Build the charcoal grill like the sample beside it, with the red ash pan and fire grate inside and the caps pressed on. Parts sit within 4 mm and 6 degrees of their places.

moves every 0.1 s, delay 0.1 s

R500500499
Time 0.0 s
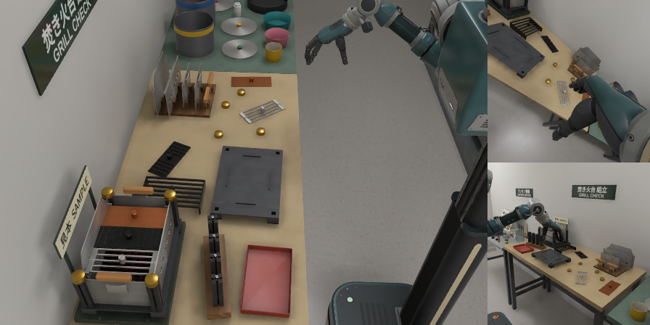C544 R569713584499600500400499504096t515488623i521606624m504606625r487607622l472604602e657695544

Rt500499499i500502499
Rt500492497i500509496m500505498r500503499
Rt498485492i500513493m500514492r500510495l499505497
Rt499480487i500521486m500518487r500514491l499511492
Rt499483487i500519485m500518486r500520485l498518484
Rr500514488l499513487
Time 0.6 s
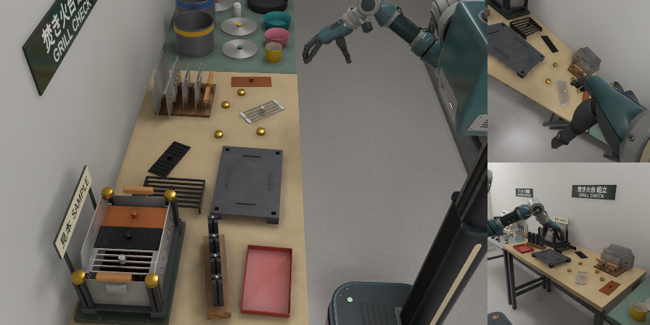C544 R569713585499600500400499504096t514474616i521617619m504618618r487615617l471609599e657695544

Rt501496495m500506495r500510492
Rl499504495
hold
R499499499
R497499499501501499500l499503496e501496505
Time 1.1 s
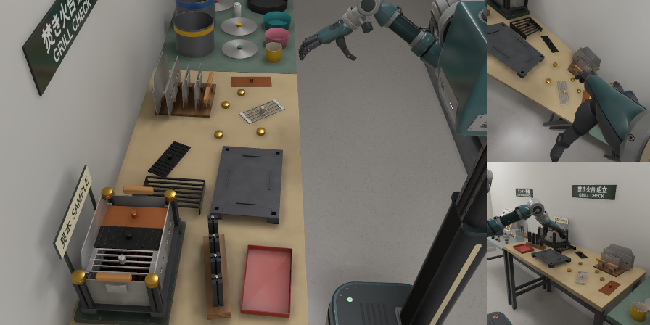C544 R569713585499600500400499504096t515464606i521630607m504630608r487631605l470622587e657695544

R493498498503503498500e503490511
R488498496505505497500e505484518
R483499493506506497500e506479524
R479500489506506498500e505473528
R477502483506505500500e504468531
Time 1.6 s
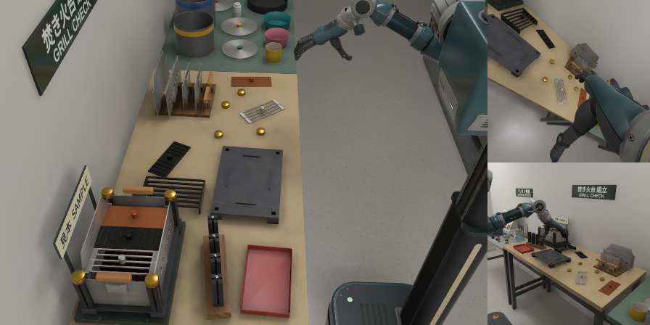C544 R564713584504600506401503511096t515464606i521630607m504630608r487631605l470623586e659689552

R478506474506504501500e502465531
R480511465504502502500e498463531
R484514458500499504500e495462529
R491517453497497504500e492463526
R499518451494496503500e490466523
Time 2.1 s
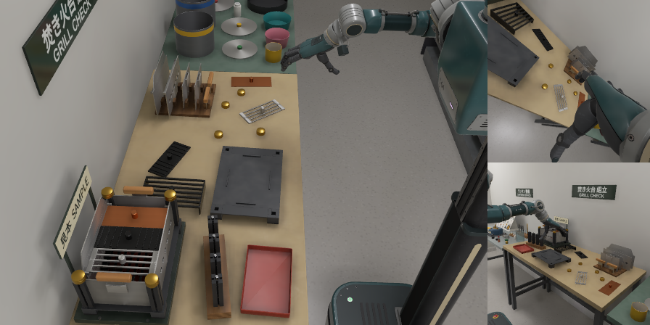C544 R552717569502599514401500516096t515464606i521630607m504630608r487631605l470623586e658670568

R505517453493496501500e489471519
R508515459492496500500e489476515
R509511468493496500500e490480511
R508507479495498500500e495488506
R504503489
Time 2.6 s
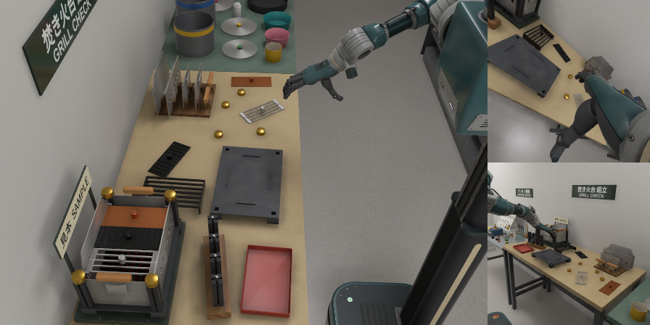C544 R554726547499600502400499509096t515464606i521630607m504630608r487631605l470623586e652656578

R501500496499500500500
hold
hold
hold
B503504500
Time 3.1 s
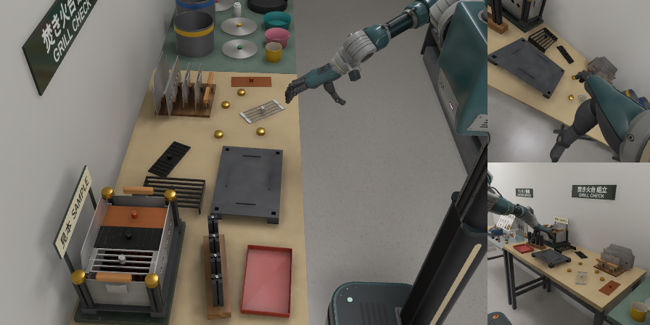C544 R555726544499600500400499508096t515464606i521630607m504630608r487631605l470623586e652655578

B510514499
B519528497
R497500495 B527538496
B530543496
B529541497
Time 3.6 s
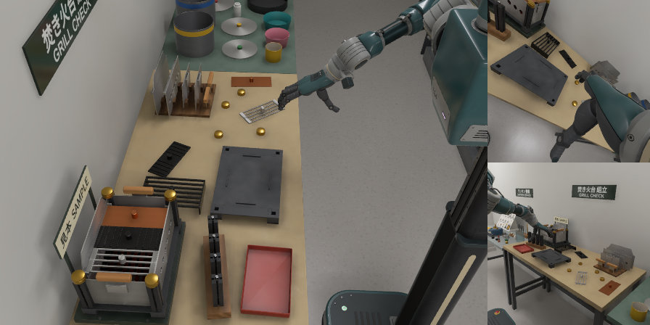C544 R547726533499600500400499509096t515464606i521630607m504630608r487631605l470623586e645656568

B523533497
B514520498
hold
hold
hold
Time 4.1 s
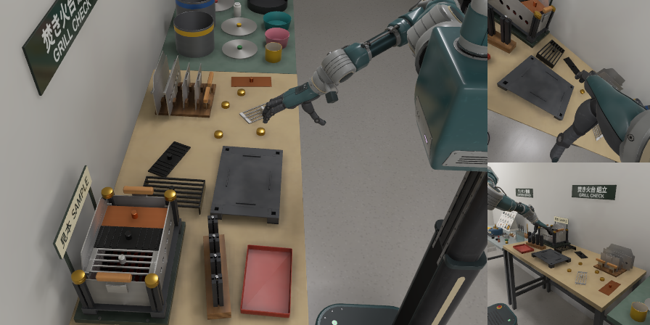C544 R538727521500600500400500510096t515464606i521630607m504630608r487631605l470623586e635655554

hold
hold
hold
hold
hold
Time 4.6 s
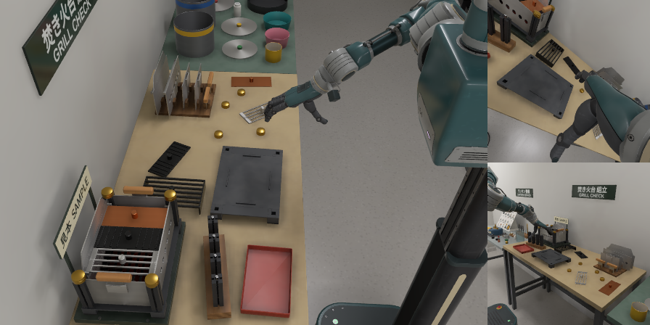C544 R538726522499600500400499510096t515464606i521630607m504630608r487631605l470623586e635655555

hold
hold
R497505487t500503504i500495504m500496504r500495504l501498502
R494510473t500503502i500498501m500499500r500494504
R491515461t500513508i500492504m500496501
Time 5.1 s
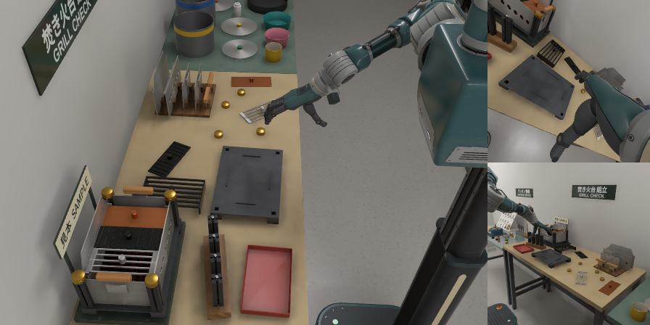C544 R538728519499600500400499510096t515465608i521627609m504628610r487629607l471621588e634657554

R490518452500501499500t500503502i500498502m500497502l500501499
R489519445t500507505i500496503m500497502
R488519442t500495497i500503499m500501500
R487519441t500500501i500499500m500500501
R487518440t500510506i500494503m500497502
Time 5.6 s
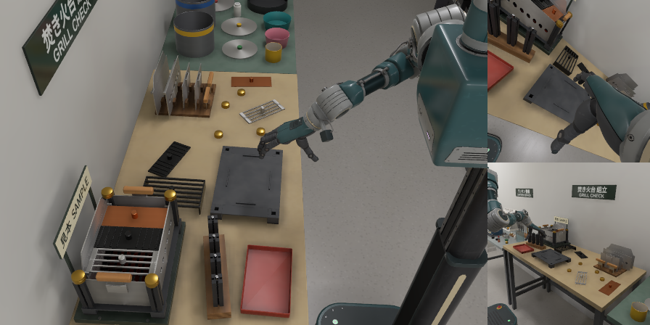C544 R531738492500600500401500511096t515471612i521624611m504626611r487625609l471621589e624684542

R488517440t500499500i500501500m500501500
R488517441500500499500t500504502i500498501m500499500
R488517442t500492495i500504498m500501500
R488517442i500502499
R488518442e479518453
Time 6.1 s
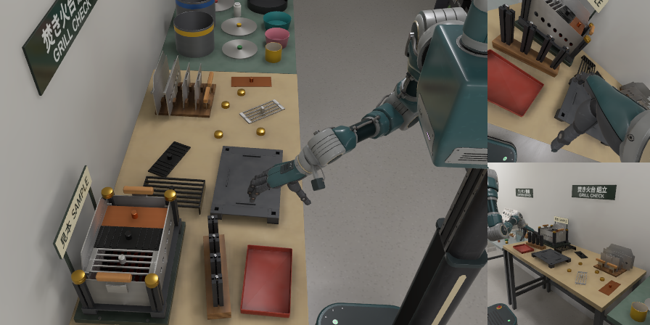C544 R524747461502600500401502511096t515472614i521623612m504625612r487625609l471621589e613707514

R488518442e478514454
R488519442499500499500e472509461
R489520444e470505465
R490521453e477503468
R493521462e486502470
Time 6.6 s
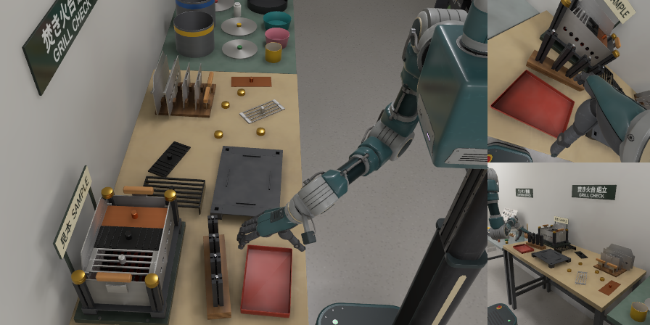C544 R517758431503600500401503511096t515469611i521625611m504625613r487625609l471621589e599714491

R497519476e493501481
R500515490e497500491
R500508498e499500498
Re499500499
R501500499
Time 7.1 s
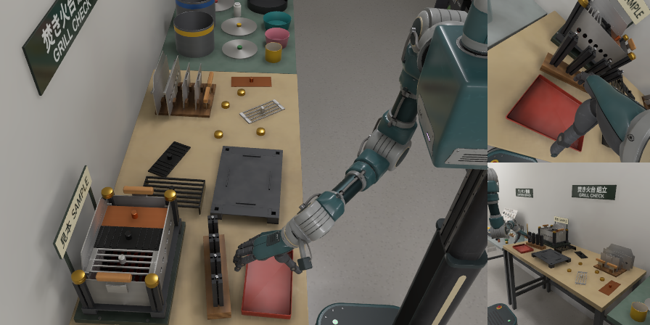C544 R515765422503600500401503511096t515469611i521625611m504625613r487625609l471621589e595714482

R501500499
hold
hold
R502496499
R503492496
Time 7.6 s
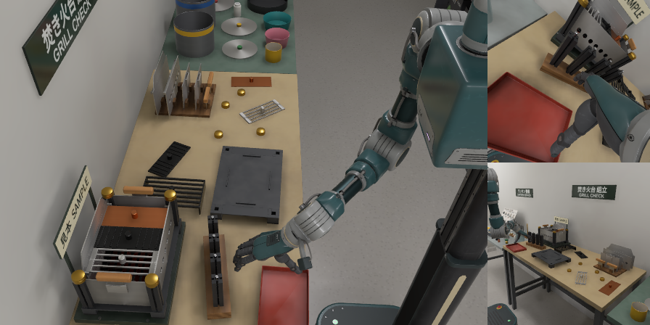C544 R515765422503600499401503511096t515469611i521625611m504625613r487625609l471621589e595715482

R509491488
R515494479501500500500
R518500475
R516506477
R510509485
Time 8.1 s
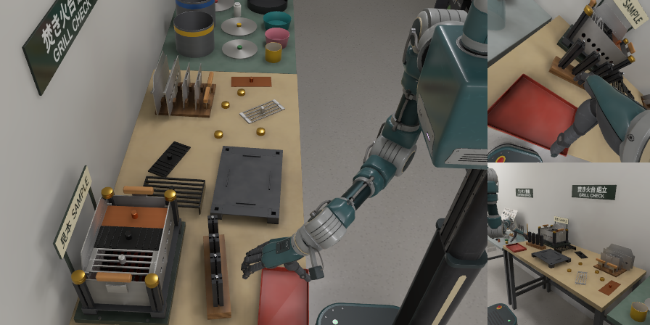C544 R521763414503600500401503511096t515469611i521625611m504625613r487625609l471621589e598715477

R505509493
R502506498
R501502500
hold
hold
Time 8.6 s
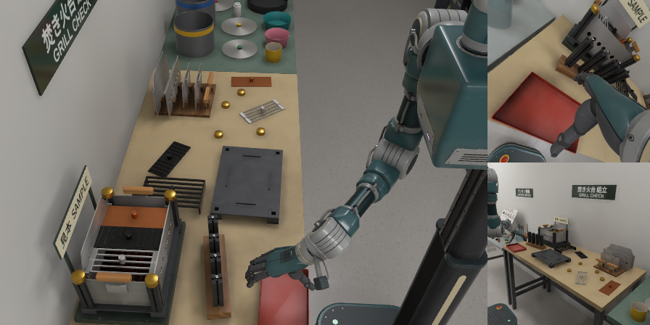C544 R522766411503600500401503511096t515469611i521625611m504625613r487625609l471621589e599715474

hold
hold
hold
R502500499
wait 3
R501495498
R502491497
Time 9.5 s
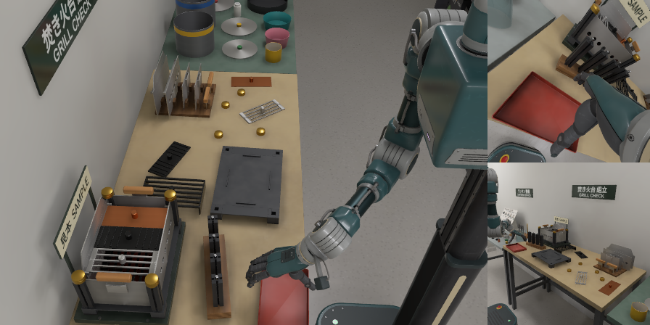C544 R523766411503600500401503511096t515469611i521625611m504625613r487625609l471621589e599715474

R505492491500499500500e497500499
R507498487499499500500e493499500
R505504489e491499501
R503508495e492499503
R502506498
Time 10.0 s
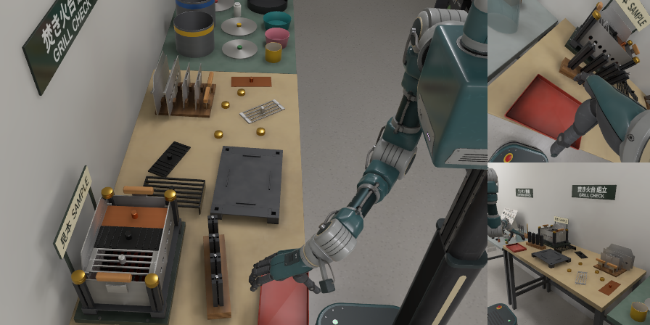C544 R525764407503600499401503510096t515469611i521625611m504625613r487625609l471621589e597714474

hold
hold
hold
R501508500
R501517500501500500500
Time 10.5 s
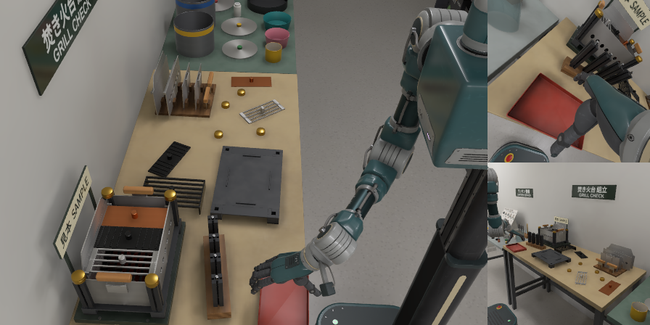C544 R525766406503600499401503510096t515469611i521625611m504625613r487625609l471621589e596714474

R501522500
R501522499t500503502i500497502m500497502r500499502l501498502
R501521499i500498501m500499500r500497503
R501518500t500509506i500495503m500497501r500495505l501496504
R501511500t500503502i500497503m500496503r500496503l500496504e494500502
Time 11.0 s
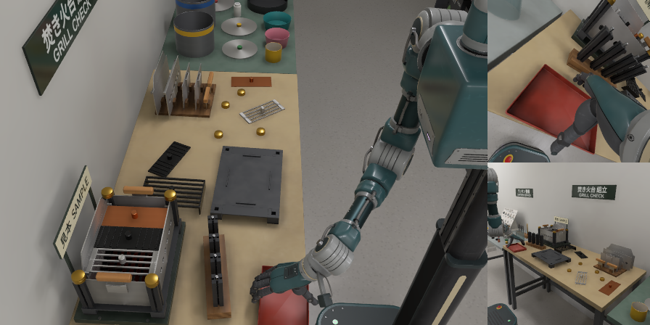C544 R525778407503600500401503510096t515471613i521622613m504624613r487624611l472618591e596714473

Rt500506504i500492507m500491508r500492505l500492507e492500505
R500501500t500502502i500490507m500490508r500488507l500490508
Rt500495497i500488508m500489508r500489507l500495504
Rt500504501i500495501m500501498r500499500l500499500
Rt501519507i500493502m500501497r500499500
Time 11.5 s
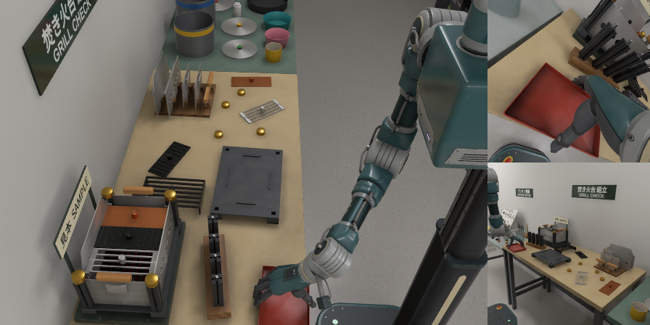C544 R525779407502600500401502510096t515471614i521615620m504612623r487612619l472608600e593714474

Ri500496500m500500497r500503498
Rt501521508i500493503m500496501r500498501l500500499
Rt500520506i500490504m500495502r500496501
Rt499519506i500488505m500493503r500494502l499501499
Rt499519506i500487505m500493502l499502499
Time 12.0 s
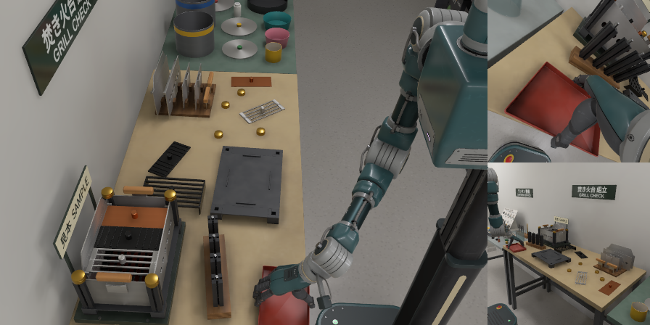C544 R525779407503600500401503510096t516478618i521616618m504615620r487615617l473605602e593714474

Rt499520506
Rt499522506i500487505
hold
R501500500t499524507i500486505m500493502r501494502
R500495500
R500488502t499526507i499485505m500492502
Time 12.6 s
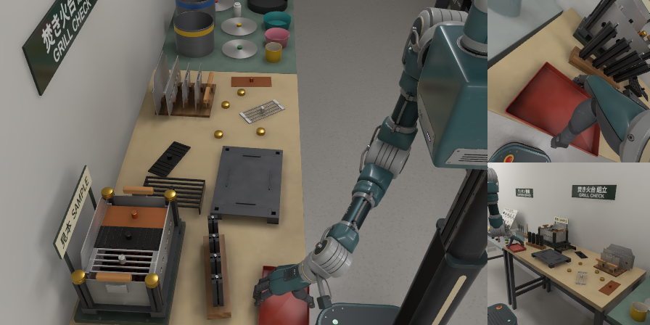C544 R525779407503600500401503510096t516478618i521616619m504614620r487614617l472607601e593714474

R498483512
R496481525t499529507i499485505m500491502r500493502
R493481538
R491482546e500497540
R490485550e499495543
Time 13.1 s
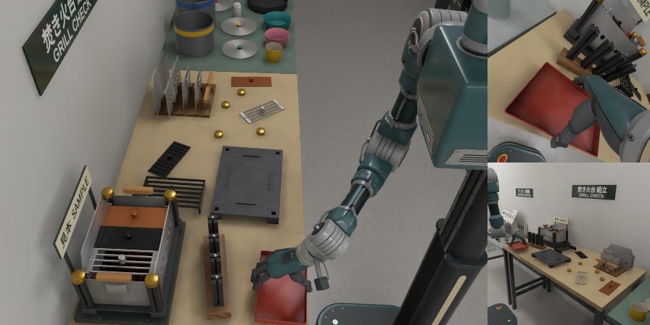C544 R523772417503600500401503510096t516478618i521615619m504614620r487613618l472607601e595715483

R489487550e501493542
R490489550t497528507i500485505m501491502e502491541
R490490550e502489541
R490491550e502487540
R490491550e502485539
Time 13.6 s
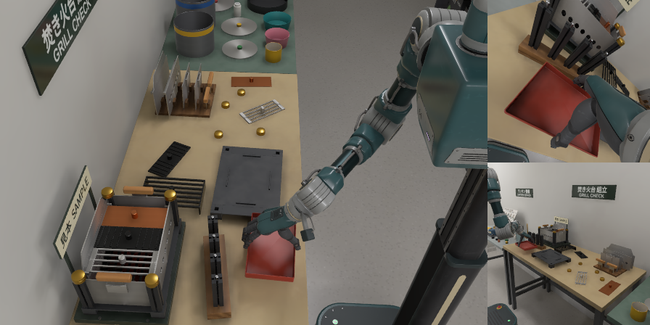C544 R518765444503600500401503510096t516477618i521615619m504614620r487613618l472607601e596710505

R490492551i500486505r501492503e502482538
R490493551e502481537
R490494551e502479536
R490494551e502478534
R490494551t497528507r500490503e502476532
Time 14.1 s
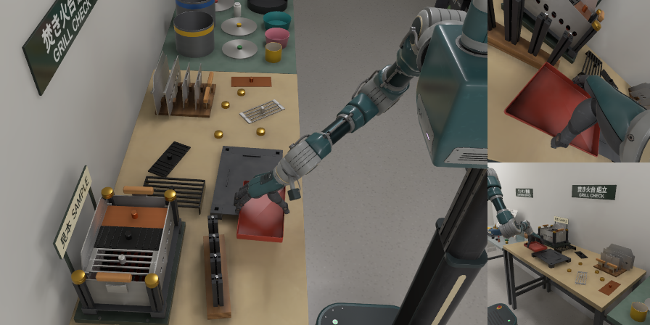C544 R512762472503600500401503510096t515477618i521615619m504614620r488614618l472607601e597701526

R490496551e501476530
R490498551e500476527
R490500550e500477524
R492503544e500481518
R494507535e499487511
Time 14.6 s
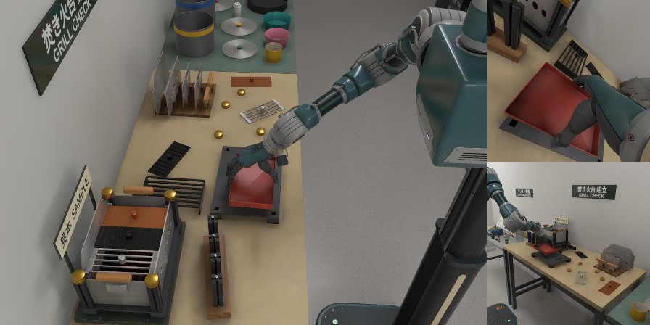C544 R507761500503600500401503510096t515477618i521615619m504614620r487613618l472607601e598688541

R497510519e499496503
R499511506e499502498
R501507499e499503498
hold
Rt497527507i500487505r501489504
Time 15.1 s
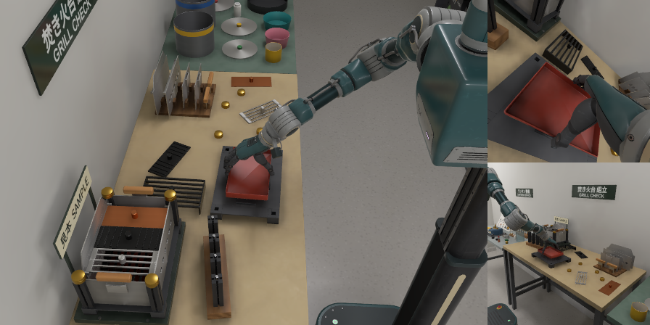C544 R505766510503600500401503510096t515477618i521615619m504614620r487613618l472607601e597686542

hold
R501499500
R500505501r501488504
R499511502
R500513501
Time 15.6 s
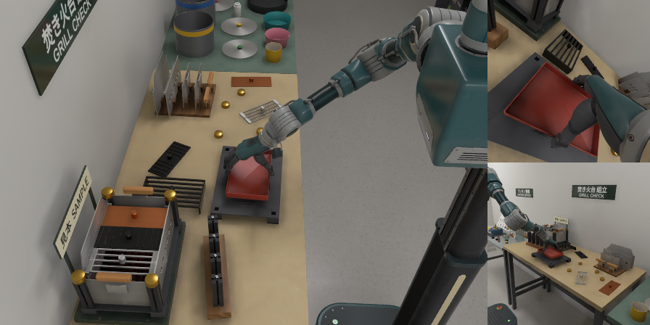C544 R504767511503600500401503510096t515477618i521615619m504614620r488613619l472607601e597687542

R501510500i500488504r500487504
R502505498
R502501499
R501501499500500500500
hold
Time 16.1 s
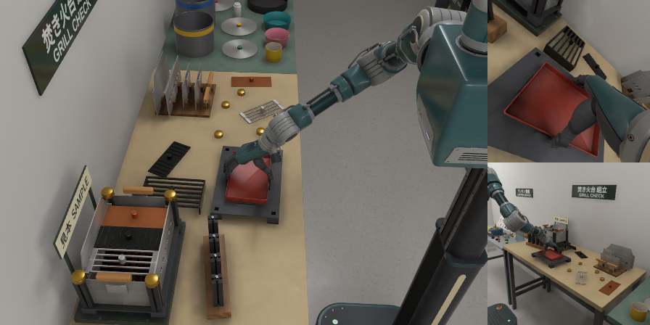C544 R504771511502600500401502510096t515477618i521614619m504614620r487613619l472607601e597689540

Rt499523507i500492503m500494502r501490503
R501500499t499507502i500497501m500498500r500497501
R501499499t500499500i500501500m500501500r500501500
Rt500499499i500501499m500501499r500501499l500502499
Rt499498498i500501499m500502498r500501499l500502498
Rt499498498i500502498m500502498r500502498l500503497
Rt498495496i500505496m500506496r500507495l501505497
Rt499495496i500505496r500508494l500510492
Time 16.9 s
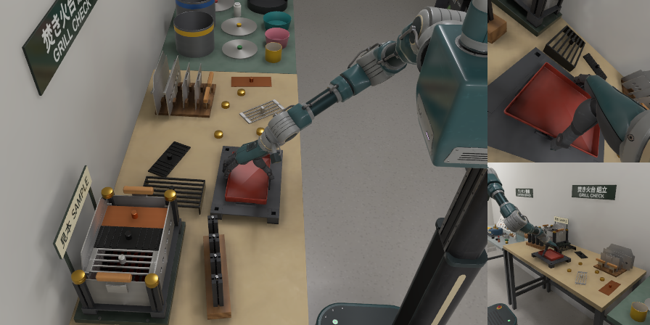C544 R504771511502600500401502510096t515474616i521617617m504616618r487615617l472607601e597689540

Rt500497498m500505498
R501494499t501500500i500501499m500502499l499507494
R501484499l499504496
R501476500t500501500
R501472499
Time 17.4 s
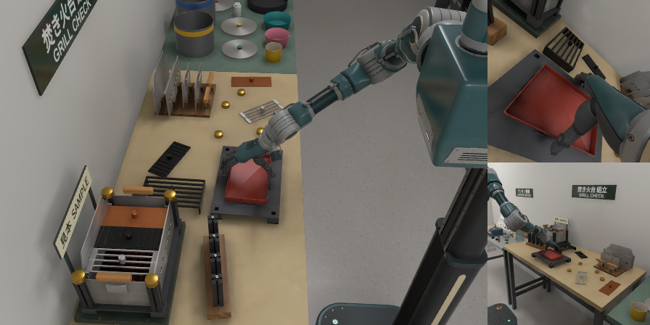C544 R504768511502600500401502510096t515470613i521622613m504622615r487623611l472618591e597687542

R501473499
R501478498
R501486499
R501494499
hold
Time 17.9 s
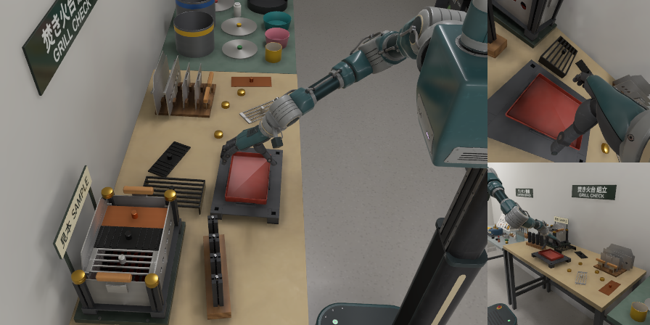C544 R504757511502600500401502510096t515471613i521622613m504622615r487623611l472617592e598682546

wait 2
R501499499t500501501i500500501
Rt500504503i501496504m500498501r500492503l499501499
Rt502509506i502489508m501493505r500459505l501480512
Rt500513508i502486509m502487509r501425481l504442509
Rt501513507i501487507m502487508r502430456l507425482
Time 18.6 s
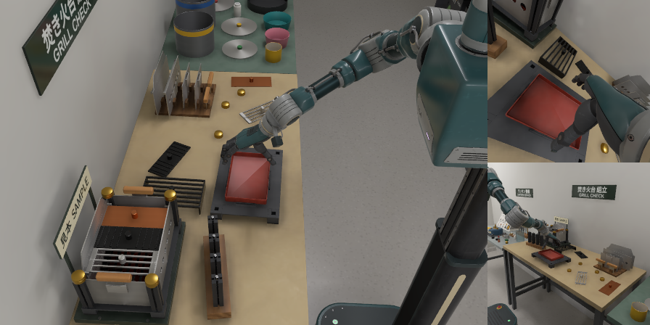C544 R504756511502600500401502510096t515475616i522618617m504620616r487610616l472614595e598682546

Rt501508505i501493504m501491506r499461454l505447458
Rt501504502r500490474l502479461
Rt499502501r502499491l500498482
Rr501500496l501500496
R494500498500501500500t499506501i500491501m500494499l501500497
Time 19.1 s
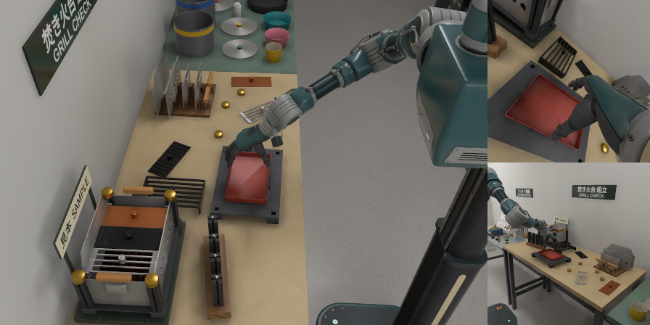C544 R504756511502600500401502510096t516488623i524606624m506607626r489540569l478539563e598682546

R481500495500503501500t500512501i500485501m500488499
R465500491500505502500t500511501i500486501m500489500
R450499487501506502500t500512500i500488500m500488500e463518474
R441497485501507502500t499512500i500488500m500488500e454517468
R436495484501508503500t500512500i500489500m500488500e450514463
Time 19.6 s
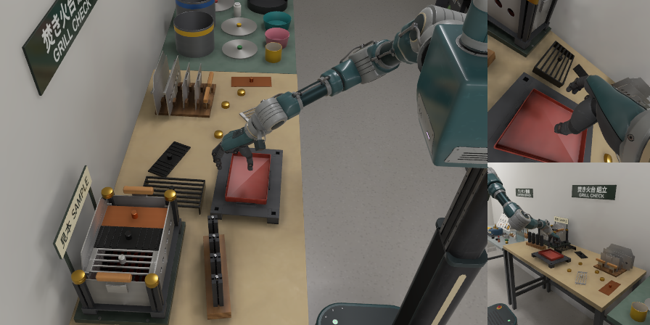C544 R490756508501600500401501516075t515501624i524589626m506594625r490540566l478539560e588688539

R436496484501508503500t500513500i500488500m501488500
R436496484501508503500t500511500i500488500m501488500
R441500485501508503500t500510500i500494500m500488500
R449505487501507503500t500505500i500498500m500497500
R464510491501505503500t501506499i499495499m500497499r500500499l501500499
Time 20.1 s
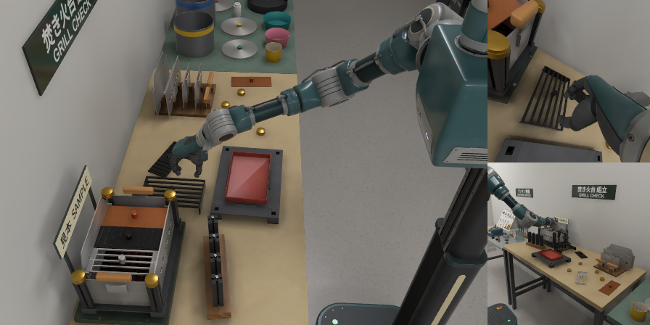C544 R455755501497600501405497530039t515519624i524571626m507574625r490540566l478539560e560692516

R483513495t500500499i500497500m500498500
R496512499t500501500i500499500m500499500
Rt500512498i500495499m500494499r500500499l500500499
Rt500500501i500501500m500498500r500500501l500500501
Rt500503500i500498500m500498500r500500501l500500501
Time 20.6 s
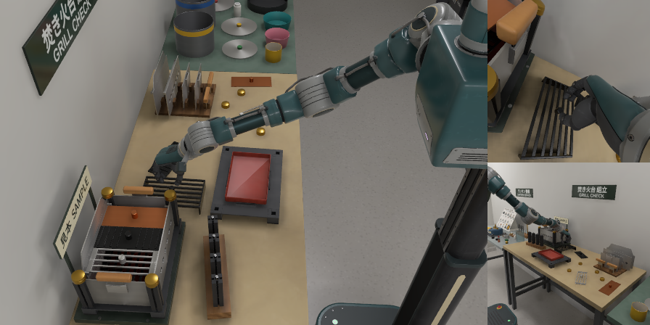C544 R445760499495600502406495534029t515525624i524568625m506571625r490540565l479539559e550690505

Rt500496501i500503501
hold
hold
R502499498
hold
hold
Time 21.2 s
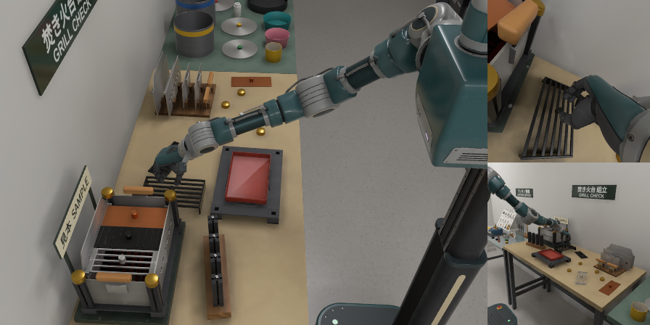C544 R445761498494600502406494535029t515525624i524569626m506569625r490540566l479539560e550690505

hold
R502508500
R502517501t500503500i500496500m500498501
R502521501i500497499m499500500
R501518500t500508498i500495498m500497499r500500498l500500498
R502512499t500504500i500495500m500496500r500500499l500500499
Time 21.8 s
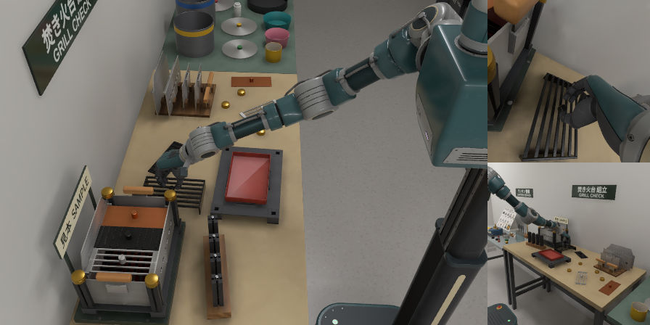C544 R445767499495600501406494534025t515527624i524566626m506568625r490540566l479539560e548690501

R502505499i500497501r500500501
Rt500496501i500498501m500496501r500500501l500500501
Ri500495500m500495500
R501499499i500494500m500495500
Ri500494500m500495500
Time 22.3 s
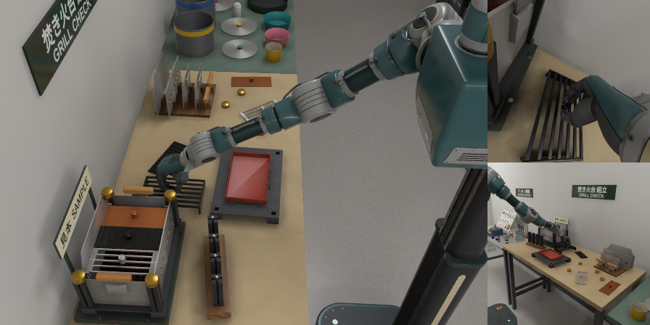C544 R445770499494600502406494534018t515529624i524561626m506562626r490540566l478539560e547689499

Ri500494500m500495500
Ri500494500m500495500
Ri500498499m500494500
Rt500505499i499496498m500498498
Rt501512497i498494497m500496497r500500498l501500498
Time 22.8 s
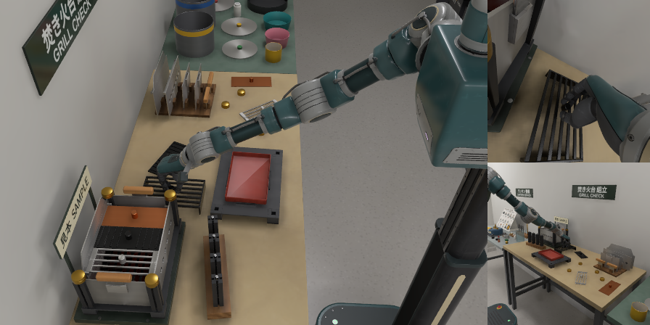C544 R445770499494600502406494534012t515527624i524554626m506555626r490540566l478539560e547689499

Rt501517495i498492497m499494496r500500497
Rt501512497i498493498m499495498r500500497l501500497
Rt501512497m499494497r500500497
Ri498493497r500500497l501500498
Rr500500497l501500498
Rt502513497i499493497r500500497l500500498
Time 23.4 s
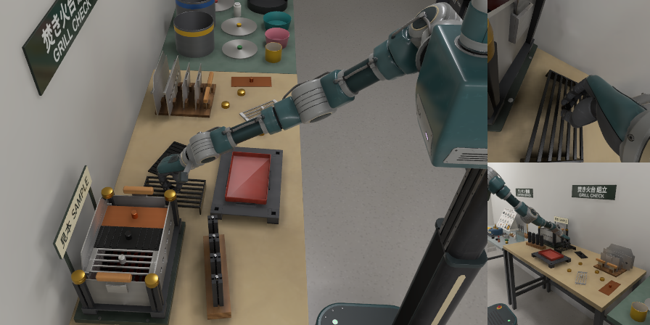C544 R445770499495600502406494534008t515531624i523552625m505554625r490540562l479539556e547689499

Rl500500498
Rt502514496i498492497r500501497l500500498
R502497499m500494497l500501498
R502491499l500501498
R502483499t502514496m500493497r500501499
R506473500500496500500t502516495i498490496l500501499
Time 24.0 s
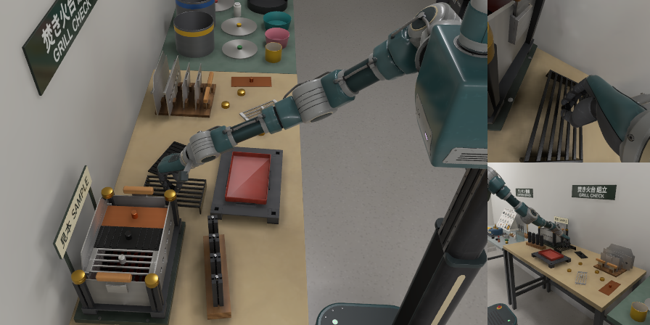C544 R445769499495600502406495535007t515531624i523553625m506554625r490541558l479540552e548690500

R513465501500491500500r499501499e517500536
R519465504499486500500t501516495r499501499l500501499
R523469505499483500500m500493496
R526475505499481500500
R525478504498481500500
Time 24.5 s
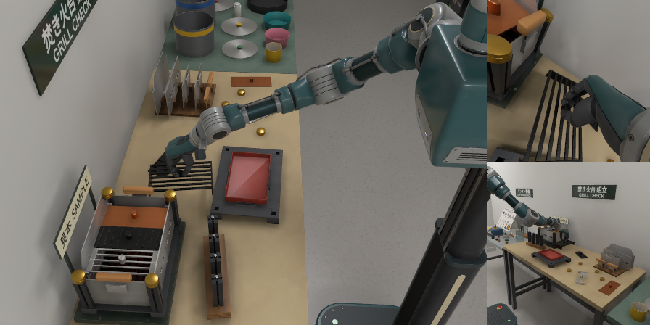C544 R454754501494600500401494514007t515531624i524552625m506554625r490542556l478542551e559690518

R525482504498481499500
R525484505499481499500
R525485505499481500500
R524486505498482500500
R524487505498482500500
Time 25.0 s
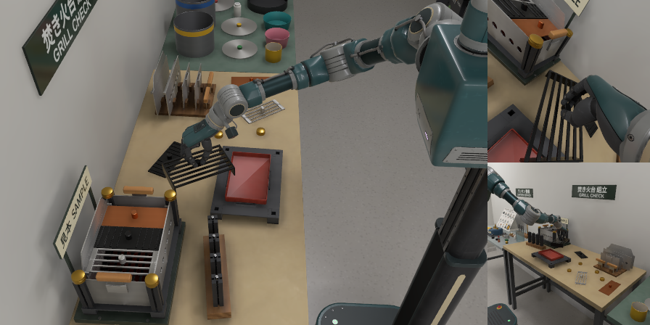C544 R467746504496600497402495479007t515531624i524552625m506554625r490542556l478542551e569683535

R524488505499481499500
R524490505499481499500
R525491505499481499500
R525492506499482499500
R524493505499482499500
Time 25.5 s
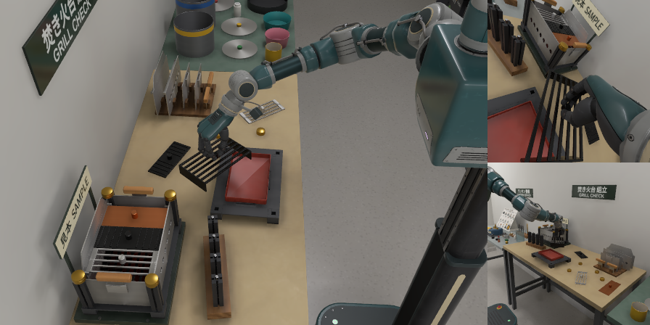C544 R479742506499600494414496450007t515531624i524552625m506554625r490542556l478542551e576675545

R524495505499482499500
R525496505499482499500e507493507
R525497505499481499500e506494506
R525499504500481499500e505496504
R525502504500482499500e504499502
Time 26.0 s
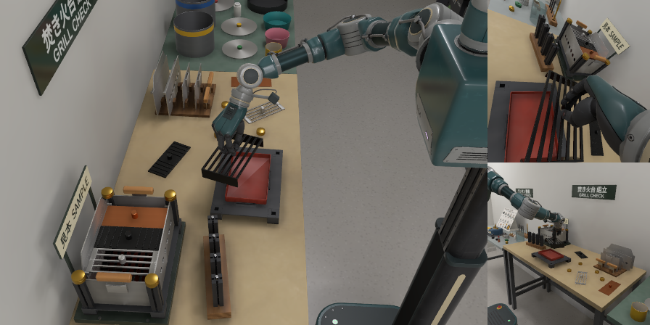C544 R493741510503600493438496421007t515531624i524552625m506554625r490542556l478542551e581671550

R524506504499482499500e503501500
R522515504499484499500e500506497
R518521503500487499500e498509494
R511520501501492499500t502517494m500494497r500501499e496510493
R505515500e496508494
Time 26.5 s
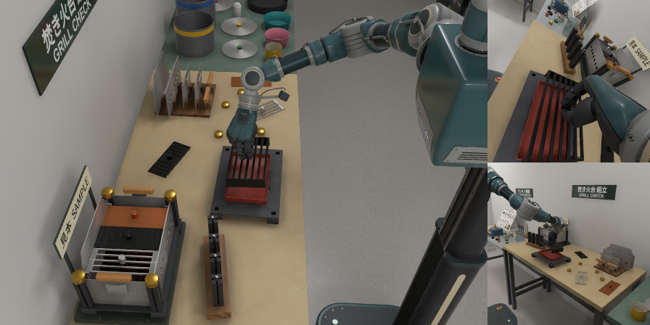C544 R504749512506600494463496407007t515531624i524552625m506554625r490542556l478542551e583673549

R502508499500499500500e497505496
Re498501498
R501497499
hold
R501498499500501500500i497490495
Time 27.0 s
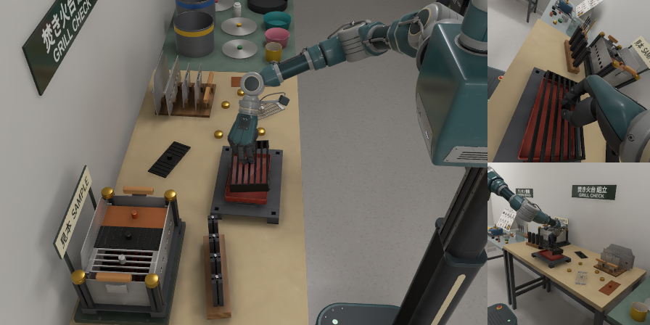C544 R505752512507600494464496407007t515532624i524552625m507555625r490543556l478542551e582675548

R501503498499503500500
R500508498499505500500
R499508498
R498506499
R497503499500500501500
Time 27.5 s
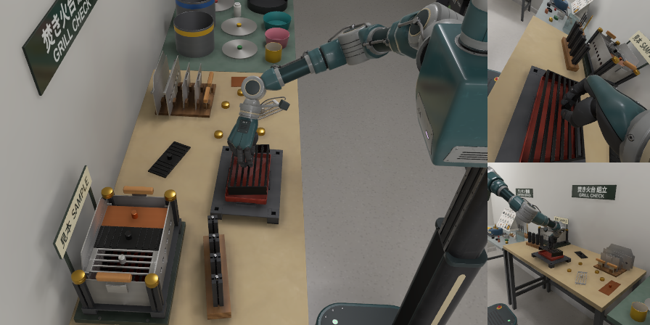C544 R504756512506599492460495409007t514532624i524552625m507555625r490543556l478542551e582676547

R498502499500500503500t503516495m499492497
R501502499500500505500
R504503499501500506500
R504500499501500504500
hold
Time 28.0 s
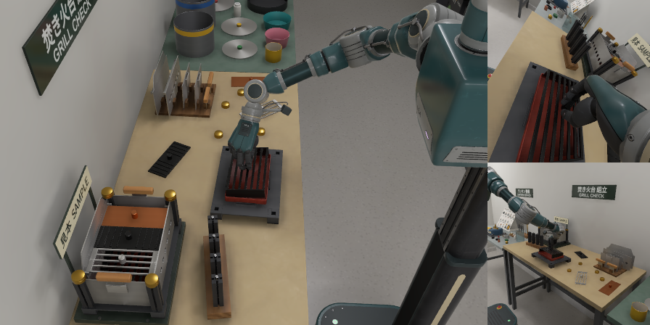C544 R504759512499600492460493409007t515531624i524552625m506555626r490543556l478542551e584678546

hold
hold
R501498499
R501499499
R503504499
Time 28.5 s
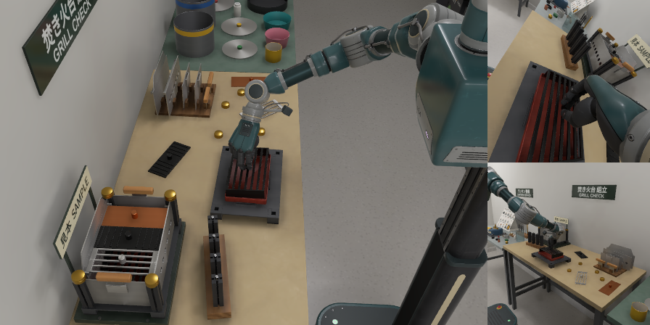C544 R504759512499600493460493408007t515531624i524552625m506555626r490543556l478542551e584678546

R504508499
R503506498
R502502498t503512496i498492497m500494497
R501499499t501504499i499497499m500498499
Rt500499500i500501500m500501500
Rt500499500i500502500m500502500
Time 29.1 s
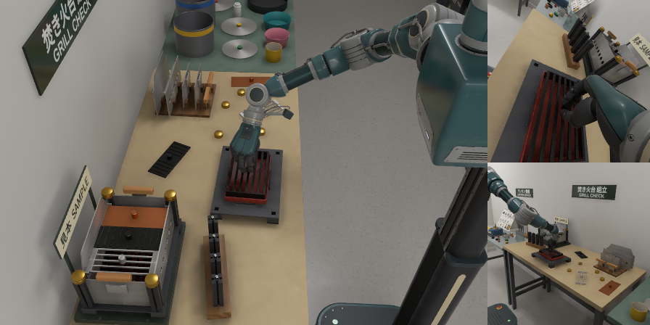C544 R504762512499600493460493408008t515530624i524552625m506555626r490543556l478542551e584680545

R501498499t500499500i500502500m500502500
R502497499t500498500i500502500m500503500
R502497499t500495500i500507500m500507500r500499501l500499501
R501498499t500493500i500512500m500510500r500499502
Rt500496500r500500505l500499504
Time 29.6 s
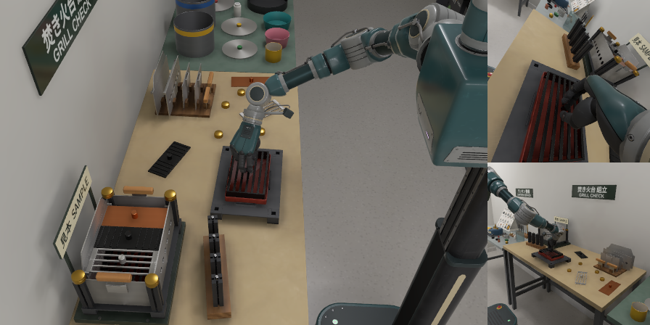C544 R505761512499600493460493409015t515527624i524556625m506559626r490542556l478541551e585679545

Rt500501500r500499504l501499504
Rr500499507l501499506
R501497499t500500501i499504500m500503499
R501490498t500493500i499509500m500508499r500499504l501499504
R501482498m500508500r500500502l500500502
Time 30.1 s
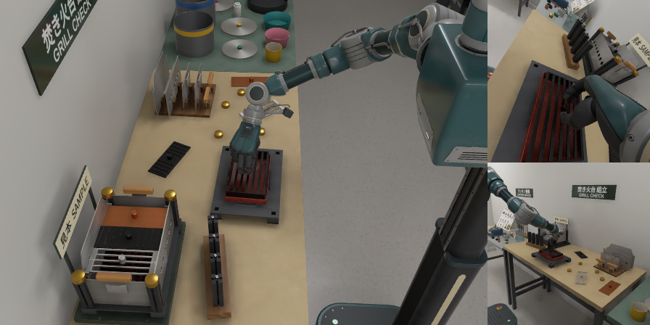C544 R505760512499600493460493409029t515524625i524568625m506569625r490541564l479539558e585679546

R500478493500502501500l500500501
R497476484500505500500
R494475468501511500500
R490474453501515500500e495492504
R488476444501518500500
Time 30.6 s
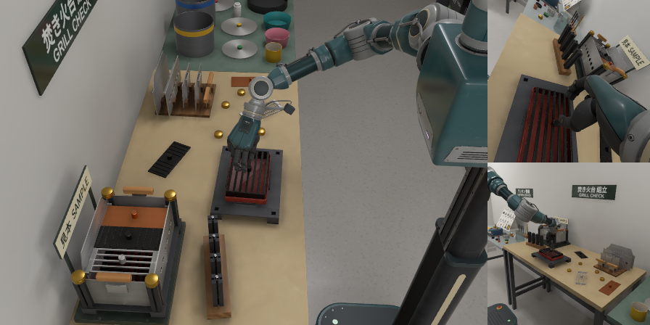C544 R502748502498600494450494414042t515518624i523575625m506575625r490541566l478539559e586674549

R487479440501520499500
R487483437501521499500
R487485436501521500500
R486486437501521500500
R485488437501521500500
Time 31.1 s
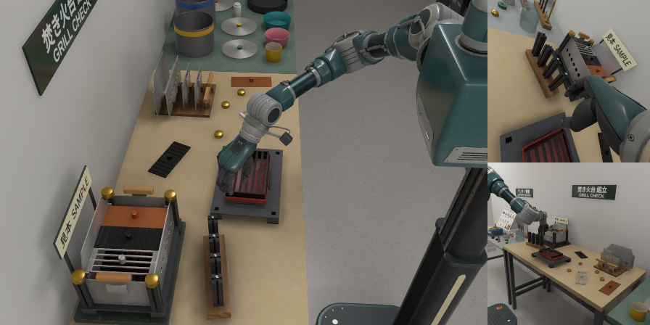C544 R495739470497600497423496437042t515518624i523575625m506576625r490541566l478539559e578680542

R485490437501522500500
R486491437501522500500
R486494437501522500500
R486497438502521500500
R488501444502518499500
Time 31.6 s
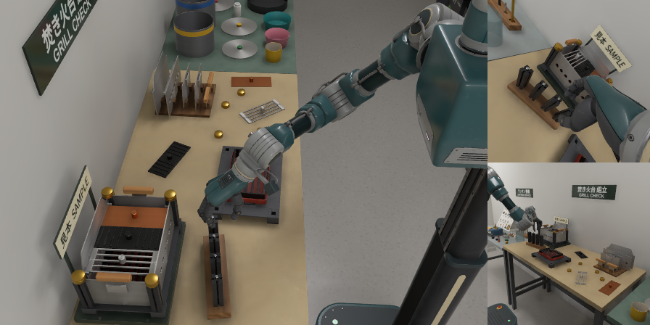C544 R486734437497600498404497472042t515518624i523575625m506576625r490541566l478539559e565698511

R490505455501515500500
R494509472501510500500
R499511487
R501508496500501500500
hold
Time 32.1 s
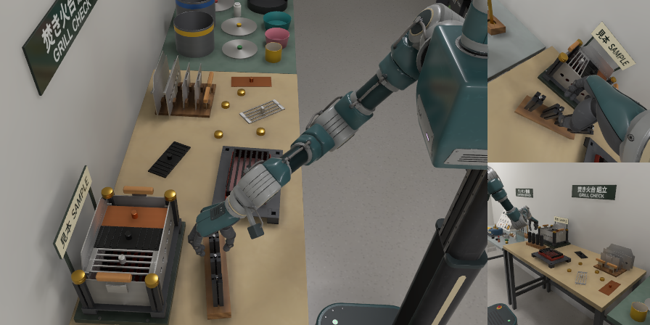C544 R482738420499600501400499491042t515518624i523575625m506576625r490541566l478539559e560702487

hold
hold
R501508500500500501500
R502516501
R502520501
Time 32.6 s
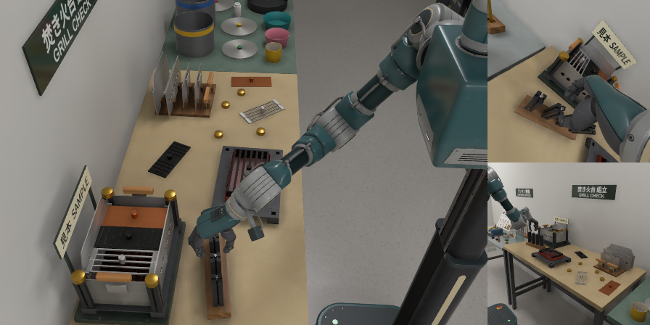C544 R482741420498600500400498491042t515518624i523575625m506576625r490541566l478539559e560702487

R501519500t500503500i500498500m500497500
R501518499t500504500i500499500m500498500
R501516499t501510499i500496500m500495499r500500498l501500498
R501510499t500503500i500496500m500496500r500499500l501500500
R501504499t500503500i500496500m500495500r500500501l500500501
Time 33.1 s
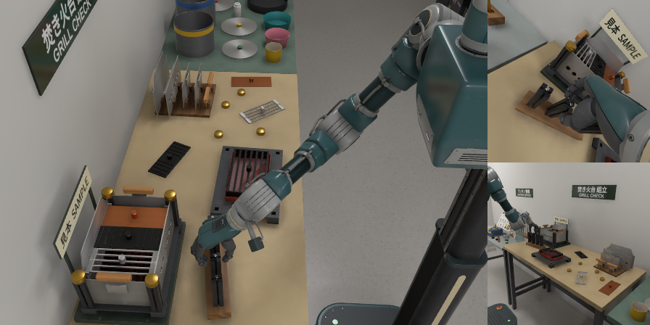C544 R482750421498600500400498491033t515524624i523573625m506572625r490541565l479539558e563704486

Rt500501501i500496500m500496500
Rt500502500i500496500m500495500
Rt500503500i500496500m500495500
Rt500504500i500496500m500495500
Rt500501500i500496500m501500500
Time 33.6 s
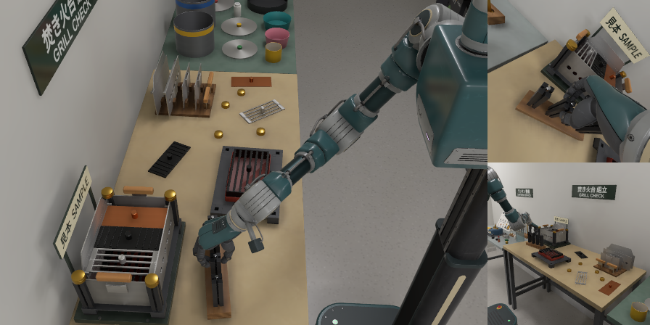C544 R482751421498600500400498491024t515526624i523566625m506565625r490540566l478539560e563704486

Rt500499500i500495500m500501500
Rt500506499i500498500m500496499r500500499l501500499
Rt501517496i499495498m499491497r500500497l501500497
Rt502525492i499491496m499488495
Rt502525491i499490496r500500497l501500497
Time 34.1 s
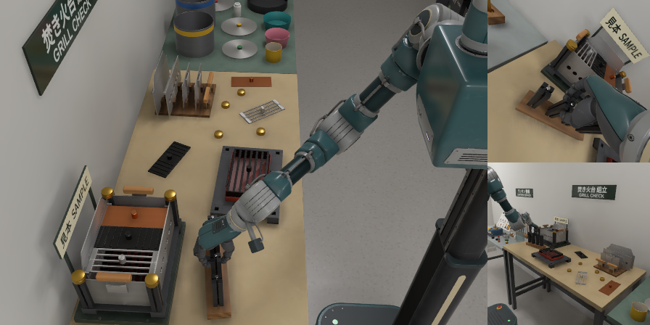C544 R482751421498600500400498491021t515528624i523564625m506564625r490540564l479539558e563704486

R501498499i499488497m500487495r500500497l501500497
R501490499t502523492i498488497r500500497e495497504
R501480499r500500497l500500498
R501475499r500500497l500500498
R501472499
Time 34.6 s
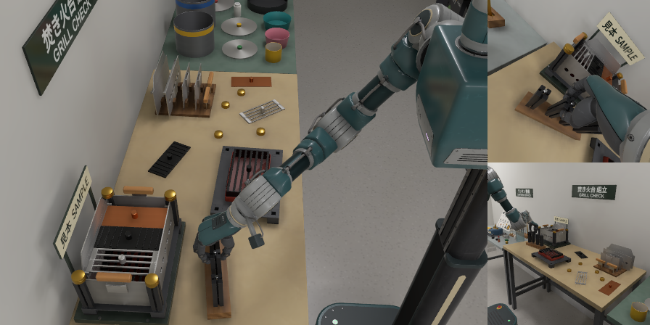C544 R482745421498600500400498491020t516529624i523564625m507564625r490540560l479539554e562703487

R501464499t502524492r500501497l500501498
R500456499
R500449501
R501447505e483488503
R500450518500501500500r499501499l500501499e485488512
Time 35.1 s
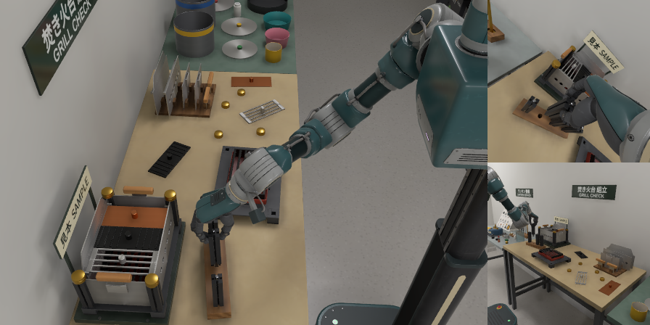C544 R482723421498600500400498491020t516529624i523564625m507564625r490541557l479540552e557700488

R499458533500503500500e491490520
R499470547500504500500e499493529
R498482556500505500500r500502499e506495536
R498496560500506499500e514497540
R499506560500506499500
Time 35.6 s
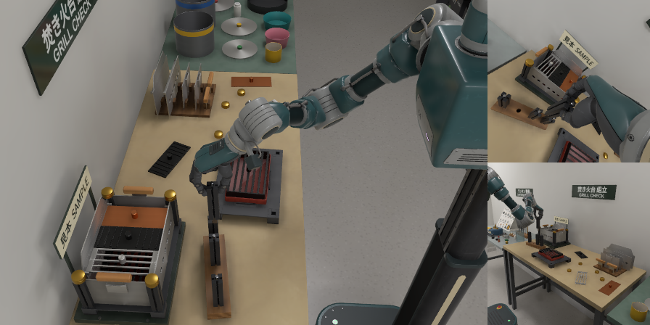C544 R481707444497600500400497498020t516529624i523564625m507564626r490543556l478541551e555696501

R499517558500505500500
R499525555501505500500
R499535549501505500500
R499542541500504500500
R500549530500503500500
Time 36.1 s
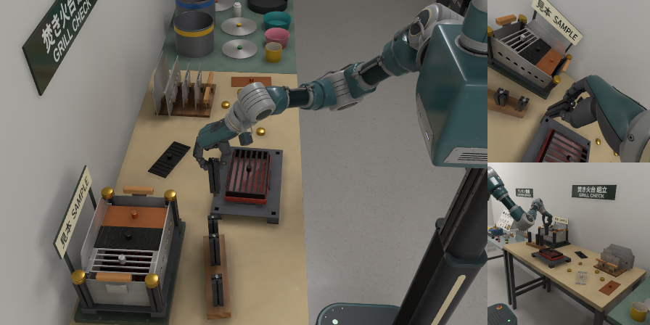C544 R480721474498600500400498507020t516529624i523564625m507564626r490543556l478541551e569696519

R500549520
R501541509501501501500
R501530502e507503499
R501515499
R501504499
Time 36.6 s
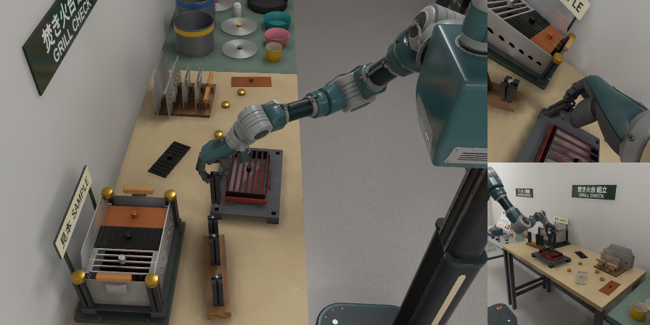C544 R480742482498600500400498510020t516529624i523564625m507564626r490543556l478541551e578699521

hold
hold
R501503499501499500500
R501508499501498500500
R501511498
R502511498
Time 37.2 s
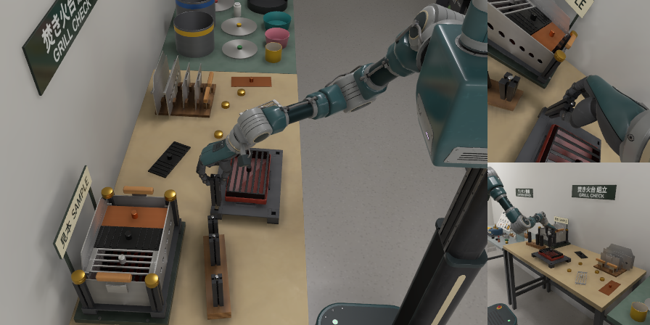C544 R480744482498600501400498508020t516529624i523564625m507564626r490543556l478541551e578699521

R502512499
R501513499
R501508499
R501502499
hold
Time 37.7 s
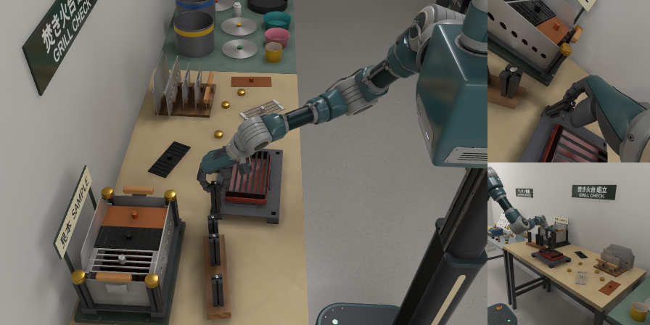C544 R480750482498600501400498508020t516529624i523564625m507564625r490543556l478541551e579700520

hold
R501499499t501512497i500494499m499493498
R501498499t500499500i500499500m500499500
Ri500501500m500501500
Rt500499500i499502500m500502500
Rt500499500i500503500m500503500
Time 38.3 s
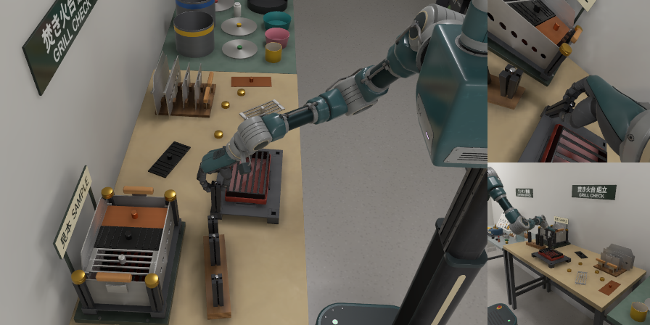C544 R480750482498600501400498508024t516526625i523565626m507565626r490543556l478541551e579700520

Rt500498500i500503500m500503500
Rt500493500i500508500m500508500r500498504l500500502
Rl500499503
Rr500498507l501498506
Rr500500504
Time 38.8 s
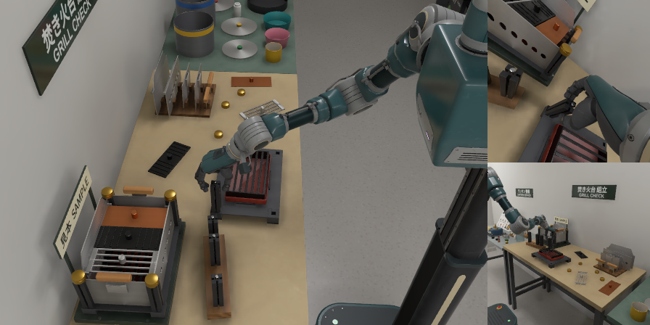C544 R480750482498600501400498508038t516520625i523574626m507573626r490541559l478541553e579700520

Rr500500504l500500503
R501499499r500500502l500500502
R501489499r500500502l500500502
R501476499
R501472498t499499500i501501500m499502500r500499501
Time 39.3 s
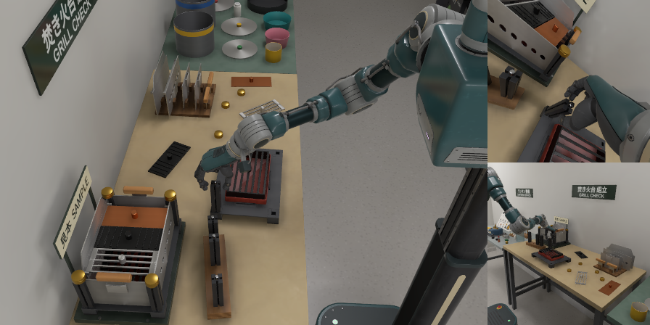C544 R480747482498600501400498508040t516519625i523574626m507574626r490541565l478539559e579700520

R501477497r500499501
R501481487500499500500
R502481473500498500500r500500501
R503483455500497500500
R503486442500496500500l500500501e481507472
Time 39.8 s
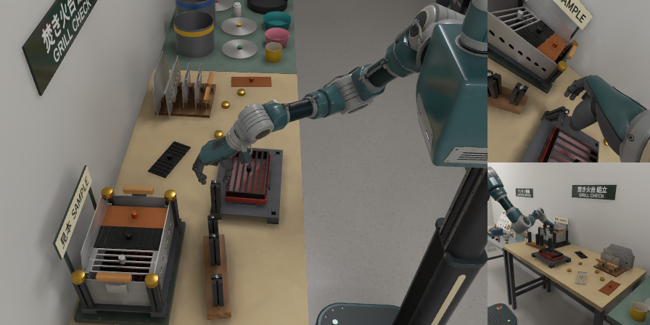C544 R480736474498600501400497506042t515518625i524575626m506576626r490540566l478539559e576699520

R504489434500496500500e479507466
R504491433500496500500
R505495433500496500500
R505497433500495500500
R505499433500495500500
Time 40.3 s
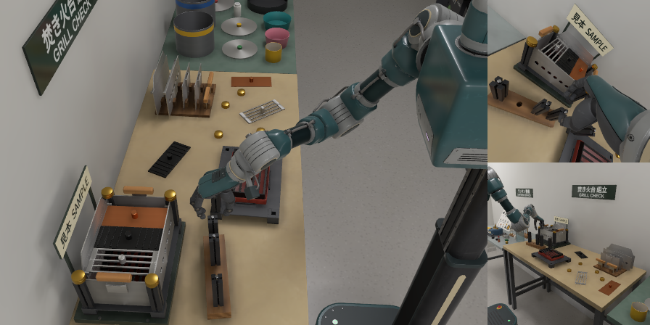C544 R482731439498600501400498499042t515518625i524575626m506576626r490540566l478539560e566703500

R504502434499496500500e486498455
R504507439499496500500e488496459
R504510448500496500500e489494466
R503513465e489493482
R502513483e492494494
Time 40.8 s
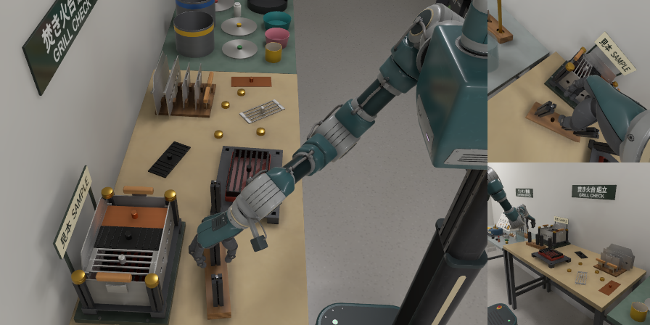C544 R483734408498600500400498491042t515518625i524575626m506576626r490540566l478539560e559702478

R501510495499500500500
hold
hold
hold
hold
R501500500
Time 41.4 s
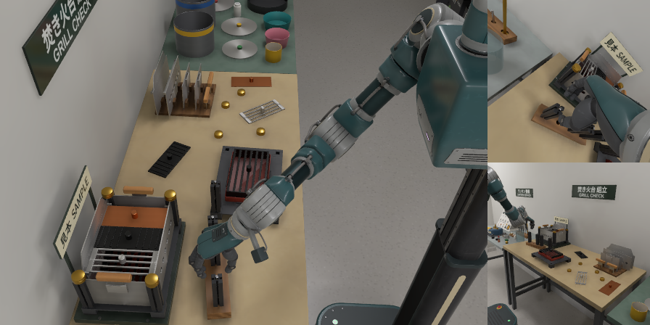C544 R483738406498600500400498491042t515518625i524575626m506576626r490540566l478539560e557700476

hold
R501500500
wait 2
R502508500
R502516500
R502520500501500500500
R502520499t500503500i500497500m500496500
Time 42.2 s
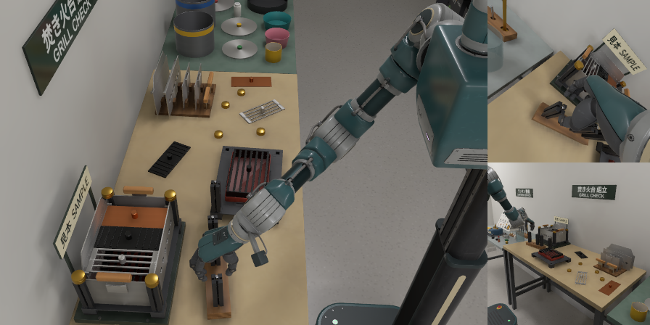C544 R483742406498600500400498491042t515518625i524575626m506576626r490540566l478539560e558701476

R502520499t501506499i499495499m500496499r500500499l501500499
R501517499t500502500i500496500r500499500l501500500
R501510500t500504500i500494500m500494500r500499500
R501504500t500503500i500495500m500495500r500500501
Rt500504500i500494500m500495500r500501500
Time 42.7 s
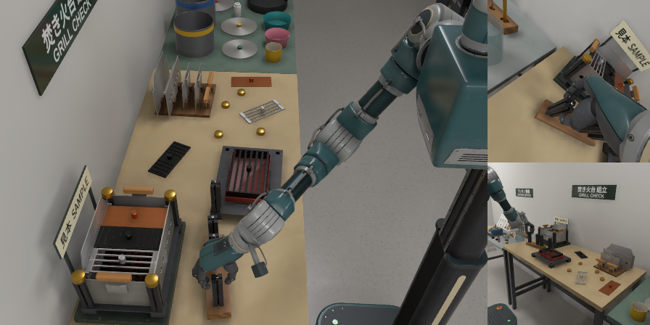C544 R484751406498600500400499491032t515523624i524569626m506570626r490540566l479539560e560702475

Rt500504500i500494500m500494500
Rt500504500i500494500
Rt500504500i500498500m500495500
Rt500505499i499496499m500498499
Rt501515496i499492497m500494497r500500497l500500498
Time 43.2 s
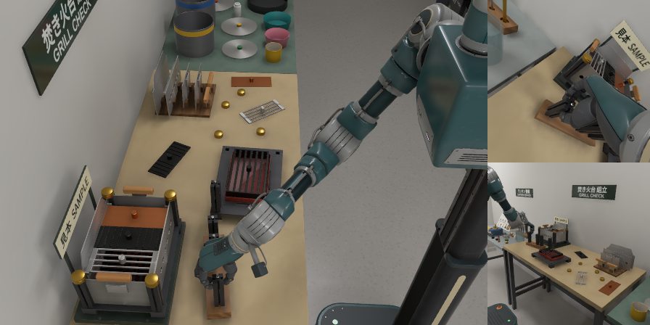C544 R484751406498600500400498491023t515526625i524564626m506564626r490540566l479539560e560702475

Rt502523492i498488496m500490495
Rt502524492i498488496m500489495r500500497l500500497
Rt503525492i498486496m499488495r500500497
Rr500500497l501500498
R501497499r500500497l501501498
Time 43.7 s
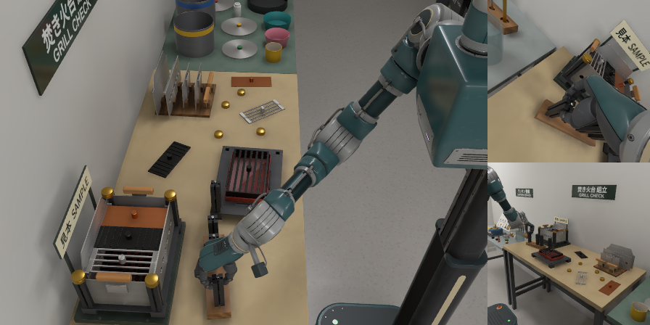C544 R484751406498600500400498491020t515528624i524562626m506563625r490540562l479540557e560702475

R501489499r500500497l501501498
R501480499l500500498
R501477500r500501497l500500498
R502478502500499500500e493496507
R506480511500494500500l500501498
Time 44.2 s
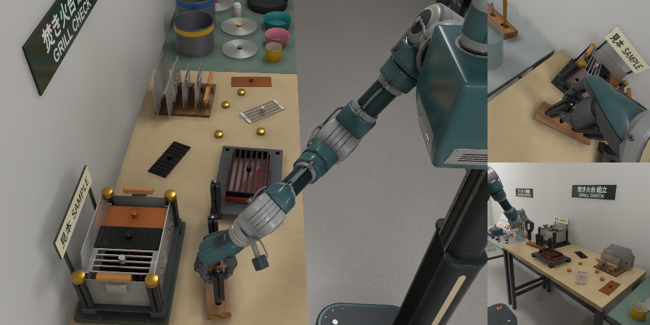C544 R484743406498600500400498491020t515527624i524562626m506563625r491541558l479540553e559702475

R513482524500487500500
R521484539500479500500r499501499
R527486549500473500500
R529490554499471499500r499501499l500501499
R529493554499470499500
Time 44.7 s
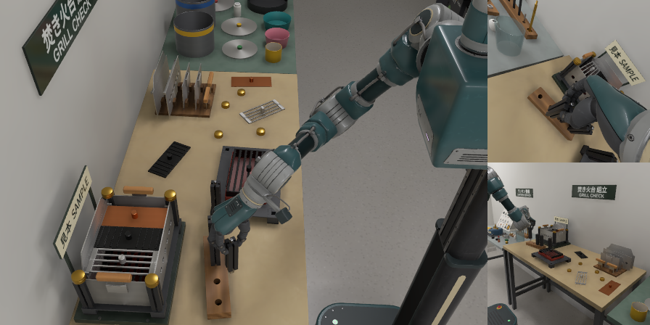C544 R493735424498600500409498458020t515527624i524562626m506563625r490542557l479541552e562701499

R529496554500469500500e515468574
R530497554500470500500
R530499554500470499500
R529501554500470499500
R528503554499470499500
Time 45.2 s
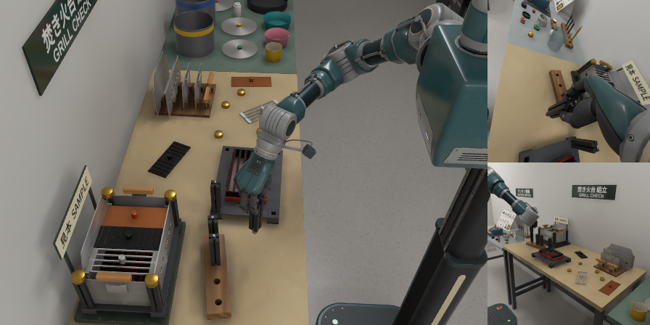C544 R509734453499600499446499416020t515527624i524562626m506563625r490542556l478542551e572684536

R528506553499471499500
R524510546499475500500
R519513535500480500500
R511515520500488499500
R505514507500495499500
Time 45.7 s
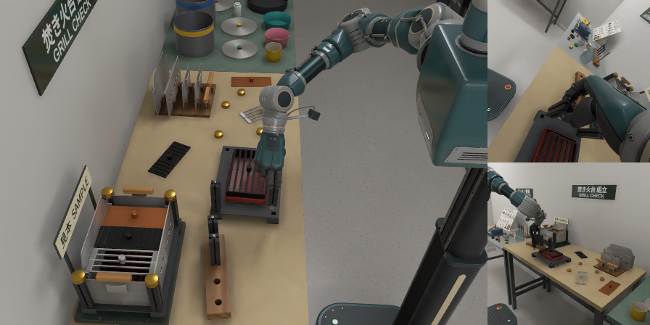C544 R522739477499600498488498401020t515527624i524562626m506563625r490542556l478542551e582669551

R502509501
hold
hold
R501499499
R501500499
R501505498501501500500
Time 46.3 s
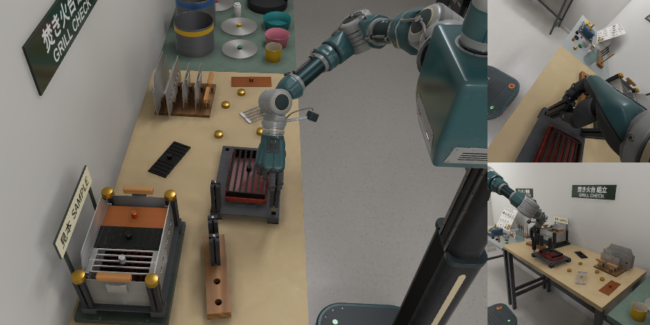C544 R522742478500600498490498401020t515527624i524562626m506563625r490542556l478542551e582669551

R502510497501503500500
R502512497
R502512498
R501513499
R501513499i497486495m500490496r500501500
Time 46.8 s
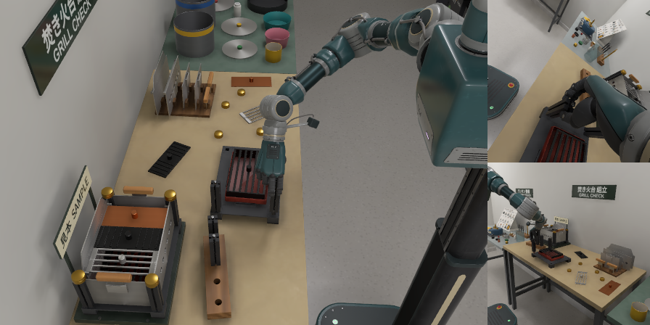C544 R523747477500600499487499401020t515527624i524562626m506563625r490542556l478542551e582672550

R501508499
hold
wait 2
Rt502513497i499493498m500495498
R501498499t500499500i500499500m500499500
Ri500501500m500501500
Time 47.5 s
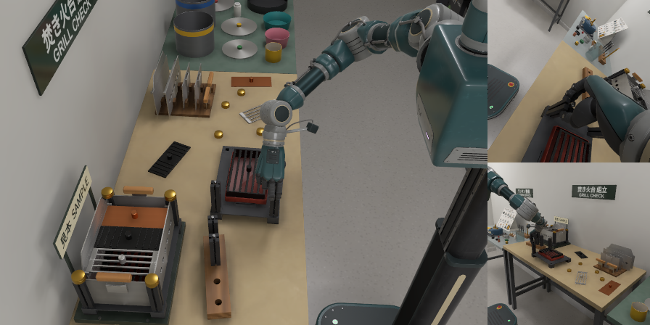C544 R523751477500600499487499401020t515527624i523562626m506563625r490543556l478542551e582674549

Rt500499500i500502500m500502500
Rt500499500i500503500m500503500
Rt500498500i500503500m500503500
Rt500493500i500509500m500508500r500498503l501498502
Rt500495500r500497504l500499503
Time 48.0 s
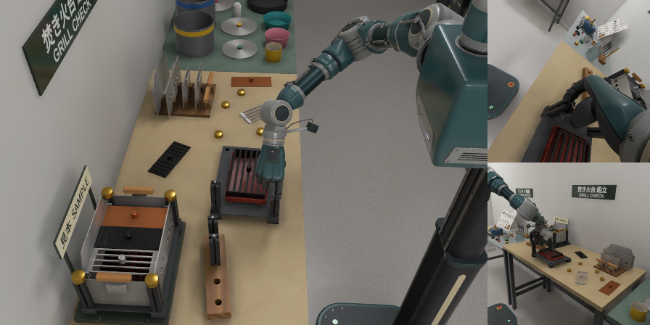C544 R523751477500600499487499401027t515524625i523566626m506567626r490543556l478542551e582673549

Ri500506499m500506500r500498507l501498506
Rl500499504
Rr500500504
R501491499r500500502l500500502
R501478498r500500502
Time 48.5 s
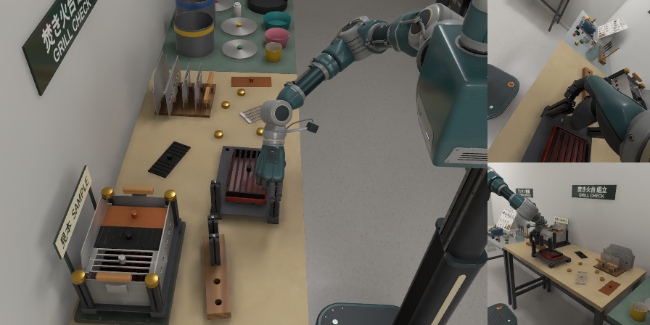C544 R523751478500600499487499401040t515519625i523574625m506574626r490540563l478540557e582673549

R501473498t500499500i500502500m500501500r500500502
R500477498l501500501
R493480495500506500500
R484480489500515500500l500500501
R476482483500523500500
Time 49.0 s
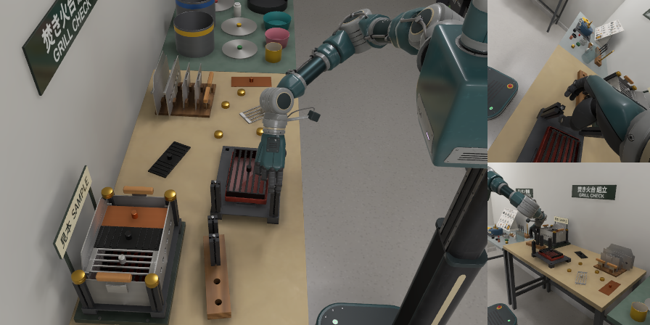C544 R521739477500600499484499401042t515519625i523576625m506575626r490540566l479539559e582669551

R469485478500528500500
R466489476500531500500
R466492476500532500500
R466495476501532501500
R466497477501532501500
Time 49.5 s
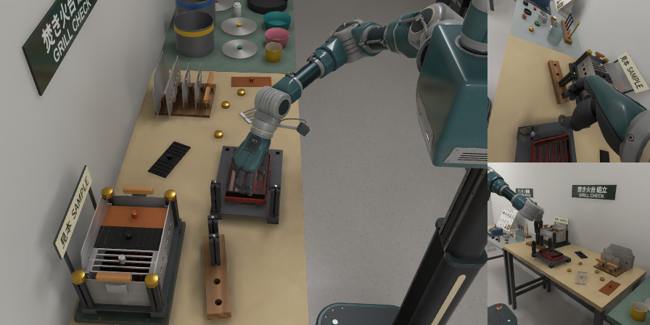C544 R505732466500600499438499422042t515518625i523576625m506575626r490540566l478540559e576675545

R466499477501532501500
R466502477501533501500
R468507477501532500500
R469511478501530500500
R477514484501522501500
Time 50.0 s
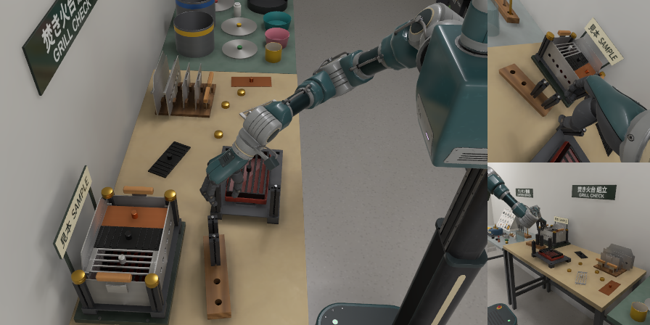C544 R486732455499600500405499470042t515518625i523576625m506575626r490540566l478540559e566691524

R489515491501512501500
R498512497
R501505499500501500500
hold
hold
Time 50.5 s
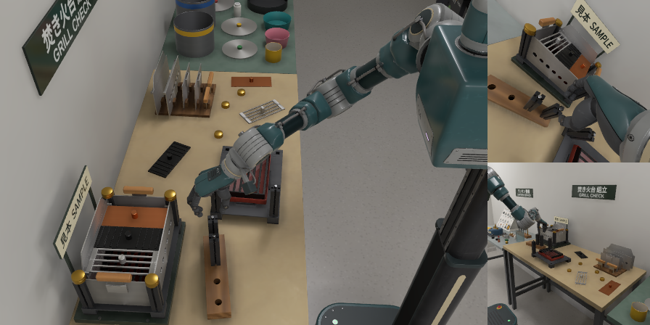C544 R479738451498600500400498491042t515518625i523576625m506575626r490540566l478540559e563696513

hold
R501500499
R502502499
R503508499
R503515499
R502519499
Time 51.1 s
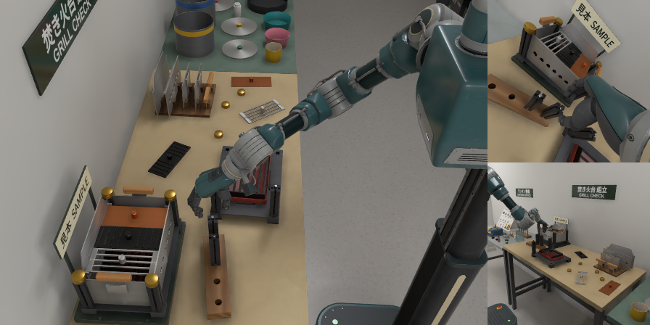C544 R479740451498600500400498491042t515518625i523576625m506575626r490540566l478540559e563696513

R502520499t500503500i500497500m500497500
R501518498t500504499i500499500m500498499e502501499
R501515498t501511498i500495499m500495498r500500498l501500498
R501509499t500505500i500496500m500495500r501500500l501499500
R501504499r500500501
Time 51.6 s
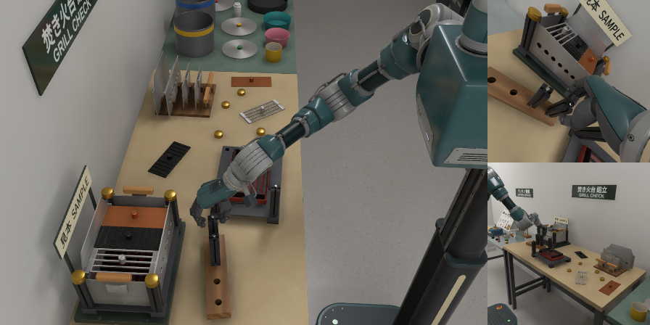C544 R479750450498600500400498491035t515523624i523574625m506572625r490540566l478540559e565698511

Rt500501501i500497501m500497501r500500501l500500501
Rt500503500i500496500m500495500
Rt500504500i500495500m500495500
Rt500504500i500494500m500495500
Rt500499500m500501500
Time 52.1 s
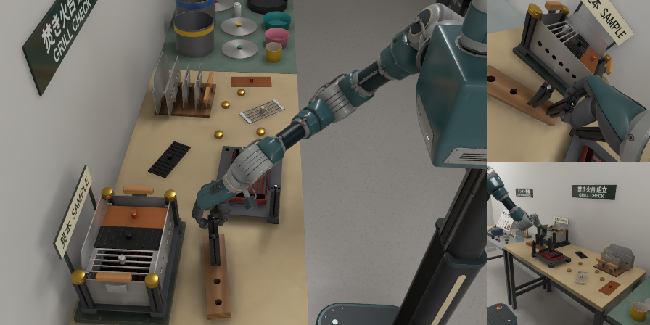C544 R479751450498600500400498491024t515527624i523567625m506566626r490540566l479539559e565698511

Rt500506498i500498499m500497498
Rt501516496i499495498m500493497r500500497l500500498
Rt502525492i499491497m499489496
Rt502524492i499489497m499488496r500500497l501500497
Ri499488496r500500497
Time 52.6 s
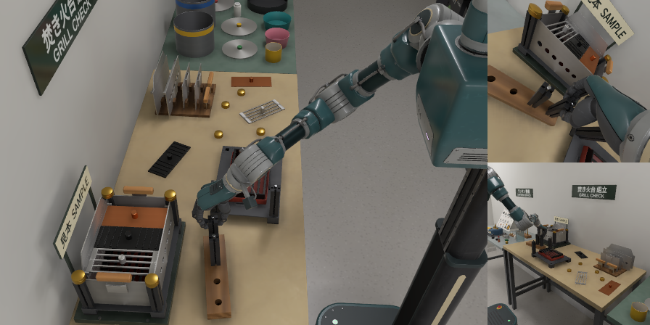C544 R479751450498600500400498491021t515529624i523565625m506565625r490540564l478539558e565698511

R501497499t502523492r500500497l501501498
R501488499m500488495r500500497l501501498
R501477499r500500497l500500498
R501471499l500500498
R501467499r500501497l500500498
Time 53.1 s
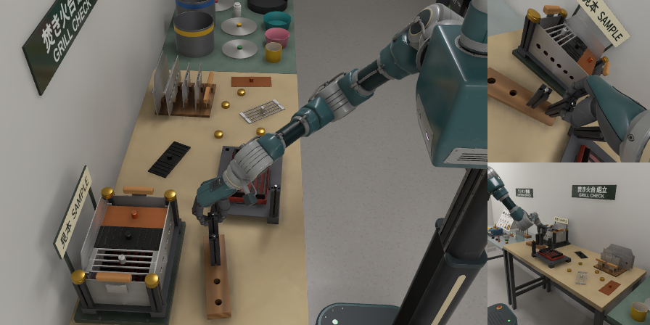C544 R480746451498600500400498491020t515529624i524565625m507564625r490540560l479540554e565697512

R500456501
R501446506l500501498
R502442518500501500500e490481520
R503446532500502500500r499501499e495478529
R504458548500503500500
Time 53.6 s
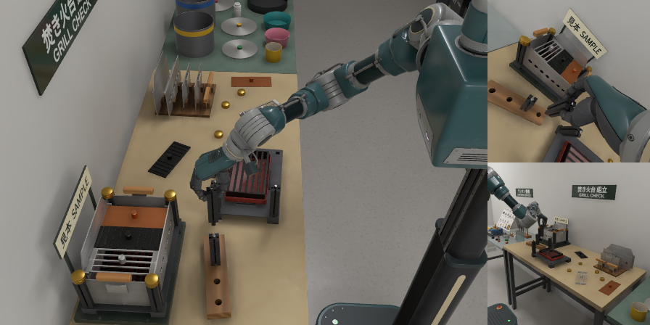C544 R480722454498600500400498491020t515529624i524565625m507564625r491541557l479541551e560692518

R505472558500503500500
R505485564500503500500r500502499l500501500
R505494566500504500500
R505503566500504500500
R505509565501504500500
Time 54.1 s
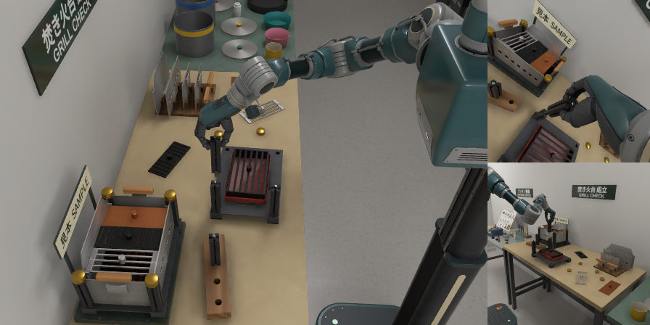C544 R482709486498600500400498497020t515529624i524565625m507564625r490543556l478542551e571681538

R505514564501504500500e531477528
R505518563500504500500
R506523562500504500500
R506527560500504500500
R505532557501504500500
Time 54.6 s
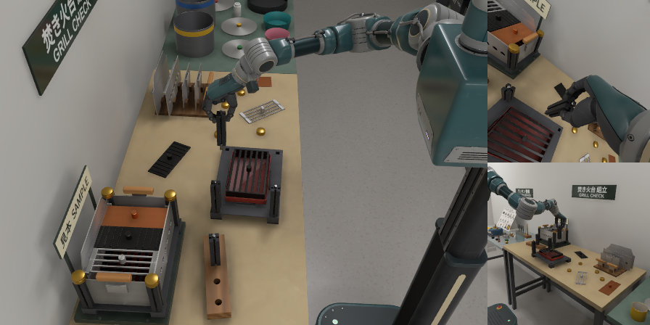C544 R485718521498600500400498505020t515529624i524565625m507564625r490543556l478542551e587670552

R504535552501503500500t503524491
R504537540501503500500
R503534527
R503527512
R502518503
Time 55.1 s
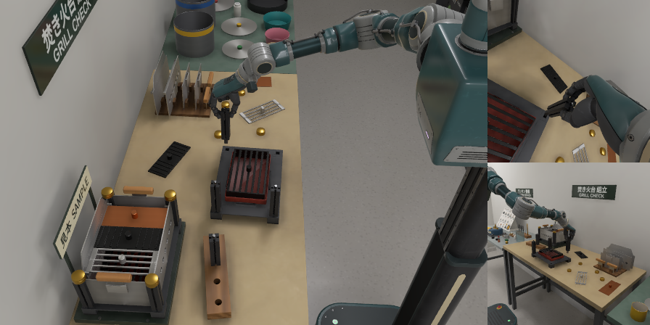C544 R486737546499600501401499510020t516529624i524565625m507564625r490543556l478542551e592670553

R501508499
R501501498
hold
hold
hold
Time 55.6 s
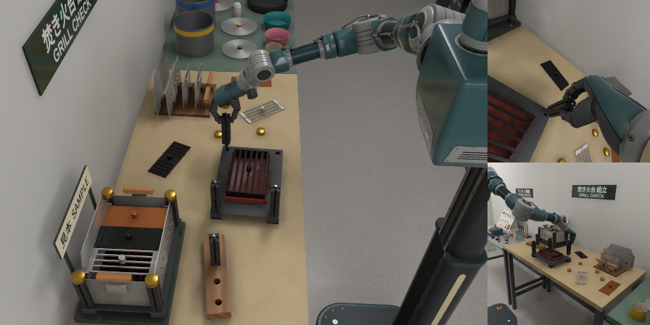C544 R487742547498600501401498510020t516530624i524565625m507564625r490543556l478542551e592672552

hold
R501498498
hold
R501498498
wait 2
R502504498501499500500
R503509497502499500500
R502512497
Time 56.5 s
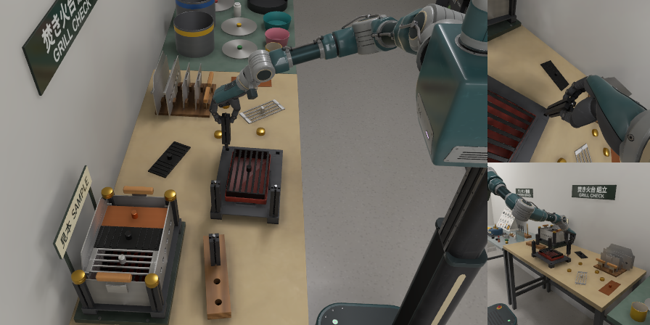C544 R487742547498600501400498509020t516530624i524565625m507564625r490543556l478542551e592672552

R502512498
R501513499
R503518499
hold
R503513499
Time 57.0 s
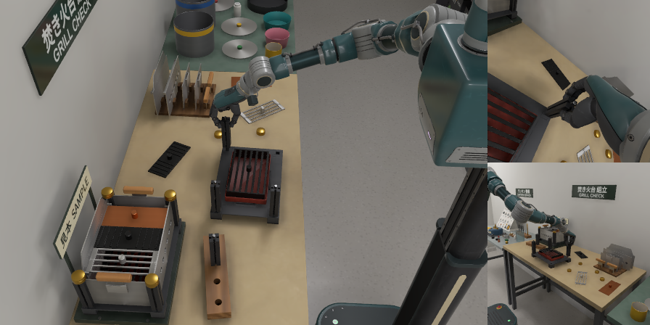C544 R486747546497600503400497509020t516529624i524564625m507564625r490543556l478542551e591675550

hold
hold
R504506498
R504502498
R502498499500499499500
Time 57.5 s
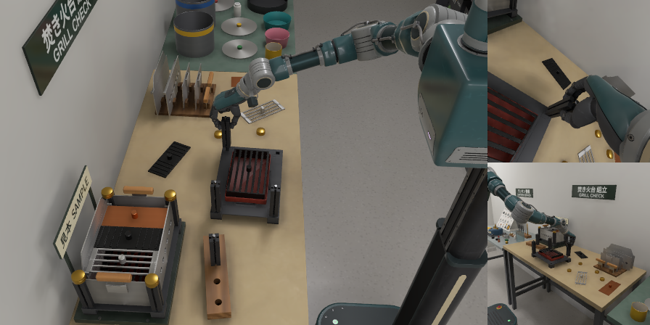C544 R487748546497600503400497509020t515529624i524564625m507564624r490543556l478542551e591675549

R501496499500499500500
R501496498
R501496498
hold
hold
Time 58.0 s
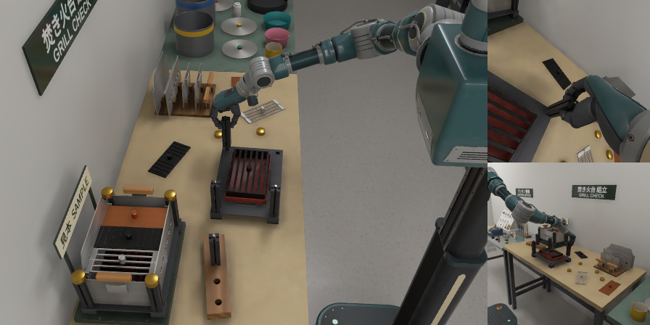C544 R486747546498600502400498508020t516529624i524564625m507564625r490543556l478542551e591675550

R502499500
R502501501
R502503500
R501504499
R501503499
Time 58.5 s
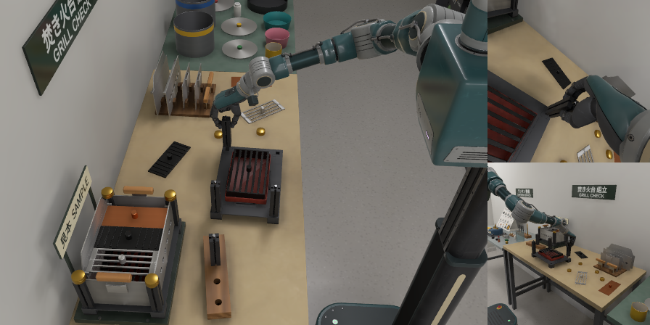C544 R487748547498600502400498508020t516529624i524564625m507564625r490543556l478542551e591675550

Rt501524492
hold
hold
R501502498
R501507498
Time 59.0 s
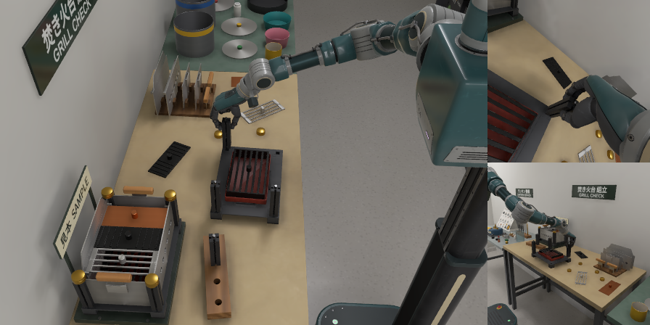C544 R487749547498600502400498508020t515529624i524564625m507564625r490543556l478542551e591675550

R501510498
R501509499
R502505499
hold
hold
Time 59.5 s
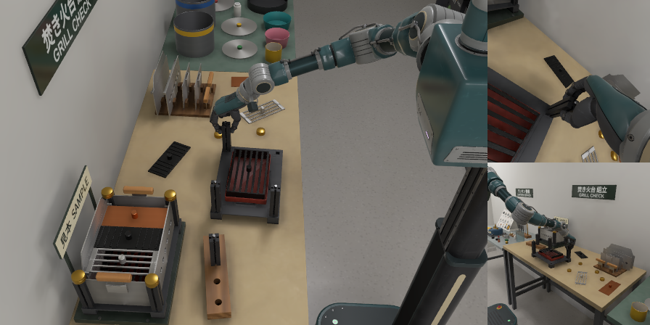C544 R487753547498600502400497508020t515529624i524564625m507564625r490543556l478542551e590677548

hold
R501500499t502519494i498492498m499491497
R501499499t500506498i499497499m500497499
R501498499t500499500i500501500m500501500
Rt500499500i501501500m500501500
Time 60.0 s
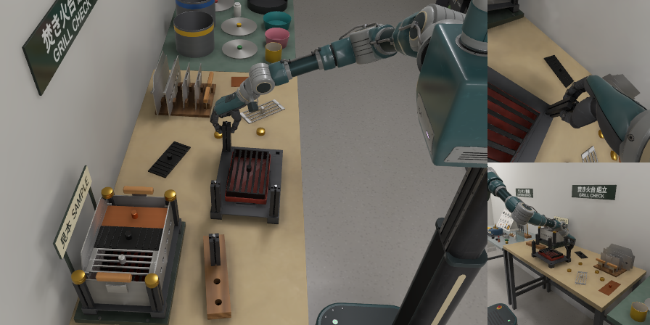C544 R487753547498600502400498508021t515528624i524565625m507564625r490543556l478542551e590677548

Rt500499500i501502500m500502500
Rt500499500i500502500m500502500
Rt500494500i500506500m500506500r500499501l500499501
Rt500492500i500507500m500507500r500500503l500500503
Rt500494500m500506500r500499505l500499504
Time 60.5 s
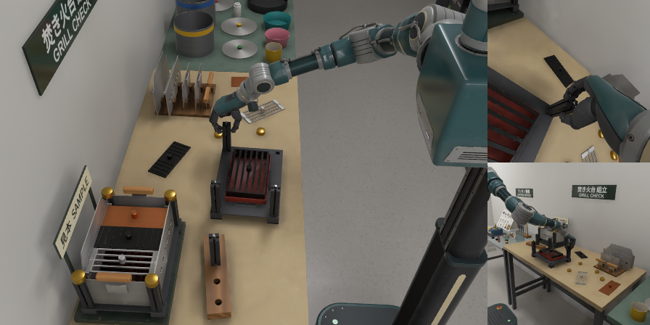C544 R487753547498600502400498508031t515523624i524570625m507569625r490543556l478542552e590677548

Rt500498500i499503500r500497505l501497504
R501491498r500498505l501498505
R501478498r500499504
R501473499t500499500i500502500m500502500
R501477498r500500502l500500502
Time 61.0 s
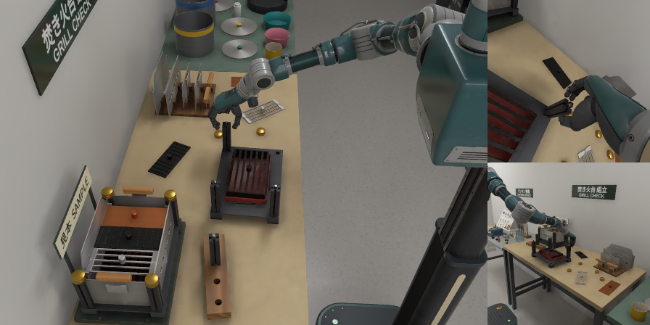C544 R487747547498600503400497508039t515520624i523574625m507574625r490541564l479539558e591675550

R501481489500499500500
R500483477t500499500r500500501
R499485462500498500500
R498486448499497500500e493507495
R498487440499497500500
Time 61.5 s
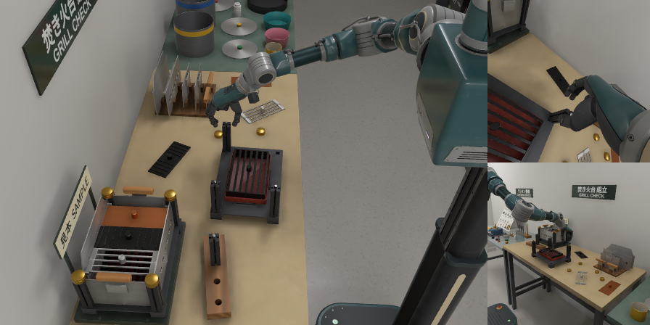C544 R486738535498600502400497506042t515518624i524576625m507576625r490541566l478539560e592673551

R498489437500497500500
R498492436500497500500
R498493436
R498494436499498500500
R498495436499497500500
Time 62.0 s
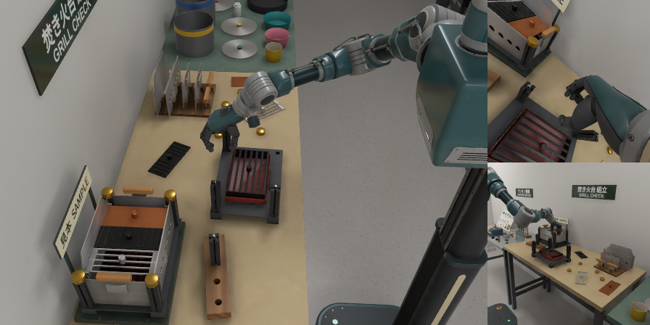C544 R484733502497600502400497502042t515518624i524576625m507576625r490541566l478539560e584683542

R498496436500497500500
R498497436500497500500
R498498436499497500500e476515465
R498500436499497500500e476513464
R498501436500497500500
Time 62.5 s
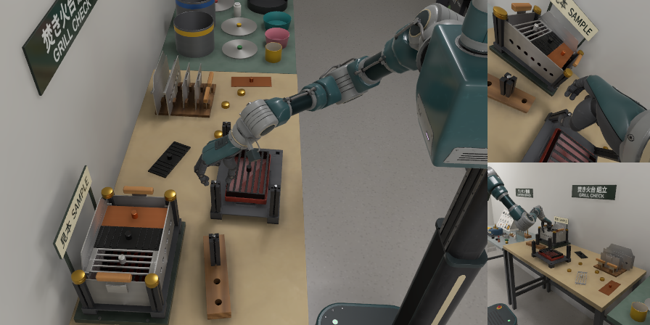C544 R482732468497600500400497496042t515518624i524576625m507576625r490541566l478539560e573694525

R498502436500497500500
R499505442499497500500
R499508451
R500511466500499500500
R500511481500499500500
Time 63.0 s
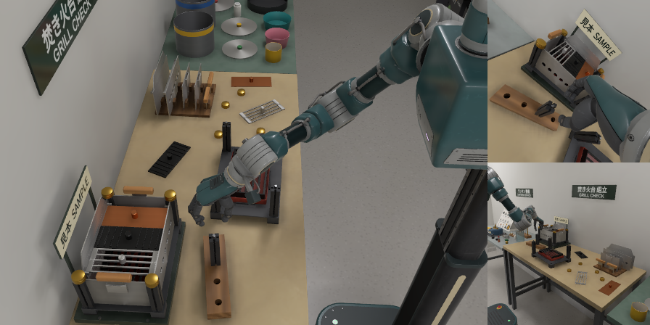C544 R481735438498600500400498492042t515518624i524576625m507576625r490541566l478539560e563700503

R501509493
R501504498
hold
hold
R502507499
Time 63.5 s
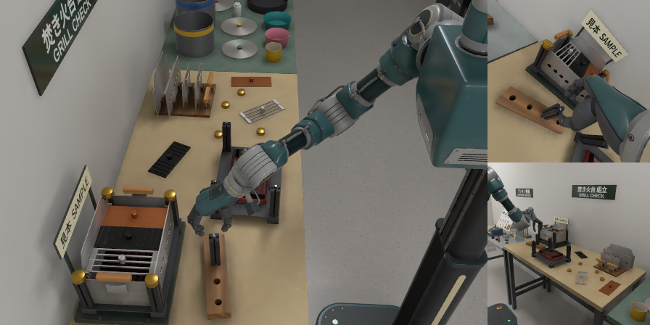C544 R481738435498600499400498491042t515518624i524576625m507576625r490541566l478539560e562701499

R502516500
R502521500e503501501
R502521500t500503500i500498500m500498500
R501519500i500499500m500499500
R501516499t501510499i500496500m500496499r500500498l501500498
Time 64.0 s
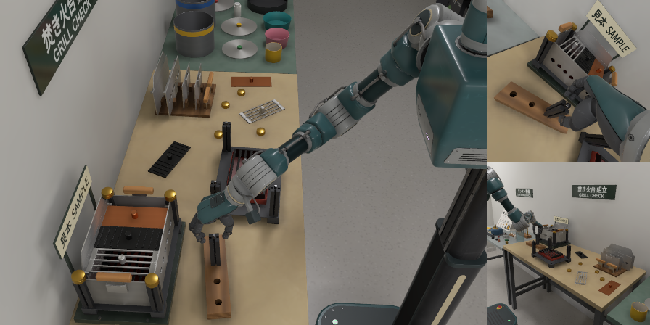C544 R481747436498600499400498491040t515519624i524575625m507575625r490541566l478539560e564702499

R501510499t500504500m500496500r500500501l501500500
Rt500504500i500496500m500496500
R501501499t499502501i500497501m500496501r500500501l500500501
Rt500503500i500497500m500496500
Rt500504500i500496500m500495500
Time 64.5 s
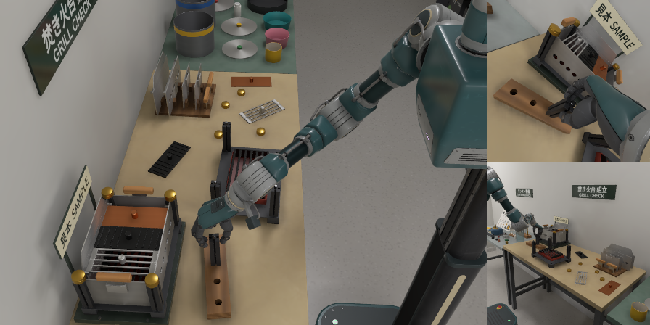C544 R481751436498600499400498491028t515526625i524570625m507569625r490541566l479539560e565703498

Rt500505500i500495500m500495500
Rt500502500m500495500
Rt500501500i500499500m500499500
Rt501510497i499496499m499496498r500500499l500500499
Rt502520493i499493497m499492496r500500497l500500497
Rt502525491i499489497m499489495l501500497
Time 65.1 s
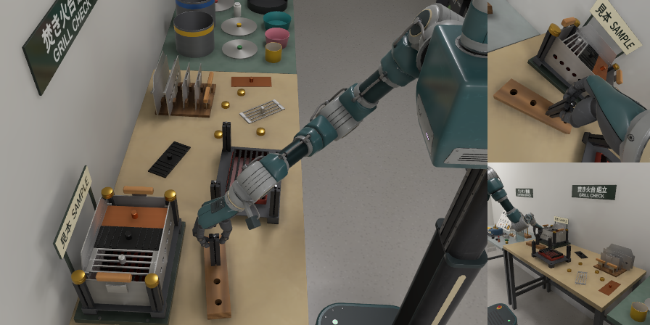C544 R481751435498600499400498491023t515528625i524566625m506565625r490541566l479539560e565703498

Rr500500497
R501497499m500488495r500500497l501501497
R501489499i498488496
R501480499r500500497l500500498
R501478499r500500497l500500498
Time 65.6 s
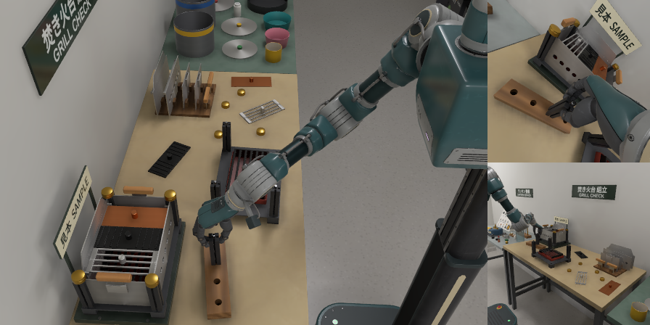C544 R481749435498600499400498491020t515530624i524566625m507565625r490540561l479540555e565703499

R501479501
R504480508
R509481518i499489497r500501498l500501498
R516481533501502500500
R521480546501503500500e518492541
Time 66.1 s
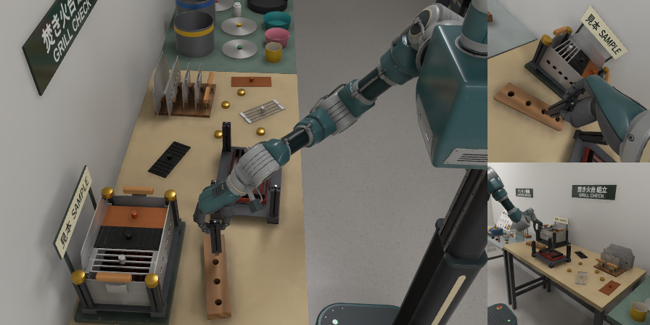C544 R483738439498600499400498491020t515530624i523565625m507565625r490541558l479540553e565701503

R525483553500503500500r499501499l500501499e524489548
R526484555500503500500e528486549
R526487555500503499500
R526488556500503499500
R526490556500503500500
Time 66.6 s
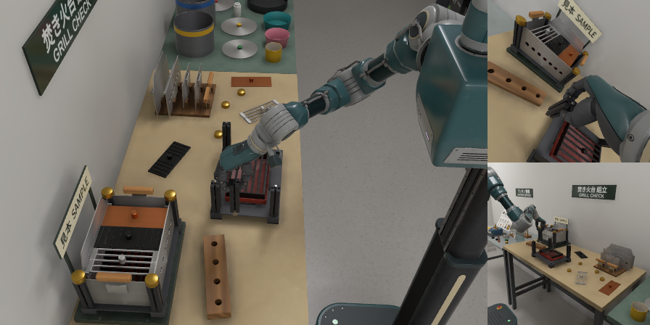C544 R495730467498600500400498496020t515530624i524565625m507565625r490542556l478542551e579695528

R526491557500503500500
R526493557501503500500r500501499
R526494557501503500500e536447543
R527497557500503499500
R527498557500504499500
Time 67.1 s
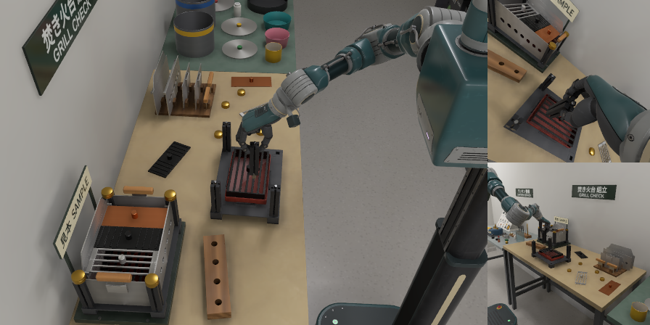C544 R509726499497600500400497502020t515530624i524566625m507565625r490542556l478542551e600675551

R527501557500504500500
R526505557501503500500
R525511555501503500500
R523518550
R519525538500502499500
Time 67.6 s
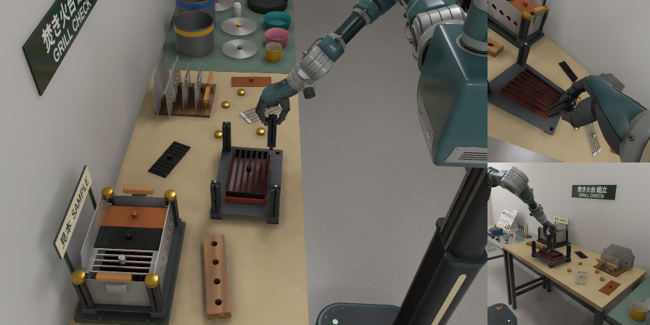C544 R523728530497600500400497508020t515530624i524565625m507565625r490543556l478542551e606633564

R513528525
R508524512
R504517504
R501508499
R500502498
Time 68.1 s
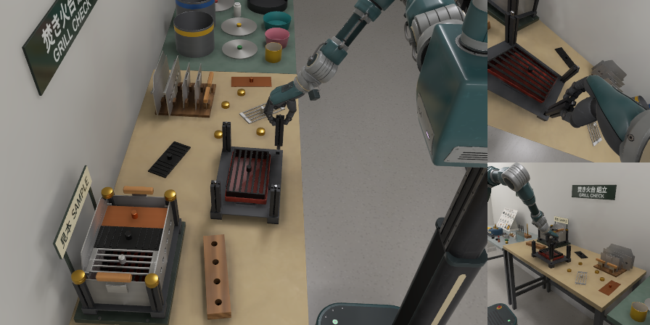C544 R529741542498600500401498510020t515530624i524565625m507565625r490543556l478542551e607634564

hold
hold
hold
hold
R500499499
hold
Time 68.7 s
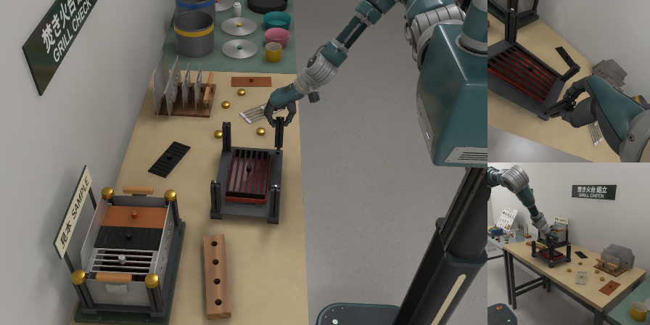C544 R529742542498600500401498510020t515530624i524565625m507565625r490543556l478542551e607635564

hold
hold
R501504498500499501500
R502510497500498502500
R503512498
R502512499
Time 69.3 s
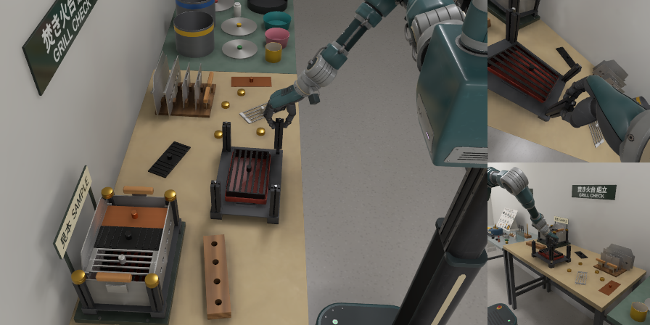C544 R529744542497600500400497509020t515530624i524565625m507565625r490543556l478542551e608638564

R500513498
R501513498
R501508499
hold
hold
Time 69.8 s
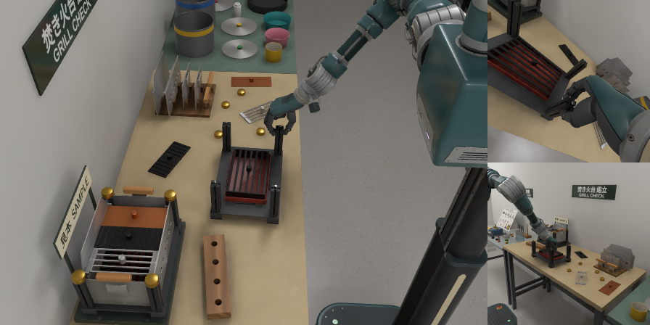C544 R529751542497600500400497508020t515530624i524565625m507565625r490543556l478542551e611647562

Rt502517495i499491497m499491497
R501499499t501506499i500497499m500497499
Rt500499500i500501500m500501500
Rt500499500
R501499498t500499500i500502500m500502500
Rt500498500i500502500m500502500
Rt500494500i500506500m500506500r500499502l500499501
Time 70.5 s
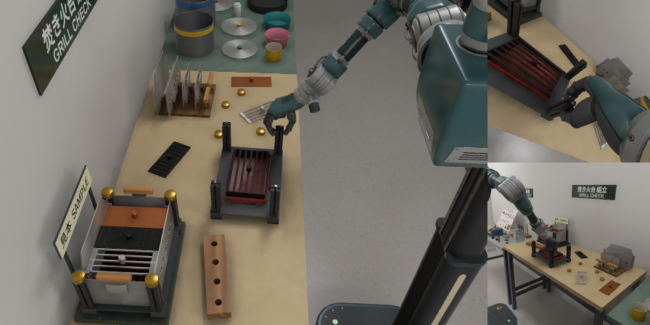C544 R529751542497600500400497508025t515528624i524568625m507568625r490543556l478542551e611646562

Rt500492500i500507500m500507500r500497503
Ri500504500m500505500r500498506l501498505
Rr500499504l501499504
Rr500500503l501498504
Rr500501504l501498503
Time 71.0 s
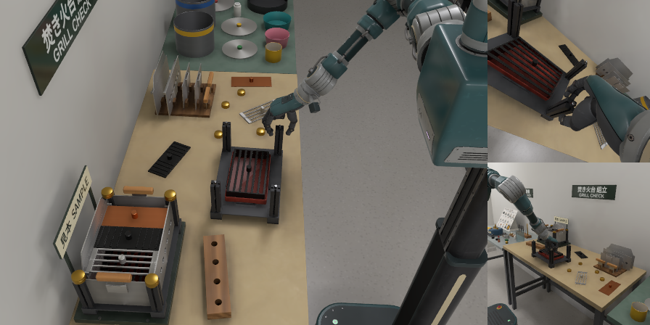C544 R529751542497600500400497508039t515520624i524574625m507574625r490540561l479540555e611646562

Rr500500504
R500489499l500500502
R500476500t500501500i500499500m500499500r500500502l500501502
R500472499t500505500i500495500m500495500
R500477497
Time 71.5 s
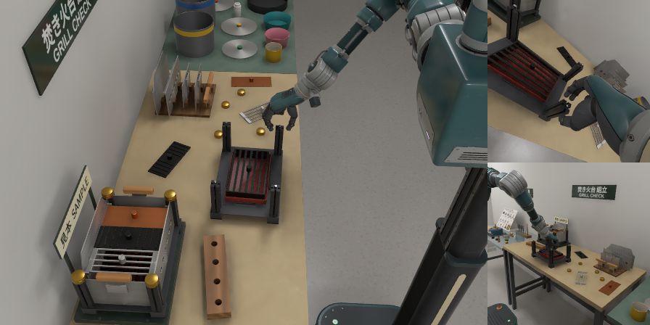C544 R529745542497600500400497508038t515520624i524573625m507574625r490540566l479538559e609641563

R496480491t500505500i500495500m500495500
R488480482t500504500i500495500m500495500
R477479472t500504500i500495500m500495500
R467479465t500502500i500499500m500499500e510547495
R458479466t500508498i499496499m499496499r500500499l500500499e501558491
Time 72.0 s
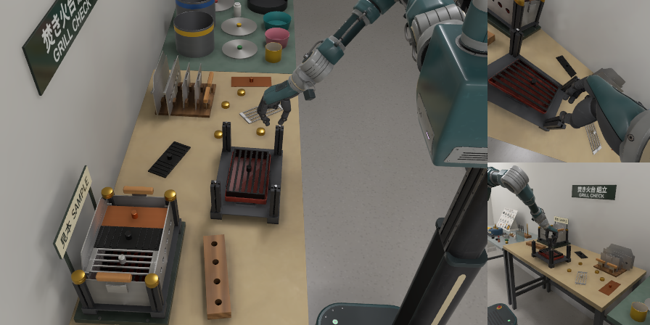C544 R522734533497600500400497509023t515527624i524565625m507565625r490540566l479539559e607636564

R449478471500500501500t500502500i499499500m499498500r500499500l500501500
R445476486500500500500t501509498i499495499m500495498r500500498l500501499
R444474504t500498501i500501501m500501501r500500501l500500501
R448473520
R455473530500500501500m500502501r500500501
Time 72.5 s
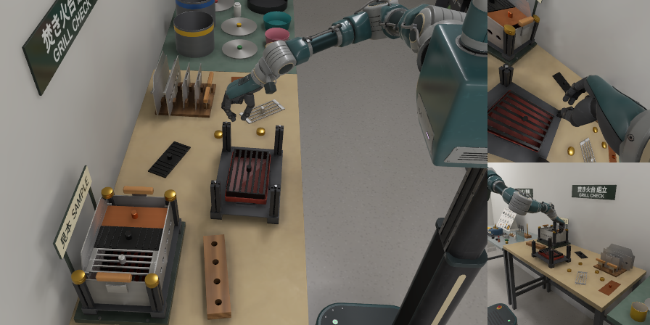C544 R494721527498600500400498509015t516533624i523563625m506563625r490540566l479539559e598663557

R466475531
R476480526
R486487516
R495494506
hold
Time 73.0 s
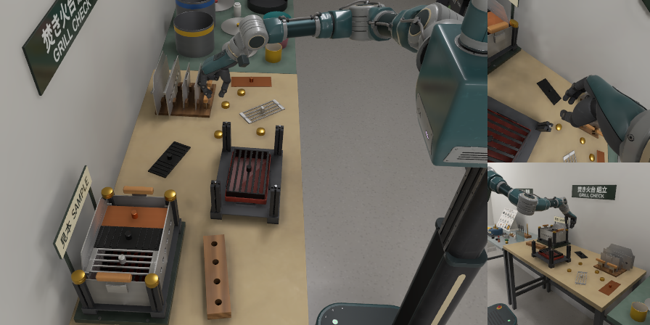C544 R479711540497600500400497508019t515530624i523564626m506564625r490540566l478539560e587664555

hold
hold
hold
B500498500
B501495500
B501489500
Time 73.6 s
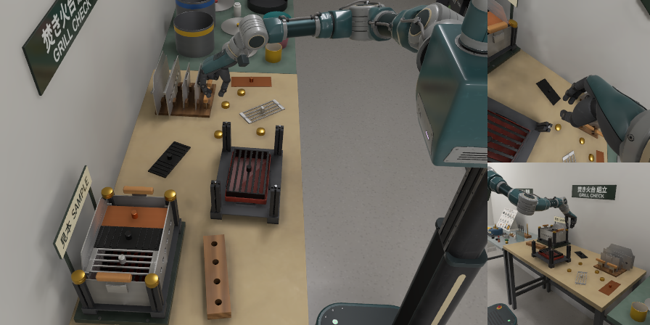C544 R480711540497600500400497509019t515529624i523564626m506564625r490540566l478539560e587664555

B502483500
B503478500
B504473500
B504469500
B504465501
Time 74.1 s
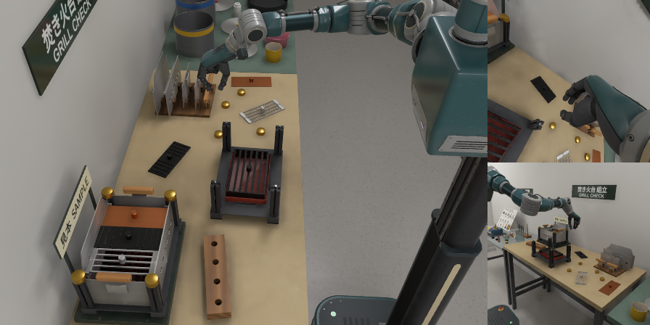C544 R479711550497600500400497509019t515529624i523564626m506564625r490540566l478539560e586664565

B505462500
B505459500
B505456500
B506454501
B506453500
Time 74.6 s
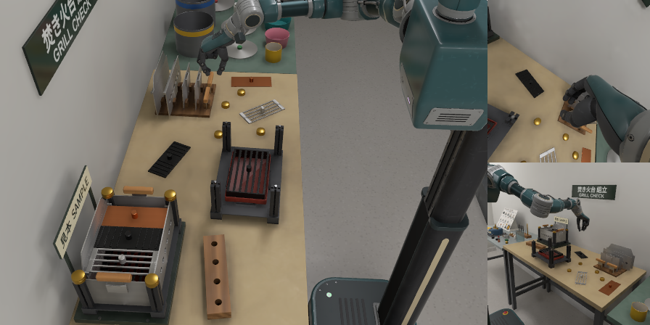C544 R477711571497600500400497509019t515529624i523564626m506564625r490540566l478539560e585664586

B506453500
B506453500
B506454501
B506455500
B505456500
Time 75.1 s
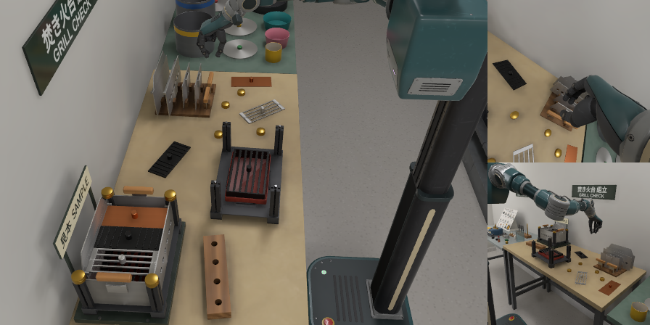C544 R476711596497600500400497508019t515529624i523564626m506564625r490540566l478539560e583664611

B505459500
B505462501
B505466500
B504470500
B503475500
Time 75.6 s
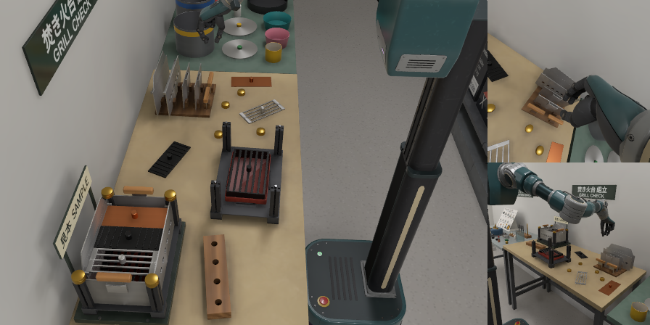C544 R474711618497600500400497508019t515529624i523564626m506564625r490540566l478539560e581664633

B502479500
B502484500
B501490500
B501495500
R501499498
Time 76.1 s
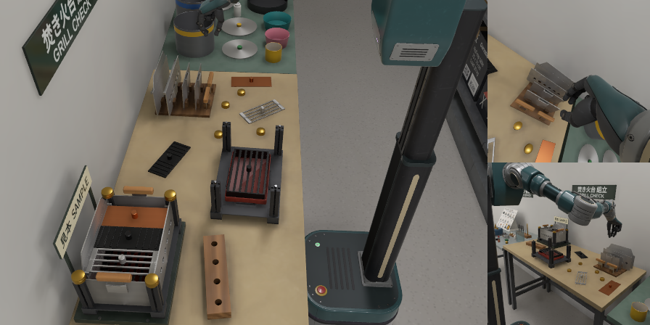C544 R473711629497600500400497508019t515529624i523564626m506564625r490540566l478539560e581664643

hold
hold
hold
hold
R501502499e500503500
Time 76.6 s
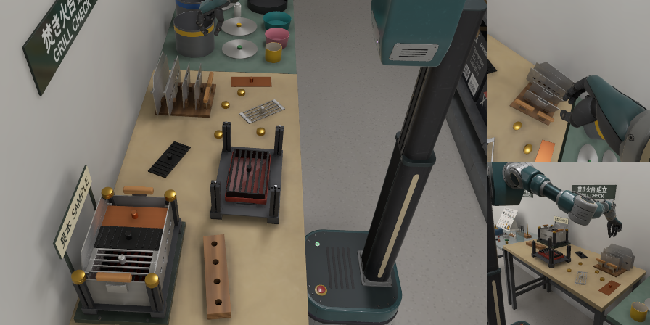C544 R473711629497600500400497508019t515529624i523564626m506564625r490540566l478539560e581664644

R501509498e500511500
R501518498e500519500
R501524498e500523499
R501525499e500523499
R501523499e500522499
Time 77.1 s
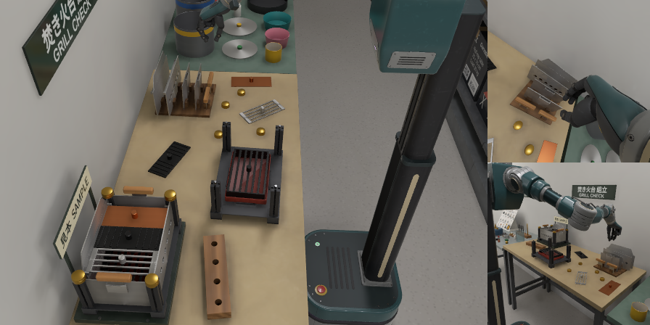C544 R473719629497600500400497508019t515529624i523564626m506564625r490540566l478539560e581671644

R501519498e500520500
R501515498e500519501
R501508499e500514501
hold
hold
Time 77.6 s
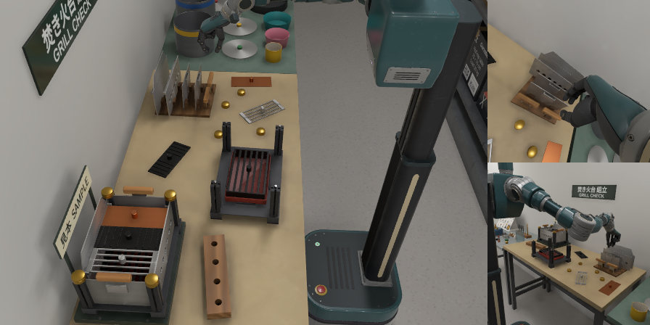C544 R473729629497600500400497508019t515529624i523564626m506564625r490540566l478539560e581681644

hold
hold
R500501498
R491501498
R479501497500500501500
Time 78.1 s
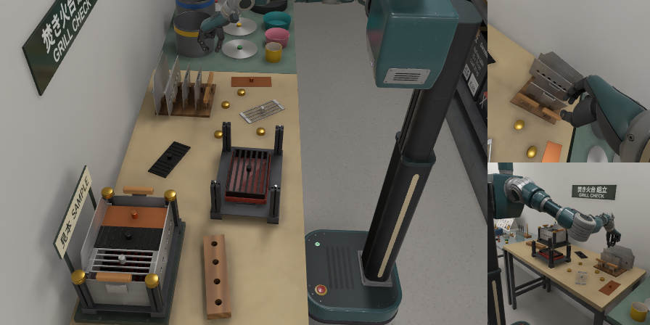C544 R473729629497600500400497508019t515529624i523564626m506564625r490540566l478539560e580681644

R465500497501500502500
R454499496501500503500
R446498496501500504500
R443497496501500504500
R443497496501500504500
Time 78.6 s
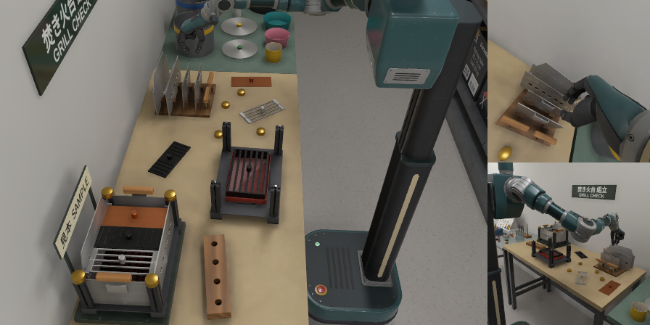C544 R452729628493600500401493508019t515529624i523564626m506564625r490540566l478539560e563688634

R445498496501501504500
R455504496501501503500
R467510497
R483513499501500502500
R495512499
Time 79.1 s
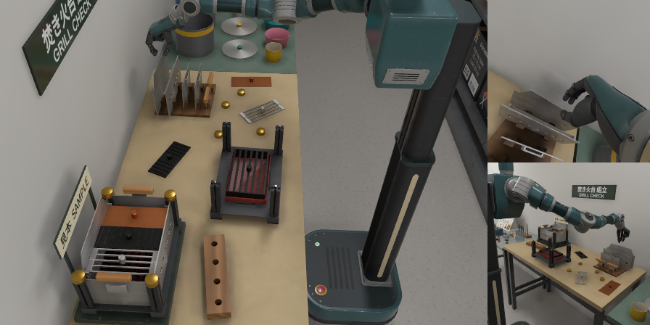C544 R426731626489599500401489509019t515529624i523564626m506564625r490540566l478539560e537683615

R502507500
hold
hold
hold
hold
hold
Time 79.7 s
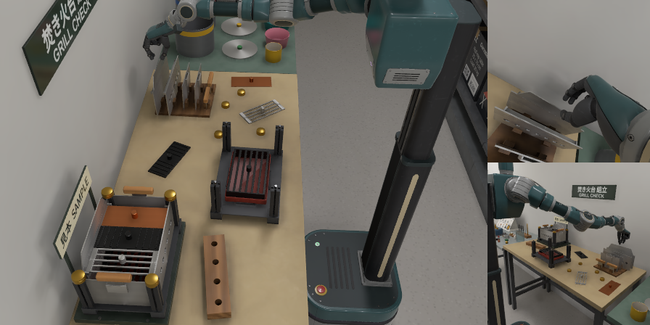C544 R424734626488599501401488508019t515529624i523564626m506564625r490540566l478539560e536683612

hold
R503499498
hold
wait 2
R501508499
R501518500t500504500i500497500m500497500
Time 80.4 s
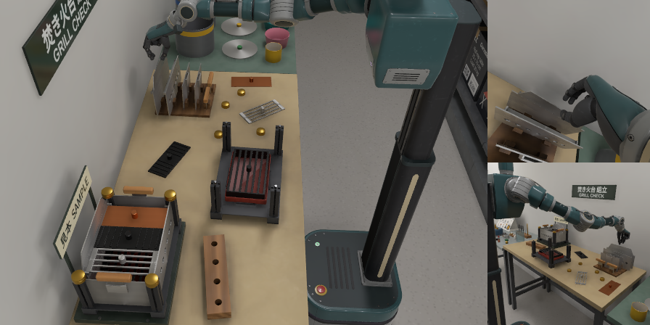C544 R424734626488599501401488508019t515529624i523564626m506564625r490540566l478539560e536684613

R502523500t500505499i500497499m500498499
R502520499t501513497i499493498m500494498r500500498l501500498
R503512498t500504500i500495500m500496500r499500500l501500500
R503503499r500500501
R503500499t499494501i501497500m500497501r500500501l500500501
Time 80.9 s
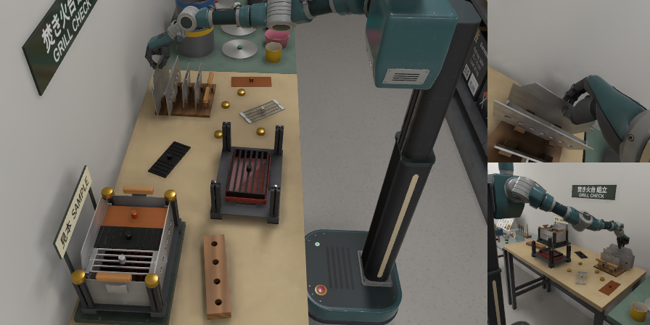C544 R424744627488599501401488508005t516538623i523558625m506558625r490540565l479539559e534685608

Ri500495500m500496501
Ri500495500m500495500
Ri500495500m500495500
Rt501511497i499495498m500495497r500500499l500500499
Rt503527489i497489494m499489493r500500497l500500498
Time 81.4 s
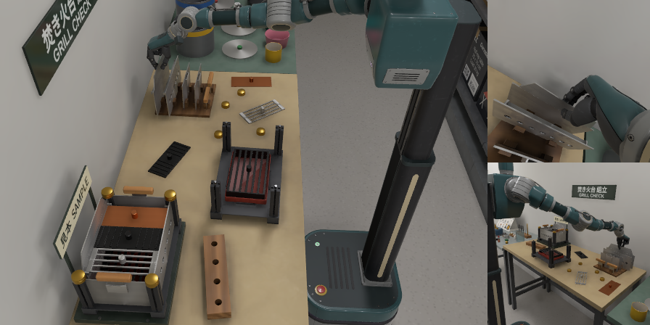C544 R424745627488599501401488508004t515533624i524551626m506552625r490540566l479539560e533685608

Rt500500501i500499500m500499500r500501500l501500500
Rt502513496i498491497m499493497r500500499l500500499
Rt504528487i496483492m498485492r500501498l500501498
Rt506539477i494479488m498481487r500500497l501500497
Rm498482488r500500497l501501497
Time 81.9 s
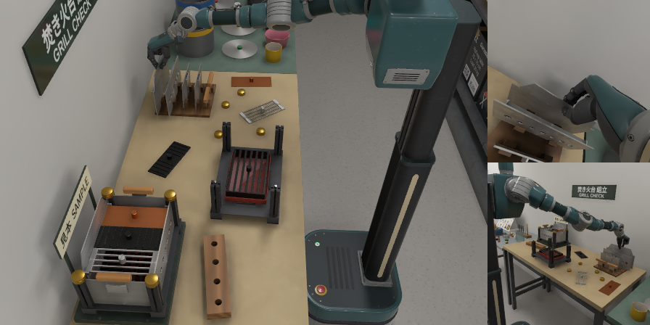C544 R424745627488599501401488508000t515538623i523549625m506549624r490541563l479540557e533685608

Rt506539477i494479489m497481488r500500497
R503497498l500500498
Rr500500497l500500498
hold
Rr500501497l500501498
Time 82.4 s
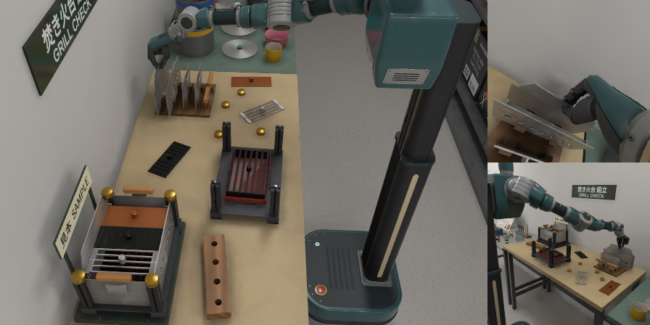C544 R424744627488599501401488508000t515538623i524549625m507549624r490540559l479540554e534685608

hold
hold
R503488498r499501499l500501499
R503477498
R502468498
R503462498i493479488r500501499
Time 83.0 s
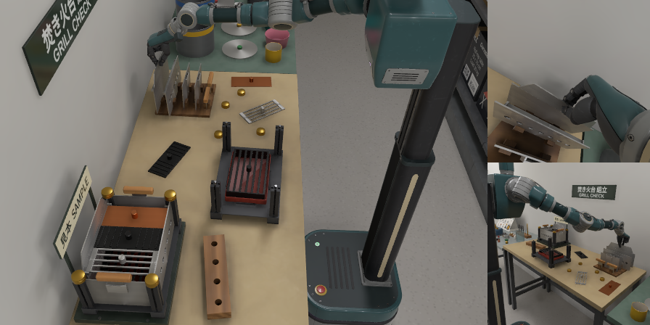C544 R424740627488599501401488509000t515538623i524549625m507549624r490542557l478542551e535685610

R503454496500499501500
R503445494500497500500e500483513
R507442486500490500500e501482515
R513445478500483500500e503485514
R517455472500479500500
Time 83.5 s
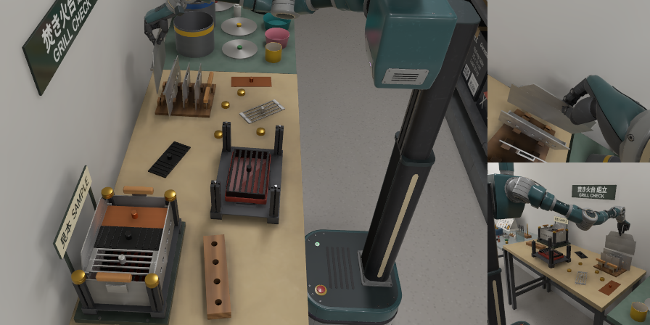C544 R426715623488599500401488498000t515538623i524549625m507549624r490543556l478542551e538680618

R517465470499477500500
R516474469499476500500
R516478470499476500500
R517481470500476500500
R517483470500476500500
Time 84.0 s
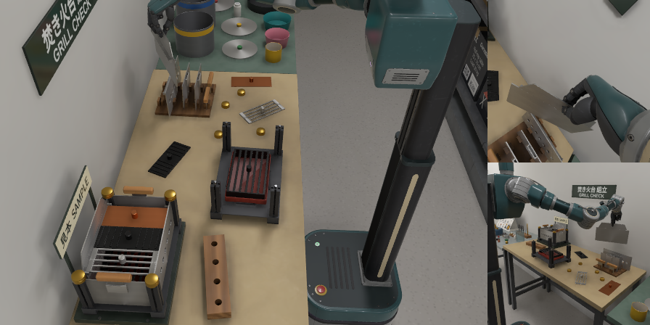C544 R434700608488599495410488458000t515538623i524549625m507549624r490543556l478542551e540677622

R517485469499476499500
R516487469499477499500
R516489469499477500500
R516490469500476500500
R517490470500476500500
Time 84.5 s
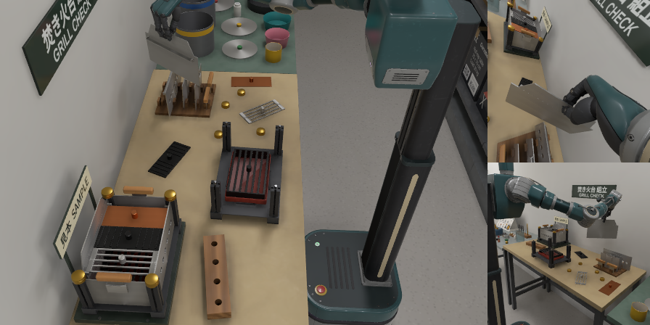C544 R443694592492599491437488424000t515538623i524549625m507549624r490543556l478542551e538676620

R517492470500477500500
R517493470500477499500
R516493469500477499500
R516494470499477500500
R517495470499477500500
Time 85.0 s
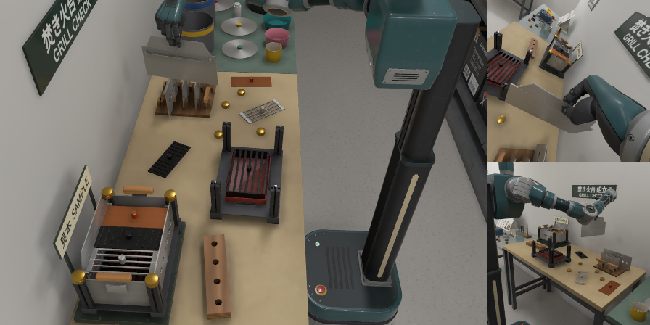C544 R451692576497599489475488404000t515538623i524549625m507549624r490543556l478542551e532674614

R517495470500477500500
R517496470500477500500
R517497469500477499500
R517497469500477499500e487491479
R516497469500476500500e489489480
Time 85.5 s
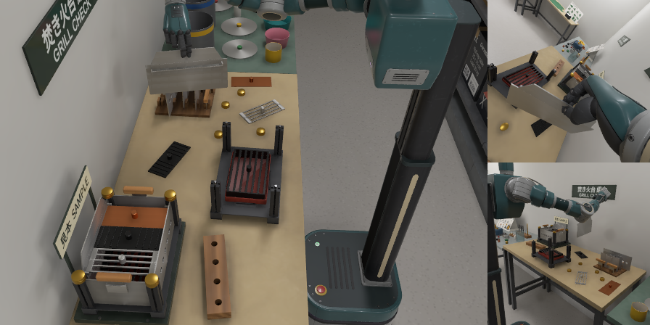C544 R459691560502599488518488402000t515538623i524549625m507549624r490543556l478542551e526673604

R517498470500476500500e488487481
R517499470500477500500e489485483
R517500470500477500500e489482483
R516500470500477500500e490482480
R516501470500477500500e489482477
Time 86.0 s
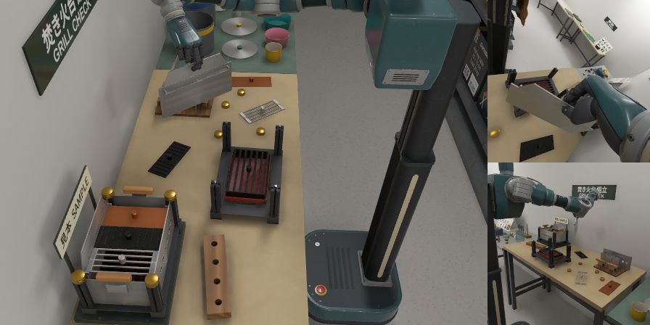C544 R467692544507599490558488420000t515538623i524549625m507549624r490543556l478542551e520667596

R517501469500477500500e491483476
R517502470500477500500e492484474
R517503470500477500500e492484471
R517505470500477500500e492484468
R517506470500477500500e494486466
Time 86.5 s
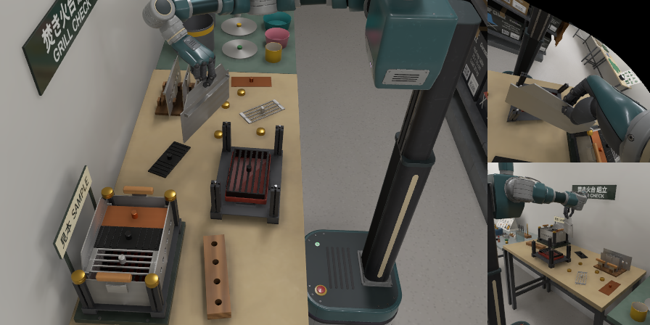C544 R475695528510599494587488452000t515538623i524549625m507549624r490543556l478542551e516659583

R517508470500477500500e496491463
R516512472500479500500e497493463
R514515475500481500500e500494466
R509515485500488501500e500498477
R505513494
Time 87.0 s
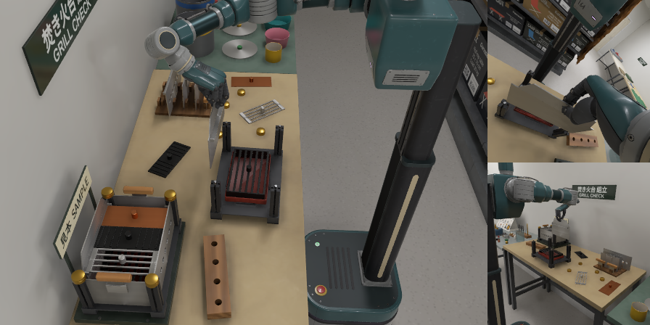C544 R483702514512599498599488488000t515538623i524549625m507549624r490543556l478542551e514654566

R503507500
R502501501500500500500
hold
hold
hold
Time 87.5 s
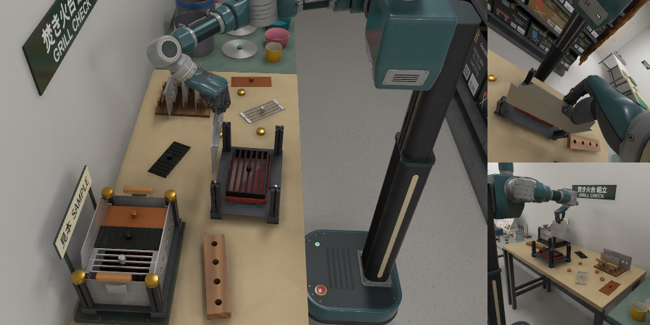C544 R483706514512599499599488490000t515538623i524549625m507549624r490543556l478542551e514656564

R502497499
hold
R501498500
hold
R502498500
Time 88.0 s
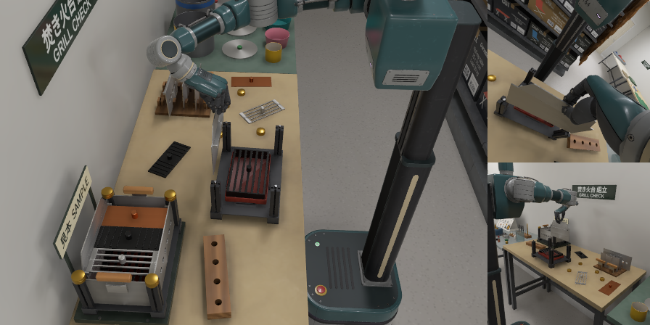C544 R483706514512599499599488489000t515538623i524549625m507549625r490543556l478542551e514656564

hold
hold
R504502500
R507508501500501500500
R508510502499501500500
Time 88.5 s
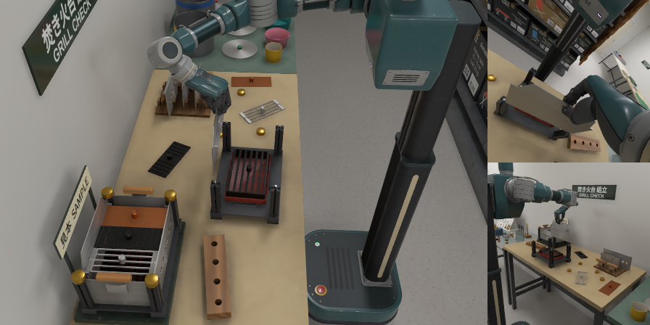C544 R484707514512599499599488489000t515538623i524549625m507549625r490543556l478542551e514656565

R507508502499501501500
R505504500
hold
R502497499
hold
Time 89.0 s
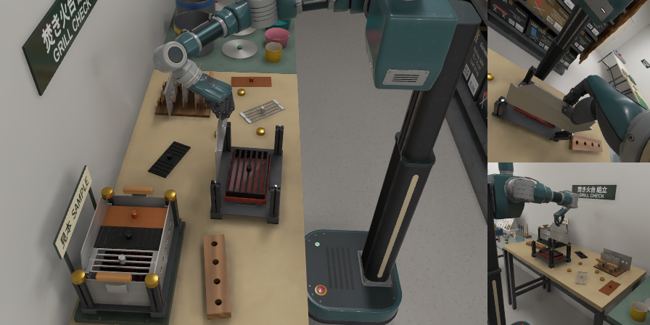C544 R486711514511599497599488488000t515538623i524549625m507549625r490543556l478542551e514659569

hold
hold
hold
hold
hold
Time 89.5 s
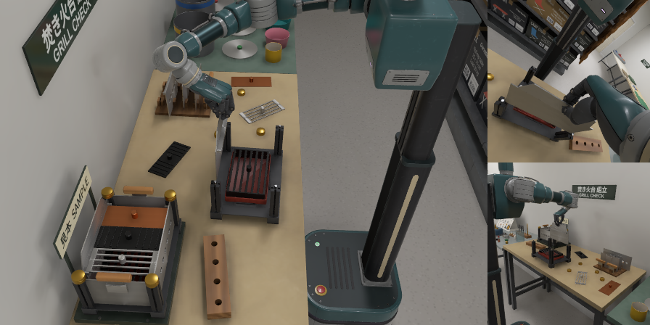C544 R486711515511599497599488488000t515538623i524549625m507549625r490543556l478542551e514659569

R500499499
R499501499501501500500
R500503498
R501504498500500500500
R502505499
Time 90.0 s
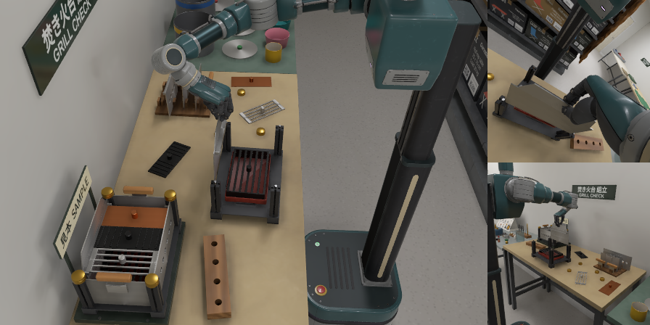C544 R485713514512599498599488487000t515538623i524549625m507549625r490543556l478542551e514660567

R502505500
R502503500
hold
R501497499
hold
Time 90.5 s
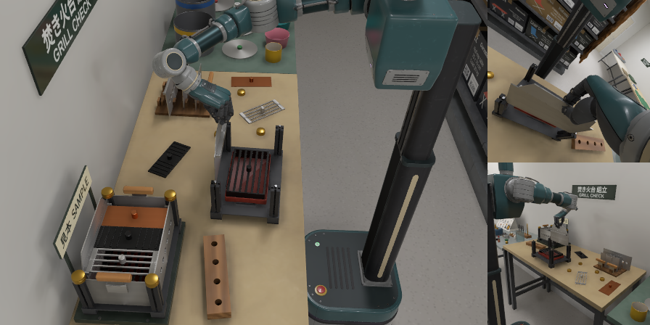C544 R485715514512599498599488488000t515538623i524549625m507549625r490543556l478542551e515661567

hold
R502511500
R501525500
R501534500e503515485
R502534499e504515483
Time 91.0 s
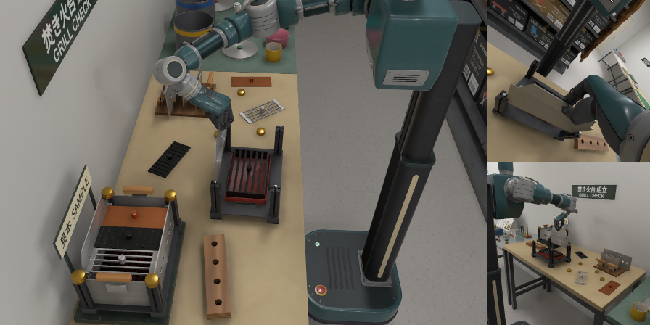C544 R485723514512599498598488488000t515538623i524549625m507549625r490543556l478542551e515664565

R502533499500500500500e505516482
R502530500e505515481
R502523500e504511483
R502515500
R502506500
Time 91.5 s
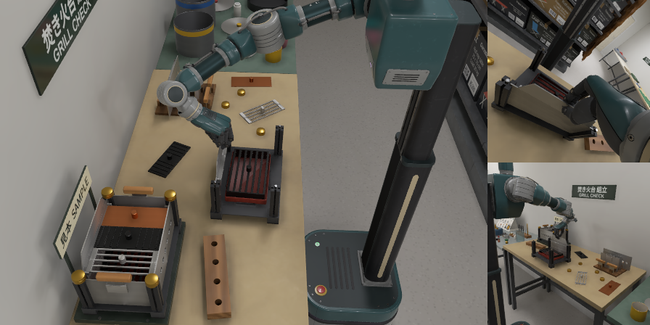C544 R485740514513599498598487488000t515538623i524549625m507549625r490543556l478542551e518672558

R502502500t503530486i495484493m498485491
R502501500t501511496i498495498m499495497
Rt500499500i500501500m500501500
Rt500499500i501504501
Rt500500499i501504500m501502500
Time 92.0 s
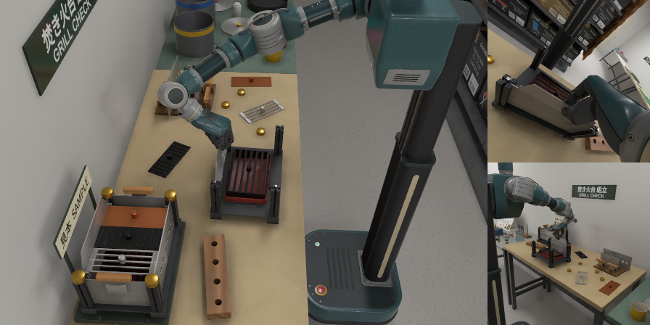C544 R485740514512599498598488488000t515535624i523548625m506550625r490543556l478542551e518673556

Rt501500499i501504500m500503500
Rt501496499i501509499m500508500r500499501l500499501
Rt500493501i502516500m500511501r500497503l500498504
Ri500516500r500498506l500499503
Rt500498501i500507500l501498503
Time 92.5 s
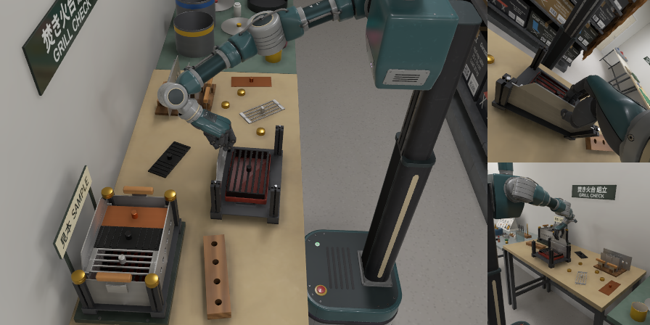C544 R485741514512599498598488488015t515530624i524560625m507560625r490540558l478540554e518673556

Rt500502500r500500503l501499504
Rt500503500r500500502l501499504
Rr500500502l500501503
Rr500500502l500500502
Rr500500502
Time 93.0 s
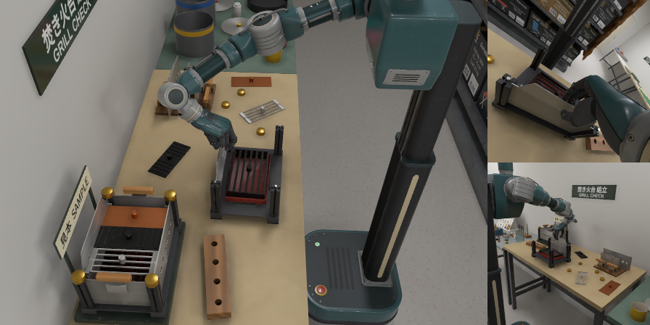C544 R485741514512599498598488488017t515531624i524563625m507562625r490540564l478539559e518673556

Rr500500502
R502493500
R502482500
R501476502500501500500t500499500i500501500m499502500
R500478505500503500500
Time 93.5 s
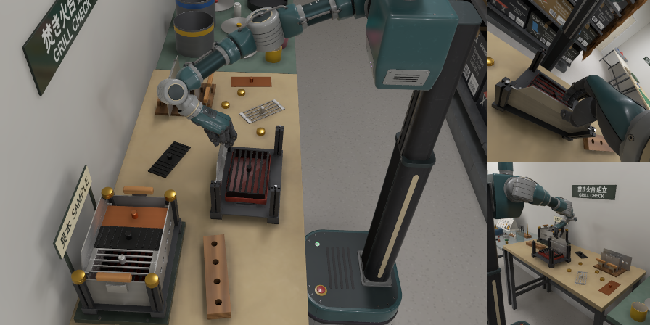C544 R485736514512599498598488488017t515531624i524563625m507562625r490540566l478539559e518672559

R496482513500510500500
R490484525501520500500t500499500e497493537
R486486535500528499500e500494548
R484490540500531499500e505497551
R484494540500532500500e508499550
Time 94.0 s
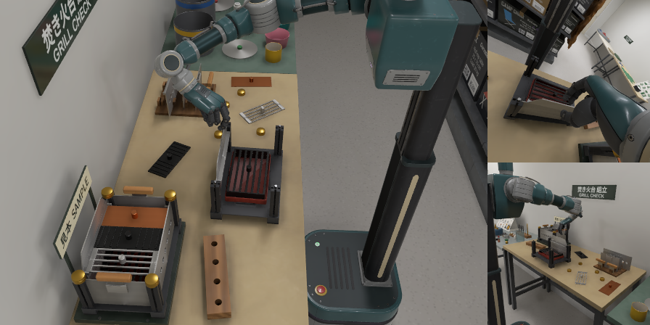C544 R479727526511599494589487456019t515530624i524564625m506564626r490540566l478539559e516667576

R485496539500532500500
R485497538500532500500
R484498538500531500500
R484499539500531500500
R484500539500532500500e518499536
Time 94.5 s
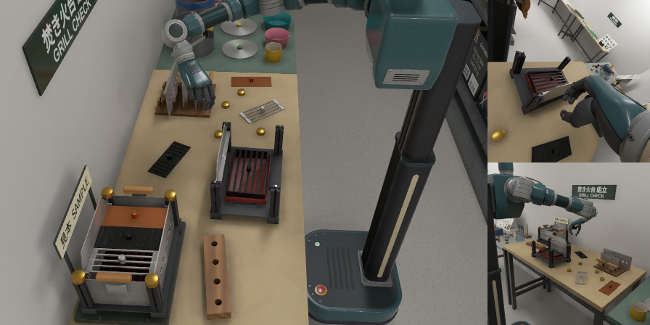C544 R470726548506599489549487414020t515529624i524564625m506564626r490540566l478539559e524668603

R484501538500532500500
R484501538500531501500
R484502538501531501500
R484502538501531500500
R485502538500532500500e519497523
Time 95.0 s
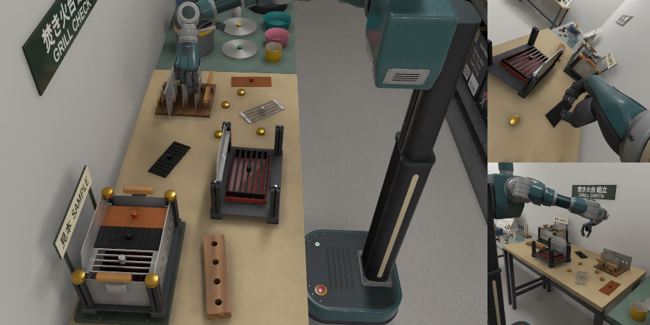C544 R461727570499599487493487401020t515529624i524564625m506564626r490540566l478539559e535668621

R484503538500532501500e519495521
R484503538500531501500
R485504538500531500500
R484505537500532500500
R484505537501532501500
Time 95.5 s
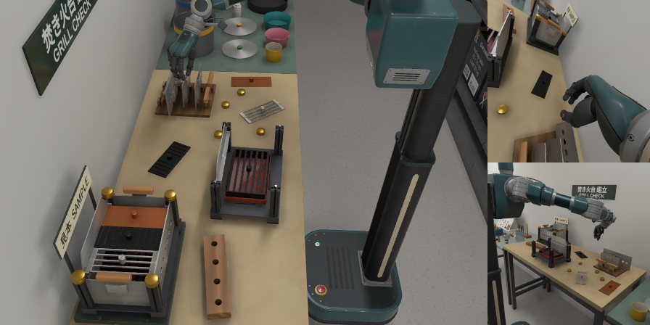C544 R451729591492599489439487422020t515529624i524564625m506564626r490540566l478539559e545666631

R484506537501532501500e506491507
R484507537501531501500e500489503
R484508538501531500500
R484510537500532500500
R484513535500531500500
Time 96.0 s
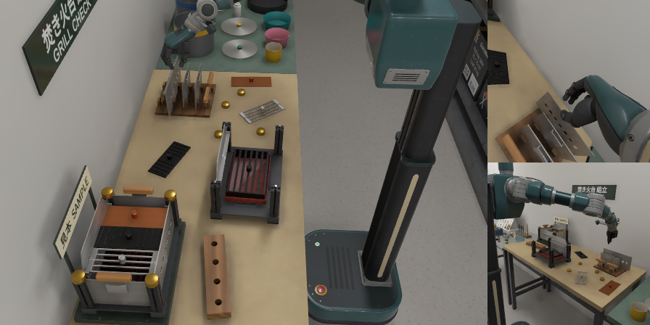C544 R442733612488599496406487469020t515529624i524564625m506564626r490540566l478539559e547661634

R485517533501529500500
R488518525501523501500
R494517513501513501500
R500512504501506500500e492505491
R502505500
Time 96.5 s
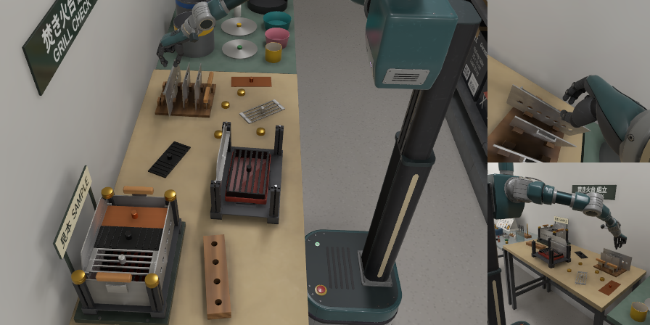C544 R435742626486599500401486508020t515529624i524564625m506564626r490540566l478539559e541661629

hold
hold
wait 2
R502499497
R502499496
hold
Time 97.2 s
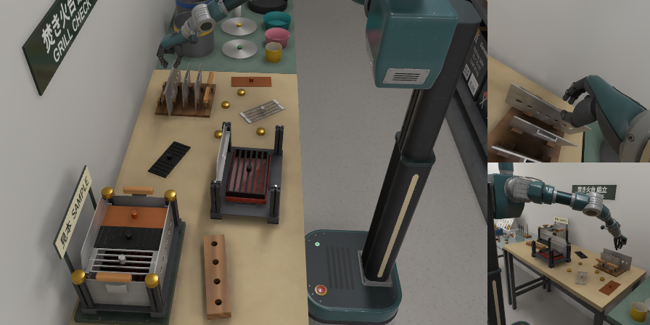C544 R435743626486599501401486509020t515529624i524564625m506564626r490540566l478539559e540661628

R503498497
hold
hold
R503508498
R504516498t500503500i500498500m500497500
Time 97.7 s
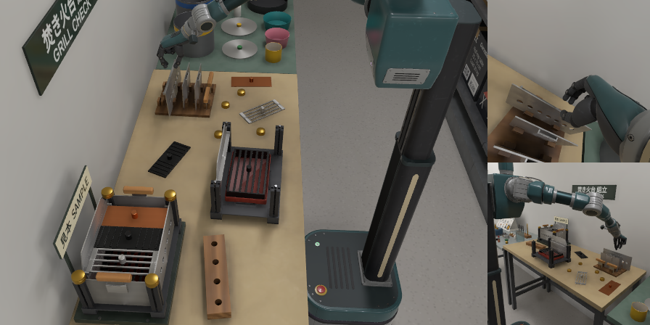C544 R435743626486599501401486509020t515529624i524564625m506564626r490540566l478539559e540660628

R504520498t501504499i499499500m500498499
R503517498t501514496i499494498m500493497r500500498l501501498
R503510497t500503500i500496500m500496500r500500501l501500500
R503503498r500500501
Rt499497502i500499501m500498501l500500501
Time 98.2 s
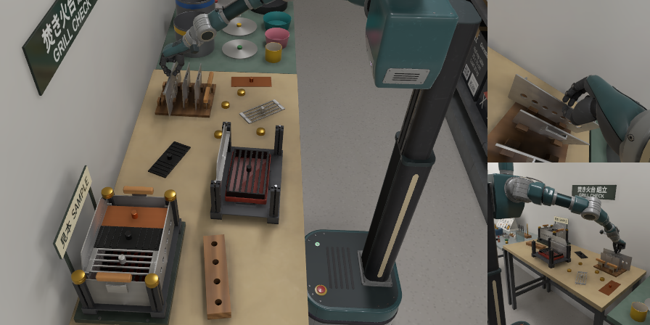C544 R436752626487599501401486509006t515537623i524559625m506558624r490540565l479539559e538666625

Rt500501501i500496500m500496500
Rt500503500i500496500m500495500
Rt500504500i500496500m500496500
Rt500504500i500496500m500495500
Rt500504500i500495500m500499500
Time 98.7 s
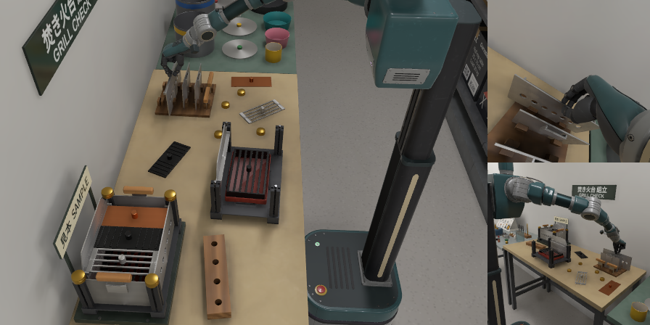C544 R436752626486599501401486509001t515538624i524555625m506554625r490540566l479539560e538666625

Rt501509497i499496499m500496498r500500499
Rt503526488i497489495m499488493r500500497l500500498
Rt506539477i495482490m498481488
Rt506540475i495480489m498480487r500500497l501500497
Ri495479489m498478486r500500497
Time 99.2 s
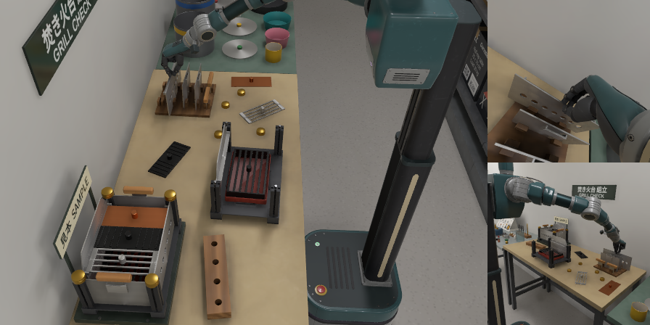C544 R436752626487599501401487509000t515542623i524553625m506553625r490540564l479539558e538666625

Rr500500497l501501498
Rr500500497l500500498
R503497497r500500497l500500498
hold
Rr500501497l500501498
hold
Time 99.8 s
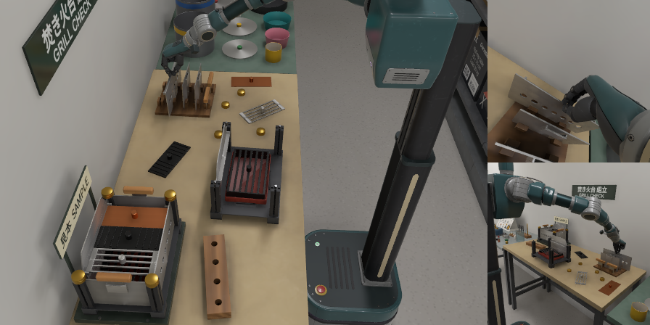C544 R436752626487599501401486509000t515542623i523553625m507553625r490540559l479540554e539666625

hold
R503487498r500501499l500501498
R503476498
R502469498
R503466496r499501499e505482509
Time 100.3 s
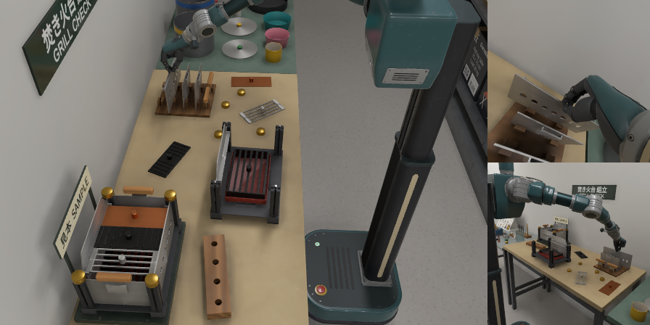C544 R436746626486599501401486509000t515542623i523553625m507553625r490541557l478541551e540663627

R504458494e507477511
R507450491e512474514
R517448479e517472517
R527451467
R534459458
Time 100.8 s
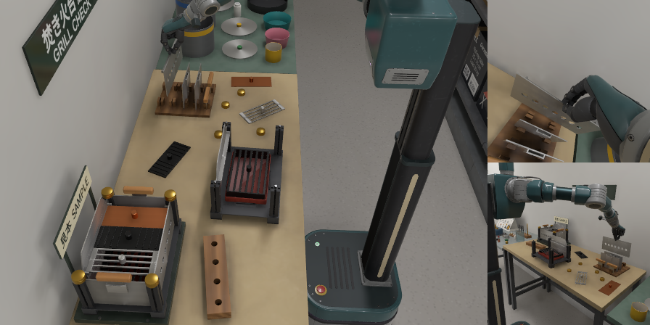C544 R440723620486599501401486509000t515542623i523553625m507552625r490542556l478541551e546651635

R537467453
R539475449
R541480448
R542483447e504494502
R542485446e499495499
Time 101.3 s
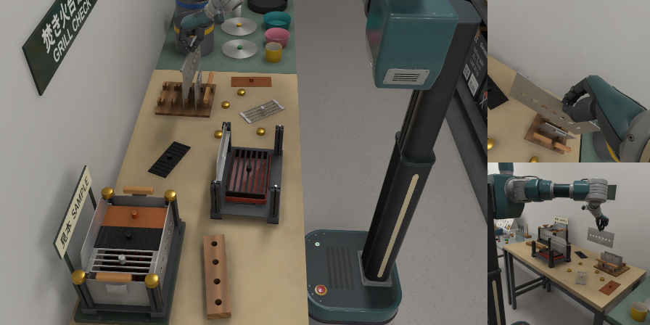C544 R460709595485599502402485509000t515542623i523553625m507552625r490542556l478541551e556645642

R542488446e493496495
R542490446e487497491
R542492446e481498487
R542494445e476498484
R543496445e470498477
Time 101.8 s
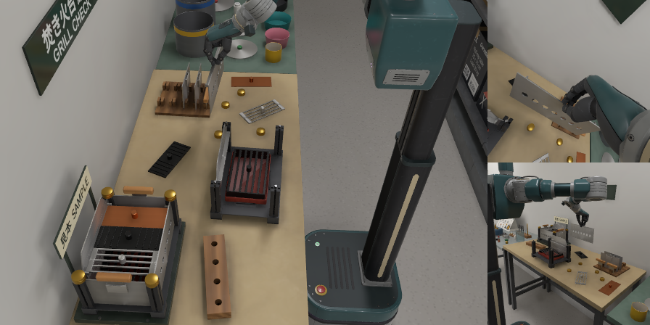C544 R482703567485599502402485509000t515542623i523553625m507552625r490542556l478541551e551642639

R543496446e466499471
R543497446e461500461
R543500446e458502451
R543501446e459508443
R543503446e462513435
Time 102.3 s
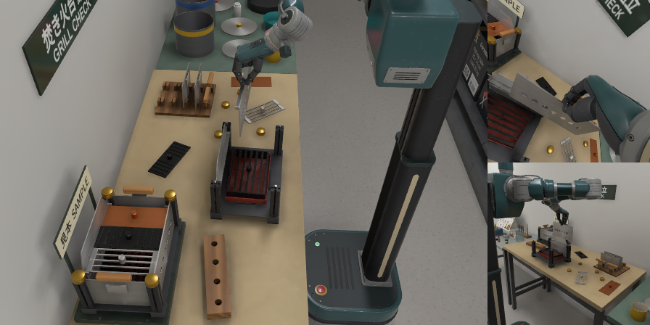C544 R504702539485599501402485509000t515542623i523553625m507552625r490542556l478541551e531642620

R543506447500501499500
R541508449e473486418
R535513458t505538477m497478485r500501500e483484427
R526515468e492501447
R516517482
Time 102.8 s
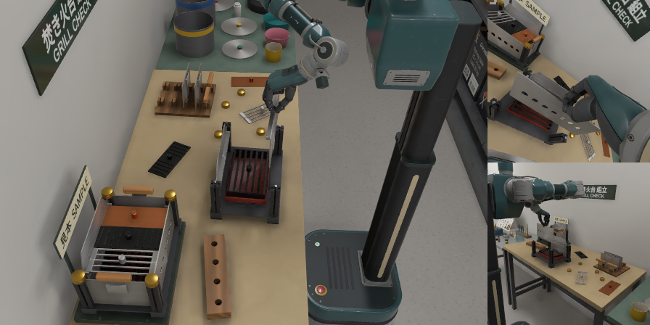C544 R524708513486599502402486510000t515542623i523553625m507552625r490542556l478541551e514643580

R506514494
R502508500
hold
hold
hold
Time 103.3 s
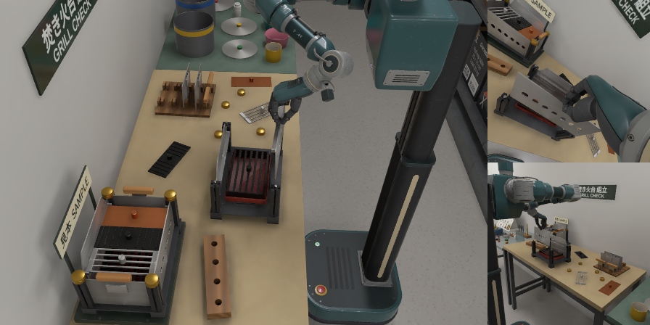C544 R527714510486599501401486510000t515542623i523553625m507552625r490543556l478541551e513648572

hold
hold
R500499500
R499500501
hold
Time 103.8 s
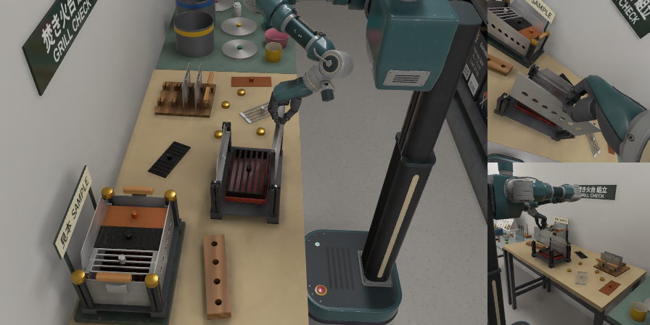C544 R527714511486599501401486510000t515542623i523553625m507552625r490543556l478541551e513648572

hold
hold
R501503498500498501500
R501508498500496501500
R501510498500495501500
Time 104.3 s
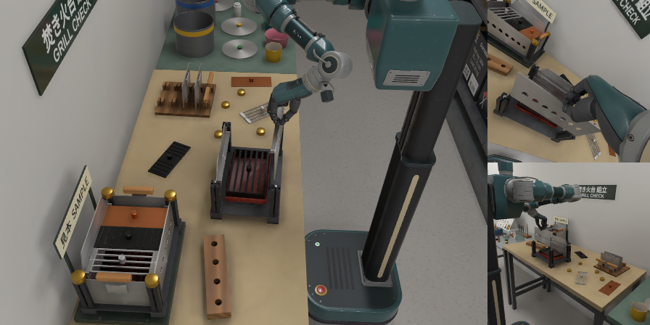C544 R526715511486599501401486508000t515542623i523553625m507552625r490543556l478541551e514648573

R501508499500496501500
R501504499
R501501499500499500500
hold
R501498499
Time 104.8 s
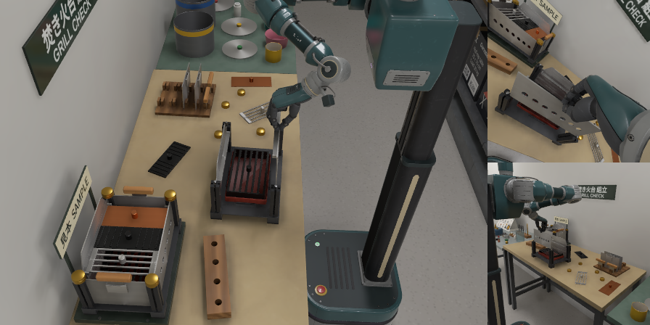C544 R526719510485599500401485503000t515542623i523553625m507552625r490543556l478541551e514650573

hold
hold
hold
hold
hold
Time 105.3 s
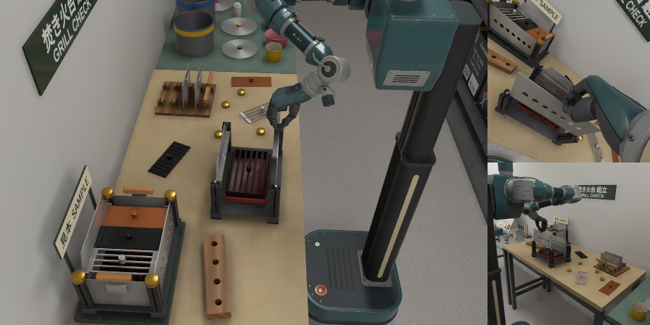C544 R526719510485599500401485503000t515542623i523553625m507552625r490543556l478541551e514650573

R501502499499500500500
R501505499
R501508500499500501500e500502500
R501508500
R501504499
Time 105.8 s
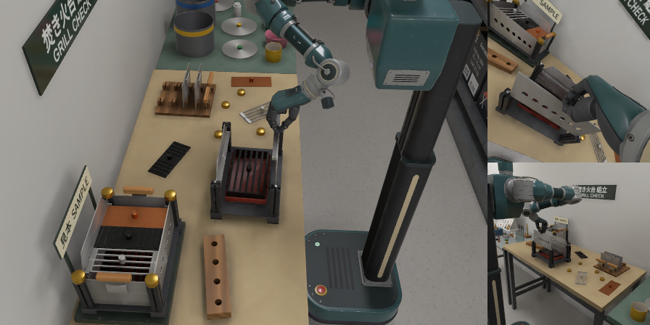C544 R526722511484599499401485503000t515542623i523553625m507552625r490543556l478541551e514651573

hold
hold
R502512499500500501500
R503526499
R504534499500500502500t504538477i496480489m498478485e502522491
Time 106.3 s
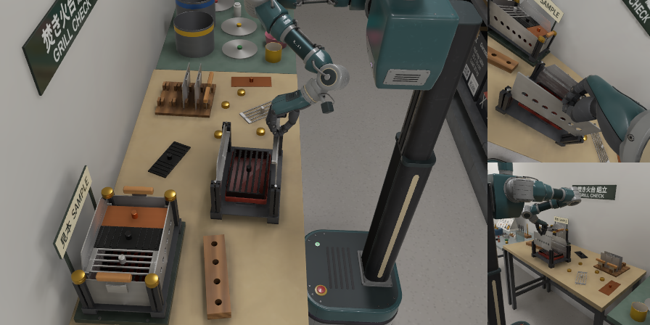C544 R526727510484599499401484503000t515542623i523553625m507552625r490543556l478541551e514653573

R503535499e505529495
R503535498e508539505
R502531499e511542513
R501524500e511534514
R501516500e510525512
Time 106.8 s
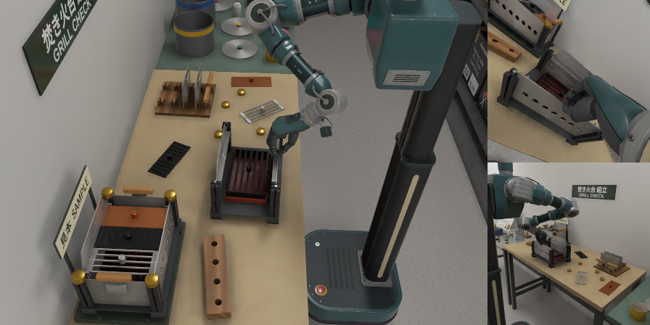C544 R526745510482598499402482504000t515542623i523553625m506552625r490543556l478541551e517671573

R501507499e506513507
R501502499t503529485i497484493m499483490e502504503
Rt501511496i499494498m500494497e502504503
R501501499t500499500i500501500m500501500e503506505
Rt500499500i500501500e502505504
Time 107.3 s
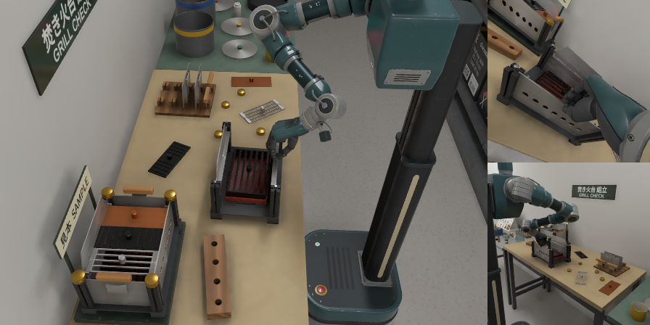C544 R526748510482598498402482504000t515541624i523554625m506552625r490543556l478541551e520678576

Rt500499500i500502500m499502500
Rt500498500i500502500m500502500
Rt500494500i500505500m500507500r500499501l500499501
Rt500491500i500507500m500508500r500498504
Rt500494500i500505500m500506500l501498505
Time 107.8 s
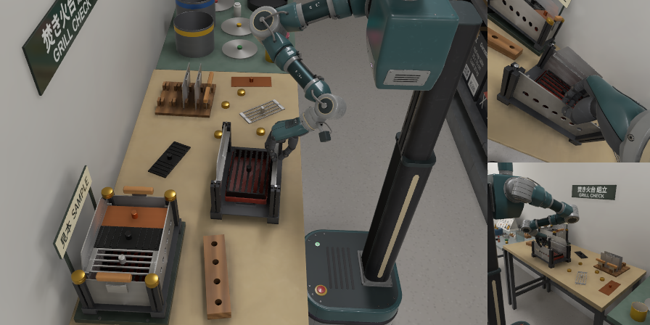C544 R526748510482598498402482504007t515536624i523558625m506558625r490542557l478541551e520680577

Rm501503500r500499507l501499504
R501498499t500498501i501502500m501502500
R501491499t500496501i501504500m501504500r500500504l500500502e502502505
R500483501r500500502e504504512
R496479508r500500502l500500502
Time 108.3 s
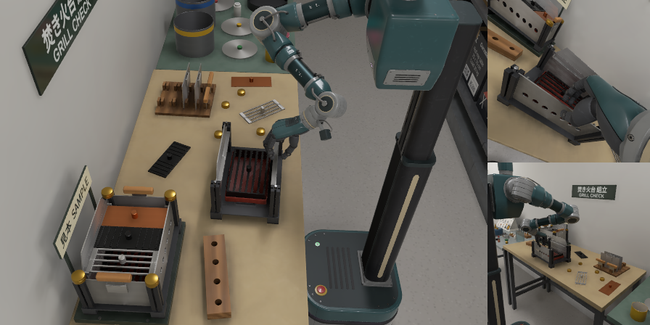C544 R526746510482598498402482504021t515529625i524565625m507565625r490541564l478539556e521680578

R491479517
R481481533501501500500l501500502
R473484546e505465557
R468487554500501499500e514461566
R467490556l500500501e523461568
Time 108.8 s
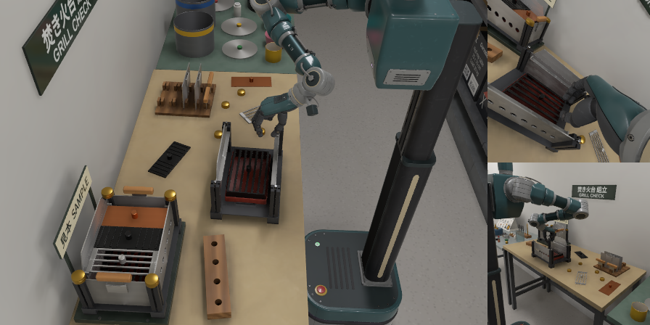C544 R517736527483598499402483504023t515528625i524566625m507566625r490540566l479539559e522671596

R467492556500501499500e530464562
R467494556e536468556
R467496556501501499500
R467497556500501499500e546487546
R467498556500501499500e545492539
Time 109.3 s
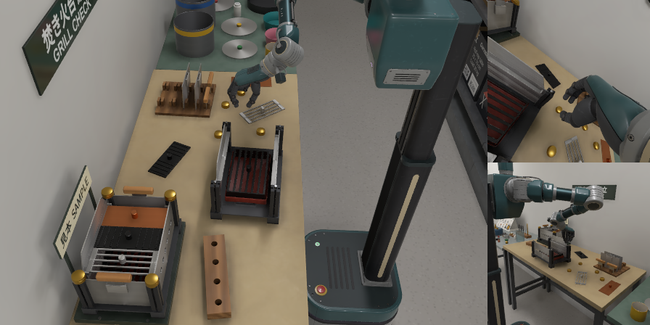C544 R499733558485599500401485506023t515528625i524566625m507566625r490540566l479539559e539653628

R467500557500501499500e538492528
R466501556e531490521
R466501556500501499500e527497516
R467503556
R467505557
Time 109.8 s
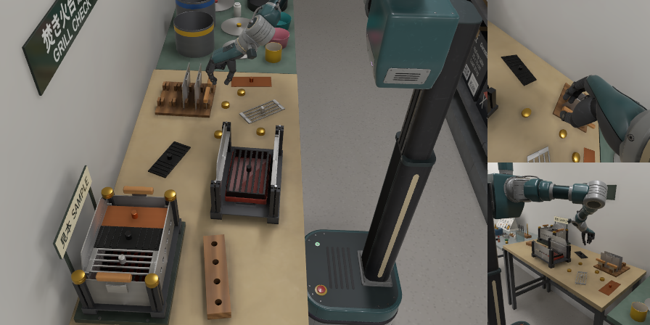C544 R480733589488599500401488507023t515528625i524566625m507566625r490540566l479539559e558649643

R467507556501501500500
R467509554501501499500
R471513548
R476516540500501500500
R487517525
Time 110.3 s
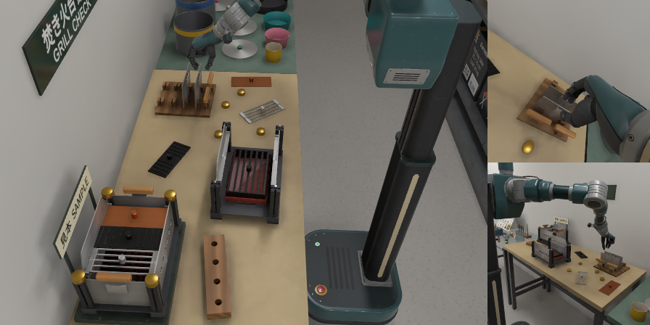C544 R463739618489599500401489508023t515528625i524566625m507566625r490540566l479539559e558649643

R494514510
R500509502
hold
hold
hold
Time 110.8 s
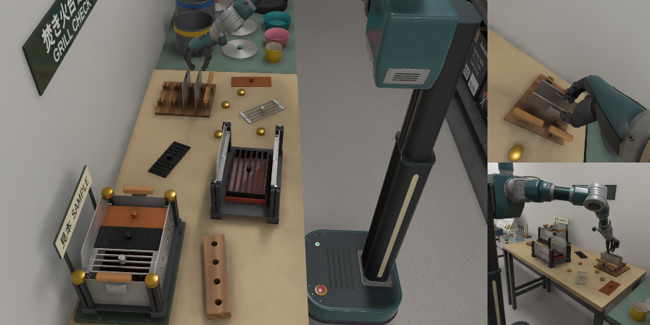C544 R460744624489599500401489509023t515528625i524566625m507566625r490540566l479539559e555651641

hold
R502499498
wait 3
R501510498501500500500
R501521498501500499500t500503500i500497500m500497500
R501525499t501505499m500498500
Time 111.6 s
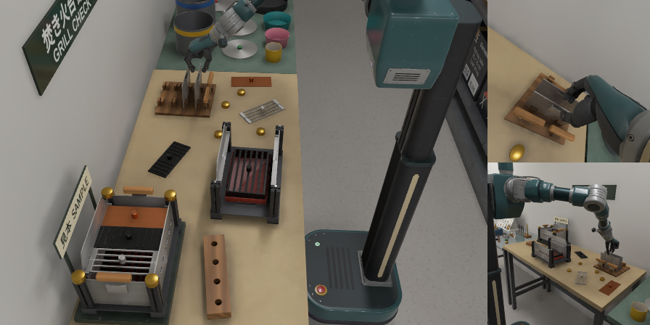C544 R461747623489599501401489509023t515528625i524566625m507566625r490540566l479539559e555653641

R500521499t501512497i499494499m499495499r500500497l500500498
R501513499t500505500i500496500m500496500r500499500l501500500
R502505499i500495500m500495500l500500501
Rt499500501i500496500m500496500r500500501
Rt500503500i500495500m500495500
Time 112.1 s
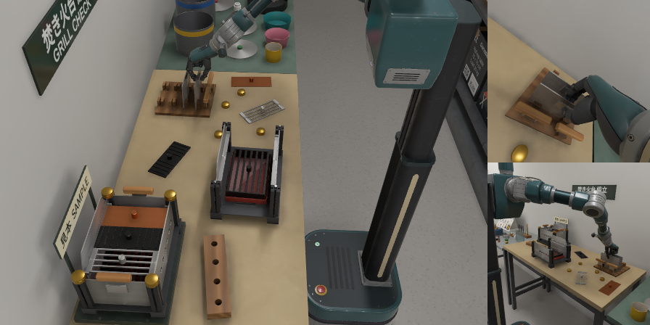C544 R460755623490600501401490509009t515535624i524559625m506560625r490540566l479539559e553659639

R501499499t500505500i500499500m500495500
Rt500501500i500499500m500499500
Rt501511496i499495498m499496498r500500499l501500499
Rt502520492i498490496m499492495r500500497l501500497
Rt503526489i497487495m499489494
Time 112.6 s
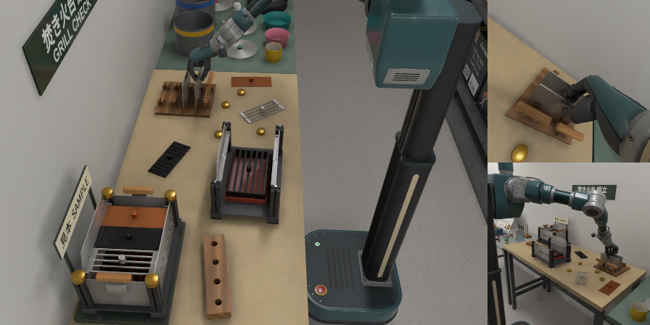C544 R460755623490599501401490509006t515537624i524557625m506557625r490540565l479539559e553659639

Rt503524490r500500497l501500497
Ri497487495m499488494r500500497l501500498
Ri498487495l500500498
R501497499r500500497l500500498
R501489499
R501480498t503524489r500501497l500501498
R501473498
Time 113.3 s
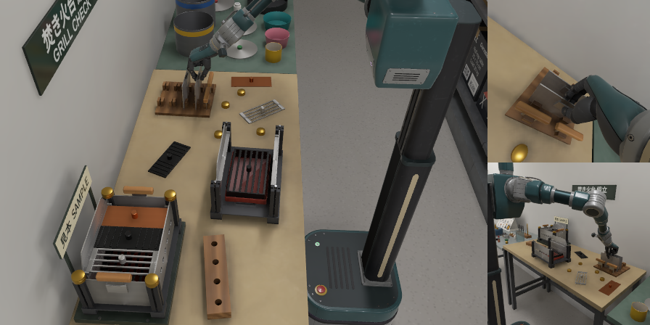C544 R460754623490600501401490509004t515537624i524556625m505557625r490540560l479540554e553658639

R502470497r500501498l500501498
R504465493500497500500
R508461487500493500500e514483509
R516459474500486500500t503524490r500501499l500501499e521488512
R524462462500479500500
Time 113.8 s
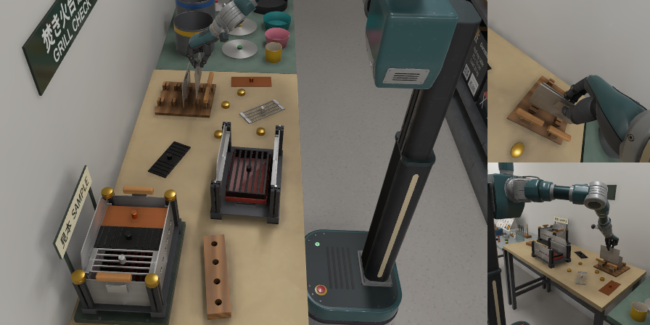C544 R462738621490599501401490504004t515538624i524556625m505557625r490541557l478541552e558649643

R528467455500475500500e520490509
R529473452500473500500r499502499
R529478452500473500500
R529480451499473500500
R530483451499473499500
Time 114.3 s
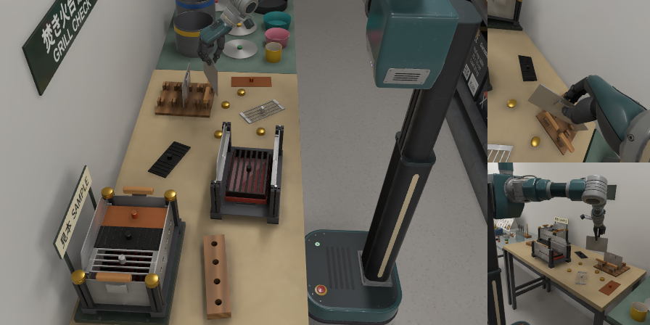C544 R475722599490599497408490461004t515537624i524556625m505557625r490543556l478542551e568644647

R530485451499473500500
R529486451499473500500
R529488452500473499500e487497494
R529490452500473499500e483497492
R529491451499473500500e481500491
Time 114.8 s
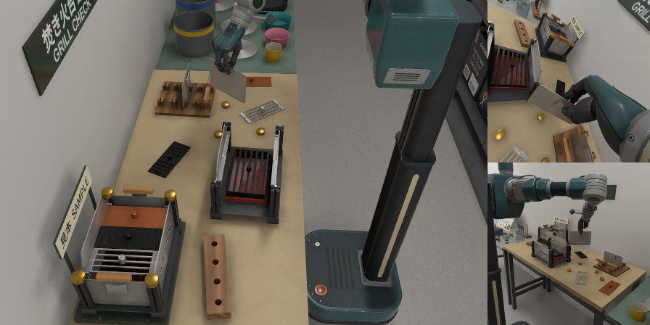C544 R491714574494600493438490422004t515537624i524556625m505557625r490543556l478542551e566642646

R530493451499473500500e479502490
R529496454500474500500e476502487
R525502461500478500500e477506487
R519506469499483500500e480509487
R512510482499490499500e488507493
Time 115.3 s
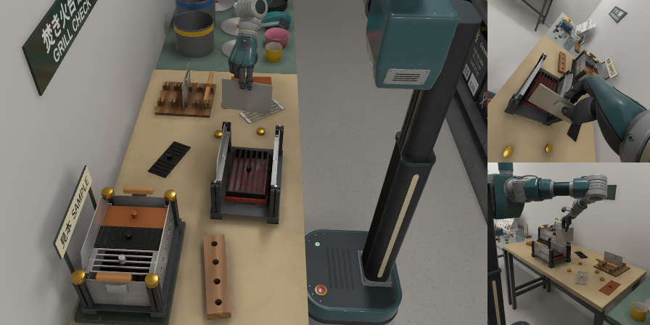C544 R505713549498600491481491402004t515537624i524556625m505557625r490543556l478542551e554642640

R506511493
R502506498
hold
R501498499500500501500
R501498499
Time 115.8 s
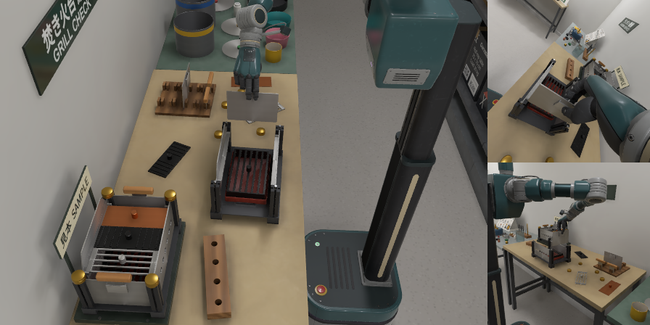C544 R508717545500599490490490401004t515537624i524556625m505557625r490543556l478542551e550644638

hold
R501500499
R502504500t502524490i497486494
R503508501
R504509502500501499500
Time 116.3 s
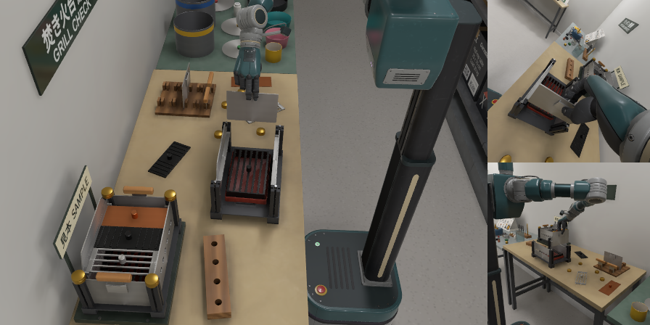C544 R508718545499599490490490401004t515537624i524556625m505557625r490543556l478542551e550645638

R504508502
R503505501
R501501499
hold
hold
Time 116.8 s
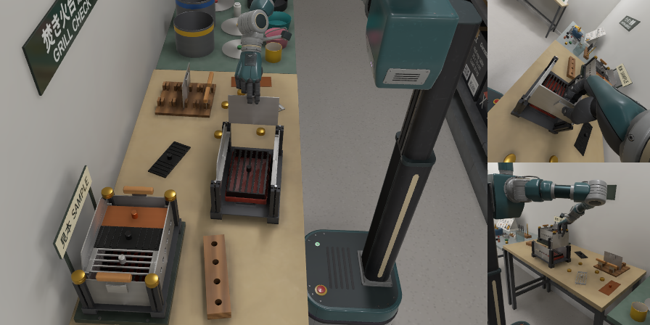C544 R509722546500599490489490401004t514537624i524556625m505557625r490543556l478542551e551647638

hold
hold
hold
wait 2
R502502498
R503505498500501501500
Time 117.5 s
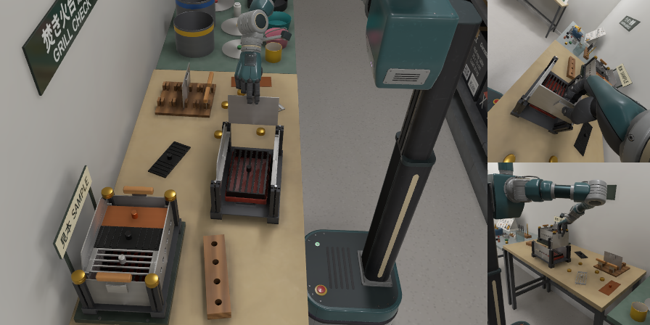C544 R509722546500599490489490401004t514537624i524556625m505557625r490543556l478542551e551647638

R502508498
R502508499
hold
R501500499
hold
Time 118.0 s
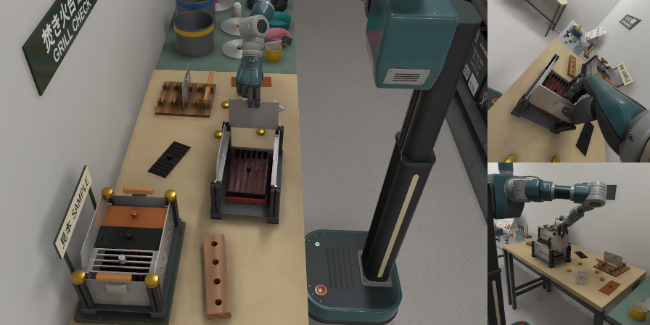C544 R509726546499599490488490401004t514537624i524556625m505557625r490543556l478542551e550649638

hold
R501512498501500500500e494503495
R501526497502500500500
R501534496502500500500
R501535497502500500500
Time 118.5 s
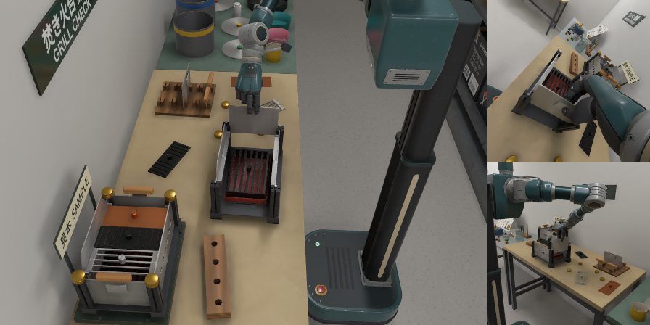C544 R509733546499600491488491401004t514537624i524556625m505557625r490543556l478542551e548650636

R502535498
R502532499e494518492
R502524499
R501515499
R502507499
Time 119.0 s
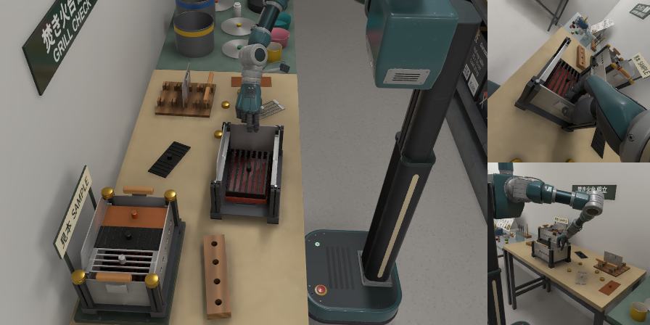C544 R509750545500600493488493401004t514537624i524556625m505557625r490543556l478542551e544659632

R501502499t502518493i497489495m501491495
R501501499t501506498i499496499m500497499
R501500499t500499500i500501500m500501500
Rt500499500i501502500m499502500
Rt500499500i500502500m499502500
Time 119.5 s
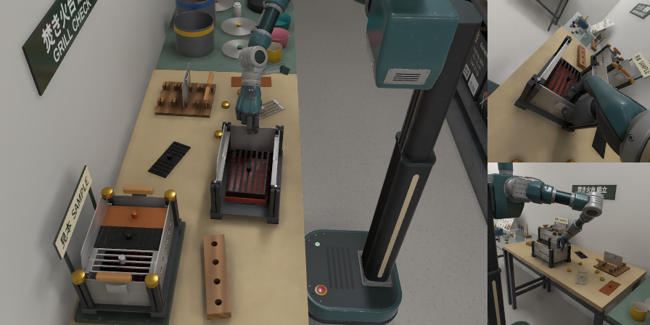C544 R509751545499600492488492401007t514535624i524557625m505558625r490543556l478542551e544660632

Rt500498500i500502500m499502500
Rt500494500i500505500m500505500r500499501l500499501
R502499498i500506500m501505500r500499502l500500503
Rt501496500r500498506l501498505
R501497498m501502500r500499504l501499503
R501487499r501497504l501498504
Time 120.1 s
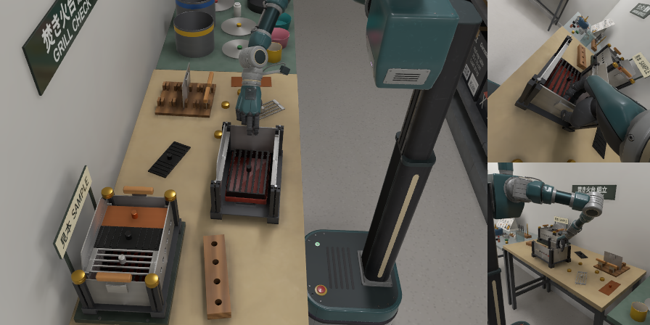C544 R509751545499600492488492401019t514529624i524564625m505564625r490542558l478541554e544660632

R501477500t500498500i500502500m501502500r500498504
R499475502500502500500l501499503
R494478507500505500500r500500502l500500502e507484508
R484480521500513500500r500501501
R473482535500521500500r500501501
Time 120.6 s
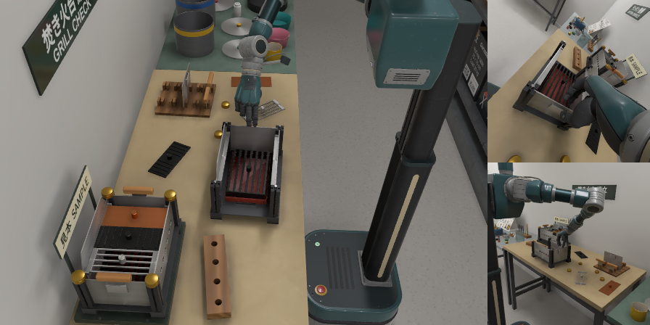C544 R508741547499600492485492401023t515528624i524566625m506566625r490539564l479539559e546654635

R466486546500526500500r500501501
R461489551500529500500
R459493552500530501500
R459496551500530501500
R460498551500530501500
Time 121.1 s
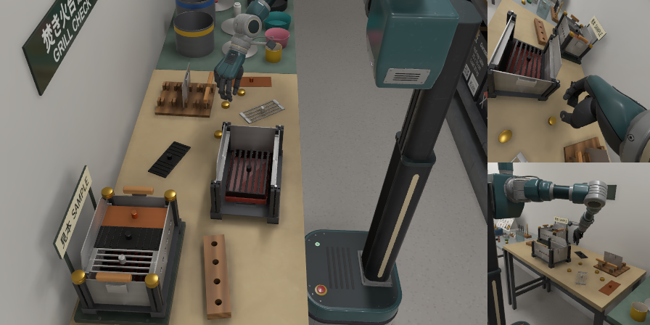C544 R489735572495600493441491419024t515527624i524566625m506566625r490540566l478539559e557648642

R460500552500530501500
R459502553501530501500
R460505552501531501500
R460507551501531501500
R460508550501530501500e490523493
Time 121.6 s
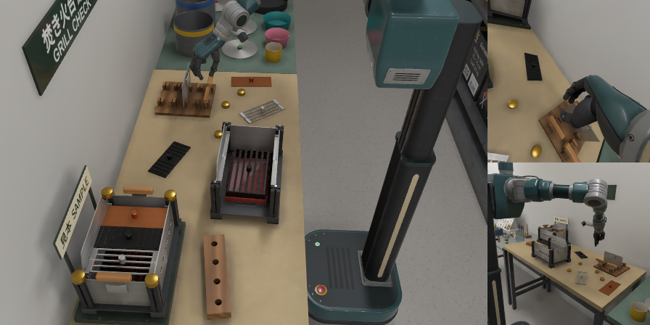C544 R467735601491600496407490464024t515527624i524566625m506566625r490540566l478539559e557648642

R464511545501527501500e487521490
R471515538501522501500
R481514523501514501500
R492514510501507501500
R498508501
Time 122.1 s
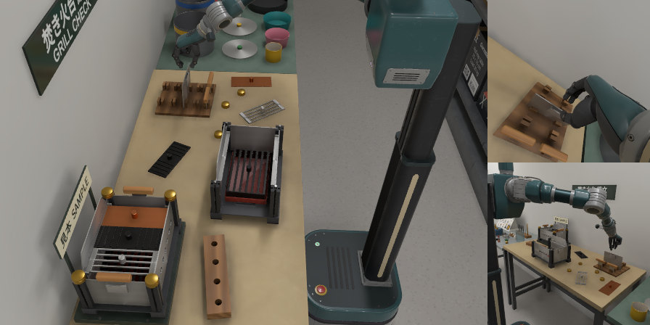C544 R450742623490599500401490506024t515527624i524566625m506566625r490540566l478539559e550657638

hold
hold
hold
R501500498
R501501499
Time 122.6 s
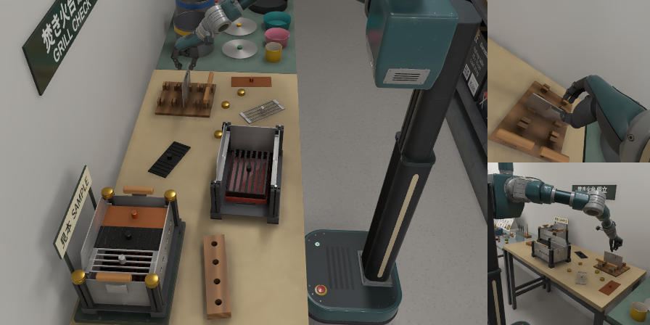C544 R449744624489599501401489508024t515527624i524566625m506566625r490540566l478539559e550658637

R503507499500501499500
R504513499
R503516498
R502517499t500502500i500497500m500497500
R502517499t501503500i500498500m500499500
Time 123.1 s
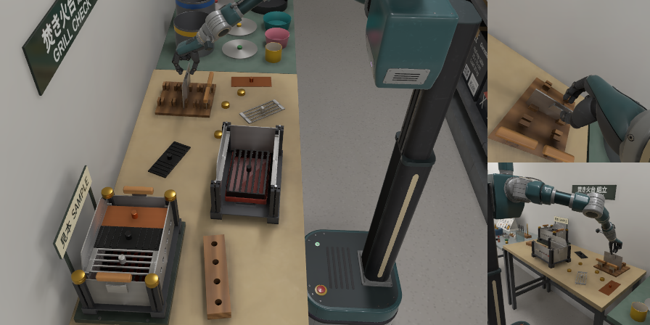C544 R449750624490599501401490509024t515528624i524566625m506566625r490540566l478539559e549661635

R501514498t501510498i499495499m500496499r500500498l501500498
R502508498t500503500i500496500m500496500r500500501l501500500
R502503499t500503500i500496500m500496500r500500501
Ri501497500m500496500l500500501
Rt500502500i500496500m500496500
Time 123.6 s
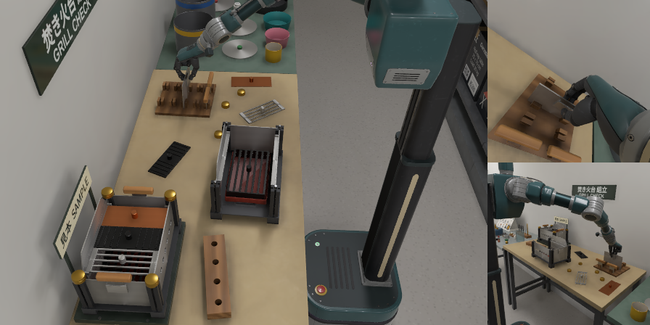C544 R449755625490599501401490509012t515533624i524560625m506561625r490540566l479539559e547665634

Rt500503500i500496500m500496500
Ri500496500m500496500
Rt500501500i499500500m500501500
Rt501508497i499496498m499496498r500500499l500500499
Rt502517494i498492497m499492496r500500497l500500497
Rt503523490i498488495m499488494l501500497
Rt502522491r500500497
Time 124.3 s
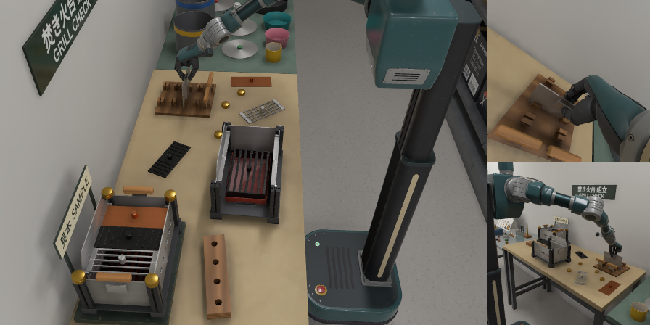C544 R449755625490599501401490509005t515537623i523557625m506557625r490540565l479539558e547665634

Rr500500497l501501498
Ri498488496l500500498
Rr500500497l500500498
R502498498r500500497l500500498
hold
Rr500501498l500501498
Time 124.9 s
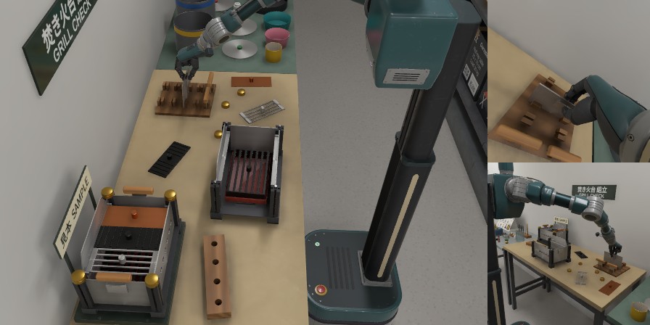C544 R449755625490599501401490509004t515537623i524556625m506556625r491540559l479540553e547665634

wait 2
R502490498r499501498l500501499
R502481498
R502475499
R502474498r500502499l500501499e502484505
R502469498e501481505
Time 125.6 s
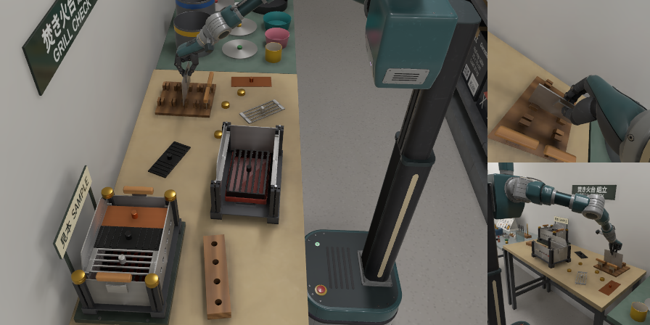C544 R449749625490599501401490509004t515537624i524556625m506556625r490541556l478541551e549662636

R501464498
R501462498
R501466498
R501478498
hold
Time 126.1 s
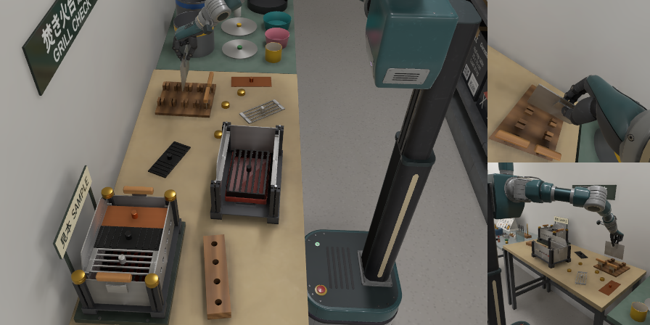C544 R449732624490599501401490509004t515537623i524556625m506556625r490543556l478542551e552653639

hold
hold
R502498498
hold
B498503500
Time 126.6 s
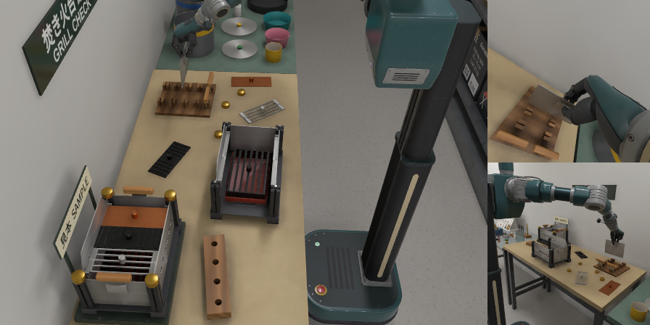C544 R449731624490599501401490509004t515537624i524556625m506556625r490543556l478542551e553652640

B492511500
B483523500
B475535500
B469544500
B466549501
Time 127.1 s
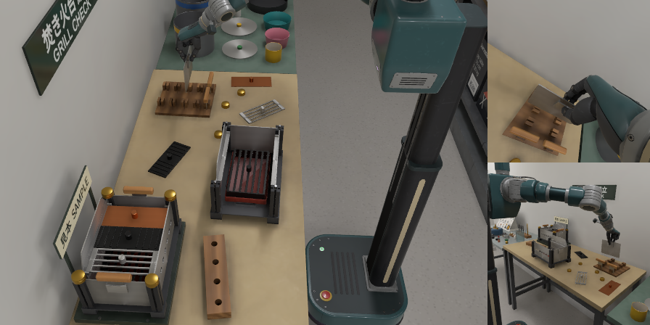C544 R454731616490600501401490509004t515537623i524556625m506556625r490543556l478542551e559652631

B465549501
B467546500
B471540500
B477531500
B485520500
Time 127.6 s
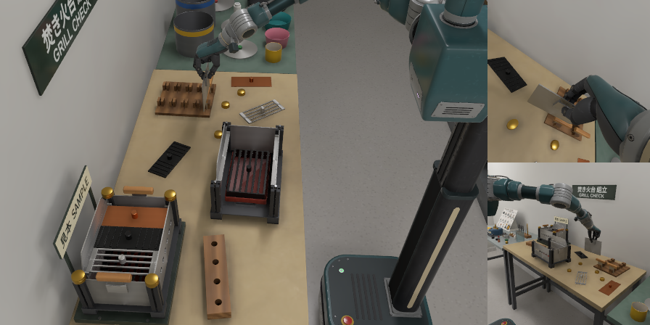C544 R471730589490599501401490509004t515537624i524556625m506556625r490543556l478542551e575652604

B494509500
hold
hold
hold
hold
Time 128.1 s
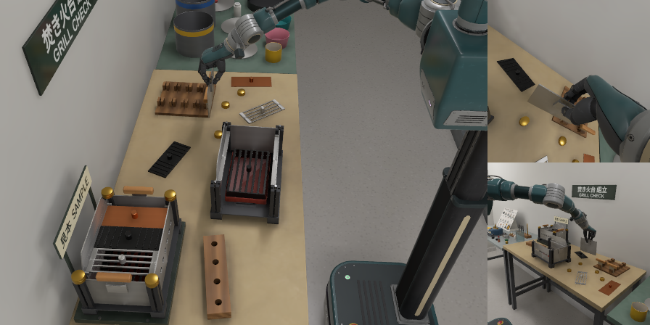C544 R474731584490600501401490509004t515537624i524556625m506556625r490543556l478542551e578652599

hold
hold
hold
hold
hold
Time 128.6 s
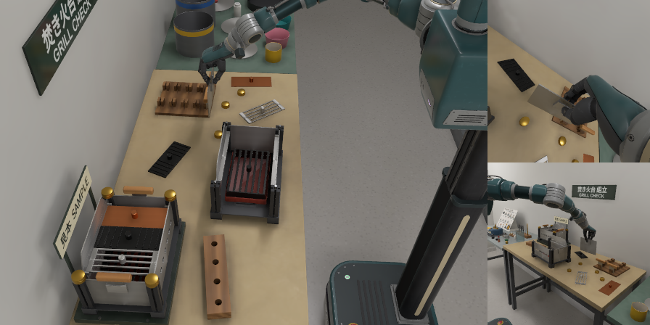C544 R475730583490599501401490509004t515537624i524556625m506556625r490543556l478542551e578652599

R505488486500505500500t501522491i498488495m500490496
R509478472500511500500
R512468457500517500500
R514465449500521500500
R514465443500524501500e478491485
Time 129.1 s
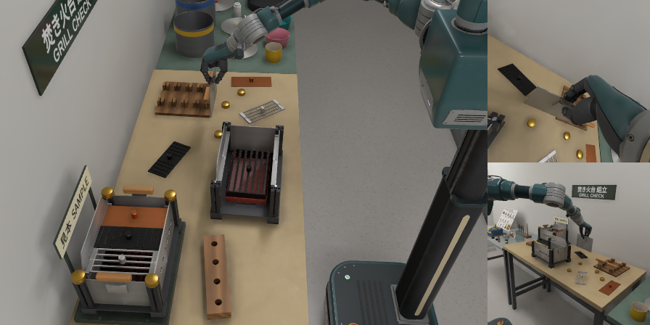C544 R478724574490600502403490523004t514537623i524555625m507557626r490543556l478542551e579650599

R515468440500526500500t503522491m498488494e469489477
R516472438500526500500e462490467
R518476436500527499500e458492459
R518480435500528499500e457497452
R518483434500528500500e458499444
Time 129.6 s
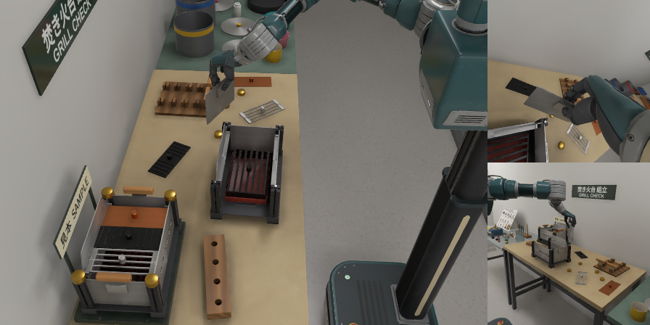C544 R485708543491599506425489565004t514537623i524555625m507557626r490543556l478542551e562646586

R519488433500528500500e461498437
R520493433501528499500e465490428
R519497433500528499500e471481421
R519500433500529499500e480479419
R519506435500529500500e488485417
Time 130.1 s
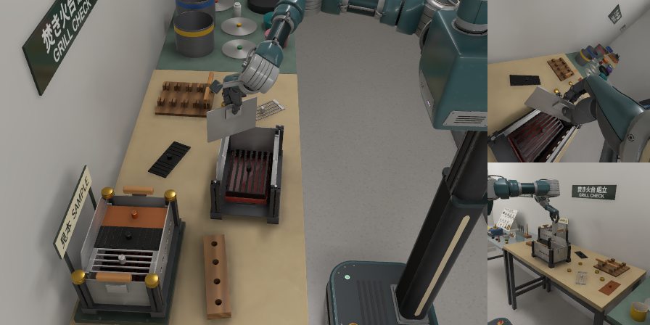C544 R494703508494599509467489594004t514537623i524555625m506557626r490543556l478542551e543641551

R517513438500527500500
R514520451500521500500
R511524466500515500500t504522491m499488493
R506521484500508501500
R503516495e501520492
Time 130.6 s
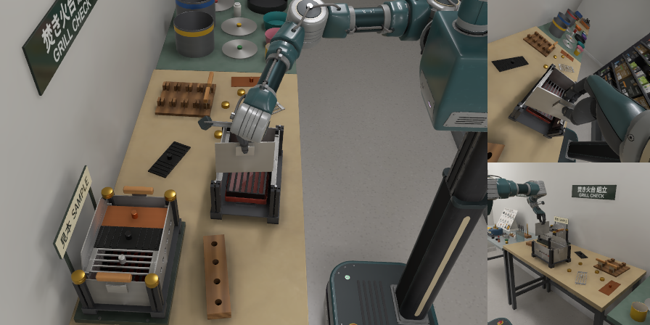C544 R502712479499599511509489599004t514537623i524555625m506557625r490543556l478542551e540645517

R501508501
R501502501
hold
hold
hold
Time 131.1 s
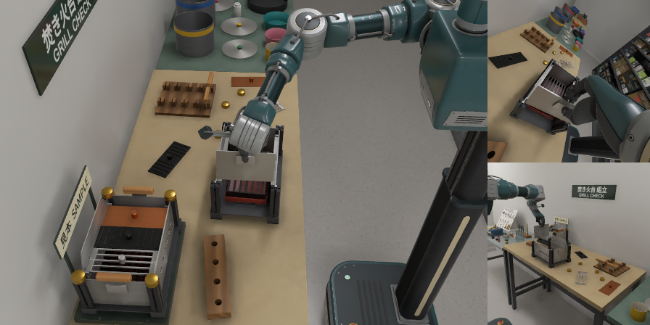C544 R502717478498599511512489599004t515537624i524555625m507556625r490543556l478542551e540651515

hold
R501499501
hold
hold
R502499500
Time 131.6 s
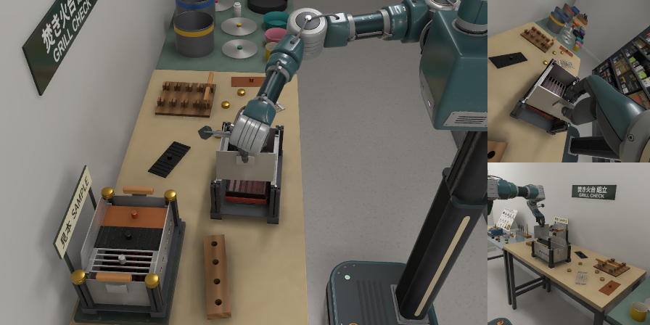C544 R502717478498599511511489599004t515537624i524555625m507556625r490543556l478542551e540651516

hold
R501499500
R501503500500502499500
R501508500500503499500
R502510500500503500500
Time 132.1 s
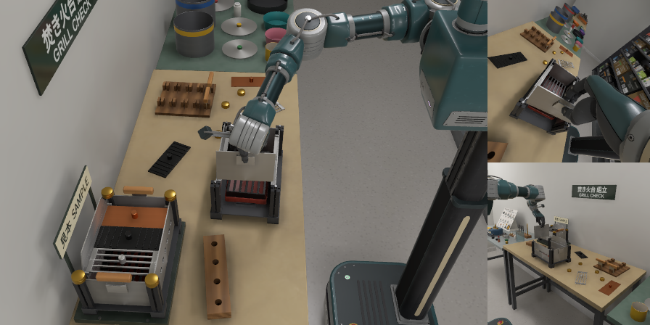C544 R502718479499599511512489599004t515537624i524555625m507556625r490543556l478542551e540651515

R501508500500503500500
hold
R502500500
hold
hold
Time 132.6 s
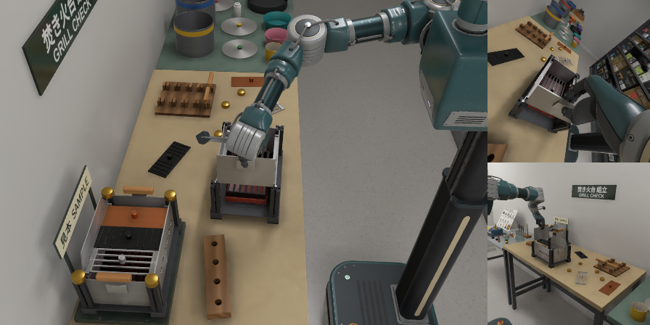C544 R502722479500599511516489598004t515537624i524555625m507556625r490543556l478542551e540654514

R501498500t504522491i496488495m499489495
hold
hold
hold
hold
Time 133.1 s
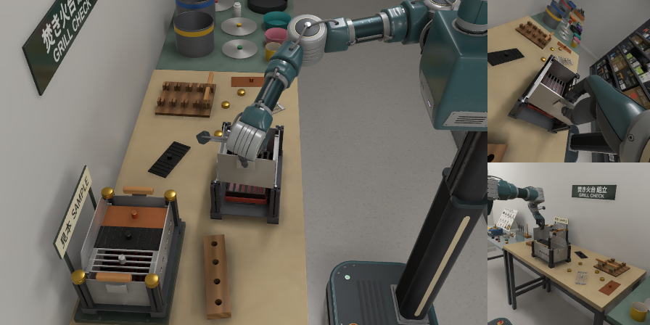C544 R502722479500599511516489598004t516537624i522556625m507556625r490543556l478542551e540654515

R501498500500497500500e500505502
R501498500500494501500
R502499500500493501500
R501498500500494500500
hold
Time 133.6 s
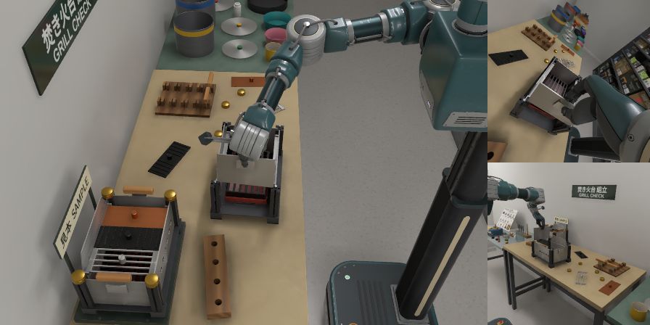C544 R502722479499599511509490599004t516537624i522556625m507556625r490543556l478542551e540655516

hold
hold
R502499499
hold
hold
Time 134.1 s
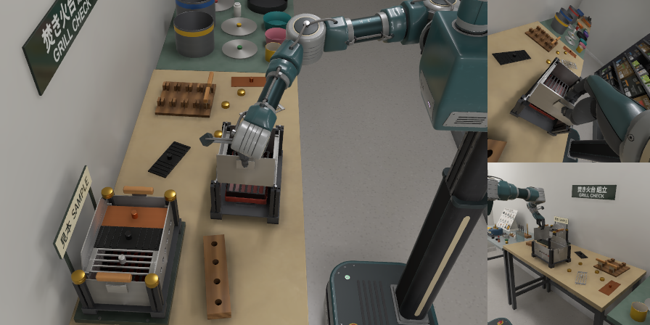C544 R502722479499599511507490599004t516537624i522556625m507556625r490543556l478542551e540655517

hold
hold
R501502500501499501500t502522491e501507499
R501505500e501511498
R501508500e502511500
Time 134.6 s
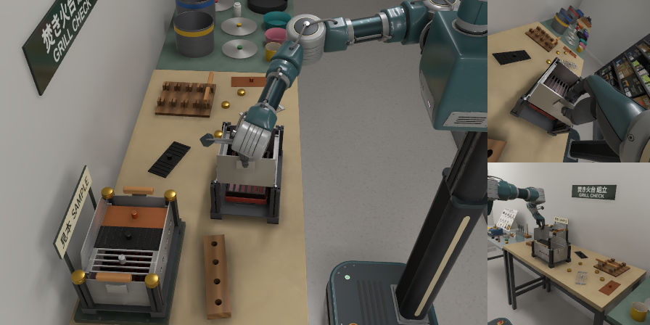C544 R502722479498599511506489599004t516537624i522556625m507556625r490543556l478542551e540656517

R501507500
R501504500
hold
hold
hold
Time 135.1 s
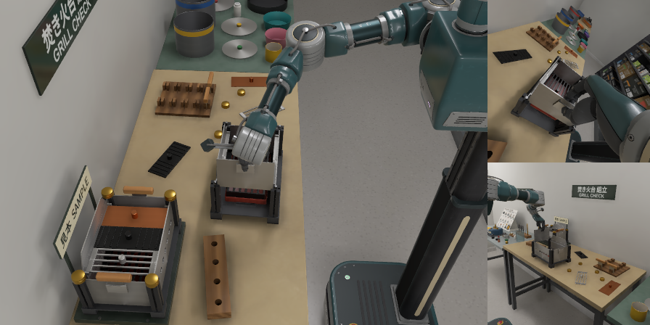C544 R502726479498599511506489599004t516537624i522556625m507556625r490543556l478542551e541659516

R502512500499500500500e502514499
R502526500e505526497
R501535501e508532495
R501535500e510530494
R502534500e510529492
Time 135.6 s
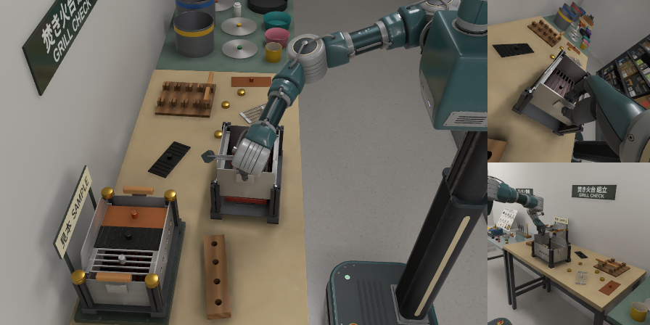C544 R501737479499599510506490599004t516537624i522556625m507556625r490543556l478542551e543668516

R502531500t501522491i499488495e510524491
R502524500
R501516500
R501508500
R501502500t500517494i498491496m499492496
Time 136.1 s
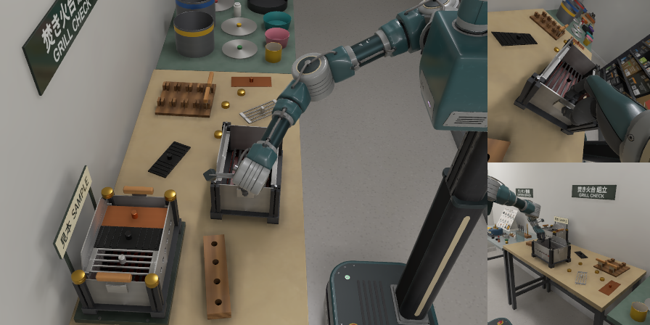C544 R502751479498599511506490599004t515537624i523556625m507556625r490543556l478542551e547679512

Rt500506498i499497499m500497499
R501500500t500499500i500501500m500501500
Rt500499500i500501500m500501500
Rt500498500i500502500m500502500
Rt500498500i500502500m500502500
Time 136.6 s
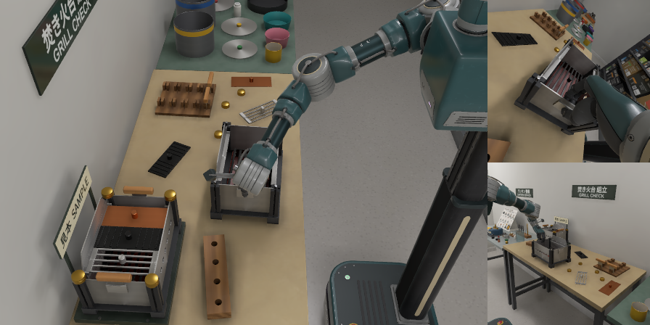C544 R502751479498599510506490599008t515535624i523558625m506557625r490543556l478542551e547679511

Rt500494500i500506500m500507500r500499501l500499501
Ri500506500r500499502l501497503
Rt500497500r500498506l500499504
R501498500r500499504l501498504
R501488500r500499506l501499506
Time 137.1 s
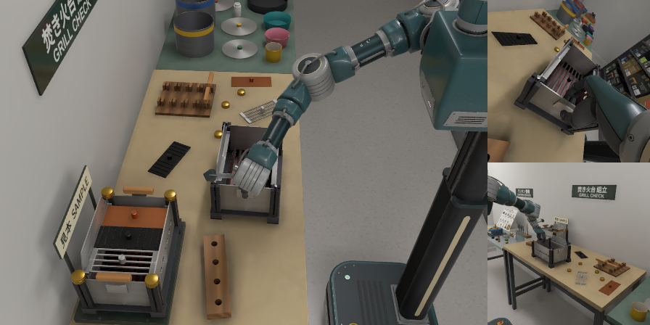C544 R502751479498599510506490599020t515529624i523564625m506564625r490541560l478540554e547680511

R501477500t500497501i501503500m500503500r500499505l501499504
R501475503500499500500t500492501i501508500m500509500
R502479508499498500500t500488500i500511500m500512500r500500502l500500501
R501480523499496500500i500509500l500500501
R500480540499493499500
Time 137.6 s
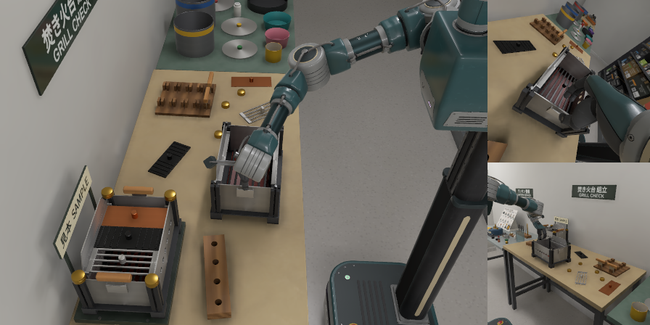C544 R502741482498600509504491599038t515520625i524574626m507574625r490540565l479539559e544675517

R499484554499490499500e496484561
R499489562499488500500e501481565
R500493564499487500500e505474564
R500496564499488499500e511475561
R500499563500488499500e518480559
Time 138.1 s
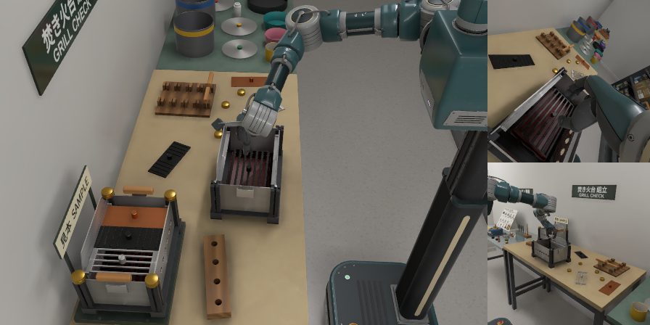C544 R501734513496600507483493598045t515517624i524577625m507577625r490540566l479539559e544666550

R499500563500488499500e523486555
R499502563499488499500e528489553
R500504563499488499500
R500505563499487500500
R499505563499487500500
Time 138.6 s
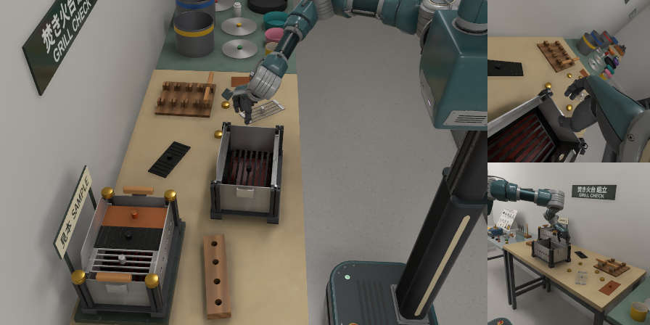C544 R500736547497600504461495592045t515517624i524577625m507577625r490540566l479539559e558658579

R499506563500488500500
R499508563500488500500
R499510563499488499500e536495527
R499511563499488499500e531495521
R499512562500488500500e526497516
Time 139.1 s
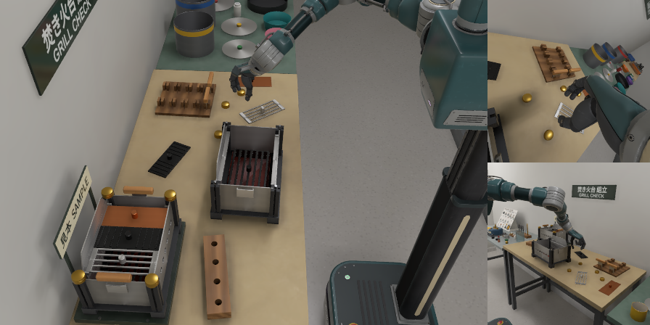C544 R500740582498600502441497581045t515517624i524577625m507577625r490540566l479539559e578656598

R500514561500488500500
R499516560499488500500
R499519560499489500500
R499522559500489500500e498507498
R499526555500489499500
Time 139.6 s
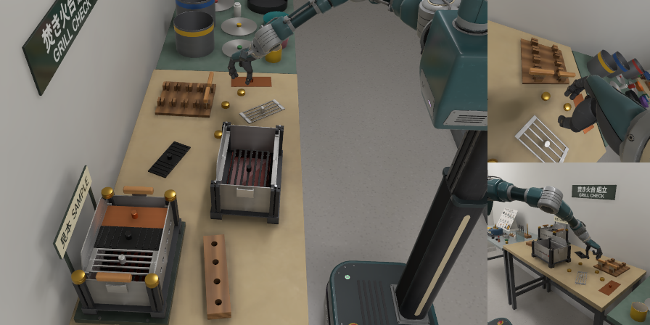C544 R499750616499600500425499566045t515517624i524577625m507577625r490540566l479539559e589656604

R499528544500491500500
R499530533500494501500
R500526519500496501500
R500521508
R501512500
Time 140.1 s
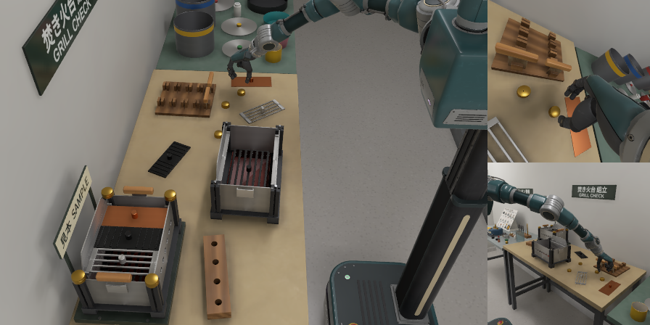C544 R498765635500600499417500555045t515517624i524577625m507577625r490540566l479539559e582665599

R502504497501500500500
R502499497
hold
hold
R503504495
R504510494
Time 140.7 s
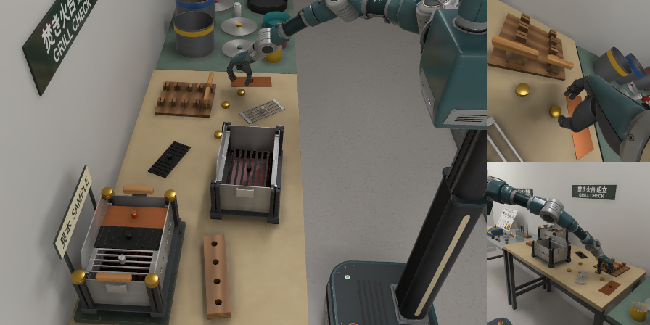C544 R498767636500600500417500555045t515517624i524577625m507577625r490540566l479539559e580669597

R505515494
R505516494t500501500i500499500m500499500
R505516495t500502500
R503514496t500508499i500496499m500497499r500500499l500500499
R502509497t500503500i500496500m500497500r500500501l500500501
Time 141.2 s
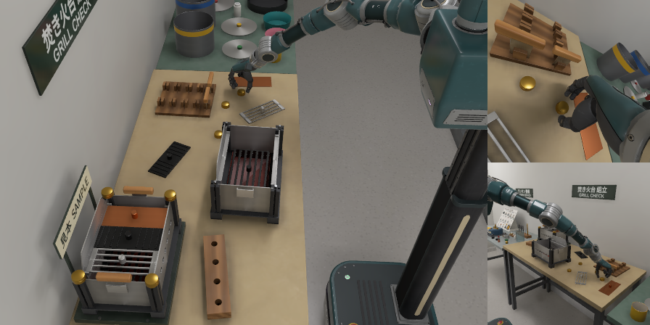C544 R499776634500600500417500555043t515518624i524576626m506576625r490540566l479539559e579676593

R502503497t500503500i500495500m500495500
Rt500502501i500496501r500500501l500500501
Ri500495500m500495500
Rt500503500i500495500m500495500
Rt500504500i500494500m500495500
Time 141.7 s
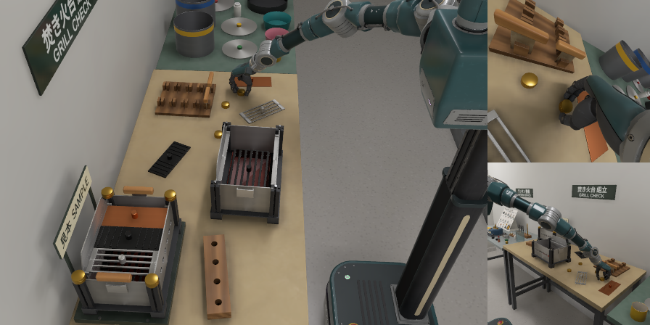C544 R499779634500600500417500555032t515523624i524569626m506570625r490540566l478539560e578679591

Rt500505500i500494500m500495500
Rt500501500i500499500m500499500
Rt500509498i499496499m500497499r500500498l501500499
Rt501517495i499493497m499494497r500500497l501500497
Rt502521494i498490497m499491496
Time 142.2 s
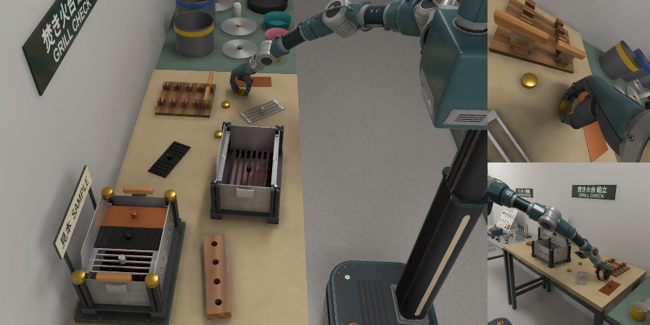C544 R499779634500600500417500555026t515525625i524565626m507567626r490540565l479539560e578679591

Rr500500497l501500497
R502496497t502520494i498489497m500489496r500500497l501500497
R502489496500501500500r500500497
R504482493r500500497l500500498
R506479486500501500500m500490497r500500497l500500498
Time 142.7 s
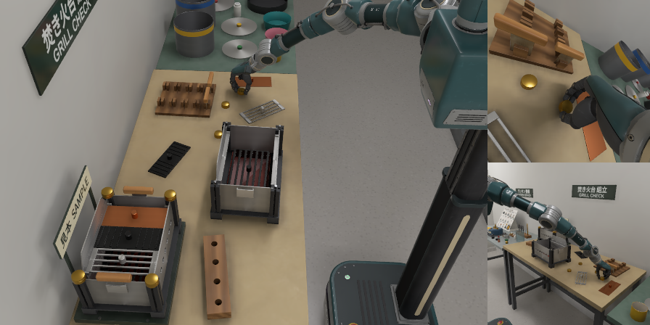C544 R499776634500600500417500556024t515526624i523564625m506566625r490540561l479539555e579678592

R509479479500501499500
R511478473500502499500i499490497r500501497l500501498
R515474462500503500500
R517468450500504500500
R518466443500504500500r499501499l500501499
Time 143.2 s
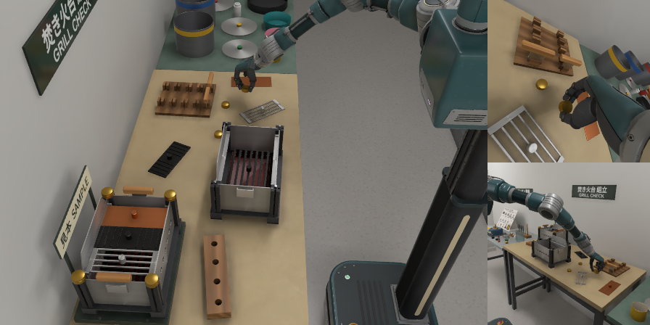C544 R504764620500600501419500559024t515526624i524564625m506566625r491541557l479540552e587663602

R519467440499504500500
R519469439499504500500
R520471439500505499500r500502499l500501499
R520472439500505499500
R520473438499504499500e491496497
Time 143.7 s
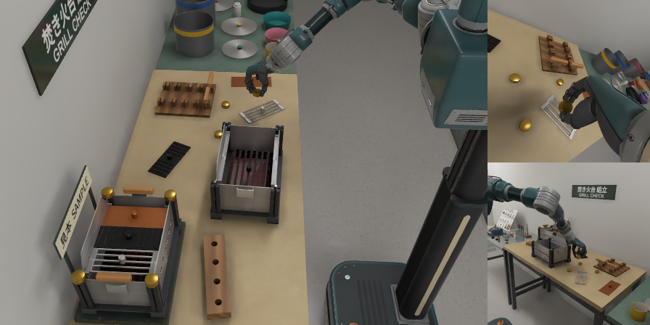C544 R514747589499600501425499566024t515526624i524564625m506566625r490543556l478541551e597657607

R520474437499504499500
R521476436500505498500
R521478436500505498500
R521482437499504499500e467503483
R518488445499503499500
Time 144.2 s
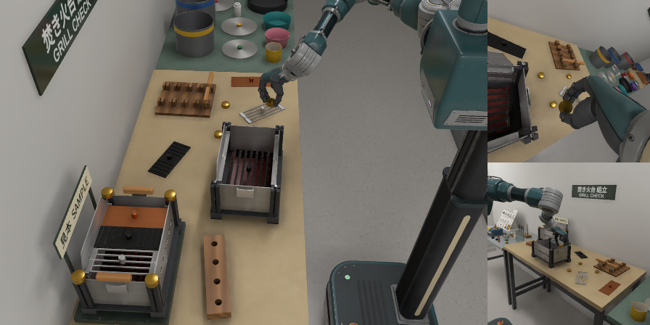C544 R524733557499600501431499573024t515526624i524564625m506566625r490543556l478542551e588657604

R515495457500503498500
R510505474
R505511488
R502509497
hold
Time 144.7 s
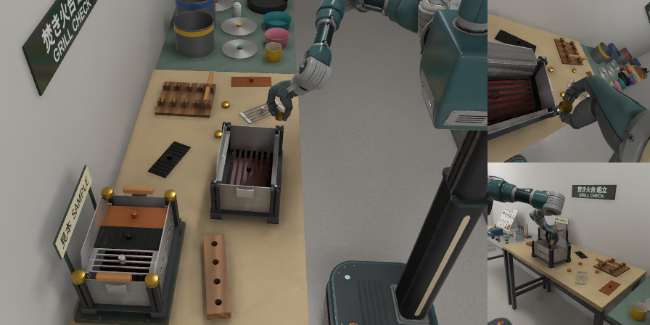C544 R529734542500600500434500575024t515526624i524564625m506566625r490543556l478542551e576661596

R501500498500500500500
hold
R501501499
R502508500
R503516500
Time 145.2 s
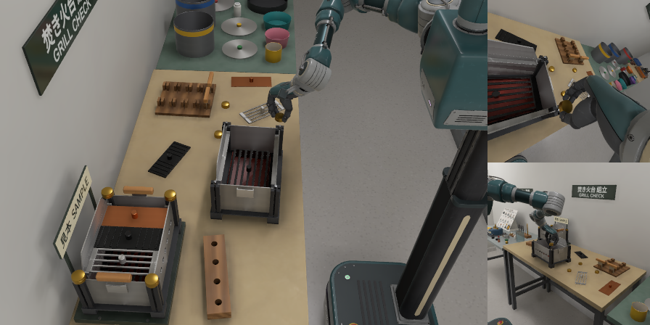C544 R529735542500600500434500575024t515526624i524564625m506566625r490543556l478542551e575661595

R503516500
R502513499
R501512499e499503499
R501511499e498502498
R501506499
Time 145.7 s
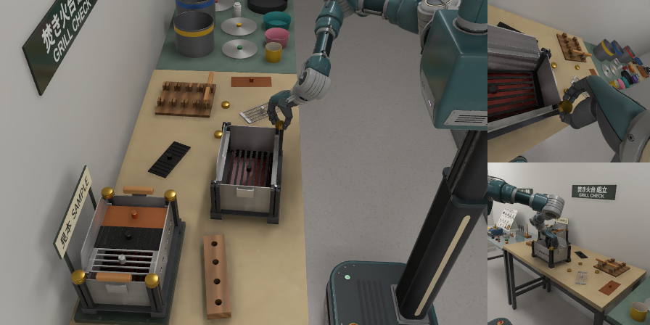C544 R529743542500600500434500575024t515526624i524564625m506566625r490543556l478542551e575665594

hold
hold
Rt501510498i499495499m500495498
R501500499t499500500i500499500m500499500
R501499499t500499500i500501500m500501500
Rt500499500i500502500m500502500
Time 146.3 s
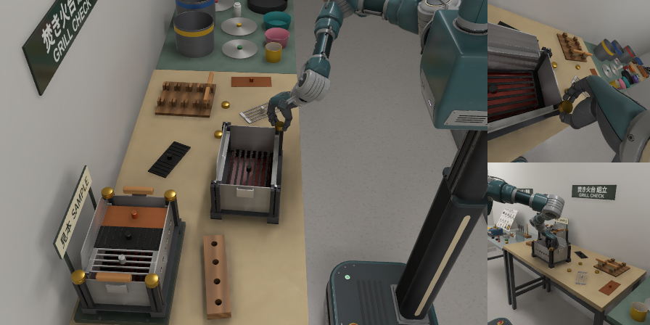C544 R529743542500600500434500575026t515524625i524565626m506567625r490543556l478542551e575665594

R501498499t500499500i500503500m500502500
R501497499t500498500i500503500m500503500
R501493499t500496500i500506500m500504500r500498504l500499503
R501490498t500504500i500496500m500496500r500497510l501497509
R501490499t500511500i500491500m500489500
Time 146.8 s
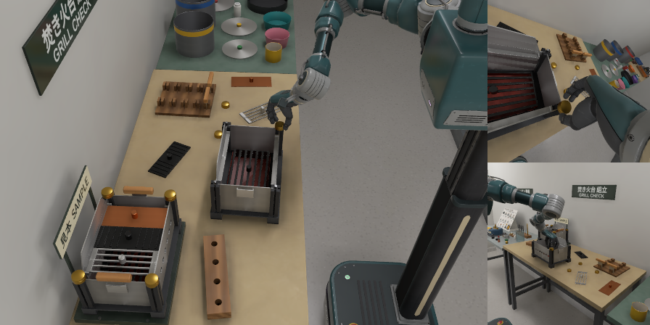C544 R529742542500600500434500575034t515521624i524570626m507571626r490542558l478541552e575664594

R501492500t500513500i499488500m500487500r500499506
R501494500t500508500m500494500
Rt500505500m500496500
R501499500t500502499i500497499m500498499
Rt501507497i500495498m500495498r500500499l500501499
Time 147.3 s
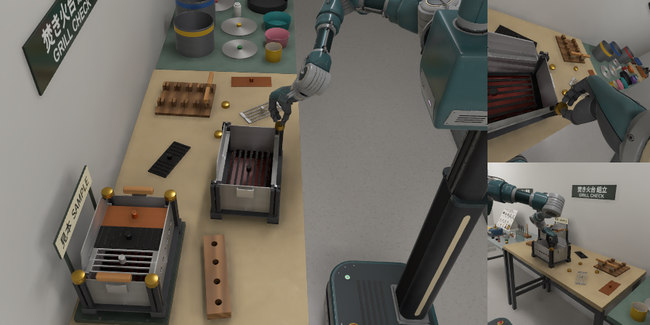C544 R529739542500600500434500575009t515534625i523558626m507559626r490540566l479539559e576663595

Rt500501500i501500500m500499500r500500501l500501500
R501500499
R501501499i500502501m500502501r500500501l500500501
R501502499
R501502499
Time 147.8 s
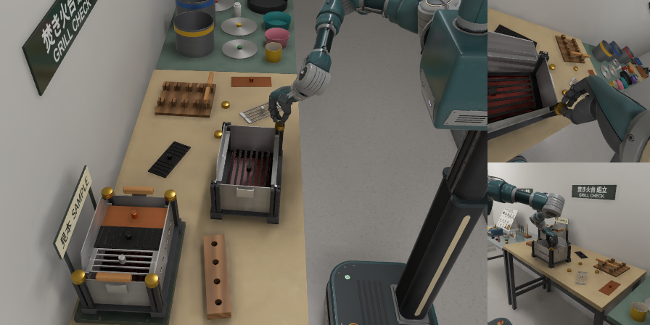C544 R529739543500600500434500575006t515536624i524557626m507557625r490540566l479539560e576663595

R501503499
R501505499
R501508499
R501513499
R501518499
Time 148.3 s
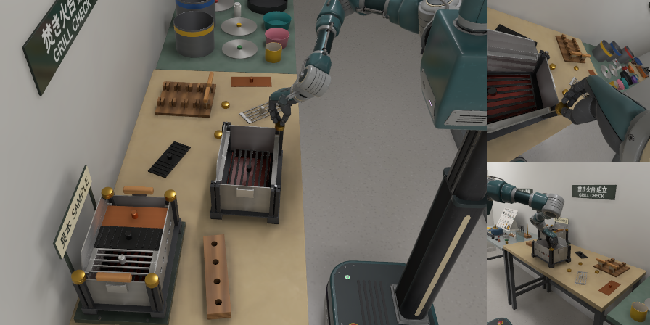C544 R529740543499600500434499575007t515535625i524557626m506557624r490540566l479539560e576664595

R502521499t501501500
R502524500
hold
R502524501m500500502
hold
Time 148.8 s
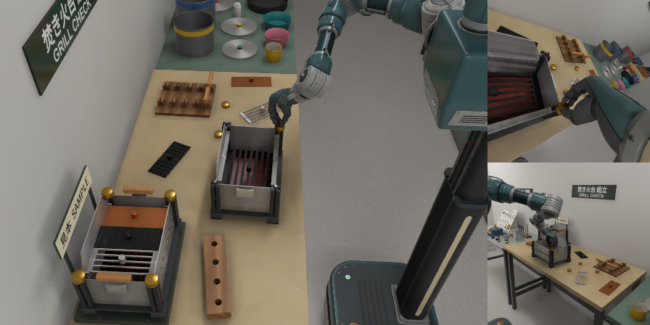C544 R529741542499600499434499575007t514536624i524557626m506558624r490540566l479539560e576665595

Rm500502501
R503522501t502505499i500498499m500500501r500500499l500500499
R503509501t502509497i499496498m500498499r500500497l501500497e499500499
R502494501i499495498r500500498l501500498e500493502
R502483500t502503499i500501499m500502500e502492503
R501477500t500486502i501514502m500513502r500500501l500500501e504490505
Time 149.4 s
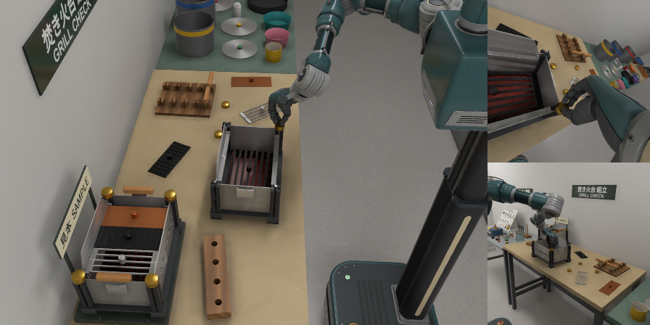C544 R529740543501600500434501575000t515540622i523554624m506557624r490540564l479539558e576663595

R496481508500501502500t500476503i501522502m500519502r500500502l500500502e508489507
R489490520499503502500t500479502i500518501m500516501e514490511
R479501537499504502500e520492514
R472510549498505502500e522494514
R468516554498506503500
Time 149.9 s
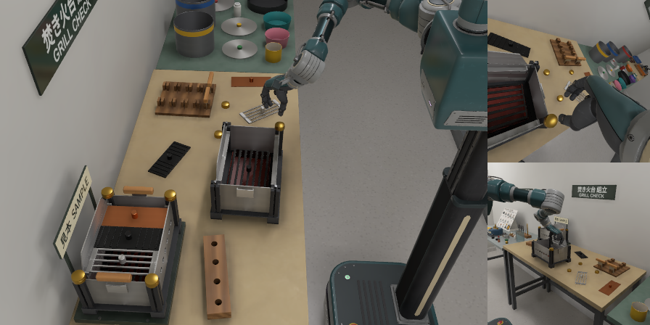C544 R524734552498600499437500577042t515519625i524576626m506576625r490540566l479539559e581658600

R468519554498506504500
R469521554498506504500
R469523554498506503500
R469525553499505503500e494505496
R469526553499505504500
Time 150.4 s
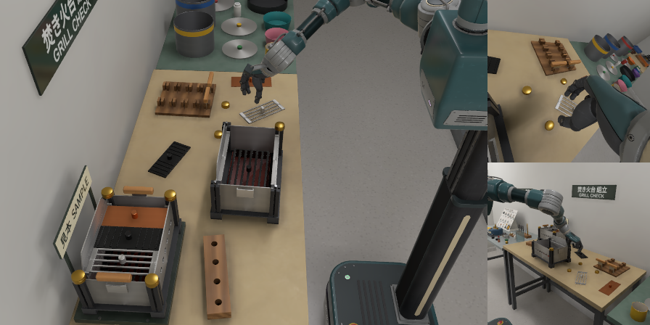C544 R506744582494600495446501584044t515517625i524576626m506577625r490540566l479539559e587660603

R469527552499506504500
R471529550499506504500
R474530543499505504500
R479529535499504503500
R487523521
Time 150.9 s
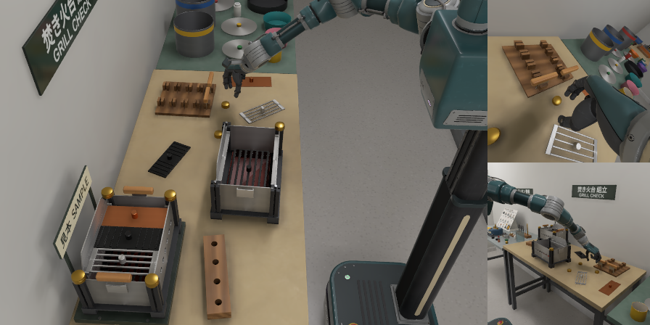C544 R490759609488599493454501589044t515517625i524576626m506577625r490540566l479539559e579667596

R494517508501501501500
R499509500
hold
hold
hold
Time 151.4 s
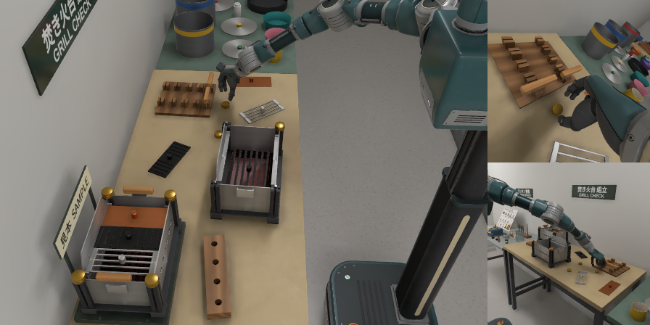C544 R486767616486599493456500590044t515517625i524576626m506577625r490540566l479539559e574674591

hold
hold
R501499498
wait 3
R500510498e494506490
R499520497t500503500i500497500m500497500e489514483
R498524496t500505500i500498500m500498500
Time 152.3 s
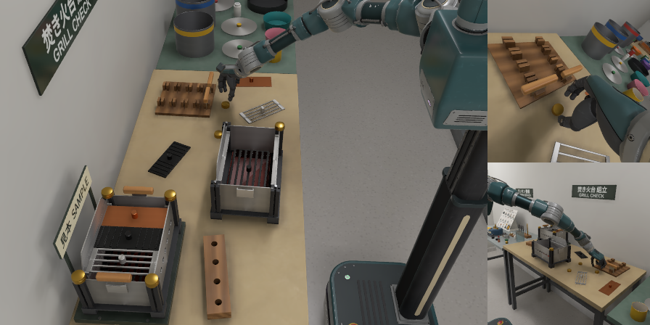C544 R486769615486599493456500590044t515517625i524576626m506577625r490540566l479539559e573675589

R499521497t500511498i500495499m500496499r500500498l500500498
R500513498t500505500i500495500m500496500r499500500l500499500
R501504499500500501500t500504500i500495500m500495500
Ri500496500r500500501l500500501
Rt500504500i500495500m500495500
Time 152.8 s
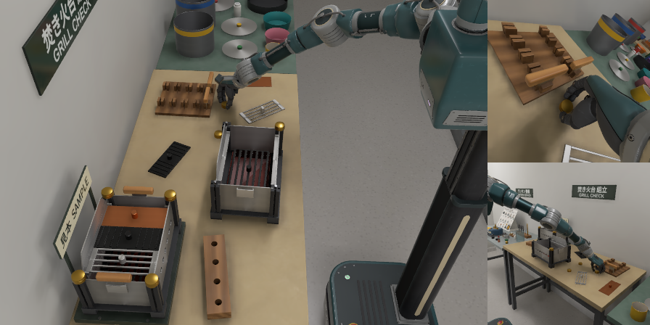C544 R484778615486599493456500590030t515525624i524570625m506571625r490540566l479539559e569682582

Rt500504500i500495500m500495500
R502499498t500499500i500495500m501500500
Rt500507498i499498499m500498499r500500499
Rt501516495i499495498m500494497r500500497l500500497
Rl501500497
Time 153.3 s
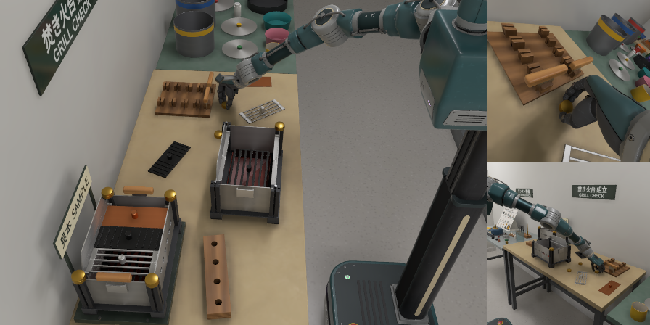C544 R484778615485599493456500590027t515525625i524566626m506569625r490540566l479539559e569682582

Rt501514497r500500497
Ri499494498m500493498r500500497l501501497
hold
Rr500500497
R503498499i499494499r500500497l500500498
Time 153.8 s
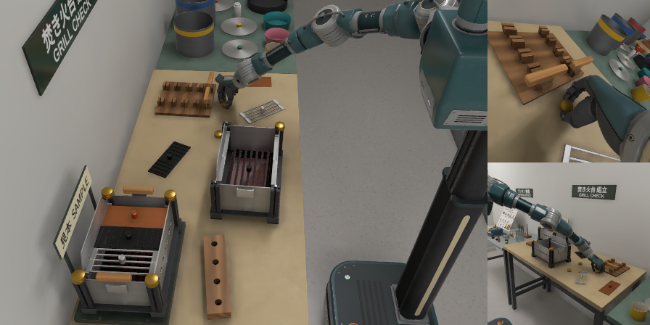C544 R484778615486599493456500590024t515528624i524566625m506568625r490540561l479540555e569682582

hold
Rr500501497l500500498
hold
hold
R501491498r499501499l500501499
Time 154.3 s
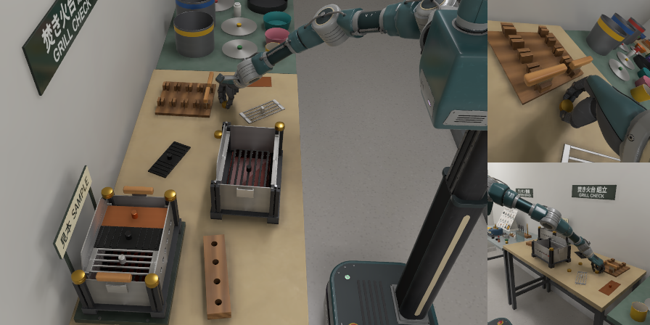C544 R485778615486599493456500590024t515528624i524566625m506569625r490541557l479540552e570682583

R501483497500499500500
R502473493500496500500
R503466486500492500500t501513496r500502499l500501499
R503459474500484500500t501514496i499493498e515470525
R502457463500476500500t501516495i499492498m500492497e517468523
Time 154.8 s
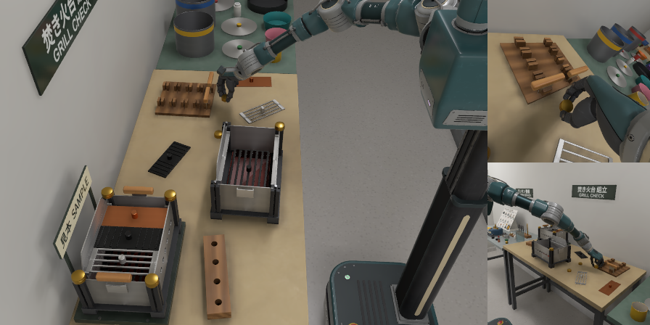C544 R485766611486599492448500585024t515528624i524566625m506568625r490542556l478542551e574674590

R503459456500472500500t502518495i499491498m499491497
R503462454499470500500t502519494i499491497m499490496
R502466453499469500500
R502469453499469500500m500491497
R502472452500469500500e500482503
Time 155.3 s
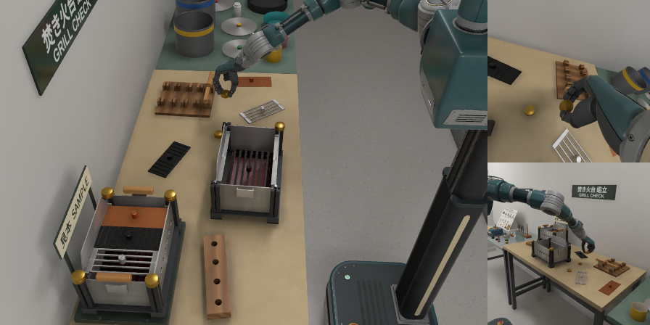C544 R486746587492599486412499547023t516528624i524566625m505568625r490543556l478542551e583660600

R502473452500469500500
R502476453500469500500
R502478453499469500500
R502481453499469500500
R502484453500470500500
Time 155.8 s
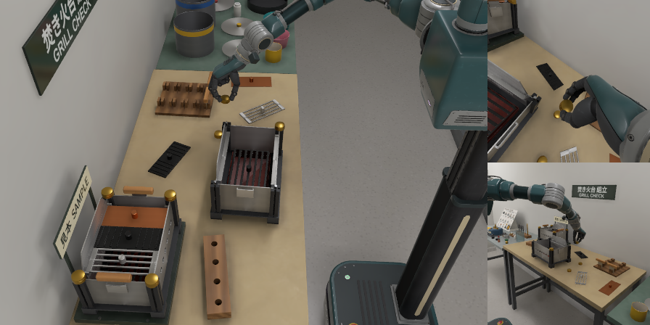C544 R487733563501599484400499492023t516529624i524566625m506568625r490543556l478542551e581652601

R502491459500474500500
R503499467500479500500
R503506481500488500500
R502510492500495500500
R501507499
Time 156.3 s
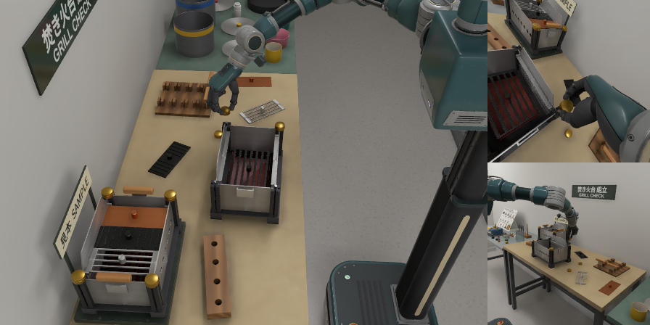C544 R487732546507599486410500456023t516529624i524566625m506568625r490543556l478542551e575654597

R501502499
hold
hold
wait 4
R503508499e498502498
R504517499
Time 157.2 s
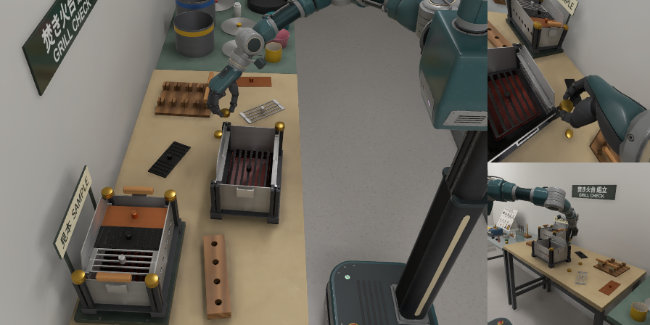C544 R487733546507599486410500456023t516529624i524566625m506568625r490543556l478542551e575656596

R504518499
R503514499
R503511499
R502511499
R501506499t500518494
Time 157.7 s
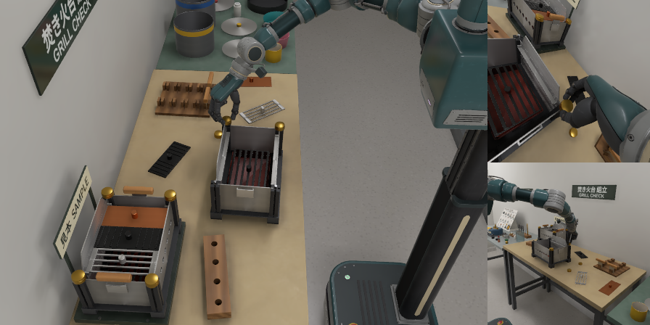C544 R488742547507599486410500456023t516529624i524566625m506568625r490543556l478542551e574659595

hold
R502501499
R502501499
Rt501514496i499493498m500493497
R502500499t500505499i500498499m500497499
Rt500499500i500501500m500501500
R502499499t500499500i500501500m500501500
R502498498t500498500i500502500m500502500
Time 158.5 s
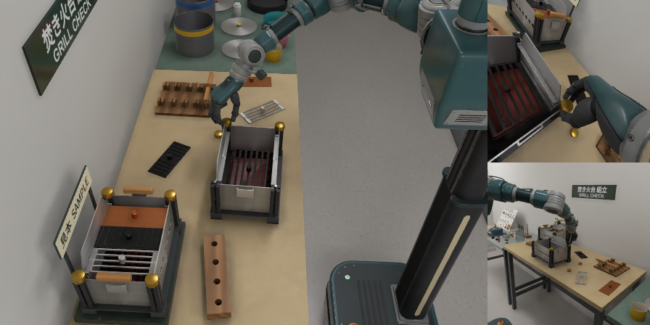C544 R488743547507599486410500456025t515528624i525567625m506569625r490543556l478542551e574660595

Rt500498500i500502500m500502500
R501497499t500496500i500503500m500504500
R501493499t500497500m500503500
R501489498t500502500i499498500m501497500r500497510l501497509
R500488498502500501500t500509500i499492500m501490500
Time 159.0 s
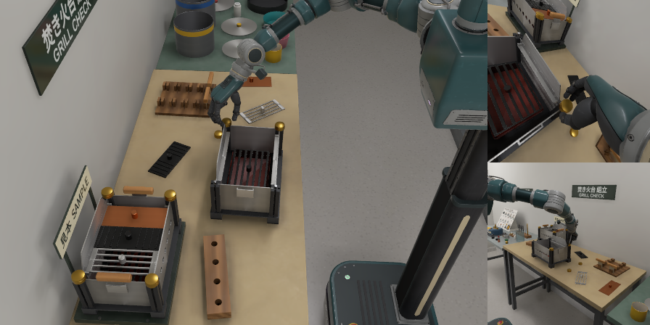C544 R488742547507599486410500456033t515524624i525571625m506574625r490543556l478542551e574659595

R500491498505500502500t500511500i499489500m501488500
R500495497506500503500t500509500i500490500m500488500r500500503e495489498
R499497496507500503500t500503499i500499500m500499499
R500498497507500503500t500499500i500499500m500499500
R500499497506499503500t500499500m500499500
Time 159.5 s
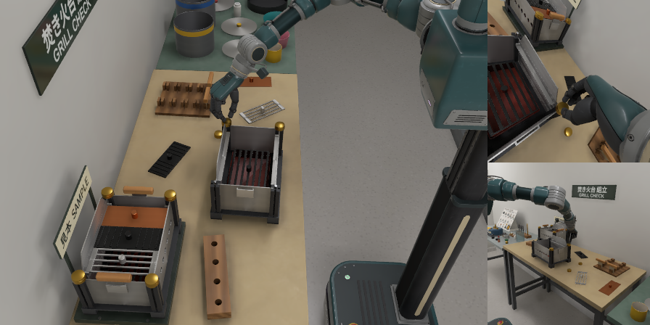C544 R487738547503600494410500456010t515535624i524559625m507560625r490540566l479539559e573654595

R501500498504499502500t500506498i499496499m499494499r500500499l500500499
Rt500500501i500499500m500498500r500501500l501500500
R501500498t500501500r500501500l501500500
R501501498t501505498i500498499m500498499r500500499l500500499
R501502499t500499500i500501500m500500501r500499500l499500500
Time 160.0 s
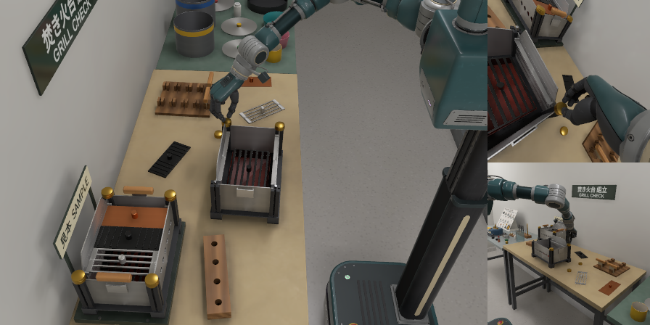C544 R487739546500600500411500455008t515535624i523559625m506558625r490541566l479539559e572653594

R502503499t500505499i500498500m500497499r500500499l500500499
R502505499t501509497i499496499m500496498r500500497l501501498
R502508498t501514495i499493498m499493497
R502513499t500496501i500502501m500501501r500500502l500500501
R502519499t500501500i500499500m500501501r500500502l500500501
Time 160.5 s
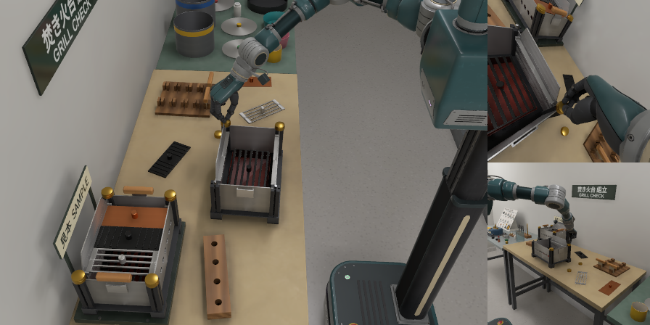C544 R487740546500600500410500455000t515541622i523556624m506553623r490540563l479540557e571654594

R503523499t501507498i500496499m500499500r500501498l500500499
R503526499t502510497i499495498m500496498r500500497
R503526500501500498500r500500497l501500498
Rm500498499r500500497l501501498
R504526501t503508498i500496499l501501498
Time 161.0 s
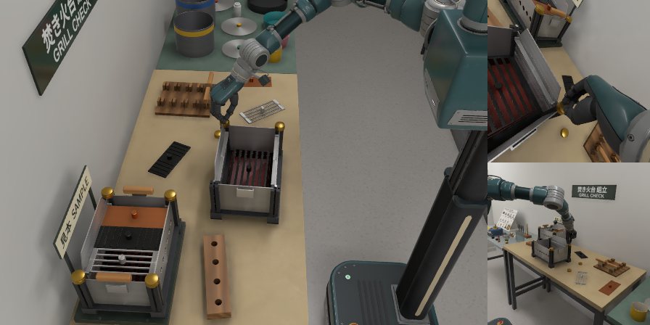C544 R486740546498600499410498456000t514542621i523555624m506552623r490540562l479540556e571655593

hold
R504524501r500501497l500500498
R504511500e501499501
R504497500t502507498i499497499m500499500e504492504
R503486499t502499500i500503500m500505501r500499501l500500501e505489505
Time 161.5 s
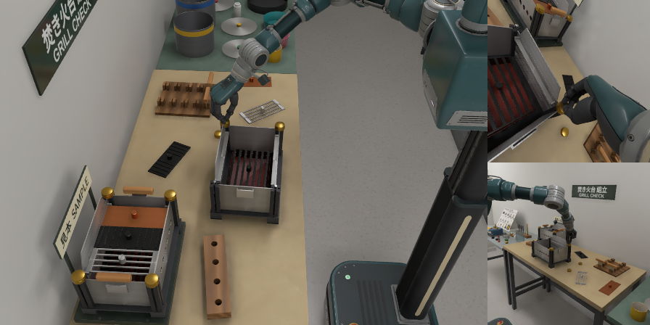C544 R486740546499600500410499456000t514542622i524555624m506552623r490541558l479540553e570654593

R503478500t500484502i501514501m500516502r500498503
R510478505500497501500t500474503i502518502m500522502r500499506l500499505
R518483512500493501500t499477502i500518501m500519501
R528496524500487500500r500500504l500500503
R537509535500482500500m500504500l500500502
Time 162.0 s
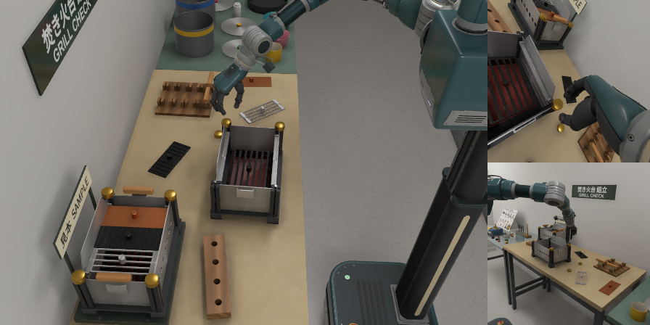C544 R491732550499600500414500449039t515520624i524574625m506575625r491540564l479539557e576650598

R542522539500479499500r500500502
R541531538500479500500
R536541533500481500500
R531547528500484500500l500500501
R523549520500488500500
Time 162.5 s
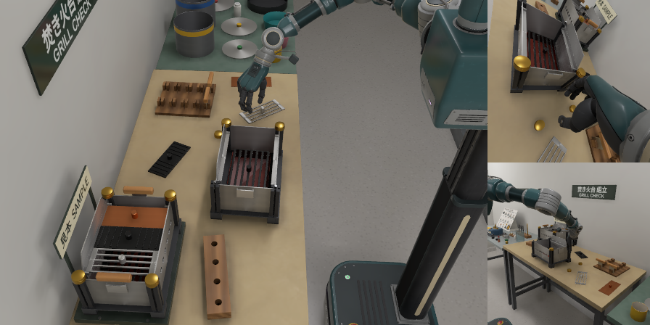C544 R512748570500600500437500423045t515517624i524576625m506577625r491540566l479539559e593658606

R516547513500492500500e495524493
R508537506e492519492
R503524501
R502511499
R502503499501500501500
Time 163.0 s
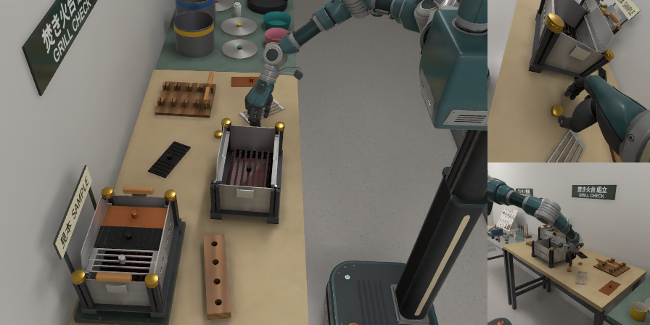C544 R517768575501600499444500417045t515517624i524576625m506577625r491540566l478539560e592669603

hold
hold
R500506500
R500513500
R500517499
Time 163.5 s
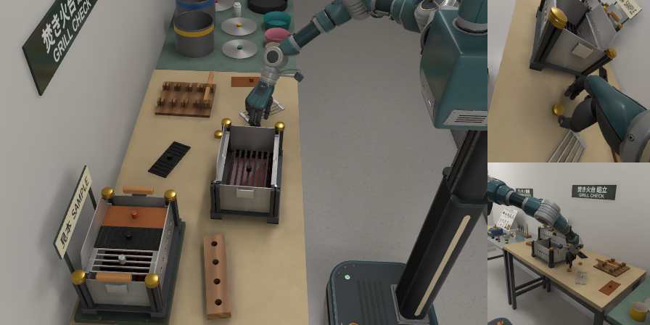C544 R517770576500600500444500417045t515517624i524576625m506577625r491540566l478539560e592670603

R500517500501499500500t500503500i500498500m500497500
R501516500i500499500m500499500
R501513499500500500500t501508499i500496499m500496499r499501498l501500498
R501508499t500503500i500496500m500496500r499500500l501500500
R501503499t500503500m500496500
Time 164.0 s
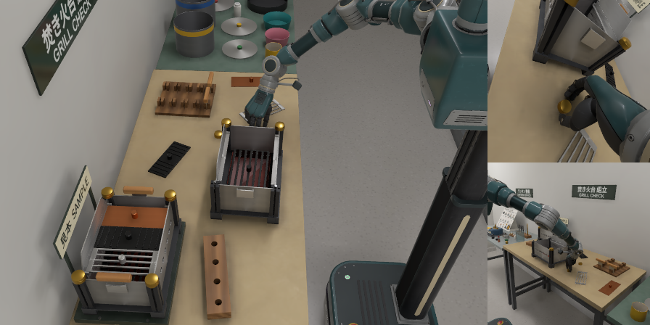C544 R516778576500600500445500417037t515522624i524574625m506574625r490540565l479540559e590677599

Rt500502501i500497501m500496501r500500501
Ri500496500m500496500
Rt500503500i500495500m500495500
Rt500504500i500495500m500495500
Rt500501500i500495500m500495500
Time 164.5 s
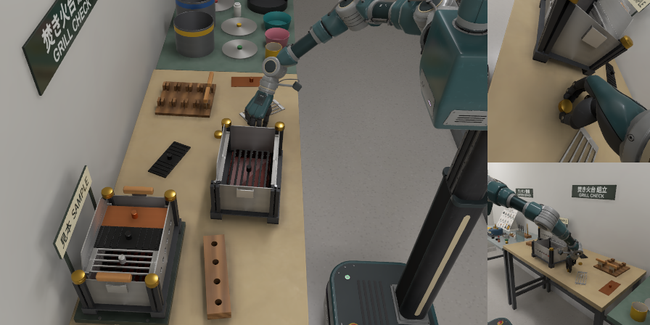C544 R516779576500600500445500417028t515524624i524568625m506568625r490540566l479539560e589678599

Rt500502500i500499500m500499500
Rt500510498i500497499m500497498r500500499l500500499
R501500499t501518495i499494498m500494497r500500497l500500497
Rt502521494i499491497m500491496
Rr500500497
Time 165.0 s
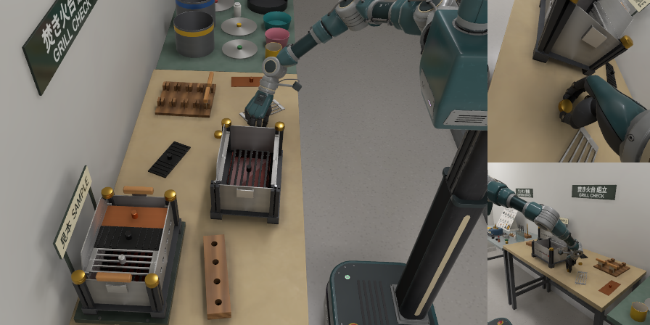C544 R516779576500600500445500417025t515526624i524566625m506566625r490540564l479540558e589678599

Ri498490497m500489496r500500497l501501498
Rl501501498
Rt502519494r500500497l501501498
Rr500501497l500500498
hold
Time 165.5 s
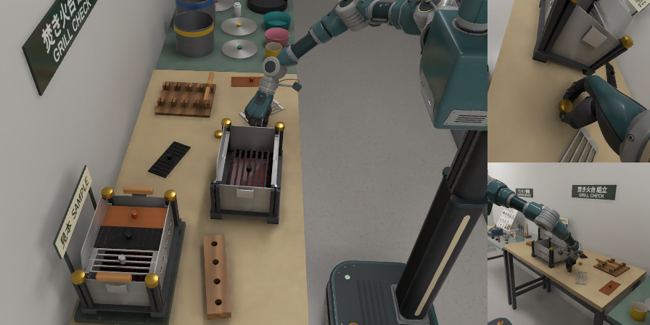C544 R516779576500600500445500417024t516527624i523566625m507566625r490540560l479541555e589678599

R501496499r500501497l500500498
R501484499
R501469498e504478510
R501453496r500501499l500501498
R501442490
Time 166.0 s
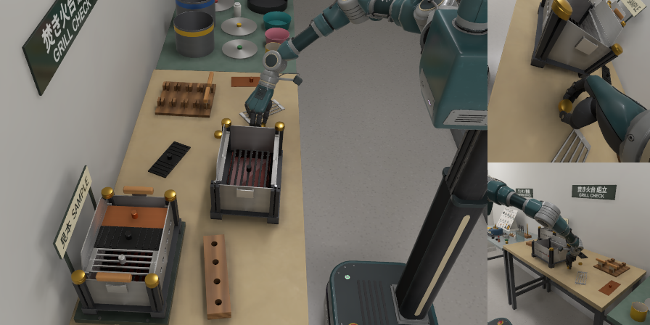C544 R517770576500600500445500417024t516527624i523566625m507566625r490541557l479541552e591673601

R502440479
R503443468m499490497r499501499
R504450457e503476505
R504458449
R504465442
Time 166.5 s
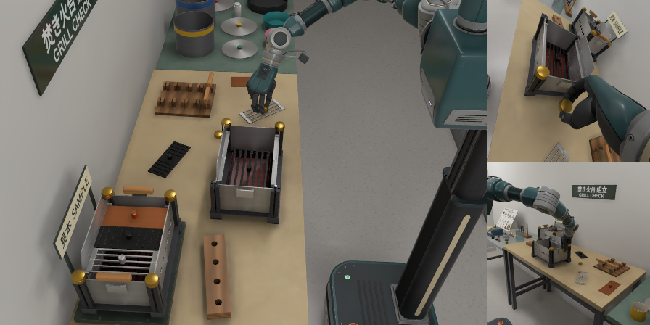C544 R518741561500600501445500417024t516527624i523566625m506566625r490543556l478542551e597657607

R505472438
R506477436
R506482435e471494487
R506487434e465495482
R506490433e462497478
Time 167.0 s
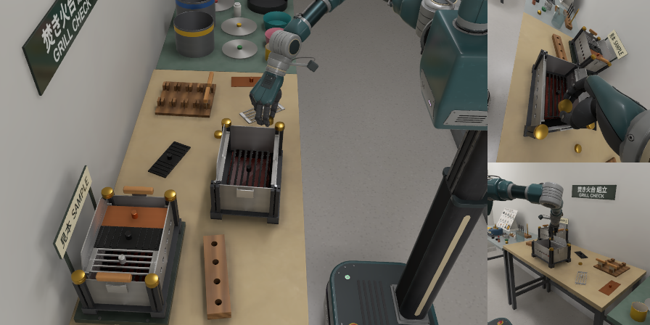C544 R520728528500600501445501416024t516527624i523566625m506566625r490543556l478542551e587651604

R507494433
R507497433
R507501433
R506505435499500500500
R505510446
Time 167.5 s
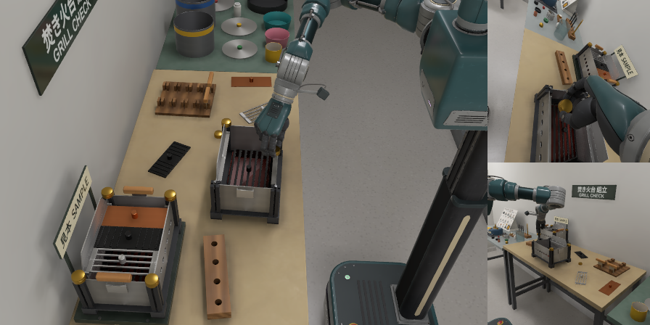C544 R522727492500600501445501416024t516527624i523566625m506566625r490543556l478542551e565654588

R505514459e479515470
R504515477
R503513491t500519494m500490496
R501508499
hold
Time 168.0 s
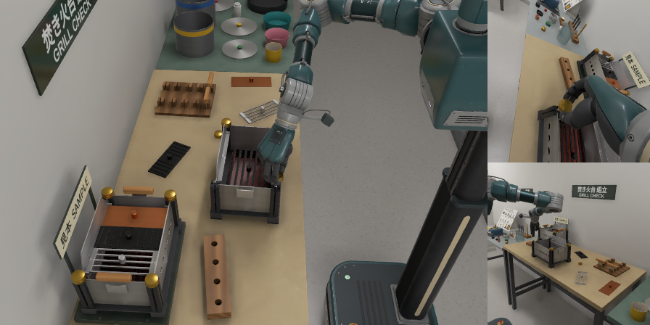C544 R523734477500600500445500417024t515527624i523566625m506566625r490543556l478542551e555662575

hold
hold
R500508499
R499516500
R499517500501501500500
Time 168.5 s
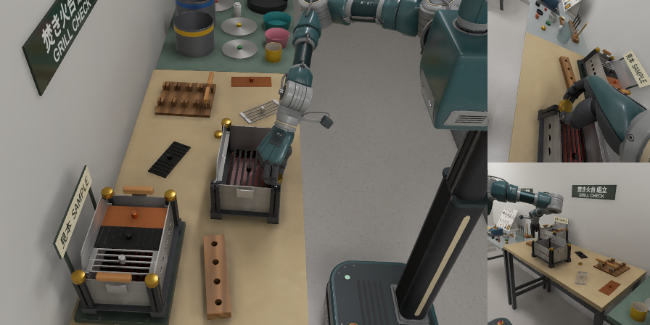C544 R523737478500600500445500417024t515527624i523566625m506566625r490543556l478542551e555663575

R500513500
R501511499
R501511499
R501507499
hold
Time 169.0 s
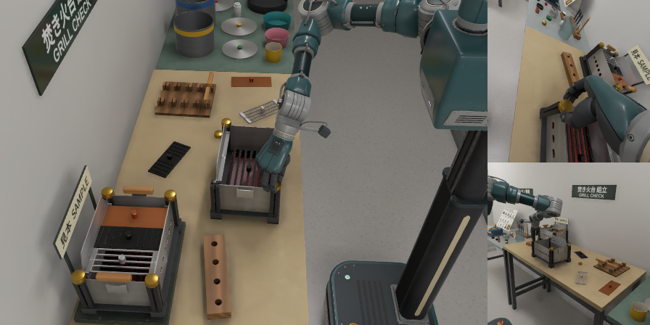C544 R522744478500600501444501417024t515527624i523566625m506566625r490543556l478542551e556668573

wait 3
Rt502519495i499490498
R501501500
hold
hold
R501500499500500500500t501515496i499493498m500492497
R501499499t500505499i500498499m500497499
Rt500499500i500501500m500501500
R501498499t500499500i500501500m500501500
Rt500498500i500502500m500502500
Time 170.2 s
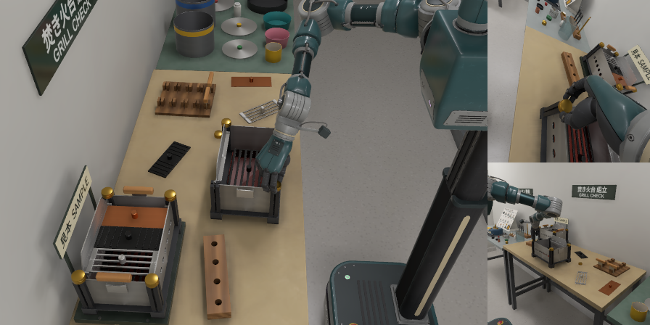C544 R523744478500600500444500417026t515525624i524567625m506567625r490543556l478542551e556668573

R501497499t500498500i500502500m500502500
R501493499t500496500i500506500m500505500r500499502l500499501
R501490499t500503500i500496500m500497500r500498510l501497509
R500490498t500510500i500489500m500490500
R500492498t500513500i500487500m500488500
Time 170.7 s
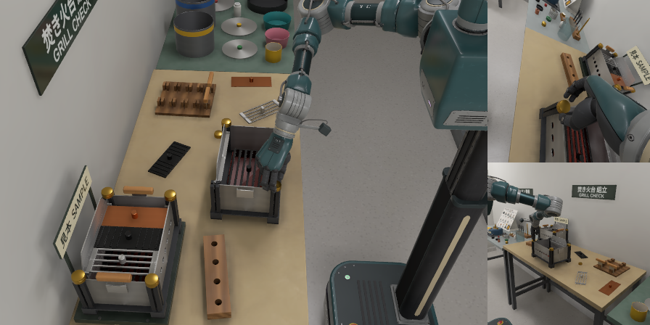C544 R523741478500600500444500417033t515522624i524571626m506570626r490541559l478540553e556667574

R501494498t500510500i499494500m500494500
R501497498t500503500i499497500m500496500
Ri500498500
R500499498t501504499i500495499m500496499l500501499
R500500498t500502500i500499499m500499499l500501500
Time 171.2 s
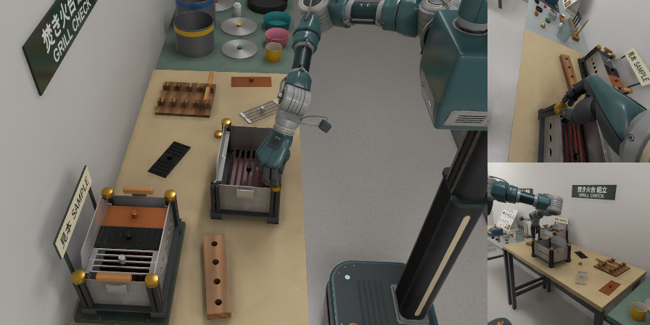C544 R522739477500600500444500417009t515534624i523558626m506558626r490541566l479539560e555666574

hold
R502501499i500502500m500501500
R502502499
R501503499
R501503499
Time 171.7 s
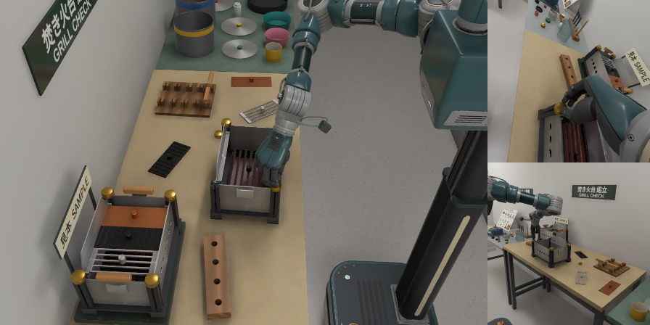C544 R522739477500600500444500417006t515536624i524557625m506557625r490541566l478539559e555666574

R501506499
R501509499e499502498
R501513499
R501519499m500501501
R502523500
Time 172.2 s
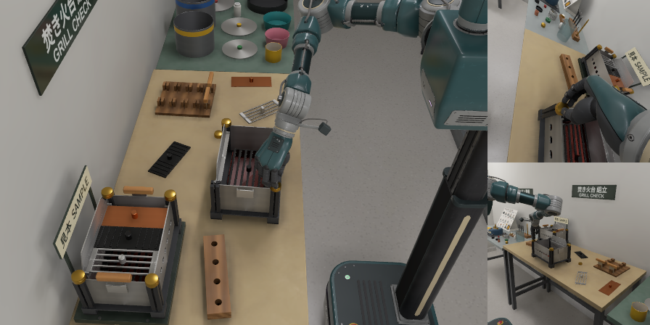C544 R522740477500600500444500417007t515535624i524557625m506557625r490541566l478539559e555666573

R501526501t501502500
R501526501t501501500
Rt502505499i500499500m500498499l501500499
Rt502510498i499496499m500496499r500500497l500500497
R501526502t503516496i499494498m500493498l501500497
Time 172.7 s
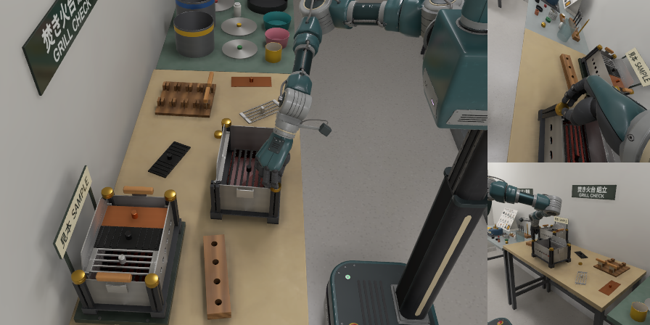C544 R522741477499600500444500417007t514535624i524557625m506557625r490541566l479539559e554666572

R501524502t503518495i499494498m500493497r500500497
R501515502t503517495r500500497l501501498
R501504502t502515495i500499499l500500498
R501489501t502507498i500506501m500499499r500500499l500500499
R501475500t500490501i502515502m500515502r500500502l500500502
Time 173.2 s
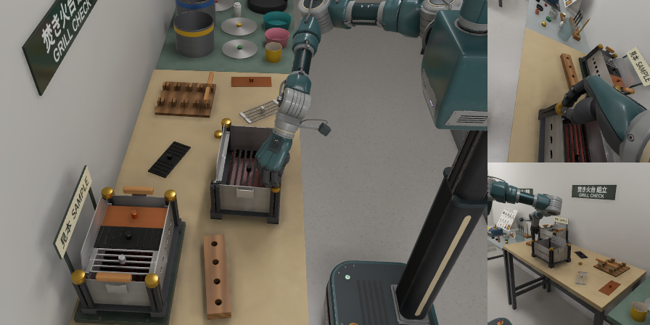C544 R522740477500600501444501417000t515539623i523553624m506553623r490541561l479540555e554666572

R502466499t499475503i501519502m500522503r500499503l500500503e499478505
R504469499t499476502i501519501m500519502r500499503l500500503
R502481499m500511500r500500502
Rr500500502l500500501
Rl500500501
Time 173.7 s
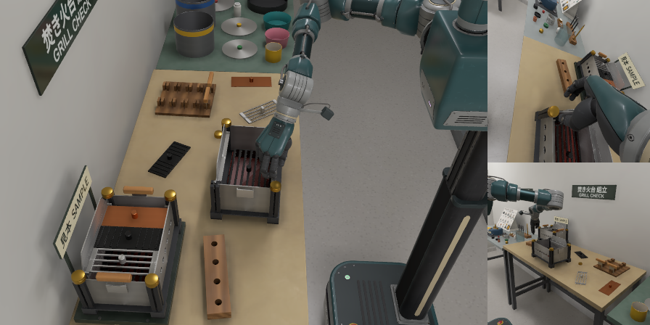C544 R522727477500600500444500417042t515519624i524575625m506575626r490540564l478540558e554658575

Rr500500501
Rl501499501
B504494500
B512484500
B520473500
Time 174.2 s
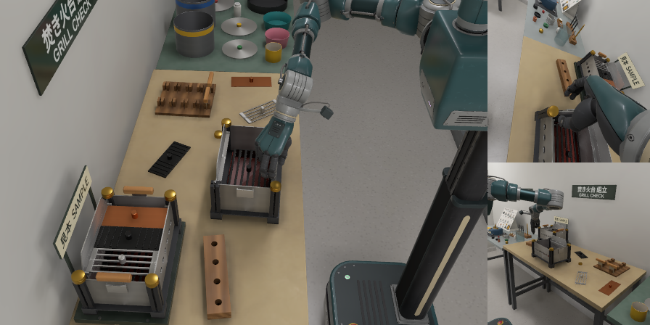C544 R522727477500600501444501417045t515517624i524577625m506577625r490540566l479539560e554658576

B527464500
B532457500
B535453501
B534454501
B531457500
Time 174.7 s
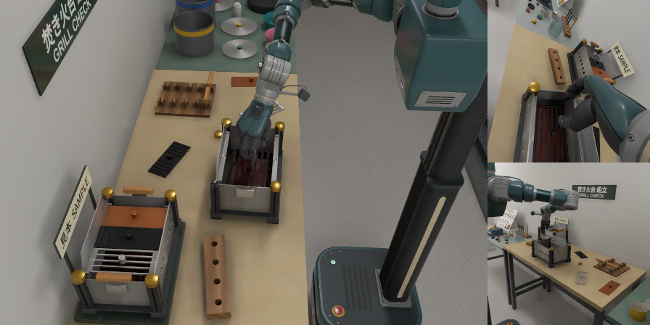C544 R508728498500600500444500417045t515517624i524577625m506577625r490540566l479539560e541658596

B527463500
B521471500
B514481500
hold
hold
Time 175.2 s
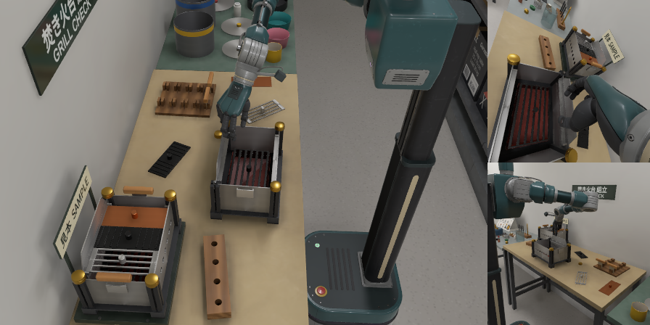C544 R496728518500600500444500417045t515517624i524577625m506577625r490540566l479539560e528658614

hold
hold
hold
hold
hold
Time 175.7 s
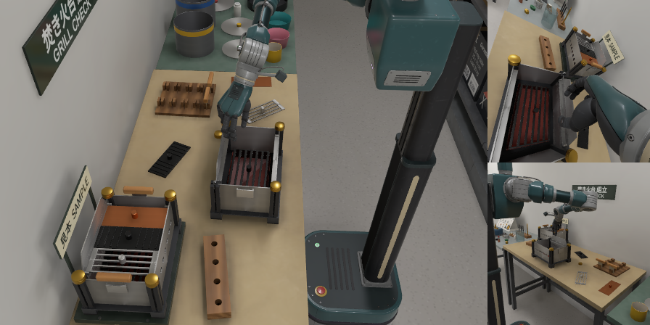C544 R496727516500600500444500417045t515517624i524577625m506577625r490540566l479539560e528658615

hold
hold
hold
R497496511500505500500
R493493525500510500500
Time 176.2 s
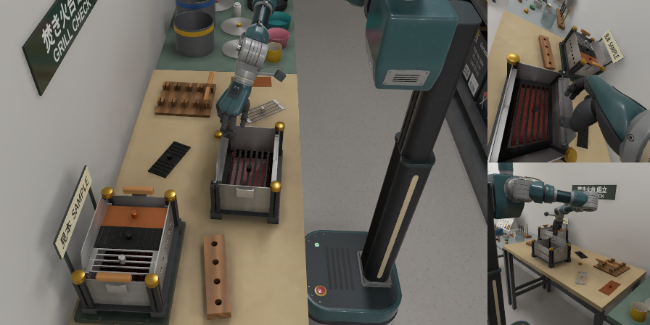C544 R496727517500600500444500417045t515517624i524577625m506577625r490540566l479539560e528658615

R488494541500517500500
R485499552500522500500
R483508557500524500500e529502530
R483517558501525500500e528505526
R483526556501524500500e526510521
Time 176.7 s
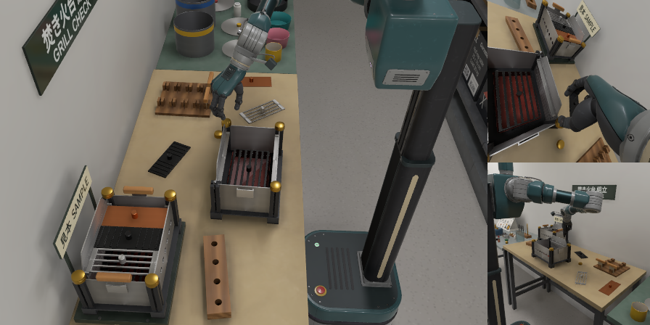C544 R489727540500600500421500439045t515517624i524577625m506577625r490540566l479539560e540658629

R484533552500522500500e523516515
R486541546500520501500e517517509
R489549540501517501500e511520503
R493555528501512500500
R496556515501507500500
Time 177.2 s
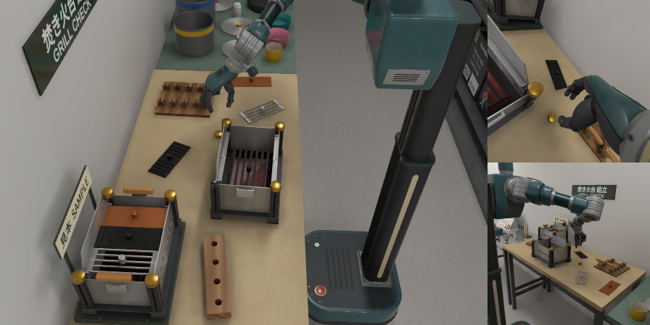C544 R481746567500600499403500474045t515517624i524577625m506577625r490540566l479539560e550666635

R499546505
R501533500
R502517499500500501500
hold
hold
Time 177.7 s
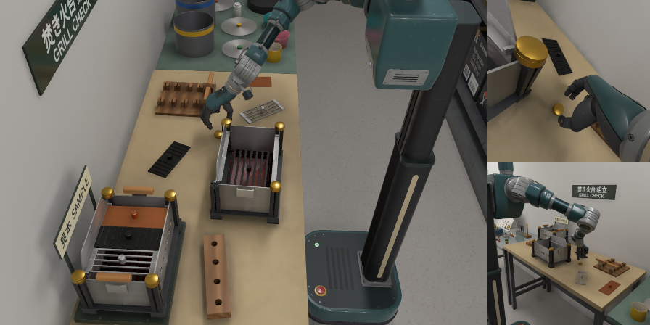C544 R479768572500600500402500480045t515517624i524577625m506577625r490540566l479539560e551678631

hold
R500500499
hold
R501503499
R500510500
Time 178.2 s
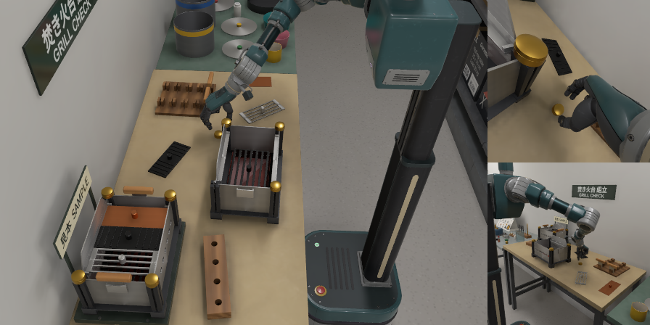C544 R479768572500600500402500480045t515517624i524577625m506577625r490540566l479539560e551678631

R500515500
R500517500
R500517500t500501500i500499500m500499500
R500516500t501506500i499497500m500498500l500500499e497507494
R501512499t500502500l500501500
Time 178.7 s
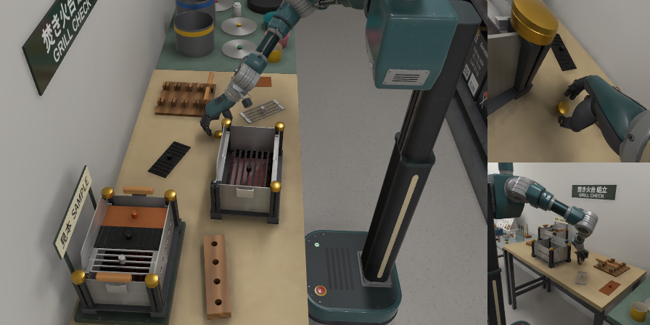C544 R479776572500600500402500481044t515517624i524577625m506576625r490540566l479539560e550682629

R501506499t500505500i500495500m500496500l500501500
Rt500504500i500495500m500496500l500500501
Ri500495500m500496500
Rt500504500i500495500m500496500
Rt500504500i500495500m500496500
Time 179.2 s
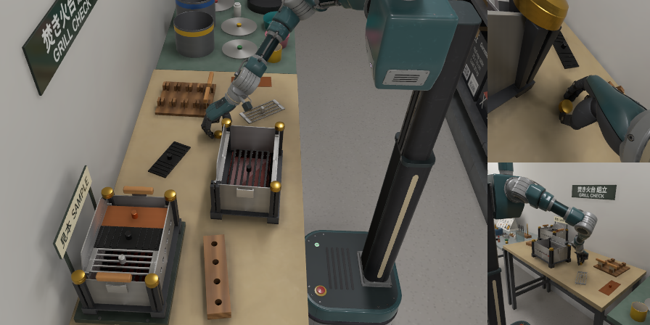C544 R479779572500600500402500480032t515523624i523570625m506571625r490540566l479539560e550684627

Rt500504500i500495500m500496500
Rt500499500i500497500m500496500
Rt500502499m500499500
Rt501510498i499495499m500497499r500501499l500500499
Rt502519495i499493498m500495498r500500497l501500497
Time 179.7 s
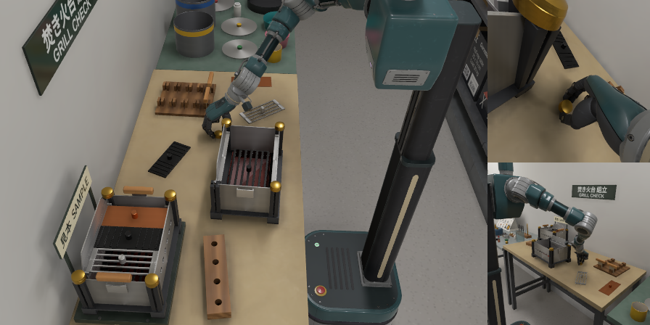C544 R479779572500600500402500480027t515524624i524566626m506567625r490540566l479539560e550684627

R501492499t502522494i499490497m500492497
R501478499r500500497
R500461498i498489496m499491496r500500497l501500497
R501447496e500470514
R501439490i498489497r500500497e498468512
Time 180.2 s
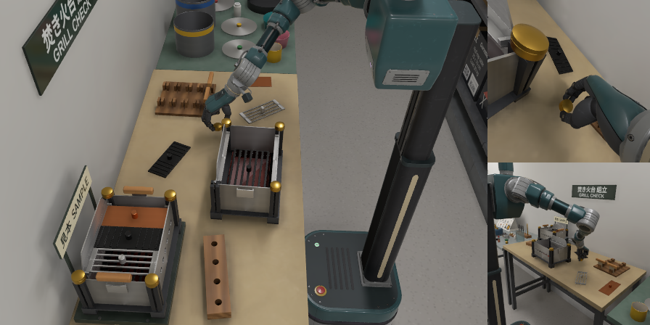C544 R479767572500600500402500481024t515527624i524565625m506567625r490540561l479539556e550679630

R501437483500499500500r500501497l500500498e496470508
R501440473500497500500e491476501
R501445463500497499500m500492497r500501498l500500498e484479494
R502452454500496499500
R502460447500495500500
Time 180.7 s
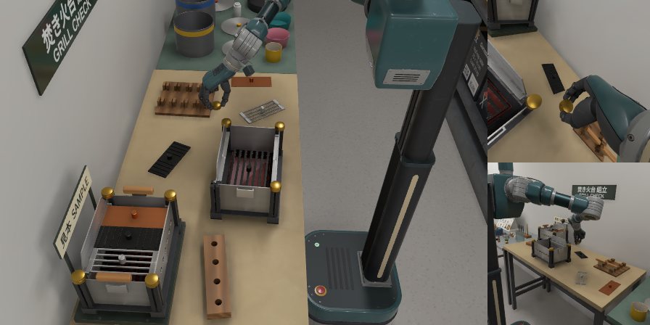C544 R479736559500600500403500477024t515527624i524565626m506567624r490541558l479539553e547665633

R502469441500495500500r500501499l500501499
R502477437500495500500e465496463
R502484435500495500500e465497457
R502490434500495500500r499501499l500501499e468501453
R503496434500494500500e472504450
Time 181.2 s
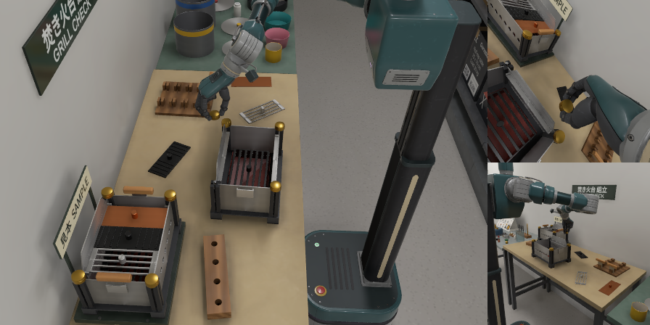C544 R479723527500600500405500468024t515527624i524565626m506567624r490542557l478540552e530662616

R503501434500494500500e476507447
R503506434500495500500e480509445
R503512435500495501500e485512443
R503516443500495501500e491513449
R503518455499496501500e496512459
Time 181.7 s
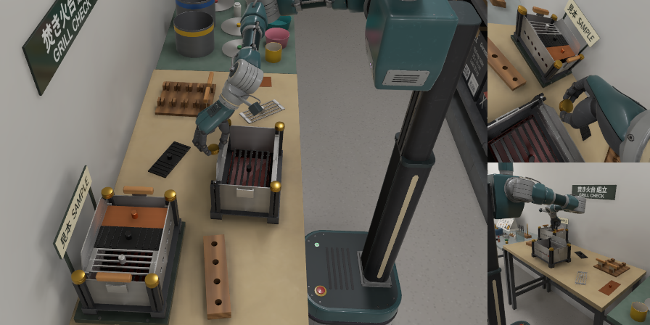C544 R480726492500600501409500458024t515527624i524565626m506567624r490542556l478541551e517665587

R502518471e500512473
R501517487500499500500
R501512497
R501505500
R501501500499500501500
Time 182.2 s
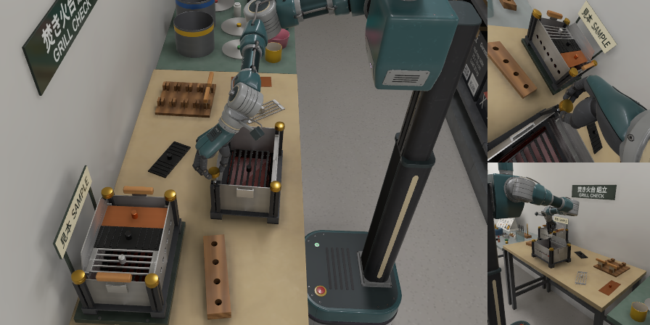C544 R480734481500600501410501456024t515527624i524565626m506567624r490542556l478541551e516671573

hold
R501499500
R502504501
R503512502
R503517502
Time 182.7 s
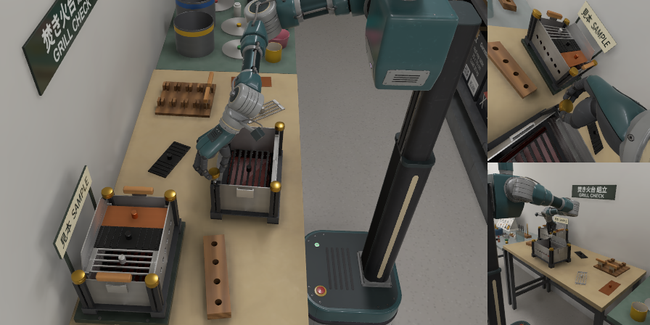C544 R481736482500600500410500456024t515527624i524565626m506567624r490542556l478541551e517672574

R502515501
R502513500
R501511499
R501509499
hold
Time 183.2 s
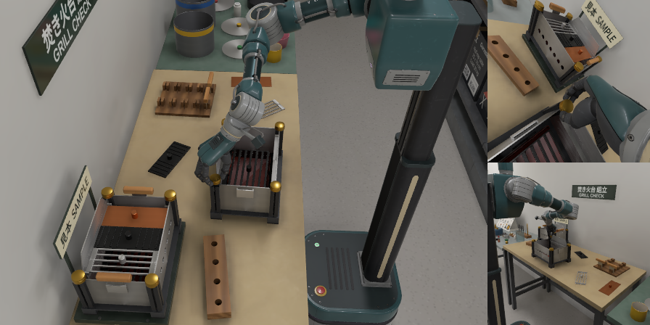C544 R481742482499600499410499456024t515527624i524565625m506566624r490542556l478541551e518676574

R501507500501500499500
hold
hold
R502502500
R501499500t501520494m500493499r500501499l500501500
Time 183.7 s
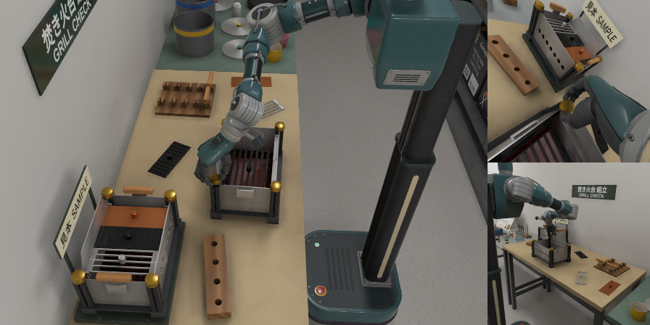C544 R481742482499600500410499456024t515527624i524565625m506566624r490542556l478541551e518676573

hold
R501503499
R501506499
R501507499
R501504500
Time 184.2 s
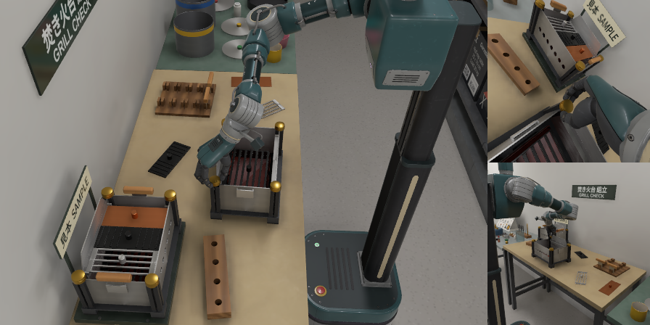C544 R480744482500600500410500456024t514527624i524565626m506567625r490543556l478542551e518677573

hold
hold
R501501500t502515496i499492498m500493498e499498499
R501500500t501505499i500497499m500498499e498496499
R501499500t500499500i500501500m500501500
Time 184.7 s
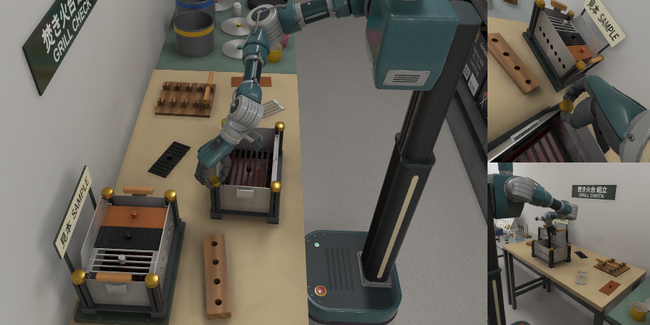C544 R481744482500600500410500456024t514527624i524565626m506567625r490543556l478542551e518677573

Rt500499500i500501500m500501500
R501498500t500499500i500502500m500502500
R501497500t500498500i500502500m500502500
R501493499t500496500i499506500m500505500r500499501l500499501
R501490499t501503500i499496500m500498500r500497511l501497509
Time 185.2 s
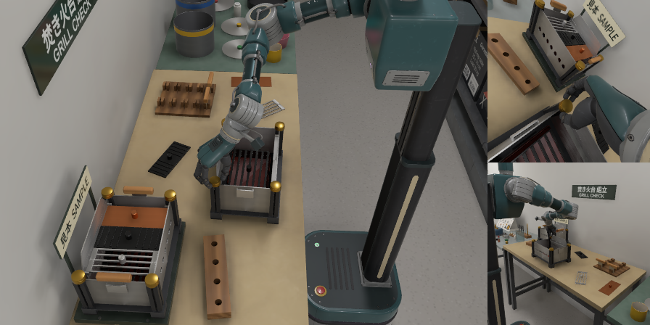C544 R481743482500600500410500456030t514524624i524569626m506570625r490543556l478542551e518676573

R500489499t501510500i500491499m500491500
R500491500t501512500i500487499m500488500r500499508
R500494500t500507500i500494500m500489500
R500497500t500504500i500496500m500495500
R500498499t500501500i500499500m500499500
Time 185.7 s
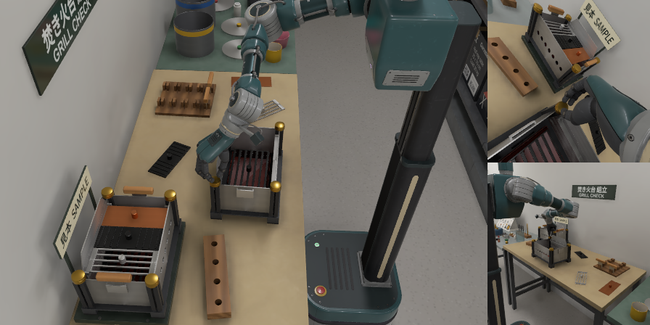C544 R480739482500600500410500456010t515534624i524559625m506559625r490540566l478539560e517674574

R500498500t500508497i499495498m500497498r500500498l500500498
Rt500501500i500499500m500499500r500500499l501500500
R501500499t500506498i500497499m500497499r500500499l500500499
R502501499t501509497i499496499m500495498r500500497l501501498
R502502499t500498501i500501501m500501501r500500501l500500501
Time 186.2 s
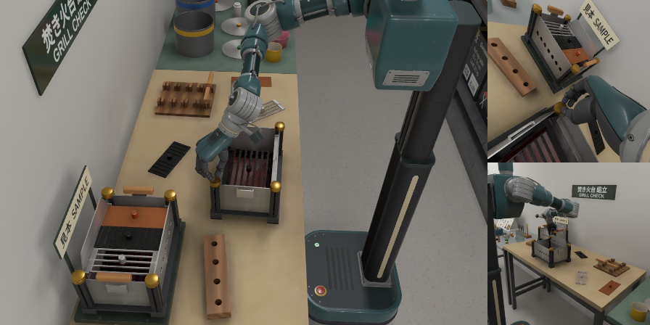C544 R480738482500600500410500456001t515539623i523555624m506556624r490540565l479539559e517673574

R501503500t500498501i500501501m500501501r500500501l500500501
R501503499t499494503i501503501m500503502r500500502
R501506499r500500501
R501509499t500498501
R502514500t500499500
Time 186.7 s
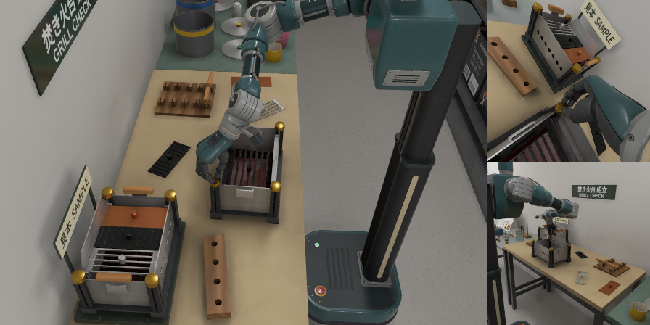C544 R480740482500600500410500456005t515537625i524557625m506556625r490540566l478539559e517674574

R502520500m501502501
R501523501
R501526501m501502501
R502527501
Rm500503502
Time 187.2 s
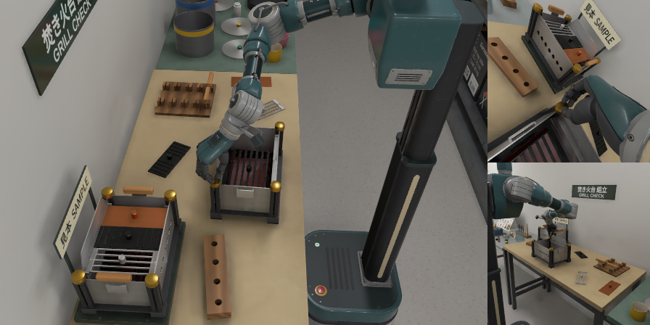C544 R480740482499600499410499456005t515537624i524557625m506557624r490540566l478539559e518676573

hold
Rt500498501
R501524501
R501511501m501503503e501501504
R501497501t501494501i500504500m501507503e498493506
R501486501t501487501i500510500m501515503e497489507
R502476503t500486500i500512500m500518501
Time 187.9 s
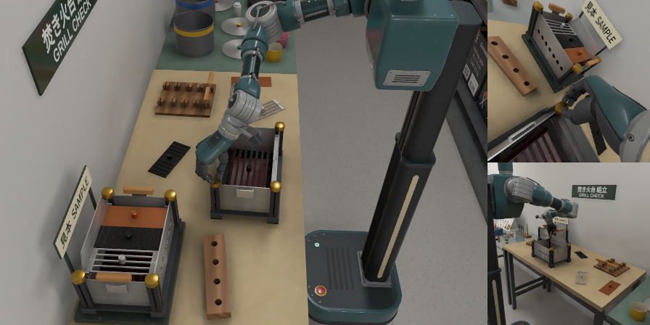C544 R480740482501600501410501456011t515533625i524559625m507561626r490540566l478539559e517674573

R503472511499501501500t500492500m500508499
R501475521500503501500m499501498
R497481539500505500500m500497499
R494487554500506500500t500501500e507488547
R494493564500508501500m500499500e513490555
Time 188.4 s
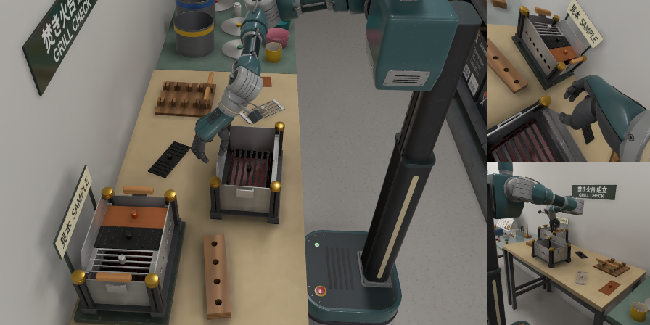C544 R479728495500600500408500461032t515523625i524570625m506571625r490540566l478539559e517668583

R494498566500508501500e518494554
R495503566500508500500e523497553
R495506565500508500500e526498549
R494508565500508501500e528497545
R494509564500508501500e530497542
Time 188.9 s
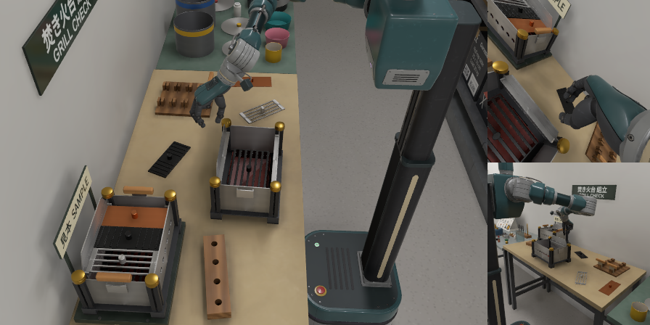C544 R475728531498600499403498475031t515524625i524570625m506570625r490540566l478539559e528665612

R494510564501508501500e531497538
R495511564501508500500e532498534
R494513565500508500500e532498530
R494514565500508501500e531498526
R495516564500508501500e529498522
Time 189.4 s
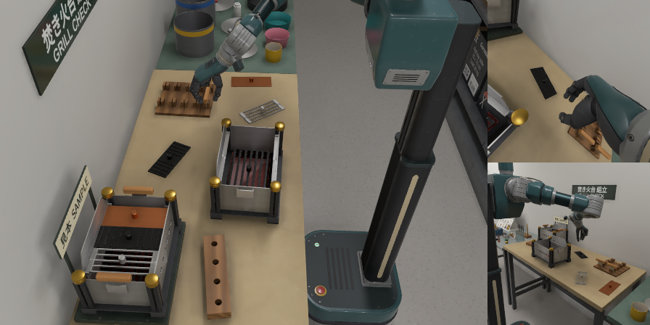C544 R472734566497600499401497489031t515524625i524570625m506570625r490540566l478539559e545663632

R495517563500508501500e526498518
R495520562501508501500e522500514
R495522560501508501500e518502510
R495524553500507501500e512503506
R496524543500506501500
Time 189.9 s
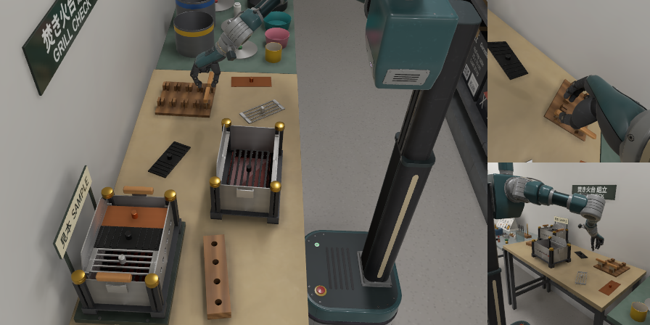C544 R469745600496600500400496504031t515524625i524570625m506570625r490540566l478539559e558663641

R498522526
R500517511
R501509502
hold
hold
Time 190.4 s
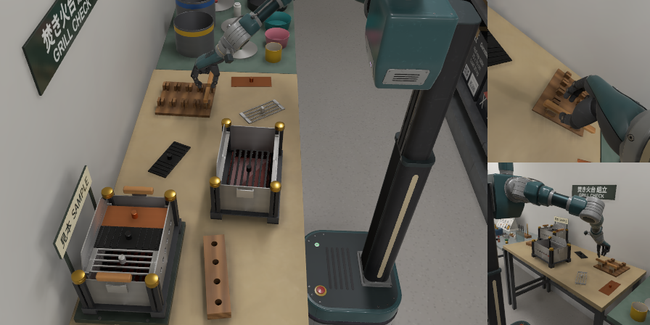C544 R468754611495600500400495508031t515524625i524570625m506570625r490540566l478539559e559666641

hold
R501499499500501500500
hold
R501505498
R501514497
R501520496501501500500t500502500
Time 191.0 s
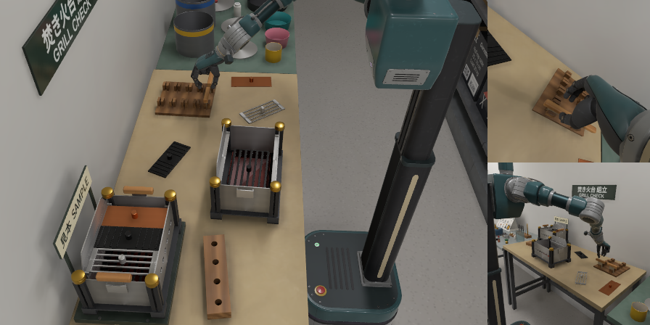C544 R468756610495600500401495509031t515524625i524570625m506570625r490540566l478539559e559666641

R500521497t500508498i499497499m500497499r500500499
R501517498t500503500i500498500m500498500r500501500
R501508499t500504500i500496500m500495500r500500501
R501502499500500501500r500500501
Rt500504500i500496500m500495500
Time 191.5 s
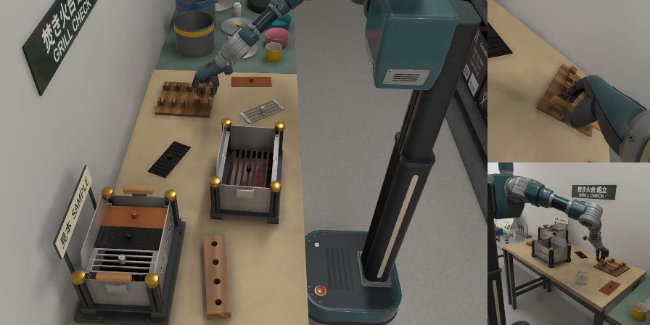C544 R467764610495600501401495510023t515529624i524567625m506567625r490540566l478539559e557672638

Rt499504500i500496500m500495500
Rt499504500i500496500m500495500
Rt500504500i500496500m500495500
Rt500499500i500496500m500500499
Ri500495500m500501500
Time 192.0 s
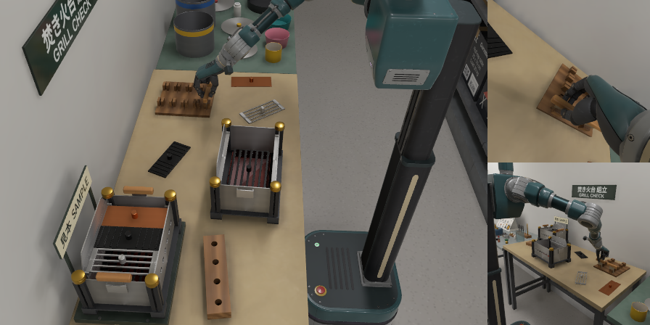C544 R467764610495600501401495510013t515533625i524561625m506561626r490540566l478539559e557672638

Rt501509497i499497499m500495498r500500499
Rt502519494i499495498m499491497r500500497l501500497
Rt503526490i498492496m499489495
Rt502523491i498490496r500500497
Rt502522492m500489495r500500497l501500498
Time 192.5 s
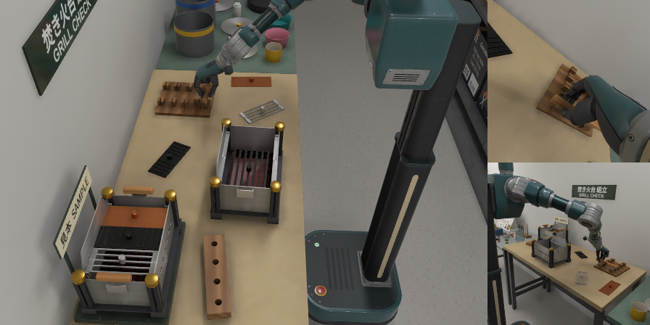C544 R467764610495600501401495510010t515535624i523561625m506560625r490540564l479539557e557672638

R501498499t502521492r500500497l501500498
Rr500500497l500500498
Rr500500497l500500498
hold
Rr500501497l500501498
hold
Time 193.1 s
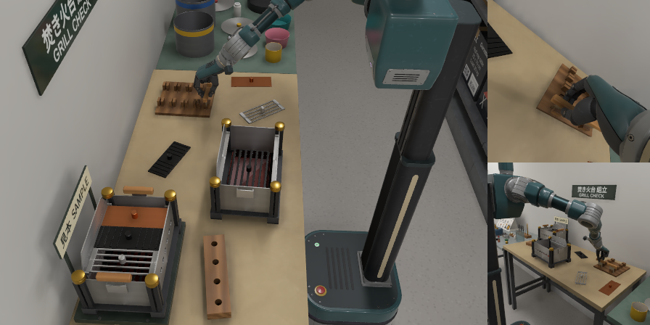C544 R467764610495600501401495510010t515535624i523561625m507560625r490540559l479539554e557672638

R501497499
R502489499t501521492r500501499l500501499
R502480499
R501476498
R501475498r499501499l500501499
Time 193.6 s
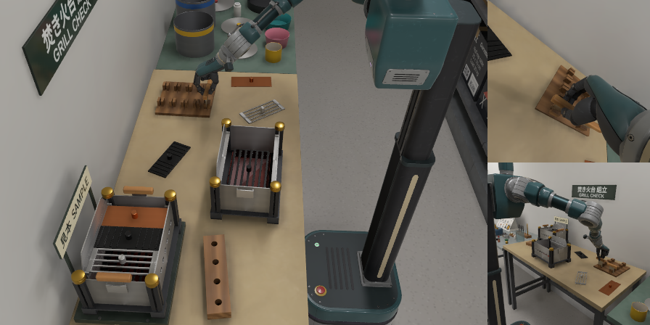C544 R468760610495600501401495510010t515535624i523561625m507560625r490541557l478541552e559670639

R501471495500499500500e503483506
R502463490500497500500
R505455479500493499500
R509451468500489499500
R512454457500486499500
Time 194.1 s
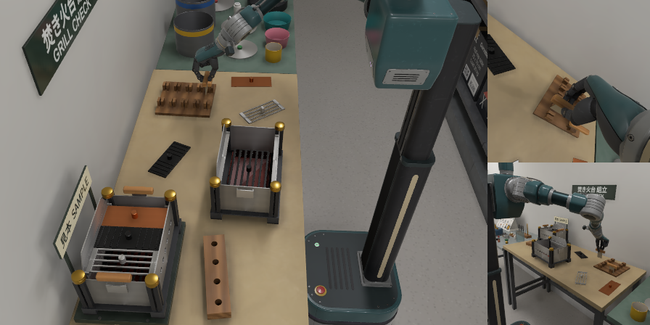C544 R468742606495600501400495505010t515535624i523561625m507560625r490542556l478542551e561661643

R513461449500484499500e494485499
R514468444500482499500
R515473441500480499500
R516478439500480499500
R516482438500480499500e476493486
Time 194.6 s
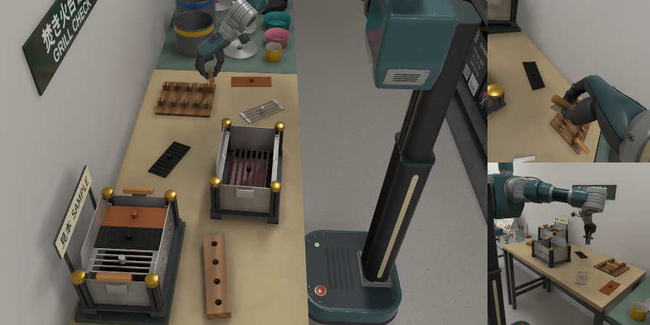C544 R475722579496600500404496474010t515535624i523561625m507560625r490542556l478542551e558654642

R516486438500479499500
R516488437500479499500
R517490437500479499500
R517492436500479499500e468497472
R517495436500479499500e467496468
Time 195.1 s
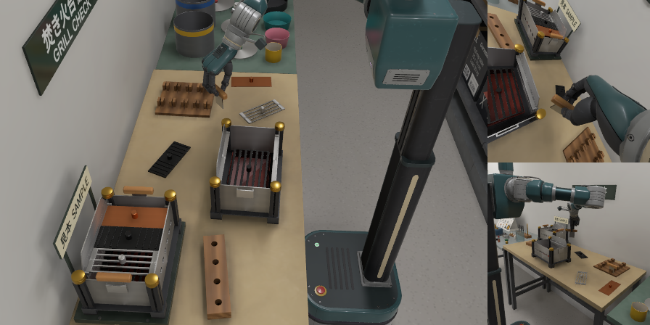C544 R483715546498600500421498439010t515535624i523561625m507560625r490542556l478542551e543652632

R517497436500479499500e467498463
R517500436500479499500e468501458
R516501436500479500500e470501455
R517505437500479500500e473505452
R517508437501479500500e476507449
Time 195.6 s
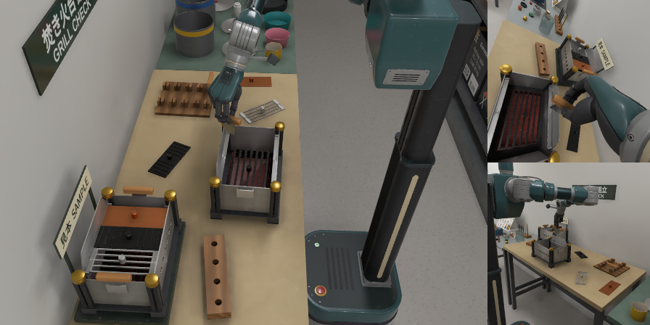C544 R492714511500600500450500413010t515535624i523561625m507560625r490542556l478542551e525651611

R517512438501480500500m499488494r500501500e480511447
R516517441500481500500e485515447
R513522453500484500500e491517455
R510524467500489500500
R506522483500494500500
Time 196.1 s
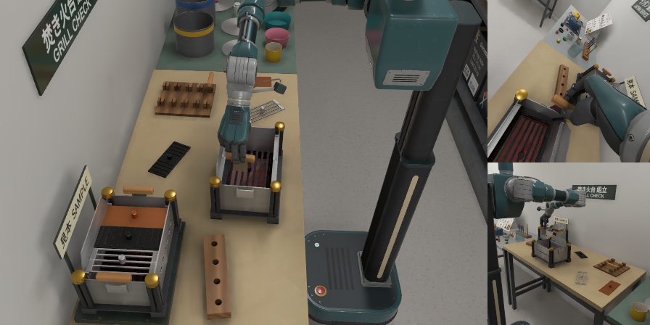C544 R499722480500600502484502401010t515535624i523560625m507560625r490543556l478542551e515657583

R503517494
R501509500
hold
hold
hold
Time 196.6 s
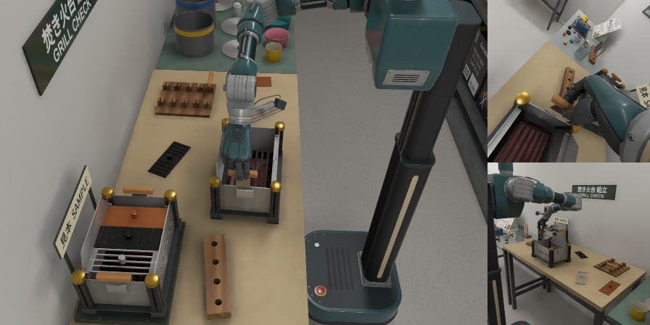C544 R500730476500600502490502401010t515535624i523560625m507560625r490543556l478542551e515662578

R504504500500500501500
R507508502501500501500
R506509503
R503508503
R501506504
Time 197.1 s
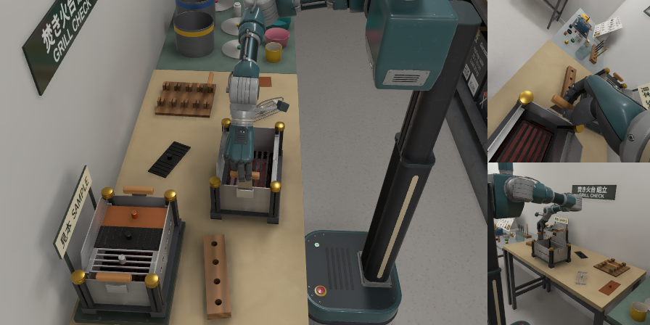C544 R502732477500600503489503401010t515535624i523560625m507560625r490543556l478542551e515663578

R501505504t500520493i499490497
R502506502
R502508500
R501505499
hold
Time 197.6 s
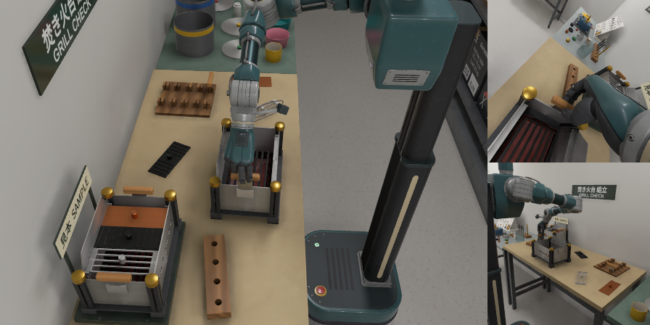C544 R502736479500600503489503401010t515534624i524560625m507560625r490543556l478542551e516665579

R501500499
hold
Rt502522492i499492497
hold
hold
R501500499
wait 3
R502505501497500501500
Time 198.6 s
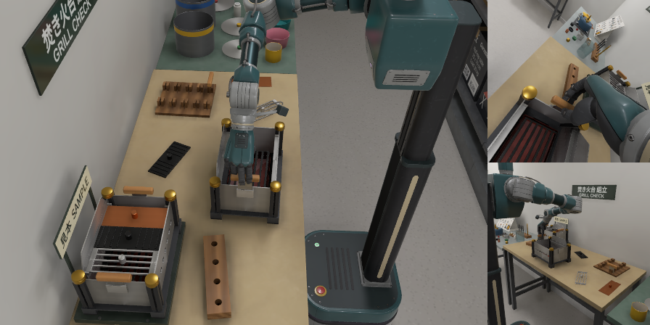C544 R502737479500600503489503401010t515534624i524560625m507560625r490543556l478542551e516666579

R502511502494500501500e504510510
R502513502495500501500e504511508
R501511501497500500500e502507502
R501507500499500500500e501505500
R501502499t501516495i499494498m499491496
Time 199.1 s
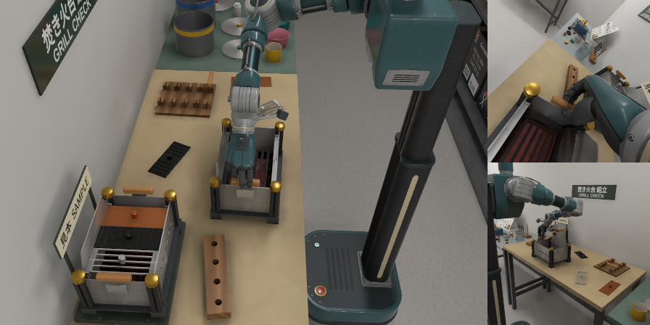C544 R502742479499600496489496401010t515534624i524560625m507560625r490543556l478542551e517670582

R501501499t500506498i500498499m499497499
R501500499t500499500i500501500m500501500
Rt500499500i500501500m500501500
Rt500498500i500502500m501502500
Rt500498500i500502500m500502500
Rt500494500i500506500m500506500r500499501l500499501
Rt500494500r500498504
Rr500499503l501498505
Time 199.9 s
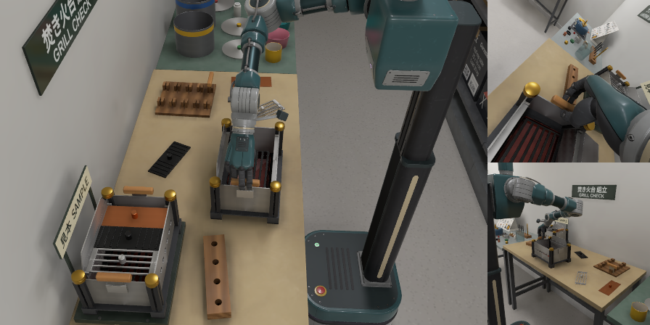C544 R502742479499600496489496401022t515528624i524565625m507565625r490542557l478541551e517670582

Ri499502500m499502500r500499507l501499503
R501498499t500498500i499502500m499502500l501499506
R501490499m499502500r500499505
R501482501i500502500r500500502l500499504
R499477508500502500500m500501500r500500502l500500502
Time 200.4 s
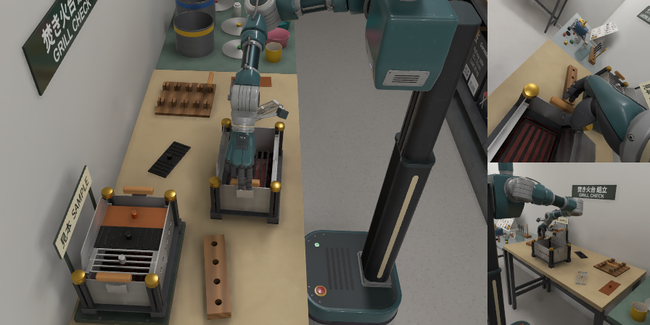C544 R502739479498600496489496401030t515524624i523569625m506569625r490540565l479539558e517669582

R497477519500506500500r500500501
R493479537500511500500
R490483553500515500500e514486551
R488489563500518500500e520489554
R487494565500519499500e526493555
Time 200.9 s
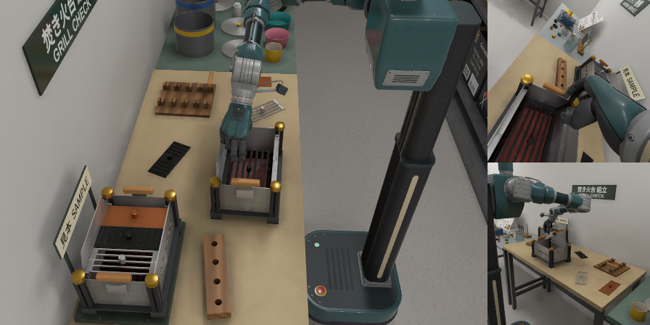C544 R498728498497600496471495404031t515524624i524570625m506570625r490540566l478539560e520662598

R487497565500519499500e530495551
R487499564501519500500
R487501564501519500500
R487503565500519500500
R487504565500519500500
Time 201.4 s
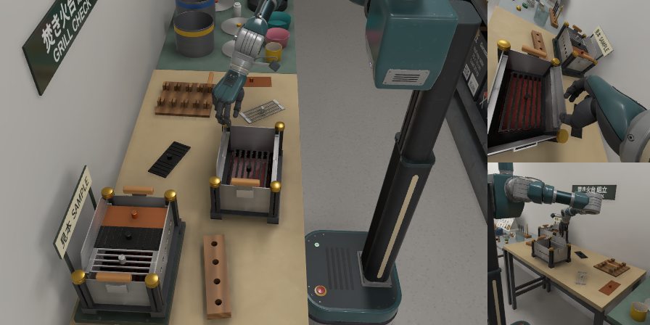C544 R491727534497600496439495421031t515524624i524570625m506570625r490540566l478539560e537660626

R487505565501519500500e536494530
R487506564501519500500e534494525
R487507564500519500500e533496521
R487508564500519500500e531496518
R487510565500519500500
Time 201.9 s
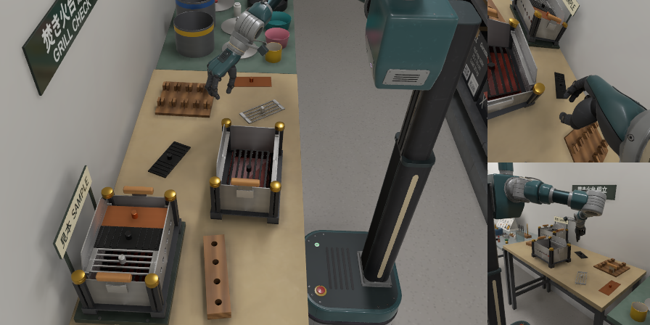C544 R483731570496600497415495447031t515524624i524570625m506570625r490540566l478539560e557658641

R487511564501518500500
R487512564501518500500
R487513563500519500500
R487515563500519500500
R488518562501518501500e503501501
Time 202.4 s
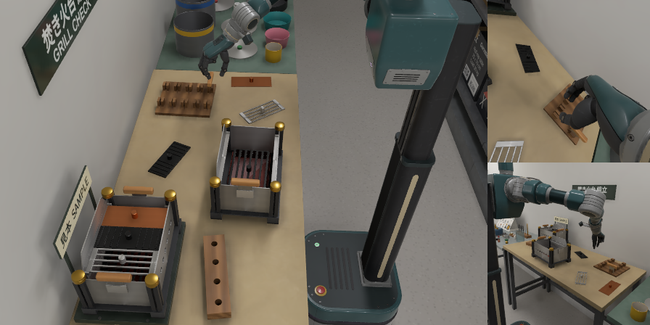C544 R476738605496600498402495479031t515524624i524570625m506570625r490540566l478539560e569658647

R488521561501518501500
R489524553501516501500
R492527543501513500500
R495524526501508500500
R499519510
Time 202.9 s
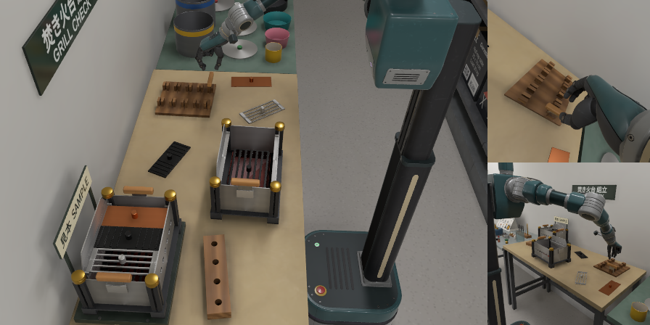C544 R470751634495600500400495508031t515524624i524570625m506570625r490540566l478539560e568661646

R501510501
hold
hold
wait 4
R501499497
hold
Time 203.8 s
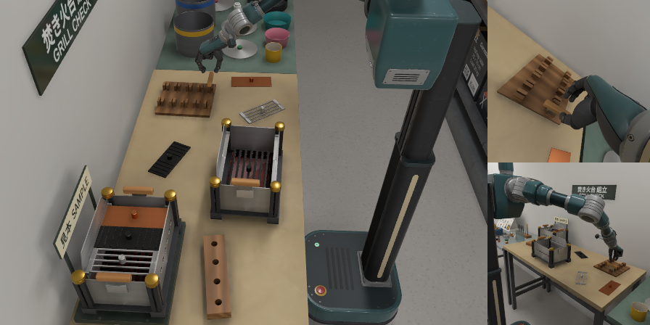C544 R470754635495600500400495509031t515524624i524570625m506570625r490540566l478539560e566663645

hold
hold
R502508498
R502517497t500503500i500498500m500498500
R502521497i500499500m500499500
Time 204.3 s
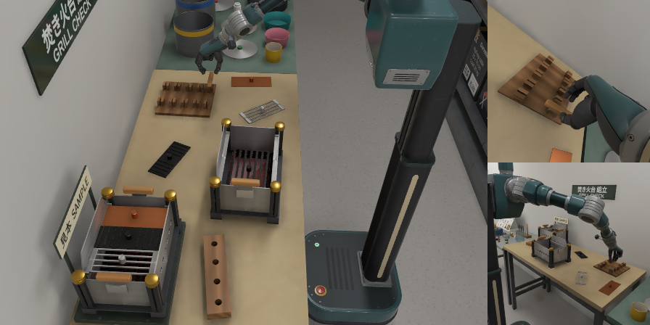C544 R470757635495600500400495508031t515524624i524570625m506570625r490540566l478539560e566664644

R502519497t501509498i500497499m500496499r500500498l501500499
R502512498t500504500i500496500m500496500r500499500l501500500
R501504498t500503500m500496500r500500501
Rt500501501m500497501r500500501l500500501
Rt500503500i500496500m500496500
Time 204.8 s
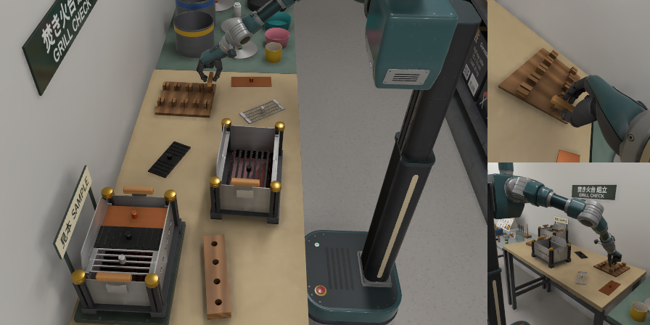C544 R470764634495600500400495509019t515531624i524566625m506565625r490540566l479539559e564669642

Rt500503500i500496500m500495500
Rt500504500i500496500m500495500
Rt500499500i500496500m501500500
Ri500495500m500501500
R502500499t500505499i500499500m500497499
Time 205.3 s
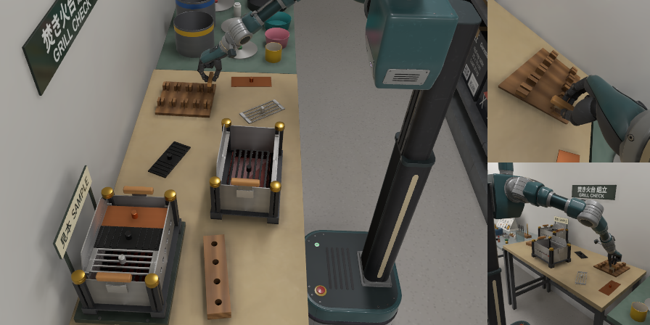C544 R470764634495600500400495508014t515532625i524561625m507561626r490540566l479539560e564669642

Rt501515495i499496498m499492497r500500498l500500498
Rt502523492i498492497m499489496r500500497
Rt502523491i498490496m499489495r500500497l501500497
R502497498r500500497
R502489498t502521492r500500497l501501497
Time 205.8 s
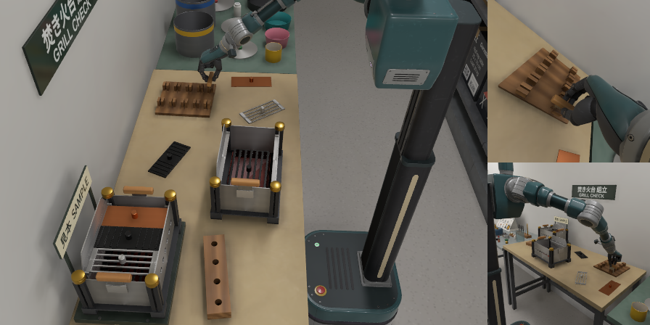C544 R470764635495600500400495508010t515535624i523560625m506560625r490540563l479539557e564669642

R501480498r500500497
R501477498r500500497l500500498
R502477496r500500497l500500498
R506478488500495501500
R510477477500489501500r500501498l500501498e510483507
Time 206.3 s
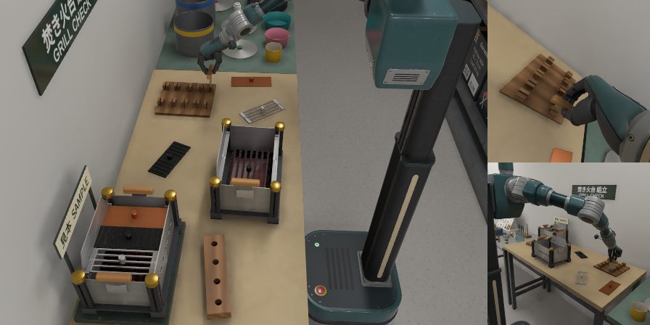C544 R470754634495600500400495508010t515535624i523560625m506560625r490540559l479540554e567665644

R518475462500482501500
R523472450499475501500
R526474444499472501500m500489495r500501499l500501499
R526475442499471501500
R527478441499470501500
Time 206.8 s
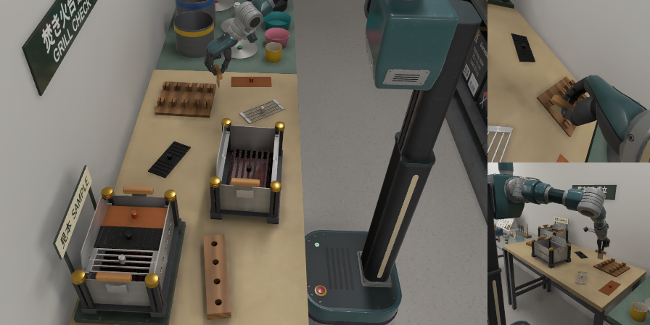C544 R480741611493600498406492468010t515535624i523560625m506560625r490541557l478541552e573656648

R527479440499470501500r499501499l500500499
R527481440499470501500
R526482440499469500500e489497497
R526483440498469500500e484499495
R526484440498470500500e480501493
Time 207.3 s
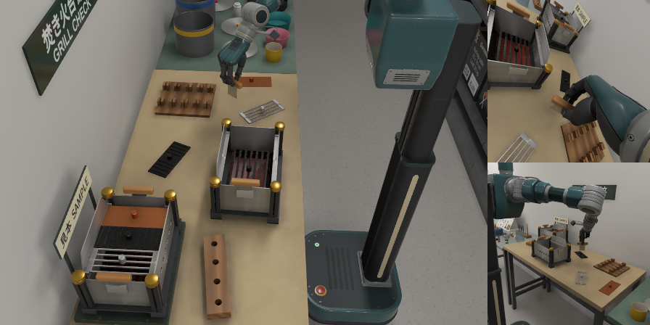C544 R494730580494600493437490423010t515535624i523560625m506560625r490542556l478542551e573654648

R527487440498470501500
R526489442498471501500
R523496451499475500500
R517501462499481500500
R510508477499489499500
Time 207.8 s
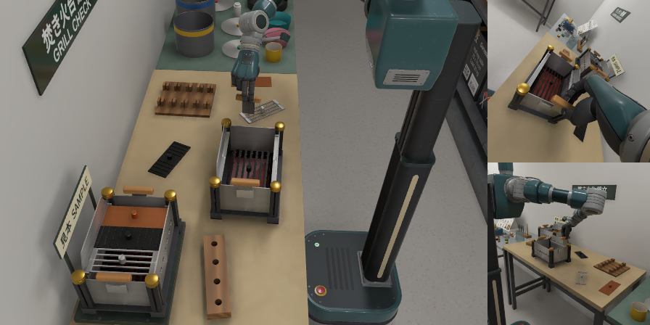C544 R507726552497599488483488402010t515535624i523560625m506560625r490542556l478542551e559656643

R505511490
R503508497500499500500
hold
hold
hold
R501505499e498500498
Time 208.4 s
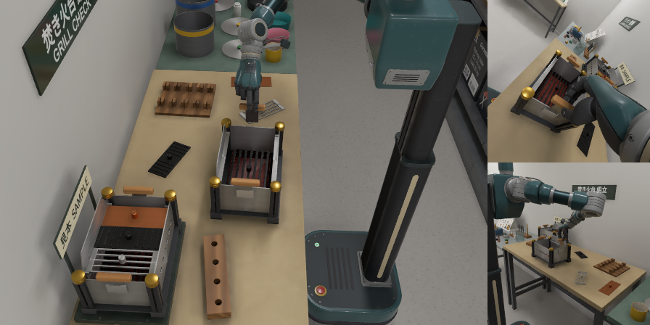C544 R508729548499599488490488401010t515535624i523560625m506560625r490542556l478542551e555659640

R502510498500499500500
R502510497
R502507496
R501505494
R501504494
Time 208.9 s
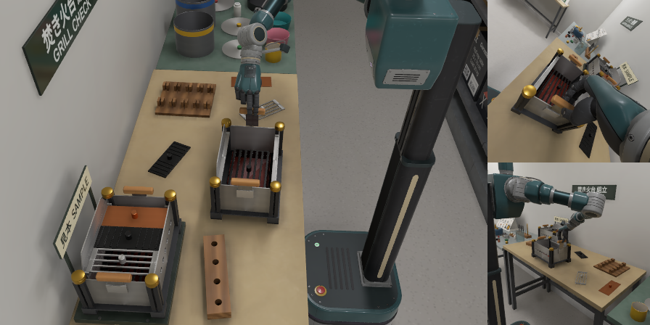C544 R509733547499599488490488401010t515535624i523560625m506560625r490542556l478542551e553660639

R501506496
R501508498
R501505499
R501501499
hold
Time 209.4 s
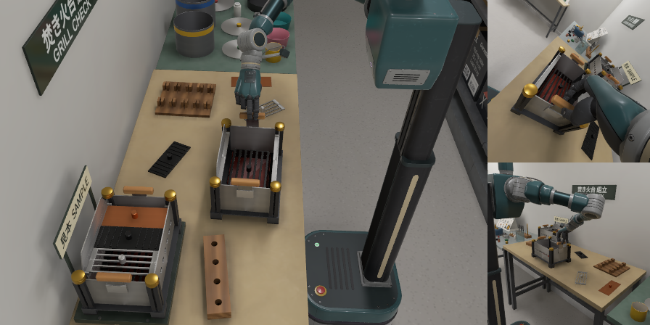C544 R508737546499599488490488401010t515535624i523560625m506560625r490542556l478542551e552662637

hold
R501505497504500500500
R501510496507500500500
R501512496506500500500
R501511498
R502507499
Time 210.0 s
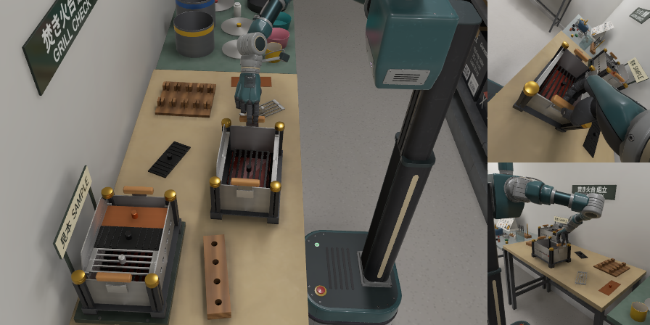C544 R508740545499600495490494401010t515535624i523560625m506560625r490542556l478542551e549662635

Rt501515495i499492497m499491496r500501500
Rt500505499i500497499m500497499
R500500499t500499500i500501500m500501500r500499500
Rt500499500r500499500
Rt500499500i500502500m500502500
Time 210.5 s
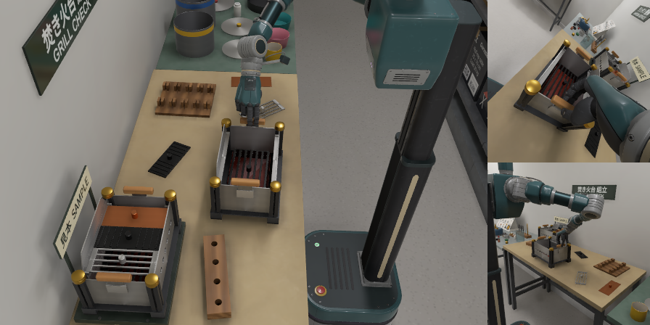C544 R509742545499600495490495401013t515533624i524561625m506561625r490543556l478542551e548663635

Rt500498500i500503500m500502500
R501499499t500494500i500506500m500507500r500500501l500499501
Rt500494500r500498503
Rr500499506l500499504
R501498499m500501500l501498505
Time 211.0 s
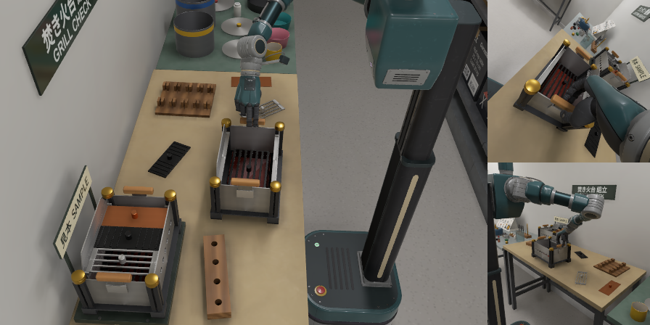C544 R508742545499600495490495401024t515528624i524567625m506567625r490541557l478541551e549663635

R501490499t500498500i500501500m500501500r500500503l501499506e500492502
R501482500r500500502l501500503
R502477506500501500500r500500502l500500503
R502478516500502499500r500500502
R501485535500504500500r500500502
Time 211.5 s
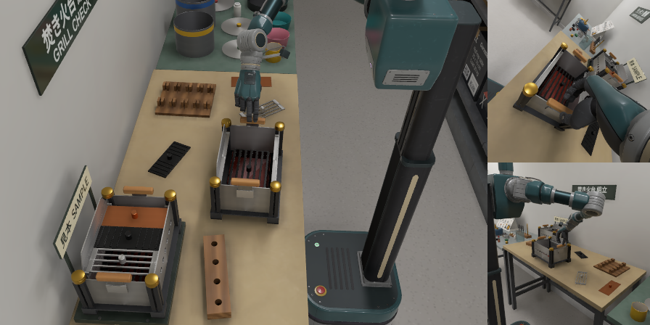C544 R508735547499600495490495401029t515525624i524568625m506569625r490540563l478539558e550659637

R501494552500506500500r500500502l501500501
R502502562500507500500
R502509564500508500500e543496518
R501513564500508500500e537496513
R500515563501507500500e530497509
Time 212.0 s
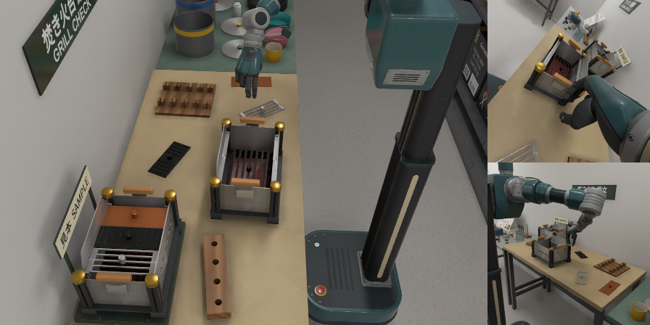C544 R509733574498600494479494402029t515525624i524569625m506569625r490540566l479539560e571656648

R501518563501507500500e524499506
R502519563500507500500e519500504
R502521563500507500500e515500503
R502522562501507500500
R501523561501507500500
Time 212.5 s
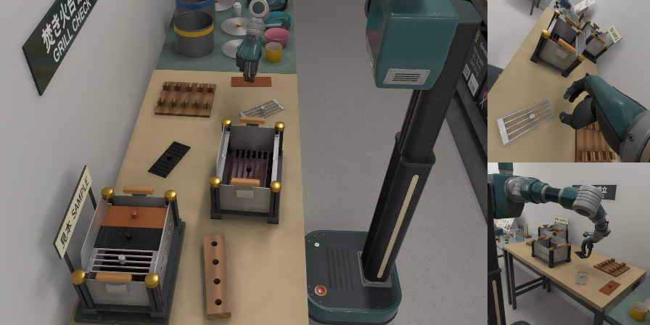C544 R509743609498600494466494406029t515525624i524569625m506569625r490540566l479539560e584655651

R501524560501507500500
R501526560501507500500
R501528558501507500500
R501528551501506500500
R501526541501505501500e482530490
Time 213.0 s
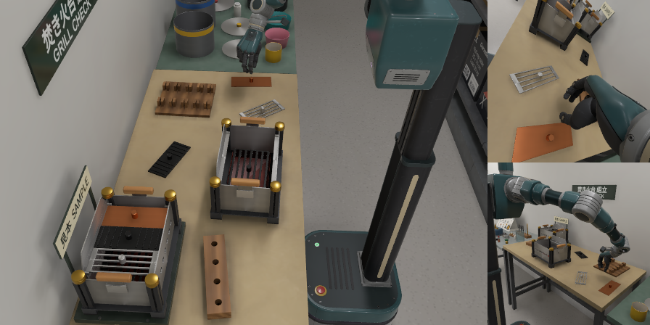C544 R510757642498600494453494412029t515525624i524569625m506569625r490540566l479539560e581661650

R502522526501503500500e488529489
R503517511501502500500e493522491
R502508502
hold
hold
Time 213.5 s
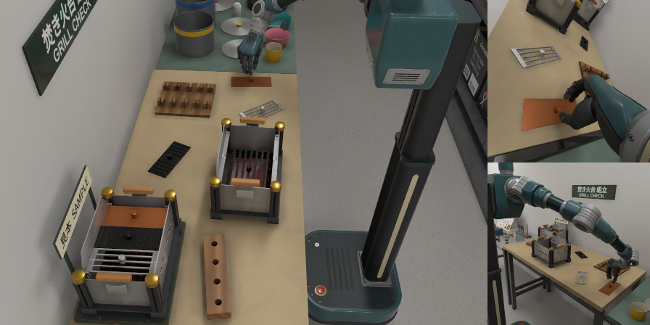C544 R510768655497600495449494414029t515525624i524569625m506569625r490540566l479539560e576672646

R500508498
R499518498t500503500i500498500m500497500e490522489
R500522497t500502500i500499500m500498500e489528487
R501520498t501507499i500497500m500496499r500500498l500500498e491525486
R502512498t500504500i500496500m500496500r500500501l500500499e493517490
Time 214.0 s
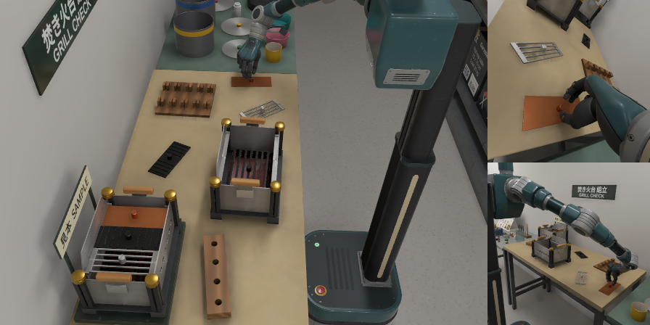C544 R509774655497600495449494414026t515526624i524567625m506567625r490540566l479539560e573678642

R502504498t500504500i500496500m500495500r500500501l500500501e496510494
Ri500496500m500496500r500500501l500500501
Rt500503500i500496500m500495500
Rt500503500i500496500m500495500
Rt500504500i500495500m500495500
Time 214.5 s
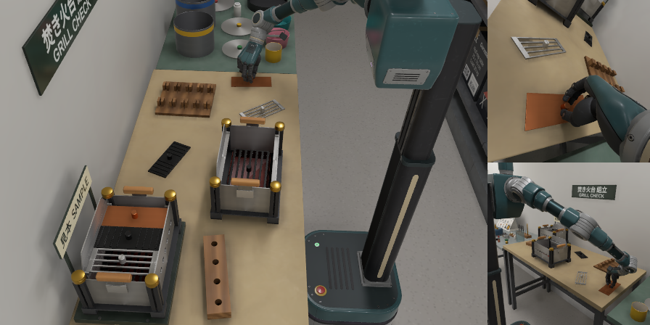C544 R509778655497600495449494414015t515531624i524562625m506561625r490540566l479539560e572682640

Rt500499500i500495500m500495500
Ri500495500m500499500
Rt500505499i500499499m500498499
Rt501512497i499498499m500497498r500500498l500500498
Rt501516495i499496498m500494497r500500497l501500497
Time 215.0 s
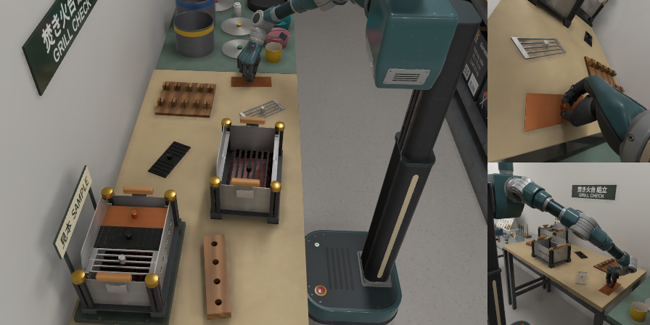C544 R509778654497600495449494414010t515532624i524557625m506557625r490540566l478539560e572682640

Ri499494498r500500497
Ri499493498m499493497r500500497l501501497
Rr500500497
Rt501513496r500500497l500500498
R501497498t501514496i498493497r500500497l500500498
Rl500500498
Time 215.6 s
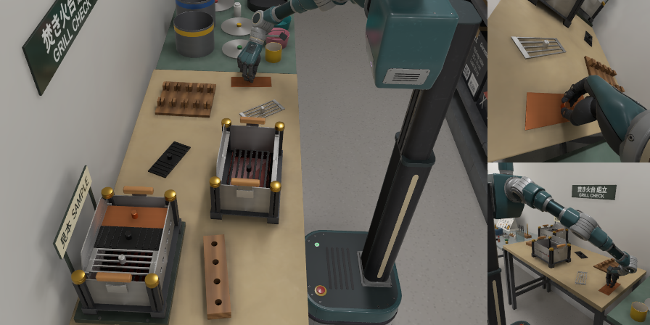C544 R509778655497600495449494414007t516535624i524557626m506556625r490540561l479540555e572682640

Rr500501497l500501498
Rt501515495i498492497m500493497l500501498
hold
R502494498r500501499l500501499
R502486497
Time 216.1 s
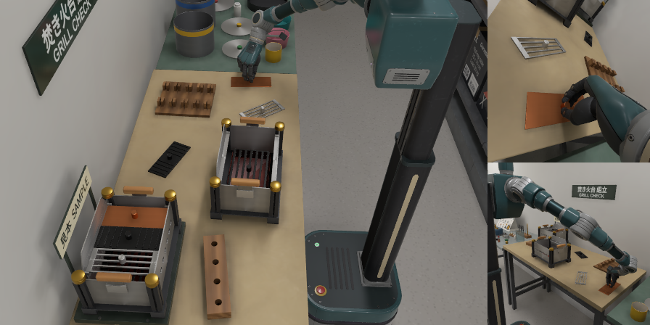C544 R509778654497600495449494414007t516535624i524558625m506556625r490541557l478541552e573682640

R501478490
R501470479r499501499
R501466467500501500500
R501465458
R501467452499501500500
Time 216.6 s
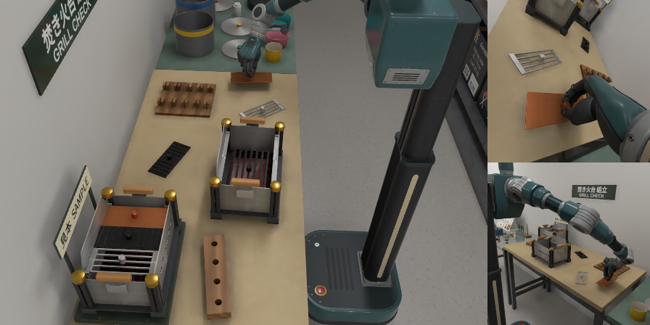C544 R509766647497600496448495415007t516535624i524558625m506556625r490542556l478542551e582671647

R501469449499501500500
R500471448
R501472447500501500500
R501473447
R501474447499501500500
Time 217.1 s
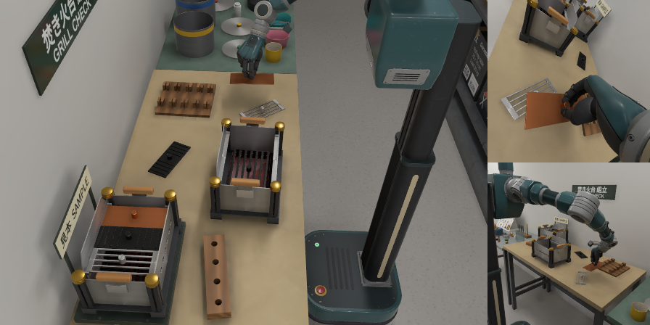C544 R509751620497600496447495416007t516535624i524558625m506556625r489542556l478542551e589660651

R501476447499502500500
R501477446
R501477445
R501478445499501500500
R502480445499502500500
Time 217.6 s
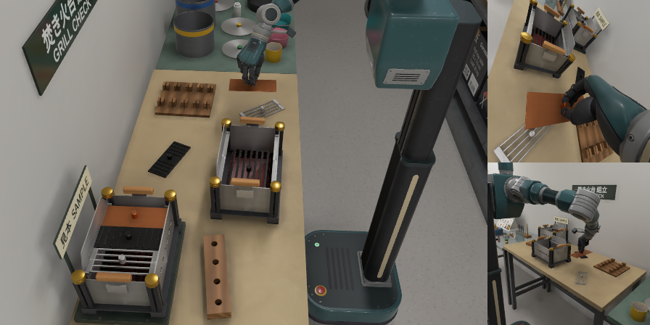C544 R509738592497600496445495417007t516535624i524558625m506556625r489542556l478542551e588659651

R502481445
R501482444500502500500
R501483444
R502486443e466519485
R502489443500501500500e462520480
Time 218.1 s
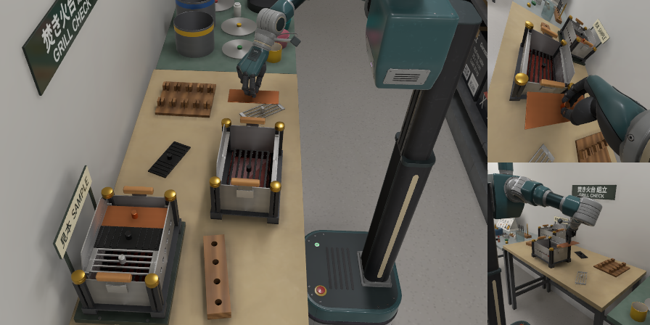C544 R509729563497600496443494418007t516535624i524558625m506556625r489542556l478542551e575667647

R501493443500502500500e461524475
R502498443t500514495r500501499e461528469
R503508449499501500500e469529469
R502519462e481526474
R502527478500501500500e493521482
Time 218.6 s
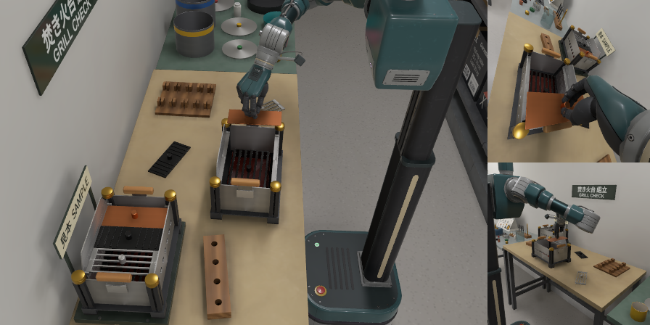C544 R509728534497600495441494419007t515535624i524558625m506556625r490543556l478542551e555681633

R502529491
R502522498
R502510500
hold
hold
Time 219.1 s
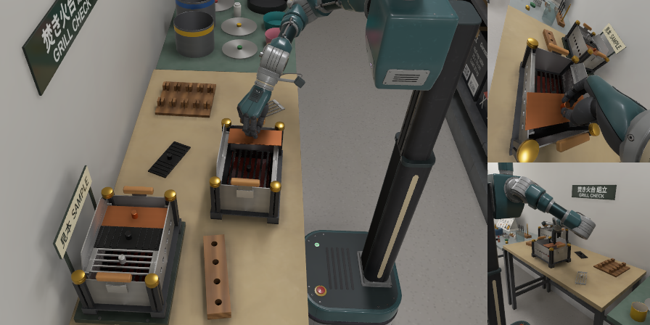C544 R510740528497600495440494420007t515535624i524558625m506556625r490543556l478542551e554689627

hold
hold
hold
R500499500
hold
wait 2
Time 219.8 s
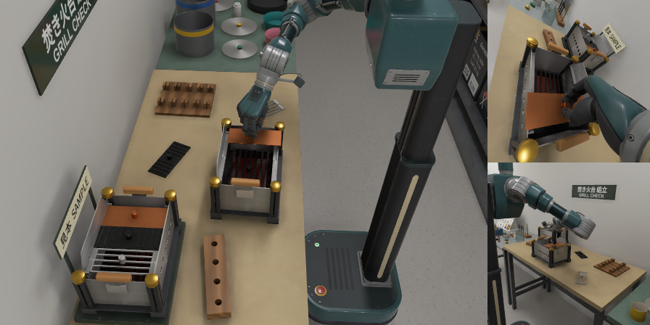C544 R509740529497600495440494420007t515535624i524558625m506556625r490543556l478542551e554688628

R497501500500501500500
R493503500
R493504500
R495505500
R499507499
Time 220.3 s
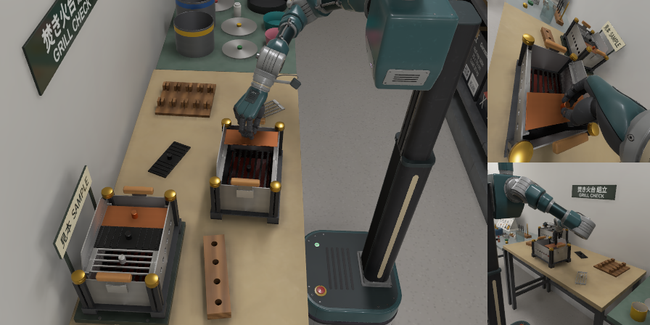C544 R506742529497600495440494420007t515535624i524558625m506556625r490543556l478542551e554689627

R502509499500501501500
R503509499
R503508499
R502505501
R501502502
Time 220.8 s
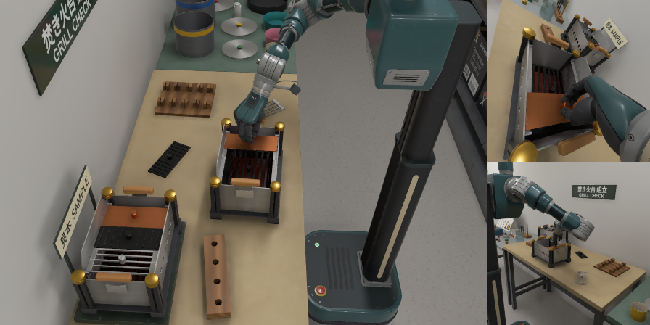C544 R507747529496600495439494421007t515535624i524558625m506556625r490543556l478542551e555691626

R501500502
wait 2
Rt500510497i499494498m500495497
R501499500t500504499i500498499m500498499
Rt500499500i500501500m500501500
R501498500i500501500m500501500
R501497499t500498500i499501500m500502500
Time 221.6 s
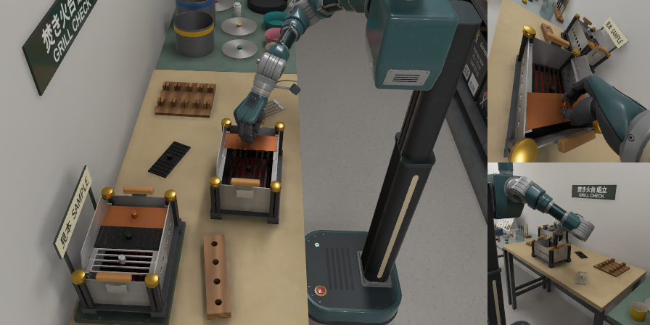C544 R507747530496600495439494421010t515534624i524560626m506558626r490543556l478542551e556691627

R501497499t500497500i499502500m500502500
Rt500494500i499505500m500507500r500499501l500499501
Rt500494500i500508499m500508499r500499502l500500503
R501499499i500506499r500498506l501498505
Ri500502500m500503500r500499504l501499503
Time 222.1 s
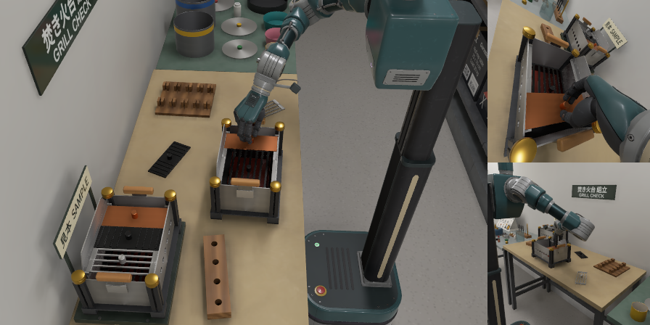C544 R507746530496600495439494421023t515528624i524566625m506566625r490542557l478541553e556690627

R501498498t500497500i500501500m500503500r500499507l501498504
R501491498r500499505
R501482499i500501500m500501500l501499503
R501475502
R502470506500499500500r500500501
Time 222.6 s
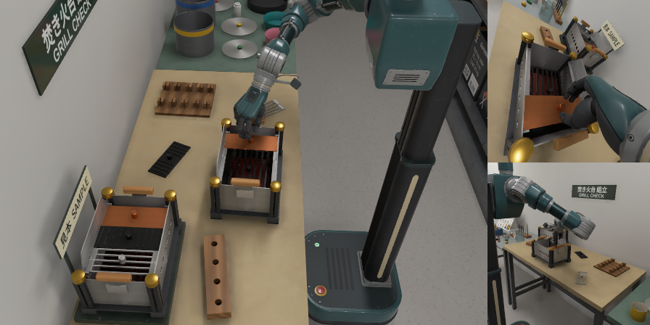C544 R507741530496600495439494421029t515525624i524569625m506569625r490540565l479539558e555689628

R504470517l500500501
R506474530500498500500
R508486545500497500500
R510500555500496499500
R510512558500496499500
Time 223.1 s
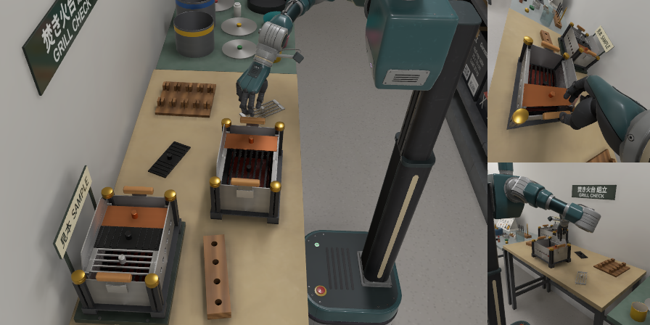C544 R509729547496600495442494419029t515525624i524569625m506569625r490540566l479539560e562677639

R510520557501497500500
R510525555501497500500
R510528554500497500500
R509532553500497500500
R509534552501497500500
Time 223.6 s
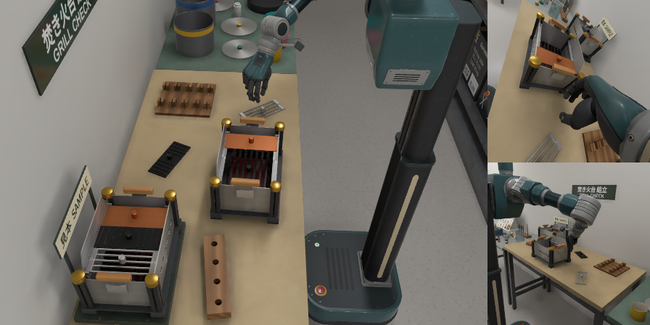C544 R515742577497600495447494415029t515525624i524569625m506569625r490540566l479539560e583663649

R509536549501496500500
R509537546501496500500
R507535539
R506532530500498501500
R504525516e497508498
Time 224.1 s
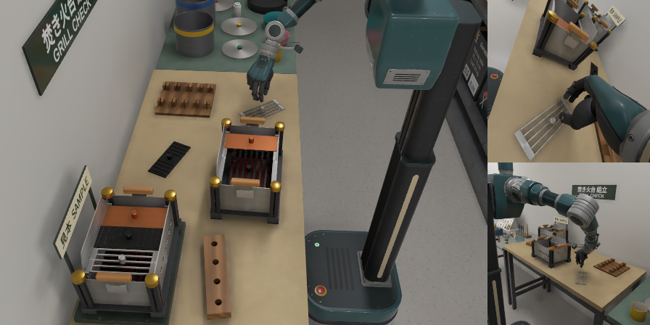C544 R519761602498600495451495413029t515525624i524569625m506569625r490540566l479539560e589663650

R502516506
R500507501501499500500
R502502499
hold
hold
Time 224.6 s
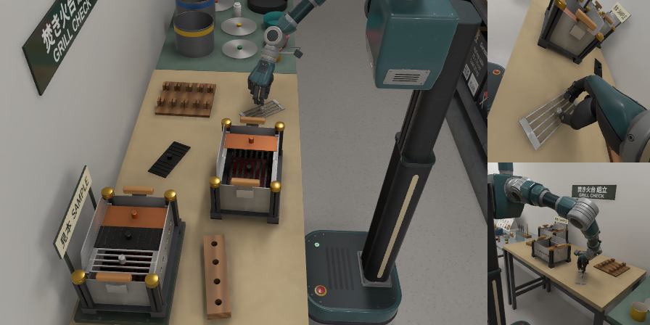C544 R519767606497600495453494412029t515525624i524569625m506569625r490540566l479539560e587667649

R500509500
R500519501t500502500i500498500m500498500
R500523500i500499500m500499500
R501521499t500507499i500497500m500497499r500500498l500501499
R501513499t500504500i500496500m500496500r501500500l500501500
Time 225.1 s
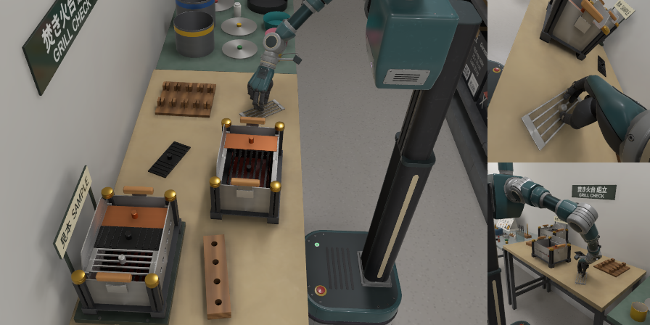C544 R519775606497600495453494412026t515526624i524568625m506567625r490540566l479539560e586671648

R501505499t500503500i500496500r500500501
Rt500502501i500496500m500496501r500500501
Rt500503500i500496500m500496500
Rt500503500i500496500m500495500
Rt500505500i500495500m500495500
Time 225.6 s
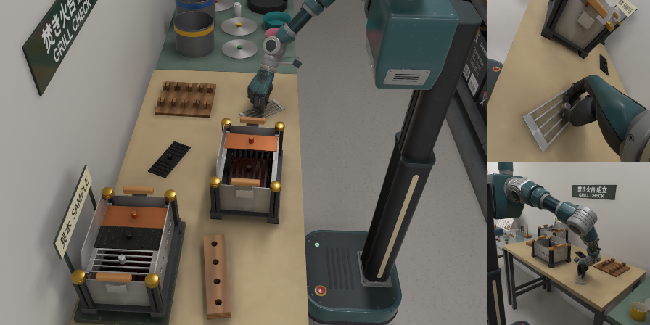C544 R519778606497600495453495412015t515531624i524561625m506561625r490540566l478540560e585674647

Rt500499500i500495500m500495500
Rt500499500i500495500m500495500
Ri500495500m500500499
Ri500494500
Rt500506499i499499499m500497499
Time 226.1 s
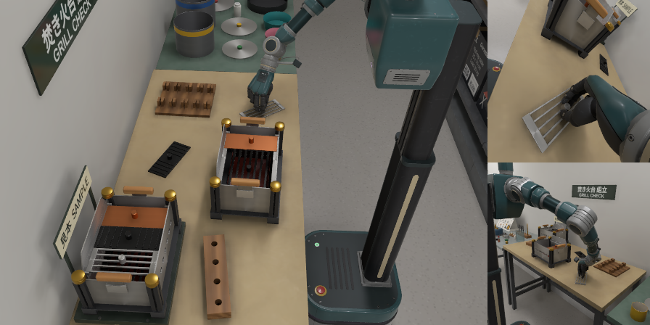C544 R519778606497600495453495412011t515530625i524555626m506557625r490540566l478540560e585674647

Rt501512497i499497498m500494498r500500497l501500498
Rt501509498i499499498m500495499
Rt501510497i499497498m500495498r500500497l501500497
Rt501510497i499495498m500494498r500500497
Rt501511497r500500497l500500498
Rr500500497l500500498
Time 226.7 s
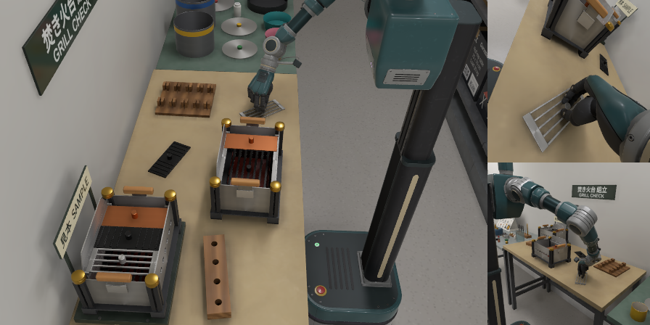C544 R519778606497600495453495412008t515533624i524555625m507557625r490540563l479540557e585674647

R501499499m499493497r500500497l500500498
Rt501512497l500501498
R501497499r500501497l500501498
R501485499t501512496l500501498
R500470498l500501498
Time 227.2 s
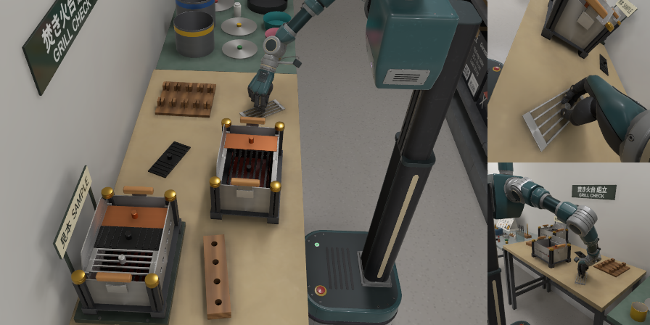C544 R519777606497600495453495412008t516533625i524555625m506556625r490540558l479541553e585674647

R499457494500501500500t500513495i498494498m500493496r499501499
R499450488500502500500t500514496m500492496l500501499
R498449480500503500500t501515495i498493498m499491496r500501499
R497452472500505500500r500501499
R496457465500506500500r500502499
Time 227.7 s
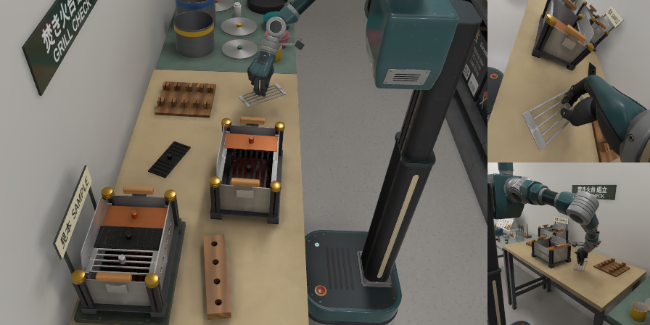C544 R518754600497600496450495414007t516533624i523555625m506556625r490542556l478542551e590661651

R496462460499507500500m500492496
R496467456499507500500
R496471453500508500500
R495474450500508500500e480508496
R494477449499509500500e476514494
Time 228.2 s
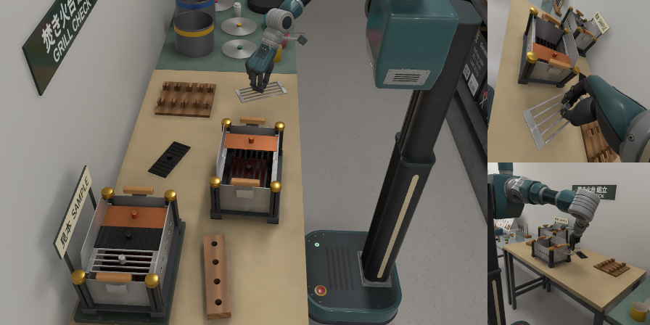C544 R516735578496600496439495421007t516533624i523555625m506555625r490543556l478542551e589659651

R494480448499509500500e471521490
R496483448500509499500e466526486
R495485447500509500500t499515495e461529480
R495488446500510500500e457532474
R495490446500510500500
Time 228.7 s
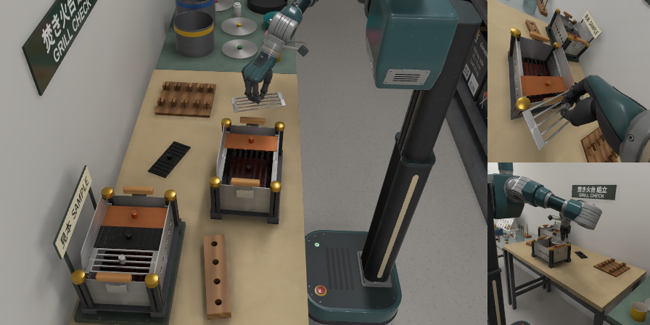C544 R512726551496600496427494432007t516533624i523555625m506556625r490543556l478542551e571671644

R495491446500509500500
R495494445500509501500
R495497445500509501500
R496500445500509500500e464525444
R495503446500509500500e469521442
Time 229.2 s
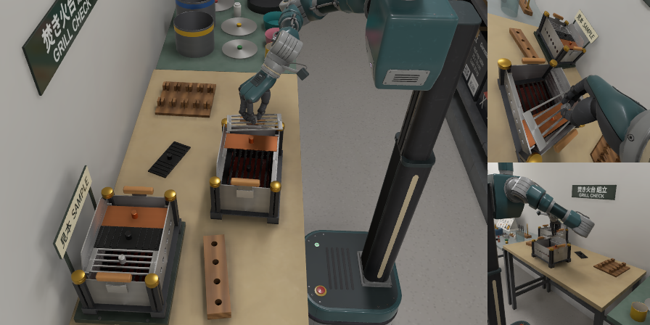C544 R508723522495600497416494446007t515533624i523555625m506556625r490543556l478542551e547689621

R495508447500509500500e476519442
R496513449500509500500e484518444
R497521459500507501500e493516456
R499527471500504501500
R500529486
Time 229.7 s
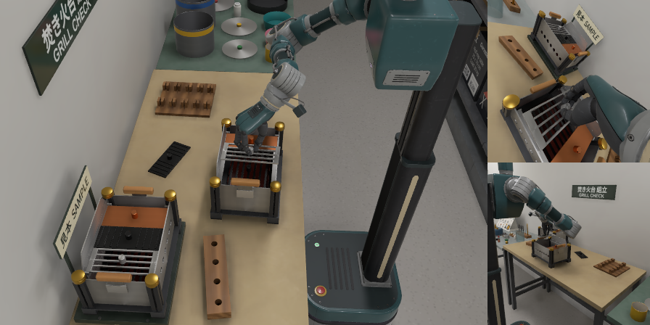C544 R505731497495600498409494459007t515533624i523555625m506556625r490543556l478542551e535699592

R501525496500501500500
R501515501
R501505500
Ri499494497m500491495
hold
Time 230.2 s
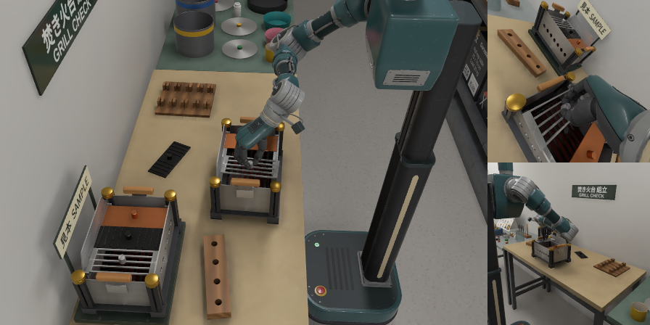C544 R505740495495600498408494460007t515533624i523555625m506556625r490543556l478542551e538704589

R501499499500499501500
R499500499500496501500
R496502500499494501500
R495504500
R496505500500498500500
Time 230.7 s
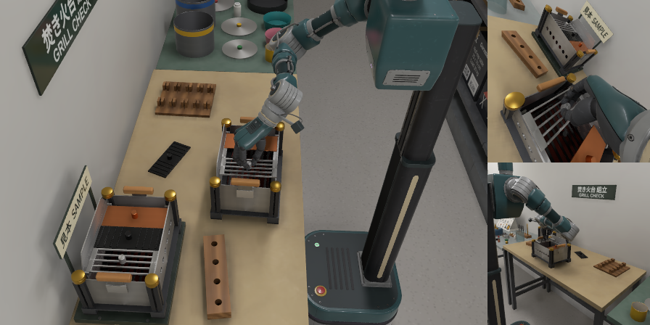C544 R504741495494600497411493455007t515533624i524554625m507556625r490543556l478542551e538703590

R499507499
R501509499
R502511499
R502510499
R502506497
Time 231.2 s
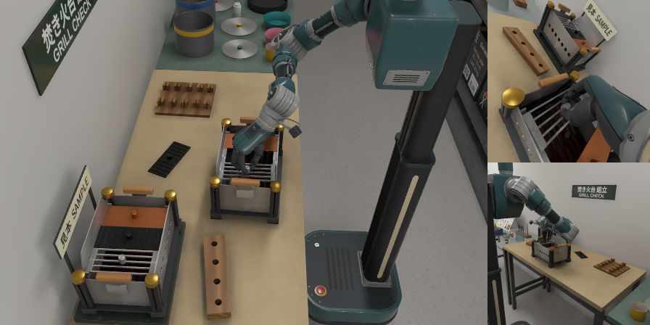C544 R503746495494600497411493454007t515533624i524554625m507556625r490543556l478542551e539704591

R501502495e497499496
R501499495
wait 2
Rt500511497i499496499m499492496
Rt500504499i500499500m500497499
Rt500499500i500501500m500501500
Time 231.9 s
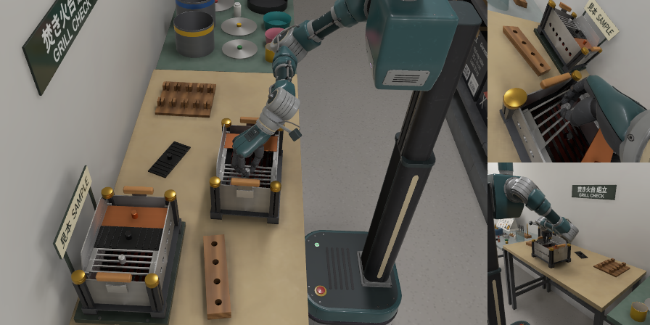C544 R503747494494600497411493455008t515532624i524555625m507556625r490543556l478542551e539705590

R501498499t500499500i500501500
R501497499t500499500i500502500m500502500
R501497499t500498500i500503500m500502500
Rt500495500i500508500m500507500r500499501l500499501
Rt500494500i500510500m500509500r500499502l500500503
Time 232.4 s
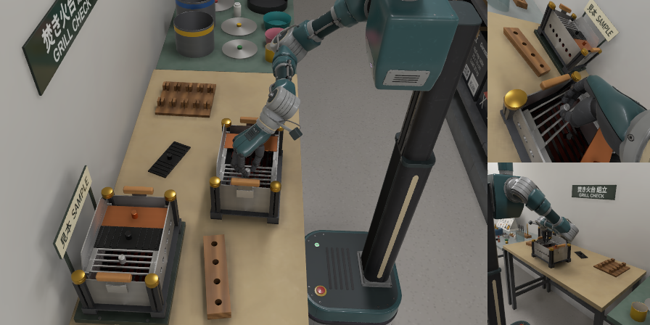C544 R503746494494600497411493454014t515529625i524558625m507559625r490543556l478542551e539704590

Rt500497500r500498506l500499504
Rr500499504l501498506
Rt500501500r500499506
Rr500499505l500500502
Rr500499503l500500502
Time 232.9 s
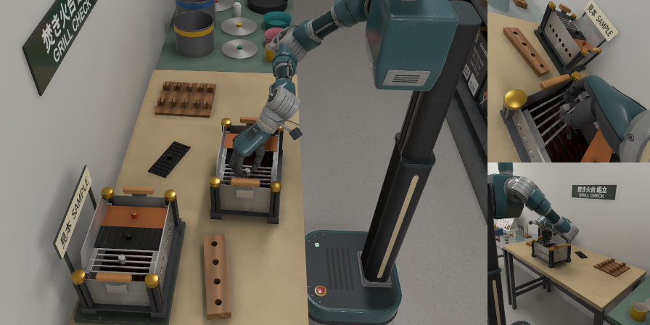C544 R503746494494600497411493454026t515526625i524567625m507567625r490541563l478540558e539704590

Rr500500502
Rr500500501l501499502
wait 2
R501491499t500499500i500502500m499501500
R500481500
R498472501
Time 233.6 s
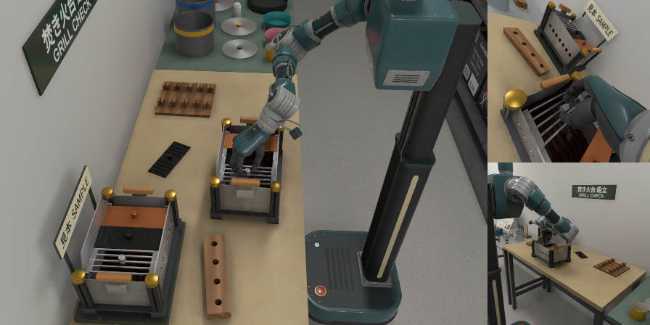C544 R503745494494600497411493454026t515526625i524567625m507568625r490540566l479539560e539704590

R494467504m500501500
R481465513500499500500e487478512
R468468523e487473520
R457479531500498500500e493475526
R451493535500497500500e499480527
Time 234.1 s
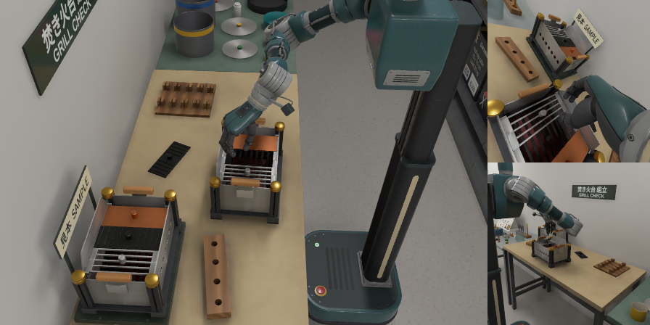C544 R495728500494600497412493454029t515525625i524569625m506569626r490540566l479539560e533695595

R448505537500497500500
R449513537500498500500
R450520536500498500500
R451525534500498500500
R453530533500498501500
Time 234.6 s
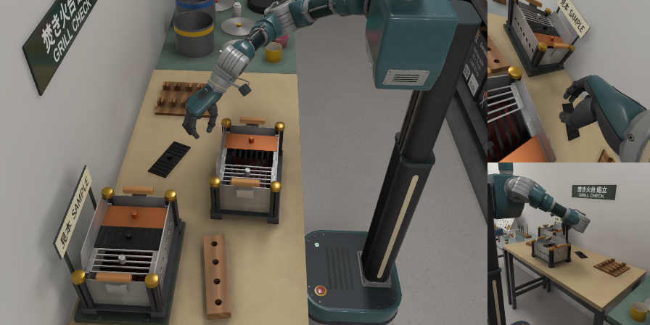C544 R468731520495600497414494449029t515525625i524569625m506569626r490540566l479539560e534687606

R456535532500498501500
R460541529501498501500
R464545526501498501500
R472548520e492508474
R481546514
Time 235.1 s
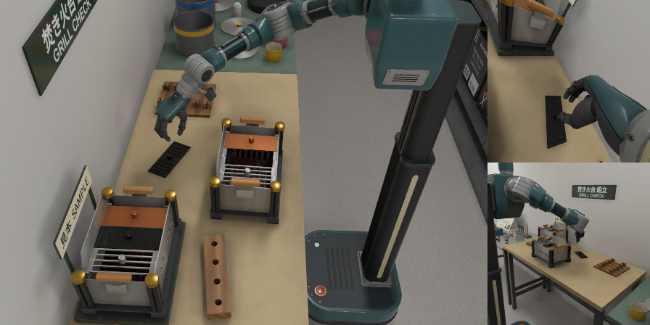C544 R444751537495600497416494446029t515525625i524569625m506569626r490540566l479539560e532689601

R491536507
R498525501
R502512498
R503504498
hold
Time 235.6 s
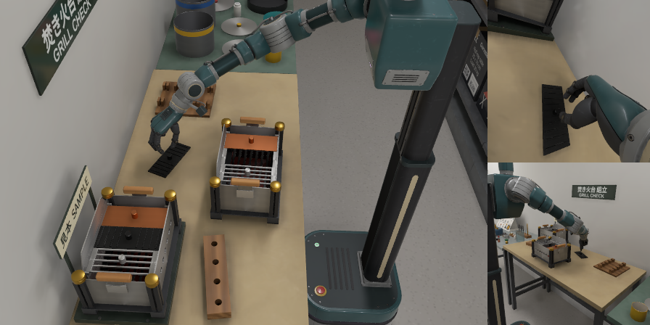C544 R438767542495600497416494446029t515525625i524569625m506569626r490540566l479539560e530693591

hold
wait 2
R502498498
R502498497
R502498498
hold
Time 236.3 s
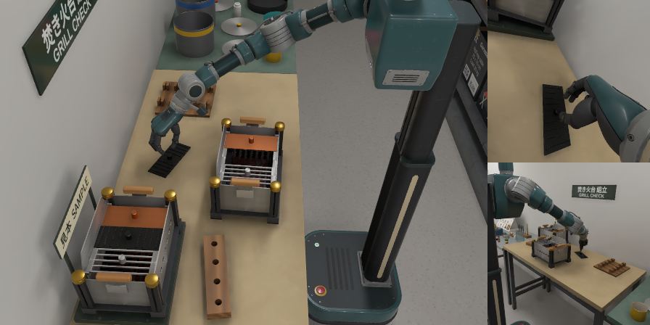C544 R438767542495600497416494446029t515525625i524569625m506569626r490540566l479539560e530693591

hold
hold
R503509500
R503518501t500503500i500498500m500497500
R503522500t500503499i499500500m500498499
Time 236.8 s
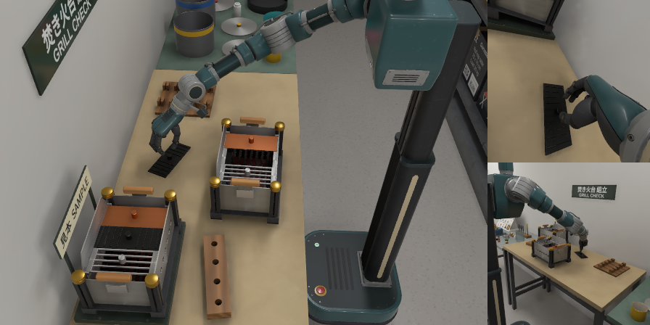C544 R438770542495600497416494446029t515525625i524569625m506569626r490540566l479539560e530694590

R503520500t500508499i499497500m500496499r500500498l500500498
R503513500t500504500i500496500m500496500r499500500l500500499
R502504500r500500501l500500501
Rt500502500i500496500m500496500r500500501l500500501
Rt500498500i500496500m500495500
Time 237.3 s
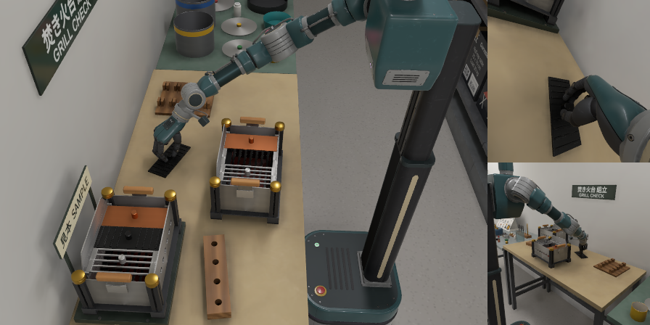C544 R439777542495600497416494446018t515531624i524564625m506564625r490540566l479539560e531697584

Ri500496500m500495500
Ri500496500m500496500
Ri500496500m500495500
Ri500495500m500495500
R502499499i500495500m501500500
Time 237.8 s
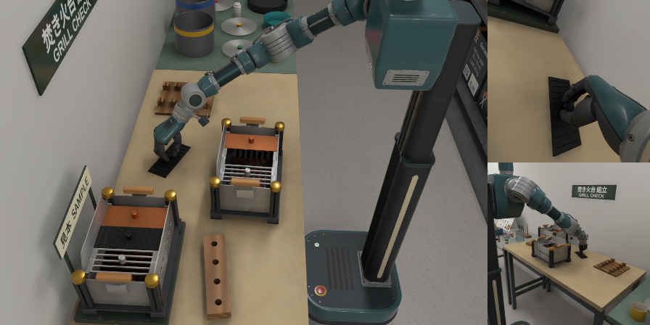C544 R439777542495600497416494446013t515529624i524558625m506557626r490540566l478539560e531697584

Ri500495500m500501499
Ri500495500
R502499499t500504499i499498499m500497499
Rt500509498i499497498m500494499r500500497l501500498
Rt500508498i499498498m500495499
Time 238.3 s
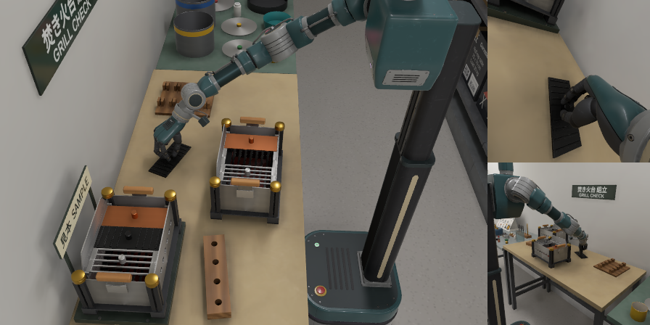C544 R439777542495600497416494446010t515530624i524553626m506556625r490540566l478539560e531697584

Rt501508498r500500497l501500497
Rt501509498i499496499m499495498r500500497
Rt501510498r500500497l501500497
Rt501511497m499494497r500500497
Ri499495498r500500497l500500498
Rr500501497l500500498
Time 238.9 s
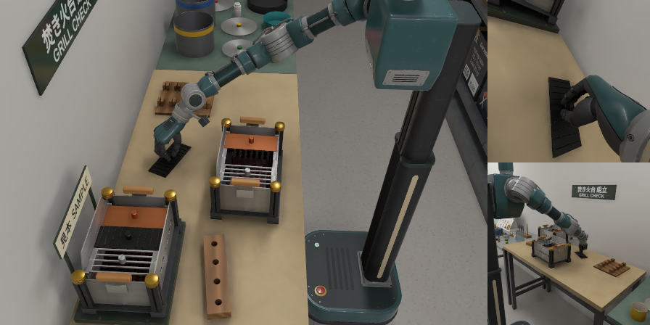C544 R439777542495600497416494446008t515531624i524553625m506555625r490540560l479539555e531697584

hold
R501490499r500501498l500501498
R502474498
R503457497500501500500t501511497m500493497r500501499e497483530
R507444497500502500500t500513496l500501499e498478535
R512441495500505500500t500514496i498494498m500491496r499501499e500480532
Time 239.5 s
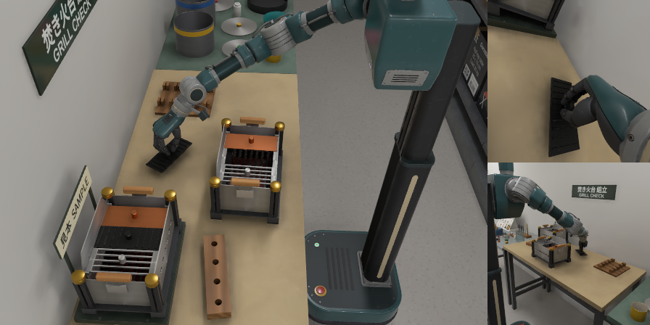C544 R439769542495600497416494446007t516532624i524553625m506555625r490541557l479540552e531694592

R517442492500508500500t500515496r499501499l500501499e503483528
R522446488500510499500r499501499e504487522
R527448486500513499500r500502499e503489517
R532453484500516500500
R536459483500518500500
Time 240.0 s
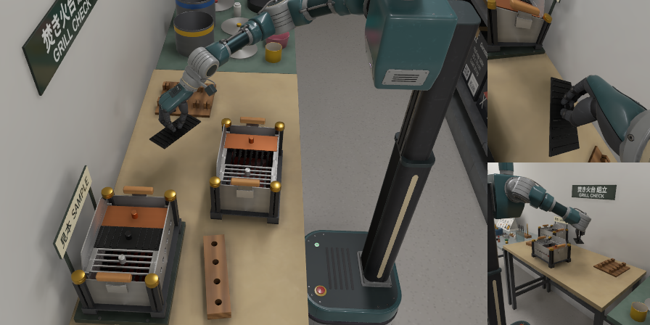C544 R449740538495600498409494460007t516532624i524553625m506555626r490542556l478541551e533685607

R539466482500519499500
R540473482500520499500
R540479481500520499500
R540484481500519499500e494507482
R540489481501519499500e493508478
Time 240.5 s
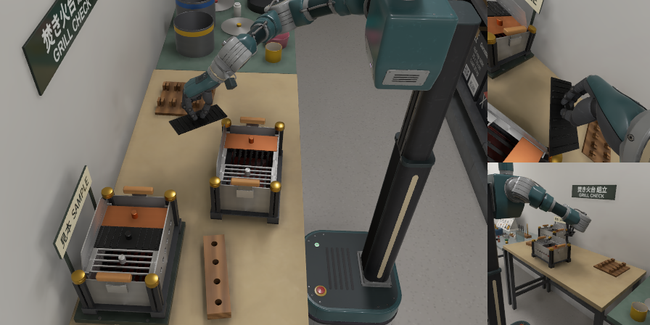C544 R468723530493600499400493495007t516532624i524553625m506555626r490543556l478541551e533687606

R540493481501520499500e494511473
R540497481501520499500t499514495m499490494e495514469
R541501481501519499500e497516467
R541506480500519498500e487497471
R539510480500518498500e469458476
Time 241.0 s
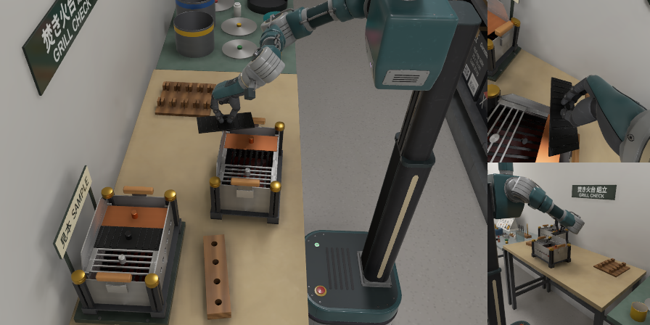C544 R489720521494600502405493530007t515532624i524553625m505555625r490543556l478541551e531694592

R534517484501517499500e465445474
R530528489502516499500e479468472
R524535491501512499500i499495498e492491474
R514533494500506499500e498500484
R505525498500502499500e501504493
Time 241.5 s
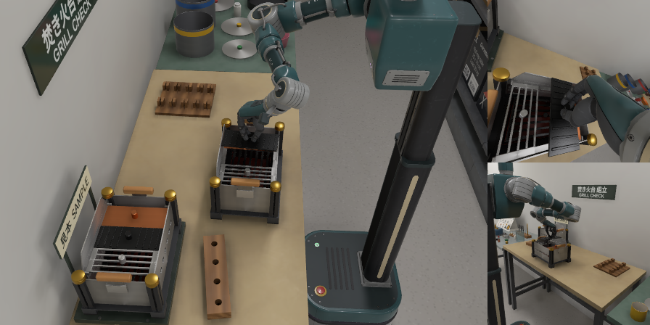C544 R506733513494600503418494556006t515532624i524552625m505554625r490543556l478541551e520679579

R502512499
R501502499
hold
hold
hold
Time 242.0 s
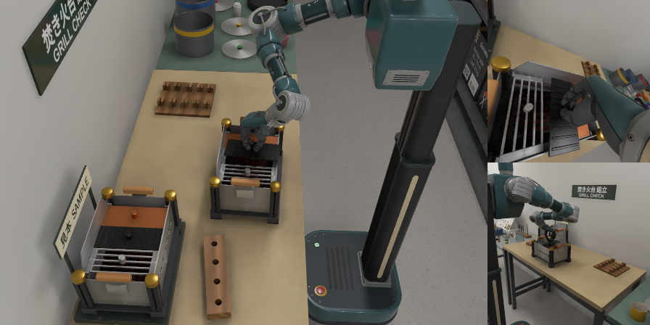C544 R507740513495600503419494558006t515532624i524552625m505554625r490543556l478541551e520680577

hold
R500498500
Rt498514495i499496498
hold
hold
R500501499501496500500
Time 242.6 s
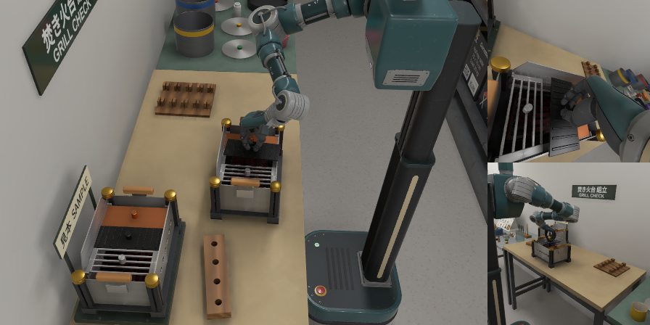C544 R506740513495600503418494558006t515532624i524552625m505555625r490543556l478541551e520680577

R498503498501493501500
R496503498500494501500
R495503499
R497506500501499500500
R500509499
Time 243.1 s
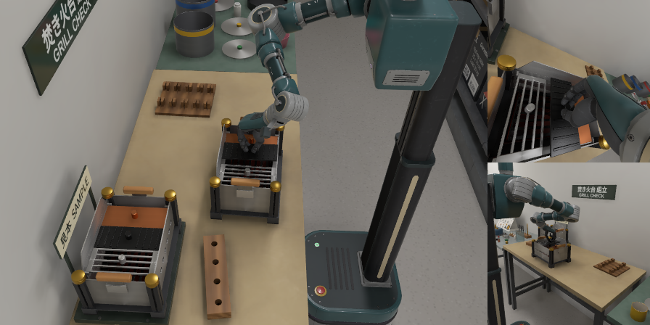C544 R504742513494600503414494551006t514532624i524552625m505555625r490543556l478541551e520679578

R502509498504500500500
R503507496505500500500
R502504493504500500500
R501501492501500500500
R501500496496500500500i499497499m500489494
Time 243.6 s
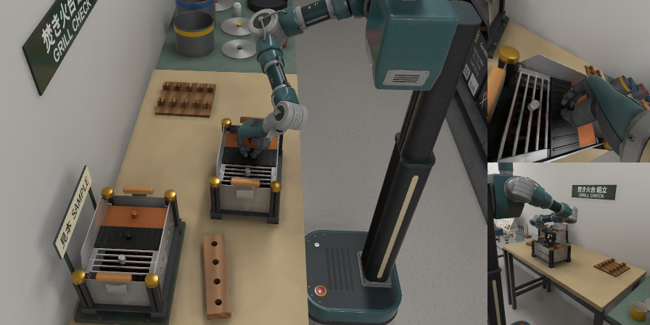C544 R504746512495599509414491551006t514532624i524552625m505555625r490543556l478541551e520681574

R501500501493500501500e500498512
R501500502
R501500503
hold
hold
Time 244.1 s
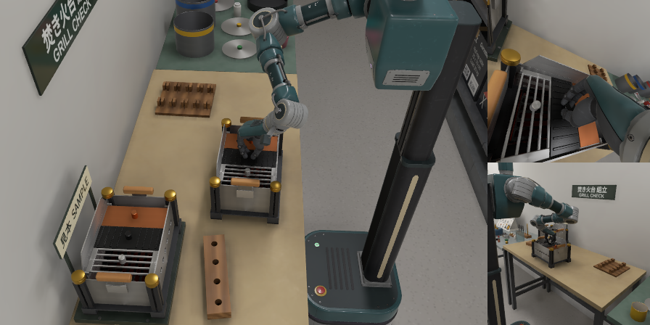C544 R504747512494600503414493551006t514532624i524552625m505555625r490543556l478541551e520681577

hold
Rt499507498i499499499m500494497
Rt499500500i500500501m500499500
Rt500499500i500501500m500501500
R502499499t500499500i500502500m500502500
R502498499t500498499i500502499m500502499
R501497499t500498500i500503500m500503500
Rt500493500i501513500m500510500r500498504l500499503
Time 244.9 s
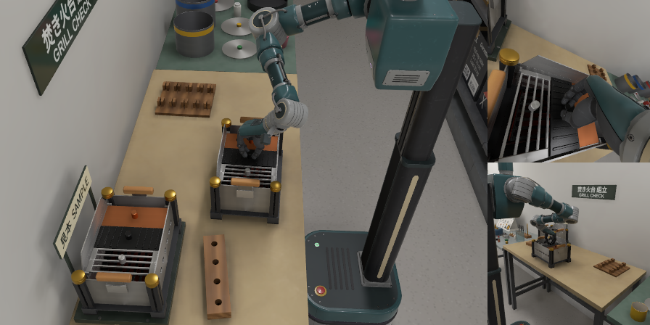C544 R505746512494600503414493551012t514530623i524555625m505558625r490543556l478541551e520681577

Rt501495501i500512501m501509501
Rt501498500r500498507l501498506
Rm501502500r500500504
R501497499t500499500i500503500m501503500r500500504l500500503
R501486499t500493501i500508500m501508500r500500502l500500502
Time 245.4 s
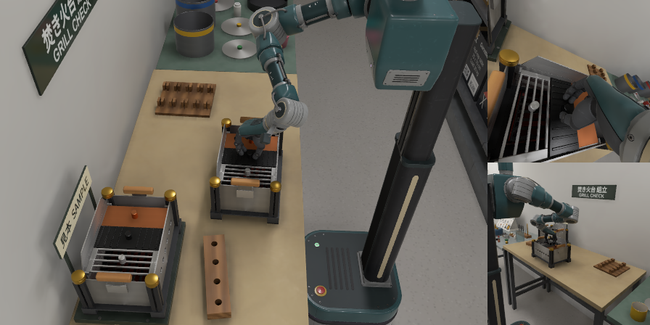C544 R504746512494600503414493551027t515525624i524567626m506567625r490541563l479539557e520681577

R503474499t500488501i500513500m500513500r500500502
R509465499t500484500i500516500m500516500e494484500
R517461498t500483500i500517500m500517500r500499501l501500501e489470494
R523459497t500482500i500518500m500518500r500499501e486457488
R527459496t500482499i500514500m500518499e487452483
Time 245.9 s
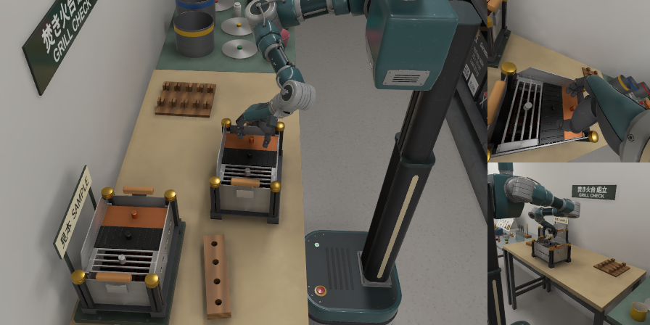C544 R509730512494600502414493551067t515506625i524588626m506588626r490541565l479539559e517673577

R528459497t500485498i500514498m500515499r500500501e490448481
R528460497i500509498e493447482
R524465498
R520472498
R512484499e501463490
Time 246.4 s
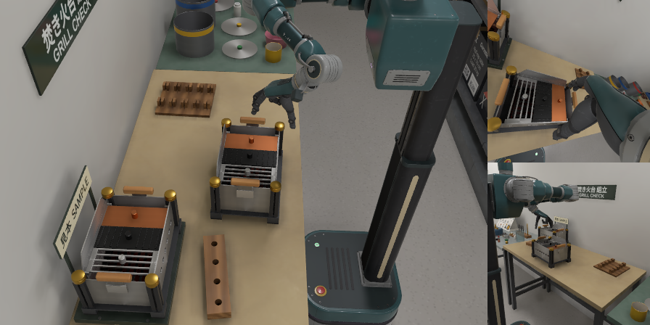C544 R523710511493600503414493551096t515489623i524605624m506606625r490540566l479539559e513649568

hold
hold
hold
hold
hold
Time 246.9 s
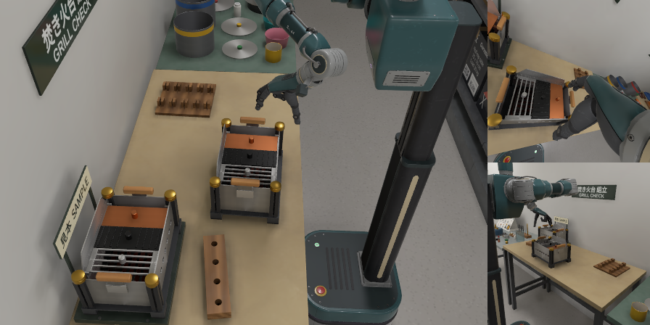C544 R524707511494600503414493551096t515488623i524605624m506606625r490540566l479539559e513640566

hold
hold
hold
hold
hold
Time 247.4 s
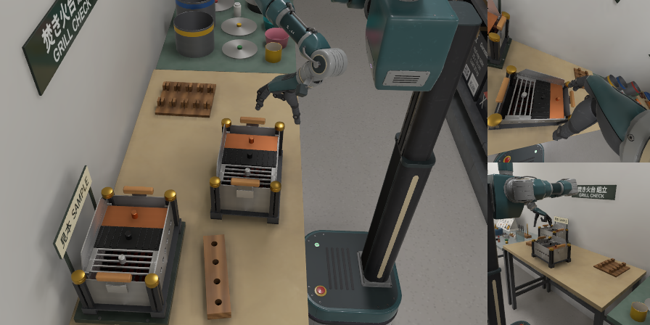C544 R524707511494600503414493551096t515488623i524605624m506606625r490540566l479539559e513640566

hold
hold
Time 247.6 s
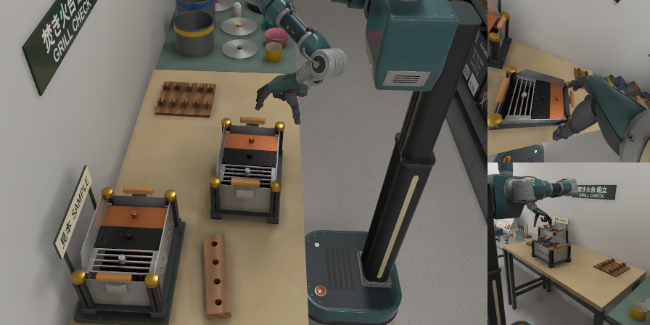C544 R524707511494600503414493551096t515488623i524605624m506606625r490540566l479539559e513640566

hold
hold
hold
hold
hold
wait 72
done
